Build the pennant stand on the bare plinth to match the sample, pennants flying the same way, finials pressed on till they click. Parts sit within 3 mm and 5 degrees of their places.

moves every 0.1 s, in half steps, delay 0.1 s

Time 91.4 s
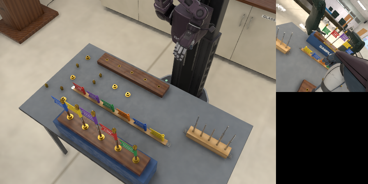C555 R551728464500600500434500425080t513490603i518589604m503590605r489590602l476588586e519664528

hold
R503500500
R506504499502502494500
R513508503502506484500
R522512504504510472500e485504496
R531514506505514464500e482506496
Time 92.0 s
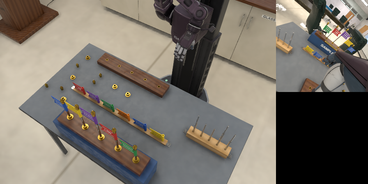C555 R554729465509600501432507427080t513490603i518589604m503590605r489590602l476588586e518665527

R542514508508518451500e478508493
R552512508511524440500e470512489
R561504507514530430500e464516487
R568496504519538421500e458522485
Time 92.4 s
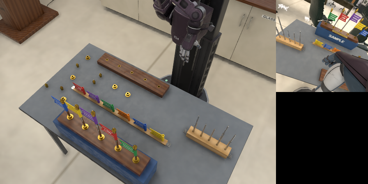C555 R564731466545589503430538439080t513490603i518589604m503590605r489590602l476588586e513667525

R573480501524548410500e454524484
R571464494532556403500e449528483
R564446484540564397500e447532484
R552432469548572390500e442538483
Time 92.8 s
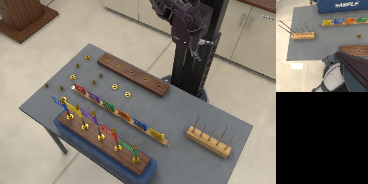C555 R579724465588546492454585474080t513490603i518589604m503590605r489590602l476588586e504672522

R531418453556578386500e439544483
R505412435567584382500e437548484
R473412418579590379500e435554485
R438426404589592376500e437560486
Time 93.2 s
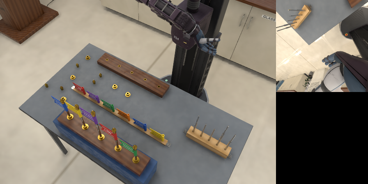C555 R581705452583488446527594521080t513490603i518589604m503590605r489590602l476588586e493680519

R404450392598592374500e437566489
R375484390607592373500
R351522394615594369500
R341566412620592368500
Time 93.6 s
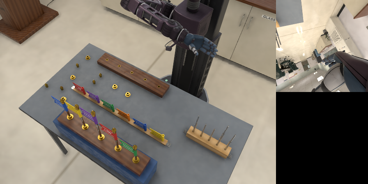C555 R557701430522498402596517521080t513490603i518589604m503590605r489590602l476588586e482693517

R341608434625592369500e443580501
R352644466631590371500e448582505
R370670500634590374500e453584509
R389678535633590381500e456582517
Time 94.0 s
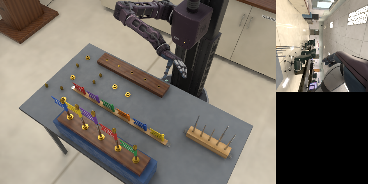C555 R527729423498573432567450445080t513490603i518589604m503590605r489590602l476588586e472708518

R392662560627588396500e461568528
R363616576612584418500e459550549
R297554588587574444500e455528581
R242508603555554469500e453516613
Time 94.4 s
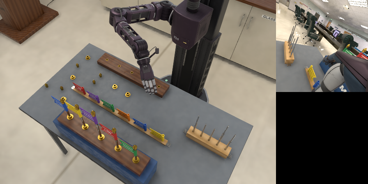C555 R500753438530595492499492400080t513490603i518589604m503590605r489590602l476588586e463719527

R229508621523532490500e456520628
R254538633504514505500e466532628
R285568642498504516500e477544624
R313582649497502520500e489542618
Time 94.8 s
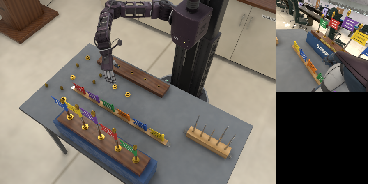C555 R453759462531595495484501401080t513490603i518589604m503590605r489590602l476588586e456725552

R339582658498502522500e498536613
R362580664500502523500e506534606
R385572664501502521500e510532594
R406566660504502521500e516524586
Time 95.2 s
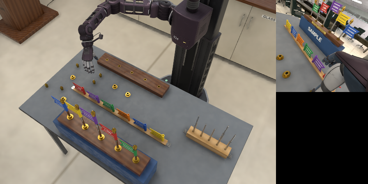C555 R423775493518598494483497402080t513490603i518589604m503590605r489590602l476588586e457732572

R425556652505504519500e520518579
R441548641506502518500e522512570
R453540626506502515500
R464534611506502512500
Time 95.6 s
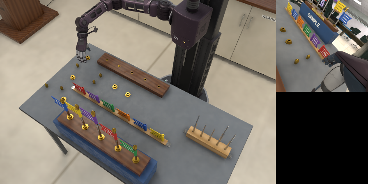C555 R410786521507600497481498402080t513490603i518589604m503590605r489590602l476588586e461735586

R474526592506502512500
R483518573505502509500
R491512551
R495506529502500504500
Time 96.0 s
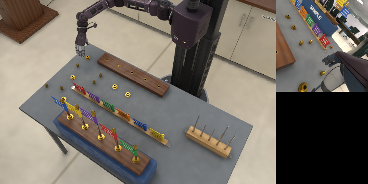C555 R406790537501600499480500402080t513490603i518589604m503590605r489590602l476588586e464736593

hold
hold
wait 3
R504498498
hold
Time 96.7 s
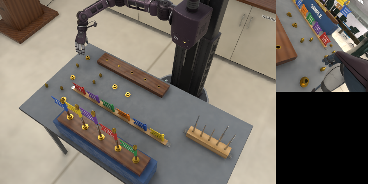C555 R405790538500600500480500402080t513490603i518589604m503590605r489590602l476588586e464736594

R504498498
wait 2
R503498500
hold
Ri501500500r500491501l500498501
Rm501500500r500464495l502480506
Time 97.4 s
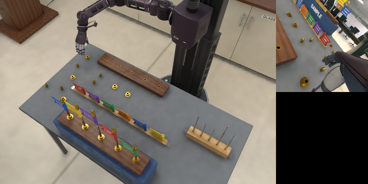C555 R406790538500600500480500402080t513490603i518589604m503590605r490588602l476587586e464736594

Ri502500500m502500500r502446473l505455497
Rr502457456l506449473
Rr502481460l504467460
hold
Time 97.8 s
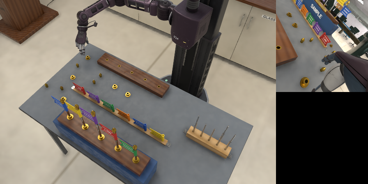C555 R406790538500600500480500402080t513490603i520589604m505590605r491533562l482532564e464736594

Rr500500494l500500488
Rt500501500i500499500m500499500r500500498l500501496
R503514500t500512501i500485501m500488500
R503536500t500512501
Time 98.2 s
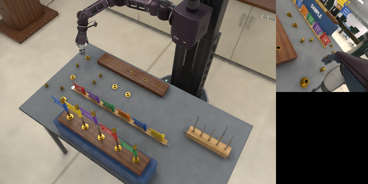C555 R406791538500600500480500402080t513493604i520584605m505587605r491534556l482533551e464736594

R503556500t500514501i500487500m500488500
R501562498t500513500i500489500m500488500
R503548500t500513500i500488500m500488500
R503526500t500507500i500495500m500488500
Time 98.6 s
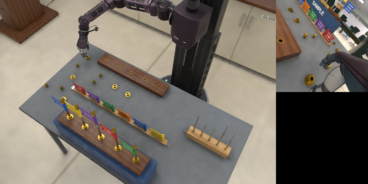C555 R406802538500600500481500402046t513510605i520567605m505570605r491534555l482533551e463739592

Rt500504500i500495500m500495500
Rt500503500m500496500
Rt500503500
R501500498t501511498i500495499m500493498r500500499l500500499
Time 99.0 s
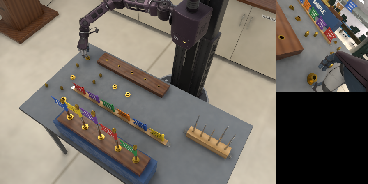C555 R406803538500600500481500402035t513515605i520562605m505563605r491534555l482533551e463739592

R501512498t500507499i500496499m500496499
R501524498t500499500i500501500m500501500r500500501
R501530498r500500501l501500500
R501528498
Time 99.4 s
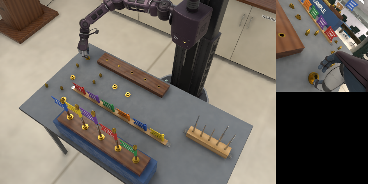C555 R405807538500600500480500402030t513518604i520561605m505561605r492534556l482533550e463741590

R503522500
R503514500
hold
hold
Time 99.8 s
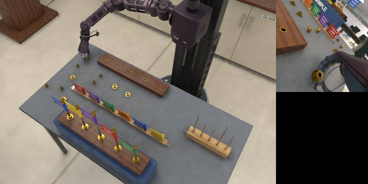C555 R406810538500600500480500402033t513516604i520562605m505562605r492534556l482533550e463742590

hold
Rt500505500i500495500m500496500
hold
Rt500505500i500495500m500496500
Rt500504500i500495500m500496500
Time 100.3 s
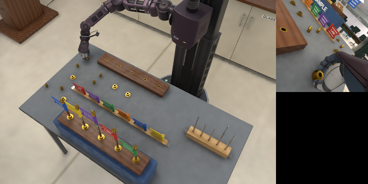C555 R406810538500600500480500402024t513521604i520557605m505558605r492534556l482533550e463742590

Rt500504500i500495500m500496500
Rt500504500i500495500m500496500
Rt500504500i500495500m500496500
Rt500504500m500496500
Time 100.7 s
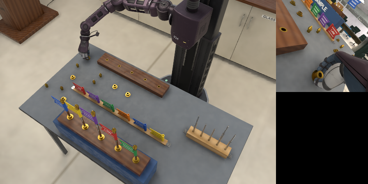C555 R406810538500600500480500402016t513524605i520552606m505554605r492534556l482533550e463742590

Rt500501500i500499500m501500500
Rt500505498i499497499m500499499r500500499
Rt500510497i499496498m500497498r500500497l500500498
Rm499496498
Rt501509498i499495499m500495499
Rr500500498l501500498
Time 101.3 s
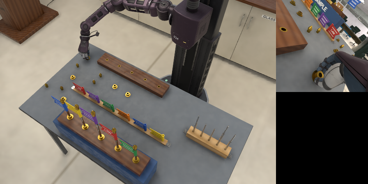C555 R406810538500600500480500402014t513526604i520551605m505554605r492534553l482533548e463742590

Ri499495499r500500498
Rr500500498l501500498
hold
Rr500500498l500500498
R504482498501498498500
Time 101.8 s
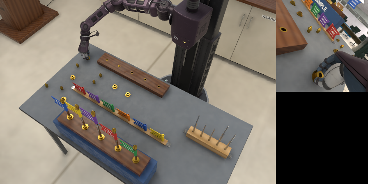C555 R406810538500600500480500402013t513526604i520551606m506553605r492534551l483533546e463742590

R507456498501492498500
R529438489500484500500r500501498l500501499
R560436481500476500500
R586446474500470500500
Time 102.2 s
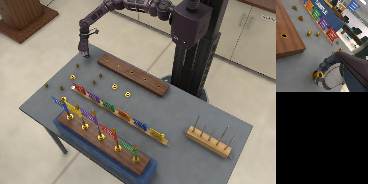C555 R409802537500600500487500401013t513526604i520551606m506553605r492534549l482534544e464739594

R595456470500468500500
R599464468498468499500
R601468467498468499500m499496498r500501499l500501499
R593478471498474499500
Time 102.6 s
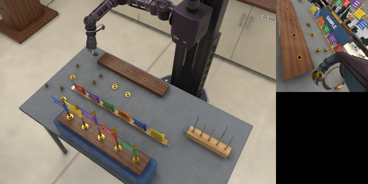C555 R426794531500600500508500400013t513526604i520551606m506553605r492534548l482534544e468736601

R581494474501482498500
R555504482500490497500
R527506491
R508502496
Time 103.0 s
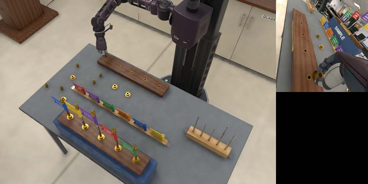C555 R440793527500600500519500402013t513526604i520551606m505553605r492535547l482535543e470736603

hold
hold
R501518498500500497500
R501536498
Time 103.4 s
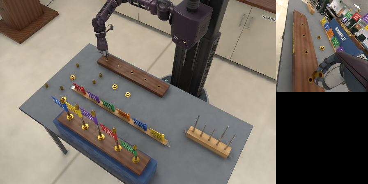C555 R440793527501600500519500402013t513526604i520551606m505553605r492535547l482535543e470736602

R502542501500500497500
R502534501
R503524500
R502514497
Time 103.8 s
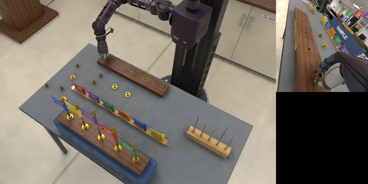C555 R440800527503600499519499402013t513526604i520551606m505553605r492535547l482535543e469737601

R501506498
hold
hold
hold
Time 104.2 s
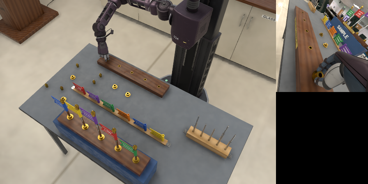C555 R440802527502600499519499402013t513526604i520551606m505553605r492535547l482535543e468738601

Rt500504499i500498499m500498499
R501500498500498500500t499500500i500499500m500499500
Rt500498500i500502500m500502500
Rt500496500i500504500m500504500
R503498500t500491500i500513500m500510500r500500501l500500501
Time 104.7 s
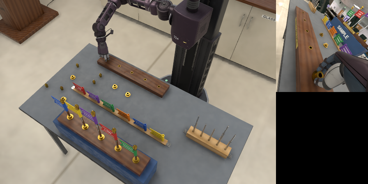C555 R440802527502600499520499402017t513524605i520552606m505554605r492535547l482535543e468738600

Ri500511500m500508500l501498502
Rt500495500i500507500m500504500r500499505l500498504
R500488497500502500500t500499500r500499504l500499503
R498466496i500499500m501500500
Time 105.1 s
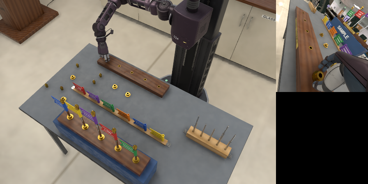C555 R440802527502600499520499402034t513516605i520563606m505562605r492534550l482533546e468738601

R492444491500504500500r500500502l500500503
R484432488502506501500l500500502
R485444486r500500502
R492470491l500500501
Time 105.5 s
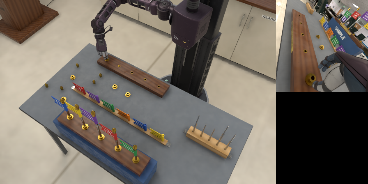C555 R438791526502600500517499401033t513516605i520562606m506562605r492534553l482533549e468736601

Rr500500502l501499501
hold
hold
hold
B499497503
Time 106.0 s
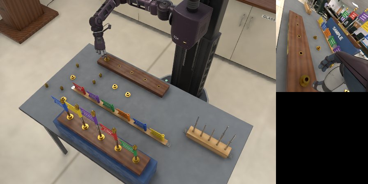C555 R437789525502600500517500401033t513516605i520562606m506562605r492534555l482532550e468736600

B497490509
B496483516
B494476523
B492469528
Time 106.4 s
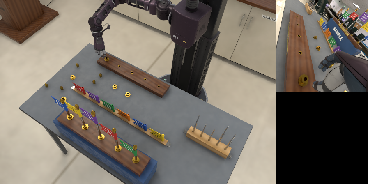C555 R435789525502600500520499402033t513516605i520562606m506562605r492534555l482532550e462736601

B491462534
B490458539
B489452545
B488448549
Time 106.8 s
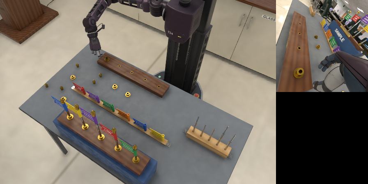C555 R428789524502600500530500405033t513516605i520562606m506562605r492534555l482532550e446736602

B487443552
B487441555
B486439557
B486437558
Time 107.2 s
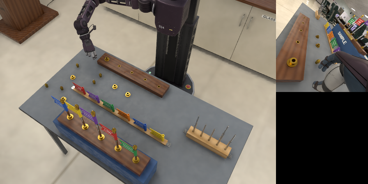C555 R418789521502600500545499411033t513516605i520562606m506562605r492534555l482532550e423736601

B486437558
B487438557
B487440556
B487441555
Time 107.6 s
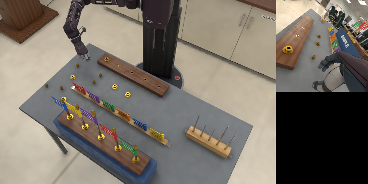C555 R407789515502600501559499419033t513516605i520562606m506562605r492534555l482532550e398736595

B487444552
B488448548
B489452544
B490458539
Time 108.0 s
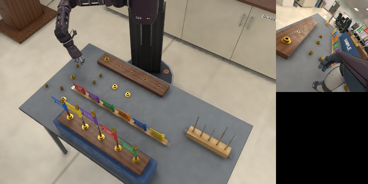C555 R399789509502600501571499429033t513516605i520562606m506562605r492534555l482532550e379736588

B491463534
B492470528
B494476522
B496483516
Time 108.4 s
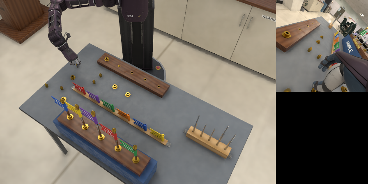C555 R394789505502600501577499436033t513516605i520562606m506562605r492534555l482532550e368736582

B498490509
hold
hold
hold
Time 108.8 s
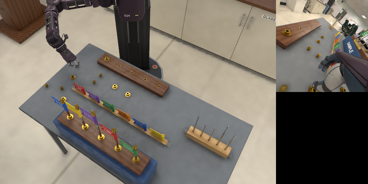C555 R393789504502600501579500438033t513516605i520562606m506562605r492534555l482532550e365736580

hold
hold
R487524485499508502500
R473548469498516503500
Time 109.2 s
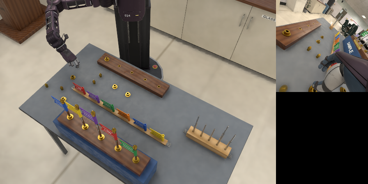C555 R393789504502600501578499438033t513516605i520562606m506562605r492534555l482532550e366736580

R468568463498518503500
R472568468499514502500
R483546479499508502500
R493520492499504502500
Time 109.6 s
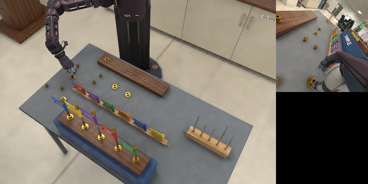C555 R387802497501600500571500430033t513516605i520562606m506562605r492534555l482532550e367739574

hold
hold
hold
R500510500
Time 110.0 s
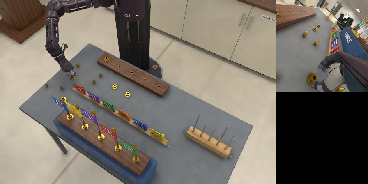C555 R386803497500600500571500429033t513516605i520562606m506562605r492534555l482532550e367739574

R500524500
R500532500
R500530500
R503522500
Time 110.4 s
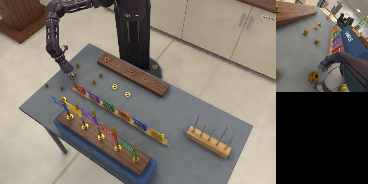C555 R386807496500600500571500429033t513516605i520562606m506562605r492534555l482532550e367741573

R503514500
hold
R502502501
hold
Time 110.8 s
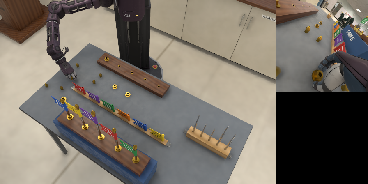C555 R386810496500600500571500429033t513516605i520562606m506562605r492534555l482532550e368742572

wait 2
Rt500506500i500494500m500495500
hold
Rt500506500i500493500m500495500
Rt500505500i500493500m500495500
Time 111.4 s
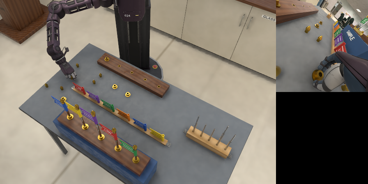C555 R386810496500600500571500429023t513521605i520557606m506558605r492534555l482532550e368742572

Rt500505500i500493500m500495500
Rt500504500i500493500m500495500
Rt500500499i500498499m500495500
Rt500504499i499496499m500499500
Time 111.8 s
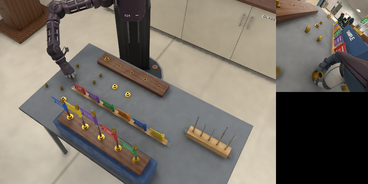C555 R386810496500600500571500429015t512524605i521551607m506553606r492534555l482532550e368742572

Rt501509498i499495498m500498499r500500499l500501499
Rt501512497r500500497l500500498
Ri499495498m499497498
Rl500500498
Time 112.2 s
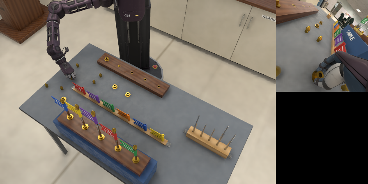C555 R386810496500600500571500429014t512525605i520550606m506553606r492534553l482533548e368742572

Rt501509498i499494498r499500498l501500498
Rr499500498
Rr500500498l500500498
R503494500
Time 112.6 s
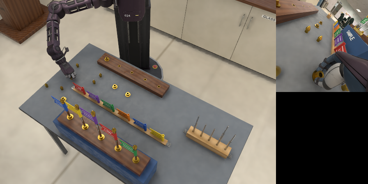C555 R386810496500600500571500429013t512526605i521550606m505553605r491534551l483533546e368742572

R507466501m500496499r500500498l500501498
R518438504
R551428512
R585440521
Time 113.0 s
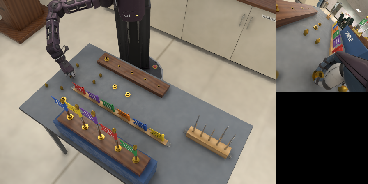C555 R388803497500600500571500429013t512526605i521550606m505553605r492534549l482534544e367739575

R607456525t501510497m500496498r500501499l500501499
R614468526
R617474525r500501499
R620478528500500497500i498494498r500501499
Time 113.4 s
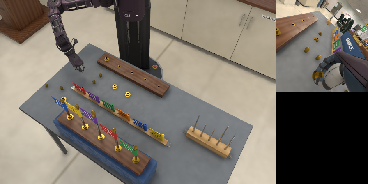C555 R408795501500600500571500429013t512526604i521550606m505553605r492535548l482534543e366738576

R620480528
R618482528e509498459
R619484527
R619486527
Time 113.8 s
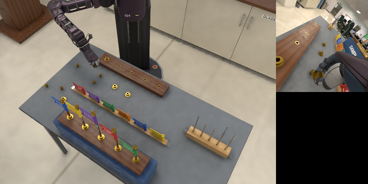C555 R430791506500600499571499429013t512526604i520550606m505553605r492535547l482535543e368738569

R620490528
R616496527500500497500
R601510523
R579524519
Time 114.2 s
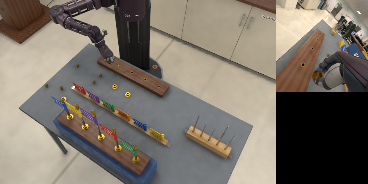C555 R453790511501600499571499429013t512526604i520550606m505553605r492535547l482535543e375742554

R549522512
hold
hold
hold
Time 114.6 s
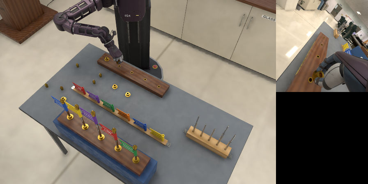C555 R461793513501600499571498429013t512526604i520550606m505553605r492535547l482535543e379744549

hold
hold
hold
R500500500
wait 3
R502518501503500500500
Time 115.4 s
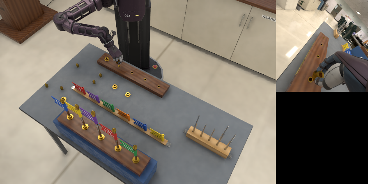C555 R460793513502600499571498429013t512526604i520550606m505553605r492535547l482535543e379744549

R502538501
R502544501
R503536502
R504522501
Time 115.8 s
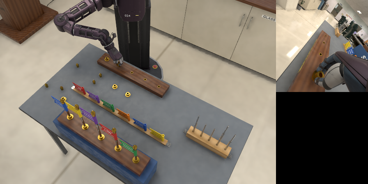C555 R460800513502600501571499429013t512526604i520550606m505553605r492535547l482535543e379748549

R503514500
hold
R502502501
hold
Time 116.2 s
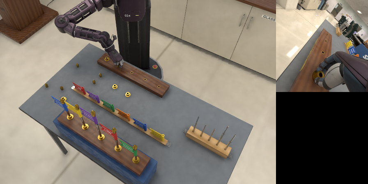C555 R461802513502600500571499429013t512526604i520550606m505553605r492535547l482535543e379749549

hold
R502500501
Rt501507499i499495499
Rt500502500i500498500m500499500
Rt500499500i500501500m500501500
Rt500497500i500504500m500503500
Rt500495500i500506500m500505500
Rt501491499i500513499m500511499r500500501l500500502
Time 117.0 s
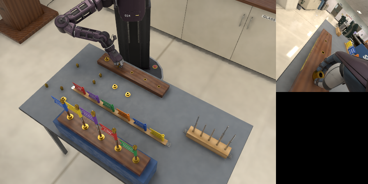C555 R461802513502600500571499429019t512522605i520553606m505556605r492535547l482535543e379749549

Rt501494500i500513499m500507500r500499505l500499503
Ri500506499r500500504l500499505
R502486501500502500500t500499500r500499503
R502460501500506500500r500500502l500499503
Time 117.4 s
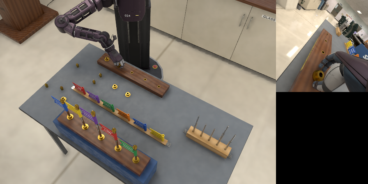C555 R461802513502600501571499429034t513516605i520563605m505563605r492535552l482533548e379749549

R487438490500514500500i500499501m501499500l501499502
R461432472500524500500r500500502l500500501e480456520
R434444454500532500500l500500501
R415460439500536500500r500500502
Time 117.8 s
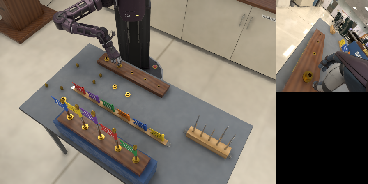C555 R454790509502600500560499420033t513516604i520563606m506562605r492534554l482533549e376742552

R408478433500538500500
R404488431500538503500r500499501
R404494431500538503500
R404496431499538502500
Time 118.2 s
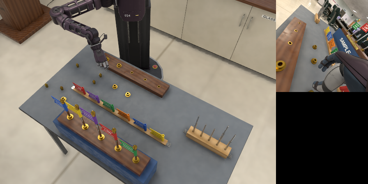C555 R436787495502600500538500408033t513516604i520563606m506562605r492534555l482533550e373740558

R403498432499538502500
R405498433499536502500
R405498433500536503500
R406498432500538503500e507494485
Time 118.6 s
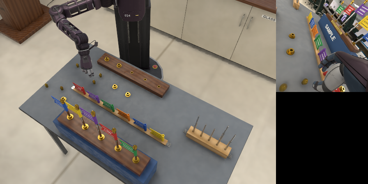C555 R416787482502600500514500401033t513516604i520563606m506562605r492533555l482533550e372739559

R406500432499538502500e508496483
R406500432499538502500e514500473
R406504432499536502500e516500469
R406510432500536503500e522502462
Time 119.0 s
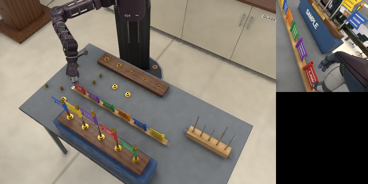C555 R398787469502600500489501401033t513516604i520563606m506562605r492533555l482533550e374739555

R410524433499536504500
R417542438499538504500
R431560449498534503500
R455572467499526502500
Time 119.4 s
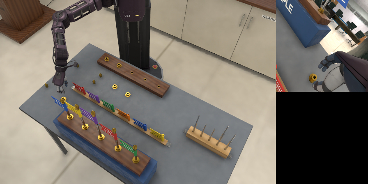C555 R381794457501600501466501406033t513516604i520563606m506562605r492533555l482533550e381742546

R479564484499516502500
R494536495
hold
hold
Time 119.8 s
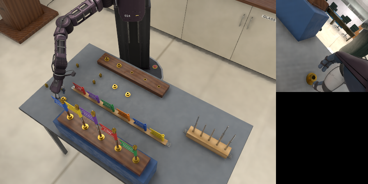C555 R378803455500600500459500409033t513516604i520563606m506562605r492533555l482533550e384746543

R504500501
R504502501
R504512501
R503522502
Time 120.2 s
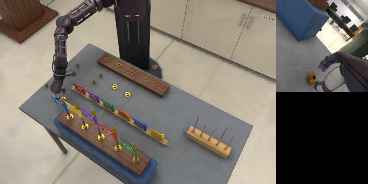C555 R378804454500600500459500409033t513516604i520563606m506562605r492533555l482533550e384746542

R502530501
R502530501
R502522501
R503514502
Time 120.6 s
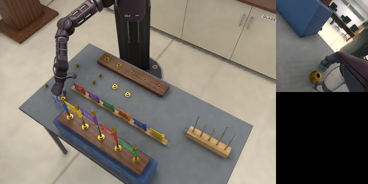C555 R378809454500600500459500409033t513516604i520563606m506562605r492533555l482533550e385749542

R503506502
hold
R502498501
hold
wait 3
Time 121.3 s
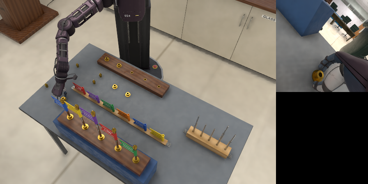C555 R378810454500600500459500409033t513516604i520563606m506562605r492533555l482533550e385749542

R502496504
hold
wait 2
Rt500505500i500493499m500495500
hold
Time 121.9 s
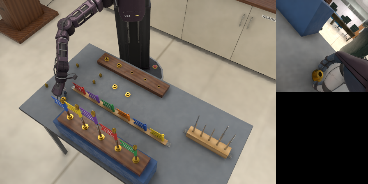C555 R378810455500600500459500409031t513517604i520561606m506561605r492533555l482533550e385749542

Rt500505500i500494500m500495500
Rt500504500i500496500m500495500
Rt500504500i500496500m500495500
Rt500504500i500495500m500495500
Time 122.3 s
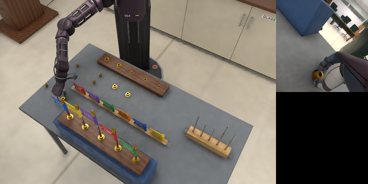C555 R378810455500600500459500409018t513523605i520554605m506554605r492533555l482533550e385749542

Rt500504500i500495500m500495500
R502498501t500499500i499500500m500497500
Rt500505499i499498499m500499499
Rt501510497i499497498m499498498r500500498l501500498
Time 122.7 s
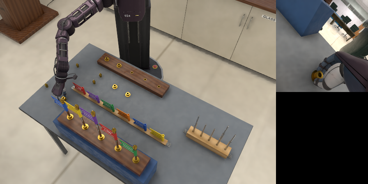C555 R378810455500600500459500409016t513523605i520552605m506551606r492533555l482533550e385749542

hold
Ri499496499m500497499r500500497
Ri499495499m500496499l501500498
Ri499494499r500500498
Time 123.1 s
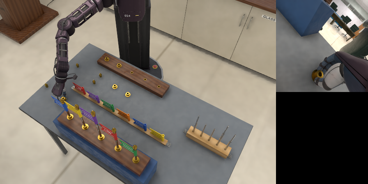C555 R378810455500600500459500409014t513525604i520552605m505551605r492533552l483533547e385749542

Rr500500498l500500498
Rr500500498l500500498
R502480501r500500498
R503448502500498500500t500509498r500500498l500501498
R514418505500496500500
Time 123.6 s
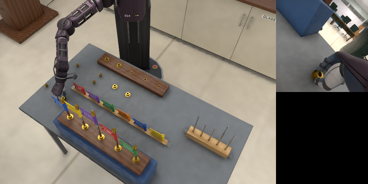C555 R378806454500600500460500409014t513525604i520552606m505551605r492533550l482533545e384748542

R529402515499496502500e476454522
R553404523499494502500r499501499l500501499
R574420535500494500500
R594444543501494498500
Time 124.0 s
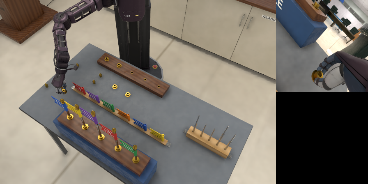C555 R387789458499600499463499407014t512525604i520552606m505551605r492534548l482534543e380740547

R604466545501494498500
R608482546500494500500r500501499l500501499
R610492548
R613498550500494500500e510498487
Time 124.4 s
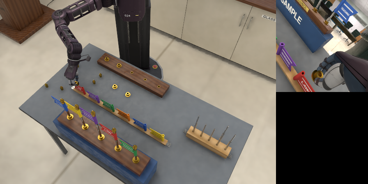C555 R406785467499600499466499406014t512525604i520552606m505551605r491535547l482535543e379739548

R614500548501494498500e513486480
R613502547501494498500e521474470
R612502549501494498500
R613498550500494500500
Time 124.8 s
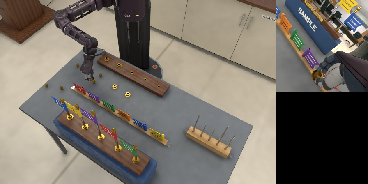C555 R428785476500600498470498405014t512525604i520552606m505551605r491535547l482535543e382736543

R613502550500494500500
R613500547500494500500
R610500548501494498500e578398442
R609500549502494501500e593394443
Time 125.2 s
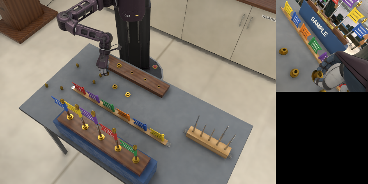C555 R449785485500600498474498404014t512525604i520552606m505551605r491535547l482535543e393727533

R609500549502496501500e605410447
R609506549501494498500e612438453
R608512546501494498500e625440460
R595526544e626454469
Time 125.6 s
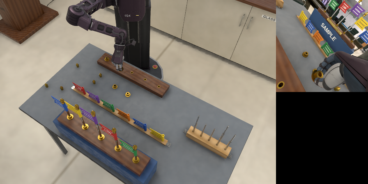C555 R470786494500600498477498403014t512525604i520552606m505551605r491535547l482535543e415712523

R579540536500496500500e617472477
R552540525e587488486
R526522512
hold
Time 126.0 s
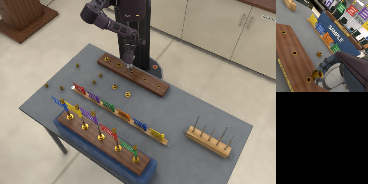C555 R481793499500600498479498402014t512525604i520552606m505551605r491535547l482535543e432708520

hold
hold
hold
R502500501
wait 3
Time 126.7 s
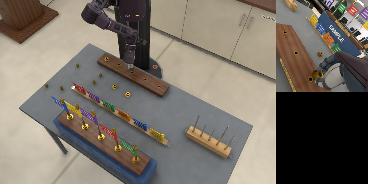C555 R481793499500600498479498402014t512525604i520552606m505551605r491535547l482535543e432709520

R500518500498500499500
R500536500
R500542500497500500500
R503534500
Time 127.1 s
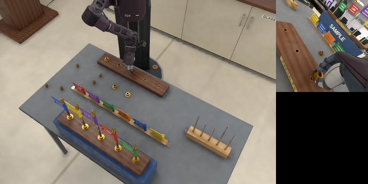C555 R481799499501600498479498402014t512525604i520552606m505551605r491535547l482535543e433713518

R502524501
R502514501
R502506501
hold
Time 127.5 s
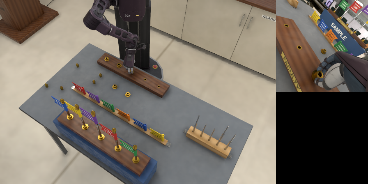C555 R481802499501600497479497402014t512525604i520552606m505551605r491535547l482535543e434716517

hold
Rt501506499i499496499m500497499r500501500
R502500501500498500500t500502500i500498500m500499500
Rt500499500i500501500m500501500r500499500
Rt500497500i500503500m500503500r500499500
Rt500495500i500505500m500505500
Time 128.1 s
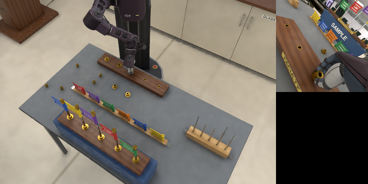C555 R481802499501600497480497402016t512524605i520553606m505552605r492535547l482536543e433716517

Rt501491500i500510500m500510500r500500503l500499503
Rt501494500i500508500r500499503
R500486503m500505500r500499506l501498505
R500464503500502500500i500501500l500499502e495470509
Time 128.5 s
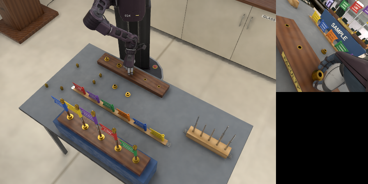C555 R481802499501600497480497402033t513516605i520562606m505562605r492534550l482534545e433716517

R487454490l501498503e479460514
R465462470r500500502e456468517
R441482449502500501500e438482518
R425500437504500501500l500500501e424508517
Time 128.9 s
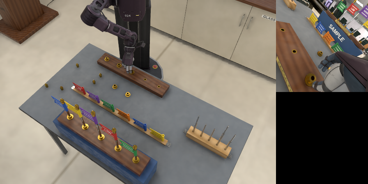C555 R477795495501600497479497402034t513516605i520562606m505562605r492533554l482532549e426710520

R420512433r500500501e416532516
R422520434502500501500e412554515
R430528440502500501500l500501501e422564515
R443534453e446564511
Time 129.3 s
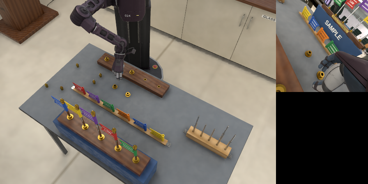C555 R461798482500600500479500402034t513516605i520562606m505562605r492533555l482532549e410718523

R462532468e469548507
Re485526503
R497504498
hold
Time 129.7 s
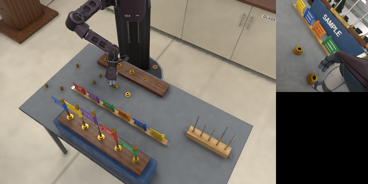C555 R455803476500600500479500402034t513516605i520562606m505562605r492533555l482533550e406725524

hold
R502512501
R502524501
R502532501
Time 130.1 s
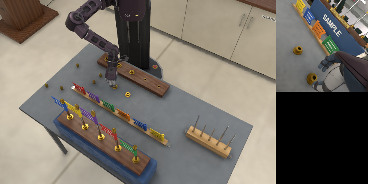C555 R455804477500600500479500402034t513516605i520562606m505562605r492533555l482533550e406726524

R502530501e502530497
R502524501e494530501
R502516501e497526500
Re493514502
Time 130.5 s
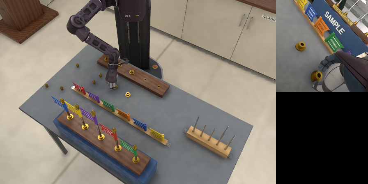C555 R455810477500600500479500402034t513516605i520562606m505562605r492533555l482533550e406731524

hold
hold
hold
hold
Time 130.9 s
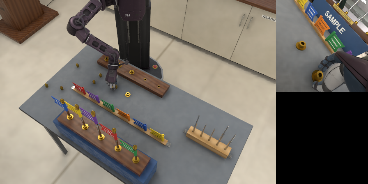C555 R455810477500600500479500402034t513516605i520562606m505562605r492533555l482533550e405732524

Rt500506500i500493500m500495500
hold
Rt500506500i500493500m500495500
Rt500505500i500493500m500495500
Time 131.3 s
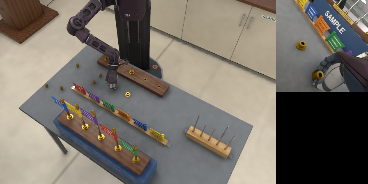C555 R455810477500600500479500402022t513521605i520556606m505557605r492533555l482533550e405732524

Rt500505500i500493500m500495500
Rt500505500i500493500m500495500
Rt500500499i500497499m500495500
Rt500503499i499496498m500499499
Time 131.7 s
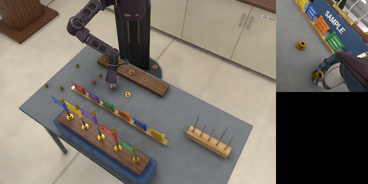C555 R455810476500600500479500402015t513524605i521550606m505552606r492533555l482533550e405732524

Rt501508498i499495498m500498498r500501499l500500499
Rt501513497i499494499m500497498r500500497l500500498
Rl501500498
Ri499494498l501500498
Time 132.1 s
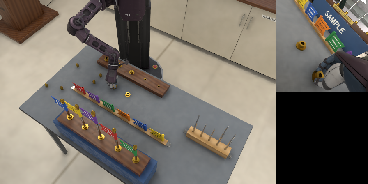C555 R455810477500600500479500402013t513525605i521549606m505552605r492533553l482533548e405732524

Rr500500498l501500498
Rt501510497r500500498l500500498
hold
R503494502r500500498l500500498
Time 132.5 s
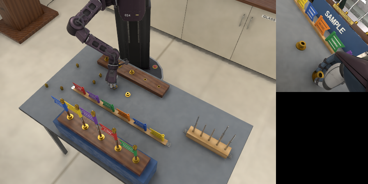C555 R455810476500600500479500402013t512525604i521549606m505552605r492533551l482533546e405732524

R505470504
R514444505
R543436510t502510497m500495498r500501498l500501498
R577444515e553470478
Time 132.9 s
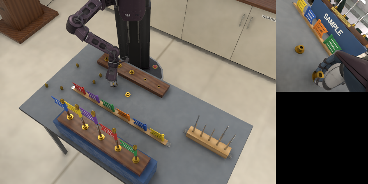C555 R457802477500600500479500402013t512525604i521549606m505552605r492533549l482533544e406728524

R601456517e573470471
R606462517e591458472
R606468520i498494498r499501499l500501499e602452476
R606472520498502499500e608452482
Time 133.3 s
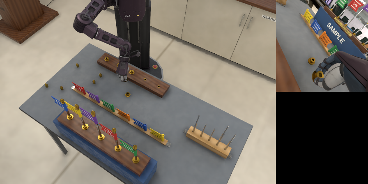C555 R477795480500600500479500402013t513525604i521549606m505552605r492534548l482534543e423721518

R605478521e601472487
R605484521e596492491
R595496518m500496499r500501500e588502495
R577508515e580496501
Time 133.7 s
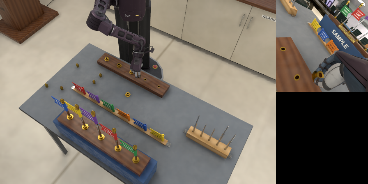C555 R497792484501600499478500402013t513525604i520549606m505552605r491535547l482535542e441717517

R544510509e553492503
hold
hold
R499500502
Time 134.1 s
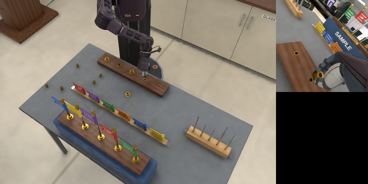C555 R502793485501600499478499402013t513525604i520549606m505552605r491536547l482535542e448716517

hold
hold
R502518501496500502500
R502536501495500504500
R502542501
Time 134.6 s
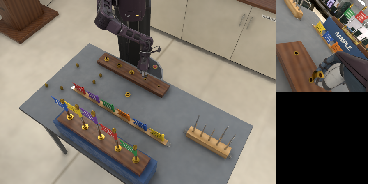C555 R502795485500600498478498402013t513525604i520549606m505552605r491536547l482535542e449719517

R500534503
R500522503
R500514503
R502506501
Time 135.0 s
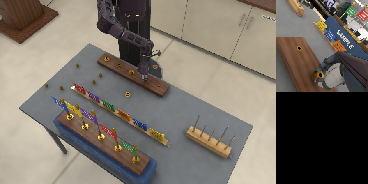C555 R502802485499600497478497402013t513525604i520549606m505552605r491536547l482535542e450723516

hold
hold
Rt501508498i499496498
R500500500499498502500t500503500i500498500m500499500
Rt500499500i500501500m500501500
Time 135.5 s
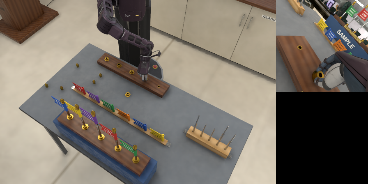C555 R502802485499600497478497402014t513525605i520550606m505552605r491536547l482535542e450723516

Rt500497500i500503500m500503500
R500500503t500495500i500505500m500505500
Rt500490500i500513500m500509500r500500503l500499503
Rt500494500i500510500r500499503
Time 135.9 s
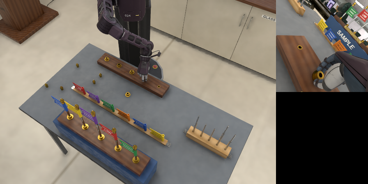C555 R502802485499600497479496402025t513519605i520556606m505558606r491536548l482535543e450723516

Rt500497500r500498506l501498505
R502494501r500499504l500499502
R502476501500502500500r500500503
R497456498r500500502l500500501e491466505
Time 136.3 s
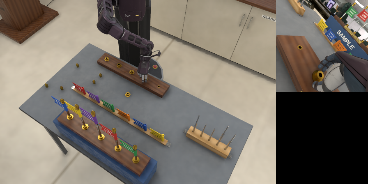C555 R502801485499600497479497402034t513516605i520562606m505563606r492534553l482533547e450722516

R473456479l500500502e471464505
R449470458503500500500r500500502
R428492439r500500501
R422504431504500498500l501500501e424524497
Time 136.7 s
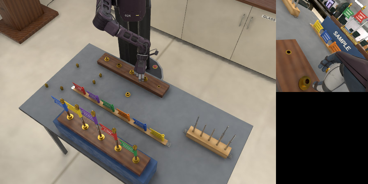C555 R494795477499600498478498402034t513516605i520562606m505563606r492534555l481533549e442717517

R419516432e423536498
R422524434e439532500
R433532446500500500500l500500501
R451536459
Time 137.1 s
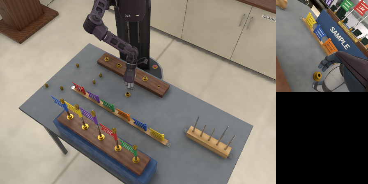C555 R479799465500600500478500402034t513516605i520562606m505563606r492534555l482533550e431724516

R472524478500500500500
R489510491
hold
hold
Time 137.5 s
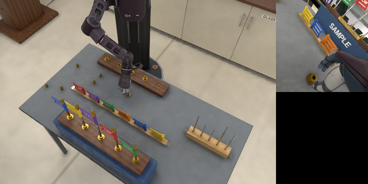C555 R475803462500600500478500402034t513516605i520562606m505563606r492534555l482533550e429726516

R503512502
R502526501
R502532501
R502528501
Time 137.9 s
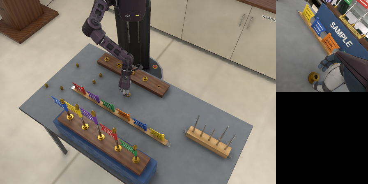C555 R475807461500600500478500402034t513516605i520562606m505563606r492534555l482533550e429729516

R503522502
R503514502
R503508502
hold
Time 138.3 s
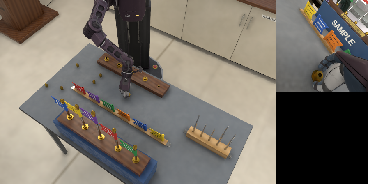C555 R475810462500600500478500402034t513516605i520562606m505563606r492534555l482533550e430732516

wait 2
Rt500506500i500493500m500494500
hold
Rt500506500i500493500m500494500
Rt500505500i500492500m500494500
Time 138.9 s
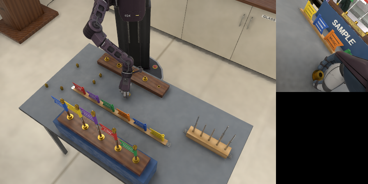C555 R475810462500600500478500402023t513521605i520557606m505557606r492534555l482533550e430732516

Rt500505500i500493500m500494500
Rt500505500i499492500m500496500
Rt500502499i499495499m500498499
Rt500506498i499496498m500496498l500500499
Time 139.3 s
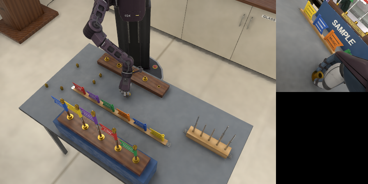C555 R475810462500600500478500402016t513523605i520550607m506554607r492534555l482533550e430732516

Rt501511496i499494497m500494497r500500497l500500498
Rt501508498i499497499m500497499l501500498
Rl501500498
Ri499497499r500500498l501500498
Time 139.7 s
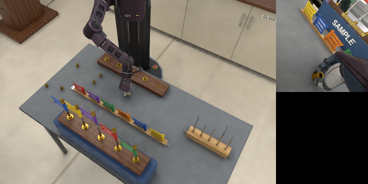C555 R475810462500600500478500402014t512524604i520549606m506552605r492534553l482533548e430732516

Rr500500498
hold
Rr500501498l500501498
R502494501
R505470504500498500500
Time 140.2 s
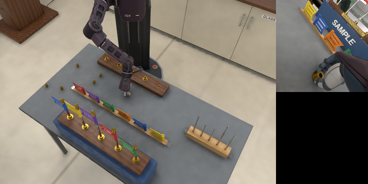C555 R475810462500600500478500402014t512524604i520549606m506553605r492535550l482534545e430732516

R514444505500494500500e498460503
R543436510499492502500
R576444516497490500500e532482497
R599456519497488500500e551500494
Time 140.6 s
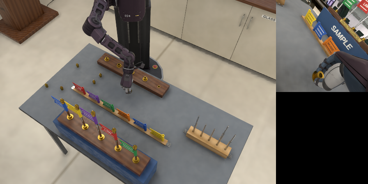C555 R482800463500600499483499401014t512524604i520549606m506553605r492535550l482534545e433726516

R606464520500488500500e565500495
R605470521500488500500e572494498
R607472522497486500500e578496500
R608476524497486500500
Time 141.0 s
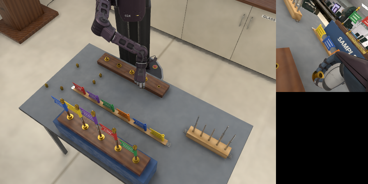C555 R503794467500600498491498400014t512524604i520549606m506553605r492535550l482534545e446725515

R607482522497488500500e575524505
R594498520498490499500e562544505
R575510515
R544512509e529540505
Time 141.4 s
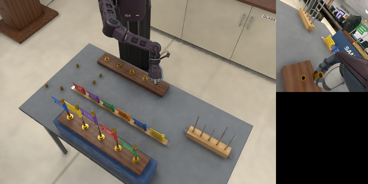C555 R521793470500600498498498400014t512524604i520549606m506553605r492535550l482534545e459731516

Rr500501499
hold
hold
R500498503
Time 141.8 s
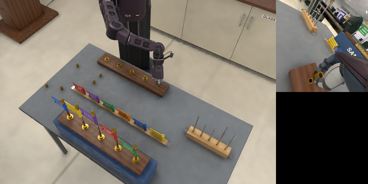C555 R523793470500600497498497400014t512524604i520549606m506553605r492536549l482534545e460734517

hold
hold
R500498503
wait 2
R500516503499500502500
R500534503499500504500e506540502
R500542503m499496498e506550502
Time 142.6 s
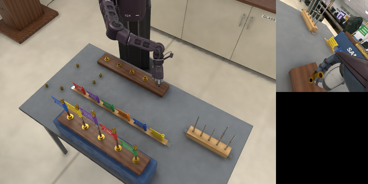C555 R523796471499600497498497400014t512524604i520549606m506553605r492536549l482534545e460737517

R500536503499500502500e503544502
R499524502e502528501
R500514503e502520501
Re496514502
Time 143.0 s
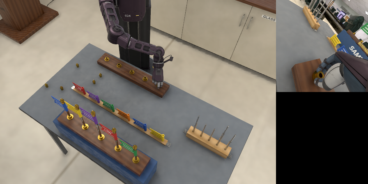C555 R523802471498600496498496400014t513524604i520549606m505552605r492536549l482534545e461744517

hold
hold
hold
R500500503t500505499i500498499m500498499
R499500502500498500500t500502500i500499500m500499500
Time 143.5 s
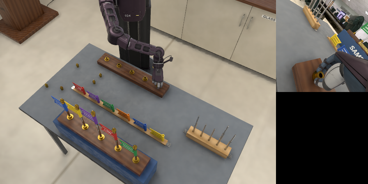C555 R523802471498600496498496400014t513524604i520549606m505552605r492536549l482534545e460745517

Rt500499500i500501500m500501500e498506499
R502498501t500497500i500503500m500503500
Rt500495500i500505500m500505500
Rt500491500i500513500m500509500r500499502l500499502
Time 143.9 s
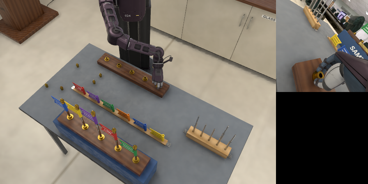C555 R523802471498600496499496400018t512522605i520551606m505554605r492536549l482534545e460745517

Rt500495500i500510500m500507500r500498503l500498502
R500486503r500499502l500498503
R500460503r500500502
R493446525498498499500r500500502
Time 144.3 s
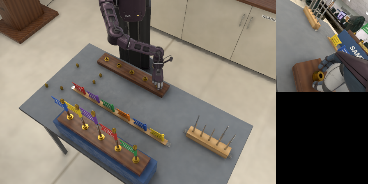C555 R523801471498600497499496400033t512516605i520562606m505562605r492534551l482532547e460744517

R485452565498494496500l501500501
R477470598499492494500r500500502e446460488
R474484614501490493500l500500501e452444490
R473494613501490493500r500500502e468434498
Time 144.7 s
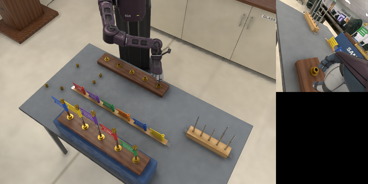C555 R520793483502600495503495400033t512516605i520562606m505562605r492534554l483532549e450736515

R476498606502492494500l500501501e480444500
R481500576502494497500e493458502
R491500541
hold
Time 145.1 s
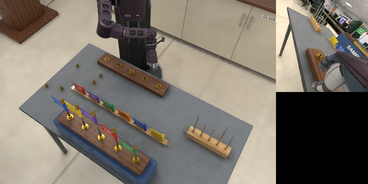C555 R516792501506600495508495400033t512516605i520562606m505562605r492534555l482533550e448728515

hold
hold
hold
hold
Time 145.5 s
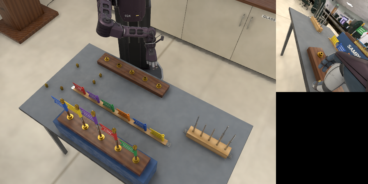C555 R516792501506600496508496400033t512516605i520562606m505562605r492534555l482533550e448727515

B501503498
B502508495
B503514492
B504520489
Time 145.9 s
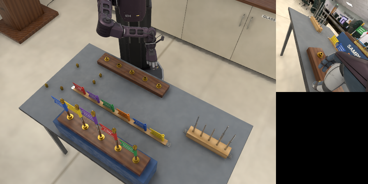C555 R517792500506600496507496400033t512516605i520562606m505562605r492534555l482533550e450728515

B506526485
B507532481
B509537478
B510543475
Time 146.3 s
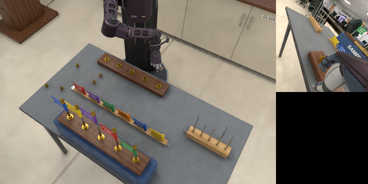C555 R524792496506600496502496400033t512516605i520562606m505562605r492534555l482533550e458728514

B511547473
B512551470
B514555468
B515559465
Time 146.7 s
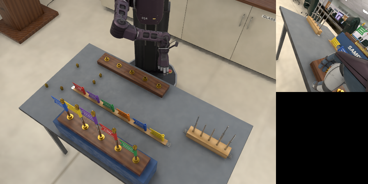C555 R536792488505600495493496400033t512516605i520562606m505562605r492534555l482533550e471728511

B516563463
B516565462
B517568460
B517570458
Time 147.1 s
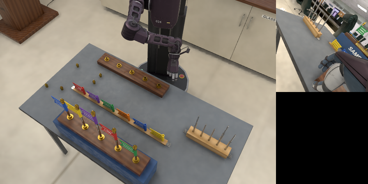C555 R549792475504600495482496402033t512516605i520562606m505562605r492534555l482533550e487728506

B518572458
B518572458
B519573457
B519574456
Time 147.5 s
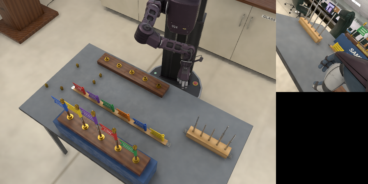C555 R562792460504600494470496405033t512516605i520562606m505562605r492534555l482533550e505728499

B519573457
B518573457
B518571458
B517569459
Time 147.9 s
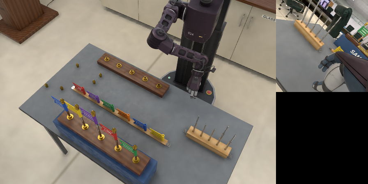C555 R573792443503600494458496409033t512516605i520562606m505562605r492534555l482533550e521728489

B517567461
B516565462
B515560465
B514557466
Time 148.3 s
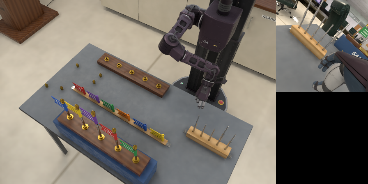C555 R582792427502600494448496415033t512516605i520562606m505562605r492534555l482533550e534728478

B513553468
B512549471
B511544475
B509540477
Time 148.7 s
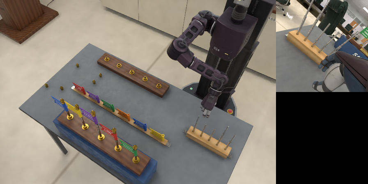C555 R586792414502600493441496420033t512516605i520562606m505562605r492534555l482533550e544728469

B507534480
B506529483
B505523487
B504517490
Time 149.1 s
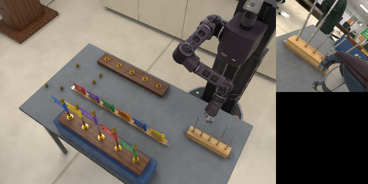C555 R589792406501600493437496423033t512516605i520562606m505562605r492534555l482533550e549728463

B503511493
hold
hold
hold
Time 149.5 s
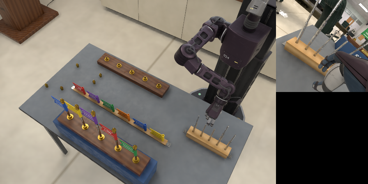C555 R589792404501600493436496423033t512516605i520562606m505562605r492534555l482533550e550728462

R484498531497496498500t500502500i500498500e476476524
R465498561495490496500t501507499i499496499m500497499r500500499l500500499
R444496588493486492500t500504500i500496500m501496500r499500500l500500501
R433498595492484491500t500503500i500498500m500498500l500500501
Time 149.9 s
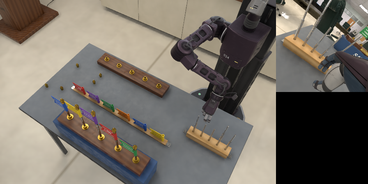C555 R583792413504599490440495420026t513521604i520559605m505560605r492534555l482533549e542724471

R414496578492482491500i500499500m500498500r500500501
R403494546493482492500t500503500i500498500r501500500l500500499e428494634
R405492492495482491500t500499500i500499500m500501500l501500500e459490595
R419494442493482489500t500499500m500499500e486492540
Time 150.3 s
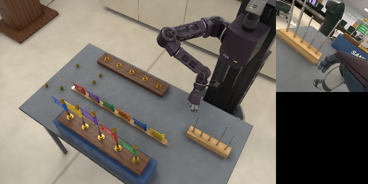C555 R566791423512598486450494414023t513522604i520557605m505558605r492534555l482533550e528724494

R447496403493484489500t500499500r499500500e508496483
R468500389493484492500e520500452
R485510395495486494500e525510438
R494522414495490494500e524520443
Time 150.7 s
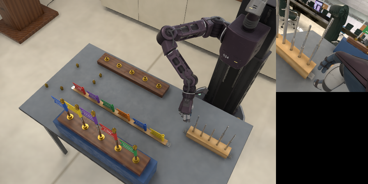C555 R557792404519597485459494409024t513521604i520557605m505557605r491534555l483533550e531724488

R499520449
hold
hold
hold
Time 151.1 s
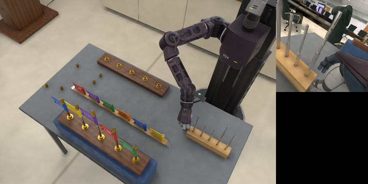C555 R557794397522596483461493408024t513521604i520557605m505557605r491534555l483533550e533726483

hold
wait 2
R504500498
hold
R504500498
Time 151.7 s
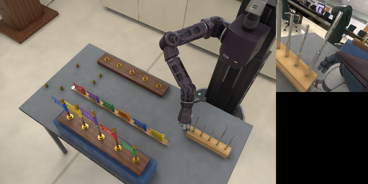C555 R557794397522596483460493408024t513521604i520557605m505557605r491534555l483533550e533727483

hold
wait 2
R515498497
R528498494
R536498490
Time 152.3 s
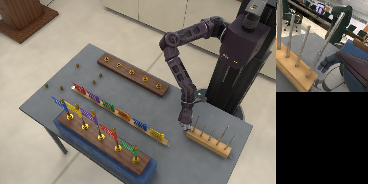C555 R559794396522596483461493408024t513521604i520557605m505557605r491534555l483533550e534727482

R531498489
R523500490
R515500494
R510498497
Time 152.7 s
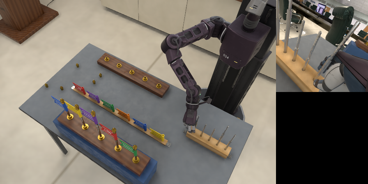C555 R564794395521596483460493408024t513521604i520557605m505557605r491534555l483533550e535728479

R506498499
hold
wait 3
R502498501
hold
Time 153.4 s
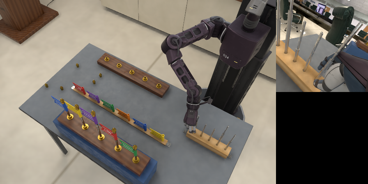C555 R564794394522596483460493408024t513521604i520557605m505557605r491534555l483533550e535728479

hold
hold
Rt500505500i500495500m500496501
hold
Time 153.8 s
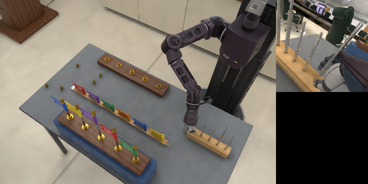C555 R564794395522596483460493408023t513521604i520557605m505557605r491534555l483533550e535728479

Rt500505500i500495500m500495500
Rt500504500i500495500m500494500
Rt500504500i500495500m500494500
Rt500504500i500494500m500495500
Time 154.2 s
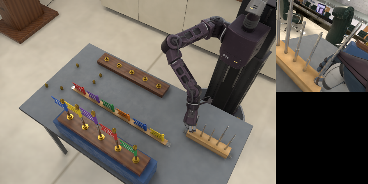C555 R564794395522596483460493408011t513527604i520550606m505551606r491534555l483533550e535728479

Rt500504500i500494500m500494500
Rt500505500i500494500m500494500
Rt500502499i500498499m500499499
Rt500505498i499498498m500498498r500500498l500500498
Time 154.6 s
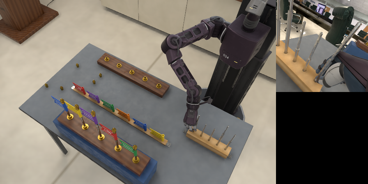C555 R564794394522596483460493408003t513529605i521545606m505546607r491534555l483533550e535728479

Rm500499498
Rr500500497l500500498
Rl500500498
hold
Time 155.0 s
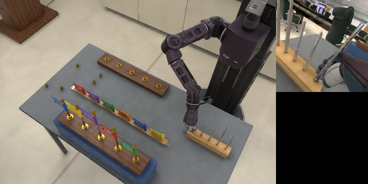C555 R564794395522596483460493408003t513530604i520545605m505547605r491534553l482533548e535728479

hold
R503476500r500501499l500501499
R503452500
R503434500e505446506
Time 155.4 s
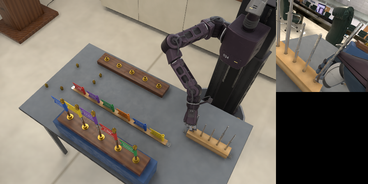C555 R564790394522596483460493408003t513530604i520545605m505547605r491534551l482534546e535725480

R503434502
R502430501
R497426508
R479432534
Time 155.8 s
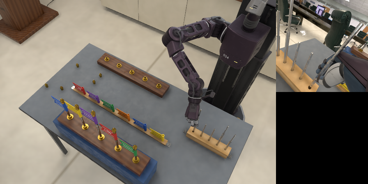C555 R564777395522596483460493408003t513530604i520545605m505547605r491535551l482534546e536715482

R457444565e475458577
R440464590e467470601
R434480598
R434494601
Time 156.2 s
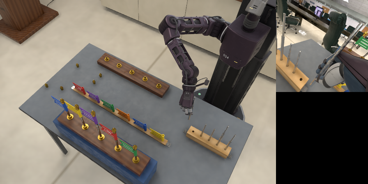C555 R553769410521596483460493409003t513530604i520545605m505547605r491535551l482534546e530709499

R431502601
R434506601e483512616
R433506600e492514615
R434506601e496530616
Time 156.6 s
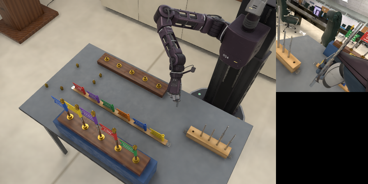C555 R540769429521596483460493409003t513530604i520545605m505547605r491535551l482534546e526712522

R433506600e502544615
R431508601
R433508600
R433506600
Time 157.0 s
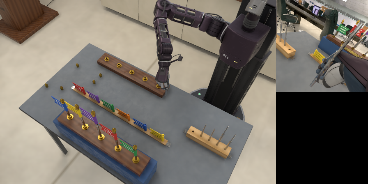C555 R526771449522596483460493409003t513530604i520545605m505547605r491535551l482534546e528720544

R434504598
R434506598
R434510598
R432516597
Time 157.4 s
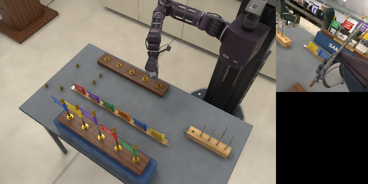C555 R513772468522596483460493409003t513530604i520545605m505547605r491535551l482534546e534729560

R435524594
R447538578
R460546558
R478536531i500499500m500497499
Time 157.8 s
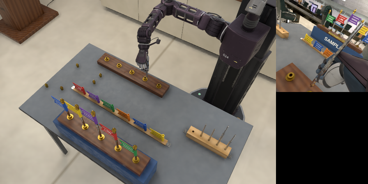C555 R502779484522596483460493408003t513530604i520545605m505547605r491535551l482534546e538734567

hold
hold
hold
hold
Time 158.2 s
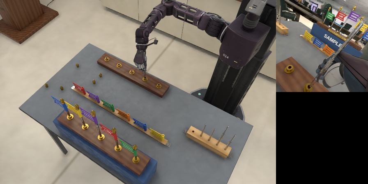C555 R501781485522596483460493408003t513530604i520545605m505547605r491535551l482534546e539735567

hold
hold
R502498497
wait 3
R506504499
R507508501500500503500
R507512501
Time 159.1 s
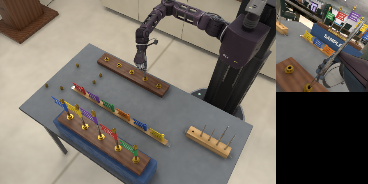C555 R501781485521596483461493408003t513530604i520545605m505547605r491535551l482534546e539735567

R504510501
R503510500
R501512498
R501514498
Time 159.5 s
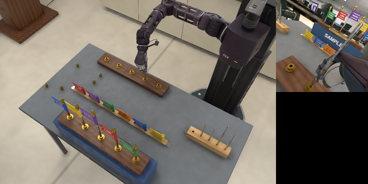C555 R502784485520596483461493408003t513530604i520545605m505547605r491535551l482534546e539735568

R500516500
R500516500
R501514498
R503512500
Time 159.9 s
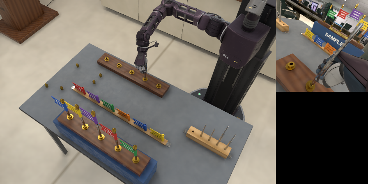C555 R502787485520596483461493408003t513530604i520546605m505547605r491535551l482534546e539735567

R503510500
R503508500
hold
hold
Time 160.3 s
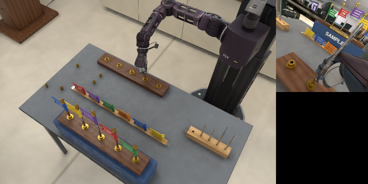C555 R502789485520596483461493408003t513530604i520545605m505547605r491535551l482534546e539735567

hold
R501510498
R501520498
R501524498
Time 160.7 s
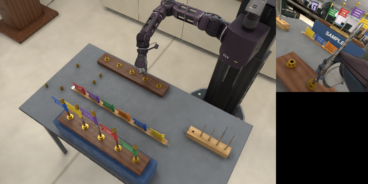C555 R502791485521596483460493408003t513530604i520545605m505547605r491535551l482534546e538736567

R501518498
R503512500
R503506500
hold
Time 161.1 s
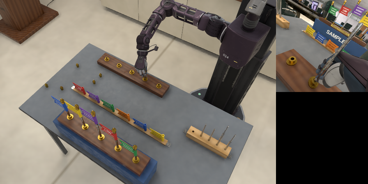C555 R502794485520596483461493408003t513530604i520545605m505547605r491535551l482534546e538736566

hold
R501500498
hold
Rt500502500i500499500m500498499
R503500500500498500500t499500500i500501500m500500501
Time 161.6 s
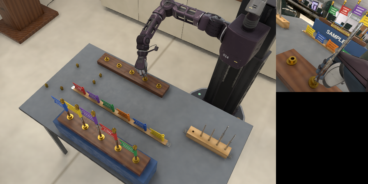C555 R502794485520596483461493408003t513530604i520546605m505547605r491535551l482534546e538736566

Rt500498500i500502500m500502500
Rt500496500i500505500m500505500
R501500498t500490500i501512500m500511499r500500501l500500501
Rt500492500i500511500r500500502l500499502
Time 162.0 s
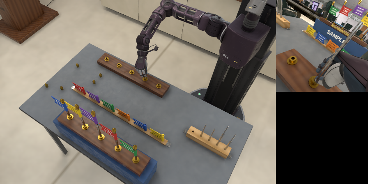C555 R502794485521596483461493408013t513526605i521551605m505552605r491535551l482534546e538736566

Rt500495500i499507500m500506500l501499502
R500496500r500500502l501499502
R488482506r500500502
R477462510500502500500l500500501
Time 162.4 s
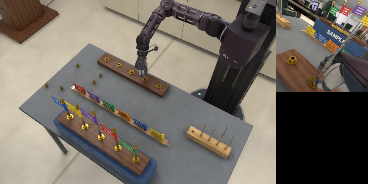C555 R501793486521596484461493408025t513521604i520558605m505558605r492534554l482533549e538736566

R478434508l500500501
R489412504500504500500r500499501
R501394498502504501500
R511384493502504501500
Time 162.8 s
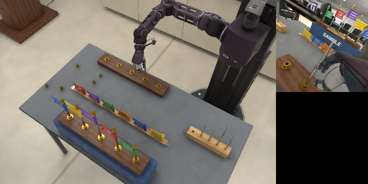C555 R498778487520596483459493409025t513521605i520558605m505558605r492534555l482533550e539735567

R524382486500504500500
R538392477500504500500
R562424462500504500500
R583462448500504500500
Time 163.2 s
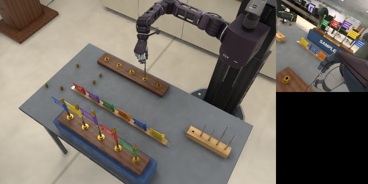C555 R505758483519597483457492410025t513521605i520558605m505558605r492533556l482533550e539732567

R595498437501504498500
R595520430501504498500
R592530424498504499500
R588534419498504499500e473478456
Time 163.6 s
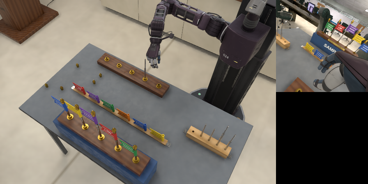C555 R522760470519597483454493411025t513521605i520558605m505558605r492533556l482533550e536730563

R584534415498504499500e467468439
R579532412498504499500
R578534409498506499500
R574534408
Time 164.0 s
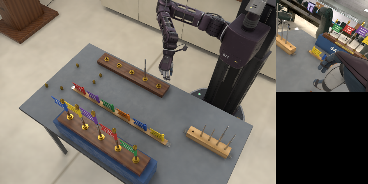C555 R538766453519597482451493413025t513521605i520558605m505558605r492533556l482533550e529724548

R572534407500504500500
R569534404500504500500e477486370
R567534400498506499500e487494363
R563532400498506499500e498506362
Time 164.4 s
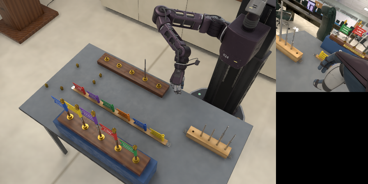C555 R551773435518597482449493414025t513521605i520558605m505558605r492533556l482533550e524721523

R560532400498506499500e509514365
R556532399e518516372
R548532393499506502500e526518378
R539532391499506502500e537526381
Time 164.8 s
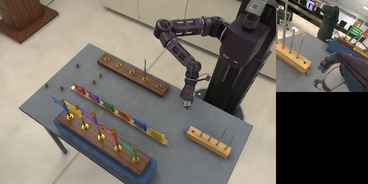C555 R562780415518596481447493416025t513521605i520558605m505558605r492533556l482533550e527724497

R534536392499506502500e542532391
R527544397498504499500e545538403
R521558418498504499500e539542427
R511562443
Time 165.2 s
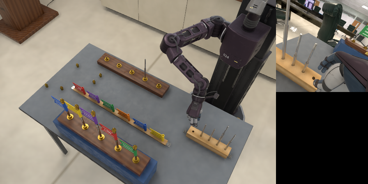C555 R567788395518596480444494417025t513521605i520558605m505558605r492533556l482533550e535730478

R507546472
R500518490499502502500
hold
hold
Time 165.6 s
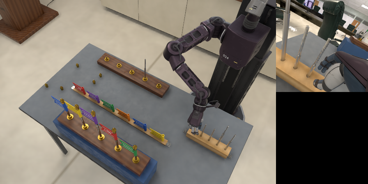C555 R568794392518596480443493418025t513521605i520558605m505558605r492533556l482533550e538735475

hold
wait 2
R500500503
hold
hold
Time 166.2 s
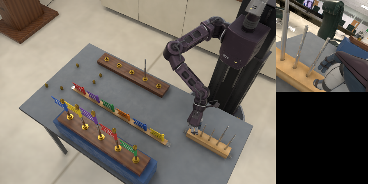C555 R568794392517596479443493418025t513521605i520558605m505558605r492533556l482533550e537735475

hold
R513498493
R521498486
R528498481
R526498482
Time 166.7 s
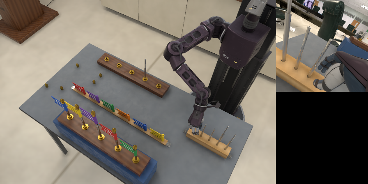C555 R570794390517596480443493418025t513521605i520558605m505558605r492533556l482533550e539735473

R521498489
R516500492
hold
hold
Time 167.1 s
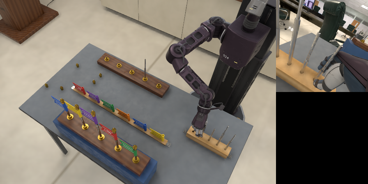C555 R573794388518596480443493418025t513521605i520558605m505558605r492533556l482533550e541736470

hold
Rt500505500i500494500m500495500
hold
Rt500505500i500494500m500495500
Rt500504500i500494500m500494500
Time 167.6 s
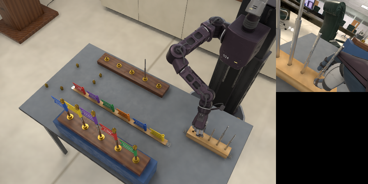C555 R573794388517596480443493418016t513525605i520553606m505554605r492533556l482533550e541736470

Rt500504500i500494500m500495500
Rt499504500i500494500m500494500
Rt499505500i500494500m500494500
Rt500505500i500495500m500494500
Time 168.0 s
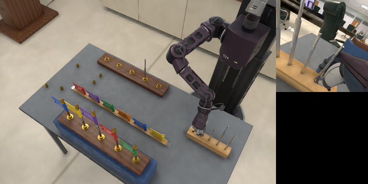C555 R573794388517596480443493418005t513529605i520546606m505548606r492533556l482533550e541736470

Rt500503499i499498499m500498499
Rt501505498i499498498m500498498r500500498l500501498
Rm500499498l501500498
Ri500499499r500500497l501500498
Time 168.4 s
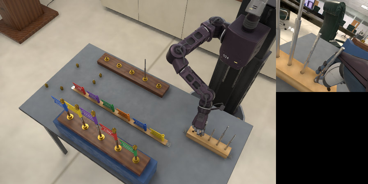C555 R573794388517596480443493418004t513528605i520544606m505546605r492533555l482533549e541736470

Ri500500499l500500498
hold
hold
R503474500i500500499r500501499
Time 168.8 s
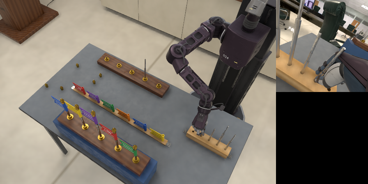C555 R573794388518596480443493418003t513529605i520544606m505546605r492533552l482533547e541736470

R503450500
R502430501e498450506
R503430502
R500428503500504500500
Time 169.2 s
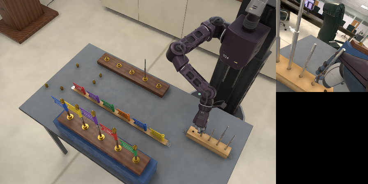C555 R573785388517596479443493418003t513528605i520543606m505546605r492534552l482533547e541728471

R494424508500508500500
R471430533500514500500t500506498i501503500
R446442559502518501500e465454561
R425460581500520500500
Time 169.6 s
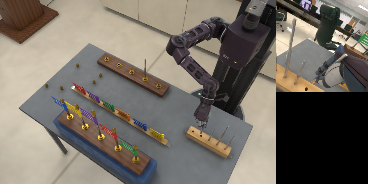C555 R570771392516596478438493422003t513529605i520542606m505546605r492534552l482533547e538720478

R418474589500520500500
R416488592500522500500
R416494592502522501500e462494597
R417498590503522500500e468498599
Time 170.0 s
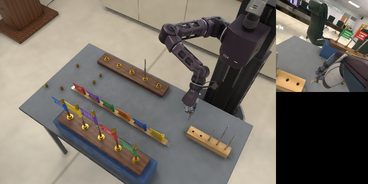C555 R554767409513596476428492431003t513529604i520542606m505547605r492534552l482533547e529718496

R417498590503520500500e474502602
R417498590502522501500e479506605
R417498590502522501500e487508601
R416498589500522500500e493512603
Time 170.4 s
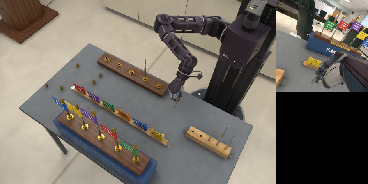C555 R537766426509596475419493442003t513529604i520542606m505547605r492534552l482533547e525719515

R416498589500520500500e499516606
R417498590500520500500e507516599
R417498590502522501500
R418496589502522501500
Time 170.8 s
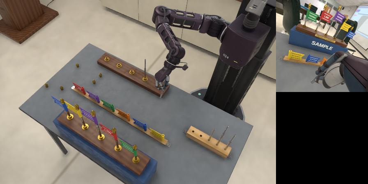C555 R520766443506596473411493454003t513529604i520542606m505547605r492534552l482533547e525722535

R417498587502522501500
R417498587500522500500t499505499i500502500
R416498589500522500500
R417496590500520500500
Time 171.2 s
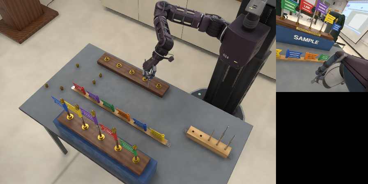C555 R504766461502596473406493468003t513529605i520542606m505547605r492534552l482533547e529727550

R418496589502520501500
R417498587502522501500
R417498587502522501500
R417496587500522500500
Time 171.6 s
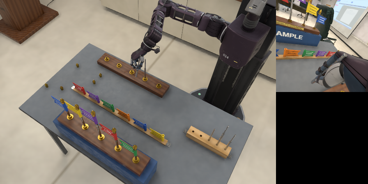C555 R487766478499596473402493481003t512529605i519542606m505547605r492534552l482533547e534731560

R417496587500522500500
R416498589502522501500
R416498589502522501500
R417498587502522501500
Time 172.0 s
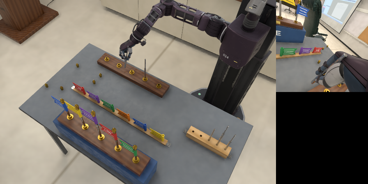C555 R470765496495596474400494495003t512529605i519542606m505547605r492534552l482533547e536732563

R417498587499522502500
R418504586500520503500e495492491
R417512587502522501500e491490483
R422530581502522501500e485494473
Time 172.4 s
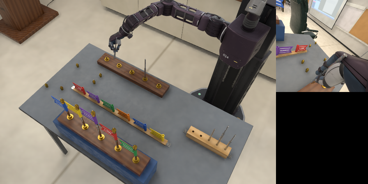C555 R453766513492596474401494509003t512529605i519542606m505547605r492534552l482533547e535731562

R429548574502522501500e483500466
R448564553500516503500
R467570533500512503500
R487552513
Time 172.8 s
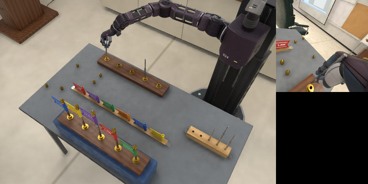C555 R441776526489596476402494521003t512529605i519542606m505547605r492534552l482533547e532732557

R499522502
hold
hold
hold
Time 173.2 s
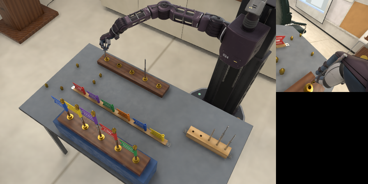C555 R440781527488596476403493523003t512529605i519542606m505547605r492534552l482533547e532733556

hold
hold
R504498495
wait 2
R503498500
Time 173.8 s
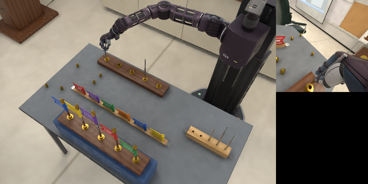C555 R440781527488596476403493523003t512529605i519542606m505547605r492534552l482533547e532733556

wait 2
R501500498502502491500
R498500499502502481500
R496500495501500476500
R498502496500498477500
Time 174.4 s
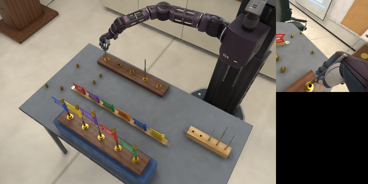C555 R439781527497597477403503524003t512529605i519542606m505547605r492534552l482533547e529732550

R501502496501498486500
R501504498
R503504500
R503506500
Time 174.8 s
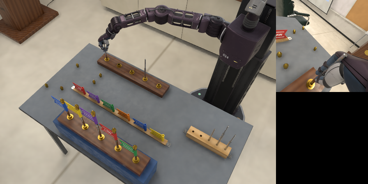C555 R439782527504597477403509523003t512529605i519542606m505547605r492534552l482533547e527733545

R504510501
R503512500
R503514500
R504514498
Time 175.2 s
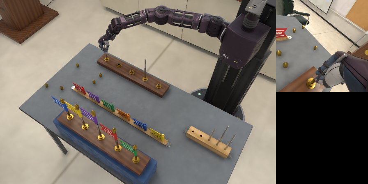C555 R439785527503597477403509523003t512529605i519542606m505547605r492534552l482533547e527734545

R504514498
R506512499
R503512500t501506498i501502500
R503510500
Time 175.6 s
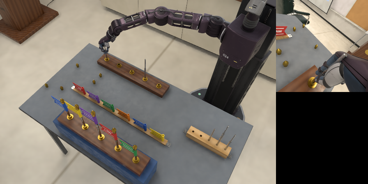C555 R439788527503597477403509523003t512529605i519542606m505547605r492534552l482533547e527735545

R503506500
hold
hold
hold
hold
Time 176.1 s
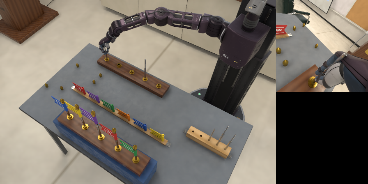C555 R439789527503597477403509523003t513529605i520542606m505547605r492534552l482533547e527735544

hold
hold
R504498501
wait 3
R504508498
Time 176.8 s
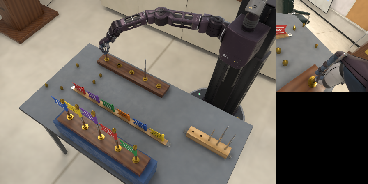C555 R439789527503597477403509523003t513529604i520542606m505547605r492534552l482533547e527735545

R504518498
R504522498
R503516500
R503510500
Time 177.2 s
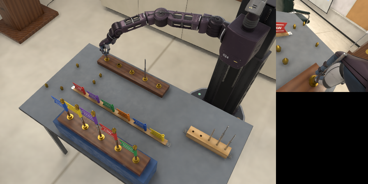C555 R439792527503597477403509523003t513529604i520542606m505547605r492534552l482533547e527737544

R503506500
hold
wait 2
Rt500503499i500501500m500499499
Rt499500500i500501500m500499500
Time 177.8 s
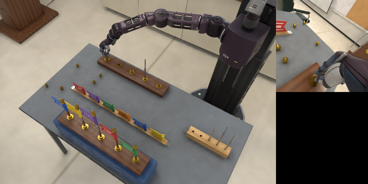C555 R439793527503597477403509523003t513529604i520542606m505547605r492534552l482533547e526737544

Rt500498500i500502501m500502500
Rt500496500i500507501m500505500
Rt500490499i500515500m500511500r500500501l500500501
Rt500491500i500517500r500500502
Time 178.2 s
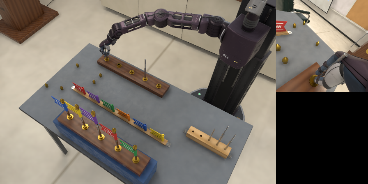C555 R439794527503597477403509523009t513526605i519545606m505550605r492534552l482533547e526737544

Rt500497500
R507488508i500505499r500500502l500500501
R508470522r500500502l501500501
R512444527500498500500l501500501
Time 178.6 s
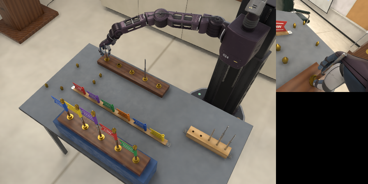C555 R439792528503597477403509523025t513520605i519559606m506558605r492534554l481533548e527736546

R509418517500496500500l500500501
R509398505499492502500l500500501
R509384492500488503500l500500501
R515380481500488503500i501500500e504456505
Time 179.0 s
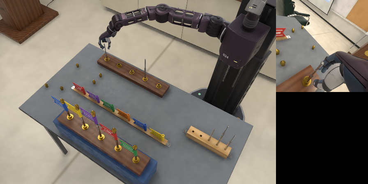C555 R441776531503597477402508519024t513521605i519558605m506558605r492534555l482533549e529730550

R521380466500488503500
R535404446499488502500
R547440423499488502500
R558478403499488502500
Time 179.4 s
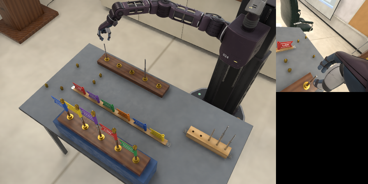C555 R445756523504597477401506511024t513521605i520558605m506558605r492534555l482533550e531724552

R562502394500486503500
R568516393499486502500
R570522394499486502500e500498500
R571524396499488502500e496494492
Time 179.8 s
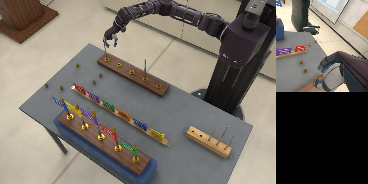C555 R457756503504597478400504503024t513521605i520558605m506558605r492534555l482533550e531725554

R574522395499488502500
R577522398497488500500
R580522400497486500500
R582522404499486502500
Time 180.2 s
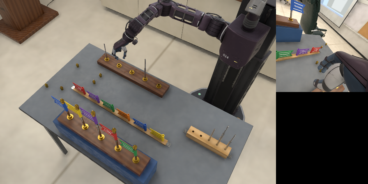C555 R471760484504597477400503495024t513521605i520558605m506558605r492534555l482533550e530725551

R582520407499486502500
R584520408499488502500
R586520410499488502500e486488453
R588522409499488502500e486484446
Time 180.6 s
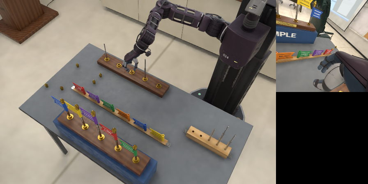C555 R487765466504597477401501486024t513521605i520558605m506558605r492534555l482533550e527723543

R587520411499488502500e487486439
R587520411499486502500e487490432
R587520411499486502500e489492426
R589522412499488502500e493492418
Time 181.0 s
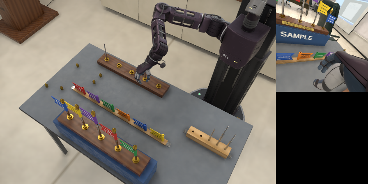C555 R503769448505597477402500478024t513521605i520558605m506558605r492534555l482533550e525721530

R589522412497488500500e498490412
R589520412497488500500e504480407
R590518413498488503500e511482402
R592520414498486503500e516486401
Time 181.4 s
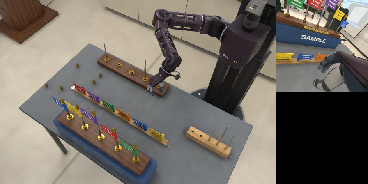C555 R520773431506597476404499470024t513521605i520558605m506558605r492534555l482533550e525718512

R595522417499486502500e526482398
R595520420499488502500e532482401
R597518424498488503500e537494400
R601518426498488503500e546490402
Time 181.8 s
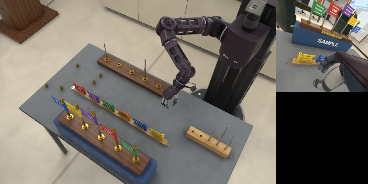C555 R538777415506597476407497463024t513521605i520558605m506558605r492534555l482533550e531715492

R604520429497488500500e552494404
R604520431497488500500e556502409
R604520434499488502500e556516415
R605522437498486503500e561522418
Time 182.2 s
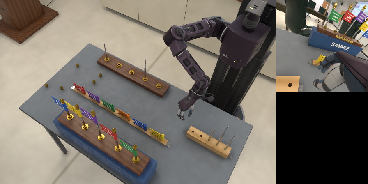C555 R557782401507597475411495455024t513521605i520558605m506558605r492534555l482533550e542715473

R605528437498486503500e566528422
R591540444496488502500e560540433
R570556458497492500500e541562451
R542552475e523562470
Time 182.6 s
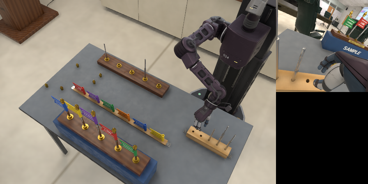C555 R576788390508597475415493448024t513521605i520558605m506558605r492534555l482533550e553723460

R520532490e506544489
Re502512497
hold
R502500501500498500500
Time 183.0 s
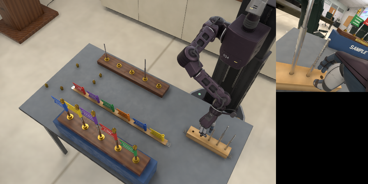C555 R580794388508596475415493447024t513521605i520558605m506558605r492534555l482533550e554728458

R502500501
hold
hold
hold
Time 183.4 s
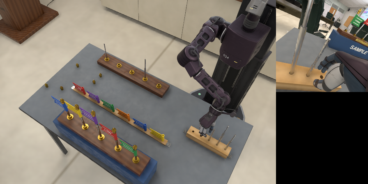C555 R580794388508596475416493447024t513521605i520558605m506558605r492534555l482533550e554728459

R500500500
R499500502
hold
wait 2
R509500489e504518495
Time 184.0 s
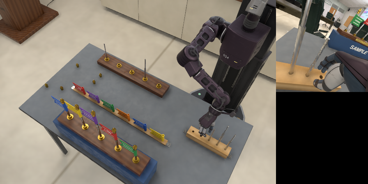C555 R579794388508596475416493447024t513521605i520558605m506558605r492534555l482533550e554728459

R514500478e511530489
R518500474e517532485
R518498476e515526487
R514498483e510522490
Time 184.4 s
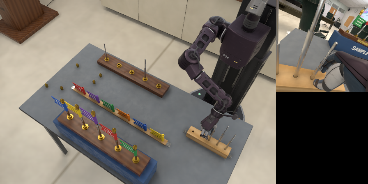C555 R582794383508596475416494447024t513521605i520558605m506558605r492534555l482533550e556733457

R509500489e509516492
R505500494
hold
hold
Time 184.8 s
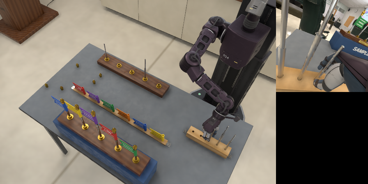C555 R583794382508596475416493447024t513521605i520558605m506558605r492534555l482533550e557735456

R502500501
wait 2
Rt500505500i500495500m500495500
hold
Rt500505500i500495500m500495500
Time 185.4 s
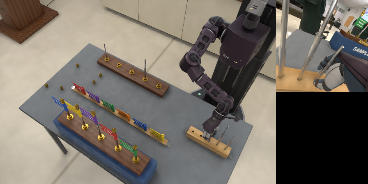C555 R583794382508596475416493447018t513524605i520555605m506555605r492534555l482533550e557735456

Rt500504500i500495500m500495500
Rt499504500i500495500m500495500
Rt499504500i500495500m500495500
Rt500505500i500494500m500495500
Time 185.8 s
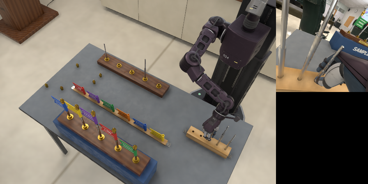C555 R583794382508596475416493447007t513529605i520549605m506549605r492534555l482533550e557735456

Rt500505500i500494500m500495500
Rt500500499i499494500m500500499
Rt500505498i499498499m499497498
Rt500506498i499500499r500500498l500500498
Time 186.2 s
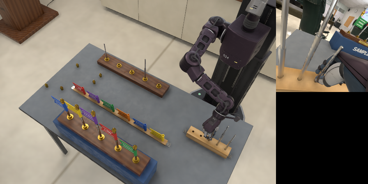C555 R583794382508596475416493447004t512529605i520544606m505547605r492534555l482533550e557735456

Rt501508498i499500499m500496499
Rr500500498
Rt500505499i500498499r500500498l501501498
hold
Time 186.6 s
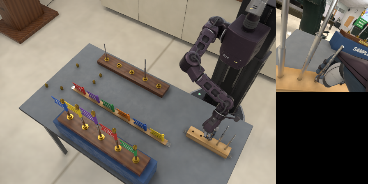C555 R583794382508596475416493447003t513531604i520545605m506547606r492534553l482533547e557735456

hold
R502476501e493498502
R502452501e495486504
R502438501e495476504
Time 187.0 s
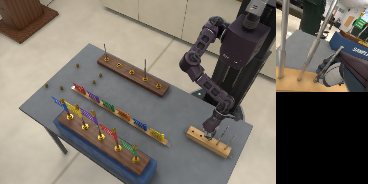C555 R583790382508596475416493447003t513531605i520545605m506547606r492534552l482534546e556734457

R502434501e498464503
R502430501e500454503
R499428507e495446509
R480432532e477426530
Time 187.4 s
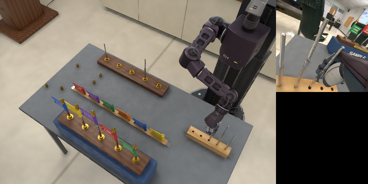C555 R583777382508596475416493447003t513531605i520545605m506547606r492534552l482534546e556726458

R459440562e460406555
R442462587e455398574
R438480596e459404582
R434494601e457426588
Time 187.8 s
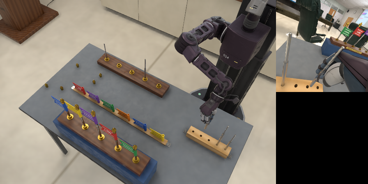C555 R573769396508596474416493447003t513531605i520545605m506547606r492534552l482534546e548708470

R434500601e449456592
R434504601e442482597
R434506601e443496603
R434508601t499506498i499500500r500501499e446504608
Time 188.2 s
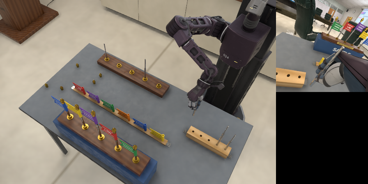C555 R560769415508596474416493447003t513531605i520545605m506547606r492534552l482534546e538702489

R435506599e453510616
R435506599e454526624
R435506599e464532631
R435508599e476534636
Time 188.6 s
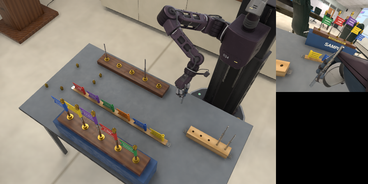C555 R547770435509596474416493447003t513531605i520546605m506547606r492535551l482534546e529706512

R435506599
R438508599e497560647
R437510598e509580649
R437518598e524584645
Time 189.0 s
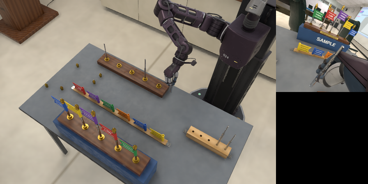C555 R534772454509596474416493446003t513531605i520546605m506547606r492535551l482534546e528717541

R438524593e538580631
R450538578e539568599
R463546557e533552569
R481534531e519530538
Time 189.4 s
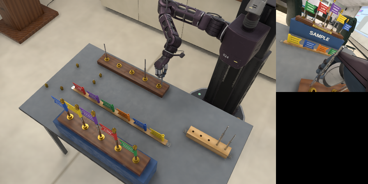C555 R524779470509596474416493446003t513531605i520546605m506547606r492535551l482534546e534730561

hold
R500502500
hold
hold
hold
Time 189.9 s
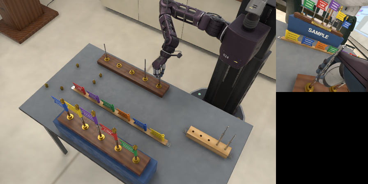C555 R523781471508596475416493447003t513531605i520546605m506547606r492535551l482534546e535732563

hold
R502498497
hold
hold
R501500498
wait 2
R501506498
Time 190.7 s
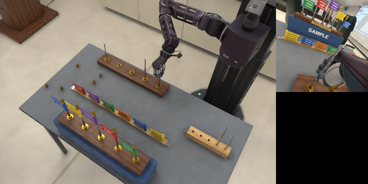C555 R523781471508596475416493447003t513531605i520546605m506547606r492535551l482534546e535732562

R498510499
R498512499
R500510500
R501510498
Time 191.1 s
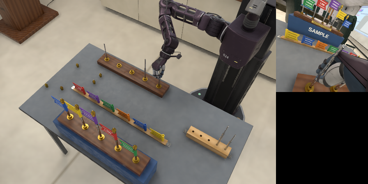C555 R522783471508596475416493447003t513531605i520546605m506547606r492535551l482534546e535732562

R501512498
R502516497
R504518498
R504516498
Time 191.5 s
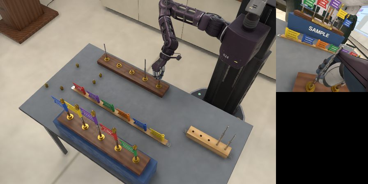C555 R523786471509596475416493447003t512531605i520546605m506547606r492535551l482534546e535733561

R503512500
R501512498
R501512498
R501508498
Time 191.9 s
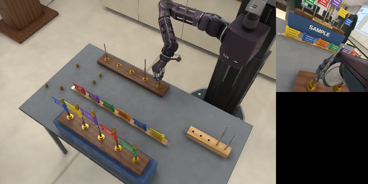C555 R523788471508596475416493447003t512531605i520546605m506547606r492535551l482534546e534733561

hold
hold
R503510500
R503520500
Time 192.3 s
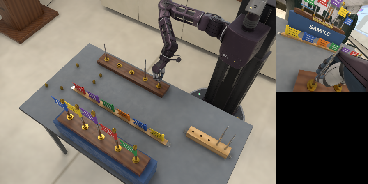C555 R523789471508596475416493447003t512531605i520546605m506547606r492535551l482534546e534733561

R503524500
R501518498
R501512498
R501508498
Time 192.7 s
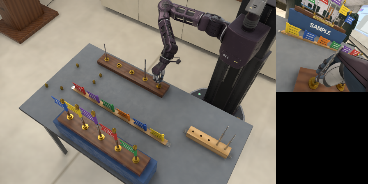C555 R523793471509596475416493447003t512531605i520546605m506547606r492535551l482534546e534734560

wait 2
Rt499504499i500498500
Rt500501500i500499500m500499500
Rt500499500i500501500m500501500
Rt500497500i500504500m500504500
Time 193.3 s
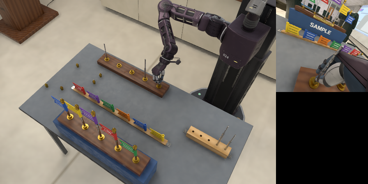C555 R523794471508596475416493447004t512530605i520546606m506547606r492535551l482534546e534734560

Rt500495500i500506500m500505500
Rt500490499i500511499m500511499r500500502l500500501
Rt500493500i500509500m500508500r500499503l500499502
R498490506m500505500l500499502
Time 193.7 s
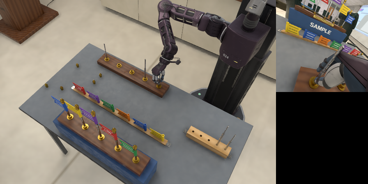C555 R523794471509596475416493447019t512523605i520554605m506556605r492535552l482534547e534734560

R488472519t500499500r500499502l500499502
R486448522r500500502
R495426514499498502500l500500501
R511414489500496500500l500500501
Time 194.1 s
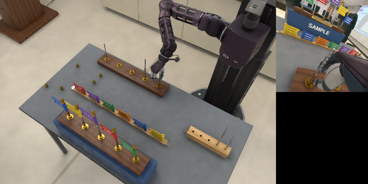C555 R520787474508596475416493447024t512521604i520558606m506558606r492534555l482533549e537734565

R531412461502494501500
R547426433502494501500
R559452414500494500500
R567478405
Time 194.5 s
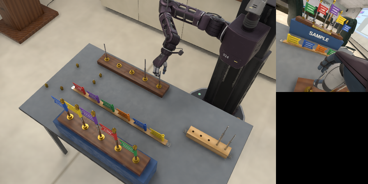C555 R527772466508596475418493444024t512521604i520558606m506558606r492534555l482533550e531727555

R572498401500496500500
R572510401500494500500e468464369
R572516401500494500500e480472360
R571518403498494499500e490482366
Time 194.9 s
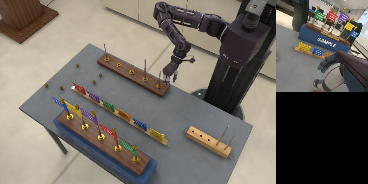C555 R540771447510596476420493441024t512521604i520558606m506558606r492534556l482533550e525720529

R571518403498494499500e503488366
R571518403498494499500e519476365
R572516401499494502500e528480367
R572516401499494502500e540480371
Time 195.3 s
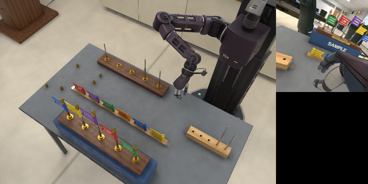C555 R553775428511596476422493438024t512521604i520558606m506558606r492534556l482533550e528716502

R571518406e548484380
R571518406500496500500e554492388
R571516406500494500500e557508397
R569518404500494500500e558520406
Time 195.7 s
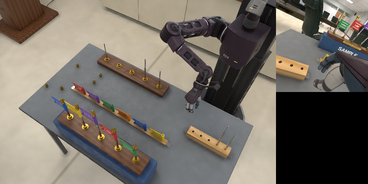C555 R567779409511596476424493436024t512521604i520558606m506558606r492534556l482533550e538715479

R569522404497494500500e562526411
R569528404497494500500e565534416
R567536408497494500500e565552424
R559548421500496500500e555570439
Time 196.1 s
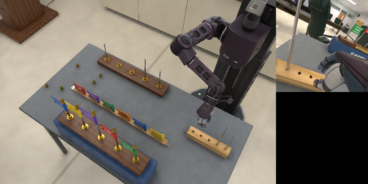C555 R580784391512596476426493433024t512521604i520558606m506558606r492534556l482533550e550721463

R543560442500496500500e542586456
R524554466e521578476
R509532485
hold
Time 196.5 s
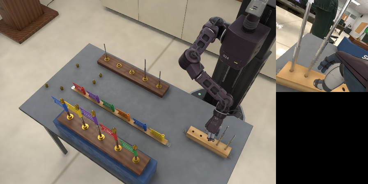C555 R588794380513597477428494431024t512521604i520558606m506558606r492534556l482533550e556735457

hold
R500498503
R502498501
R509498492
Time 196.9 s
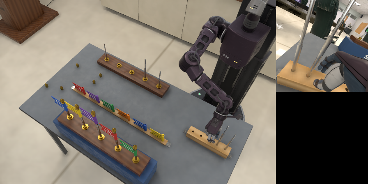C555 R588794380513596477428493431024t512521604i520558606m506558606r492534556l482533550e556735457

R517498485e516516489
R522498482e520520488
R522500482e517524491
R517500485e516522492
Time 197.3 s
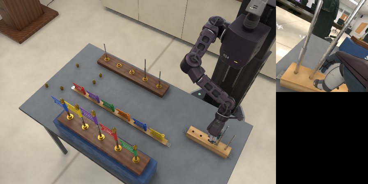C555 R590794377513596477428493431024t512521604i520558606m506558606r492534556l482533550e560738455

R510500490e508518496
R506498495
hold
hold
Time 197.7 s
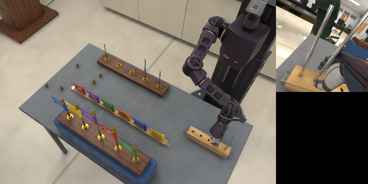C555 R592794375513596477428493431024t512521604i520558606m506558606r492534556l482533550e561741454

hold
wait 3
R500498503
hold
hold
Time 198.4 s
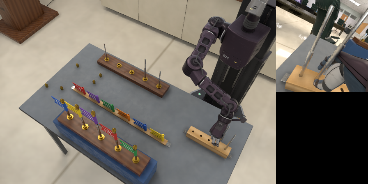C555 R592794375513596477428493431024t512521604i520558606m506558606r492534556l482533550e561740454

hold
R502500501t500505500i500494500m500494500
hold
Rt500505500i500494500m500494500
Rt500504500i500494500m500494500
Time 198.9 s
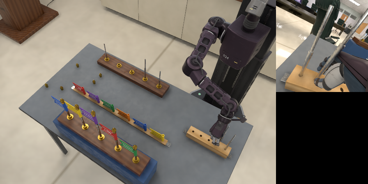C555 R592794376513596477428493431014t513525604i520552606m506553606r492534556l482533550e561740454

Rt500504500i500494500m500494500
Rt500504500i500493499m500494499
Rt500505500i500493499m500494499
Rt500501500i500496500m500498500
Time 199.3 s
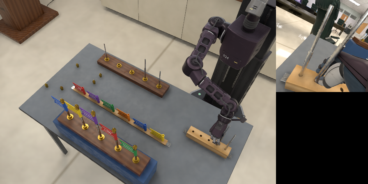C555 R592794376513596477428493431004t513529605i520545606m506546606r492534556l482533550e561740454

Rt500505498i499498499m499498499r500500499l500500499
Ri499499499r500500497l500500498
Rt501505498
Rl501500498
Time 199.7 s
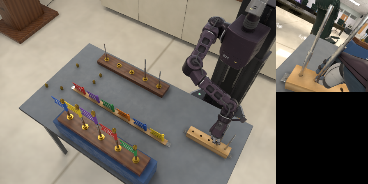C555 R592794375513596477428493431003t513530604i520545605m505546605r492534553l482533548e561741454

Rr500500498l501501498
hold
hold
R502474501e495494504
R502452501e495486504
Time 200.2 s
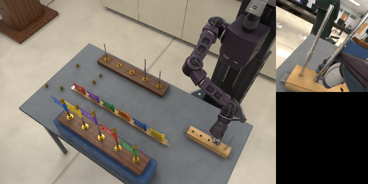C555 R592794376513596477428493431003t513530604i520546606m505546605r492534551l482534546e561740454

R502436501e493472502
R502436501e494464501
R502430501t500503499
R496422502
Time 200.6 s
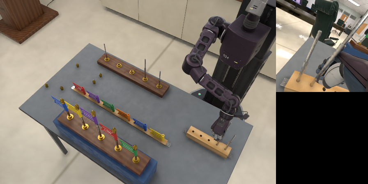C555 R592782376513596477428493431003t513530604i520546606m505546605r492534551l482534546e559734455

R469428511500498500500e474448520
R436436521500496500500e454436540
R405458530e436446556
R392480535500496500500e431474563
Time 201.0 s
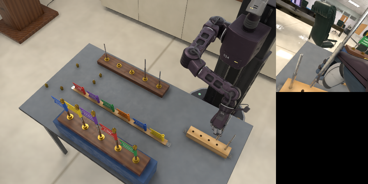C555 R584769378513596477429493430004t513530604i520546606m505546605r492534551l482534546e552724461

R388496540500496500500e429496569
R390502544500496500500e432504574
R392502548500496500500e437504578
R395502553500496500500e441516579
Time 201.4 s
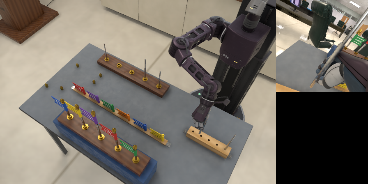C555 R562768386514596477431493428004t513530604i520546606m505546605r492534551l482534546e539723475

R398504560e446518582
R400504567500496500500e450516590
R405502570500496500500e458508589
R408502576e463506596
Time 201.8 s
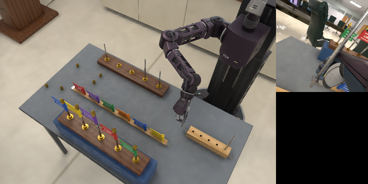C555 R542769397515596477433493426004t513530604i520546606m505546605r492534551l482534546e529726492

R412504581502496501500t499503499i499497499
R418502586
R421502588500496500500
R421502588500496500500
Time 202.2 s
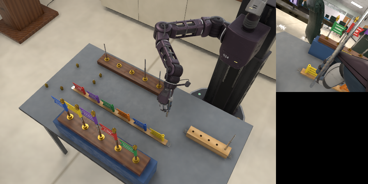C555 R525770413515596478434493425003t512529604i520545605m505546605r492534551l482534546e524728511

R421502588e496502590
R423502589502496501500
R424502591
R426502595501496498500
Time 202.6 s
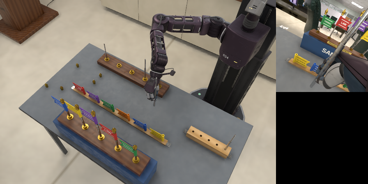C555 R509771430515596478436493423003t512529604i520545605m505546605r492534551l482534546e523729528

R429504597501496498500
R435504599500496500500
R443502603500496500500
R448502606500496500500
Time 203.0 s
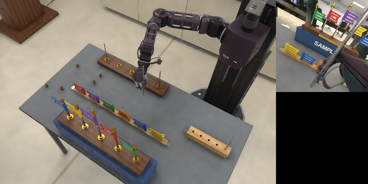C555 R495772450517596478438493422003t512529604i520545605m505546605r492534551l482534546e526732542

R455502610502496501500e526504568
R463502613502496501500e527504569
R472500615e531504567
R475504617500496500500
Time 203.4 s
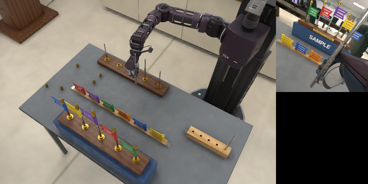C555 R487772471517596479440493420003t512529604i520545605m505546605r492534551l482534546e531733556

R477508617500496500500
R480518614
R486534590500496500500
R489548563
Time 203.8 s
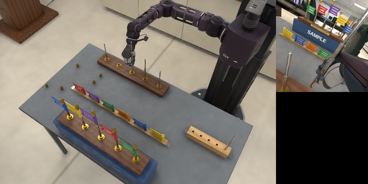C555 R482775494517596479442493419003t512529604i520545605m505546605r492534551l482534546e538735566

R495538532
R500518510
hold
hold
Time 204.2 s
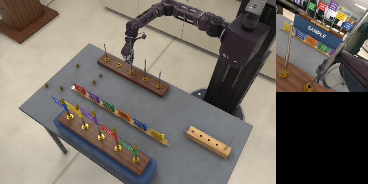C555 R481781500518596479443493418003t512529604i520545605m505546605r492534551l482534546e539735567

R501498498
R500502497
R501506496500500497500
R501510496
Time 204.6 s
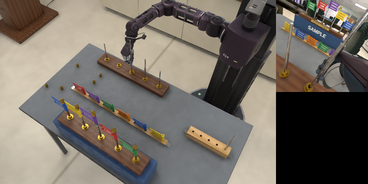C555 R481782499518596479443493418003t512529604i520545605m505546605r492534551l482534546e538735567

R502510497
R501512498
R501512498
R501512498
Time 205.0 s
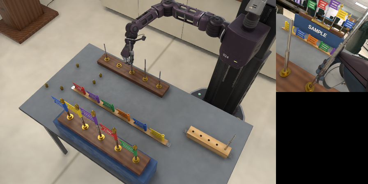C555 R481784499519596479443494418003t512529604i520545605m505546605r492534551l482534546e538736566

R503514500
R503516500
R503514500t501504499
R501512498
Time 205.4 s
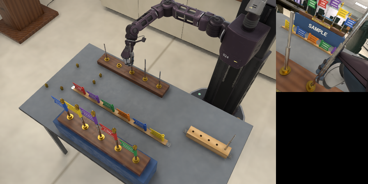C555 R481787499519596479443493418003t512529604i520545605m505546605r492534551l482534546e538736566

R501512498
R501510498
hold
R503500500
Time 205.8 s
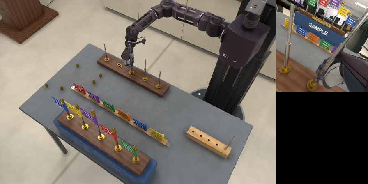C555 R481789499519596479443493418003t512529604i520545605m505546605r492534551l482534546e537737566

hold
hold
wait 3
R502498497
hold
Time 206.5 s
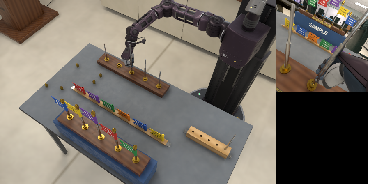C555 R481789499519596479443494418003t512529604i520545605m505546605r492534551l482534546e538737566

hold
hold
R503510500
R503520500
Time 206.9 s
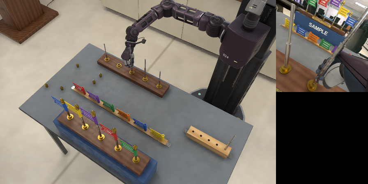C555 R481790499519596479443493418003t512529604i520545605m505546605r492534551l482534546e537737566

R503522500
R501516498
R501510498
R501506498
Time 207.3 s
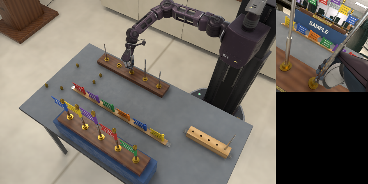C555 R481793499519596479443493418003t512529604i520545605m505546605r492534551l482534546e537737565

hold
R503500500
hold
hold
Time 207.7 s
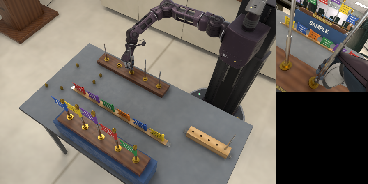C555 R481794499519596479443493418003t512529604i520545605m505546605r492534551l482534546e537737565

hold
Rt500502500i500499500m500499500
Rt500499500i500499500m500499500
R501500498500498500500t500498500i500502500m500502500
Rt500496500i500504500m500505500
Rt500491500i501514500m500512500r500500501l500500501
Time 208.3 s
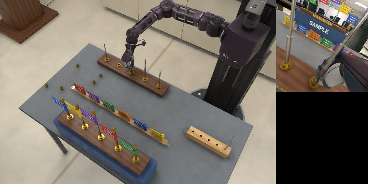C555 R481794499519596479443493418006t512527604i520546606m505547605r492534551l482534546e537737565

Rt500493500i500512500r500500502
Rt500496500i500508500
R498490503r500500502l500500501
R484472511500502500500l500500501
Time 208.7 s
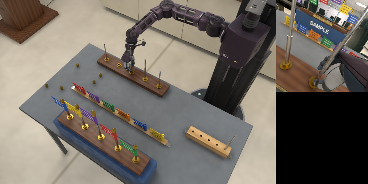C555 R481794499519596479444493418025t512521604i520558606m505558605r492534553l482534547e537737565

R479448514r500500502l500500501
R484422511l500500501
R496404505l500500501
R504386498
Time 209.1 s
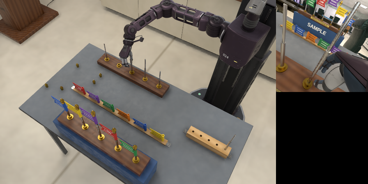C555 R477783501519596479443493418025t512521604i520558606m505558605r492534555l482534548e537736565

R511380493l500499501
R517378491l500499501
R529384482
R548396471
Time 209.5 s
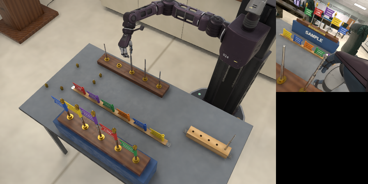C555 R479760500519596479443493418025t512521604i520558606m505558605r492534555l482533550e537733565

R568422459
R586468448
R598502437500500500500
R601524432
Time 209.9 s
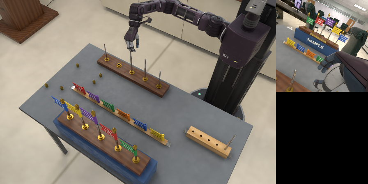C555 R493748492518596479443493418025t512521604i520558606m505558605r492534555l482533550e539732567

R601528429
R599530428
R597528424
R595530420
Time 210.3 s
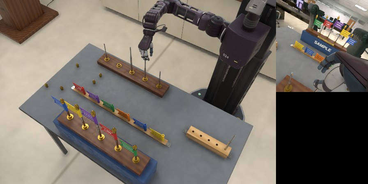C555 R512754479518596479442493418025t512521604i520558606m505558605r492534555l482533550e538732567

R594530418500498500500
R591530416
R589528415
R586528412
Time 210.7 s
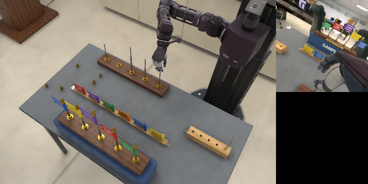C555 R529759463518596480443493418025t512521604i520558606m505558605r492534555l482533550e531733555

R584528411
R582528411
R583528413
R583528413
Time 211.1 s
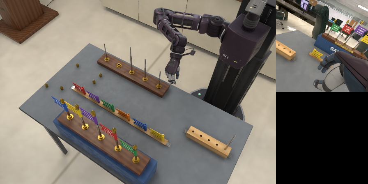C555 R545765446518596480443494418025t512521604i520558606m505558605r492534555l482533550e524735534

R584528411
R583528410
R581528409
R580528407
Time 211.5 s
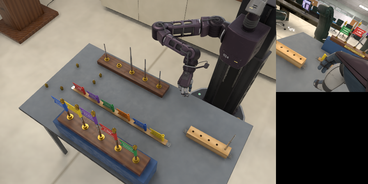C555 R561770429518596480443494418025t512521604i520558606m505558605r492534555l482533550e524740507

R575528407
R575528404
R571528403
R567528400499500502500
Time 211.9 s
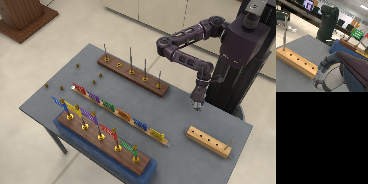C555 R575776411519596480443494418025t512521604i520558606m505558605r492534555l482533550e533745483

R563528397
R560528394
R557530395e570404410
R554534398499500502500e576398415
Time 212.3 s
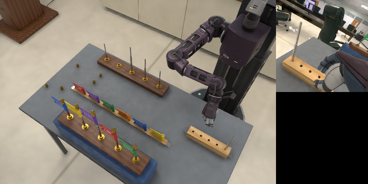C555 R587782391518596480443494418025t512521604i520558606m505558605r492534555l482533550e547743465

R540540407e577474433
R534558430e562570460
R519558456e543582480
R506536482
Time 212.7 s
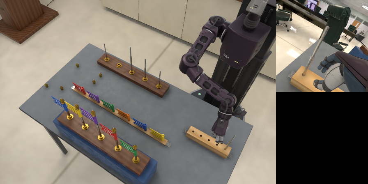C555 R596791374518596480443494418025t512521604i520558606m505558605r492534555l482533550e559745455

hold
hold
hold
hold
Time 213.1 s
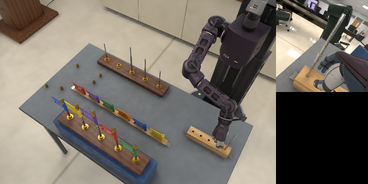C555 R596794373518596480443493418025t512521604i520558606m505558605r492534555l482533550e560747455

hold
hold
hold
R499500502
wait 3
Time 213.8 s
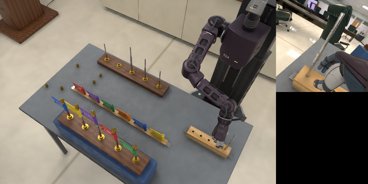C555 R595794373518596480443493418025t512521604i520558606m505558605r492534555l482533550e560747456

R512498494
R523498487
R529498485
R527498485
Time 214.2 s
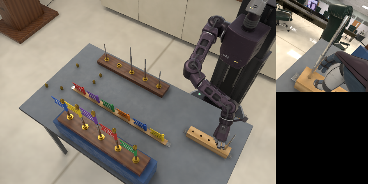C555 R599794371518596480443493418025t512521604i520558606m505558605r492534555l482533550e563748454

R521498489
R515500491
hold
hold
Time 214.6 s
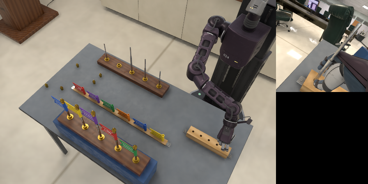C555 R602794369518596480443493418025t512521604i520558606m505558605r492534555l482533550e566748452

hold
Rt501505500i500494500m500495500
hold
R502498501i500493500m500495500
Rt500504500i500493499m500494499
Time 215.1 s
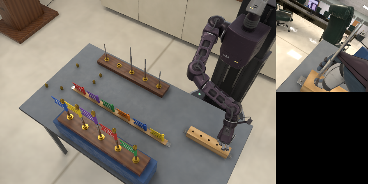C555 R601794369518596480443493418015t513525604i520552606m505553605r492534555l482533550e566748452

Ri500494500m500495500
Rt500504500i500494500m500495500
Rt500504500i499495500m500495500
Rt500504500i499495499m500495500
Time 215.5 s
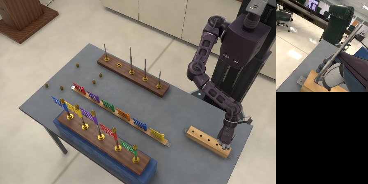C555 R601794369518596480443493418005t513529604i520545606m505548606r492534555l482533550e566748452

Rt500501500i499498500m500499500
Rt500504499i499498499m500498499r500500499l500500499
Rt500505498r500500498l500500498
Rt500506498i500496498m500497498l501500498
Ri500496499r499500498l501501498
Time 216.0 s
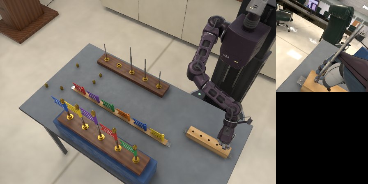C555 R601794369518596480443493418003t513529604i519544605m505547606r492534554l482533548e566748452

Rr499500498
Ri499498500m500496499
hold
R502486501
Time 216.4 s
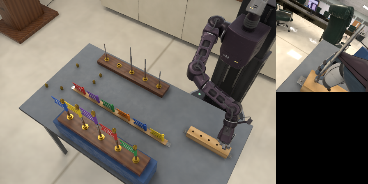C555 R601794369518596480443493418003t513529604i520543606m505546605r491534552l482534547e566748452

R502462501i499496499r500501499l500500499
R502442501
R502432501e496460495
R502428501i500500499e494450498
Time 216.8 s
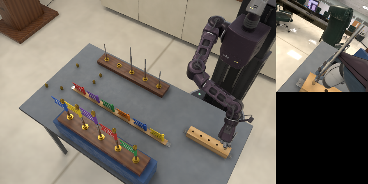C555 R601787369517596480443493418002t513529604i519541605m505546606r491535551l482534546e565743452

R499422502500502500500e495436496
R477420510500504500500
R444426523500506500500e458432525
R413446534500506500500e436440544
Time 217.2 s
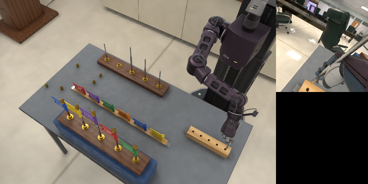C555 R599772370517596479442493419002t513528605i519540605m505545605r491535551l482534546e561731454

R391468539500506500500e426454556
R386488543501506498500
R383492543501506498500
R386492546502506501500
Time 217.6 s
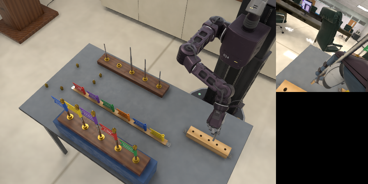C555 R578766377517596478438493422002t512528605i519540605m505545605r491535551l482534546e547726465

R387494551502506501500
R390494556500506500500e441496576
R392494560500506500500t501507498i501502500
R396492566500506500500
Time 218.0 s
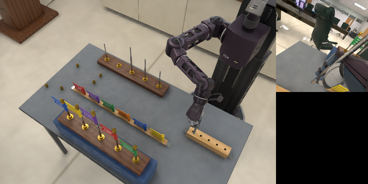C555 R556765387516596478435493424002t512528605i519540605m505545605r491535551l482534546e535726480

R399494571502506501500
R403494576502506501500
R407494580500506500500
R410492582500506500500
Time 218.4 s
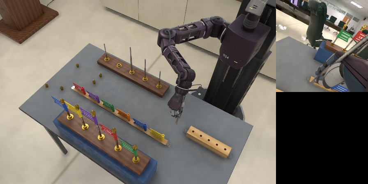C555 R536764401515596477432493427002t513528605i520541605m505545605r491535551l482534546e527727497

R412492586500508500500
R416492589
R416492589502506501500
R416494589502506501500e495500585
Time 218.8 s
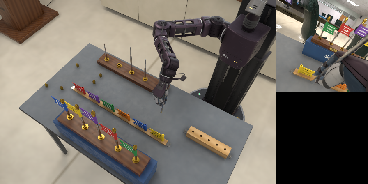C555 R518763418514596476429493430002t513528605i520541605m505545605r491535551l482534546e523729515

R416494589501508498500e500498581
R416492589500506500500
R417492590500506500500
R419492591502506501500
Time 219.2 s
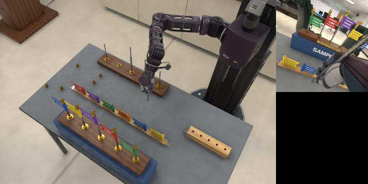C555 R501762435513596476426493433002t513528605i520541605m505545605r491535551l482534546e524730530

R419492594502508501500
R425492596500508500500
R430492600500506500500
R435494604500506500500e517500556
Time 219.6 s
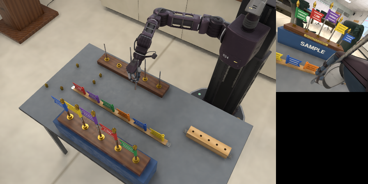C555 R486761454512596475423493436002t513528605i520541605m505545605r491535551l482534546e526731542

R439494607502506501500
R445492609502506501500
R450492613502506501500
R456492615500508500500
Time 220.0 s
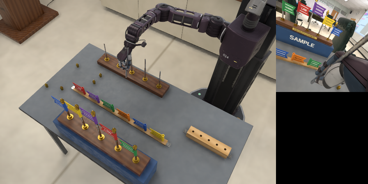C555 R474760475511596475421493439002t513528605i520541605m505545605r491535551l482534546e530732552

R459494618500508500500
R462500617500506500500
R463510616500506500500
R469534602500506500500
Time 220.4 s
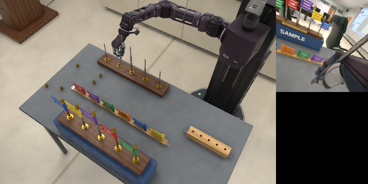C555 R465759498510596475418493443002t513528605i520541605m505545605r491535551l482534546e534733560

R477568581502506501500
R485592552502506501500
R492598529
R497576513500504500500
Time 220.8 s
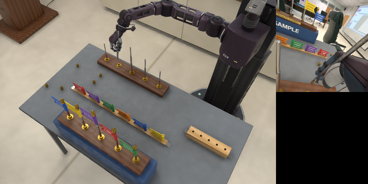C555 R460773512509596474416493446002t513528605i520541605m505545605r491535551l482534546e536735564

R502540504
hold
hold
hold
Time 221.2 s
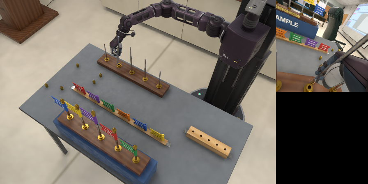C555 R460780513508596474416493447002t513528605i520541605m505545605r491535551l482534546e537736564

hold
R502498497
R504498495
hold
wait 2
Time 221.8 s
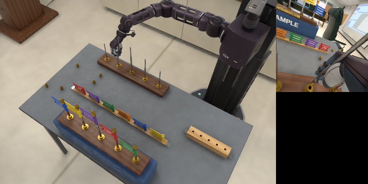C555 R460780513508596474416493447002t513528605i520541605m505545605r491535551l482534546e537736564

R502500497508500493500
R501500496514500488500
R499500492519500485500
R498500493518500486500
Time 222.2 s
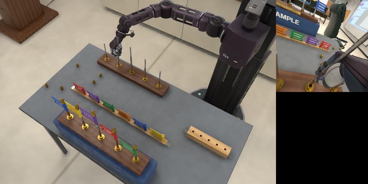C555 R460781513514597481415502447002t513528605i520542605m505545605r491535551l482534546e534736561

R499502494513500490500t501507499i499500500
R501504498
R503506500
R503508500
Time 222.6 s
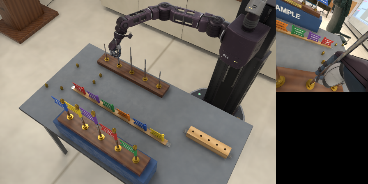C555 R460782512519597487416509447002t514529605i520542606m505546606r491535551l482534546e532736557

R503510500
R501512498
R503514500
R503516500
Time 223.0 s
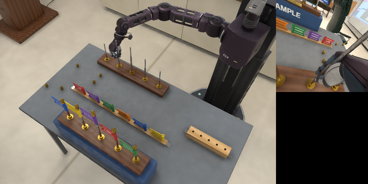C555 R460784512519597487416509447002t514529605i520542606m505546606r491535551l482534546e532737557

R503516500
R503512500e498498499
R504512498e497494500
R503510500e500498497
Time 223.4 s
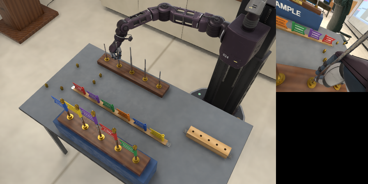C555 R460787512519597487416509447002t514529605i520543606m505546606r491535551l482534546e532737557

R501506498
hold
hold
hold
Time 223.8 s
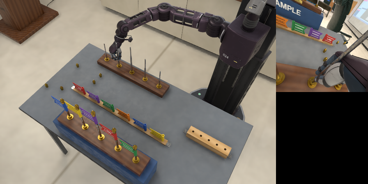C555 R460788512519597487416509447002t514529605i520543606m505546606r491535551l482534546e532737557

R503510500
R503520500t499506498i500498499
R503522500
R504516498
R504510498
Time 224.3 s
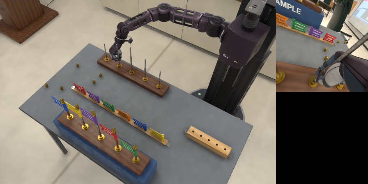C555 R460792512519597487416509447002t513528605i520541605m505546606r491535551l482534546e532738557

R501506498
hold
hold
hold
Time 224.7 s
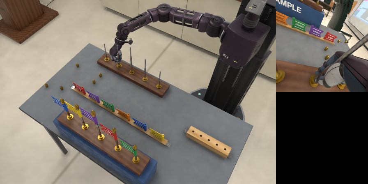C555 R460793512519597487416509447002t512528605i520541605m505545605r491535551l482534546e532738556

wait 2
Rt500504499m500499499
R503498500500498500500t500499500m500499500
Rt500498500i500502501m500502500
Rt500496500i500506501m500504500
Rt500491500i500514501m500511500r500500501l500500501
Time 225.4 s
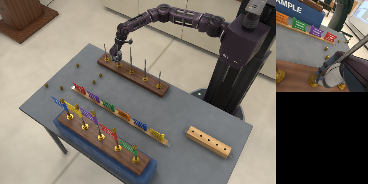C555 R460793512519597487416509446005t512526605i520541605m505547606r491535551l482534546e532738556

Rt500490500i500520500m500512500r500499502
Rt500496499i500515499m500508500r500499503l500500501
Rt500501499i500507499l500500501
R502496501i500500499r500500502l500500501
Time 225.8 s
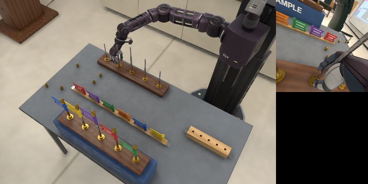C555 R460793512519597487416509446028t512518605i519559606m505558605r492534553l482534547e532738556

R494480511i500498500l500500501
R488460521r500500501l500500501
R490434520t500501500
R494414511500496503500l501500501
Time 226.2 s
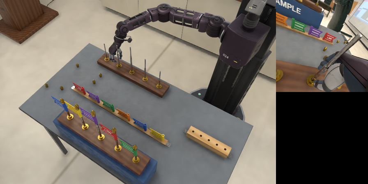C555 R459788515519597487416509446025t512520604i519558605m505558605r492534555l481534548e532737556

R500394500502492504500
R502382494502490504500
R503380487503488502500
R503380480502488501500l500499501
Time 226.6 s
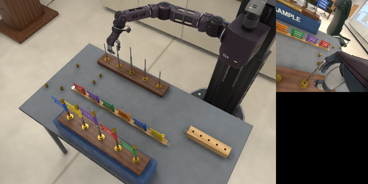C555 R458768515517598488419508442024t512521604i519557605m505558605r492534555l482534549e531732554

R505388461502488501500e481452450
R505404441503490502500e486450446
R511450415503490502500e488464453
R517498397502490504500e490488467
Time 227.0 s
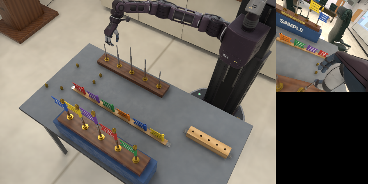C555 R458748507517598491423507436024t512521604i519557605m505558605r492534555l482533550e528723545

R529530391502490504500
R541540392500490503500
R554542398500490503500
R562542401500488503500
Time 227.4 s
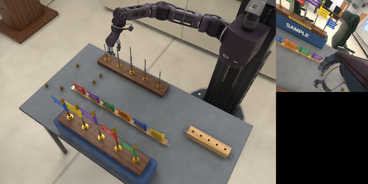C555 R464753487515599494428507431024t512521604i519557605m505558605r492534555l482533550e527725542

R568542406500488503500
R571542408500490503500
R578542413500490503500
R584540418500490503500
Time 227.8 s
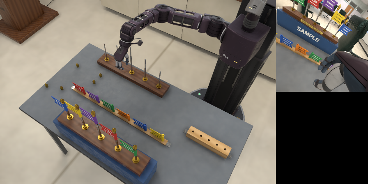C555 R476762469513599496432506427024t512521604i519557605m505558605r492534555l482533550e526728540

R592540430500488503500
R598536442500488503500
R597532454499490502500e500502500
R584526464499492502500
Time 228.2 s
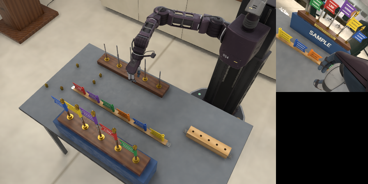C555 R494770456512599497438505422024t512521604i519557605m505558605r492534555l482533550e525730539

R552516479
R525508491
hold
hold
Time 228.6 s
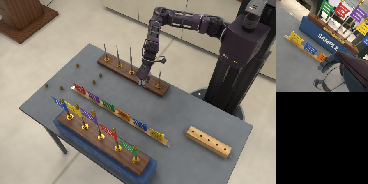C555 R503773452511599497440504420024t512521604i519557605m505558605r492534555l482533550e525730538

hold
hold
hold
R502498501
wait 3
B503498497
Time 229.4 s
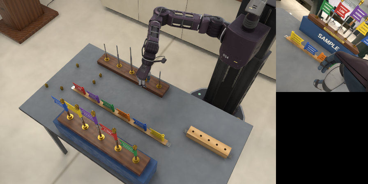C555 R502772452511599497440504420024t512521604i519557605m505558605r492534555l482533550e525730538

B512490489
B525479479
B535470471
B540465466
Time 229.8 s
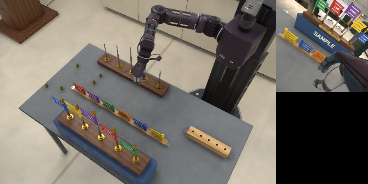C555 R489772459511599496436504423024t512521604i519557605m505558605r492534555l482533550e516730544

B538466467
R503498500 B532472472
B521481481
B509492492
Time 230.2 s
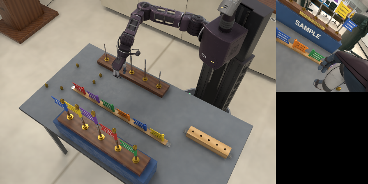C555 R466773470511599495430505429024t512521604i519557605m505558605r492534555l482533550e501730553

hold
hold
hold
hold
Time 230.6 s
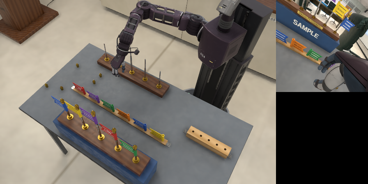C555 R467772470511599495430504429024t512521604i519557605m505558605r492534555l482533550e501730553

hold
hold
hold
R517502472502496501500t500499500i500501500
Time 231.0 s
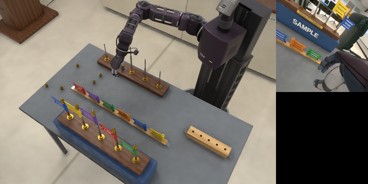C555 R466772470511599495430504429024t512521604i519557605m505558605r492534555l482533550e501730553

R529508444500492503500
R542512416502488504500
R549512404502486504500
R553512399502484504500
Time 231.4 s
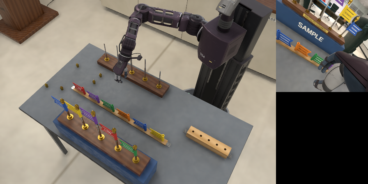C555 R473774457509600497435504424025t512520604i519558606m505558605r492534555l482533550e497730542

R554514398501484506500e487496416
R553514399501484506500e492494413
R553514399501484506500
R553512399501484506500
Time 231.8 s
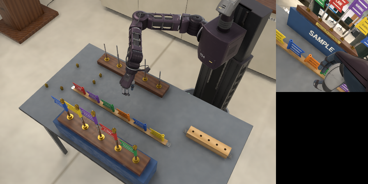C555 R483777437506600499443503418025t512520604i519558606m505558605r492534555l482533550e496729524

R553512399499484504500
R555514401499484504500
R555518401498484506500
R553522402499484507500e524508407
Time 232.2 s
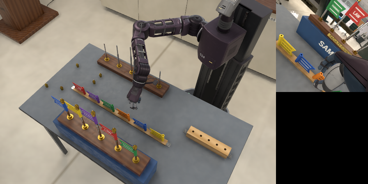C555 R492781418503600500453502412025t512520604i519558606m505558605r492534555l482533550e498731506

R551528405501486506500
R543538419499488504500
R532544439499492504500
R517530468
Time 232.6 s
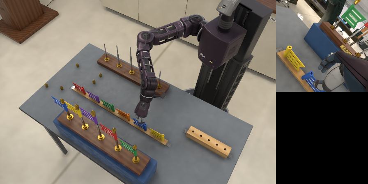C555 R500787402500600501460501408025t512520604i519558606m505558605r492534555l482533550e503735490

R509512489499498502500
hold
hold
hold
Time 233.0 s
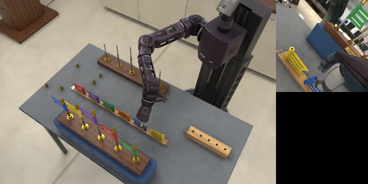C555 R501789401500600500461500408025t512520604i519558606m505558605r492534555l482533550e504736489

R499516502
R498532503
R498540503
R500536503
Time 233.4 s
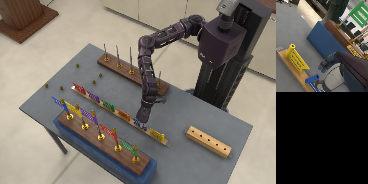C555 R500794401500600500461500408025t512520604i519558606m505558605r492534555l482533550e504739489

R503528500
R503520500
hold
hold
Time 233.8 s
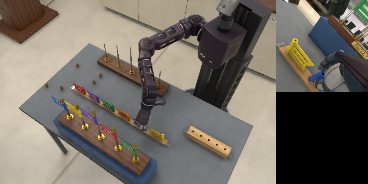C555 R500798401500600500461500408025t512520604i519558606m505558605r492534555l482533550e504742489

hold
Rt500505500i500494500m500495500
hold
Ri500494500m500495500
Rt500504500i500494500m500494500
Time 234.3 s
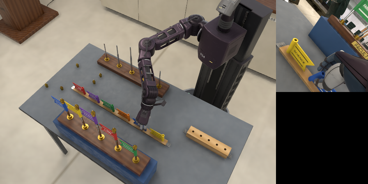C555 R500798401500600500461500408016t512524604i519553606m505553605r492534555l482533550e504742489

Rt500504500i500494500m500495500
Rt500504500i500494500m500494500
Rt500504500i500493499m500494499
Rt500499500i500499499m500494499
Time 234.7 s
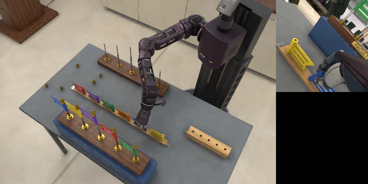C555 R500798401500600500461500408007t512527605i520547606m505547606r492534555l482533550e504742489

Rt501504499i500497499m500499499
Rr500500499l500500499
Rr500500498l500501498
Rt500504499
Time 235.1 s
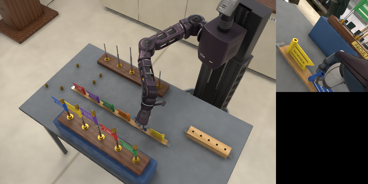C555 R500798401500600500461500408007t513527605i521547606m505547605r492534554l482533549e504742489

hold
Rr500501499
hold
hold
R503474500
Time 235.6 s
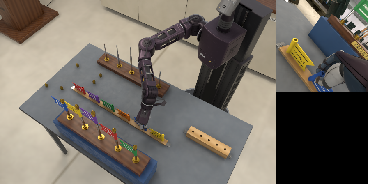C555 R500798401500600500461500408007t512528605i521547606m505547605r492535553l482534548e504742489

R503450500e496466505
R502432501e495456504
R502432504
R496424515
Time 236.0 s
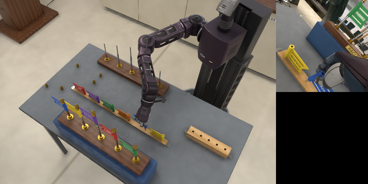C555 R500788401500600500461500408007t512528605i521547606m505547605r492535553l482534548e503735490

R487414530
R475422559500498500500
R462436585e472464582
R454454601503496500500e473472600
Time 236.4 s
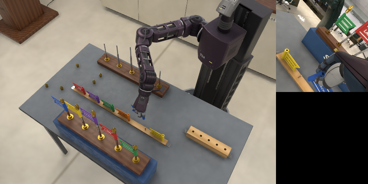C555 R496773411500600500461499408007t512528605i521547606m505547605r492535553l482534548e499728501

R450462606
R448470609503496500500
R448470609
R450472610502498501500
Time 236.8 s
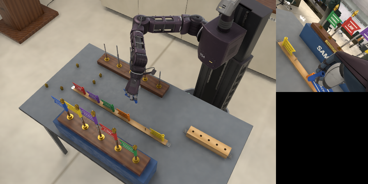C555 R485767432500600500463500407007t512528605i521547606m505547605r492535553l482534548e496725521

R451474609502498501500e504496599
R451474609502496501500e511494597
R450474610
R448472609
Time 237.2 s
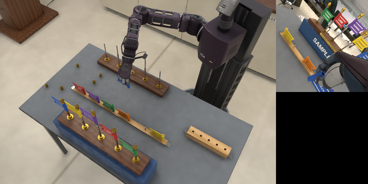C555 R475762453499600501465500406007t512528605i521547606m505547605r492535553l482534548e498725540

R448470609501498498500
R449472607503496500500
R451474609
R451474609502498501500
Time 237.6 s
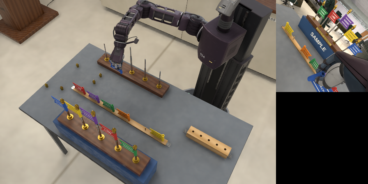C555 R465756475499600501467501406007t512528604i521547606m505547605r492535553l482534548e502727554

R450472610502498501500
R448472609502496501500e521500542
R449474607e517492531
R449474607
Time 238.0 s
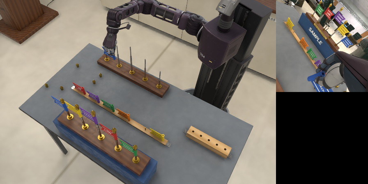C555 R455751496498600501469501405007t512528604i521547606m505547605r492535553l482534548e506727562

R449476607502498501500
R448480609502496501500e504488505
R452490604e506472502
R457508591e507472501
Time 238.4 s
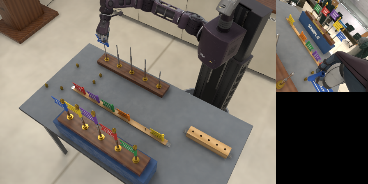C555 R444748517498600501471501404007t512528604i521547606m505547605r492535553l482534548e507724564

R468524571
R481524541
hold
hold
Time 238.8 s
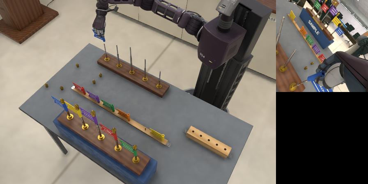C555 R440752527498600502471501404007t512528604i521547606m505547605r492535553l482534548e507723564

R504498498502500501500
hold
Rt502503499i499497499
R503502500500500503500
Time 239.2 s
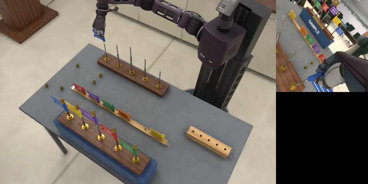C555 R440752527498600502471501404007t512528604i521547606m505547605r492535553l482534548e507723564

R504506498500502510500
R506510499499502512500
R504512498
R503512500
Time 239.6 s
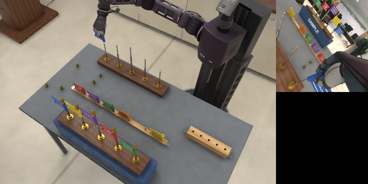C555 R440754527492600502470499405007t513527604i521547606m505547605r492535553l482534548e509725568

R502514497
R503514500
R503514500
R503512500
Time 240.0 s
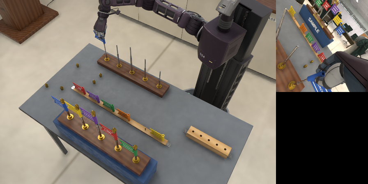C555 R440757527492600502470499405007t513527604i521547606m505547605r492535553l482534548e510726568

R501510498
R501510498t500503499
hold
hold
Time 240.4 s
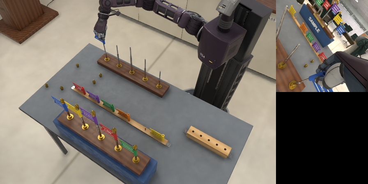C555 R440758527492600501470499405007t513527604i520546606m505547605r492535553l482534548e510727569

hold
R503490500
R501480498
R502472497
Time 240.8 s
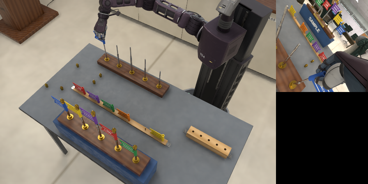C555 R440757527492600502470499405007t513527604i520546606m505547605r492535553l482534548e510726568

R502472497
hold
R503492500
hold
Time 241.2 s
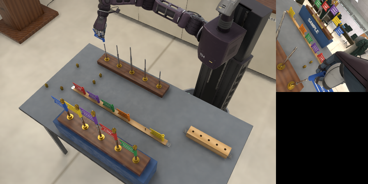C555 R440754527492600502470499405007t513527604i520546606m505547605r492535553l482534548e509725568

hold
R502502497502494504500
R504506495505488506500
R504510498505488506500t499504499i499498499
R504512498
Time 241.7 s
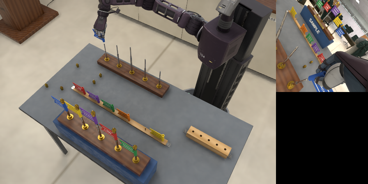C555 R440754527490599503475500403007t513527604i520546606m505547605r492535553l482534548e509726568

R503512500
R501514498
R501514498
R504512498
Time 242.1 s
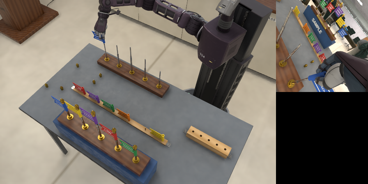C555 R440757527489599503476501403007t512527604i520546605m505548605r492535553l482534548e509727568

R504510498
R503510500
hold
R501502498
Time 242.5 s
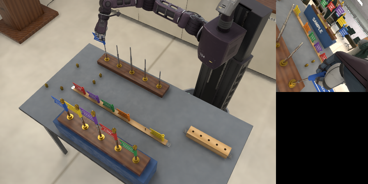C555 R440760527489599503476501403007t512527604i520546605m505548605r492535553l482534548e510727569

hold
hold
R503516500499506504500
R506534499499512507500
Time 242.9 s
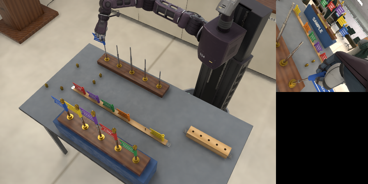C555 R440761527488599503475500403007t512527604i520546605m505548605r492535553l482534548e510728569

R506552499
R503556500
R501558498
R501552498
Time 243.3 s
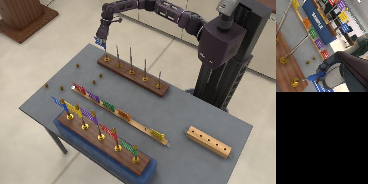C555 R440771527486599504471500404007t512527604i520546605m505548605r492535553l482534548e512731572

R501540498
R503528500
R503514500
hold
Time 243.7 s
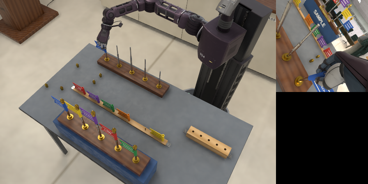C555 R440778527486599504471500404007t512527604i520546605m505548605r492535553l482534548e512733573

Rt501504500i500499500m500498499
R501498498
hold
Rt500502499m500499499
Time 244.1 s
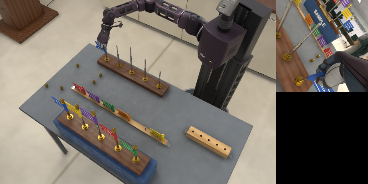C555 R440778527486599504471499404007t512528605i520546606m505548605r492535553l482534548e512733573

Rt500500499i500499500m500499500
Rt500497500i500502500m500502500
Rt500495500i500504500m500504500
Rt500491500i500514500m500511500r500500501l500500501
Rt500494500i500511500
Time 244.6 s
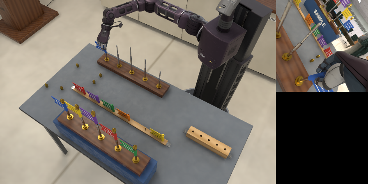C555 R440778527486599504471499404017t512523604i520551606m505553605r492535553l482534548e512733573

Rt500497500m500506500r500500502
R501494498
R503474500
R503452500r500499501l501500501
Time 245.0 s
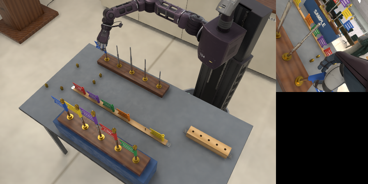C555 R440776527486599504471499404027t512519604i520559606m505559605r492535555l482534549e512733573

R504434498e498482496
R503426492500502500500e499476494
R510428465l500499500
R518438431500502497500
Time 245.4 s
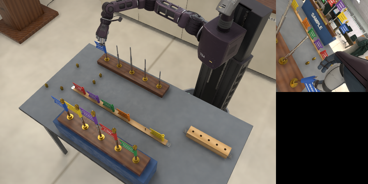C555 R441763525486599504470499405027t512519604i520559606m505559605r492534556l482533550e512729572

R525464400500502497500
R527492387500502497500
R534512382500502497500
R537518381498502496500
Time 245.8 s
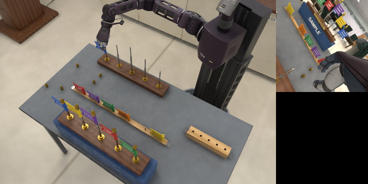C555 R446760505488599504469500405027t512519604i520559606m505559605r492534556l482533550e508726566

R541518382e478484457
R545516383497502498500
R548516386498502499500
R553518387500502497500
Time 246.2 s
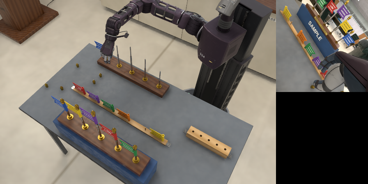C555 R454763482490599503468500405027t512519604i520559606m505559605r492534556l482533550e503723556

R555518391500502497500
R558516390497502498500e482480438
R561516393497502498500
R564516395498502496500
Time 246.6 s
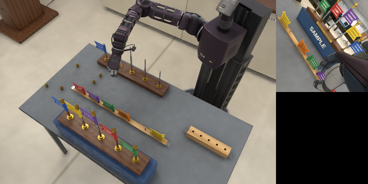C555 R464767461492600503466500406027t512519604i520559606m505559605r492534556l482533550e499719544

R565518394
R564518395498502499500
R564518395498502499500e496488411
R565518396497502498500e500492409
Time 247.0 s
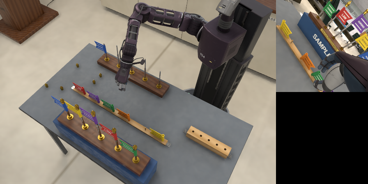C555 R476771441494600503465500406027t512519604i520559606m505559605r492534556l482533550e497717527

R567516398498502496500e505494405
R571516398e511498405
R572516401498502499500e517500404
R576518402498502499500e522506403
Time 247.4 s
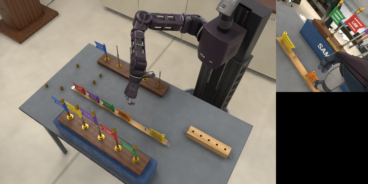C555 R489774421496600502464501407027t512519604i520559606m505559605r492534556l482533550e499717508

R578516406497504498500e527508407
R581518409e534506407
R586516412497502498500
R589518415
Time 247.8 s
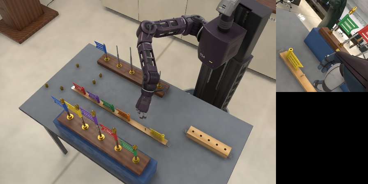C555 R504778403498600501462500407027t512519604i520559606m505559605r492534556l482533550e506718490

R592522417500502497500
R587530421500502497500
R571546438e548530431
R550556458
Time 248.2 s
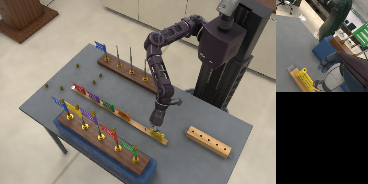C555 R521784388500600501461501408027t512520604i520559606m505559605r492534556l482533550e515723474

R526542480497502500500
hold
hold
R502498501
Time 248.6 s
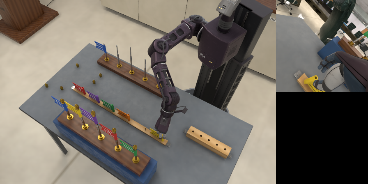C555 R524789385500600500460500408027t512520604i520559606m505559605r492534556l482533550e518726470

hold
R500508500
R497522500
R496534502
R499538502
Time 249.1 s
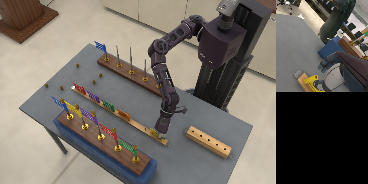C555 R523792385500600500460500408027t512520604i520559606m505559605r492534556l482533550e518729470

R502534501500498500500
R503524500
R503514500
hold
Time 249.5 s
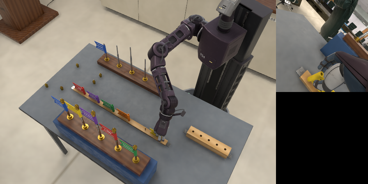C555 R523798385500600500461500408027t512520604i520559606m505559605r492534556l482533550e518732470

hold
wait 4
R503498502
hold
hold
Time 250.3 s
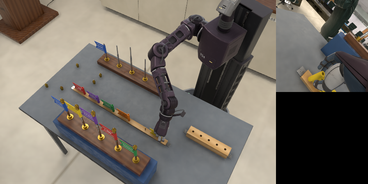C555 R523798386500600500461500408027t512520604i520559606m505559605r492534556l482533550e518733470

R502500501
hold
Rt500505500i500493500m500495500
hold
Rt500505500i500493500m500494500
Rt500504500i500493499m500494500
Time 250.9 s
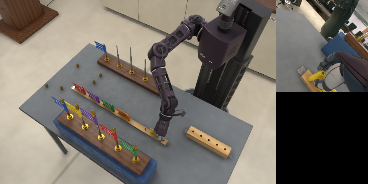C555 R523798386500600500461500408018t512524604i520553606m505555605r492534556l482533550e518733470

Rt500504500i500493500m500494500
Rt500504500i499493500m500494500
Rt500505500i499498500m500494500
Rt501500500i499500499m500494500
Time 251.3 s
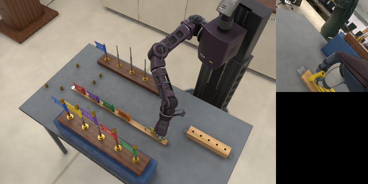C555 R523798386500600500461500408008t512527605i520547607m506548606r492534556l482533550e518733470

Rt501504499i499495499m500498499r500500499
Ri499494498r500500498l500500499
Rt499504498m500500498
Rt499504499i499495498r500501498l500501498
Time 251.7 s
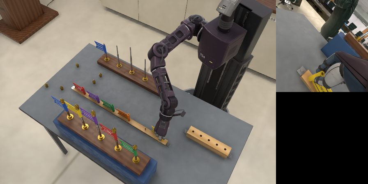C555 R523798386500600500461500408006t513527605i520546606m506547606r492533554l482533549e518733470

hold
hold
R502474501
R502452501
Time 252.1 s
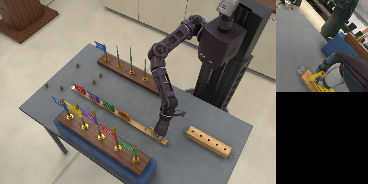C555 R523798386500600500461500408007t512528605i520546606m506547605r492534553l482534548e518732470

R502434501
R500434503t501504499i499497499
R495426509
R491420521
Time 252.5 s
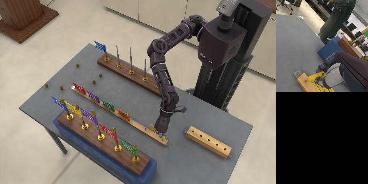C555 R523786386500600500461500408007t512527605i520546606m506547605r492534553l482534548e516725472

R478420548
R465430574502498501500
R455442594e450454593
R453452600503496500500e454460598
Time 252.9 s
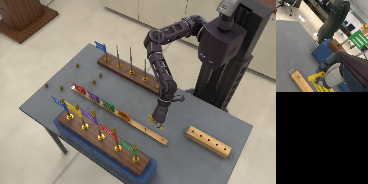C555 R518772396499600500462500408007t512527605i520546606m506547605r492534553l482534548e509716485

R453460603e459470602
R452464604e464478609
R452468604503498500500e470486611
R450468603e477490611
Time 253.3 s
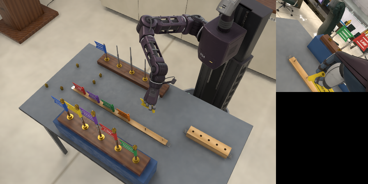C555 R508764416499600500463500407007t512527605i520546606m506547605r492534553l482534548e502711506

R450468603503498500500e484492612
R452468604503498500500
R452468604
R452466604503496500500
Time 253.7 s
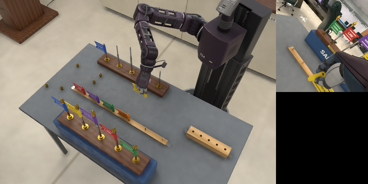C555 R498758436500600501464501407007t512527605i520546606m506547605r492534553l482534548e499711527

R450468603
R451468602
R450468603502498501500e519514593
R452468604e522516586
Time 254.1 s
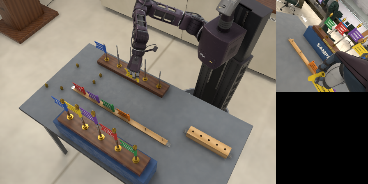C555 R488752456500600502466502406007t512527605i520546606m506547605r492534553l482534548e501714546

R451466602503498500500e525514578
R451466602503498500500
R451466602
R451466602502498501500
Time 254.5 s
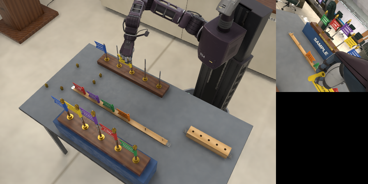C555 R479746476499600502467502405007t512527605i520546606m506547605r492534553l482534548e506717560

R450468603
R450470603503498500500
R450476603503498500500
R453484600e518502526
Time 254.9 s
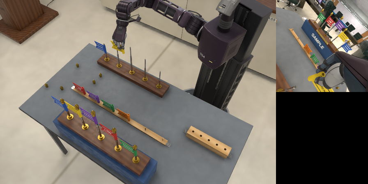C555 R469740496499600503469502405007t512527605i520546606m506547605r492534553l482534548e510721568

R458504586502498501500e519506528
R467520568
R482522536
R492512514
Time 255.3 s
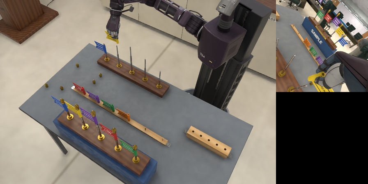C555 R461741512499600503470502405007t512527605i520546606m506547605r492534553l482534548e513723572

hold
hold
hold
hold
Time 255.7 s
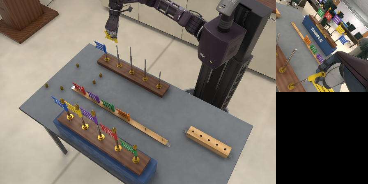C555 R460742513499600504470503405007t512527605i520546606m506547605r492534553l482534548e513723572

hold
R502498497
hold
R502498497
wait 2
R504504495502504507500
R505510494504508511500
R506514495503508510500
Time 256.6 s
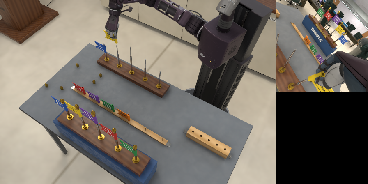C555 R460743512497600504468503405007t512527605i520546606m506547605r492534553l482534548e513724573

R504514498
R503514500
R501514498
R501514498
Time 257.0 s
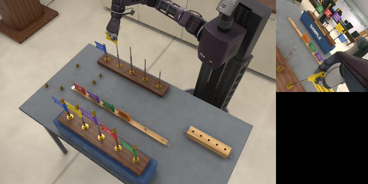C555 R461745512494600505465503406007t512527605i520546606m506547605r492534553l482534548e514725574

R503512500
R503512500
R501510498
R501506498
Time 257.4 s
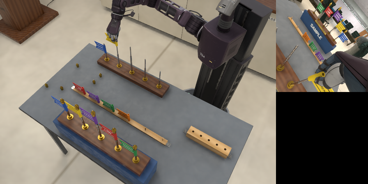C555 R461748512494600505466503406007t512527605i520546606m506547605r492534553l482534548e515726575

R501502498
hold
hold
R501516498
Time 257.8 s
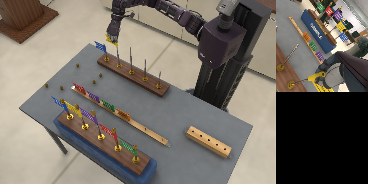C555 R461749512494600505466503406007t512527605i520546606m506547605r492534553l482534548e515727575

R501534498
R503552500
R503558500
R502556501
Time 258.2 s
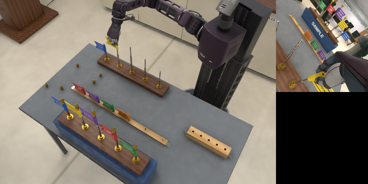C555 R461757512494600505466503406007t512527605i520546606m506547605r492534553l482534548e516729577

R501550498
R501540498
R501528498
R501514498
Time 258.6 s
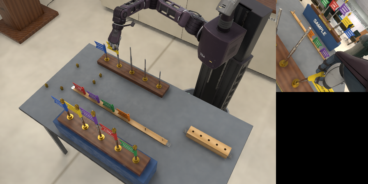C555 R460766512494600505466503406007t512527605i520546606m506547605r492534553l482534548e516731578

hold
hold
hold
Rt501502500i500499500
Rt500499500i500499500m500499500
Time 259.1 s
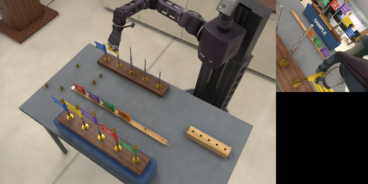C555 R460766512494600505466503406007t512527605i520546606m506547605r492534553l482534548e516732578

R503500500500498500500t500498500i500502500m500502500
Rt500496500i500504500m500505500
Rt500491500i500516500m500512500r500500501l500500501
Rt501493499i499512499m500510500
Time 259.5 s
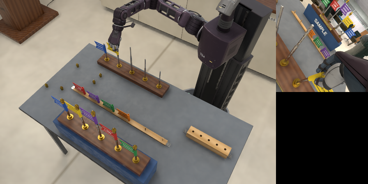C555 R460767513494600505466503406017t512522605i520552606m506553605r492534553l482534548e517732578

Rt501497499r500500502l500499502
R501488498t501501500i500501499l500500501
R501470498500502500500
R501454498l501500501
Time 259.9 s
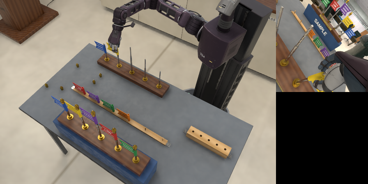C555 R460765513494600505466503406027t513520605i520559605m506559605r492534555l481533549e516731578

R501446498
R501456498r500499501
R501476498
hold
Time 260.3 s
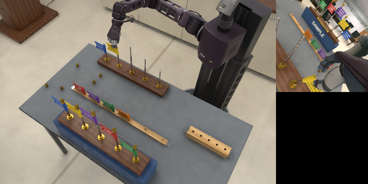C555 R460757513494600505466503406026t513520605i520559605m506559605r492534556l482533550e516729576

R501498498
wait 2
R502490497e502488501
R501472498e502470501
R501454498e502454501
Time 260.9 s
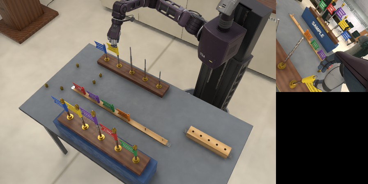C555 R460754512494600505466503406026t513520605i520559605m506559605r492533556l482533550e516727576

R503444500e502448501
R504440498e500446500
R501440498e500446500
R501450498e500448500
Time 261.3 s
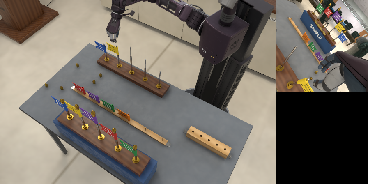C555 R460743512494600505466502406026t513520605i520559605m506559605r492533556l482533550e515716576

R501464498e502458501
hold
hold
hold
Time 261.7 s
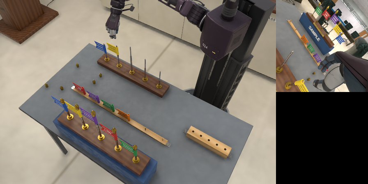C555 R460739512494600505466503406026t513520605i520559605m506559605r492533556l482533550e516711576

hold
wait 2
B499497502
B499492506
B498487511
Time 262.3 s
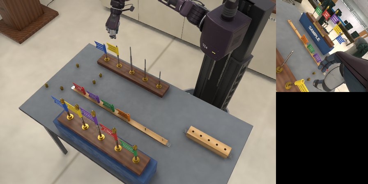C555 R460739512494600505466503406026t513520605i520559605m506559605r492533556l482533550e514711577

B497482515
B496476519
B495471523
B494467527
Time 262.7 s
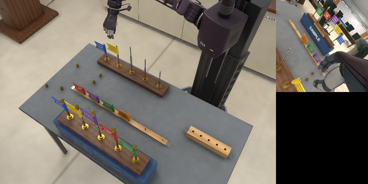C555 R456739513494600505470503405026t513520605i520559605m506559605r492533556l482533550e506711580

B494463530
B494458533
B493454537
B493451540
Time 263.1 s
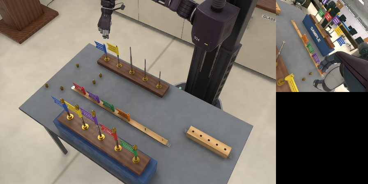C555 R447739513493600504479503402026t513520605i520559605m506559605r492533556l482533550e490711585

B492448542
B492444545
B492442546
B492439548
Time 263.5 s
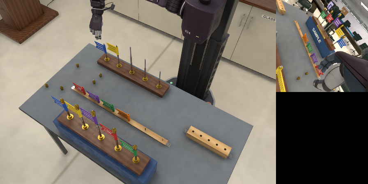C555 R436739511493600503492503400026t513520605i520559605m506559605r492533556l482533550e468711588

B491439549
B491437551
B491436551
B492437551
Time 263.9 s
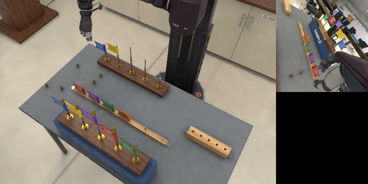C555 R422739508492600502507503400026t513520605i520559605m506559605r492533556l482533550e443711589

B492437551
B491437550
B491439549
B492441548
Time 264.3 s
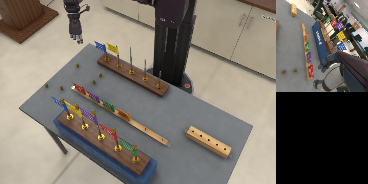C555 R409739502492600501521503402026t513520605i520559605m506559605r492533556l482533550e418711585

B492442546
B492445544
B493448542
B493451540
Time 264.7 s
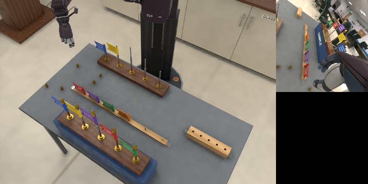C555 R398739496492600500534503406026t513520605i520559605m506559605r492533556l482533550e397711579

B493454537
B493459533
B494462530
B495467526
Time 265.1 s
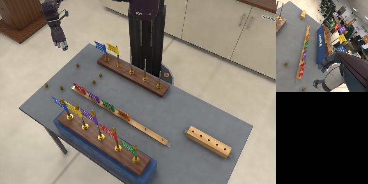C555 R390739490492600499544503410026t513520605i520559605m506559605r492533556l482533550e381711573

B496472523
B496477519
B497482515
B497487511
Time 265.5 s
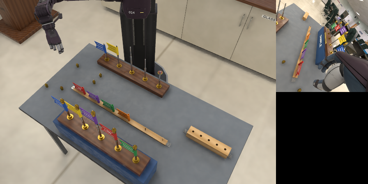C555 R386739485492600499550503413026t513520605i520559605m506559605r492533556l482533550e372711568

B498492506
hold
hold
hold
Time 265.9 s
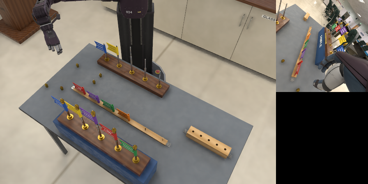C555 R385739485492600498551503414026t513520605i520559605m506559605r492533556l482533550e370711568

R524520483500510500500
R543544465500522497500
R565564449500532497500
R574570441501538496500
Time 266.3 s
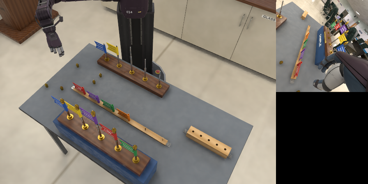C555 R390744481493600499543502410026t513520605i520559605m506559605r492533556l482533550e371710564

R578574439500540497500
R578576439498540496500
R581576439498540496500
R581576439498540496500e543492406
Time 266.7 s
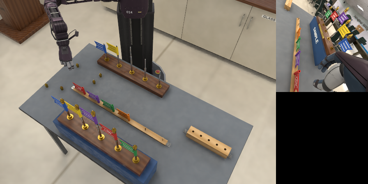C555 R404758469495600501518502402026t513520605i520559605m506559605r492533556l482533550e376708550

R578576439498540496500e551496405
R577578441495540496500
R574580441495540496500
R573582443497540498500
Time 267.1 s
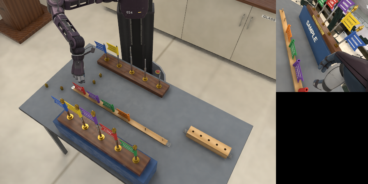C555 R419773457498600501492501400026t513520605i520559605m506559605r492533556l482533550e387709531

R561580454497532498500
R548572464497524498500
R526546482
hold
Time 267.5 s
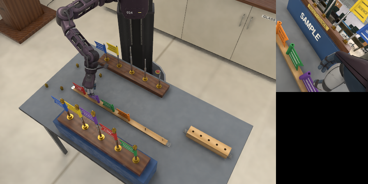C555 R430788448500600501473501404026t513520605i520559605m506559605r492533556l482533550e398717519

hold
R502498501499500502500
hold
hold
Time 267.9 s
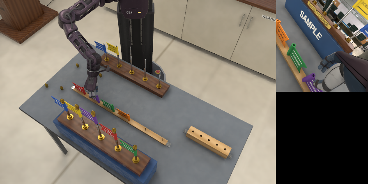C555 R430789448500600500472500404026t513520605i520559605m506559605r492533556l482533550e398718519

R508504499
R514508498
R512516497
R506522499
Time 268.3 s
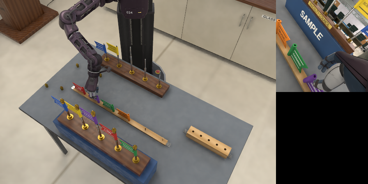C555 R432791447500600500472500404026t513520605i520559605m506559605r492533556l482533550e399719518

R503530502e509512495
R503532502
R502528501
R502522501
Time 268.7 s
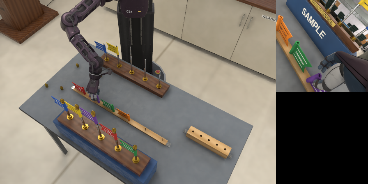C555 R432796447500600500472500404026t513520605i520559605m506559605r492533556l482533550e401722517

hold
hold
hold
hold
hold
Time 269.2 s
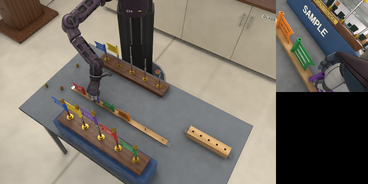C555 R432798447500600500472500404026t513520605i520559605m506559605r492533556l482533550e401722517

R500498503
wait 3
Rt500506500i500496500m499495500
hold
Rt500506500i500496500m500495500
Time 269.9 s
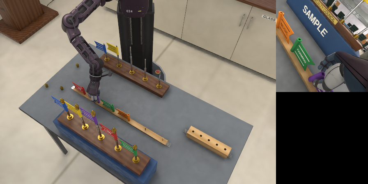C555 R432798447500600500472500404021t513523605i520557605m505557605r492533556l482533550e401722517

Rt500506500i500495500m500495500
Rt500505500m500495500
Rt500506500i500495500m500495500
Rt500501499i500495500m500495500
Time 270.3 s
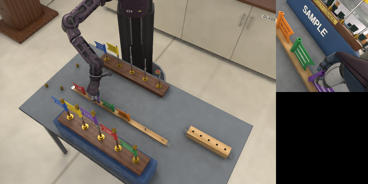C555 R432798447500600500472500404010t513529605i520552605m505551605r492533556l482533550e401722517

Ri500495500m500495500
Rt500504499i499499500m500499500
Rt500507499m500500499r500501498l500500499
Rm500500499r500500498l500500498
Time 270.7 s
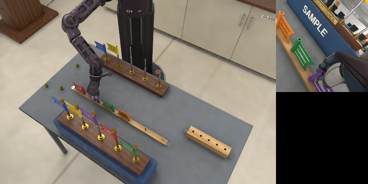C555 R432798447500600500472500404007t513528605i520549606m505548606r492533556l482533550e401722517

Rr500500498
Ri500498499r500500498
hold
hold
R500476503
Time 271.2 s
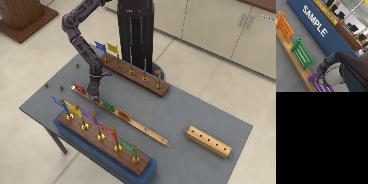C555 R432798447500600500472500404007t513530605i520549605m505549606r492534553l482533548e401722517

R500454503
R502438501
R503434502
R508428506
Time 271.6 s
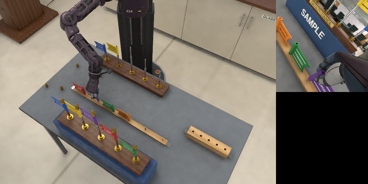C555 R432790447500600500472500404007t513530605i520550605m505549606r492534553l482533548e399717519

R513420515
R533416533
R548416550499500502500
R559420561e497454510
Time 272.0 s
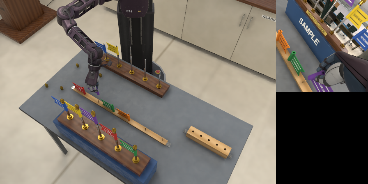C555 R436775451500600500472500404007t513530605i520550605m505549606r492534553l482533548e396710521

R564424565e505448506
R568428568502502501500e519432502
R570428570e533410500
R569432571500500503500e543396503
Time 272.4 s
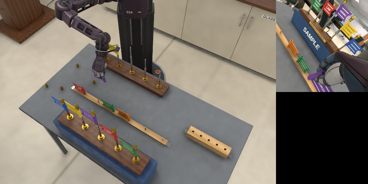C555 R447761463499600498472498404007t513530605i520550605m505549606r492534553l482533548e399697522

R567432570e553390511
R566432572e562390518
R567432573502502501500e567392524
R569432571e569400531
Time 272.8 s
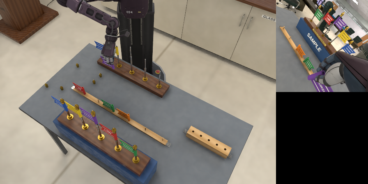C555 R460748477498600498472497404007t513530605i520550605m505549606r492534553l482533548e410676525

R569434571e575404541
R570436572499500502500e574414545
R570442572e576420552
R565462566e571440542
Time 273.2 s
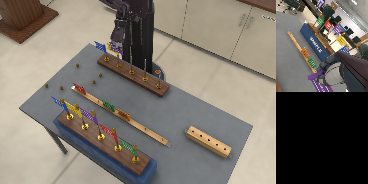C555 R472735490497600497471496404007t513530605i520550605m505549606r492534553l482533548e424659533

R555482556
R534496534
Rt500504499m500497499l500500499
hold
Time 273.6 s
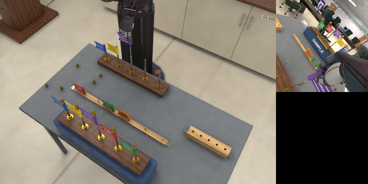C555 R481732499497600497471496404007t513530605i520550605m505549606r492534553l482533548e432654537

hold
hold
hold
R504502501
hold
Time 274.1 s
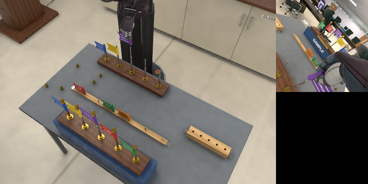C555 R481732499497600497471497404007t513530605i520550605m505549606r492534552l482533547e432655536

hold
hold
R503504500507500511500
R504510498512500517500
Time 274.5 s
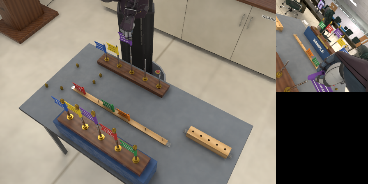C555 R481732499496600499471497404007t513530605i520550605m505549606r492534552l482533547e433655536

R506514499511500516500
R504514501
R502514501
R502514501
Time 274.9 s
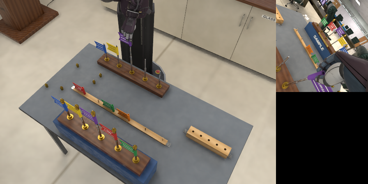C555 R481735499489599503471500404007t513530605i520550605m505549606r492534552l482533547e436656534

R502514501
R502514501
R502512501
R502512501
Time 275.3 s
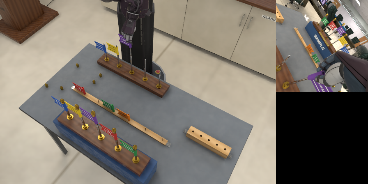C555 R481738499489599503471500404007t513530605i520550605m505549606r492534552l482533547e437657532

hold
hold
hold
R502516501
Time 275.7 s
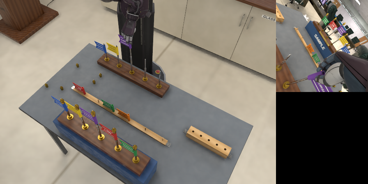C555 R481739499489599503471500404007t513530605i520550605m505549606r492534552l482533547e438657532

R502534501
R502552501500498503500
R503558500e529522472
R502560501e529524472
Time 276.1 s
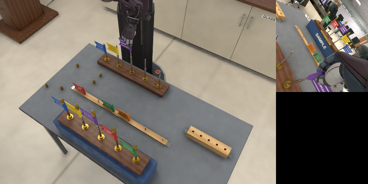C555 R481747499488599503472500404007t513530605i520550605m505549606r492534552l482533547e441660527

R502552501e525524474
R502540501
R502528501
hold
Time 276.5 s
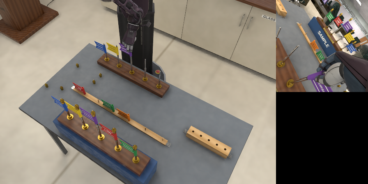C555 R481756499488599503472500404007t513530605i520550605m505549606r492534552l482533547e445664523

R502504501
R502500501
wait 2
Rt500502499i500499500m500499499
Rt500499500i500499500m500499500
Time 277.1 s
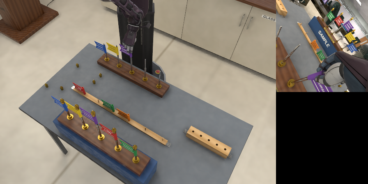C555 R481756499488599503472500404007t513530605i520550605m505549606r492534552l482533547e446665522

Rt500498500i500502500m500502500
Rt500496500i500505500m500505500
Rt500489500i501511500m500511500r500500501l500500501
Rt500491500i500508500m500509500r500500502
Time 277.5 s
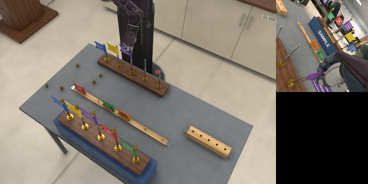C555 R481756499488599503472500404013t513527605i520553605m505552606r492534552l482533547e446665522

Rt500495500i499504500m500505500l500500501
R502488501i499500500r500500502l500500501
R502466501m500499500l500500501
R502446501l500500501
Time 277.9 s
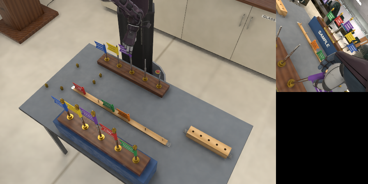C555 R481755499488599503472500404027t513520605i520559606m505559606r492534555l482533549e444663524

R500436503
R485444493500500497500
R456466478e438488525
R427496463500502497500
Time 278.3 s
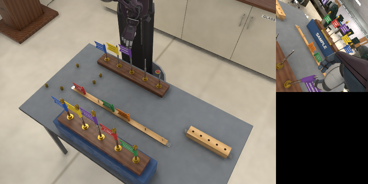C555 R480744498489599503472500404026t513520605i520559606m505558606r492534555l482533549e436659529

R412522454498500496500
R409542454498500496500
R409552454498500496500e401564484
R412556457498500496500e394582483
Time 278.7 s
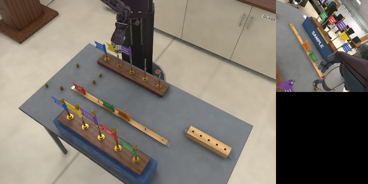C555 R463749490492600502472500404026t513520605i520559606m505558606r492534555l482533549e418667528

R413558455e392592492
R410558456498500496500e398600504
R413556455e402606515
R412556457498500496500e406610526
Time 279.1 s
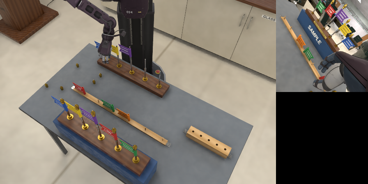C555 R445760481494600502472500404026t513520605i520559606m505558606r492534555l482533549e398685528

R414556458e420608531
R412556457498500496500e433600537
R415558456498502496500e450588535
R415562456496502495500e463572532
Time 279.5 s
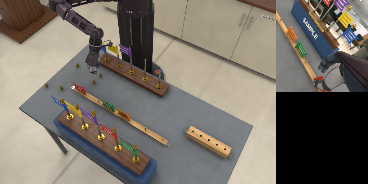C555 R428771472497600502472501404026t513520605i520559606m505558606r492534555l482533549e385704534

R418564459e481548518
R428566462497500498500e487538513
R447566471497500498500e494542505
R469552481e496536502
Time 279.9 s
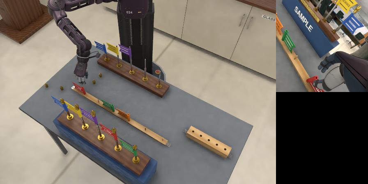C555 R413784465499600501472501404026t513520605i520559606m505558606r492534555l482533549e382714537

R486528492
hold
hold
hold
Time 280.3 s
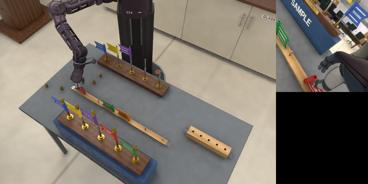C555 R409789463500600500471500404026t513520605i520559606m505558606r492534555l482533549e382716537

hold
R502514501
R500530500500498500500
R502540501
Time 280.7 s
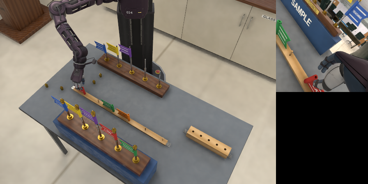C555 R409792463500600500472500404026t513520605i520559606m505558606r492534555l482533549e383717536

R502536501
R503526500
R503516500
R502508501
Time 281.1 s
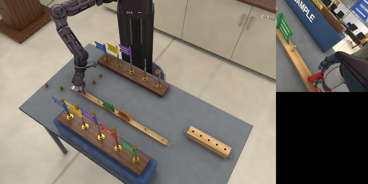C555 R409798463500600500472500404026t513520605i520559606m505558606r492534555l482533549e384720535

hold
hold
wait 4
R502496501
hold
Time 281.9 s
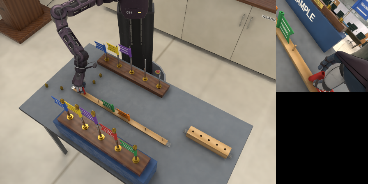C555 R409798463500600500472500404026t513520605i520559606m505558606r492534555l482533549e384721535

hold
hold
Rt500508500i500494500m500494500
hold
Rt500508499i500494499m500494499
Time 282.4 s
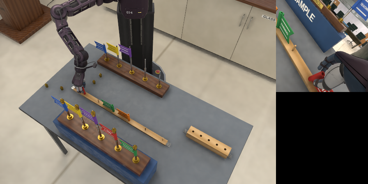C555 R409798463500600500472500404017t513525605i520554606m505554606r492534555l482533549e384721535

Rt500508499i500494499m500494499
Ri500495500m500494500
Rt500501499
Rt500502499i499500500m500500499
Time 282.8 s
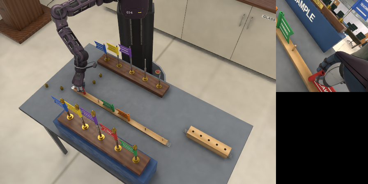C555 R409798463500600500472500404007t512529605i520550606m505549606r492534555l482533549e384721535

Rt501505499m500500499r500500499
Ri500500499r500500498l501500499
hold
Rt500504499l500500498
hold
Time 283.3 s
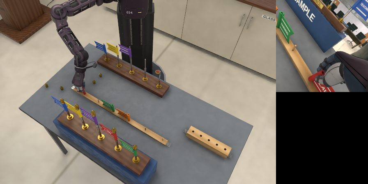C555 R409798463500600500472500404007t513530605i520551605m505550605r492534553l482533548e383721535

hold
R500476500
R500454500
R502438501
R504434501e491468515
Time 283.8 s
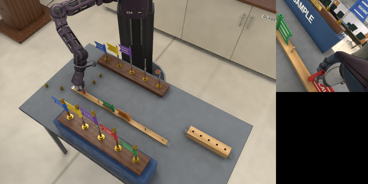C555 R409793463500600500472500404007t513530605i520551605m505550605r492534553l482533547e382718537

R507426501e494464511
R518418496
R546420490500502500500
R574424484
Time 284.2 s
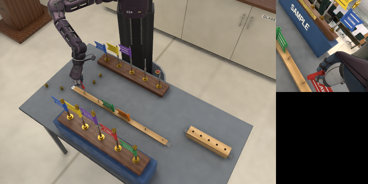C555 R411778462500600500472500404007t513530605i520551605m505550605r492534553l482533547e382711537

R596438481499500502500
R605448483499500502500e547470446
R609454491t500502499m500498499r500501499e553468445
R611454498e559464447
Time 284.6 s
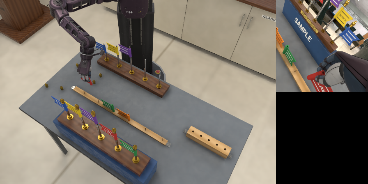C555 R429767459499600499471499404007t513530605i520551605m505550605r492534553l482533547e391705527

R611454508499500502500e560464453
R609454514e569446457
R608452521e578428465
R607452525e588418472
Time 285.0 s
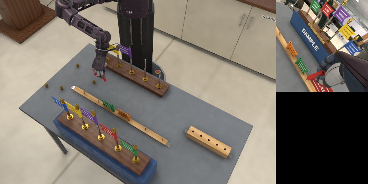C555 R450758460499600499471498404007t513530604i520551605m506550605r492535552l482533547e404695519

R606454530e589424480
R605452531499502502500e594424487
R604452535e599424496
R602454539e599428506
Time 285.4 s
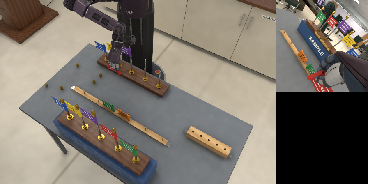C555 R470749465498600498471498404007t513530604i520551605m506550605r492535552l482533547e422680516

R600454547e599430519
R595456554500500500500e591440523
R592458564
R587468568e579460526
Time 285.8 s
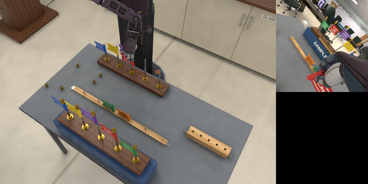C555 R489741474498600498470497405007t513530604i520551605m506550605r492535552l482533547e440668520

R572496561500500500500e577468525
R554520547e566486516
R529524528e536500503
R511512511500500500500
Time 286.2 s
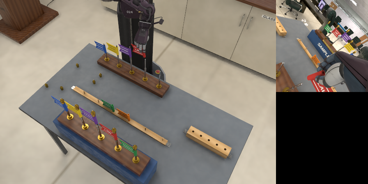C555 R501741485497600497470497405007t513530604i520551605m506550605r492535552l482533547e452665523

hold
hold
hold
R503504500503498512500e511514489
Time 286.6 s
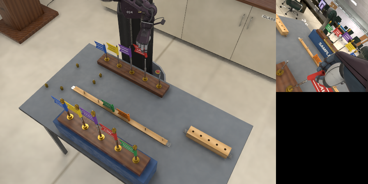C555 R502742485497600497470497405007t513530604i520551605m506550605r492535552l482533547e453665523

R506510499507496523500e522528479
R506516499507498521500e518530476
R504516501e505524481
R502514501e498520483
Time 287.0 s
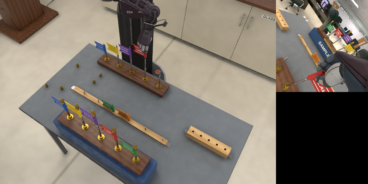C555 R502744485486599501471497404007t513530604i520551605m506550605r492535552l482533547e455669519

R499514502e494520485
R499514502e497516488
R502514501
R503512502
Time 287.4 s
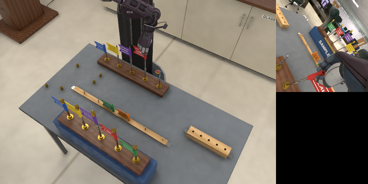C555 R502746485486599501471497404007t513530604i520551605m506550605r492535552l482533547e455672517

R503512502e497514490
hold
R500502500
hold
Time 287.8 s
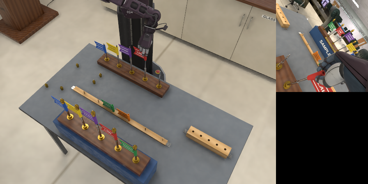C555 R502748485486599501471497404007t513530604i520551605m506550605r492535552l482533547e455674515

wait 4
R500500503
hold
hold
hold
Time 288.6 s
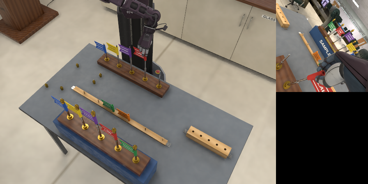C555 R502749485486599501471497404007t513530604i520551605m506550605r492535552l482533547e455674515

R502516501
R500534500499498502500
R500552503e507536478
R500558503e507544475
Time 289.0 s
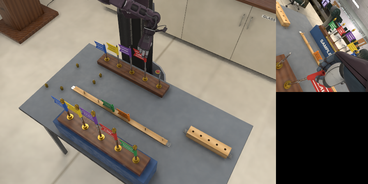C555 R502754485486599500472496404007t513530604i520551605m506550605r492535552l482533547e456678513

R500560503
R500554500
R502540501
R502528501
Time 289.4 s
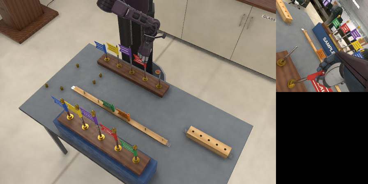C555 R502764485486599500472496404007t513530604i520551605m506550605r492535552l482533547e457685510

hold
R500504503
hold
hold
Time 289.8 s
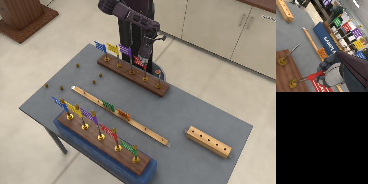C555 R502766485486599500472496404007t513530604i520551605m506550605r492535552l482533547e458686509

R502500501
Rt500501500i500499500
Rt500501500i500499500m500499500
Rt500498500i500502500m500502500
Rt500496500i500505500m500505500
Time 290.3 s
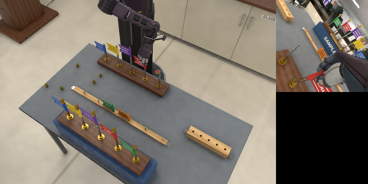C555 R502766485486599500472496404008t513529605i520551605m506550605r492535552l482533547e458686509

Rt500490500i500510500m500509500r500500501l500500501
Ri500507500
Rt500495500i500503500r500500502
R502496501l500500501
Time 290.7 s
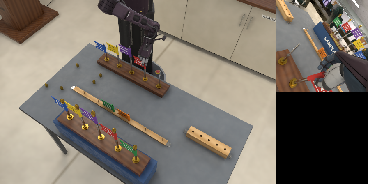C555 R502766485486599500472496404025t513521605i520559605m506558605r492535553l482533548e458686509

R500476503
R500454503r500499501l501500502
R500438503e485458519
R497436498501500498500e486452525
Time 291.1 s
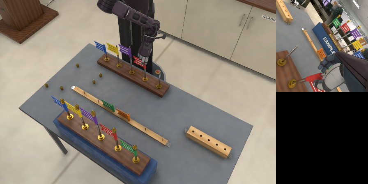C555 R502761485486599500472496404026t513520605i520559605m506559605r492534555l482533550e456682511

R478450473e478448528
R452470445501500496500e461462521
R434498426499500494500e446490504
R427518418499500494500e439516488
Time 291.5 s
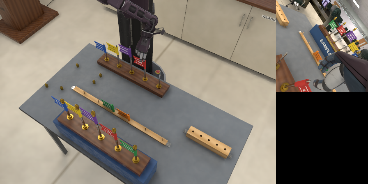C555 R496753479488599501472497404026t513520605i520559605m506559605r492534555l482533550e449675515

R425532417499500494500e436536478
R428534416499500494500e428554475
R427538418499500494500e430562476
R429540419496500495500e439562480
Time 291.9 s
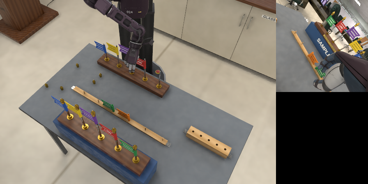C555 R482758462492600501472499404026t513520605i520559605m506559605r492534555l482533550e436684510

R430540420496500495500e441568485
R430544420499500494500e445578485
R431550423499500494500
R434558426499500494500
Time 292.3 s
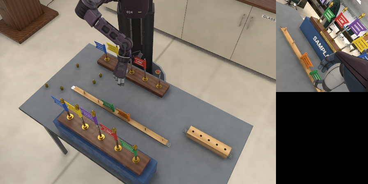C555 R468767446495600501472500404026t513520605i520559605m506559605r492534555l482533550e426698507

R443568433496500495500
R453580443496500495500e490586490
R467584461e500580490
R480580477498500496500
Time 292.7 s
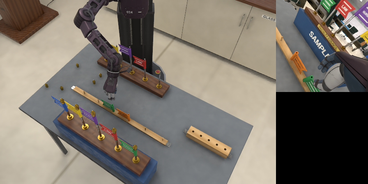C555 R457781434499600501472500404026t513520605i520559605m506559605r492534555l482533550e424712505

R495552491
hold
hold
R503498502
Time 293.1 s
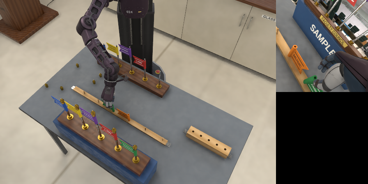C555 R455790432500600500472500404026t513520605i520559605m506559605r492534555l482533550e425717505

hold
R502508501
R500522503
R501534506
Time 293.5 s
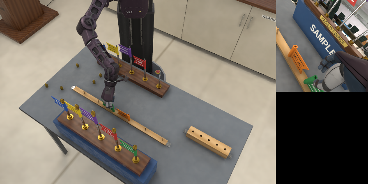C555 R455791432500600500472500404026t513520605i520559605m506559605r492534555l482533550e426718505

R500538503
R502532501
R502522501
R503512502
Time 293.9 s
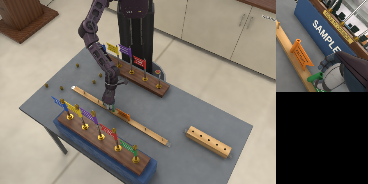C555 R455798432500600500472500404026t513520605i520559605m506559605r492534555l482533550e427723505

hold
hold
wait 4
R502496501
hold
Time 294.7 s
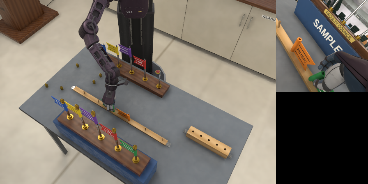C555 R455798432500600500472500404026t513520605i520559605m506559605r492534555l482533550e427723505

hold
hold
Rt500506500i500496500m500495500
hold
Rt500506500i500496500m500495500
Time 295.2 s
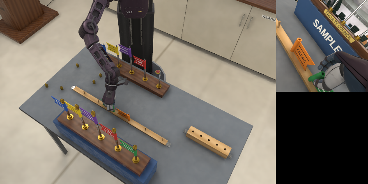C555 R455798432500600500472500404019t513524605i520556605m506555605r492534555l482533550e427723505

Rt500505500i500496500m500495500
Rt500505500i500496500m500495500
Rt500505500i500496500m500495500
Ri500495500m500494500
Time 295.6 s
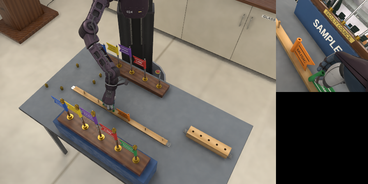C555 R455798432500600500472500404009t513529605i520551605m506550606r492534555l482533550e427723505

Rt500500499i500495500m500496500
Rt500500499i500495500m500500499
Rt500507498i499500499m499498498l500500499
Rr500500499l500500498
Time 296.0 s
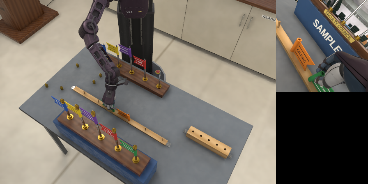C555 R455798432500600500472500404007t513528605i521548606m505548605r492534555l482533550e427723505

Rr500500498
Rl500500498
hold
hold
R500476503
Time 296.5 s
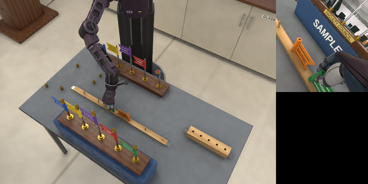C555 R455798432500600500472500404006t513530605i520550605m505548605r492534553l482533548e427723505

R500452503
R500436503e487454500
R503434502
R506424505
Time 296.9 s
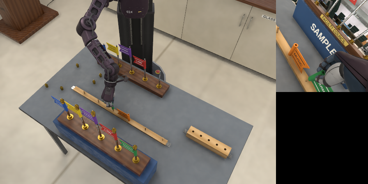C555 R455788432500600500472500404006t513530605i520550605m505549605r492534553l482533548e425716505

R514414508499498502500
R532408520
R555412533e509440505
R575422543500498503500e523442503
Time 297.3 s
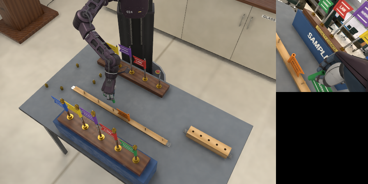C555 R460772435500600499473499404006t513531605i520550605m505549605r492534553l482533548e423706507

R588432550t499504499i500498500r500501499e532448502
R592444554e541456499
R595452557500498500500e547462498
R597458558e551466499
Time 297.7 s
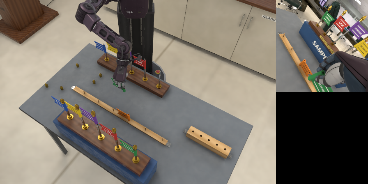C555 R477760445499600499474498403006t512530605i520550605m505549605r492534552l482533548e430696507

R598460556499498502500e557472499
R598460556499498502500e564466502
R600460557e575454511
R599462559500498500500e585446518
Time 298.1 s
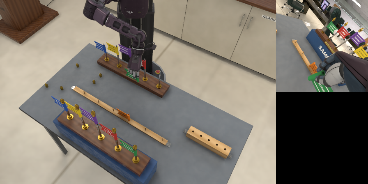C555 R495753455498600498475497403006t512530605i520550605m505549605r492534552l482533548e443689507

R600466560499498502500
R603472560499496502500e573494507
R599484559e568518500
R580510547
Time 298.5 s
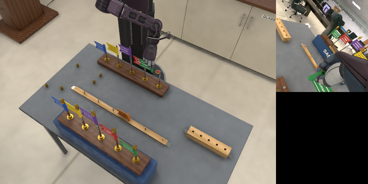C555 R515747467497600497477496403006t512530605i520550605m505549605r492534552l482533548e458686509

R560530537
R534528521
hold
R502502501
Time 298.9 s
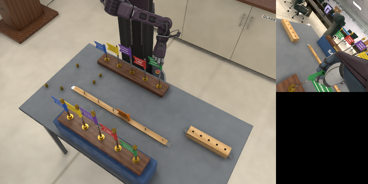C555 R523752471497600497477496403006t512530605i520550605m505549605r492534552l482533548e465689509

R499500502
hold
hold
R502504501504502505500
R504510501507504511500e529500508
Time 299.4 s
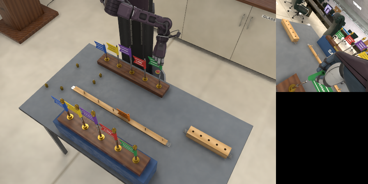C555 R523752471497600497477497403006t512530605i520550605m505549605r492534552l482533548e465690509

R504514501507504511500e528498509
R503512502
R499514502
R499514502
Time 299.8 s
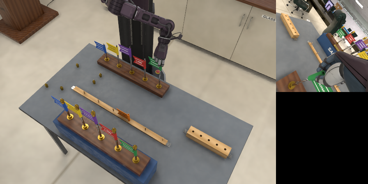C555 R523754471492600501475499403006t512530605i520550605m505549605r492534552l482533548e469690510

R499514502
R502512501
R502512501
R500512503
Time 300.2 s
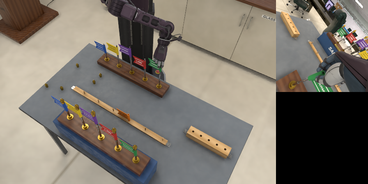C555 R523757471492600501475499403006t512530605i520550605m505549605r492534552l482533548e469692510

hold
hold
hold
hold
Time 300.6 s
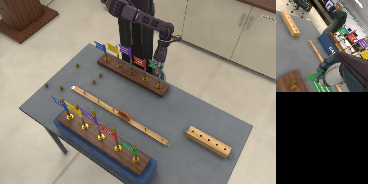C555 R523759471492600501475499403006t512530605i520550605m505549605r492534552l482533548e469692510

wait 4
R500518503e499522492
R499536502499500502500e499534489
R499552502e500544487
R500556500e503544490
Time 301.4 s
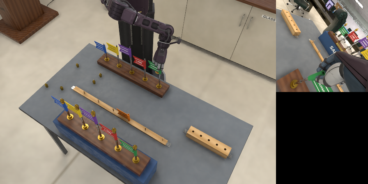C555 R522764471491600501475498403006t512530605i520550605m505549605r492534552l482533548e469698508

R500558503e505544491
R500552503e503542492
R500540503e502534494
R502528501e502524497
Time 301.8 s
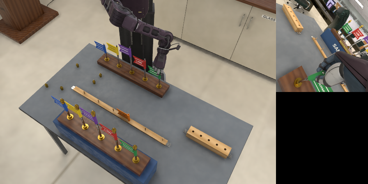C555 R523775471491600501475498403006t512530605i520550605m505549605r492534552l482533548e470706506

R502514501e498512499
hold
R499500502
hold
hold
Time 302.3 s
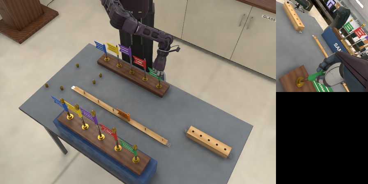C555 R523776471491600500475498403007t512530605i520550605m505549606r492534552l482533548e470707506

hold
Rt500503499m500498499
Rt500501500i500499500m500499500
Rt500499500i500501500m500501500
Rt500497500i500504500m500503500
Rt500495500i500506500m500505500
Rt500490500i500510500m500510500r500500501l500500501
Rt500492500i500506500m500507500r500500502
R500486503t500493500i500505500m500507500
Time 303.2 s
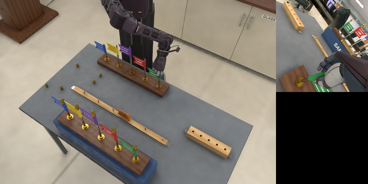C555 R523777471491600500475498403022t512523605i520558605m505557606r492534553l482533548e470707506

R500464503l500500502e495472504
R502444501r500500501e497454508
R502436501e497448510
R487434497e481448508
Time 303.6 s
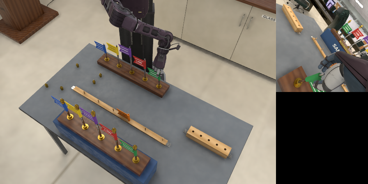C555 R523769471492600500475498403030t512518605i520561605m505561606r492534555l482533550e469700507

R460436489501500498500e453450502
R429458480500500497500e425468492
R407492473500500497500e413478491
R395520472e418478497
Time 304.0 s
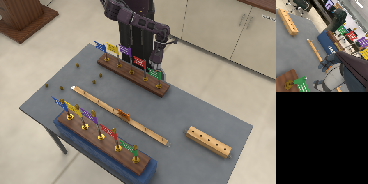C555 R514759468493600500475498403031t512518605i520561605m505561606r492534555l482533550e457693506

R392532476501500498500e419482500
R393536488500500497500e413494501
R391538496e402514499
R391540504e398520504
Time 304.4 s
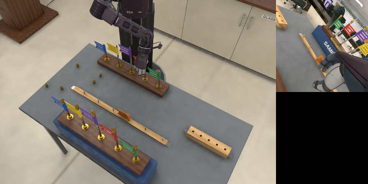C555 R493766464495600500475499403031t512518605i520561605m505561606r492534555l482533550e440692506

R390540508501498498500e400520511
R392540512e404514519
R392538515500500497500e405516525
R394538519e400528531
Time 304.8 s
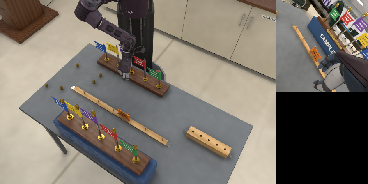C555 R471774465496600500476499403031t512518605i520561605m505561606r492534555l482533550e421695510

R394538522500500497500e394544539
R395540527e388556550
R394538532e389562561
R399538538500500500500e396562571
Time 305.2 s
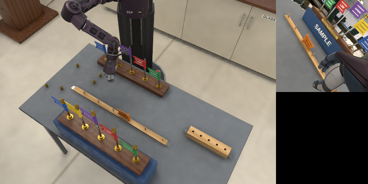C555 R450781470498600500476500403031t512518605i520561605m505562606r492534555l482533550e400705519

R402536545498500499500e406558582
R407540552500500497500e410556592
R410544557
R425554551
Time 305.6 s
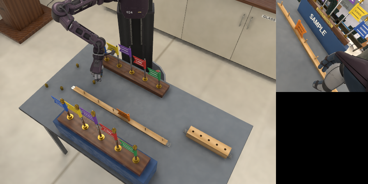C555 R431789478499600500477500403031t512518605i520561605m505562606r492534555l482533550e383716535

R448564538500498500500e465546559
R471556521
R487532510
hold
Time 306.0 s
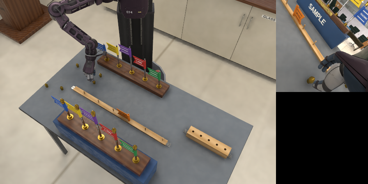C555 R421800485500600500477500403031t512518605i520561605m505562606r492534555l482533550e379723543

hold
hold
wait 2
R504498498
hold
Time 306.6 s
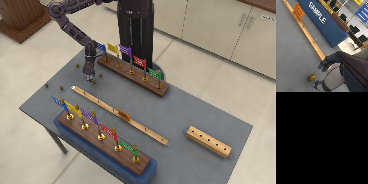C555 R421800485500600500477500403031t512518605i520561605m505562606r492534555l482533550e379723543

hold
hold
R503514500
R503530500
R503538500
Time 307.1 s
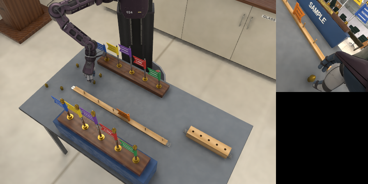C555 R422802485499600500477500403031t512518605i520561605m505562606r492534555l482533550e380724542

R500534500
R502526501
R502518501498502499500
hold
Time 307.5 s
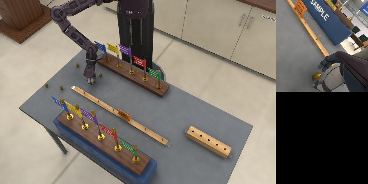C555 R422808485500600500477500403031t512518605i520561605m505562606r492534555l482533550e381727540

hold
hold
Rt501508500i500495500m501494500
hold
Rt500507500i500495500m500494500
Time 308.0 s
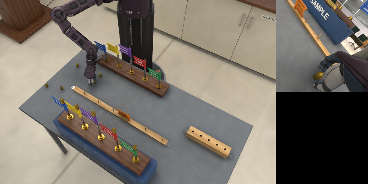C555 R422809485500600499477500403025t513521605i520558605m505559606r492534555l482533550e381727540

Rt500507500i500494500m500494500
Rt500506500i500495500m500494500
Rt500503500i500494500m500494500
Rt500506498i499498499m500497498
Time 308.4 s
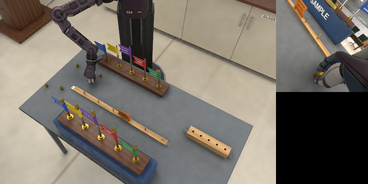C555 R422809485500600499477499403014t513526606i521553606m506553606r492534555l482533550e381727540

Rt501511496i499497498m499496497r500500499l500500498
Rt501512496r499500497
Rt501510497i499496499l501500498
Rl501500498
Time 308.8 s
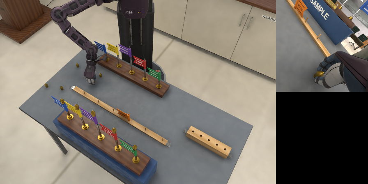C555 R422809485500600499476500403012t513528605i520553605m505553605r492534553l482533548e381727540

Rm500495498r500500498
hold
Rt500508498r500500498l500500498
R503480500500498500500
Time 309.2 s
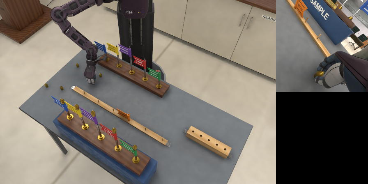C555 R422809485500600499477500403012t513528605i520553606m505553605r492534551l482533547e381727540

R504448498
R520420490500496500500r500501498l500501499e495462504
R545410474500496500500e510456477
R571414461500494500500
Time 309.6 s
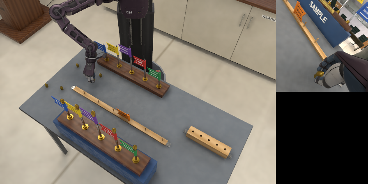C555 R424798483500600499478499402012t513528605i520553605m505553605r492535549l482534545e380721540

R586424455500494500500
R596430458500492500500
R599434468498492499500e556466435
R603432479498492499500
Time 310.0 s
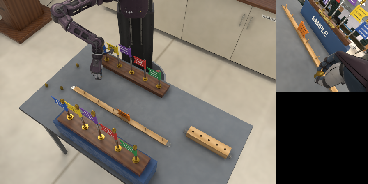C555 R440784475501600499483499402012t513528605i520553605m505553605r492535549l482534545e389715528

R604428487498494499500t499509497l500501499
R603430494498494499500e572438447
R604430500498492499500e580416453
R605428505498492499500e591404462
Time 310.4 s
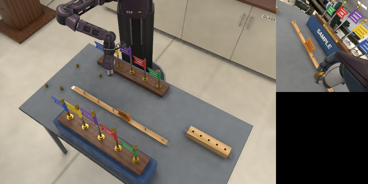C555 R460771472502600498487498401012t512528605i520553605m505553605r492535548l482535544e403703517

R604430510500494500500e591412472
R602430516500494500500e594412484
R601430523498494499500e592418493
R598434533498492499500e589420506
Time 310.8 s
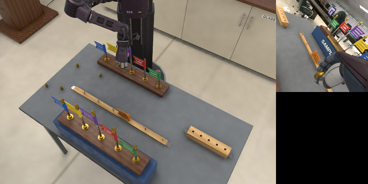C555 R479757474502600498492498400012t512528605i520553605m505553605r492535548l482535544e421686513

R597436545498492499500e587428512
R589454549e588434518
R576486546500496500500e578460510
R553508533e557484501
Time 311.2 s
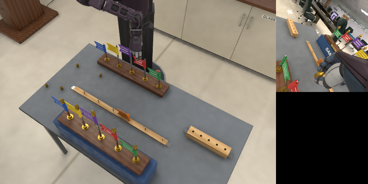C555 R497747482502600497495497400012t512528605i520553605m505553605r492535548l482535544e438674516

R526510518
hold
hold
hold
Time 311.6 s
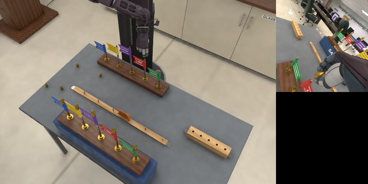C555 R502749485502600497496497400012t512528605i520553605m505553605r492535548l482535544e441674515

hold
hold
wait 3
R499512504498500496500
R495524506498500493500
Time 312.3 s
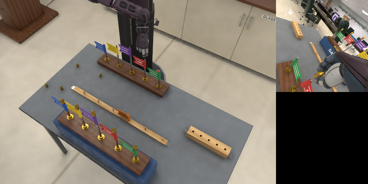C555 R502749485503600497496497400012t512528605i520553605m505553605r492535548l482535544e441674515

R495528506
R498522503t501509498i499495499m501496499r500501500
R502518501
R504514501
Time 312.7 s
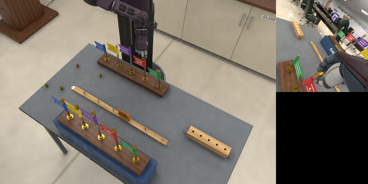C555 R501754486506600496496496400013t512528605i520552606m506553606r492536548l482535544e440677513

R502512501
R502510501
R502508501
hold
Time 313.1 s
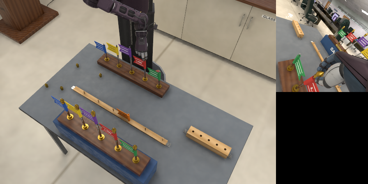C555 R501756486506600496496496400013t512528605i520552606m506553606r492536548l482535544e441679512

hold
hold
R504500501500500503500t502511497i499494498m499494498
R507502498501500506500t503519493i499490496m499490496l501499501
R507508498501500506500t504526489i498487495m499487495l501500500
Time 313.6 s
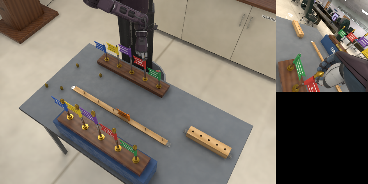C555 R501756486505600497496497400012t512528605i520552606m505553606r492536548l482535544e442679512

R504512501t504526488r500500499
R502514501t504526488i497487495m500487494
R499518502l500500499
R500520500t503525489
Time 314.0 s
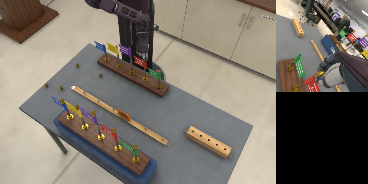C555 R502757485503600496496496400010t513529604i520552605m506552605r492536548l482535544e443680512

R500522500
hold
hold
hold
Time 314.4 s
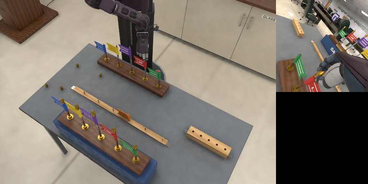C555 R502758485503600496496496400010t513529604i520551605m506552605r492536547l482535543e443680511

R500510500
R502504501e500494503
R502498501e502492504
R502494501e499492504
R502492501e498494503
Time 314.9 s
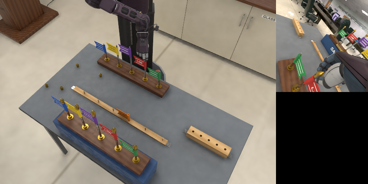C555 R502757485503600497496497400011t513528605i520552605m506552605r492536547l482535543e443679512

R502492501e498494503
R500494503
hold
hold
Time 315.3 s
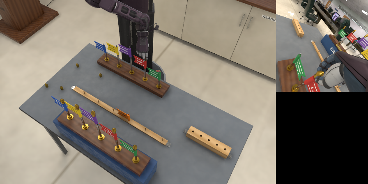C555 R502756485503600497496497400011t513528605i520552605m506552605r492536547l482535543e443678513

hold
R502502501
R502504501499500502500
R502506501
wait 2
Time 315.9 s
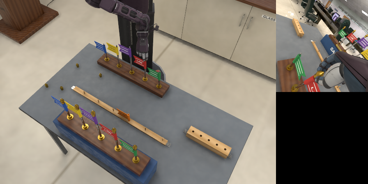C555 R502757485502600496496496400011t513528605i520552605m506552605r492536547l482535543e443679512

hold
R500500503t502521492i499491497m499490496
R500500503500498500500t501507498i500497499m500497499
Rt500499500i500501500m500501500
Rt500497500i499503500m500503500
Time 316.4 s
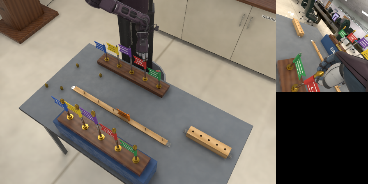C555 R502757485502600496497496400013t513527605i521553605m506553605r492536547l482535543e443679512

Rt500495500i500505500m500505500
Rt500489500i500510500m500510500r500500501l500500502
Rt500491500i500507500m500507500r500498505l500499503
R503486502t500495500i500503500m499503500r500499504l500498505
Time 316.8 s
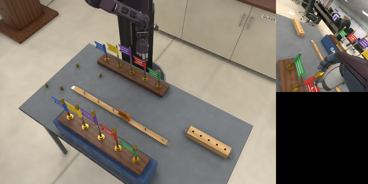C555 R502757485502600496497496400031t513518605i520561605m506562605r492535549l482535545e443679512

R503464502
R492442501499502502500r500500502l500500502
R473434499l500500501
R442450496r500500502l500500501e434470530
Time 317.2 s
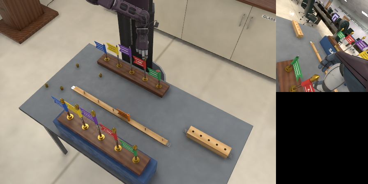C555 R500748485502600496496496400032t513517605i520561605m505561605r492534553l482533548e439674516

R412482492r500500502e411488527
R391514491l501500501e396510523
R383534490503500500500e392526522
R386542490r500500501l501500501e396534523
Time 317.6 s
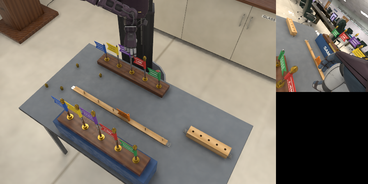C555 R480748484502600496496496400032t513517605i520561605m505561605r492534554l482533549e421675520

R391544491502500501500l500500501e391552526
R389546492e387570531
R389546492e387586541
R388546491502500501500e390590554
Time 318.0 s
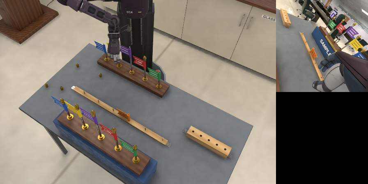C555 R458757482502600497497497400032t513517605i520561605m505561605r492534555l482533550e399687526

R391546491e400596564
R391544491e418584570
R391546491e428576576
R389544492500500503500e444564575
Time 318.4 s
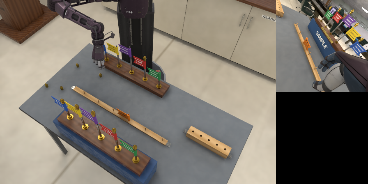C555 R437766480502600498497498400032t513517605i520561605m505561605r492534555l482533550e382703540

R388546491e452550574
R389544490e465544564
R389544490e472538562
R389546492
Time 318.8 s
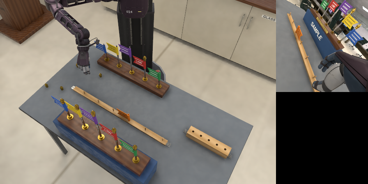C555 R415775478501600499497499400032t513517605i520561605m505561605r492534555l482533550e374712552

R391546491502500501500
R391544491
R392548489
R392552489
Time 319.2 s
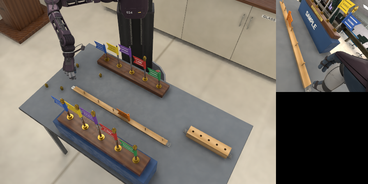C555 R393784476501600500497500400032t513517605i520561605m505561605r492534555l482533550e372717559

R395558492
R408562492
R429566493500500503500
R457554497e510524477
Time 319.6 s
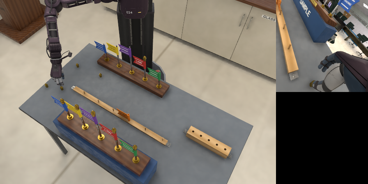C555 R375796474501600500497500400032t513517605i520561605m505561605r492534555l482533550e373719555

R481530498
hold
hold
hold
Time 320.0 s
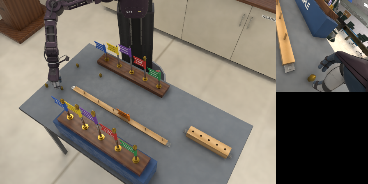C555 R372800474500600500497500400032t513517605i520561605m505561605r492534555l482533550e374722554

hold
hold
R504498501
hold
hold
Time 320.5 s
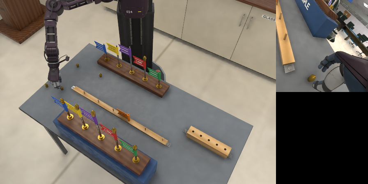C555 R372800474500600500497500400032t513517605i520561605m505561605r492534555l482533550e374722554

hold
R503514502
R504528501500502500500
R504536501
R504534501
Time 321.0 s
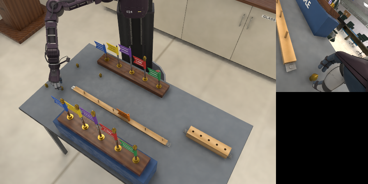C555 R373805474500600500496500400032t513517605i520561605m505561605r492534555l482533550e375723552

R502526501
R503516502
R502506501
hold
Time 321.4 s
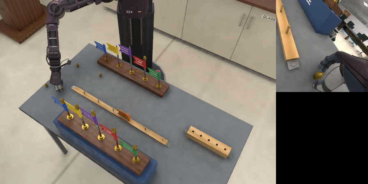C555 R373809474500600500496500400032t513517605i520561605m505561605r492534555l482533550e375725550

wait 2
Rt500506500i500495500m500495500
hold
Rt500506500i500494500m500494500
Rt500506500i500494500m500494500
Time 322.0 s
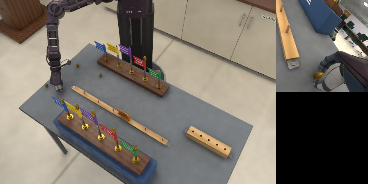C555 R372809474500600500496500400022t513522605i520557605m505557606r492534555l482533550e375725550

Rt500505500i500494500m500494500
Rt500506500i500494500m500494500
Rt500501500i499499500
Rt500506498i499497499m500498499l500500499
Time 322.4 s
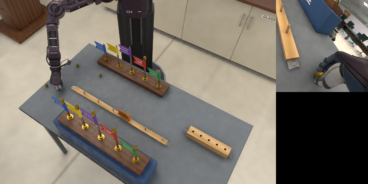C555 R372809474500600500496500400014t513525605i521552606m505552606r492534555l482533550e375725550

R503500502t501510496i499496498m500497497r500500498l500500498
Rt501509497m500498498l501500498
Rr500500498l501500498
Rm500497499r500500498l501500498
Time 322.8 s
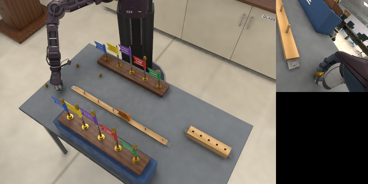C555 R372809474500600500496500400013t513526604i520552605m505552605r492534553l482533548e375725550

Rr500500498l500500498
hold
Rm500496499r500500498l500500498
R504492501r500500498
R507464501r500500498l500501499
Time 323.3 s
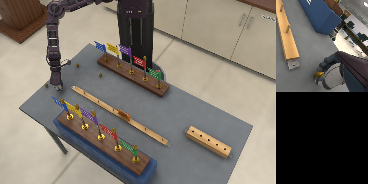C555 R373809474500600500496500400013t513526604i520552605m505552606r492534550l482533545e375725550

R515430504m500496498r500501498l500501499
R538408509
R565406518
R588412520
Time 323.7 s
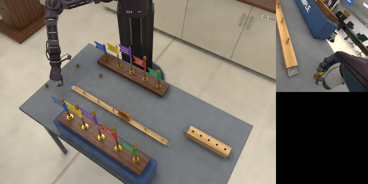C555 R379794475500600500496500400013t513526604i520552605m505552605r492535549l482534544e372720558

R598420523498500499500
R606428524
R607434525
R610436525
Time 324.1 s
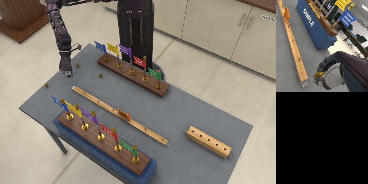C555 R398779480500600499496499400013t513526604i520552605m505552605r492535549l482534544e371718563

R612436526
R612438526
R612438526501498498500e514474460
R612438526e519464446
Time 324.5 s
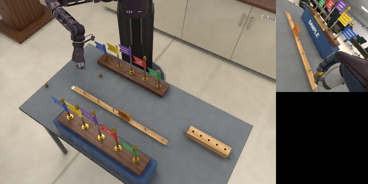C555 R418767484500600498496498400013t513526604i520552605m505552605r492535549l482534544e373715557

R609438526
R612436526500500500500
R610438525e543438425
R612436526e559410424
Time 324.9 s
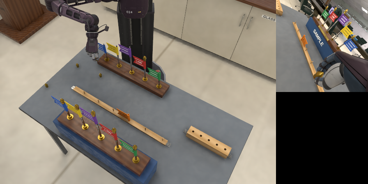C555 R439755489501600498496498400013t513526604i520552605m505552605r492535549l482534544e379706544

R610436528500498500500e574388434
R610438528e587376446
R609440526e602370460
R610442528e617368477
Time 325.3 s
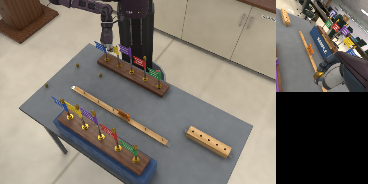C555 R460743494501600498497498400013t513526604i520552605m505552605r492535549l482534544e396683532

R610450528e623380492
R598474523e611418490
R581498520e590458482
R549510512
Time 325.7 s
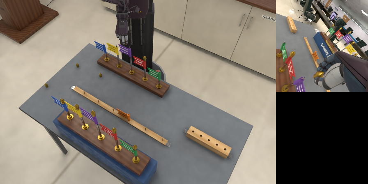C555 R479738499500600498497498400013t513526604i520552605m505552605r492535549l482534544e418665530

hold
R504500501498500499500
hold
hold
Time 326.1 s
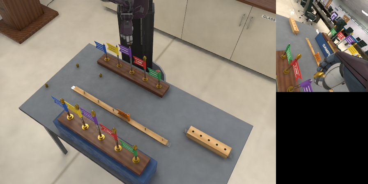C555 R481738499501600497497497400013t513526604i520552605m505552605r492535549l482534544e420665528

hold
R498506503500500497500
R492512504499500494500
R493518502
R499518502
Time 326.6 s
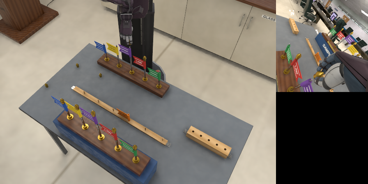C555 R480740500503600497497497400013t513526604i520552605m505552605r492535549l482534544e418667528

R503518500
R504516501
R502516501
R500514503
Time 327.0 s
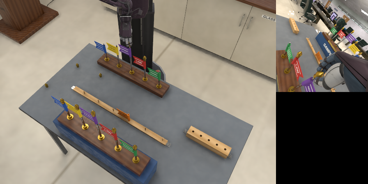C555 R480743499503600497497497400013t513526604i520552605m505552605r492535549l482534544e419669526

R502512501
R504510501
R504508501
hold
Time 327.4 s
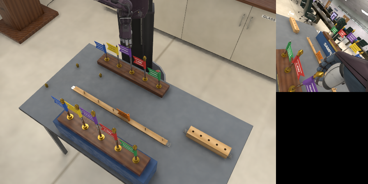C555 R480746500503600497497497400013t513526604i520552605m505552605r492535549l482534544e420670524

hold
R502498501t499508498
hold
hold
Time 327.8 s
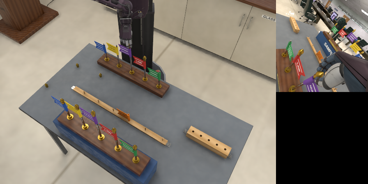C555 R480746500503600497497497400013t512526604i520552605m505552605r492535549l482534544e420670524

R506500499500500503500t501510497i499495498
R510504497502500504500t502518494i498491497m499492497
R510508497t503525490i498488496m499488495
R507512501r499501499l500501499
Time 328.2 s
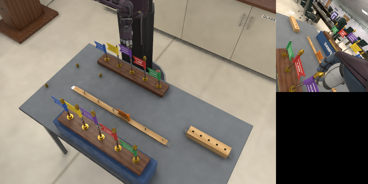C555 R481747499502600498497498400011t512527604i520551605m505551605r492535549l482534544e422670523

R502514501i498487495
R500518503
R500520500r500500499l500500499
R500520500
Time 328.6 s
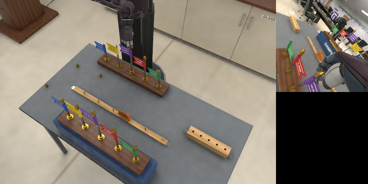C555 R481748499502600497497497400009t512528604i522550605m504551605r491536548l482535543e422671522

R500518500
hold
hold
hold
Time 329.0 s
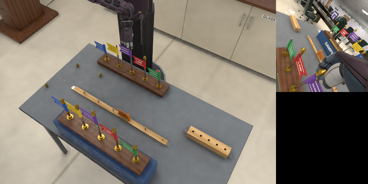C555 R481750499502600498497498400004t512532603i521549604m504549604r491536547l482535543e422672522

R502500501t503514495i497491497m501493497r500501500
R502498501t502511497i497493498m501494498
Rt502509497i497494498m501495498
Rt501507498m500496498
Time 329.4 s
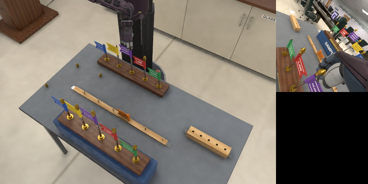C555 R481749499502600498497498400006t513531604i521550605m505549605r492536547l482535543e422672522

Rt501506498i498494498
Rt500506498m500497499
Rt500506498i499495498
Rt500505498m500498499
Rt500505499
hold
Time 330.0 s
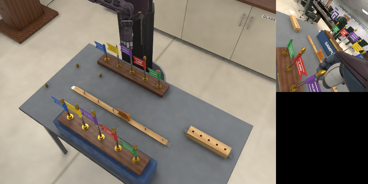C555 R481749499502600498497498400007t513529604i520549605m505549604r492536547l482535543e422672522

R502500501i499496499
Rl500500501
hold
Rr500499501
Rl501500500
Rt500503499i499498499m500499500
Rt500500499i500499500m500499500r500501499l500500499
Rt500498500i500502500m500502500l499500500
Rt500496500i500504500m500504500
Rt500489500i501511500m500511500r500500501l500500501
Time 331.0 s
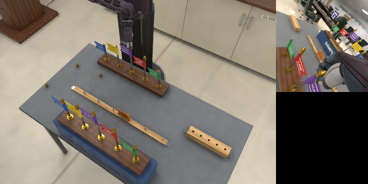C555 R481749499502600498497498400012t513527604i520551605m505551605r492536547l481535543e422672522

Ri500510500m500510500r500498504l500500503
Rt500493500r500497504l501499503
Rr500499504l502497503
Rr500500503l501498503
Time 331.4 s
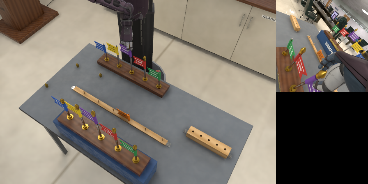C555 R481749499502600498497498400031t512517604i520561605m505561605r492534551l482533546e422672522

Rr500500503l501499503
hold
Rr500500502
Rl500500501
Rr500500501
hold
R502496501
R503484500502500501500e500484513
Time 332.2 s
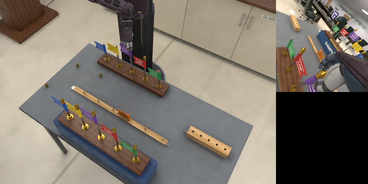C555 R481749499502600498497498400031t512517604i520561605m505561605r492534555l482532550e422672522

R504470501503500502500
R504474501503500502500
hold
hold
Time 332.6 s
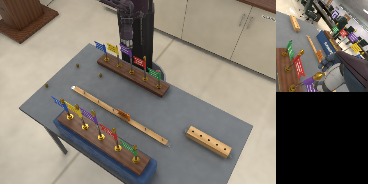C555 R481745499501600500497500400031t512517604i520561605m505561605r492534555l482532550e422668525

hold
R500506500
R499512502
hold
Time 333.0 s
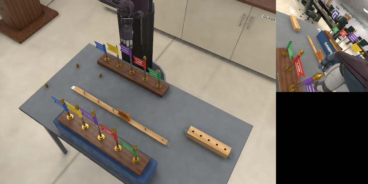C555 R481746499501600500497500400031t512517604i520561605m505561605r492534555l482532550e422669524

hold
hold
R502500501t500505500i500496500m501496500
hold
Ri500496500
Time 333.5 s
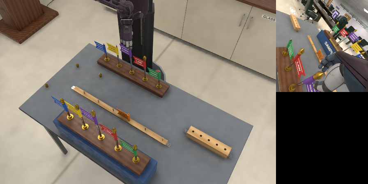C555 R480747499501600500497500400027t512519604i520559605m505559605r492534555l482532550e422669524

Rt500504500i500496500m500496500
Ri500496500m500496500
Rt500504500i500496500m500496500
Rt500504500i500496500m500496500
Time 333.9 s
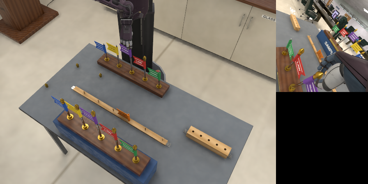C555 R480747499501600500497500400018t513524604i520554605m506554605r492534555l482532550e422669524

Ri500496500m500496500
Rt500499500i500495500m500500501
Rt500503499i499499500m500499500
Rt501508498i499499499m499498499r500500498l500501499
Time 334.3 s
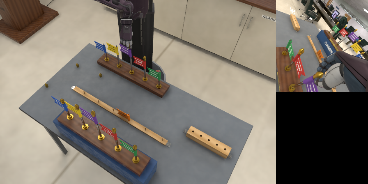C555 R480747499501600500497500400015t512524605i520551606m506552606r492534555l482532550e422669524

Rt501508498i499500499l501500498
Ri500498499r500500497
Rt500505499m500497499l500500498
Ri500496499r500500498
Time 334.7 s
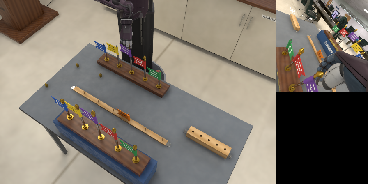C555 R480747499501600500497500400013t513526604i520552605m505552605r492534553l483533548e422669524

Rr500500498l500501498
hold
Rt500506499r500501498
R504500501500500503500l500501499
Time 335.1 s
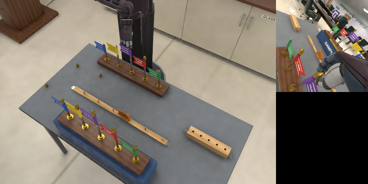C555 R480747499501600500497500400013t512526604i521551605m505552605r492534550l482534546e422669524

R506498502499500504500
R509496502
R506494502t501507498i499497499
R503494502
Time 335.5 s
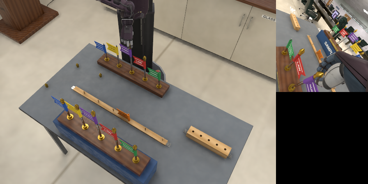C555 R481746499499600500497499400013t512526605i520551605m505552605r492535550l482534545e423669524

R502494501l500500499
hold
Rm500496498r500501499
Ri499496499
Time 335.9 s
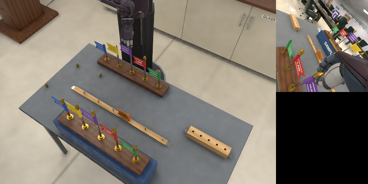C555 R481746499499600499497499400013t513526604i520552605m505552605r492535549l482534544e423668524

R502500501
R502502501499492502500t500507498
R503504502499486502500
R503506502
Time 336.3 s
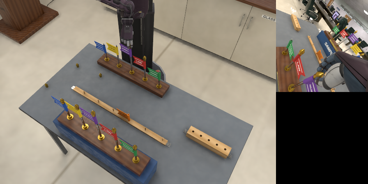C555 R481746499498600499501499400013t512526604i520551605m505552605r492536549l482534544e422669524

hold
R502502501
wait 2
R502500501500498500500t500504499i500498499m500498499
Rt501500500i500500501m500500501
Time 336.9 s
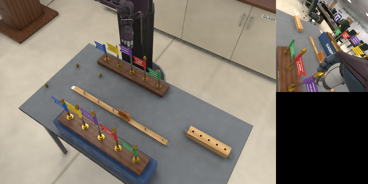C555 R481747499498600499503499400013t512526604i520551605m505552605r492536549l482534544e422670524

Rt500498500i500502500m500502500
Rt500496500i500504500m500504500
Rt500492499i500509499m500509499r500500501l500500501
Rt500493500i500508500m500507500r500500503
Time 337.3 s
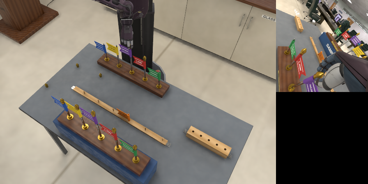C555 R481747499498600499504499400019t512523604i520554605m505555605r492536549l482534544e421670524

Rr500498505l501498503
R503486500l501498503
R504464501r499500502
R493444499500502500500r500500502
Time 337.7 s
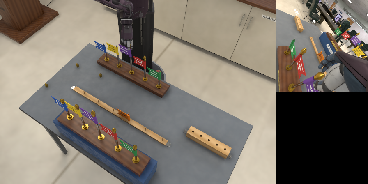C555 R481745499498600499504499400031t512517604i520561605m505561605r492534554l482532547e421668525

R476434499500504500500l500500501e460474548
R447452494500504500500l500500501e438490550
R416486488500506500500l500500501
R395520485500506500500l500500501
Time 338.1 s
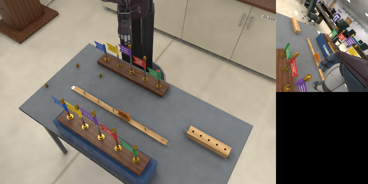C555 R474735498499600499502499400031t512517605i520561605m505561605r492534555l482532549e409667534

R388538484500506500500
R393546485502506501500e407564542
R394550486502506501500e415568548
R397550486499506502500e415584550
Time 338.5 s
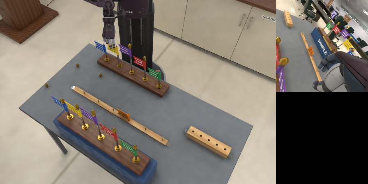C555 R453743495499600500498500400031t512517605i520561605m505561605r492534555l482532549e390679542

R397550486499506502500e420602554
R395550485500506500500e426612562
R394550483500508500500e437614568
R395550485e452600572
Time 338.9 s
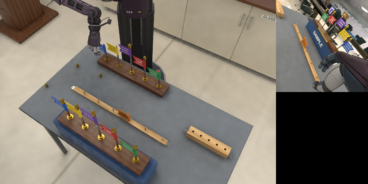C555 R432752492500600500494500400031t512517605i520561605m505561605r492534555l482532549e376700554

R394550486499506502500e466586570
R394550486499506502500e477568566
R393550485500508500500
R394550483500508500500
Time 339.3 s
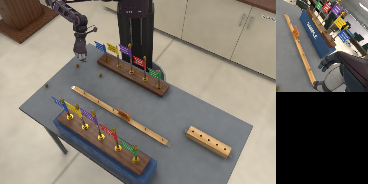C555 R411762489499600500490500401031t512517605i520561605m505561605r492534555l482532549e371714566

R395548485
R395550485499506502500
R395550485499506502500
R394550483500508500500
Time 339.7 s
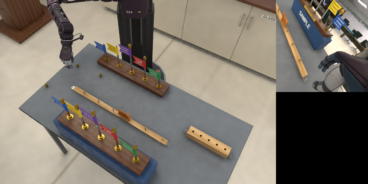C555 R390772486500600500486500401031t512517605i520561605m505561605r492534555l482532549e370718571

R394550483500506500500
R395550485500506500500
R397552483499506502500
R401556484499508502500
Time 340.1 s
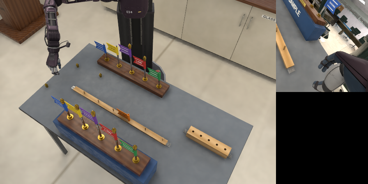C555 R369782483500600501482501402031t512517605i520561605m505561605r492534555l482532549e370718569

R403560485499506502500
R414566486499506502500e513522444
R433568488
R462556491499504502500
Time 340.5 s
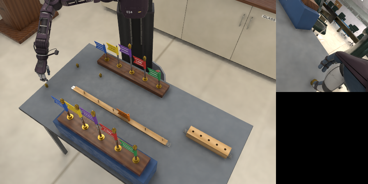C555 R351795480500600500478500402031t512517605i520561605m505561605r492534555l482532549e372721559

R485530496
hold
R504498501
hold
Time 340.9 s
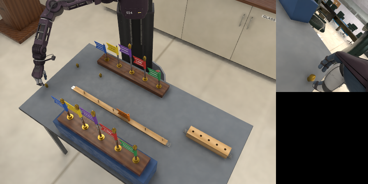C555 R347800479499600500477500403031t512517605i520561605m505561605r492534555l482532549e373723556

R504500498
R506512499501500498500
R506526499
R506534499
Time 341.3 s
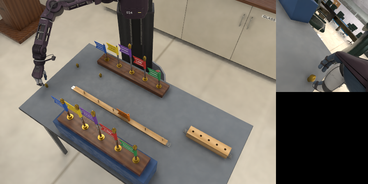C555 R347802479500600500477500403031t512517605i520561605m505561605r492534555l482532549e374725555

R504534501
R504524501
R503516502
hold
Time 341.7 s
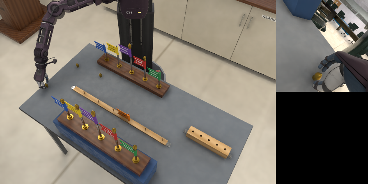C555 R348808479500600501477501403031t512517605i520561605m505561605r492534555l482532549e375728553

hold
hold
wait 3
R504496501
hold
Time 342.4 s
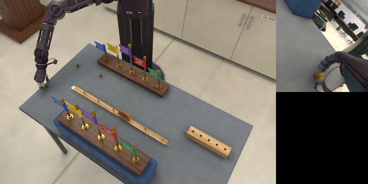C555 R348809479500600500477500403031t512517605i520561605m505561605r492534555l482532549e375728553

hold
hold
Rt500505500i500495500m500495500
hold
Rt500505500i500495500m500495500
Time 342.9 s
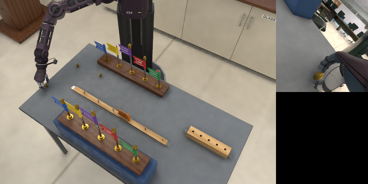C555 R348808479500600500477500403025t512520605i520558605m505557605r492534555l482532549e375728553

Rt500505500i500495500m500495500
Rt500504500i500495500m500495500
Rt500504500i500495500m500495500
Rt500505500i500495500m500495500
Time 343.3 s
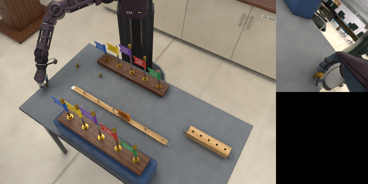C555 R348808479500600500477500403015t512524605i520552605m505552606r492534555l482532549e375728553

Rt501500500i500495500m500499500
Rt500504499i499498499m500498499
Rt501509498i499497499m500496498r500500499l500501499
Ri499499499r500500497l501500498
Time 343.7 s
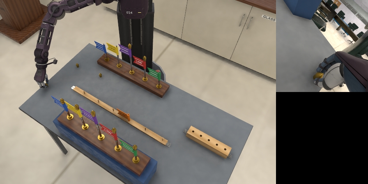C555 R348808479500600500477500403013t512525605i520550605m505551606r492534555l482533549e375728553

Rt501507498m500497499l501500498
Rl500500498
Rt500506498i500497499r500500498
Rl500501499
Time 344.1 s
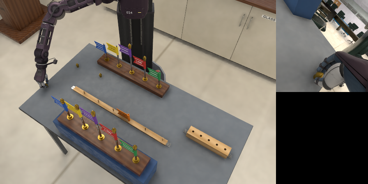C555 R348808479500600500477500403013t513525605i520551605m505551606r492534552l482533547e375728553

hold
R507482501i499497499r499501498l500501499
R514454501500498500500
R536436505m500496498
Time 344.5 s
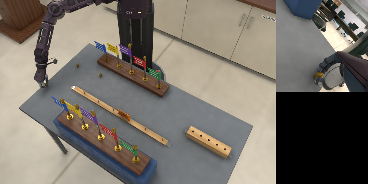C555 R349805479500600500477500403013t513525605i520551605m505551606r491535550l482534546e374726554

R571438512500498500500t500507498l500500499
R593450514
R594460513500498500500t500508498r500500499
R571472507
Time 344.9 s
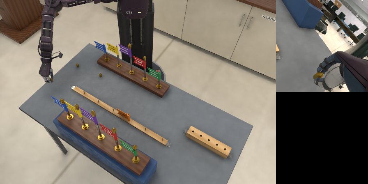C555 R363795481500600500478500402013t512525604i520551605m505551605r491535549l482534545e371720563

R538486504l500501499
R514496501500500500500r500501499
hold
hold
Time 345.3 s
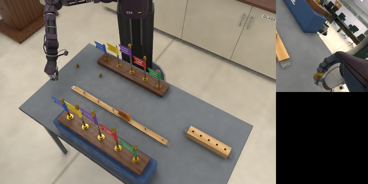C555 R368794481500600500478500402013t512526604i520551605m505551605r491536548l481535544e371720565

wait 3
R502500501
hold
R502500501
hold
hold
B499503497
B497511486
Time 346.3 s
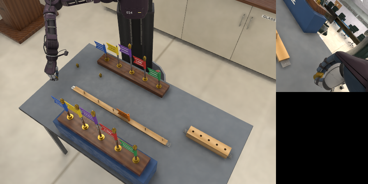C555 R368794482500600500478500402013t512526604i520551605m505551605r491536548l481535544e371720565

B495523470
B492536455
B490547442
B490553434
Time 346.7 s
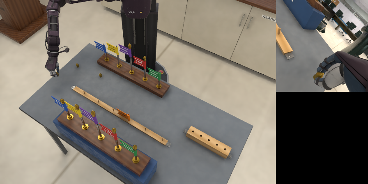C555 R368794496500600500469500405013t512526604i520551605m505551605r491536548l481535544e382720582

B490557429
B489559426
B489557429
B490552435
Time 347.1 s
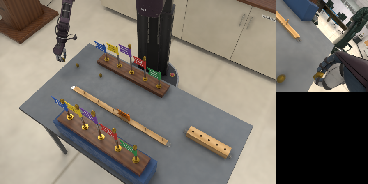C555 R374794527500600500450500414013t512526604i520551605m505551605r491536548l481535544e406720607

B491544445
B493534457
B495521473
B498510488
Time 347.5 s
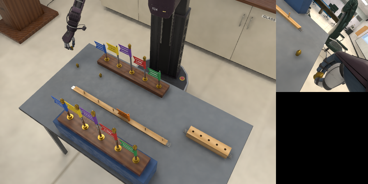C555 R383793547500600500437500422013t512526604i520551605m505551605r491536548l481535544e423720620

hold
hold
hold
hold
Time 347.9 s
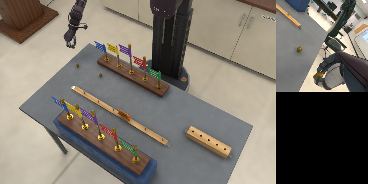C555 R383794548500600500437500423013t512526604i520551605m505551605r491536548l481535544e423720621

hold
hold
hold
R518472494
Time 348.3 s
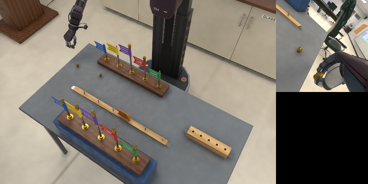C555 R383794548500600500437500423013t512526604i520551605m505551605r491536548l481535544e423720621

R535444487500498500500
R558424477
R575424472500498500500
R588430465500496500500
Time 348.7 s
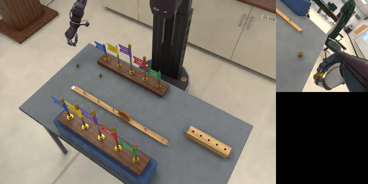C555 R390784545500600500437500422013t512526604i520551605m505552605r491536548l481535544e425719625

R595434463
R598438459500496500500
R599440461
R599442461500496500500
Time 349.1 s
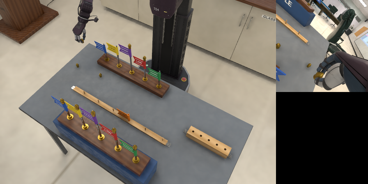C555 R408771538499600500439499421013t512526604i520551605m505552605r491536548l481535544e424717623

R599444461
R600448459500496500500
R600454459e489464436
R592470463t502508498
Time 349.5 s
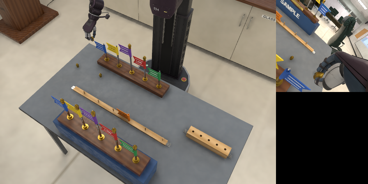C555 R427761531499600499441499420013t512526604i520551605m505552605r491536548l481535544e422712613

R576488471500498500500
R548500481
hold
hold
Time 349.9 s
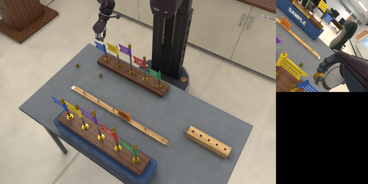C555 R439758526498600499441498419013t513526604i520551605m505551605r491536548l481535544e421709605

R502498501
hold
R502502504500500497500t500507498
R498508509498500496500
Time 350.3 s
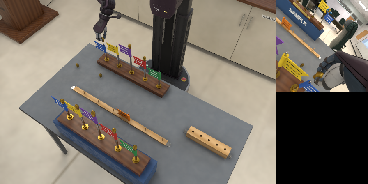C555 R439758526499600499442499419013t513526604i520551605m505551605r491536548l481535544e421709605

R499514512498500496500
R498516509
R502516501
R501518498
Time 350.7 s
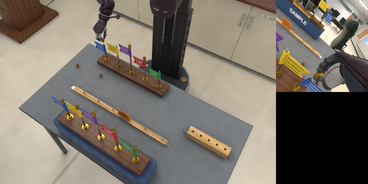C555 R439761527501600498442499419013t513526604i520551605m505551605r491536548l481535544e421711608

R503518500
R502514501
R503512500
R503512500
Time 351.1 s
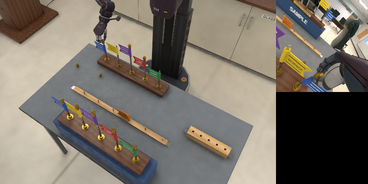C555 R439764527501600498441499419013t513526604i520551605m505551605r491536548l481535544e421712608

R503510500
hold
hold
hold
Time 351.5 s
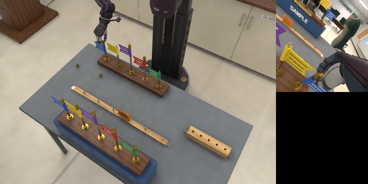C555 R439766527501600498442499419013t513526604i520551605m505551605r491536548l481535544e421712607

R505500496500500503500t500513496i499494498m499493497
R508504496501500506500t501522492i499490496m499489495
R508508496t502524490i498488495m499488494
R507512498503500502500i498489496m500487494r500500499
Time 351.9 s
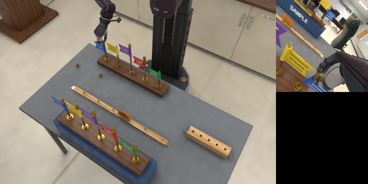C555 R439766527499600498442498419011t512527604i521550605m504551605r491536548l481535544e421712606

R504514501502500501500l500500499
R502518501
R500520500
R500522500
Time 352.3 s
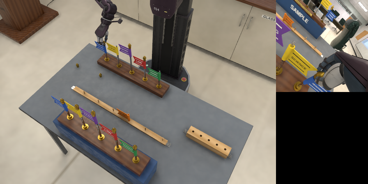C555 R440767527498600498442497419010t513528604i521549605m505551605r491536547l481535543e421713605

hold
hold
hold
R499508502
R500500503
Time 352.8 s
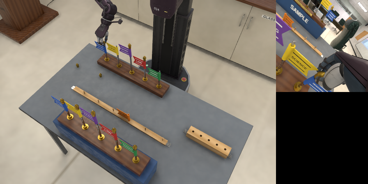C555 R440768527498600498442497419010t513528604i521549605m505551605r491536547l481535543e421713605

R500496500
R501492498
R503490500
R503490500
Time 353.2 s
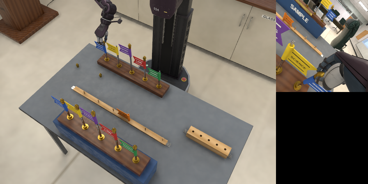C555 R440767527498600499442498419010t513527604i521549605m505551605r491536547l481535543e421713605

hold
R503496500
hold
hold
hold
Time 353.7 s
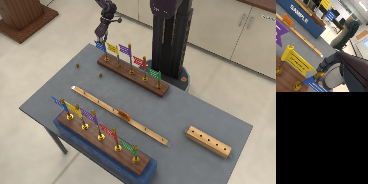C555 R440766527498600499442498419010t513527604i521549605m505551605r491536547l481535543e421712605

R503504500
R503508500
R503510500
R503506500
hold
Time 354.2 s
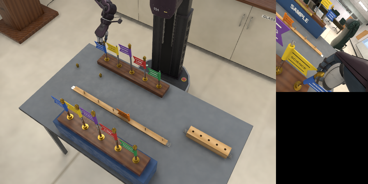C555 R440767527498600499442498419010t513527604i521549605m505551605r491536547l481535543e421713605

hold
R503502500500498503500t501512496i499495498m500493497
Rt500501500i500499500m500499500
Rt500498500i500502500m500502500
Rt500496500i500504500m500504500
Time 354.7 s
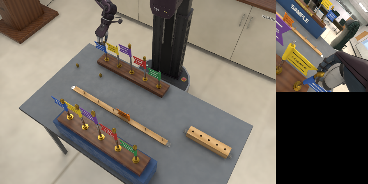C555 R440767527497600499442497418012t513526604i521550605m505552605r491536547l481535543e421713605

Rt500491500i501511500m500509500r500500501l500500501
Rt500491500i499511500m500509499r500499504l501498502
Rt500495500i499507500m500506500r500499503l500499503
R503486500m500501500r500499505l501498503
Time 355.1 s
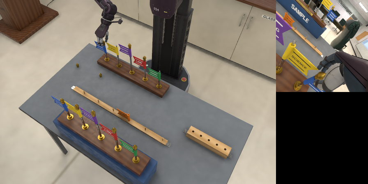C555 R440768527497600499442498418030t512518604i521560605m505561605r492535550l482534544e421713605

R503464500r500499504l501499504e501480508
R496438499500502500500r500499504
R484424498501502498500r500500502
R459444494l500500501
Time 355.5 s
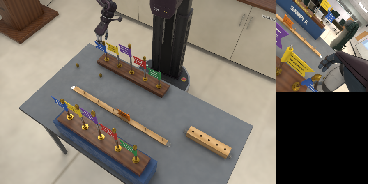C555 R439760527497600499442498419031t512517604i520561605m505561605r492534554l482532548e421709606

R430494489r500500501l500500501
R410544486
R407572486500500500500
R411582487500500500500
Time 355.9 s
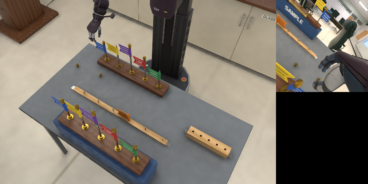C555 R426760525499600500442499419031t512517604i520561605m505561605r492534555l482532549e421712609

R417586486
R417588486500500500500e497516478
R417590486
R419590487
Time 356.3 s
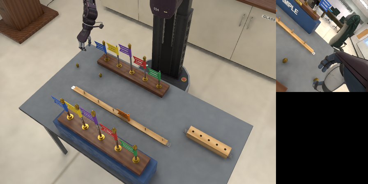C555 R409776522500600500442500419031t512517604i520561605m505561605r492534556l482532550e421715606

R423592488498500499500
R432590490
R445584493
R464564495
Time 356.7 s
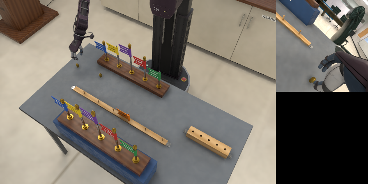C555 R394794520501600500442501419031t512517604i520561605m505561605r492534556l482532550e421721597

R484534498
hold
hold
hold
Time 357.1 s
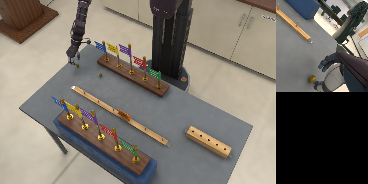C555 R391800519500600500442500419031t512517604i520561605m505561605r492534556l482532550e421723595

R502514501
R502530501
R502538501
R503534500
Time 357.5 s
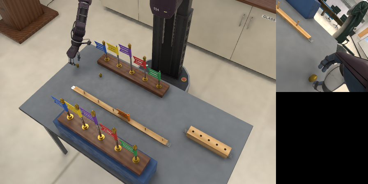C555 R391804519501600500442500419031t512517604i520561605m505561605r492534556l482532550e421725593

R502524501e501510486
R503516500e501504488
hold
hold
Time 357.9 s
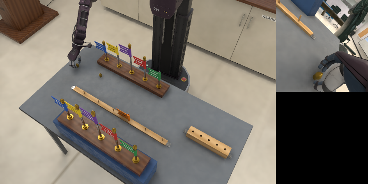C555 R391809519500600500442500419031t512517604i520561605m505561605r492534556l482532550e421727591

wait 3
Rt500504500i500496500m500495500
hold
Ri500496500m500495500
Rt500503500i500496500m500495500
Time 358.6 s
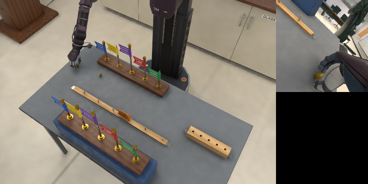C555 R391809519500600500442500419024t513520604i520558605m505557605r492534556l482532550e421727591

Rt500503500i500496500m500495500
Ri500496500m500495500
Rt500503500i500496500m500495500
Rt500503501i500496501m500495500
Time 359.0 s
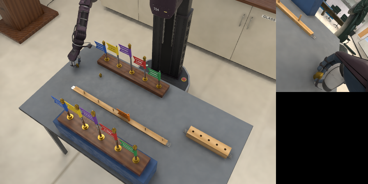C555 R391809519500600500442500419016t513523604i520553605m505551605r492534556l482532550e421727591

Rt500499500i500496500m500500499
Ri500495500m500501499
Rt500503499i500498499m500498499
Rt501509498i499498499m500495499r500500499
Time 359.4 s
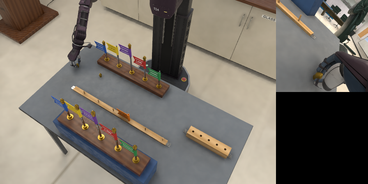C555 R391809519500600500442500419015t513522604i521549606m505551605r492534556l482532550e421727591

Rr500500497l500501498
Rt500507499m500497499
Rt500507499i499497499
Rr500500498l500500498
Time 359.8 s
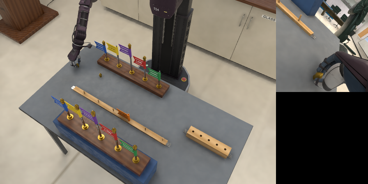C555 R391809519500600500442500419013t513524604i520550605m505549605r492534553l482533548e421727591

hold
Rr500501498l500501498
hold
R503494500
R504466501m500496498
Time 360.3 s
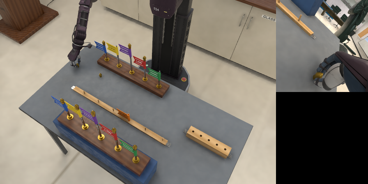C555 R391808519500600500442500419013t513524605i520550605m505549605r492535551l482534545e421727591

R510432500500498500500r500500499
R526404500500496500500t500508498
R545394497500494500500
R566398493500492500500t500509498i500496499m500495498r500501499l501500499
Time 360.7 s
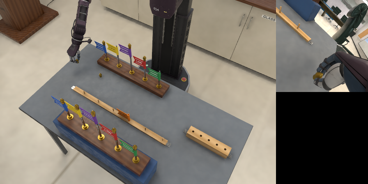C555 R395793519500600500443500418013t513524605i520550605m505549605r492535550l482534545e421720598

R580406491502492501500e501464531
R590416492500492500500r500501499e502468524
R596420491501492498500e502470514
R600428492501492498500
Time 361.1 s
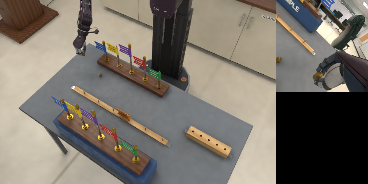C555 R411776518500600499448499415012t513524605i521550605m506549605r492536549l482534544e421714603

R603430489501492498500
R604432490501492498500
R603430489501492498500
R604432490500492500500e506464466
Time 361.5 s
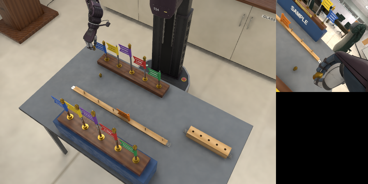C555 R430763516500600500452500412012t513524605i521550605m506549605r492536549l482534544e421709601

R605432488500492500500e507456462
R607436490501492498500
R605440488501492498500
R596462491501494498500e516458447
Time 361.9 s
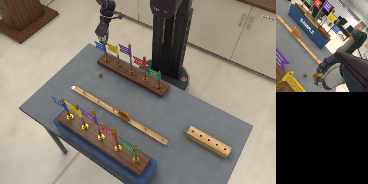C555 R450750514500600500457500410012t513524605i521550605m506549605r492536549l482534544e423701592

R580482491500496500500e518456451
R552496495e515468468
hold
hold
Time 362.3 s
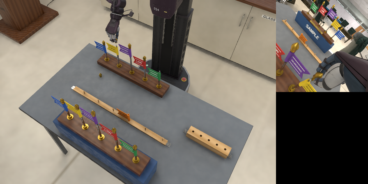C555 R460748513500600500458500409012t513524605i521550605m506549605r492536549l482534544e426695585

hold
hold
R500510500503500500500
R499522502
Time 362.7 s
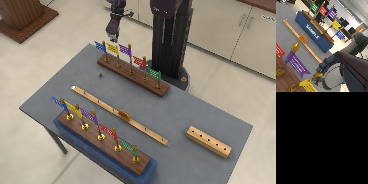C555 R460749513500600500458500409012t513524605i521550605m506549605r492536549l482534544e425695585

R499526502
R502522501
R503516500
R503514500
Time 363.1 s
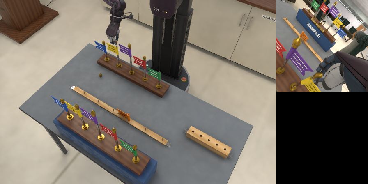C555 R460753513501600501458501409012t513524605i521550605m506549605r492536549l482534544e425698585

R503512500
R503510500
R503508500
Rt501509498i499497499m499494497r500500499l500500499
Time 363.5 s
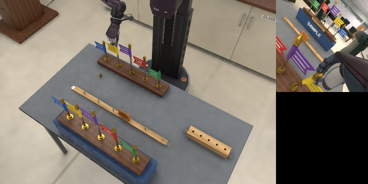C555 R460756513501600501458501409012t513524605i521550605m506549605r492536549l482534544e425699584

hold
hold
R504500501t501511497i499496499m500493497
R506502499t502519493i498492497m500490495r500500501l500500501
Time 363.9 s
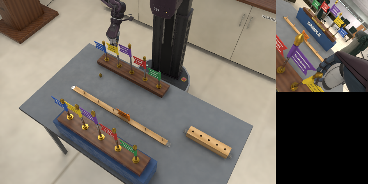C555 R460756513501600501458501409012t513524605i520550605m505549605r492536548l482534543e425699584

R506506499t503526489i498488495m499487493r499500500
R503510500l500501500
R503514500t502524490r500501499l500501499
R502516501t501523491i497486495m502490495
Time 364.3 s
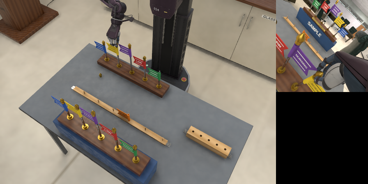C555 R460757513500600500458500409008t514528604i522551606m502545603r491536548l482535544e425700583

R502518501
R500518500
R500518500t499522491i495484494r500500499
hold
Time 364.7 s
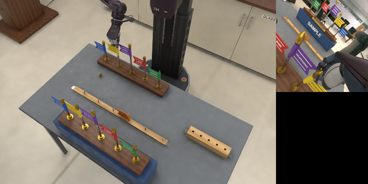C555 R460758513500600500458500409008t515527604i523552606m506544602r492536548l482535543e424700583

Rm499493497
Rt503514495m499498500
Rt503506499i497490497m500501502l500500499
Rt503502500i498494498m500502502
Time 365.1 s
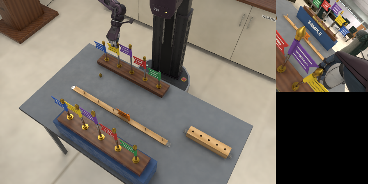C555 R460760513501600501458501409000t511532603i521548605m505540601r492536547l482535543e424701583

Rt503501500i498495499m500503502
R503498500m500503502r500500501l500500501
Rt504501500l501499502
Rm500502501r500499502
Ri499496498r500499502l501499502
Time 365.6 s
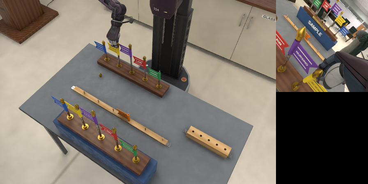C555 R460760513501600501458501409004t511529604i520548606m505544604r492536548l482534544e424701583

Rt503502500r500499502
Rt502501500i499497499
Rt501501500i500499500r500500499l500500499
Rt500499500i500501501m500501500
Rt500497500i500503500m500503500
Rt500495500i500505500m500505500
Rt501487500i501515499m500515501r500500502l500499503
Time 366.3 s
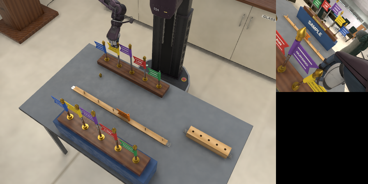C555 R460759513501600501458501409010t511526604i520551606m505547604r492535549l482534544e424701583

Rt502488500i500512500
Rt501494500i499507500r500499505
Rt501500500i499501500m500504500
Rr500499504l500500501
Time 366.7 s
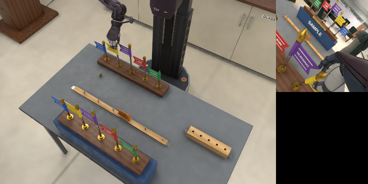C555 R460759513501600501458501409032t512516604i520562606m505560605r492534553l482533547e424701583

Rl500500501
Rl500500501
Rl500500501
Rl501500502
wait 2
R504482501
R506468502499500502500
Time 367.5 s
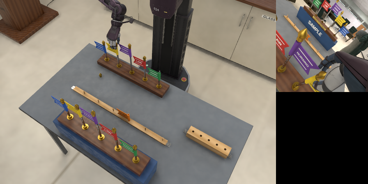C555 R460759513501600501458501409031t513517604i520561605m505561605r492534555l483533550e424700583

R505472504
hold
hold
hold
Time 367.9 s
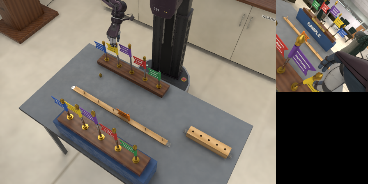C555 R460755513500600500458500409031t513517604i520561605m505561605r492534555l483533550e425699584

R498506499e500494503
R497510500e499498504
R497508500e498504503
Re498506503
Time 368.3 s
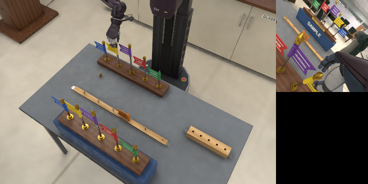C555 R460757513500600500458500409031t513517604i520561605m505561605r492534555l483533550e425699584

hold
hold
R503500500
Rt500505500i500494500m500495500
hold
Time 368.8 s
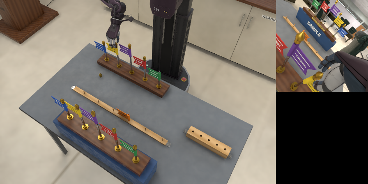C555 R460757513500600500458500409029t513518604i520560606m505560605r492534555l483533550e425699584

Ri500494500m500495500
Rt500504500i500494500m500495500
Rt500504500i500494500m500495500
Ri500494500m500495500
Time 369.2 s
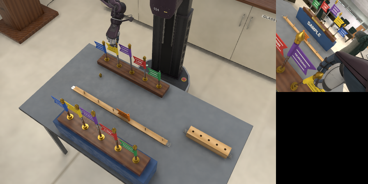C555 R460757513500600500458500409016t513524604i520552606m505553605r492534555l483533550e425699584

Rt500504500i500494500m500495500
Rt500499500i500499499m500495500
Rt500503499i499497499m500499499
Rt501509497i499496498m500498498r500500498l500500499
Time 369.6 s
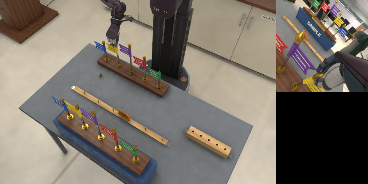C555 R460757513500600500458500409014t513523605i520549606m505550605r492534555l483533550e425699584

Rt501508498i499497499m500500499l500500498
Rm500499499r500500497
Ri499496499m500498499l500500498
Rr500500498l500500498
hold
Rt500506499r499501498l500501499
R506498499500500503500l500501499
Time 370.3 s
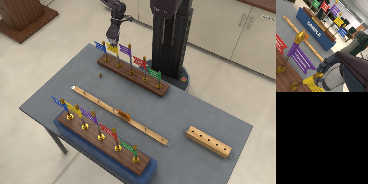C555 R460757513500600500458500409013t513524604i520550606m505551605r492534551l482533546e425699584

R510496497501500506500l500501499
R510494497t501507498r500501499
R507492498l500500499
Rm500497499r500501499
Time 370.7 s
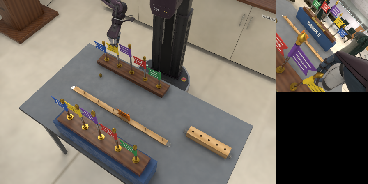C555 R460756513498600501458500409013t512525604i520550606m505551605r492535550l482534545e425698582

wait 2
R503498500i499495499r500500499
hold
Rt501508498i499495498
R502502501l500501499
R502506501
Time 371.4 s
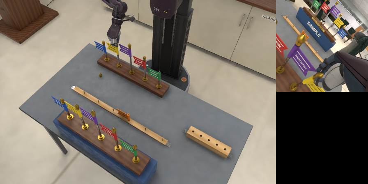C555 R460756513498600500458499409013t513525604i520549606m505551605r492535549l482534544e425698582

hold
R503502500
hold
hold
R503500500499500502500t500504499i500498499m500499499
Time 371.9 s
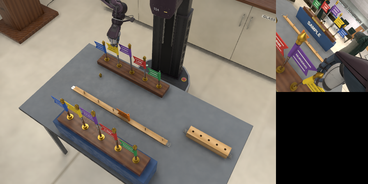C555 R460757513498600501458500409013t513525604i520550605m505551605r492535548l481535544e425699582

Rt500499500i500499500m500499500
Rt500498500i500502500m500502500
Rt500496500i500504500m500504500
Rt500492500i500512500m500511500r500500502l500500501
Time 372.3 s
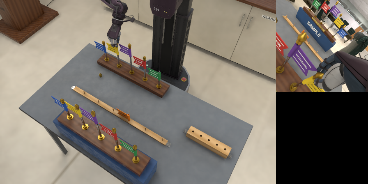C555 R460757513497600500458499409017t512522604i520551605m505552605r492535548l481535544e425699582

Rt500494500m500509500r500500503l500499503
Rt500497500i500507500l501498504
R502486501r500500503l501499504
R503464502l500500501e505474509
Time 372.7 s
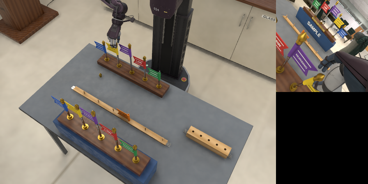C555 R460756513497600500458499409032t512517604i520562606m505561605r492535552l482533548e425698582

R502444501500494500500l500500501e507462521
R500430497500482500500r500500502l500499502
R485446491501470498500
R465482483501464498500
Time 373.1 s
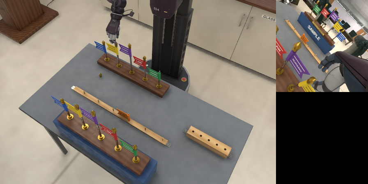C555 R459745512497600500468499405032t512517604i520562606m505561605r492535554l482533550e426693587

R452522478500462500500r500499501
R451546475500462500500
R456558476500460500500
R459562478498462499500
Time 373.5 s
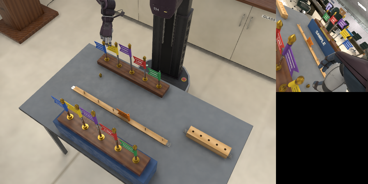C555 R450752508498600500493500400032t512517604i520562606m505561605r492534555l482533550e423700591

R462564481498462499500
R462566481500462500500
R464566482500460500500e498528483
R466566481500460500500
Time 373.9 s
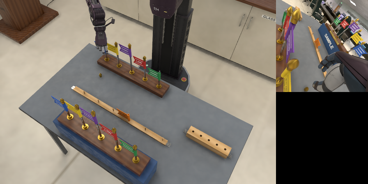C555 R442765504499600500519500402032t512517604i520562606m505561605r492534555l482533550e422707589

R468566483499462502500
R469568484499462502500
R471570485500462500500
R474572488500460500500
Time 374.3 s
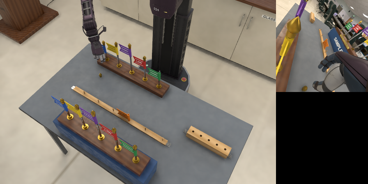C555 R436778500500600500543500410032t512517604i520562606m505561605r492534555l482533550e422715584

R479572488500460500500
R480574490499460502500
R485574493499466502500
R491574495499474502500
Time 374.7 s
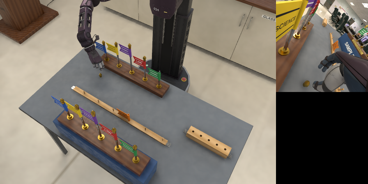C555 R431793498500600500564500423032t512517604i520562606m505561605r492534555l482533550e425727576

R496558499500484500500e515536471
R500530500500492500500
hold
hold
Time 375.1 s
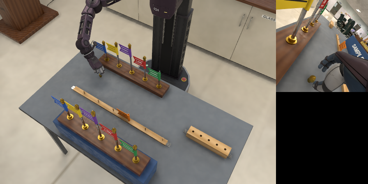C555 R431800498501600500570500429032t512517604i520562606m505561605r492534555l482533550e427732572

R502498501
R500500500
R502512501
R503526502
R503534502
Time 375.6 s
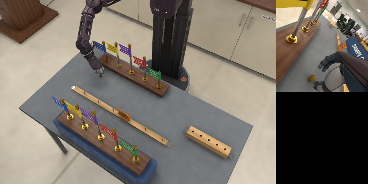C555 R431802498500600500570500429032t512517604i520562606m505561605r492534555l482533550e427734572

R503534500
R503526500
R502516501
R502508501
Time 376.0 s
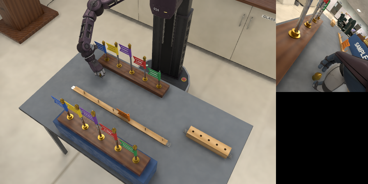C555 R431808498500600500570500429032t512517604i520562606m505561605r492534555l482533550e429737571

hold
hold
hold
Rt500505500i500494500m500495500
hold
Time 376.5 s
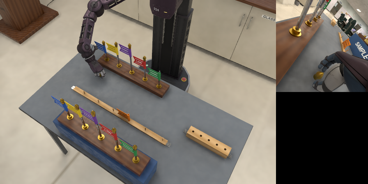C555 R431809498500600500570500429030t512518604i520561606m505560605r492534555l482533550e429738571

Ri500494500m500495500
Rt500504500i500494500m500495500
Rt500504500i500494500m500495500
Rt500504500i500494500m500495500
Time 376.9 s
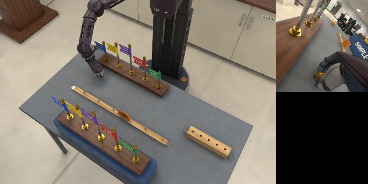C555 R431809498500600500570500429017t512523604i520552606m505554605r492534555l482533550e429738571

Rt500504500i499493499m500495500
Rt500499500i499498499m500495500
Rt501504499i499497499m500499499
Rt501509497i499496498m500499498r500500498l501501498
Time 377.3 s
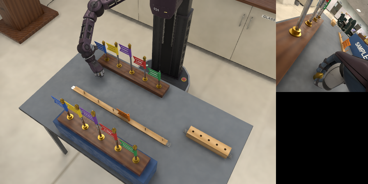C555 R431809498500600500570500429014t512523605i520549605m505550606r492534555l482533550e429738571

Rt501509498i500497499m500500499
Rt501506498r500500498
Rt501505499r500500498l500500498
Ri499496499m500497499r500500498
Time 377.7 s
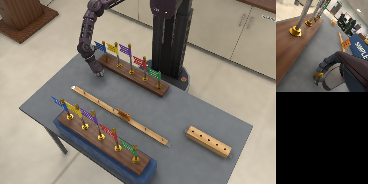C555 R431809498500600500570500428013t512525604i521550605m505551605r492534553l482533548e429738571

Rr500500498l500500498
R503492500t501506499r500501498
R504464501499502502500m500498499l500501499
R504432501499506502500l500501499
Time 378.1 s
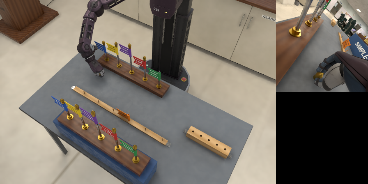C555 R431807498500600500570500428013t512525604i520550606m505551605r492535550l482534546e428736571

R508404496500510500500r500500499e480436522
R517390485500514500500t501507498i499496499
R533394470500516500500t501508498i499495499r500500499l500500499
R549404457500516500500m500497499
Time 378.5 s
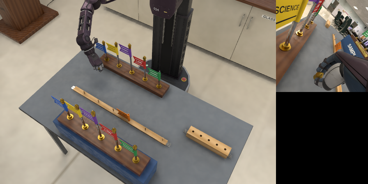C555 R433788495500600500563500423013t513525604i520550606m505551605r492535549l482534545e425724574

R567426443501516498500r500501499
R580444433500516497500
R592456434498516499500e526458444
R598458442498516499500e530448445
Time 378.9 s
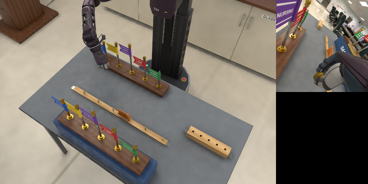C555 R447776483500600500555500416013t512525604i521550606m505551605r492536549l482534544e428716566

R604458451500518500500
R606458458500518500500
R606458461497516500500
R608458465498516499500e553436448
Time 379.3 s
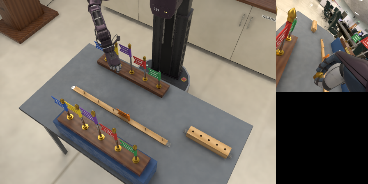C555 R467768474500600499545499411012t512525604i521550606m505551605r492536549l482534544e436705555

R609458471498516499500
R611458475500518500500
R612458480500516500500
R612458483498516499500
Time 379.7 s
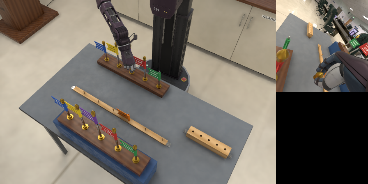C555 R488760469500600499535499406012t512525604i521550606m505551605r492536549l482534544e449692546

R613460492498516499500e568462464
R616462501498518499500e560478468
R615468511500518500500e562482470
R610480518500516500500
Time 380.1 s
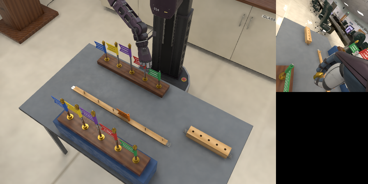C555 R509753468500600498524498403012t512525604i521550606m505551605r492536549l482534544e461687539

R591512517500512500500
R561542512498508499500
R531540506
hold
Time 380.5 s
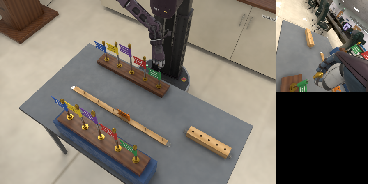C555 R523758471501600498518498402012t512525604i521550606m505551605r492536549l482534544e470687534

R502502501500502500500
R500498503
hold
R499502502500500497500
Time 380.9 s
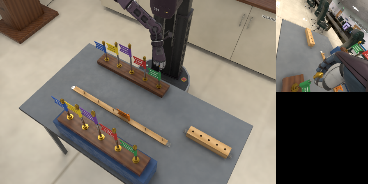C555 R523758471501600498517498402012t512525604i521550606m505551605r492536549l482534544e470687534

R495508504499498489500
R492514504498500486500e465530503
R493516502e470534499
R499518502e485528496
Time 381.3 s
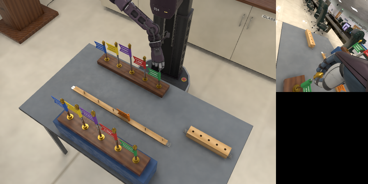C555 R521761471507600497517496402012t512525604i521550606m505551605r492536549l482534544e465692535

R504518501
R504516501
R502514501
R502512501
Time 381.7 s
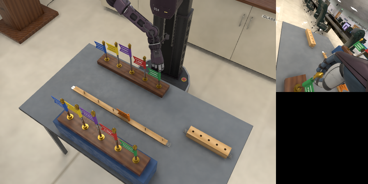C555 R522764471507600497517496402012t512525604i521550606m505551605r492536549l482534544e465695534

R502512501
R503510502
hold
R502500501
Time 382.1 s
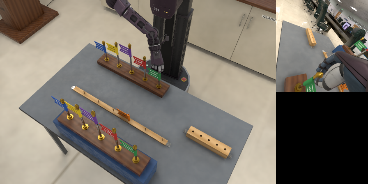C555 R522766471507600497517496402012t512525604i521550606m505551605r492536549l482534544e465696533

hold
hold
R506502499500500503500t500509498i499494498
R508504499502500504500t501517494i498490496m500493497
R508508499502500504500t502524490i497487494m499489495
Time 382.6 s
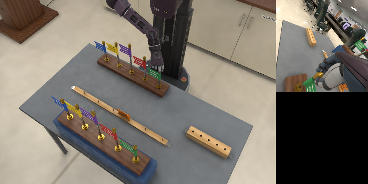C555 R522766471506600498517497402012t512526604i521549606m505551605r492536549l482534544e466696533

R504510501r500500499l500501499
R502514501t504524491i497487495m500488495
R502518501i497486495
R500520500m500488495r500500499
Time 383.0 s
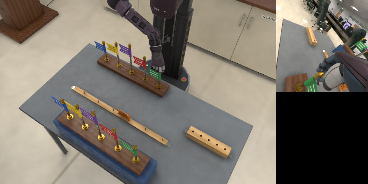C555 R523767471505600498517497402010t511527604i520549606m506551605r492536548l481535543e466697532

R500522500
hold
hold
hold
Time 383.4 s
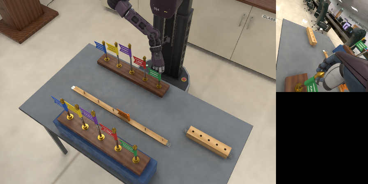C555 R522768471505600497517496402010t511527604i520548606m505550605r492536547l481535543e466698532

R502508501
R502500501
R501496498
R501492498t505524490
R502490501
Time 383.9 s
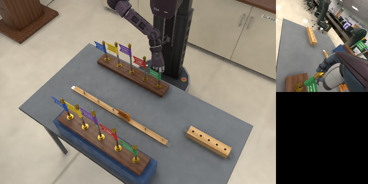C555 R522767471505600498517497402010t511527604i520549606m505550605r492536547l481535543e466697532

R502490501
hold
R502496501
hold
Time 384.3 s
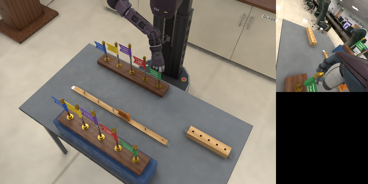C555 R522766471505600498517497401010t512527604i520549606m505550605r492536547l481535543e466696532

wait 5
R500500503
hold
hold
hold
R503502502499496502500
R503506502498492503500
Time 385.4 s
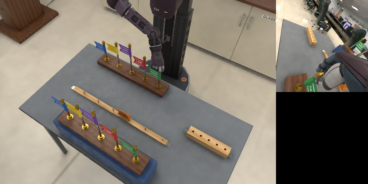C555 R522766471505600498517497402010t512527604i520549606m505550605r492536547l481535543e466696533

R503506502
R503504502
hold
hold
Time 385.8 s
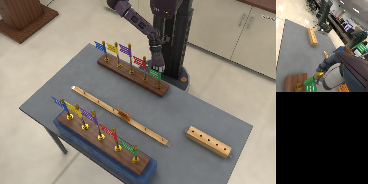C555 R522767471504600497521497402010t512527604i520549606m505550605r492536547l481535543e466697532

hold
R502500501500498500500t503512496i498492497m500494497
Rt500501500i500499500m500499500
Rt500498500i500502500m500502500
Rt500497500i500504500m500505500
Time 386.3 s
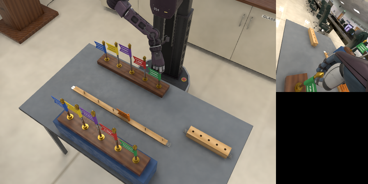C555 R522767471504600497521496402013t512525604i521550606m504551605r492536547l481535543e466697532

Rt500491500i500513499m500511500r500500501l500500501
Rt500490500i499513499m500511500r500499504l501498503
Rt501495500i499508499m501506500r500499503l500499503
R502486501i499501500r500499505l501498504e505482504
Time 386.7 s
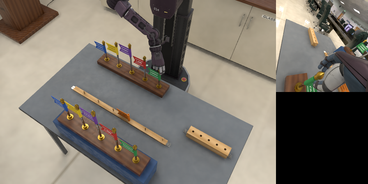C555 R522767471504600497521497402034t512516604i520563605m505562605r492535550l482534546e466697532

R502462501i500499500r500499504l500499503
R503454502t500501500m500499500r500499504l501499503
R503470502
hold
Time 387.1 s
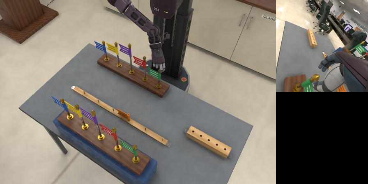C555 R523761471504600497521496402032t513517604i520561605m505561605r492534555l482533549e466692534

Rl500500501
hold
R502498501500504500500t500505500i500495500m500495500
R498494503500516500500t500510500i500490500
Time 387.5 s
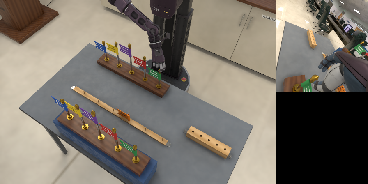C555 R522761471504600497521497402029t513518604i520561605m505560605r492534555l482533550e466692534

R495492506502528501500t500504500i500495500m500495500
R494490508502534501500t500504500i500495500m500495500
R494490508500536503500t500499500i500499500m500499500
R492490507500538503500t501507498i499496499m500497499l500500499
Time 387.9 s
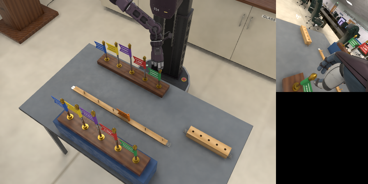C555 R521759472503600497500497400017t513524604i520553605m505554605r492534555l482533550e468690534

R492490507503538502500t500503500i500499500m500498500l500501500e525482497
R492490507503538502500t500507498i500496499m500496499l500500499
R492494507502538501500t501513496i499493498m500493497r500500498l500500498e518498494
R494500508502538501500t500501500i500499500m500499500r499500500l500499500e507516491
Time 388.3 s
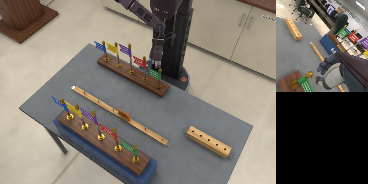C555 R519758473501600498475499403004t513532602i519549604m505550604r492534555l482533549e472688533

R492506507502538501500t501506498i500497499m500497499r500500499l500500499e507530485
R495510504502536501500t499492503i501505502m500504502r500500502l500500501e511534483
R498514503502538501500t499493502r500500501e512538481
R500514503502538501500e518538481
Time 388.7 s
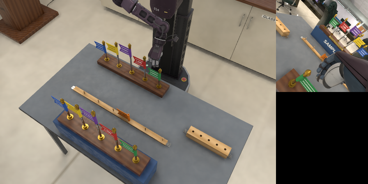C555 R518759474501600499451500413008t513530604i520551605m505551605r492533555l482533549e474694530

R499516502503536502500i500501500e527520485
R500526503502526501500e527512488
R500532503502516501500
R504530501
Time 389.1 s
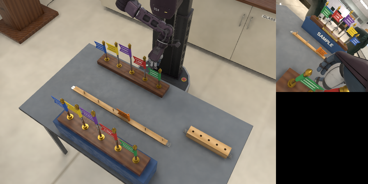C555 R517764474500600500436500423012t512527604i520552605m505552605r492533555l482533550e478698528

R507522498
R509510495
R511504496
R511500496
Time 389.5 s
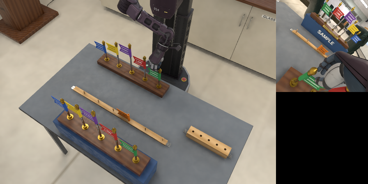C555 R518767473500600501435501424012t512527604i520552605m505552605r492533555l482533550e480700527

R511498496
R512498494
R512498494
hold
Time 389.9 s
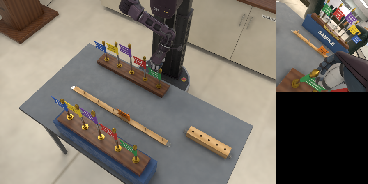C555 R521767472500600501435501424012t512527604i520552605m505552605r492533555l482533550e482701526

hold
R498500503
R496500505
R496500505
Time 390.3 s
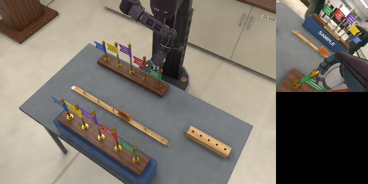C555 R520767472500600501435501424012t512527604i520552605m505552605r492533555l482533550e482701526

R496498505
R496498505
R496498505
R495500506
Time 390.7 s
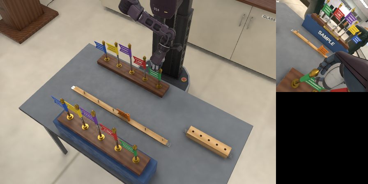C555 R519767473500600501435501424012t512527604i520552605m505552605r492533555l482533550e481700526

R492500507
hold
hold
hold
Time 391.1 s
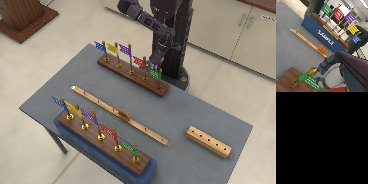C555 R518767474500600501435500424012t512527604i520552605m505552605r492533555l482533550e479700527

R499474504500502500500e501476506
R495448506e500454513
R492418504500506500500e504434521
R490404500500508500500e508428526
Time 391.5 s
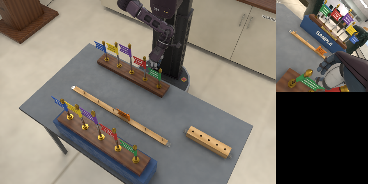C555 R517759474500600501434500425012t512527604i520552605m505552605r492533555l482533550e479693529

R480398490500508500500e505430529
R462406483500508500500e495442529
R436428481500510500500e475464526
R415452489500510500500e461468531
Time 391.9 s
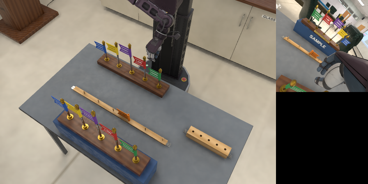C555 R510741471500600500430500429012t512527604i520552605m505552605r492533555l482533550e478681534

R414468519500508500500e462450546
R428470553499508502500e472424565
R462484582499508502500e485426565
R488508590502510501500e490448548
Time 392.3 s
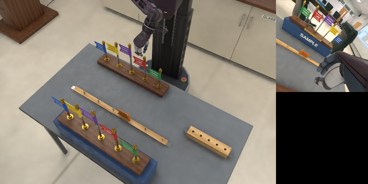C555 R496735479500600499426500433012t512527604i520552605m505552605r492533555l482533550e472670545

R504552569502510501500e497486513
R506584541502510501500e505516484
R505598516e509534466
R504588508503504500500e501544463
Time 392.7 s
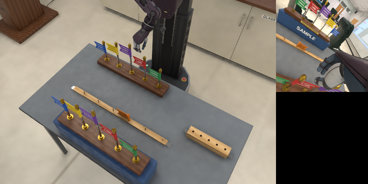C555 R496749489500600500422500438012t512527604i520552605m505552605r492533555l482533550e473670544

R506558502e498538470
R508532499
R512512494
R513504493
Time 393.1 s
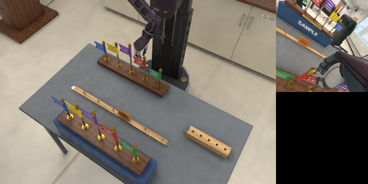C555 R497757488500600501421501438012t512527604i520552605m505552605r492533555l482533550e473676540

R513500493
R512498494
R512498494
R512498494
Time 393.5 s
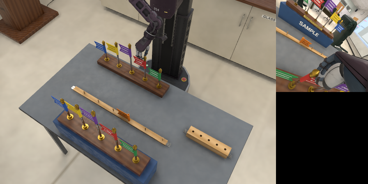C555 R499757487500600501421501438012t512527604i520552605m505552605r492533555l482533550e475676539

R510500497
hold
R500500503
R496498505
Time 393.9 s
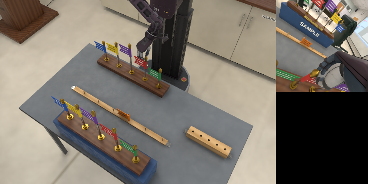C555 R500757487500600501421501438012t512527604i520552605m505552605r492533555l482533550e475677538

R495498504
R495498504
R496500505
R496500505
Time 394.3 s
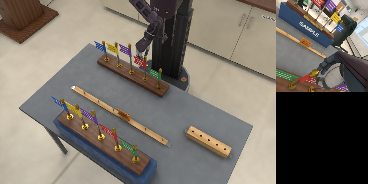C555 R499757487500600501421501438012t512527604i520552605m505552605r492533555l482533550e474676539

R495500506
R495500506
R496500505
hold
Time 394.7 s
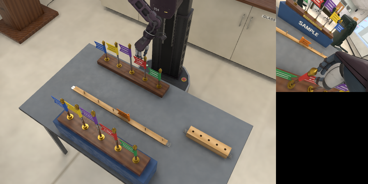C555 R498757488500600501421501438012t512527604i520552605m505552605r492533555l482533550e473676540

hold
R502498501
hold
R500486503
R498464503
R495434504
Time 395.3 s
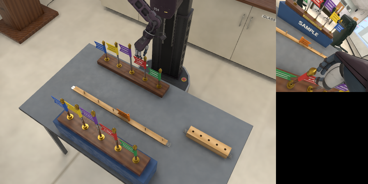C555 R498755488500600501421501438012t512527604i520552605m505552605r492533555l482533550e472675541

R493410502e495454542
R485398496e506442551
R473398486e502450547
R450416479e481472538
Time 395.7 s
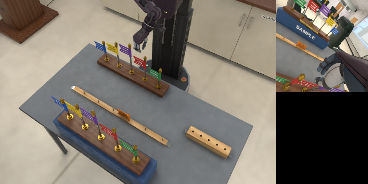C555 R495738488500600501421500438012t512527604i520552605m505552605r492533555l482533550e472665550

R425444479e458494531
R412464500e448494541
R415468535e457476565
R443478567e465466577
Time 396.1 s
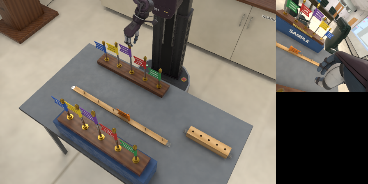C555 R481728486500600501421501438012t512527604i520552605m505552605r492533555l482533550e464663558

R474494589e472470575
R497528582e474488546
R505568555e477512507
R506592528
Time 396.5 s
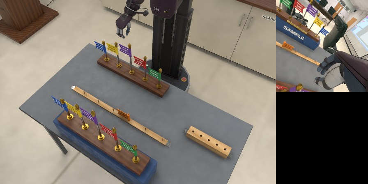C555 R475729501500600500422500438012t512527604i520552605m505552605r492533555l482533550e458660568

R505596509
R506574502
R508544499
R511520496
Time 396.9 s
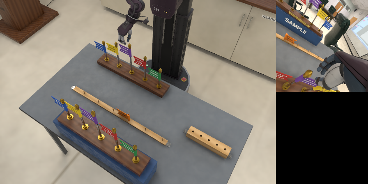C555 R476745503500600501421501438012t512527604i520552605m505552605r492533555l482533550e457665561

R512506494
R513500493
R516498492
R516500492
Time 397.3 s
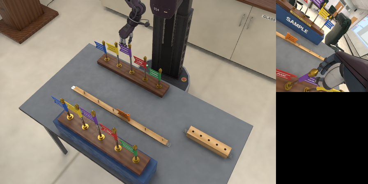C555 R478747502500600501421501438012t512527604i520552605m505552605r492533555l482533550e459666559

R515500491
R511500493
hold
hold
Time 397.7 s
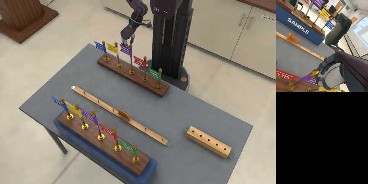C555 R480747500500600501421501438012t512527604i520552605m505552605r492533555l482533550e460666557

R499498504
R496498505
R495500506
R496500505
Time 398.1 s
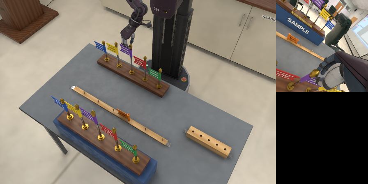C555 R479747501500600501421501438012t512527604i520552605m505552605r492533555l482533550e459666558

R496500505
R495498504
R494498505
R496500505
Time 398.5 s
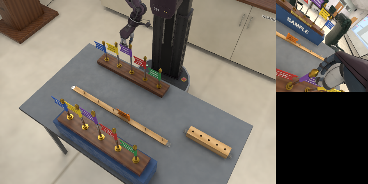C555 R478747502500600501421501438012t512527604i520552605m505552605r492533555l482533550e458666559

hold
R502500501
hold
hold
R500474503
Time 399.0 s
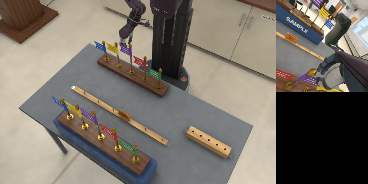C555 R477747502500600501421501438012t512527604i520552605m505552605r492533555l482533550e458666559

R495446506e500474536
R487416510
R478406518
R459410529
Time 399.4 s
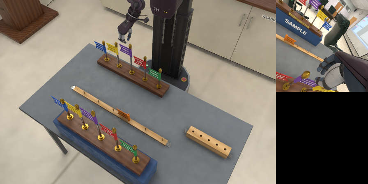C555 R475736504500600501421500438012t512527604i520552605m505552605r492533555l482533550e456661569

R442428541
R428464550e452506584
R427504552e451520573
R441550540
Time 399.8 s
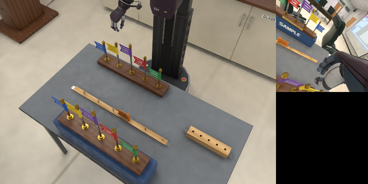C555 R463725512500600500422501438012t512527604i520552605m505552605r492533555l482533550e447661584

R462584526
R479606514
R491610508
R496602505e466554459
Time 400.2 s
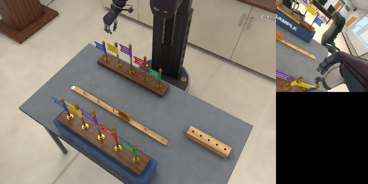C555 R455741517500600501422501438012t512527604i520552605m505552605r492533555l482533550e440670582

R500586503e469556461
R504558498
R509532495
R512512494
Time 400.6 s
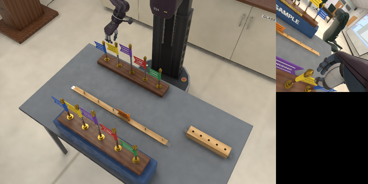C555 R455756517500600501421501438012t512527604i520552605m505552605r492533555l482533550e436678576

R513502493
R513500493
R513500493
R513498493
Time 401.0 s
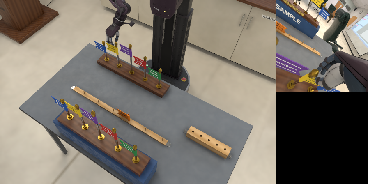C555 R457757516500600501421501438012t512527604i520552605m505552605r492533555l482533550e438678573

R512498494
R508498496
hold
R502500501
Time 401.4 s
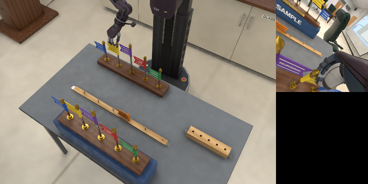C555 R459757515500600501421501438012t512527604i520552605m505552605r492533555l482533550e438677572

R498500503
R496500505
R496498505
R498498503
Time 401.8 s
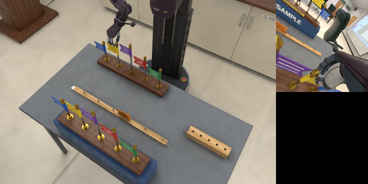C555 R458757515500600501421501438012t512527604i520552605m505552605r492533555l482533550e438678573

R498498503
R495498504
R494500505
R496500505
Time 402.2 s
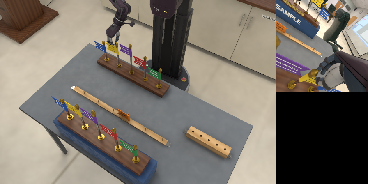C555 R457757516500600501421501438012t512527604i520552605m505552605r492533555l482533550e437678574

hold
hold
hold
hold
R496474505
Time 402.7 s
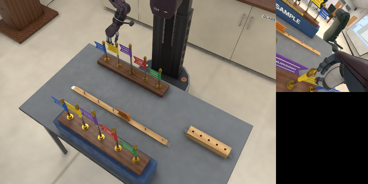C555 R456757516500600501421501438012t512527604i520552605m505552605r492533555l482533550e437678575

R487446510e502474547
R469424524e494474579
R448418538e485486605
R432424548e476508616
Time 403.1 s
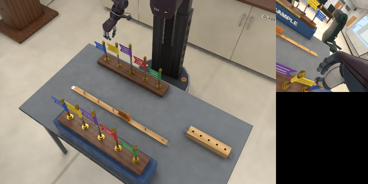C555 R450745520500600501421500438012t512527604i520552605m505552605r492533555l482533550e435674588

R427442552e470536611
R434498545e460564583
R447554535
R466598521
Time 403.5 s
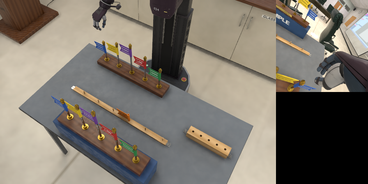C555 R437742529501600500422501438012t512527604i520552605m505552605r492533555l482533550e429684605

R483610512e468574503
R495604506e472576491
R500592503e476574489
R503562500e486550489
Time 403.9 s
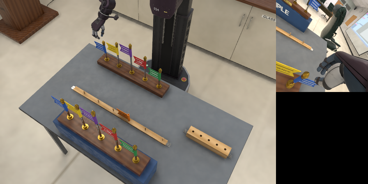C555 R435762531500600501422501438012t512527604i520552605m505552605r492533555l482533550e423698603

R508534496e492528491
R511512493e497508490
R513502493
R512500494
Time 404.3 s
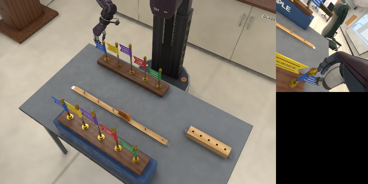C555 R436767530500600501421500438012t512527604i520552605m505552605r492533555l482533550e422701601

R512498494
R511498493
R511498493
R509500495
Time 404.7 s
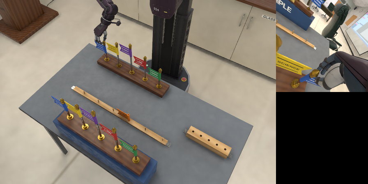C555 R438767529500600501421501438012t512527604i520552605m505552605r492533555l482533550e423700598

hold
R502498501
R498498503
R496498505
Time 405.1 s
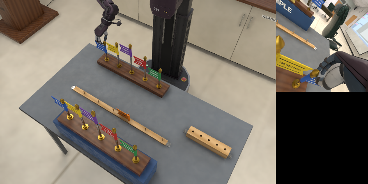C555 R438767529500600501421501438012t512527604i520552605m505552605r492533555l482533550e423700598

R495500504
R498500503
R498500503
R496498505
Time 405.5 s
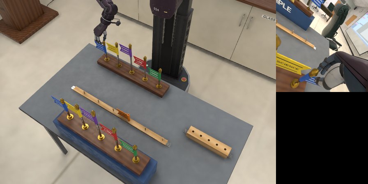C555 R437767530500600501421501438012t512527604i520552605m505552605r492533555l482533550e422701600

R494498505
hold
hold
hold
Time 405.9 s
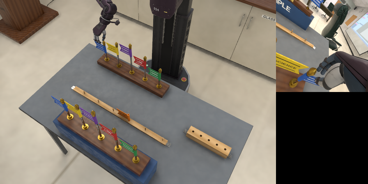C555 R436767530500600501421501438012t512527604i520552605m505552605r492533555l482533550e422701601

R503500500
hold
hold
R503500500
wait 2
R499472502t500488500i500512500m500512500
R496442502t500476500i500524500m500523500
R498408503t500468500i500533500m500529501e508470532
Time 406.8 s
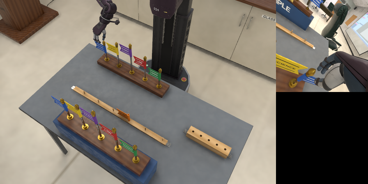C555 R435762530500600501421500438034t512517605i520563606m505563606r492533555l482533550e423700603

R500392503t500474499m500527500e512462527
R503380500t500484498e514456524
R503382500500500500500i500505499e519450518
R501392498e523442516
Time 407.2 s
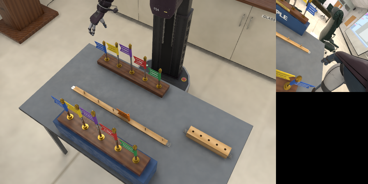C555 R435740531500600500421500438080t512490604i520587605m505589606r492533555l482533550e426692608

R503410500e525444514
R503442500e517464508
Re508486503
hold
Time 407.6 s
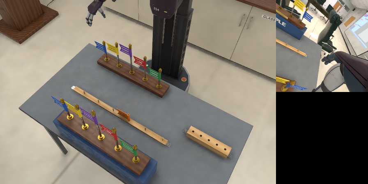C555 R435728531500600500421500438080t512490603i520589604m505590606r492533555l482533550e429684609

hold
hold
hold
hold
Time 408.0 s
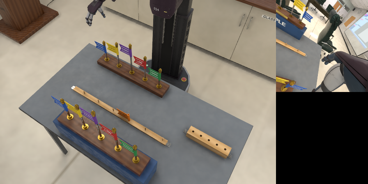C555 R435728531500600500421500438080t512490603i520589604m505590606r492533555l482533550e429684609

hold
hold
hold
hold
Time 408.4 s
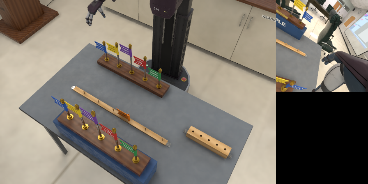C555 R435728531500600500421500438080t512490603i520589604m505590606r492533555l482533550e429684609

done
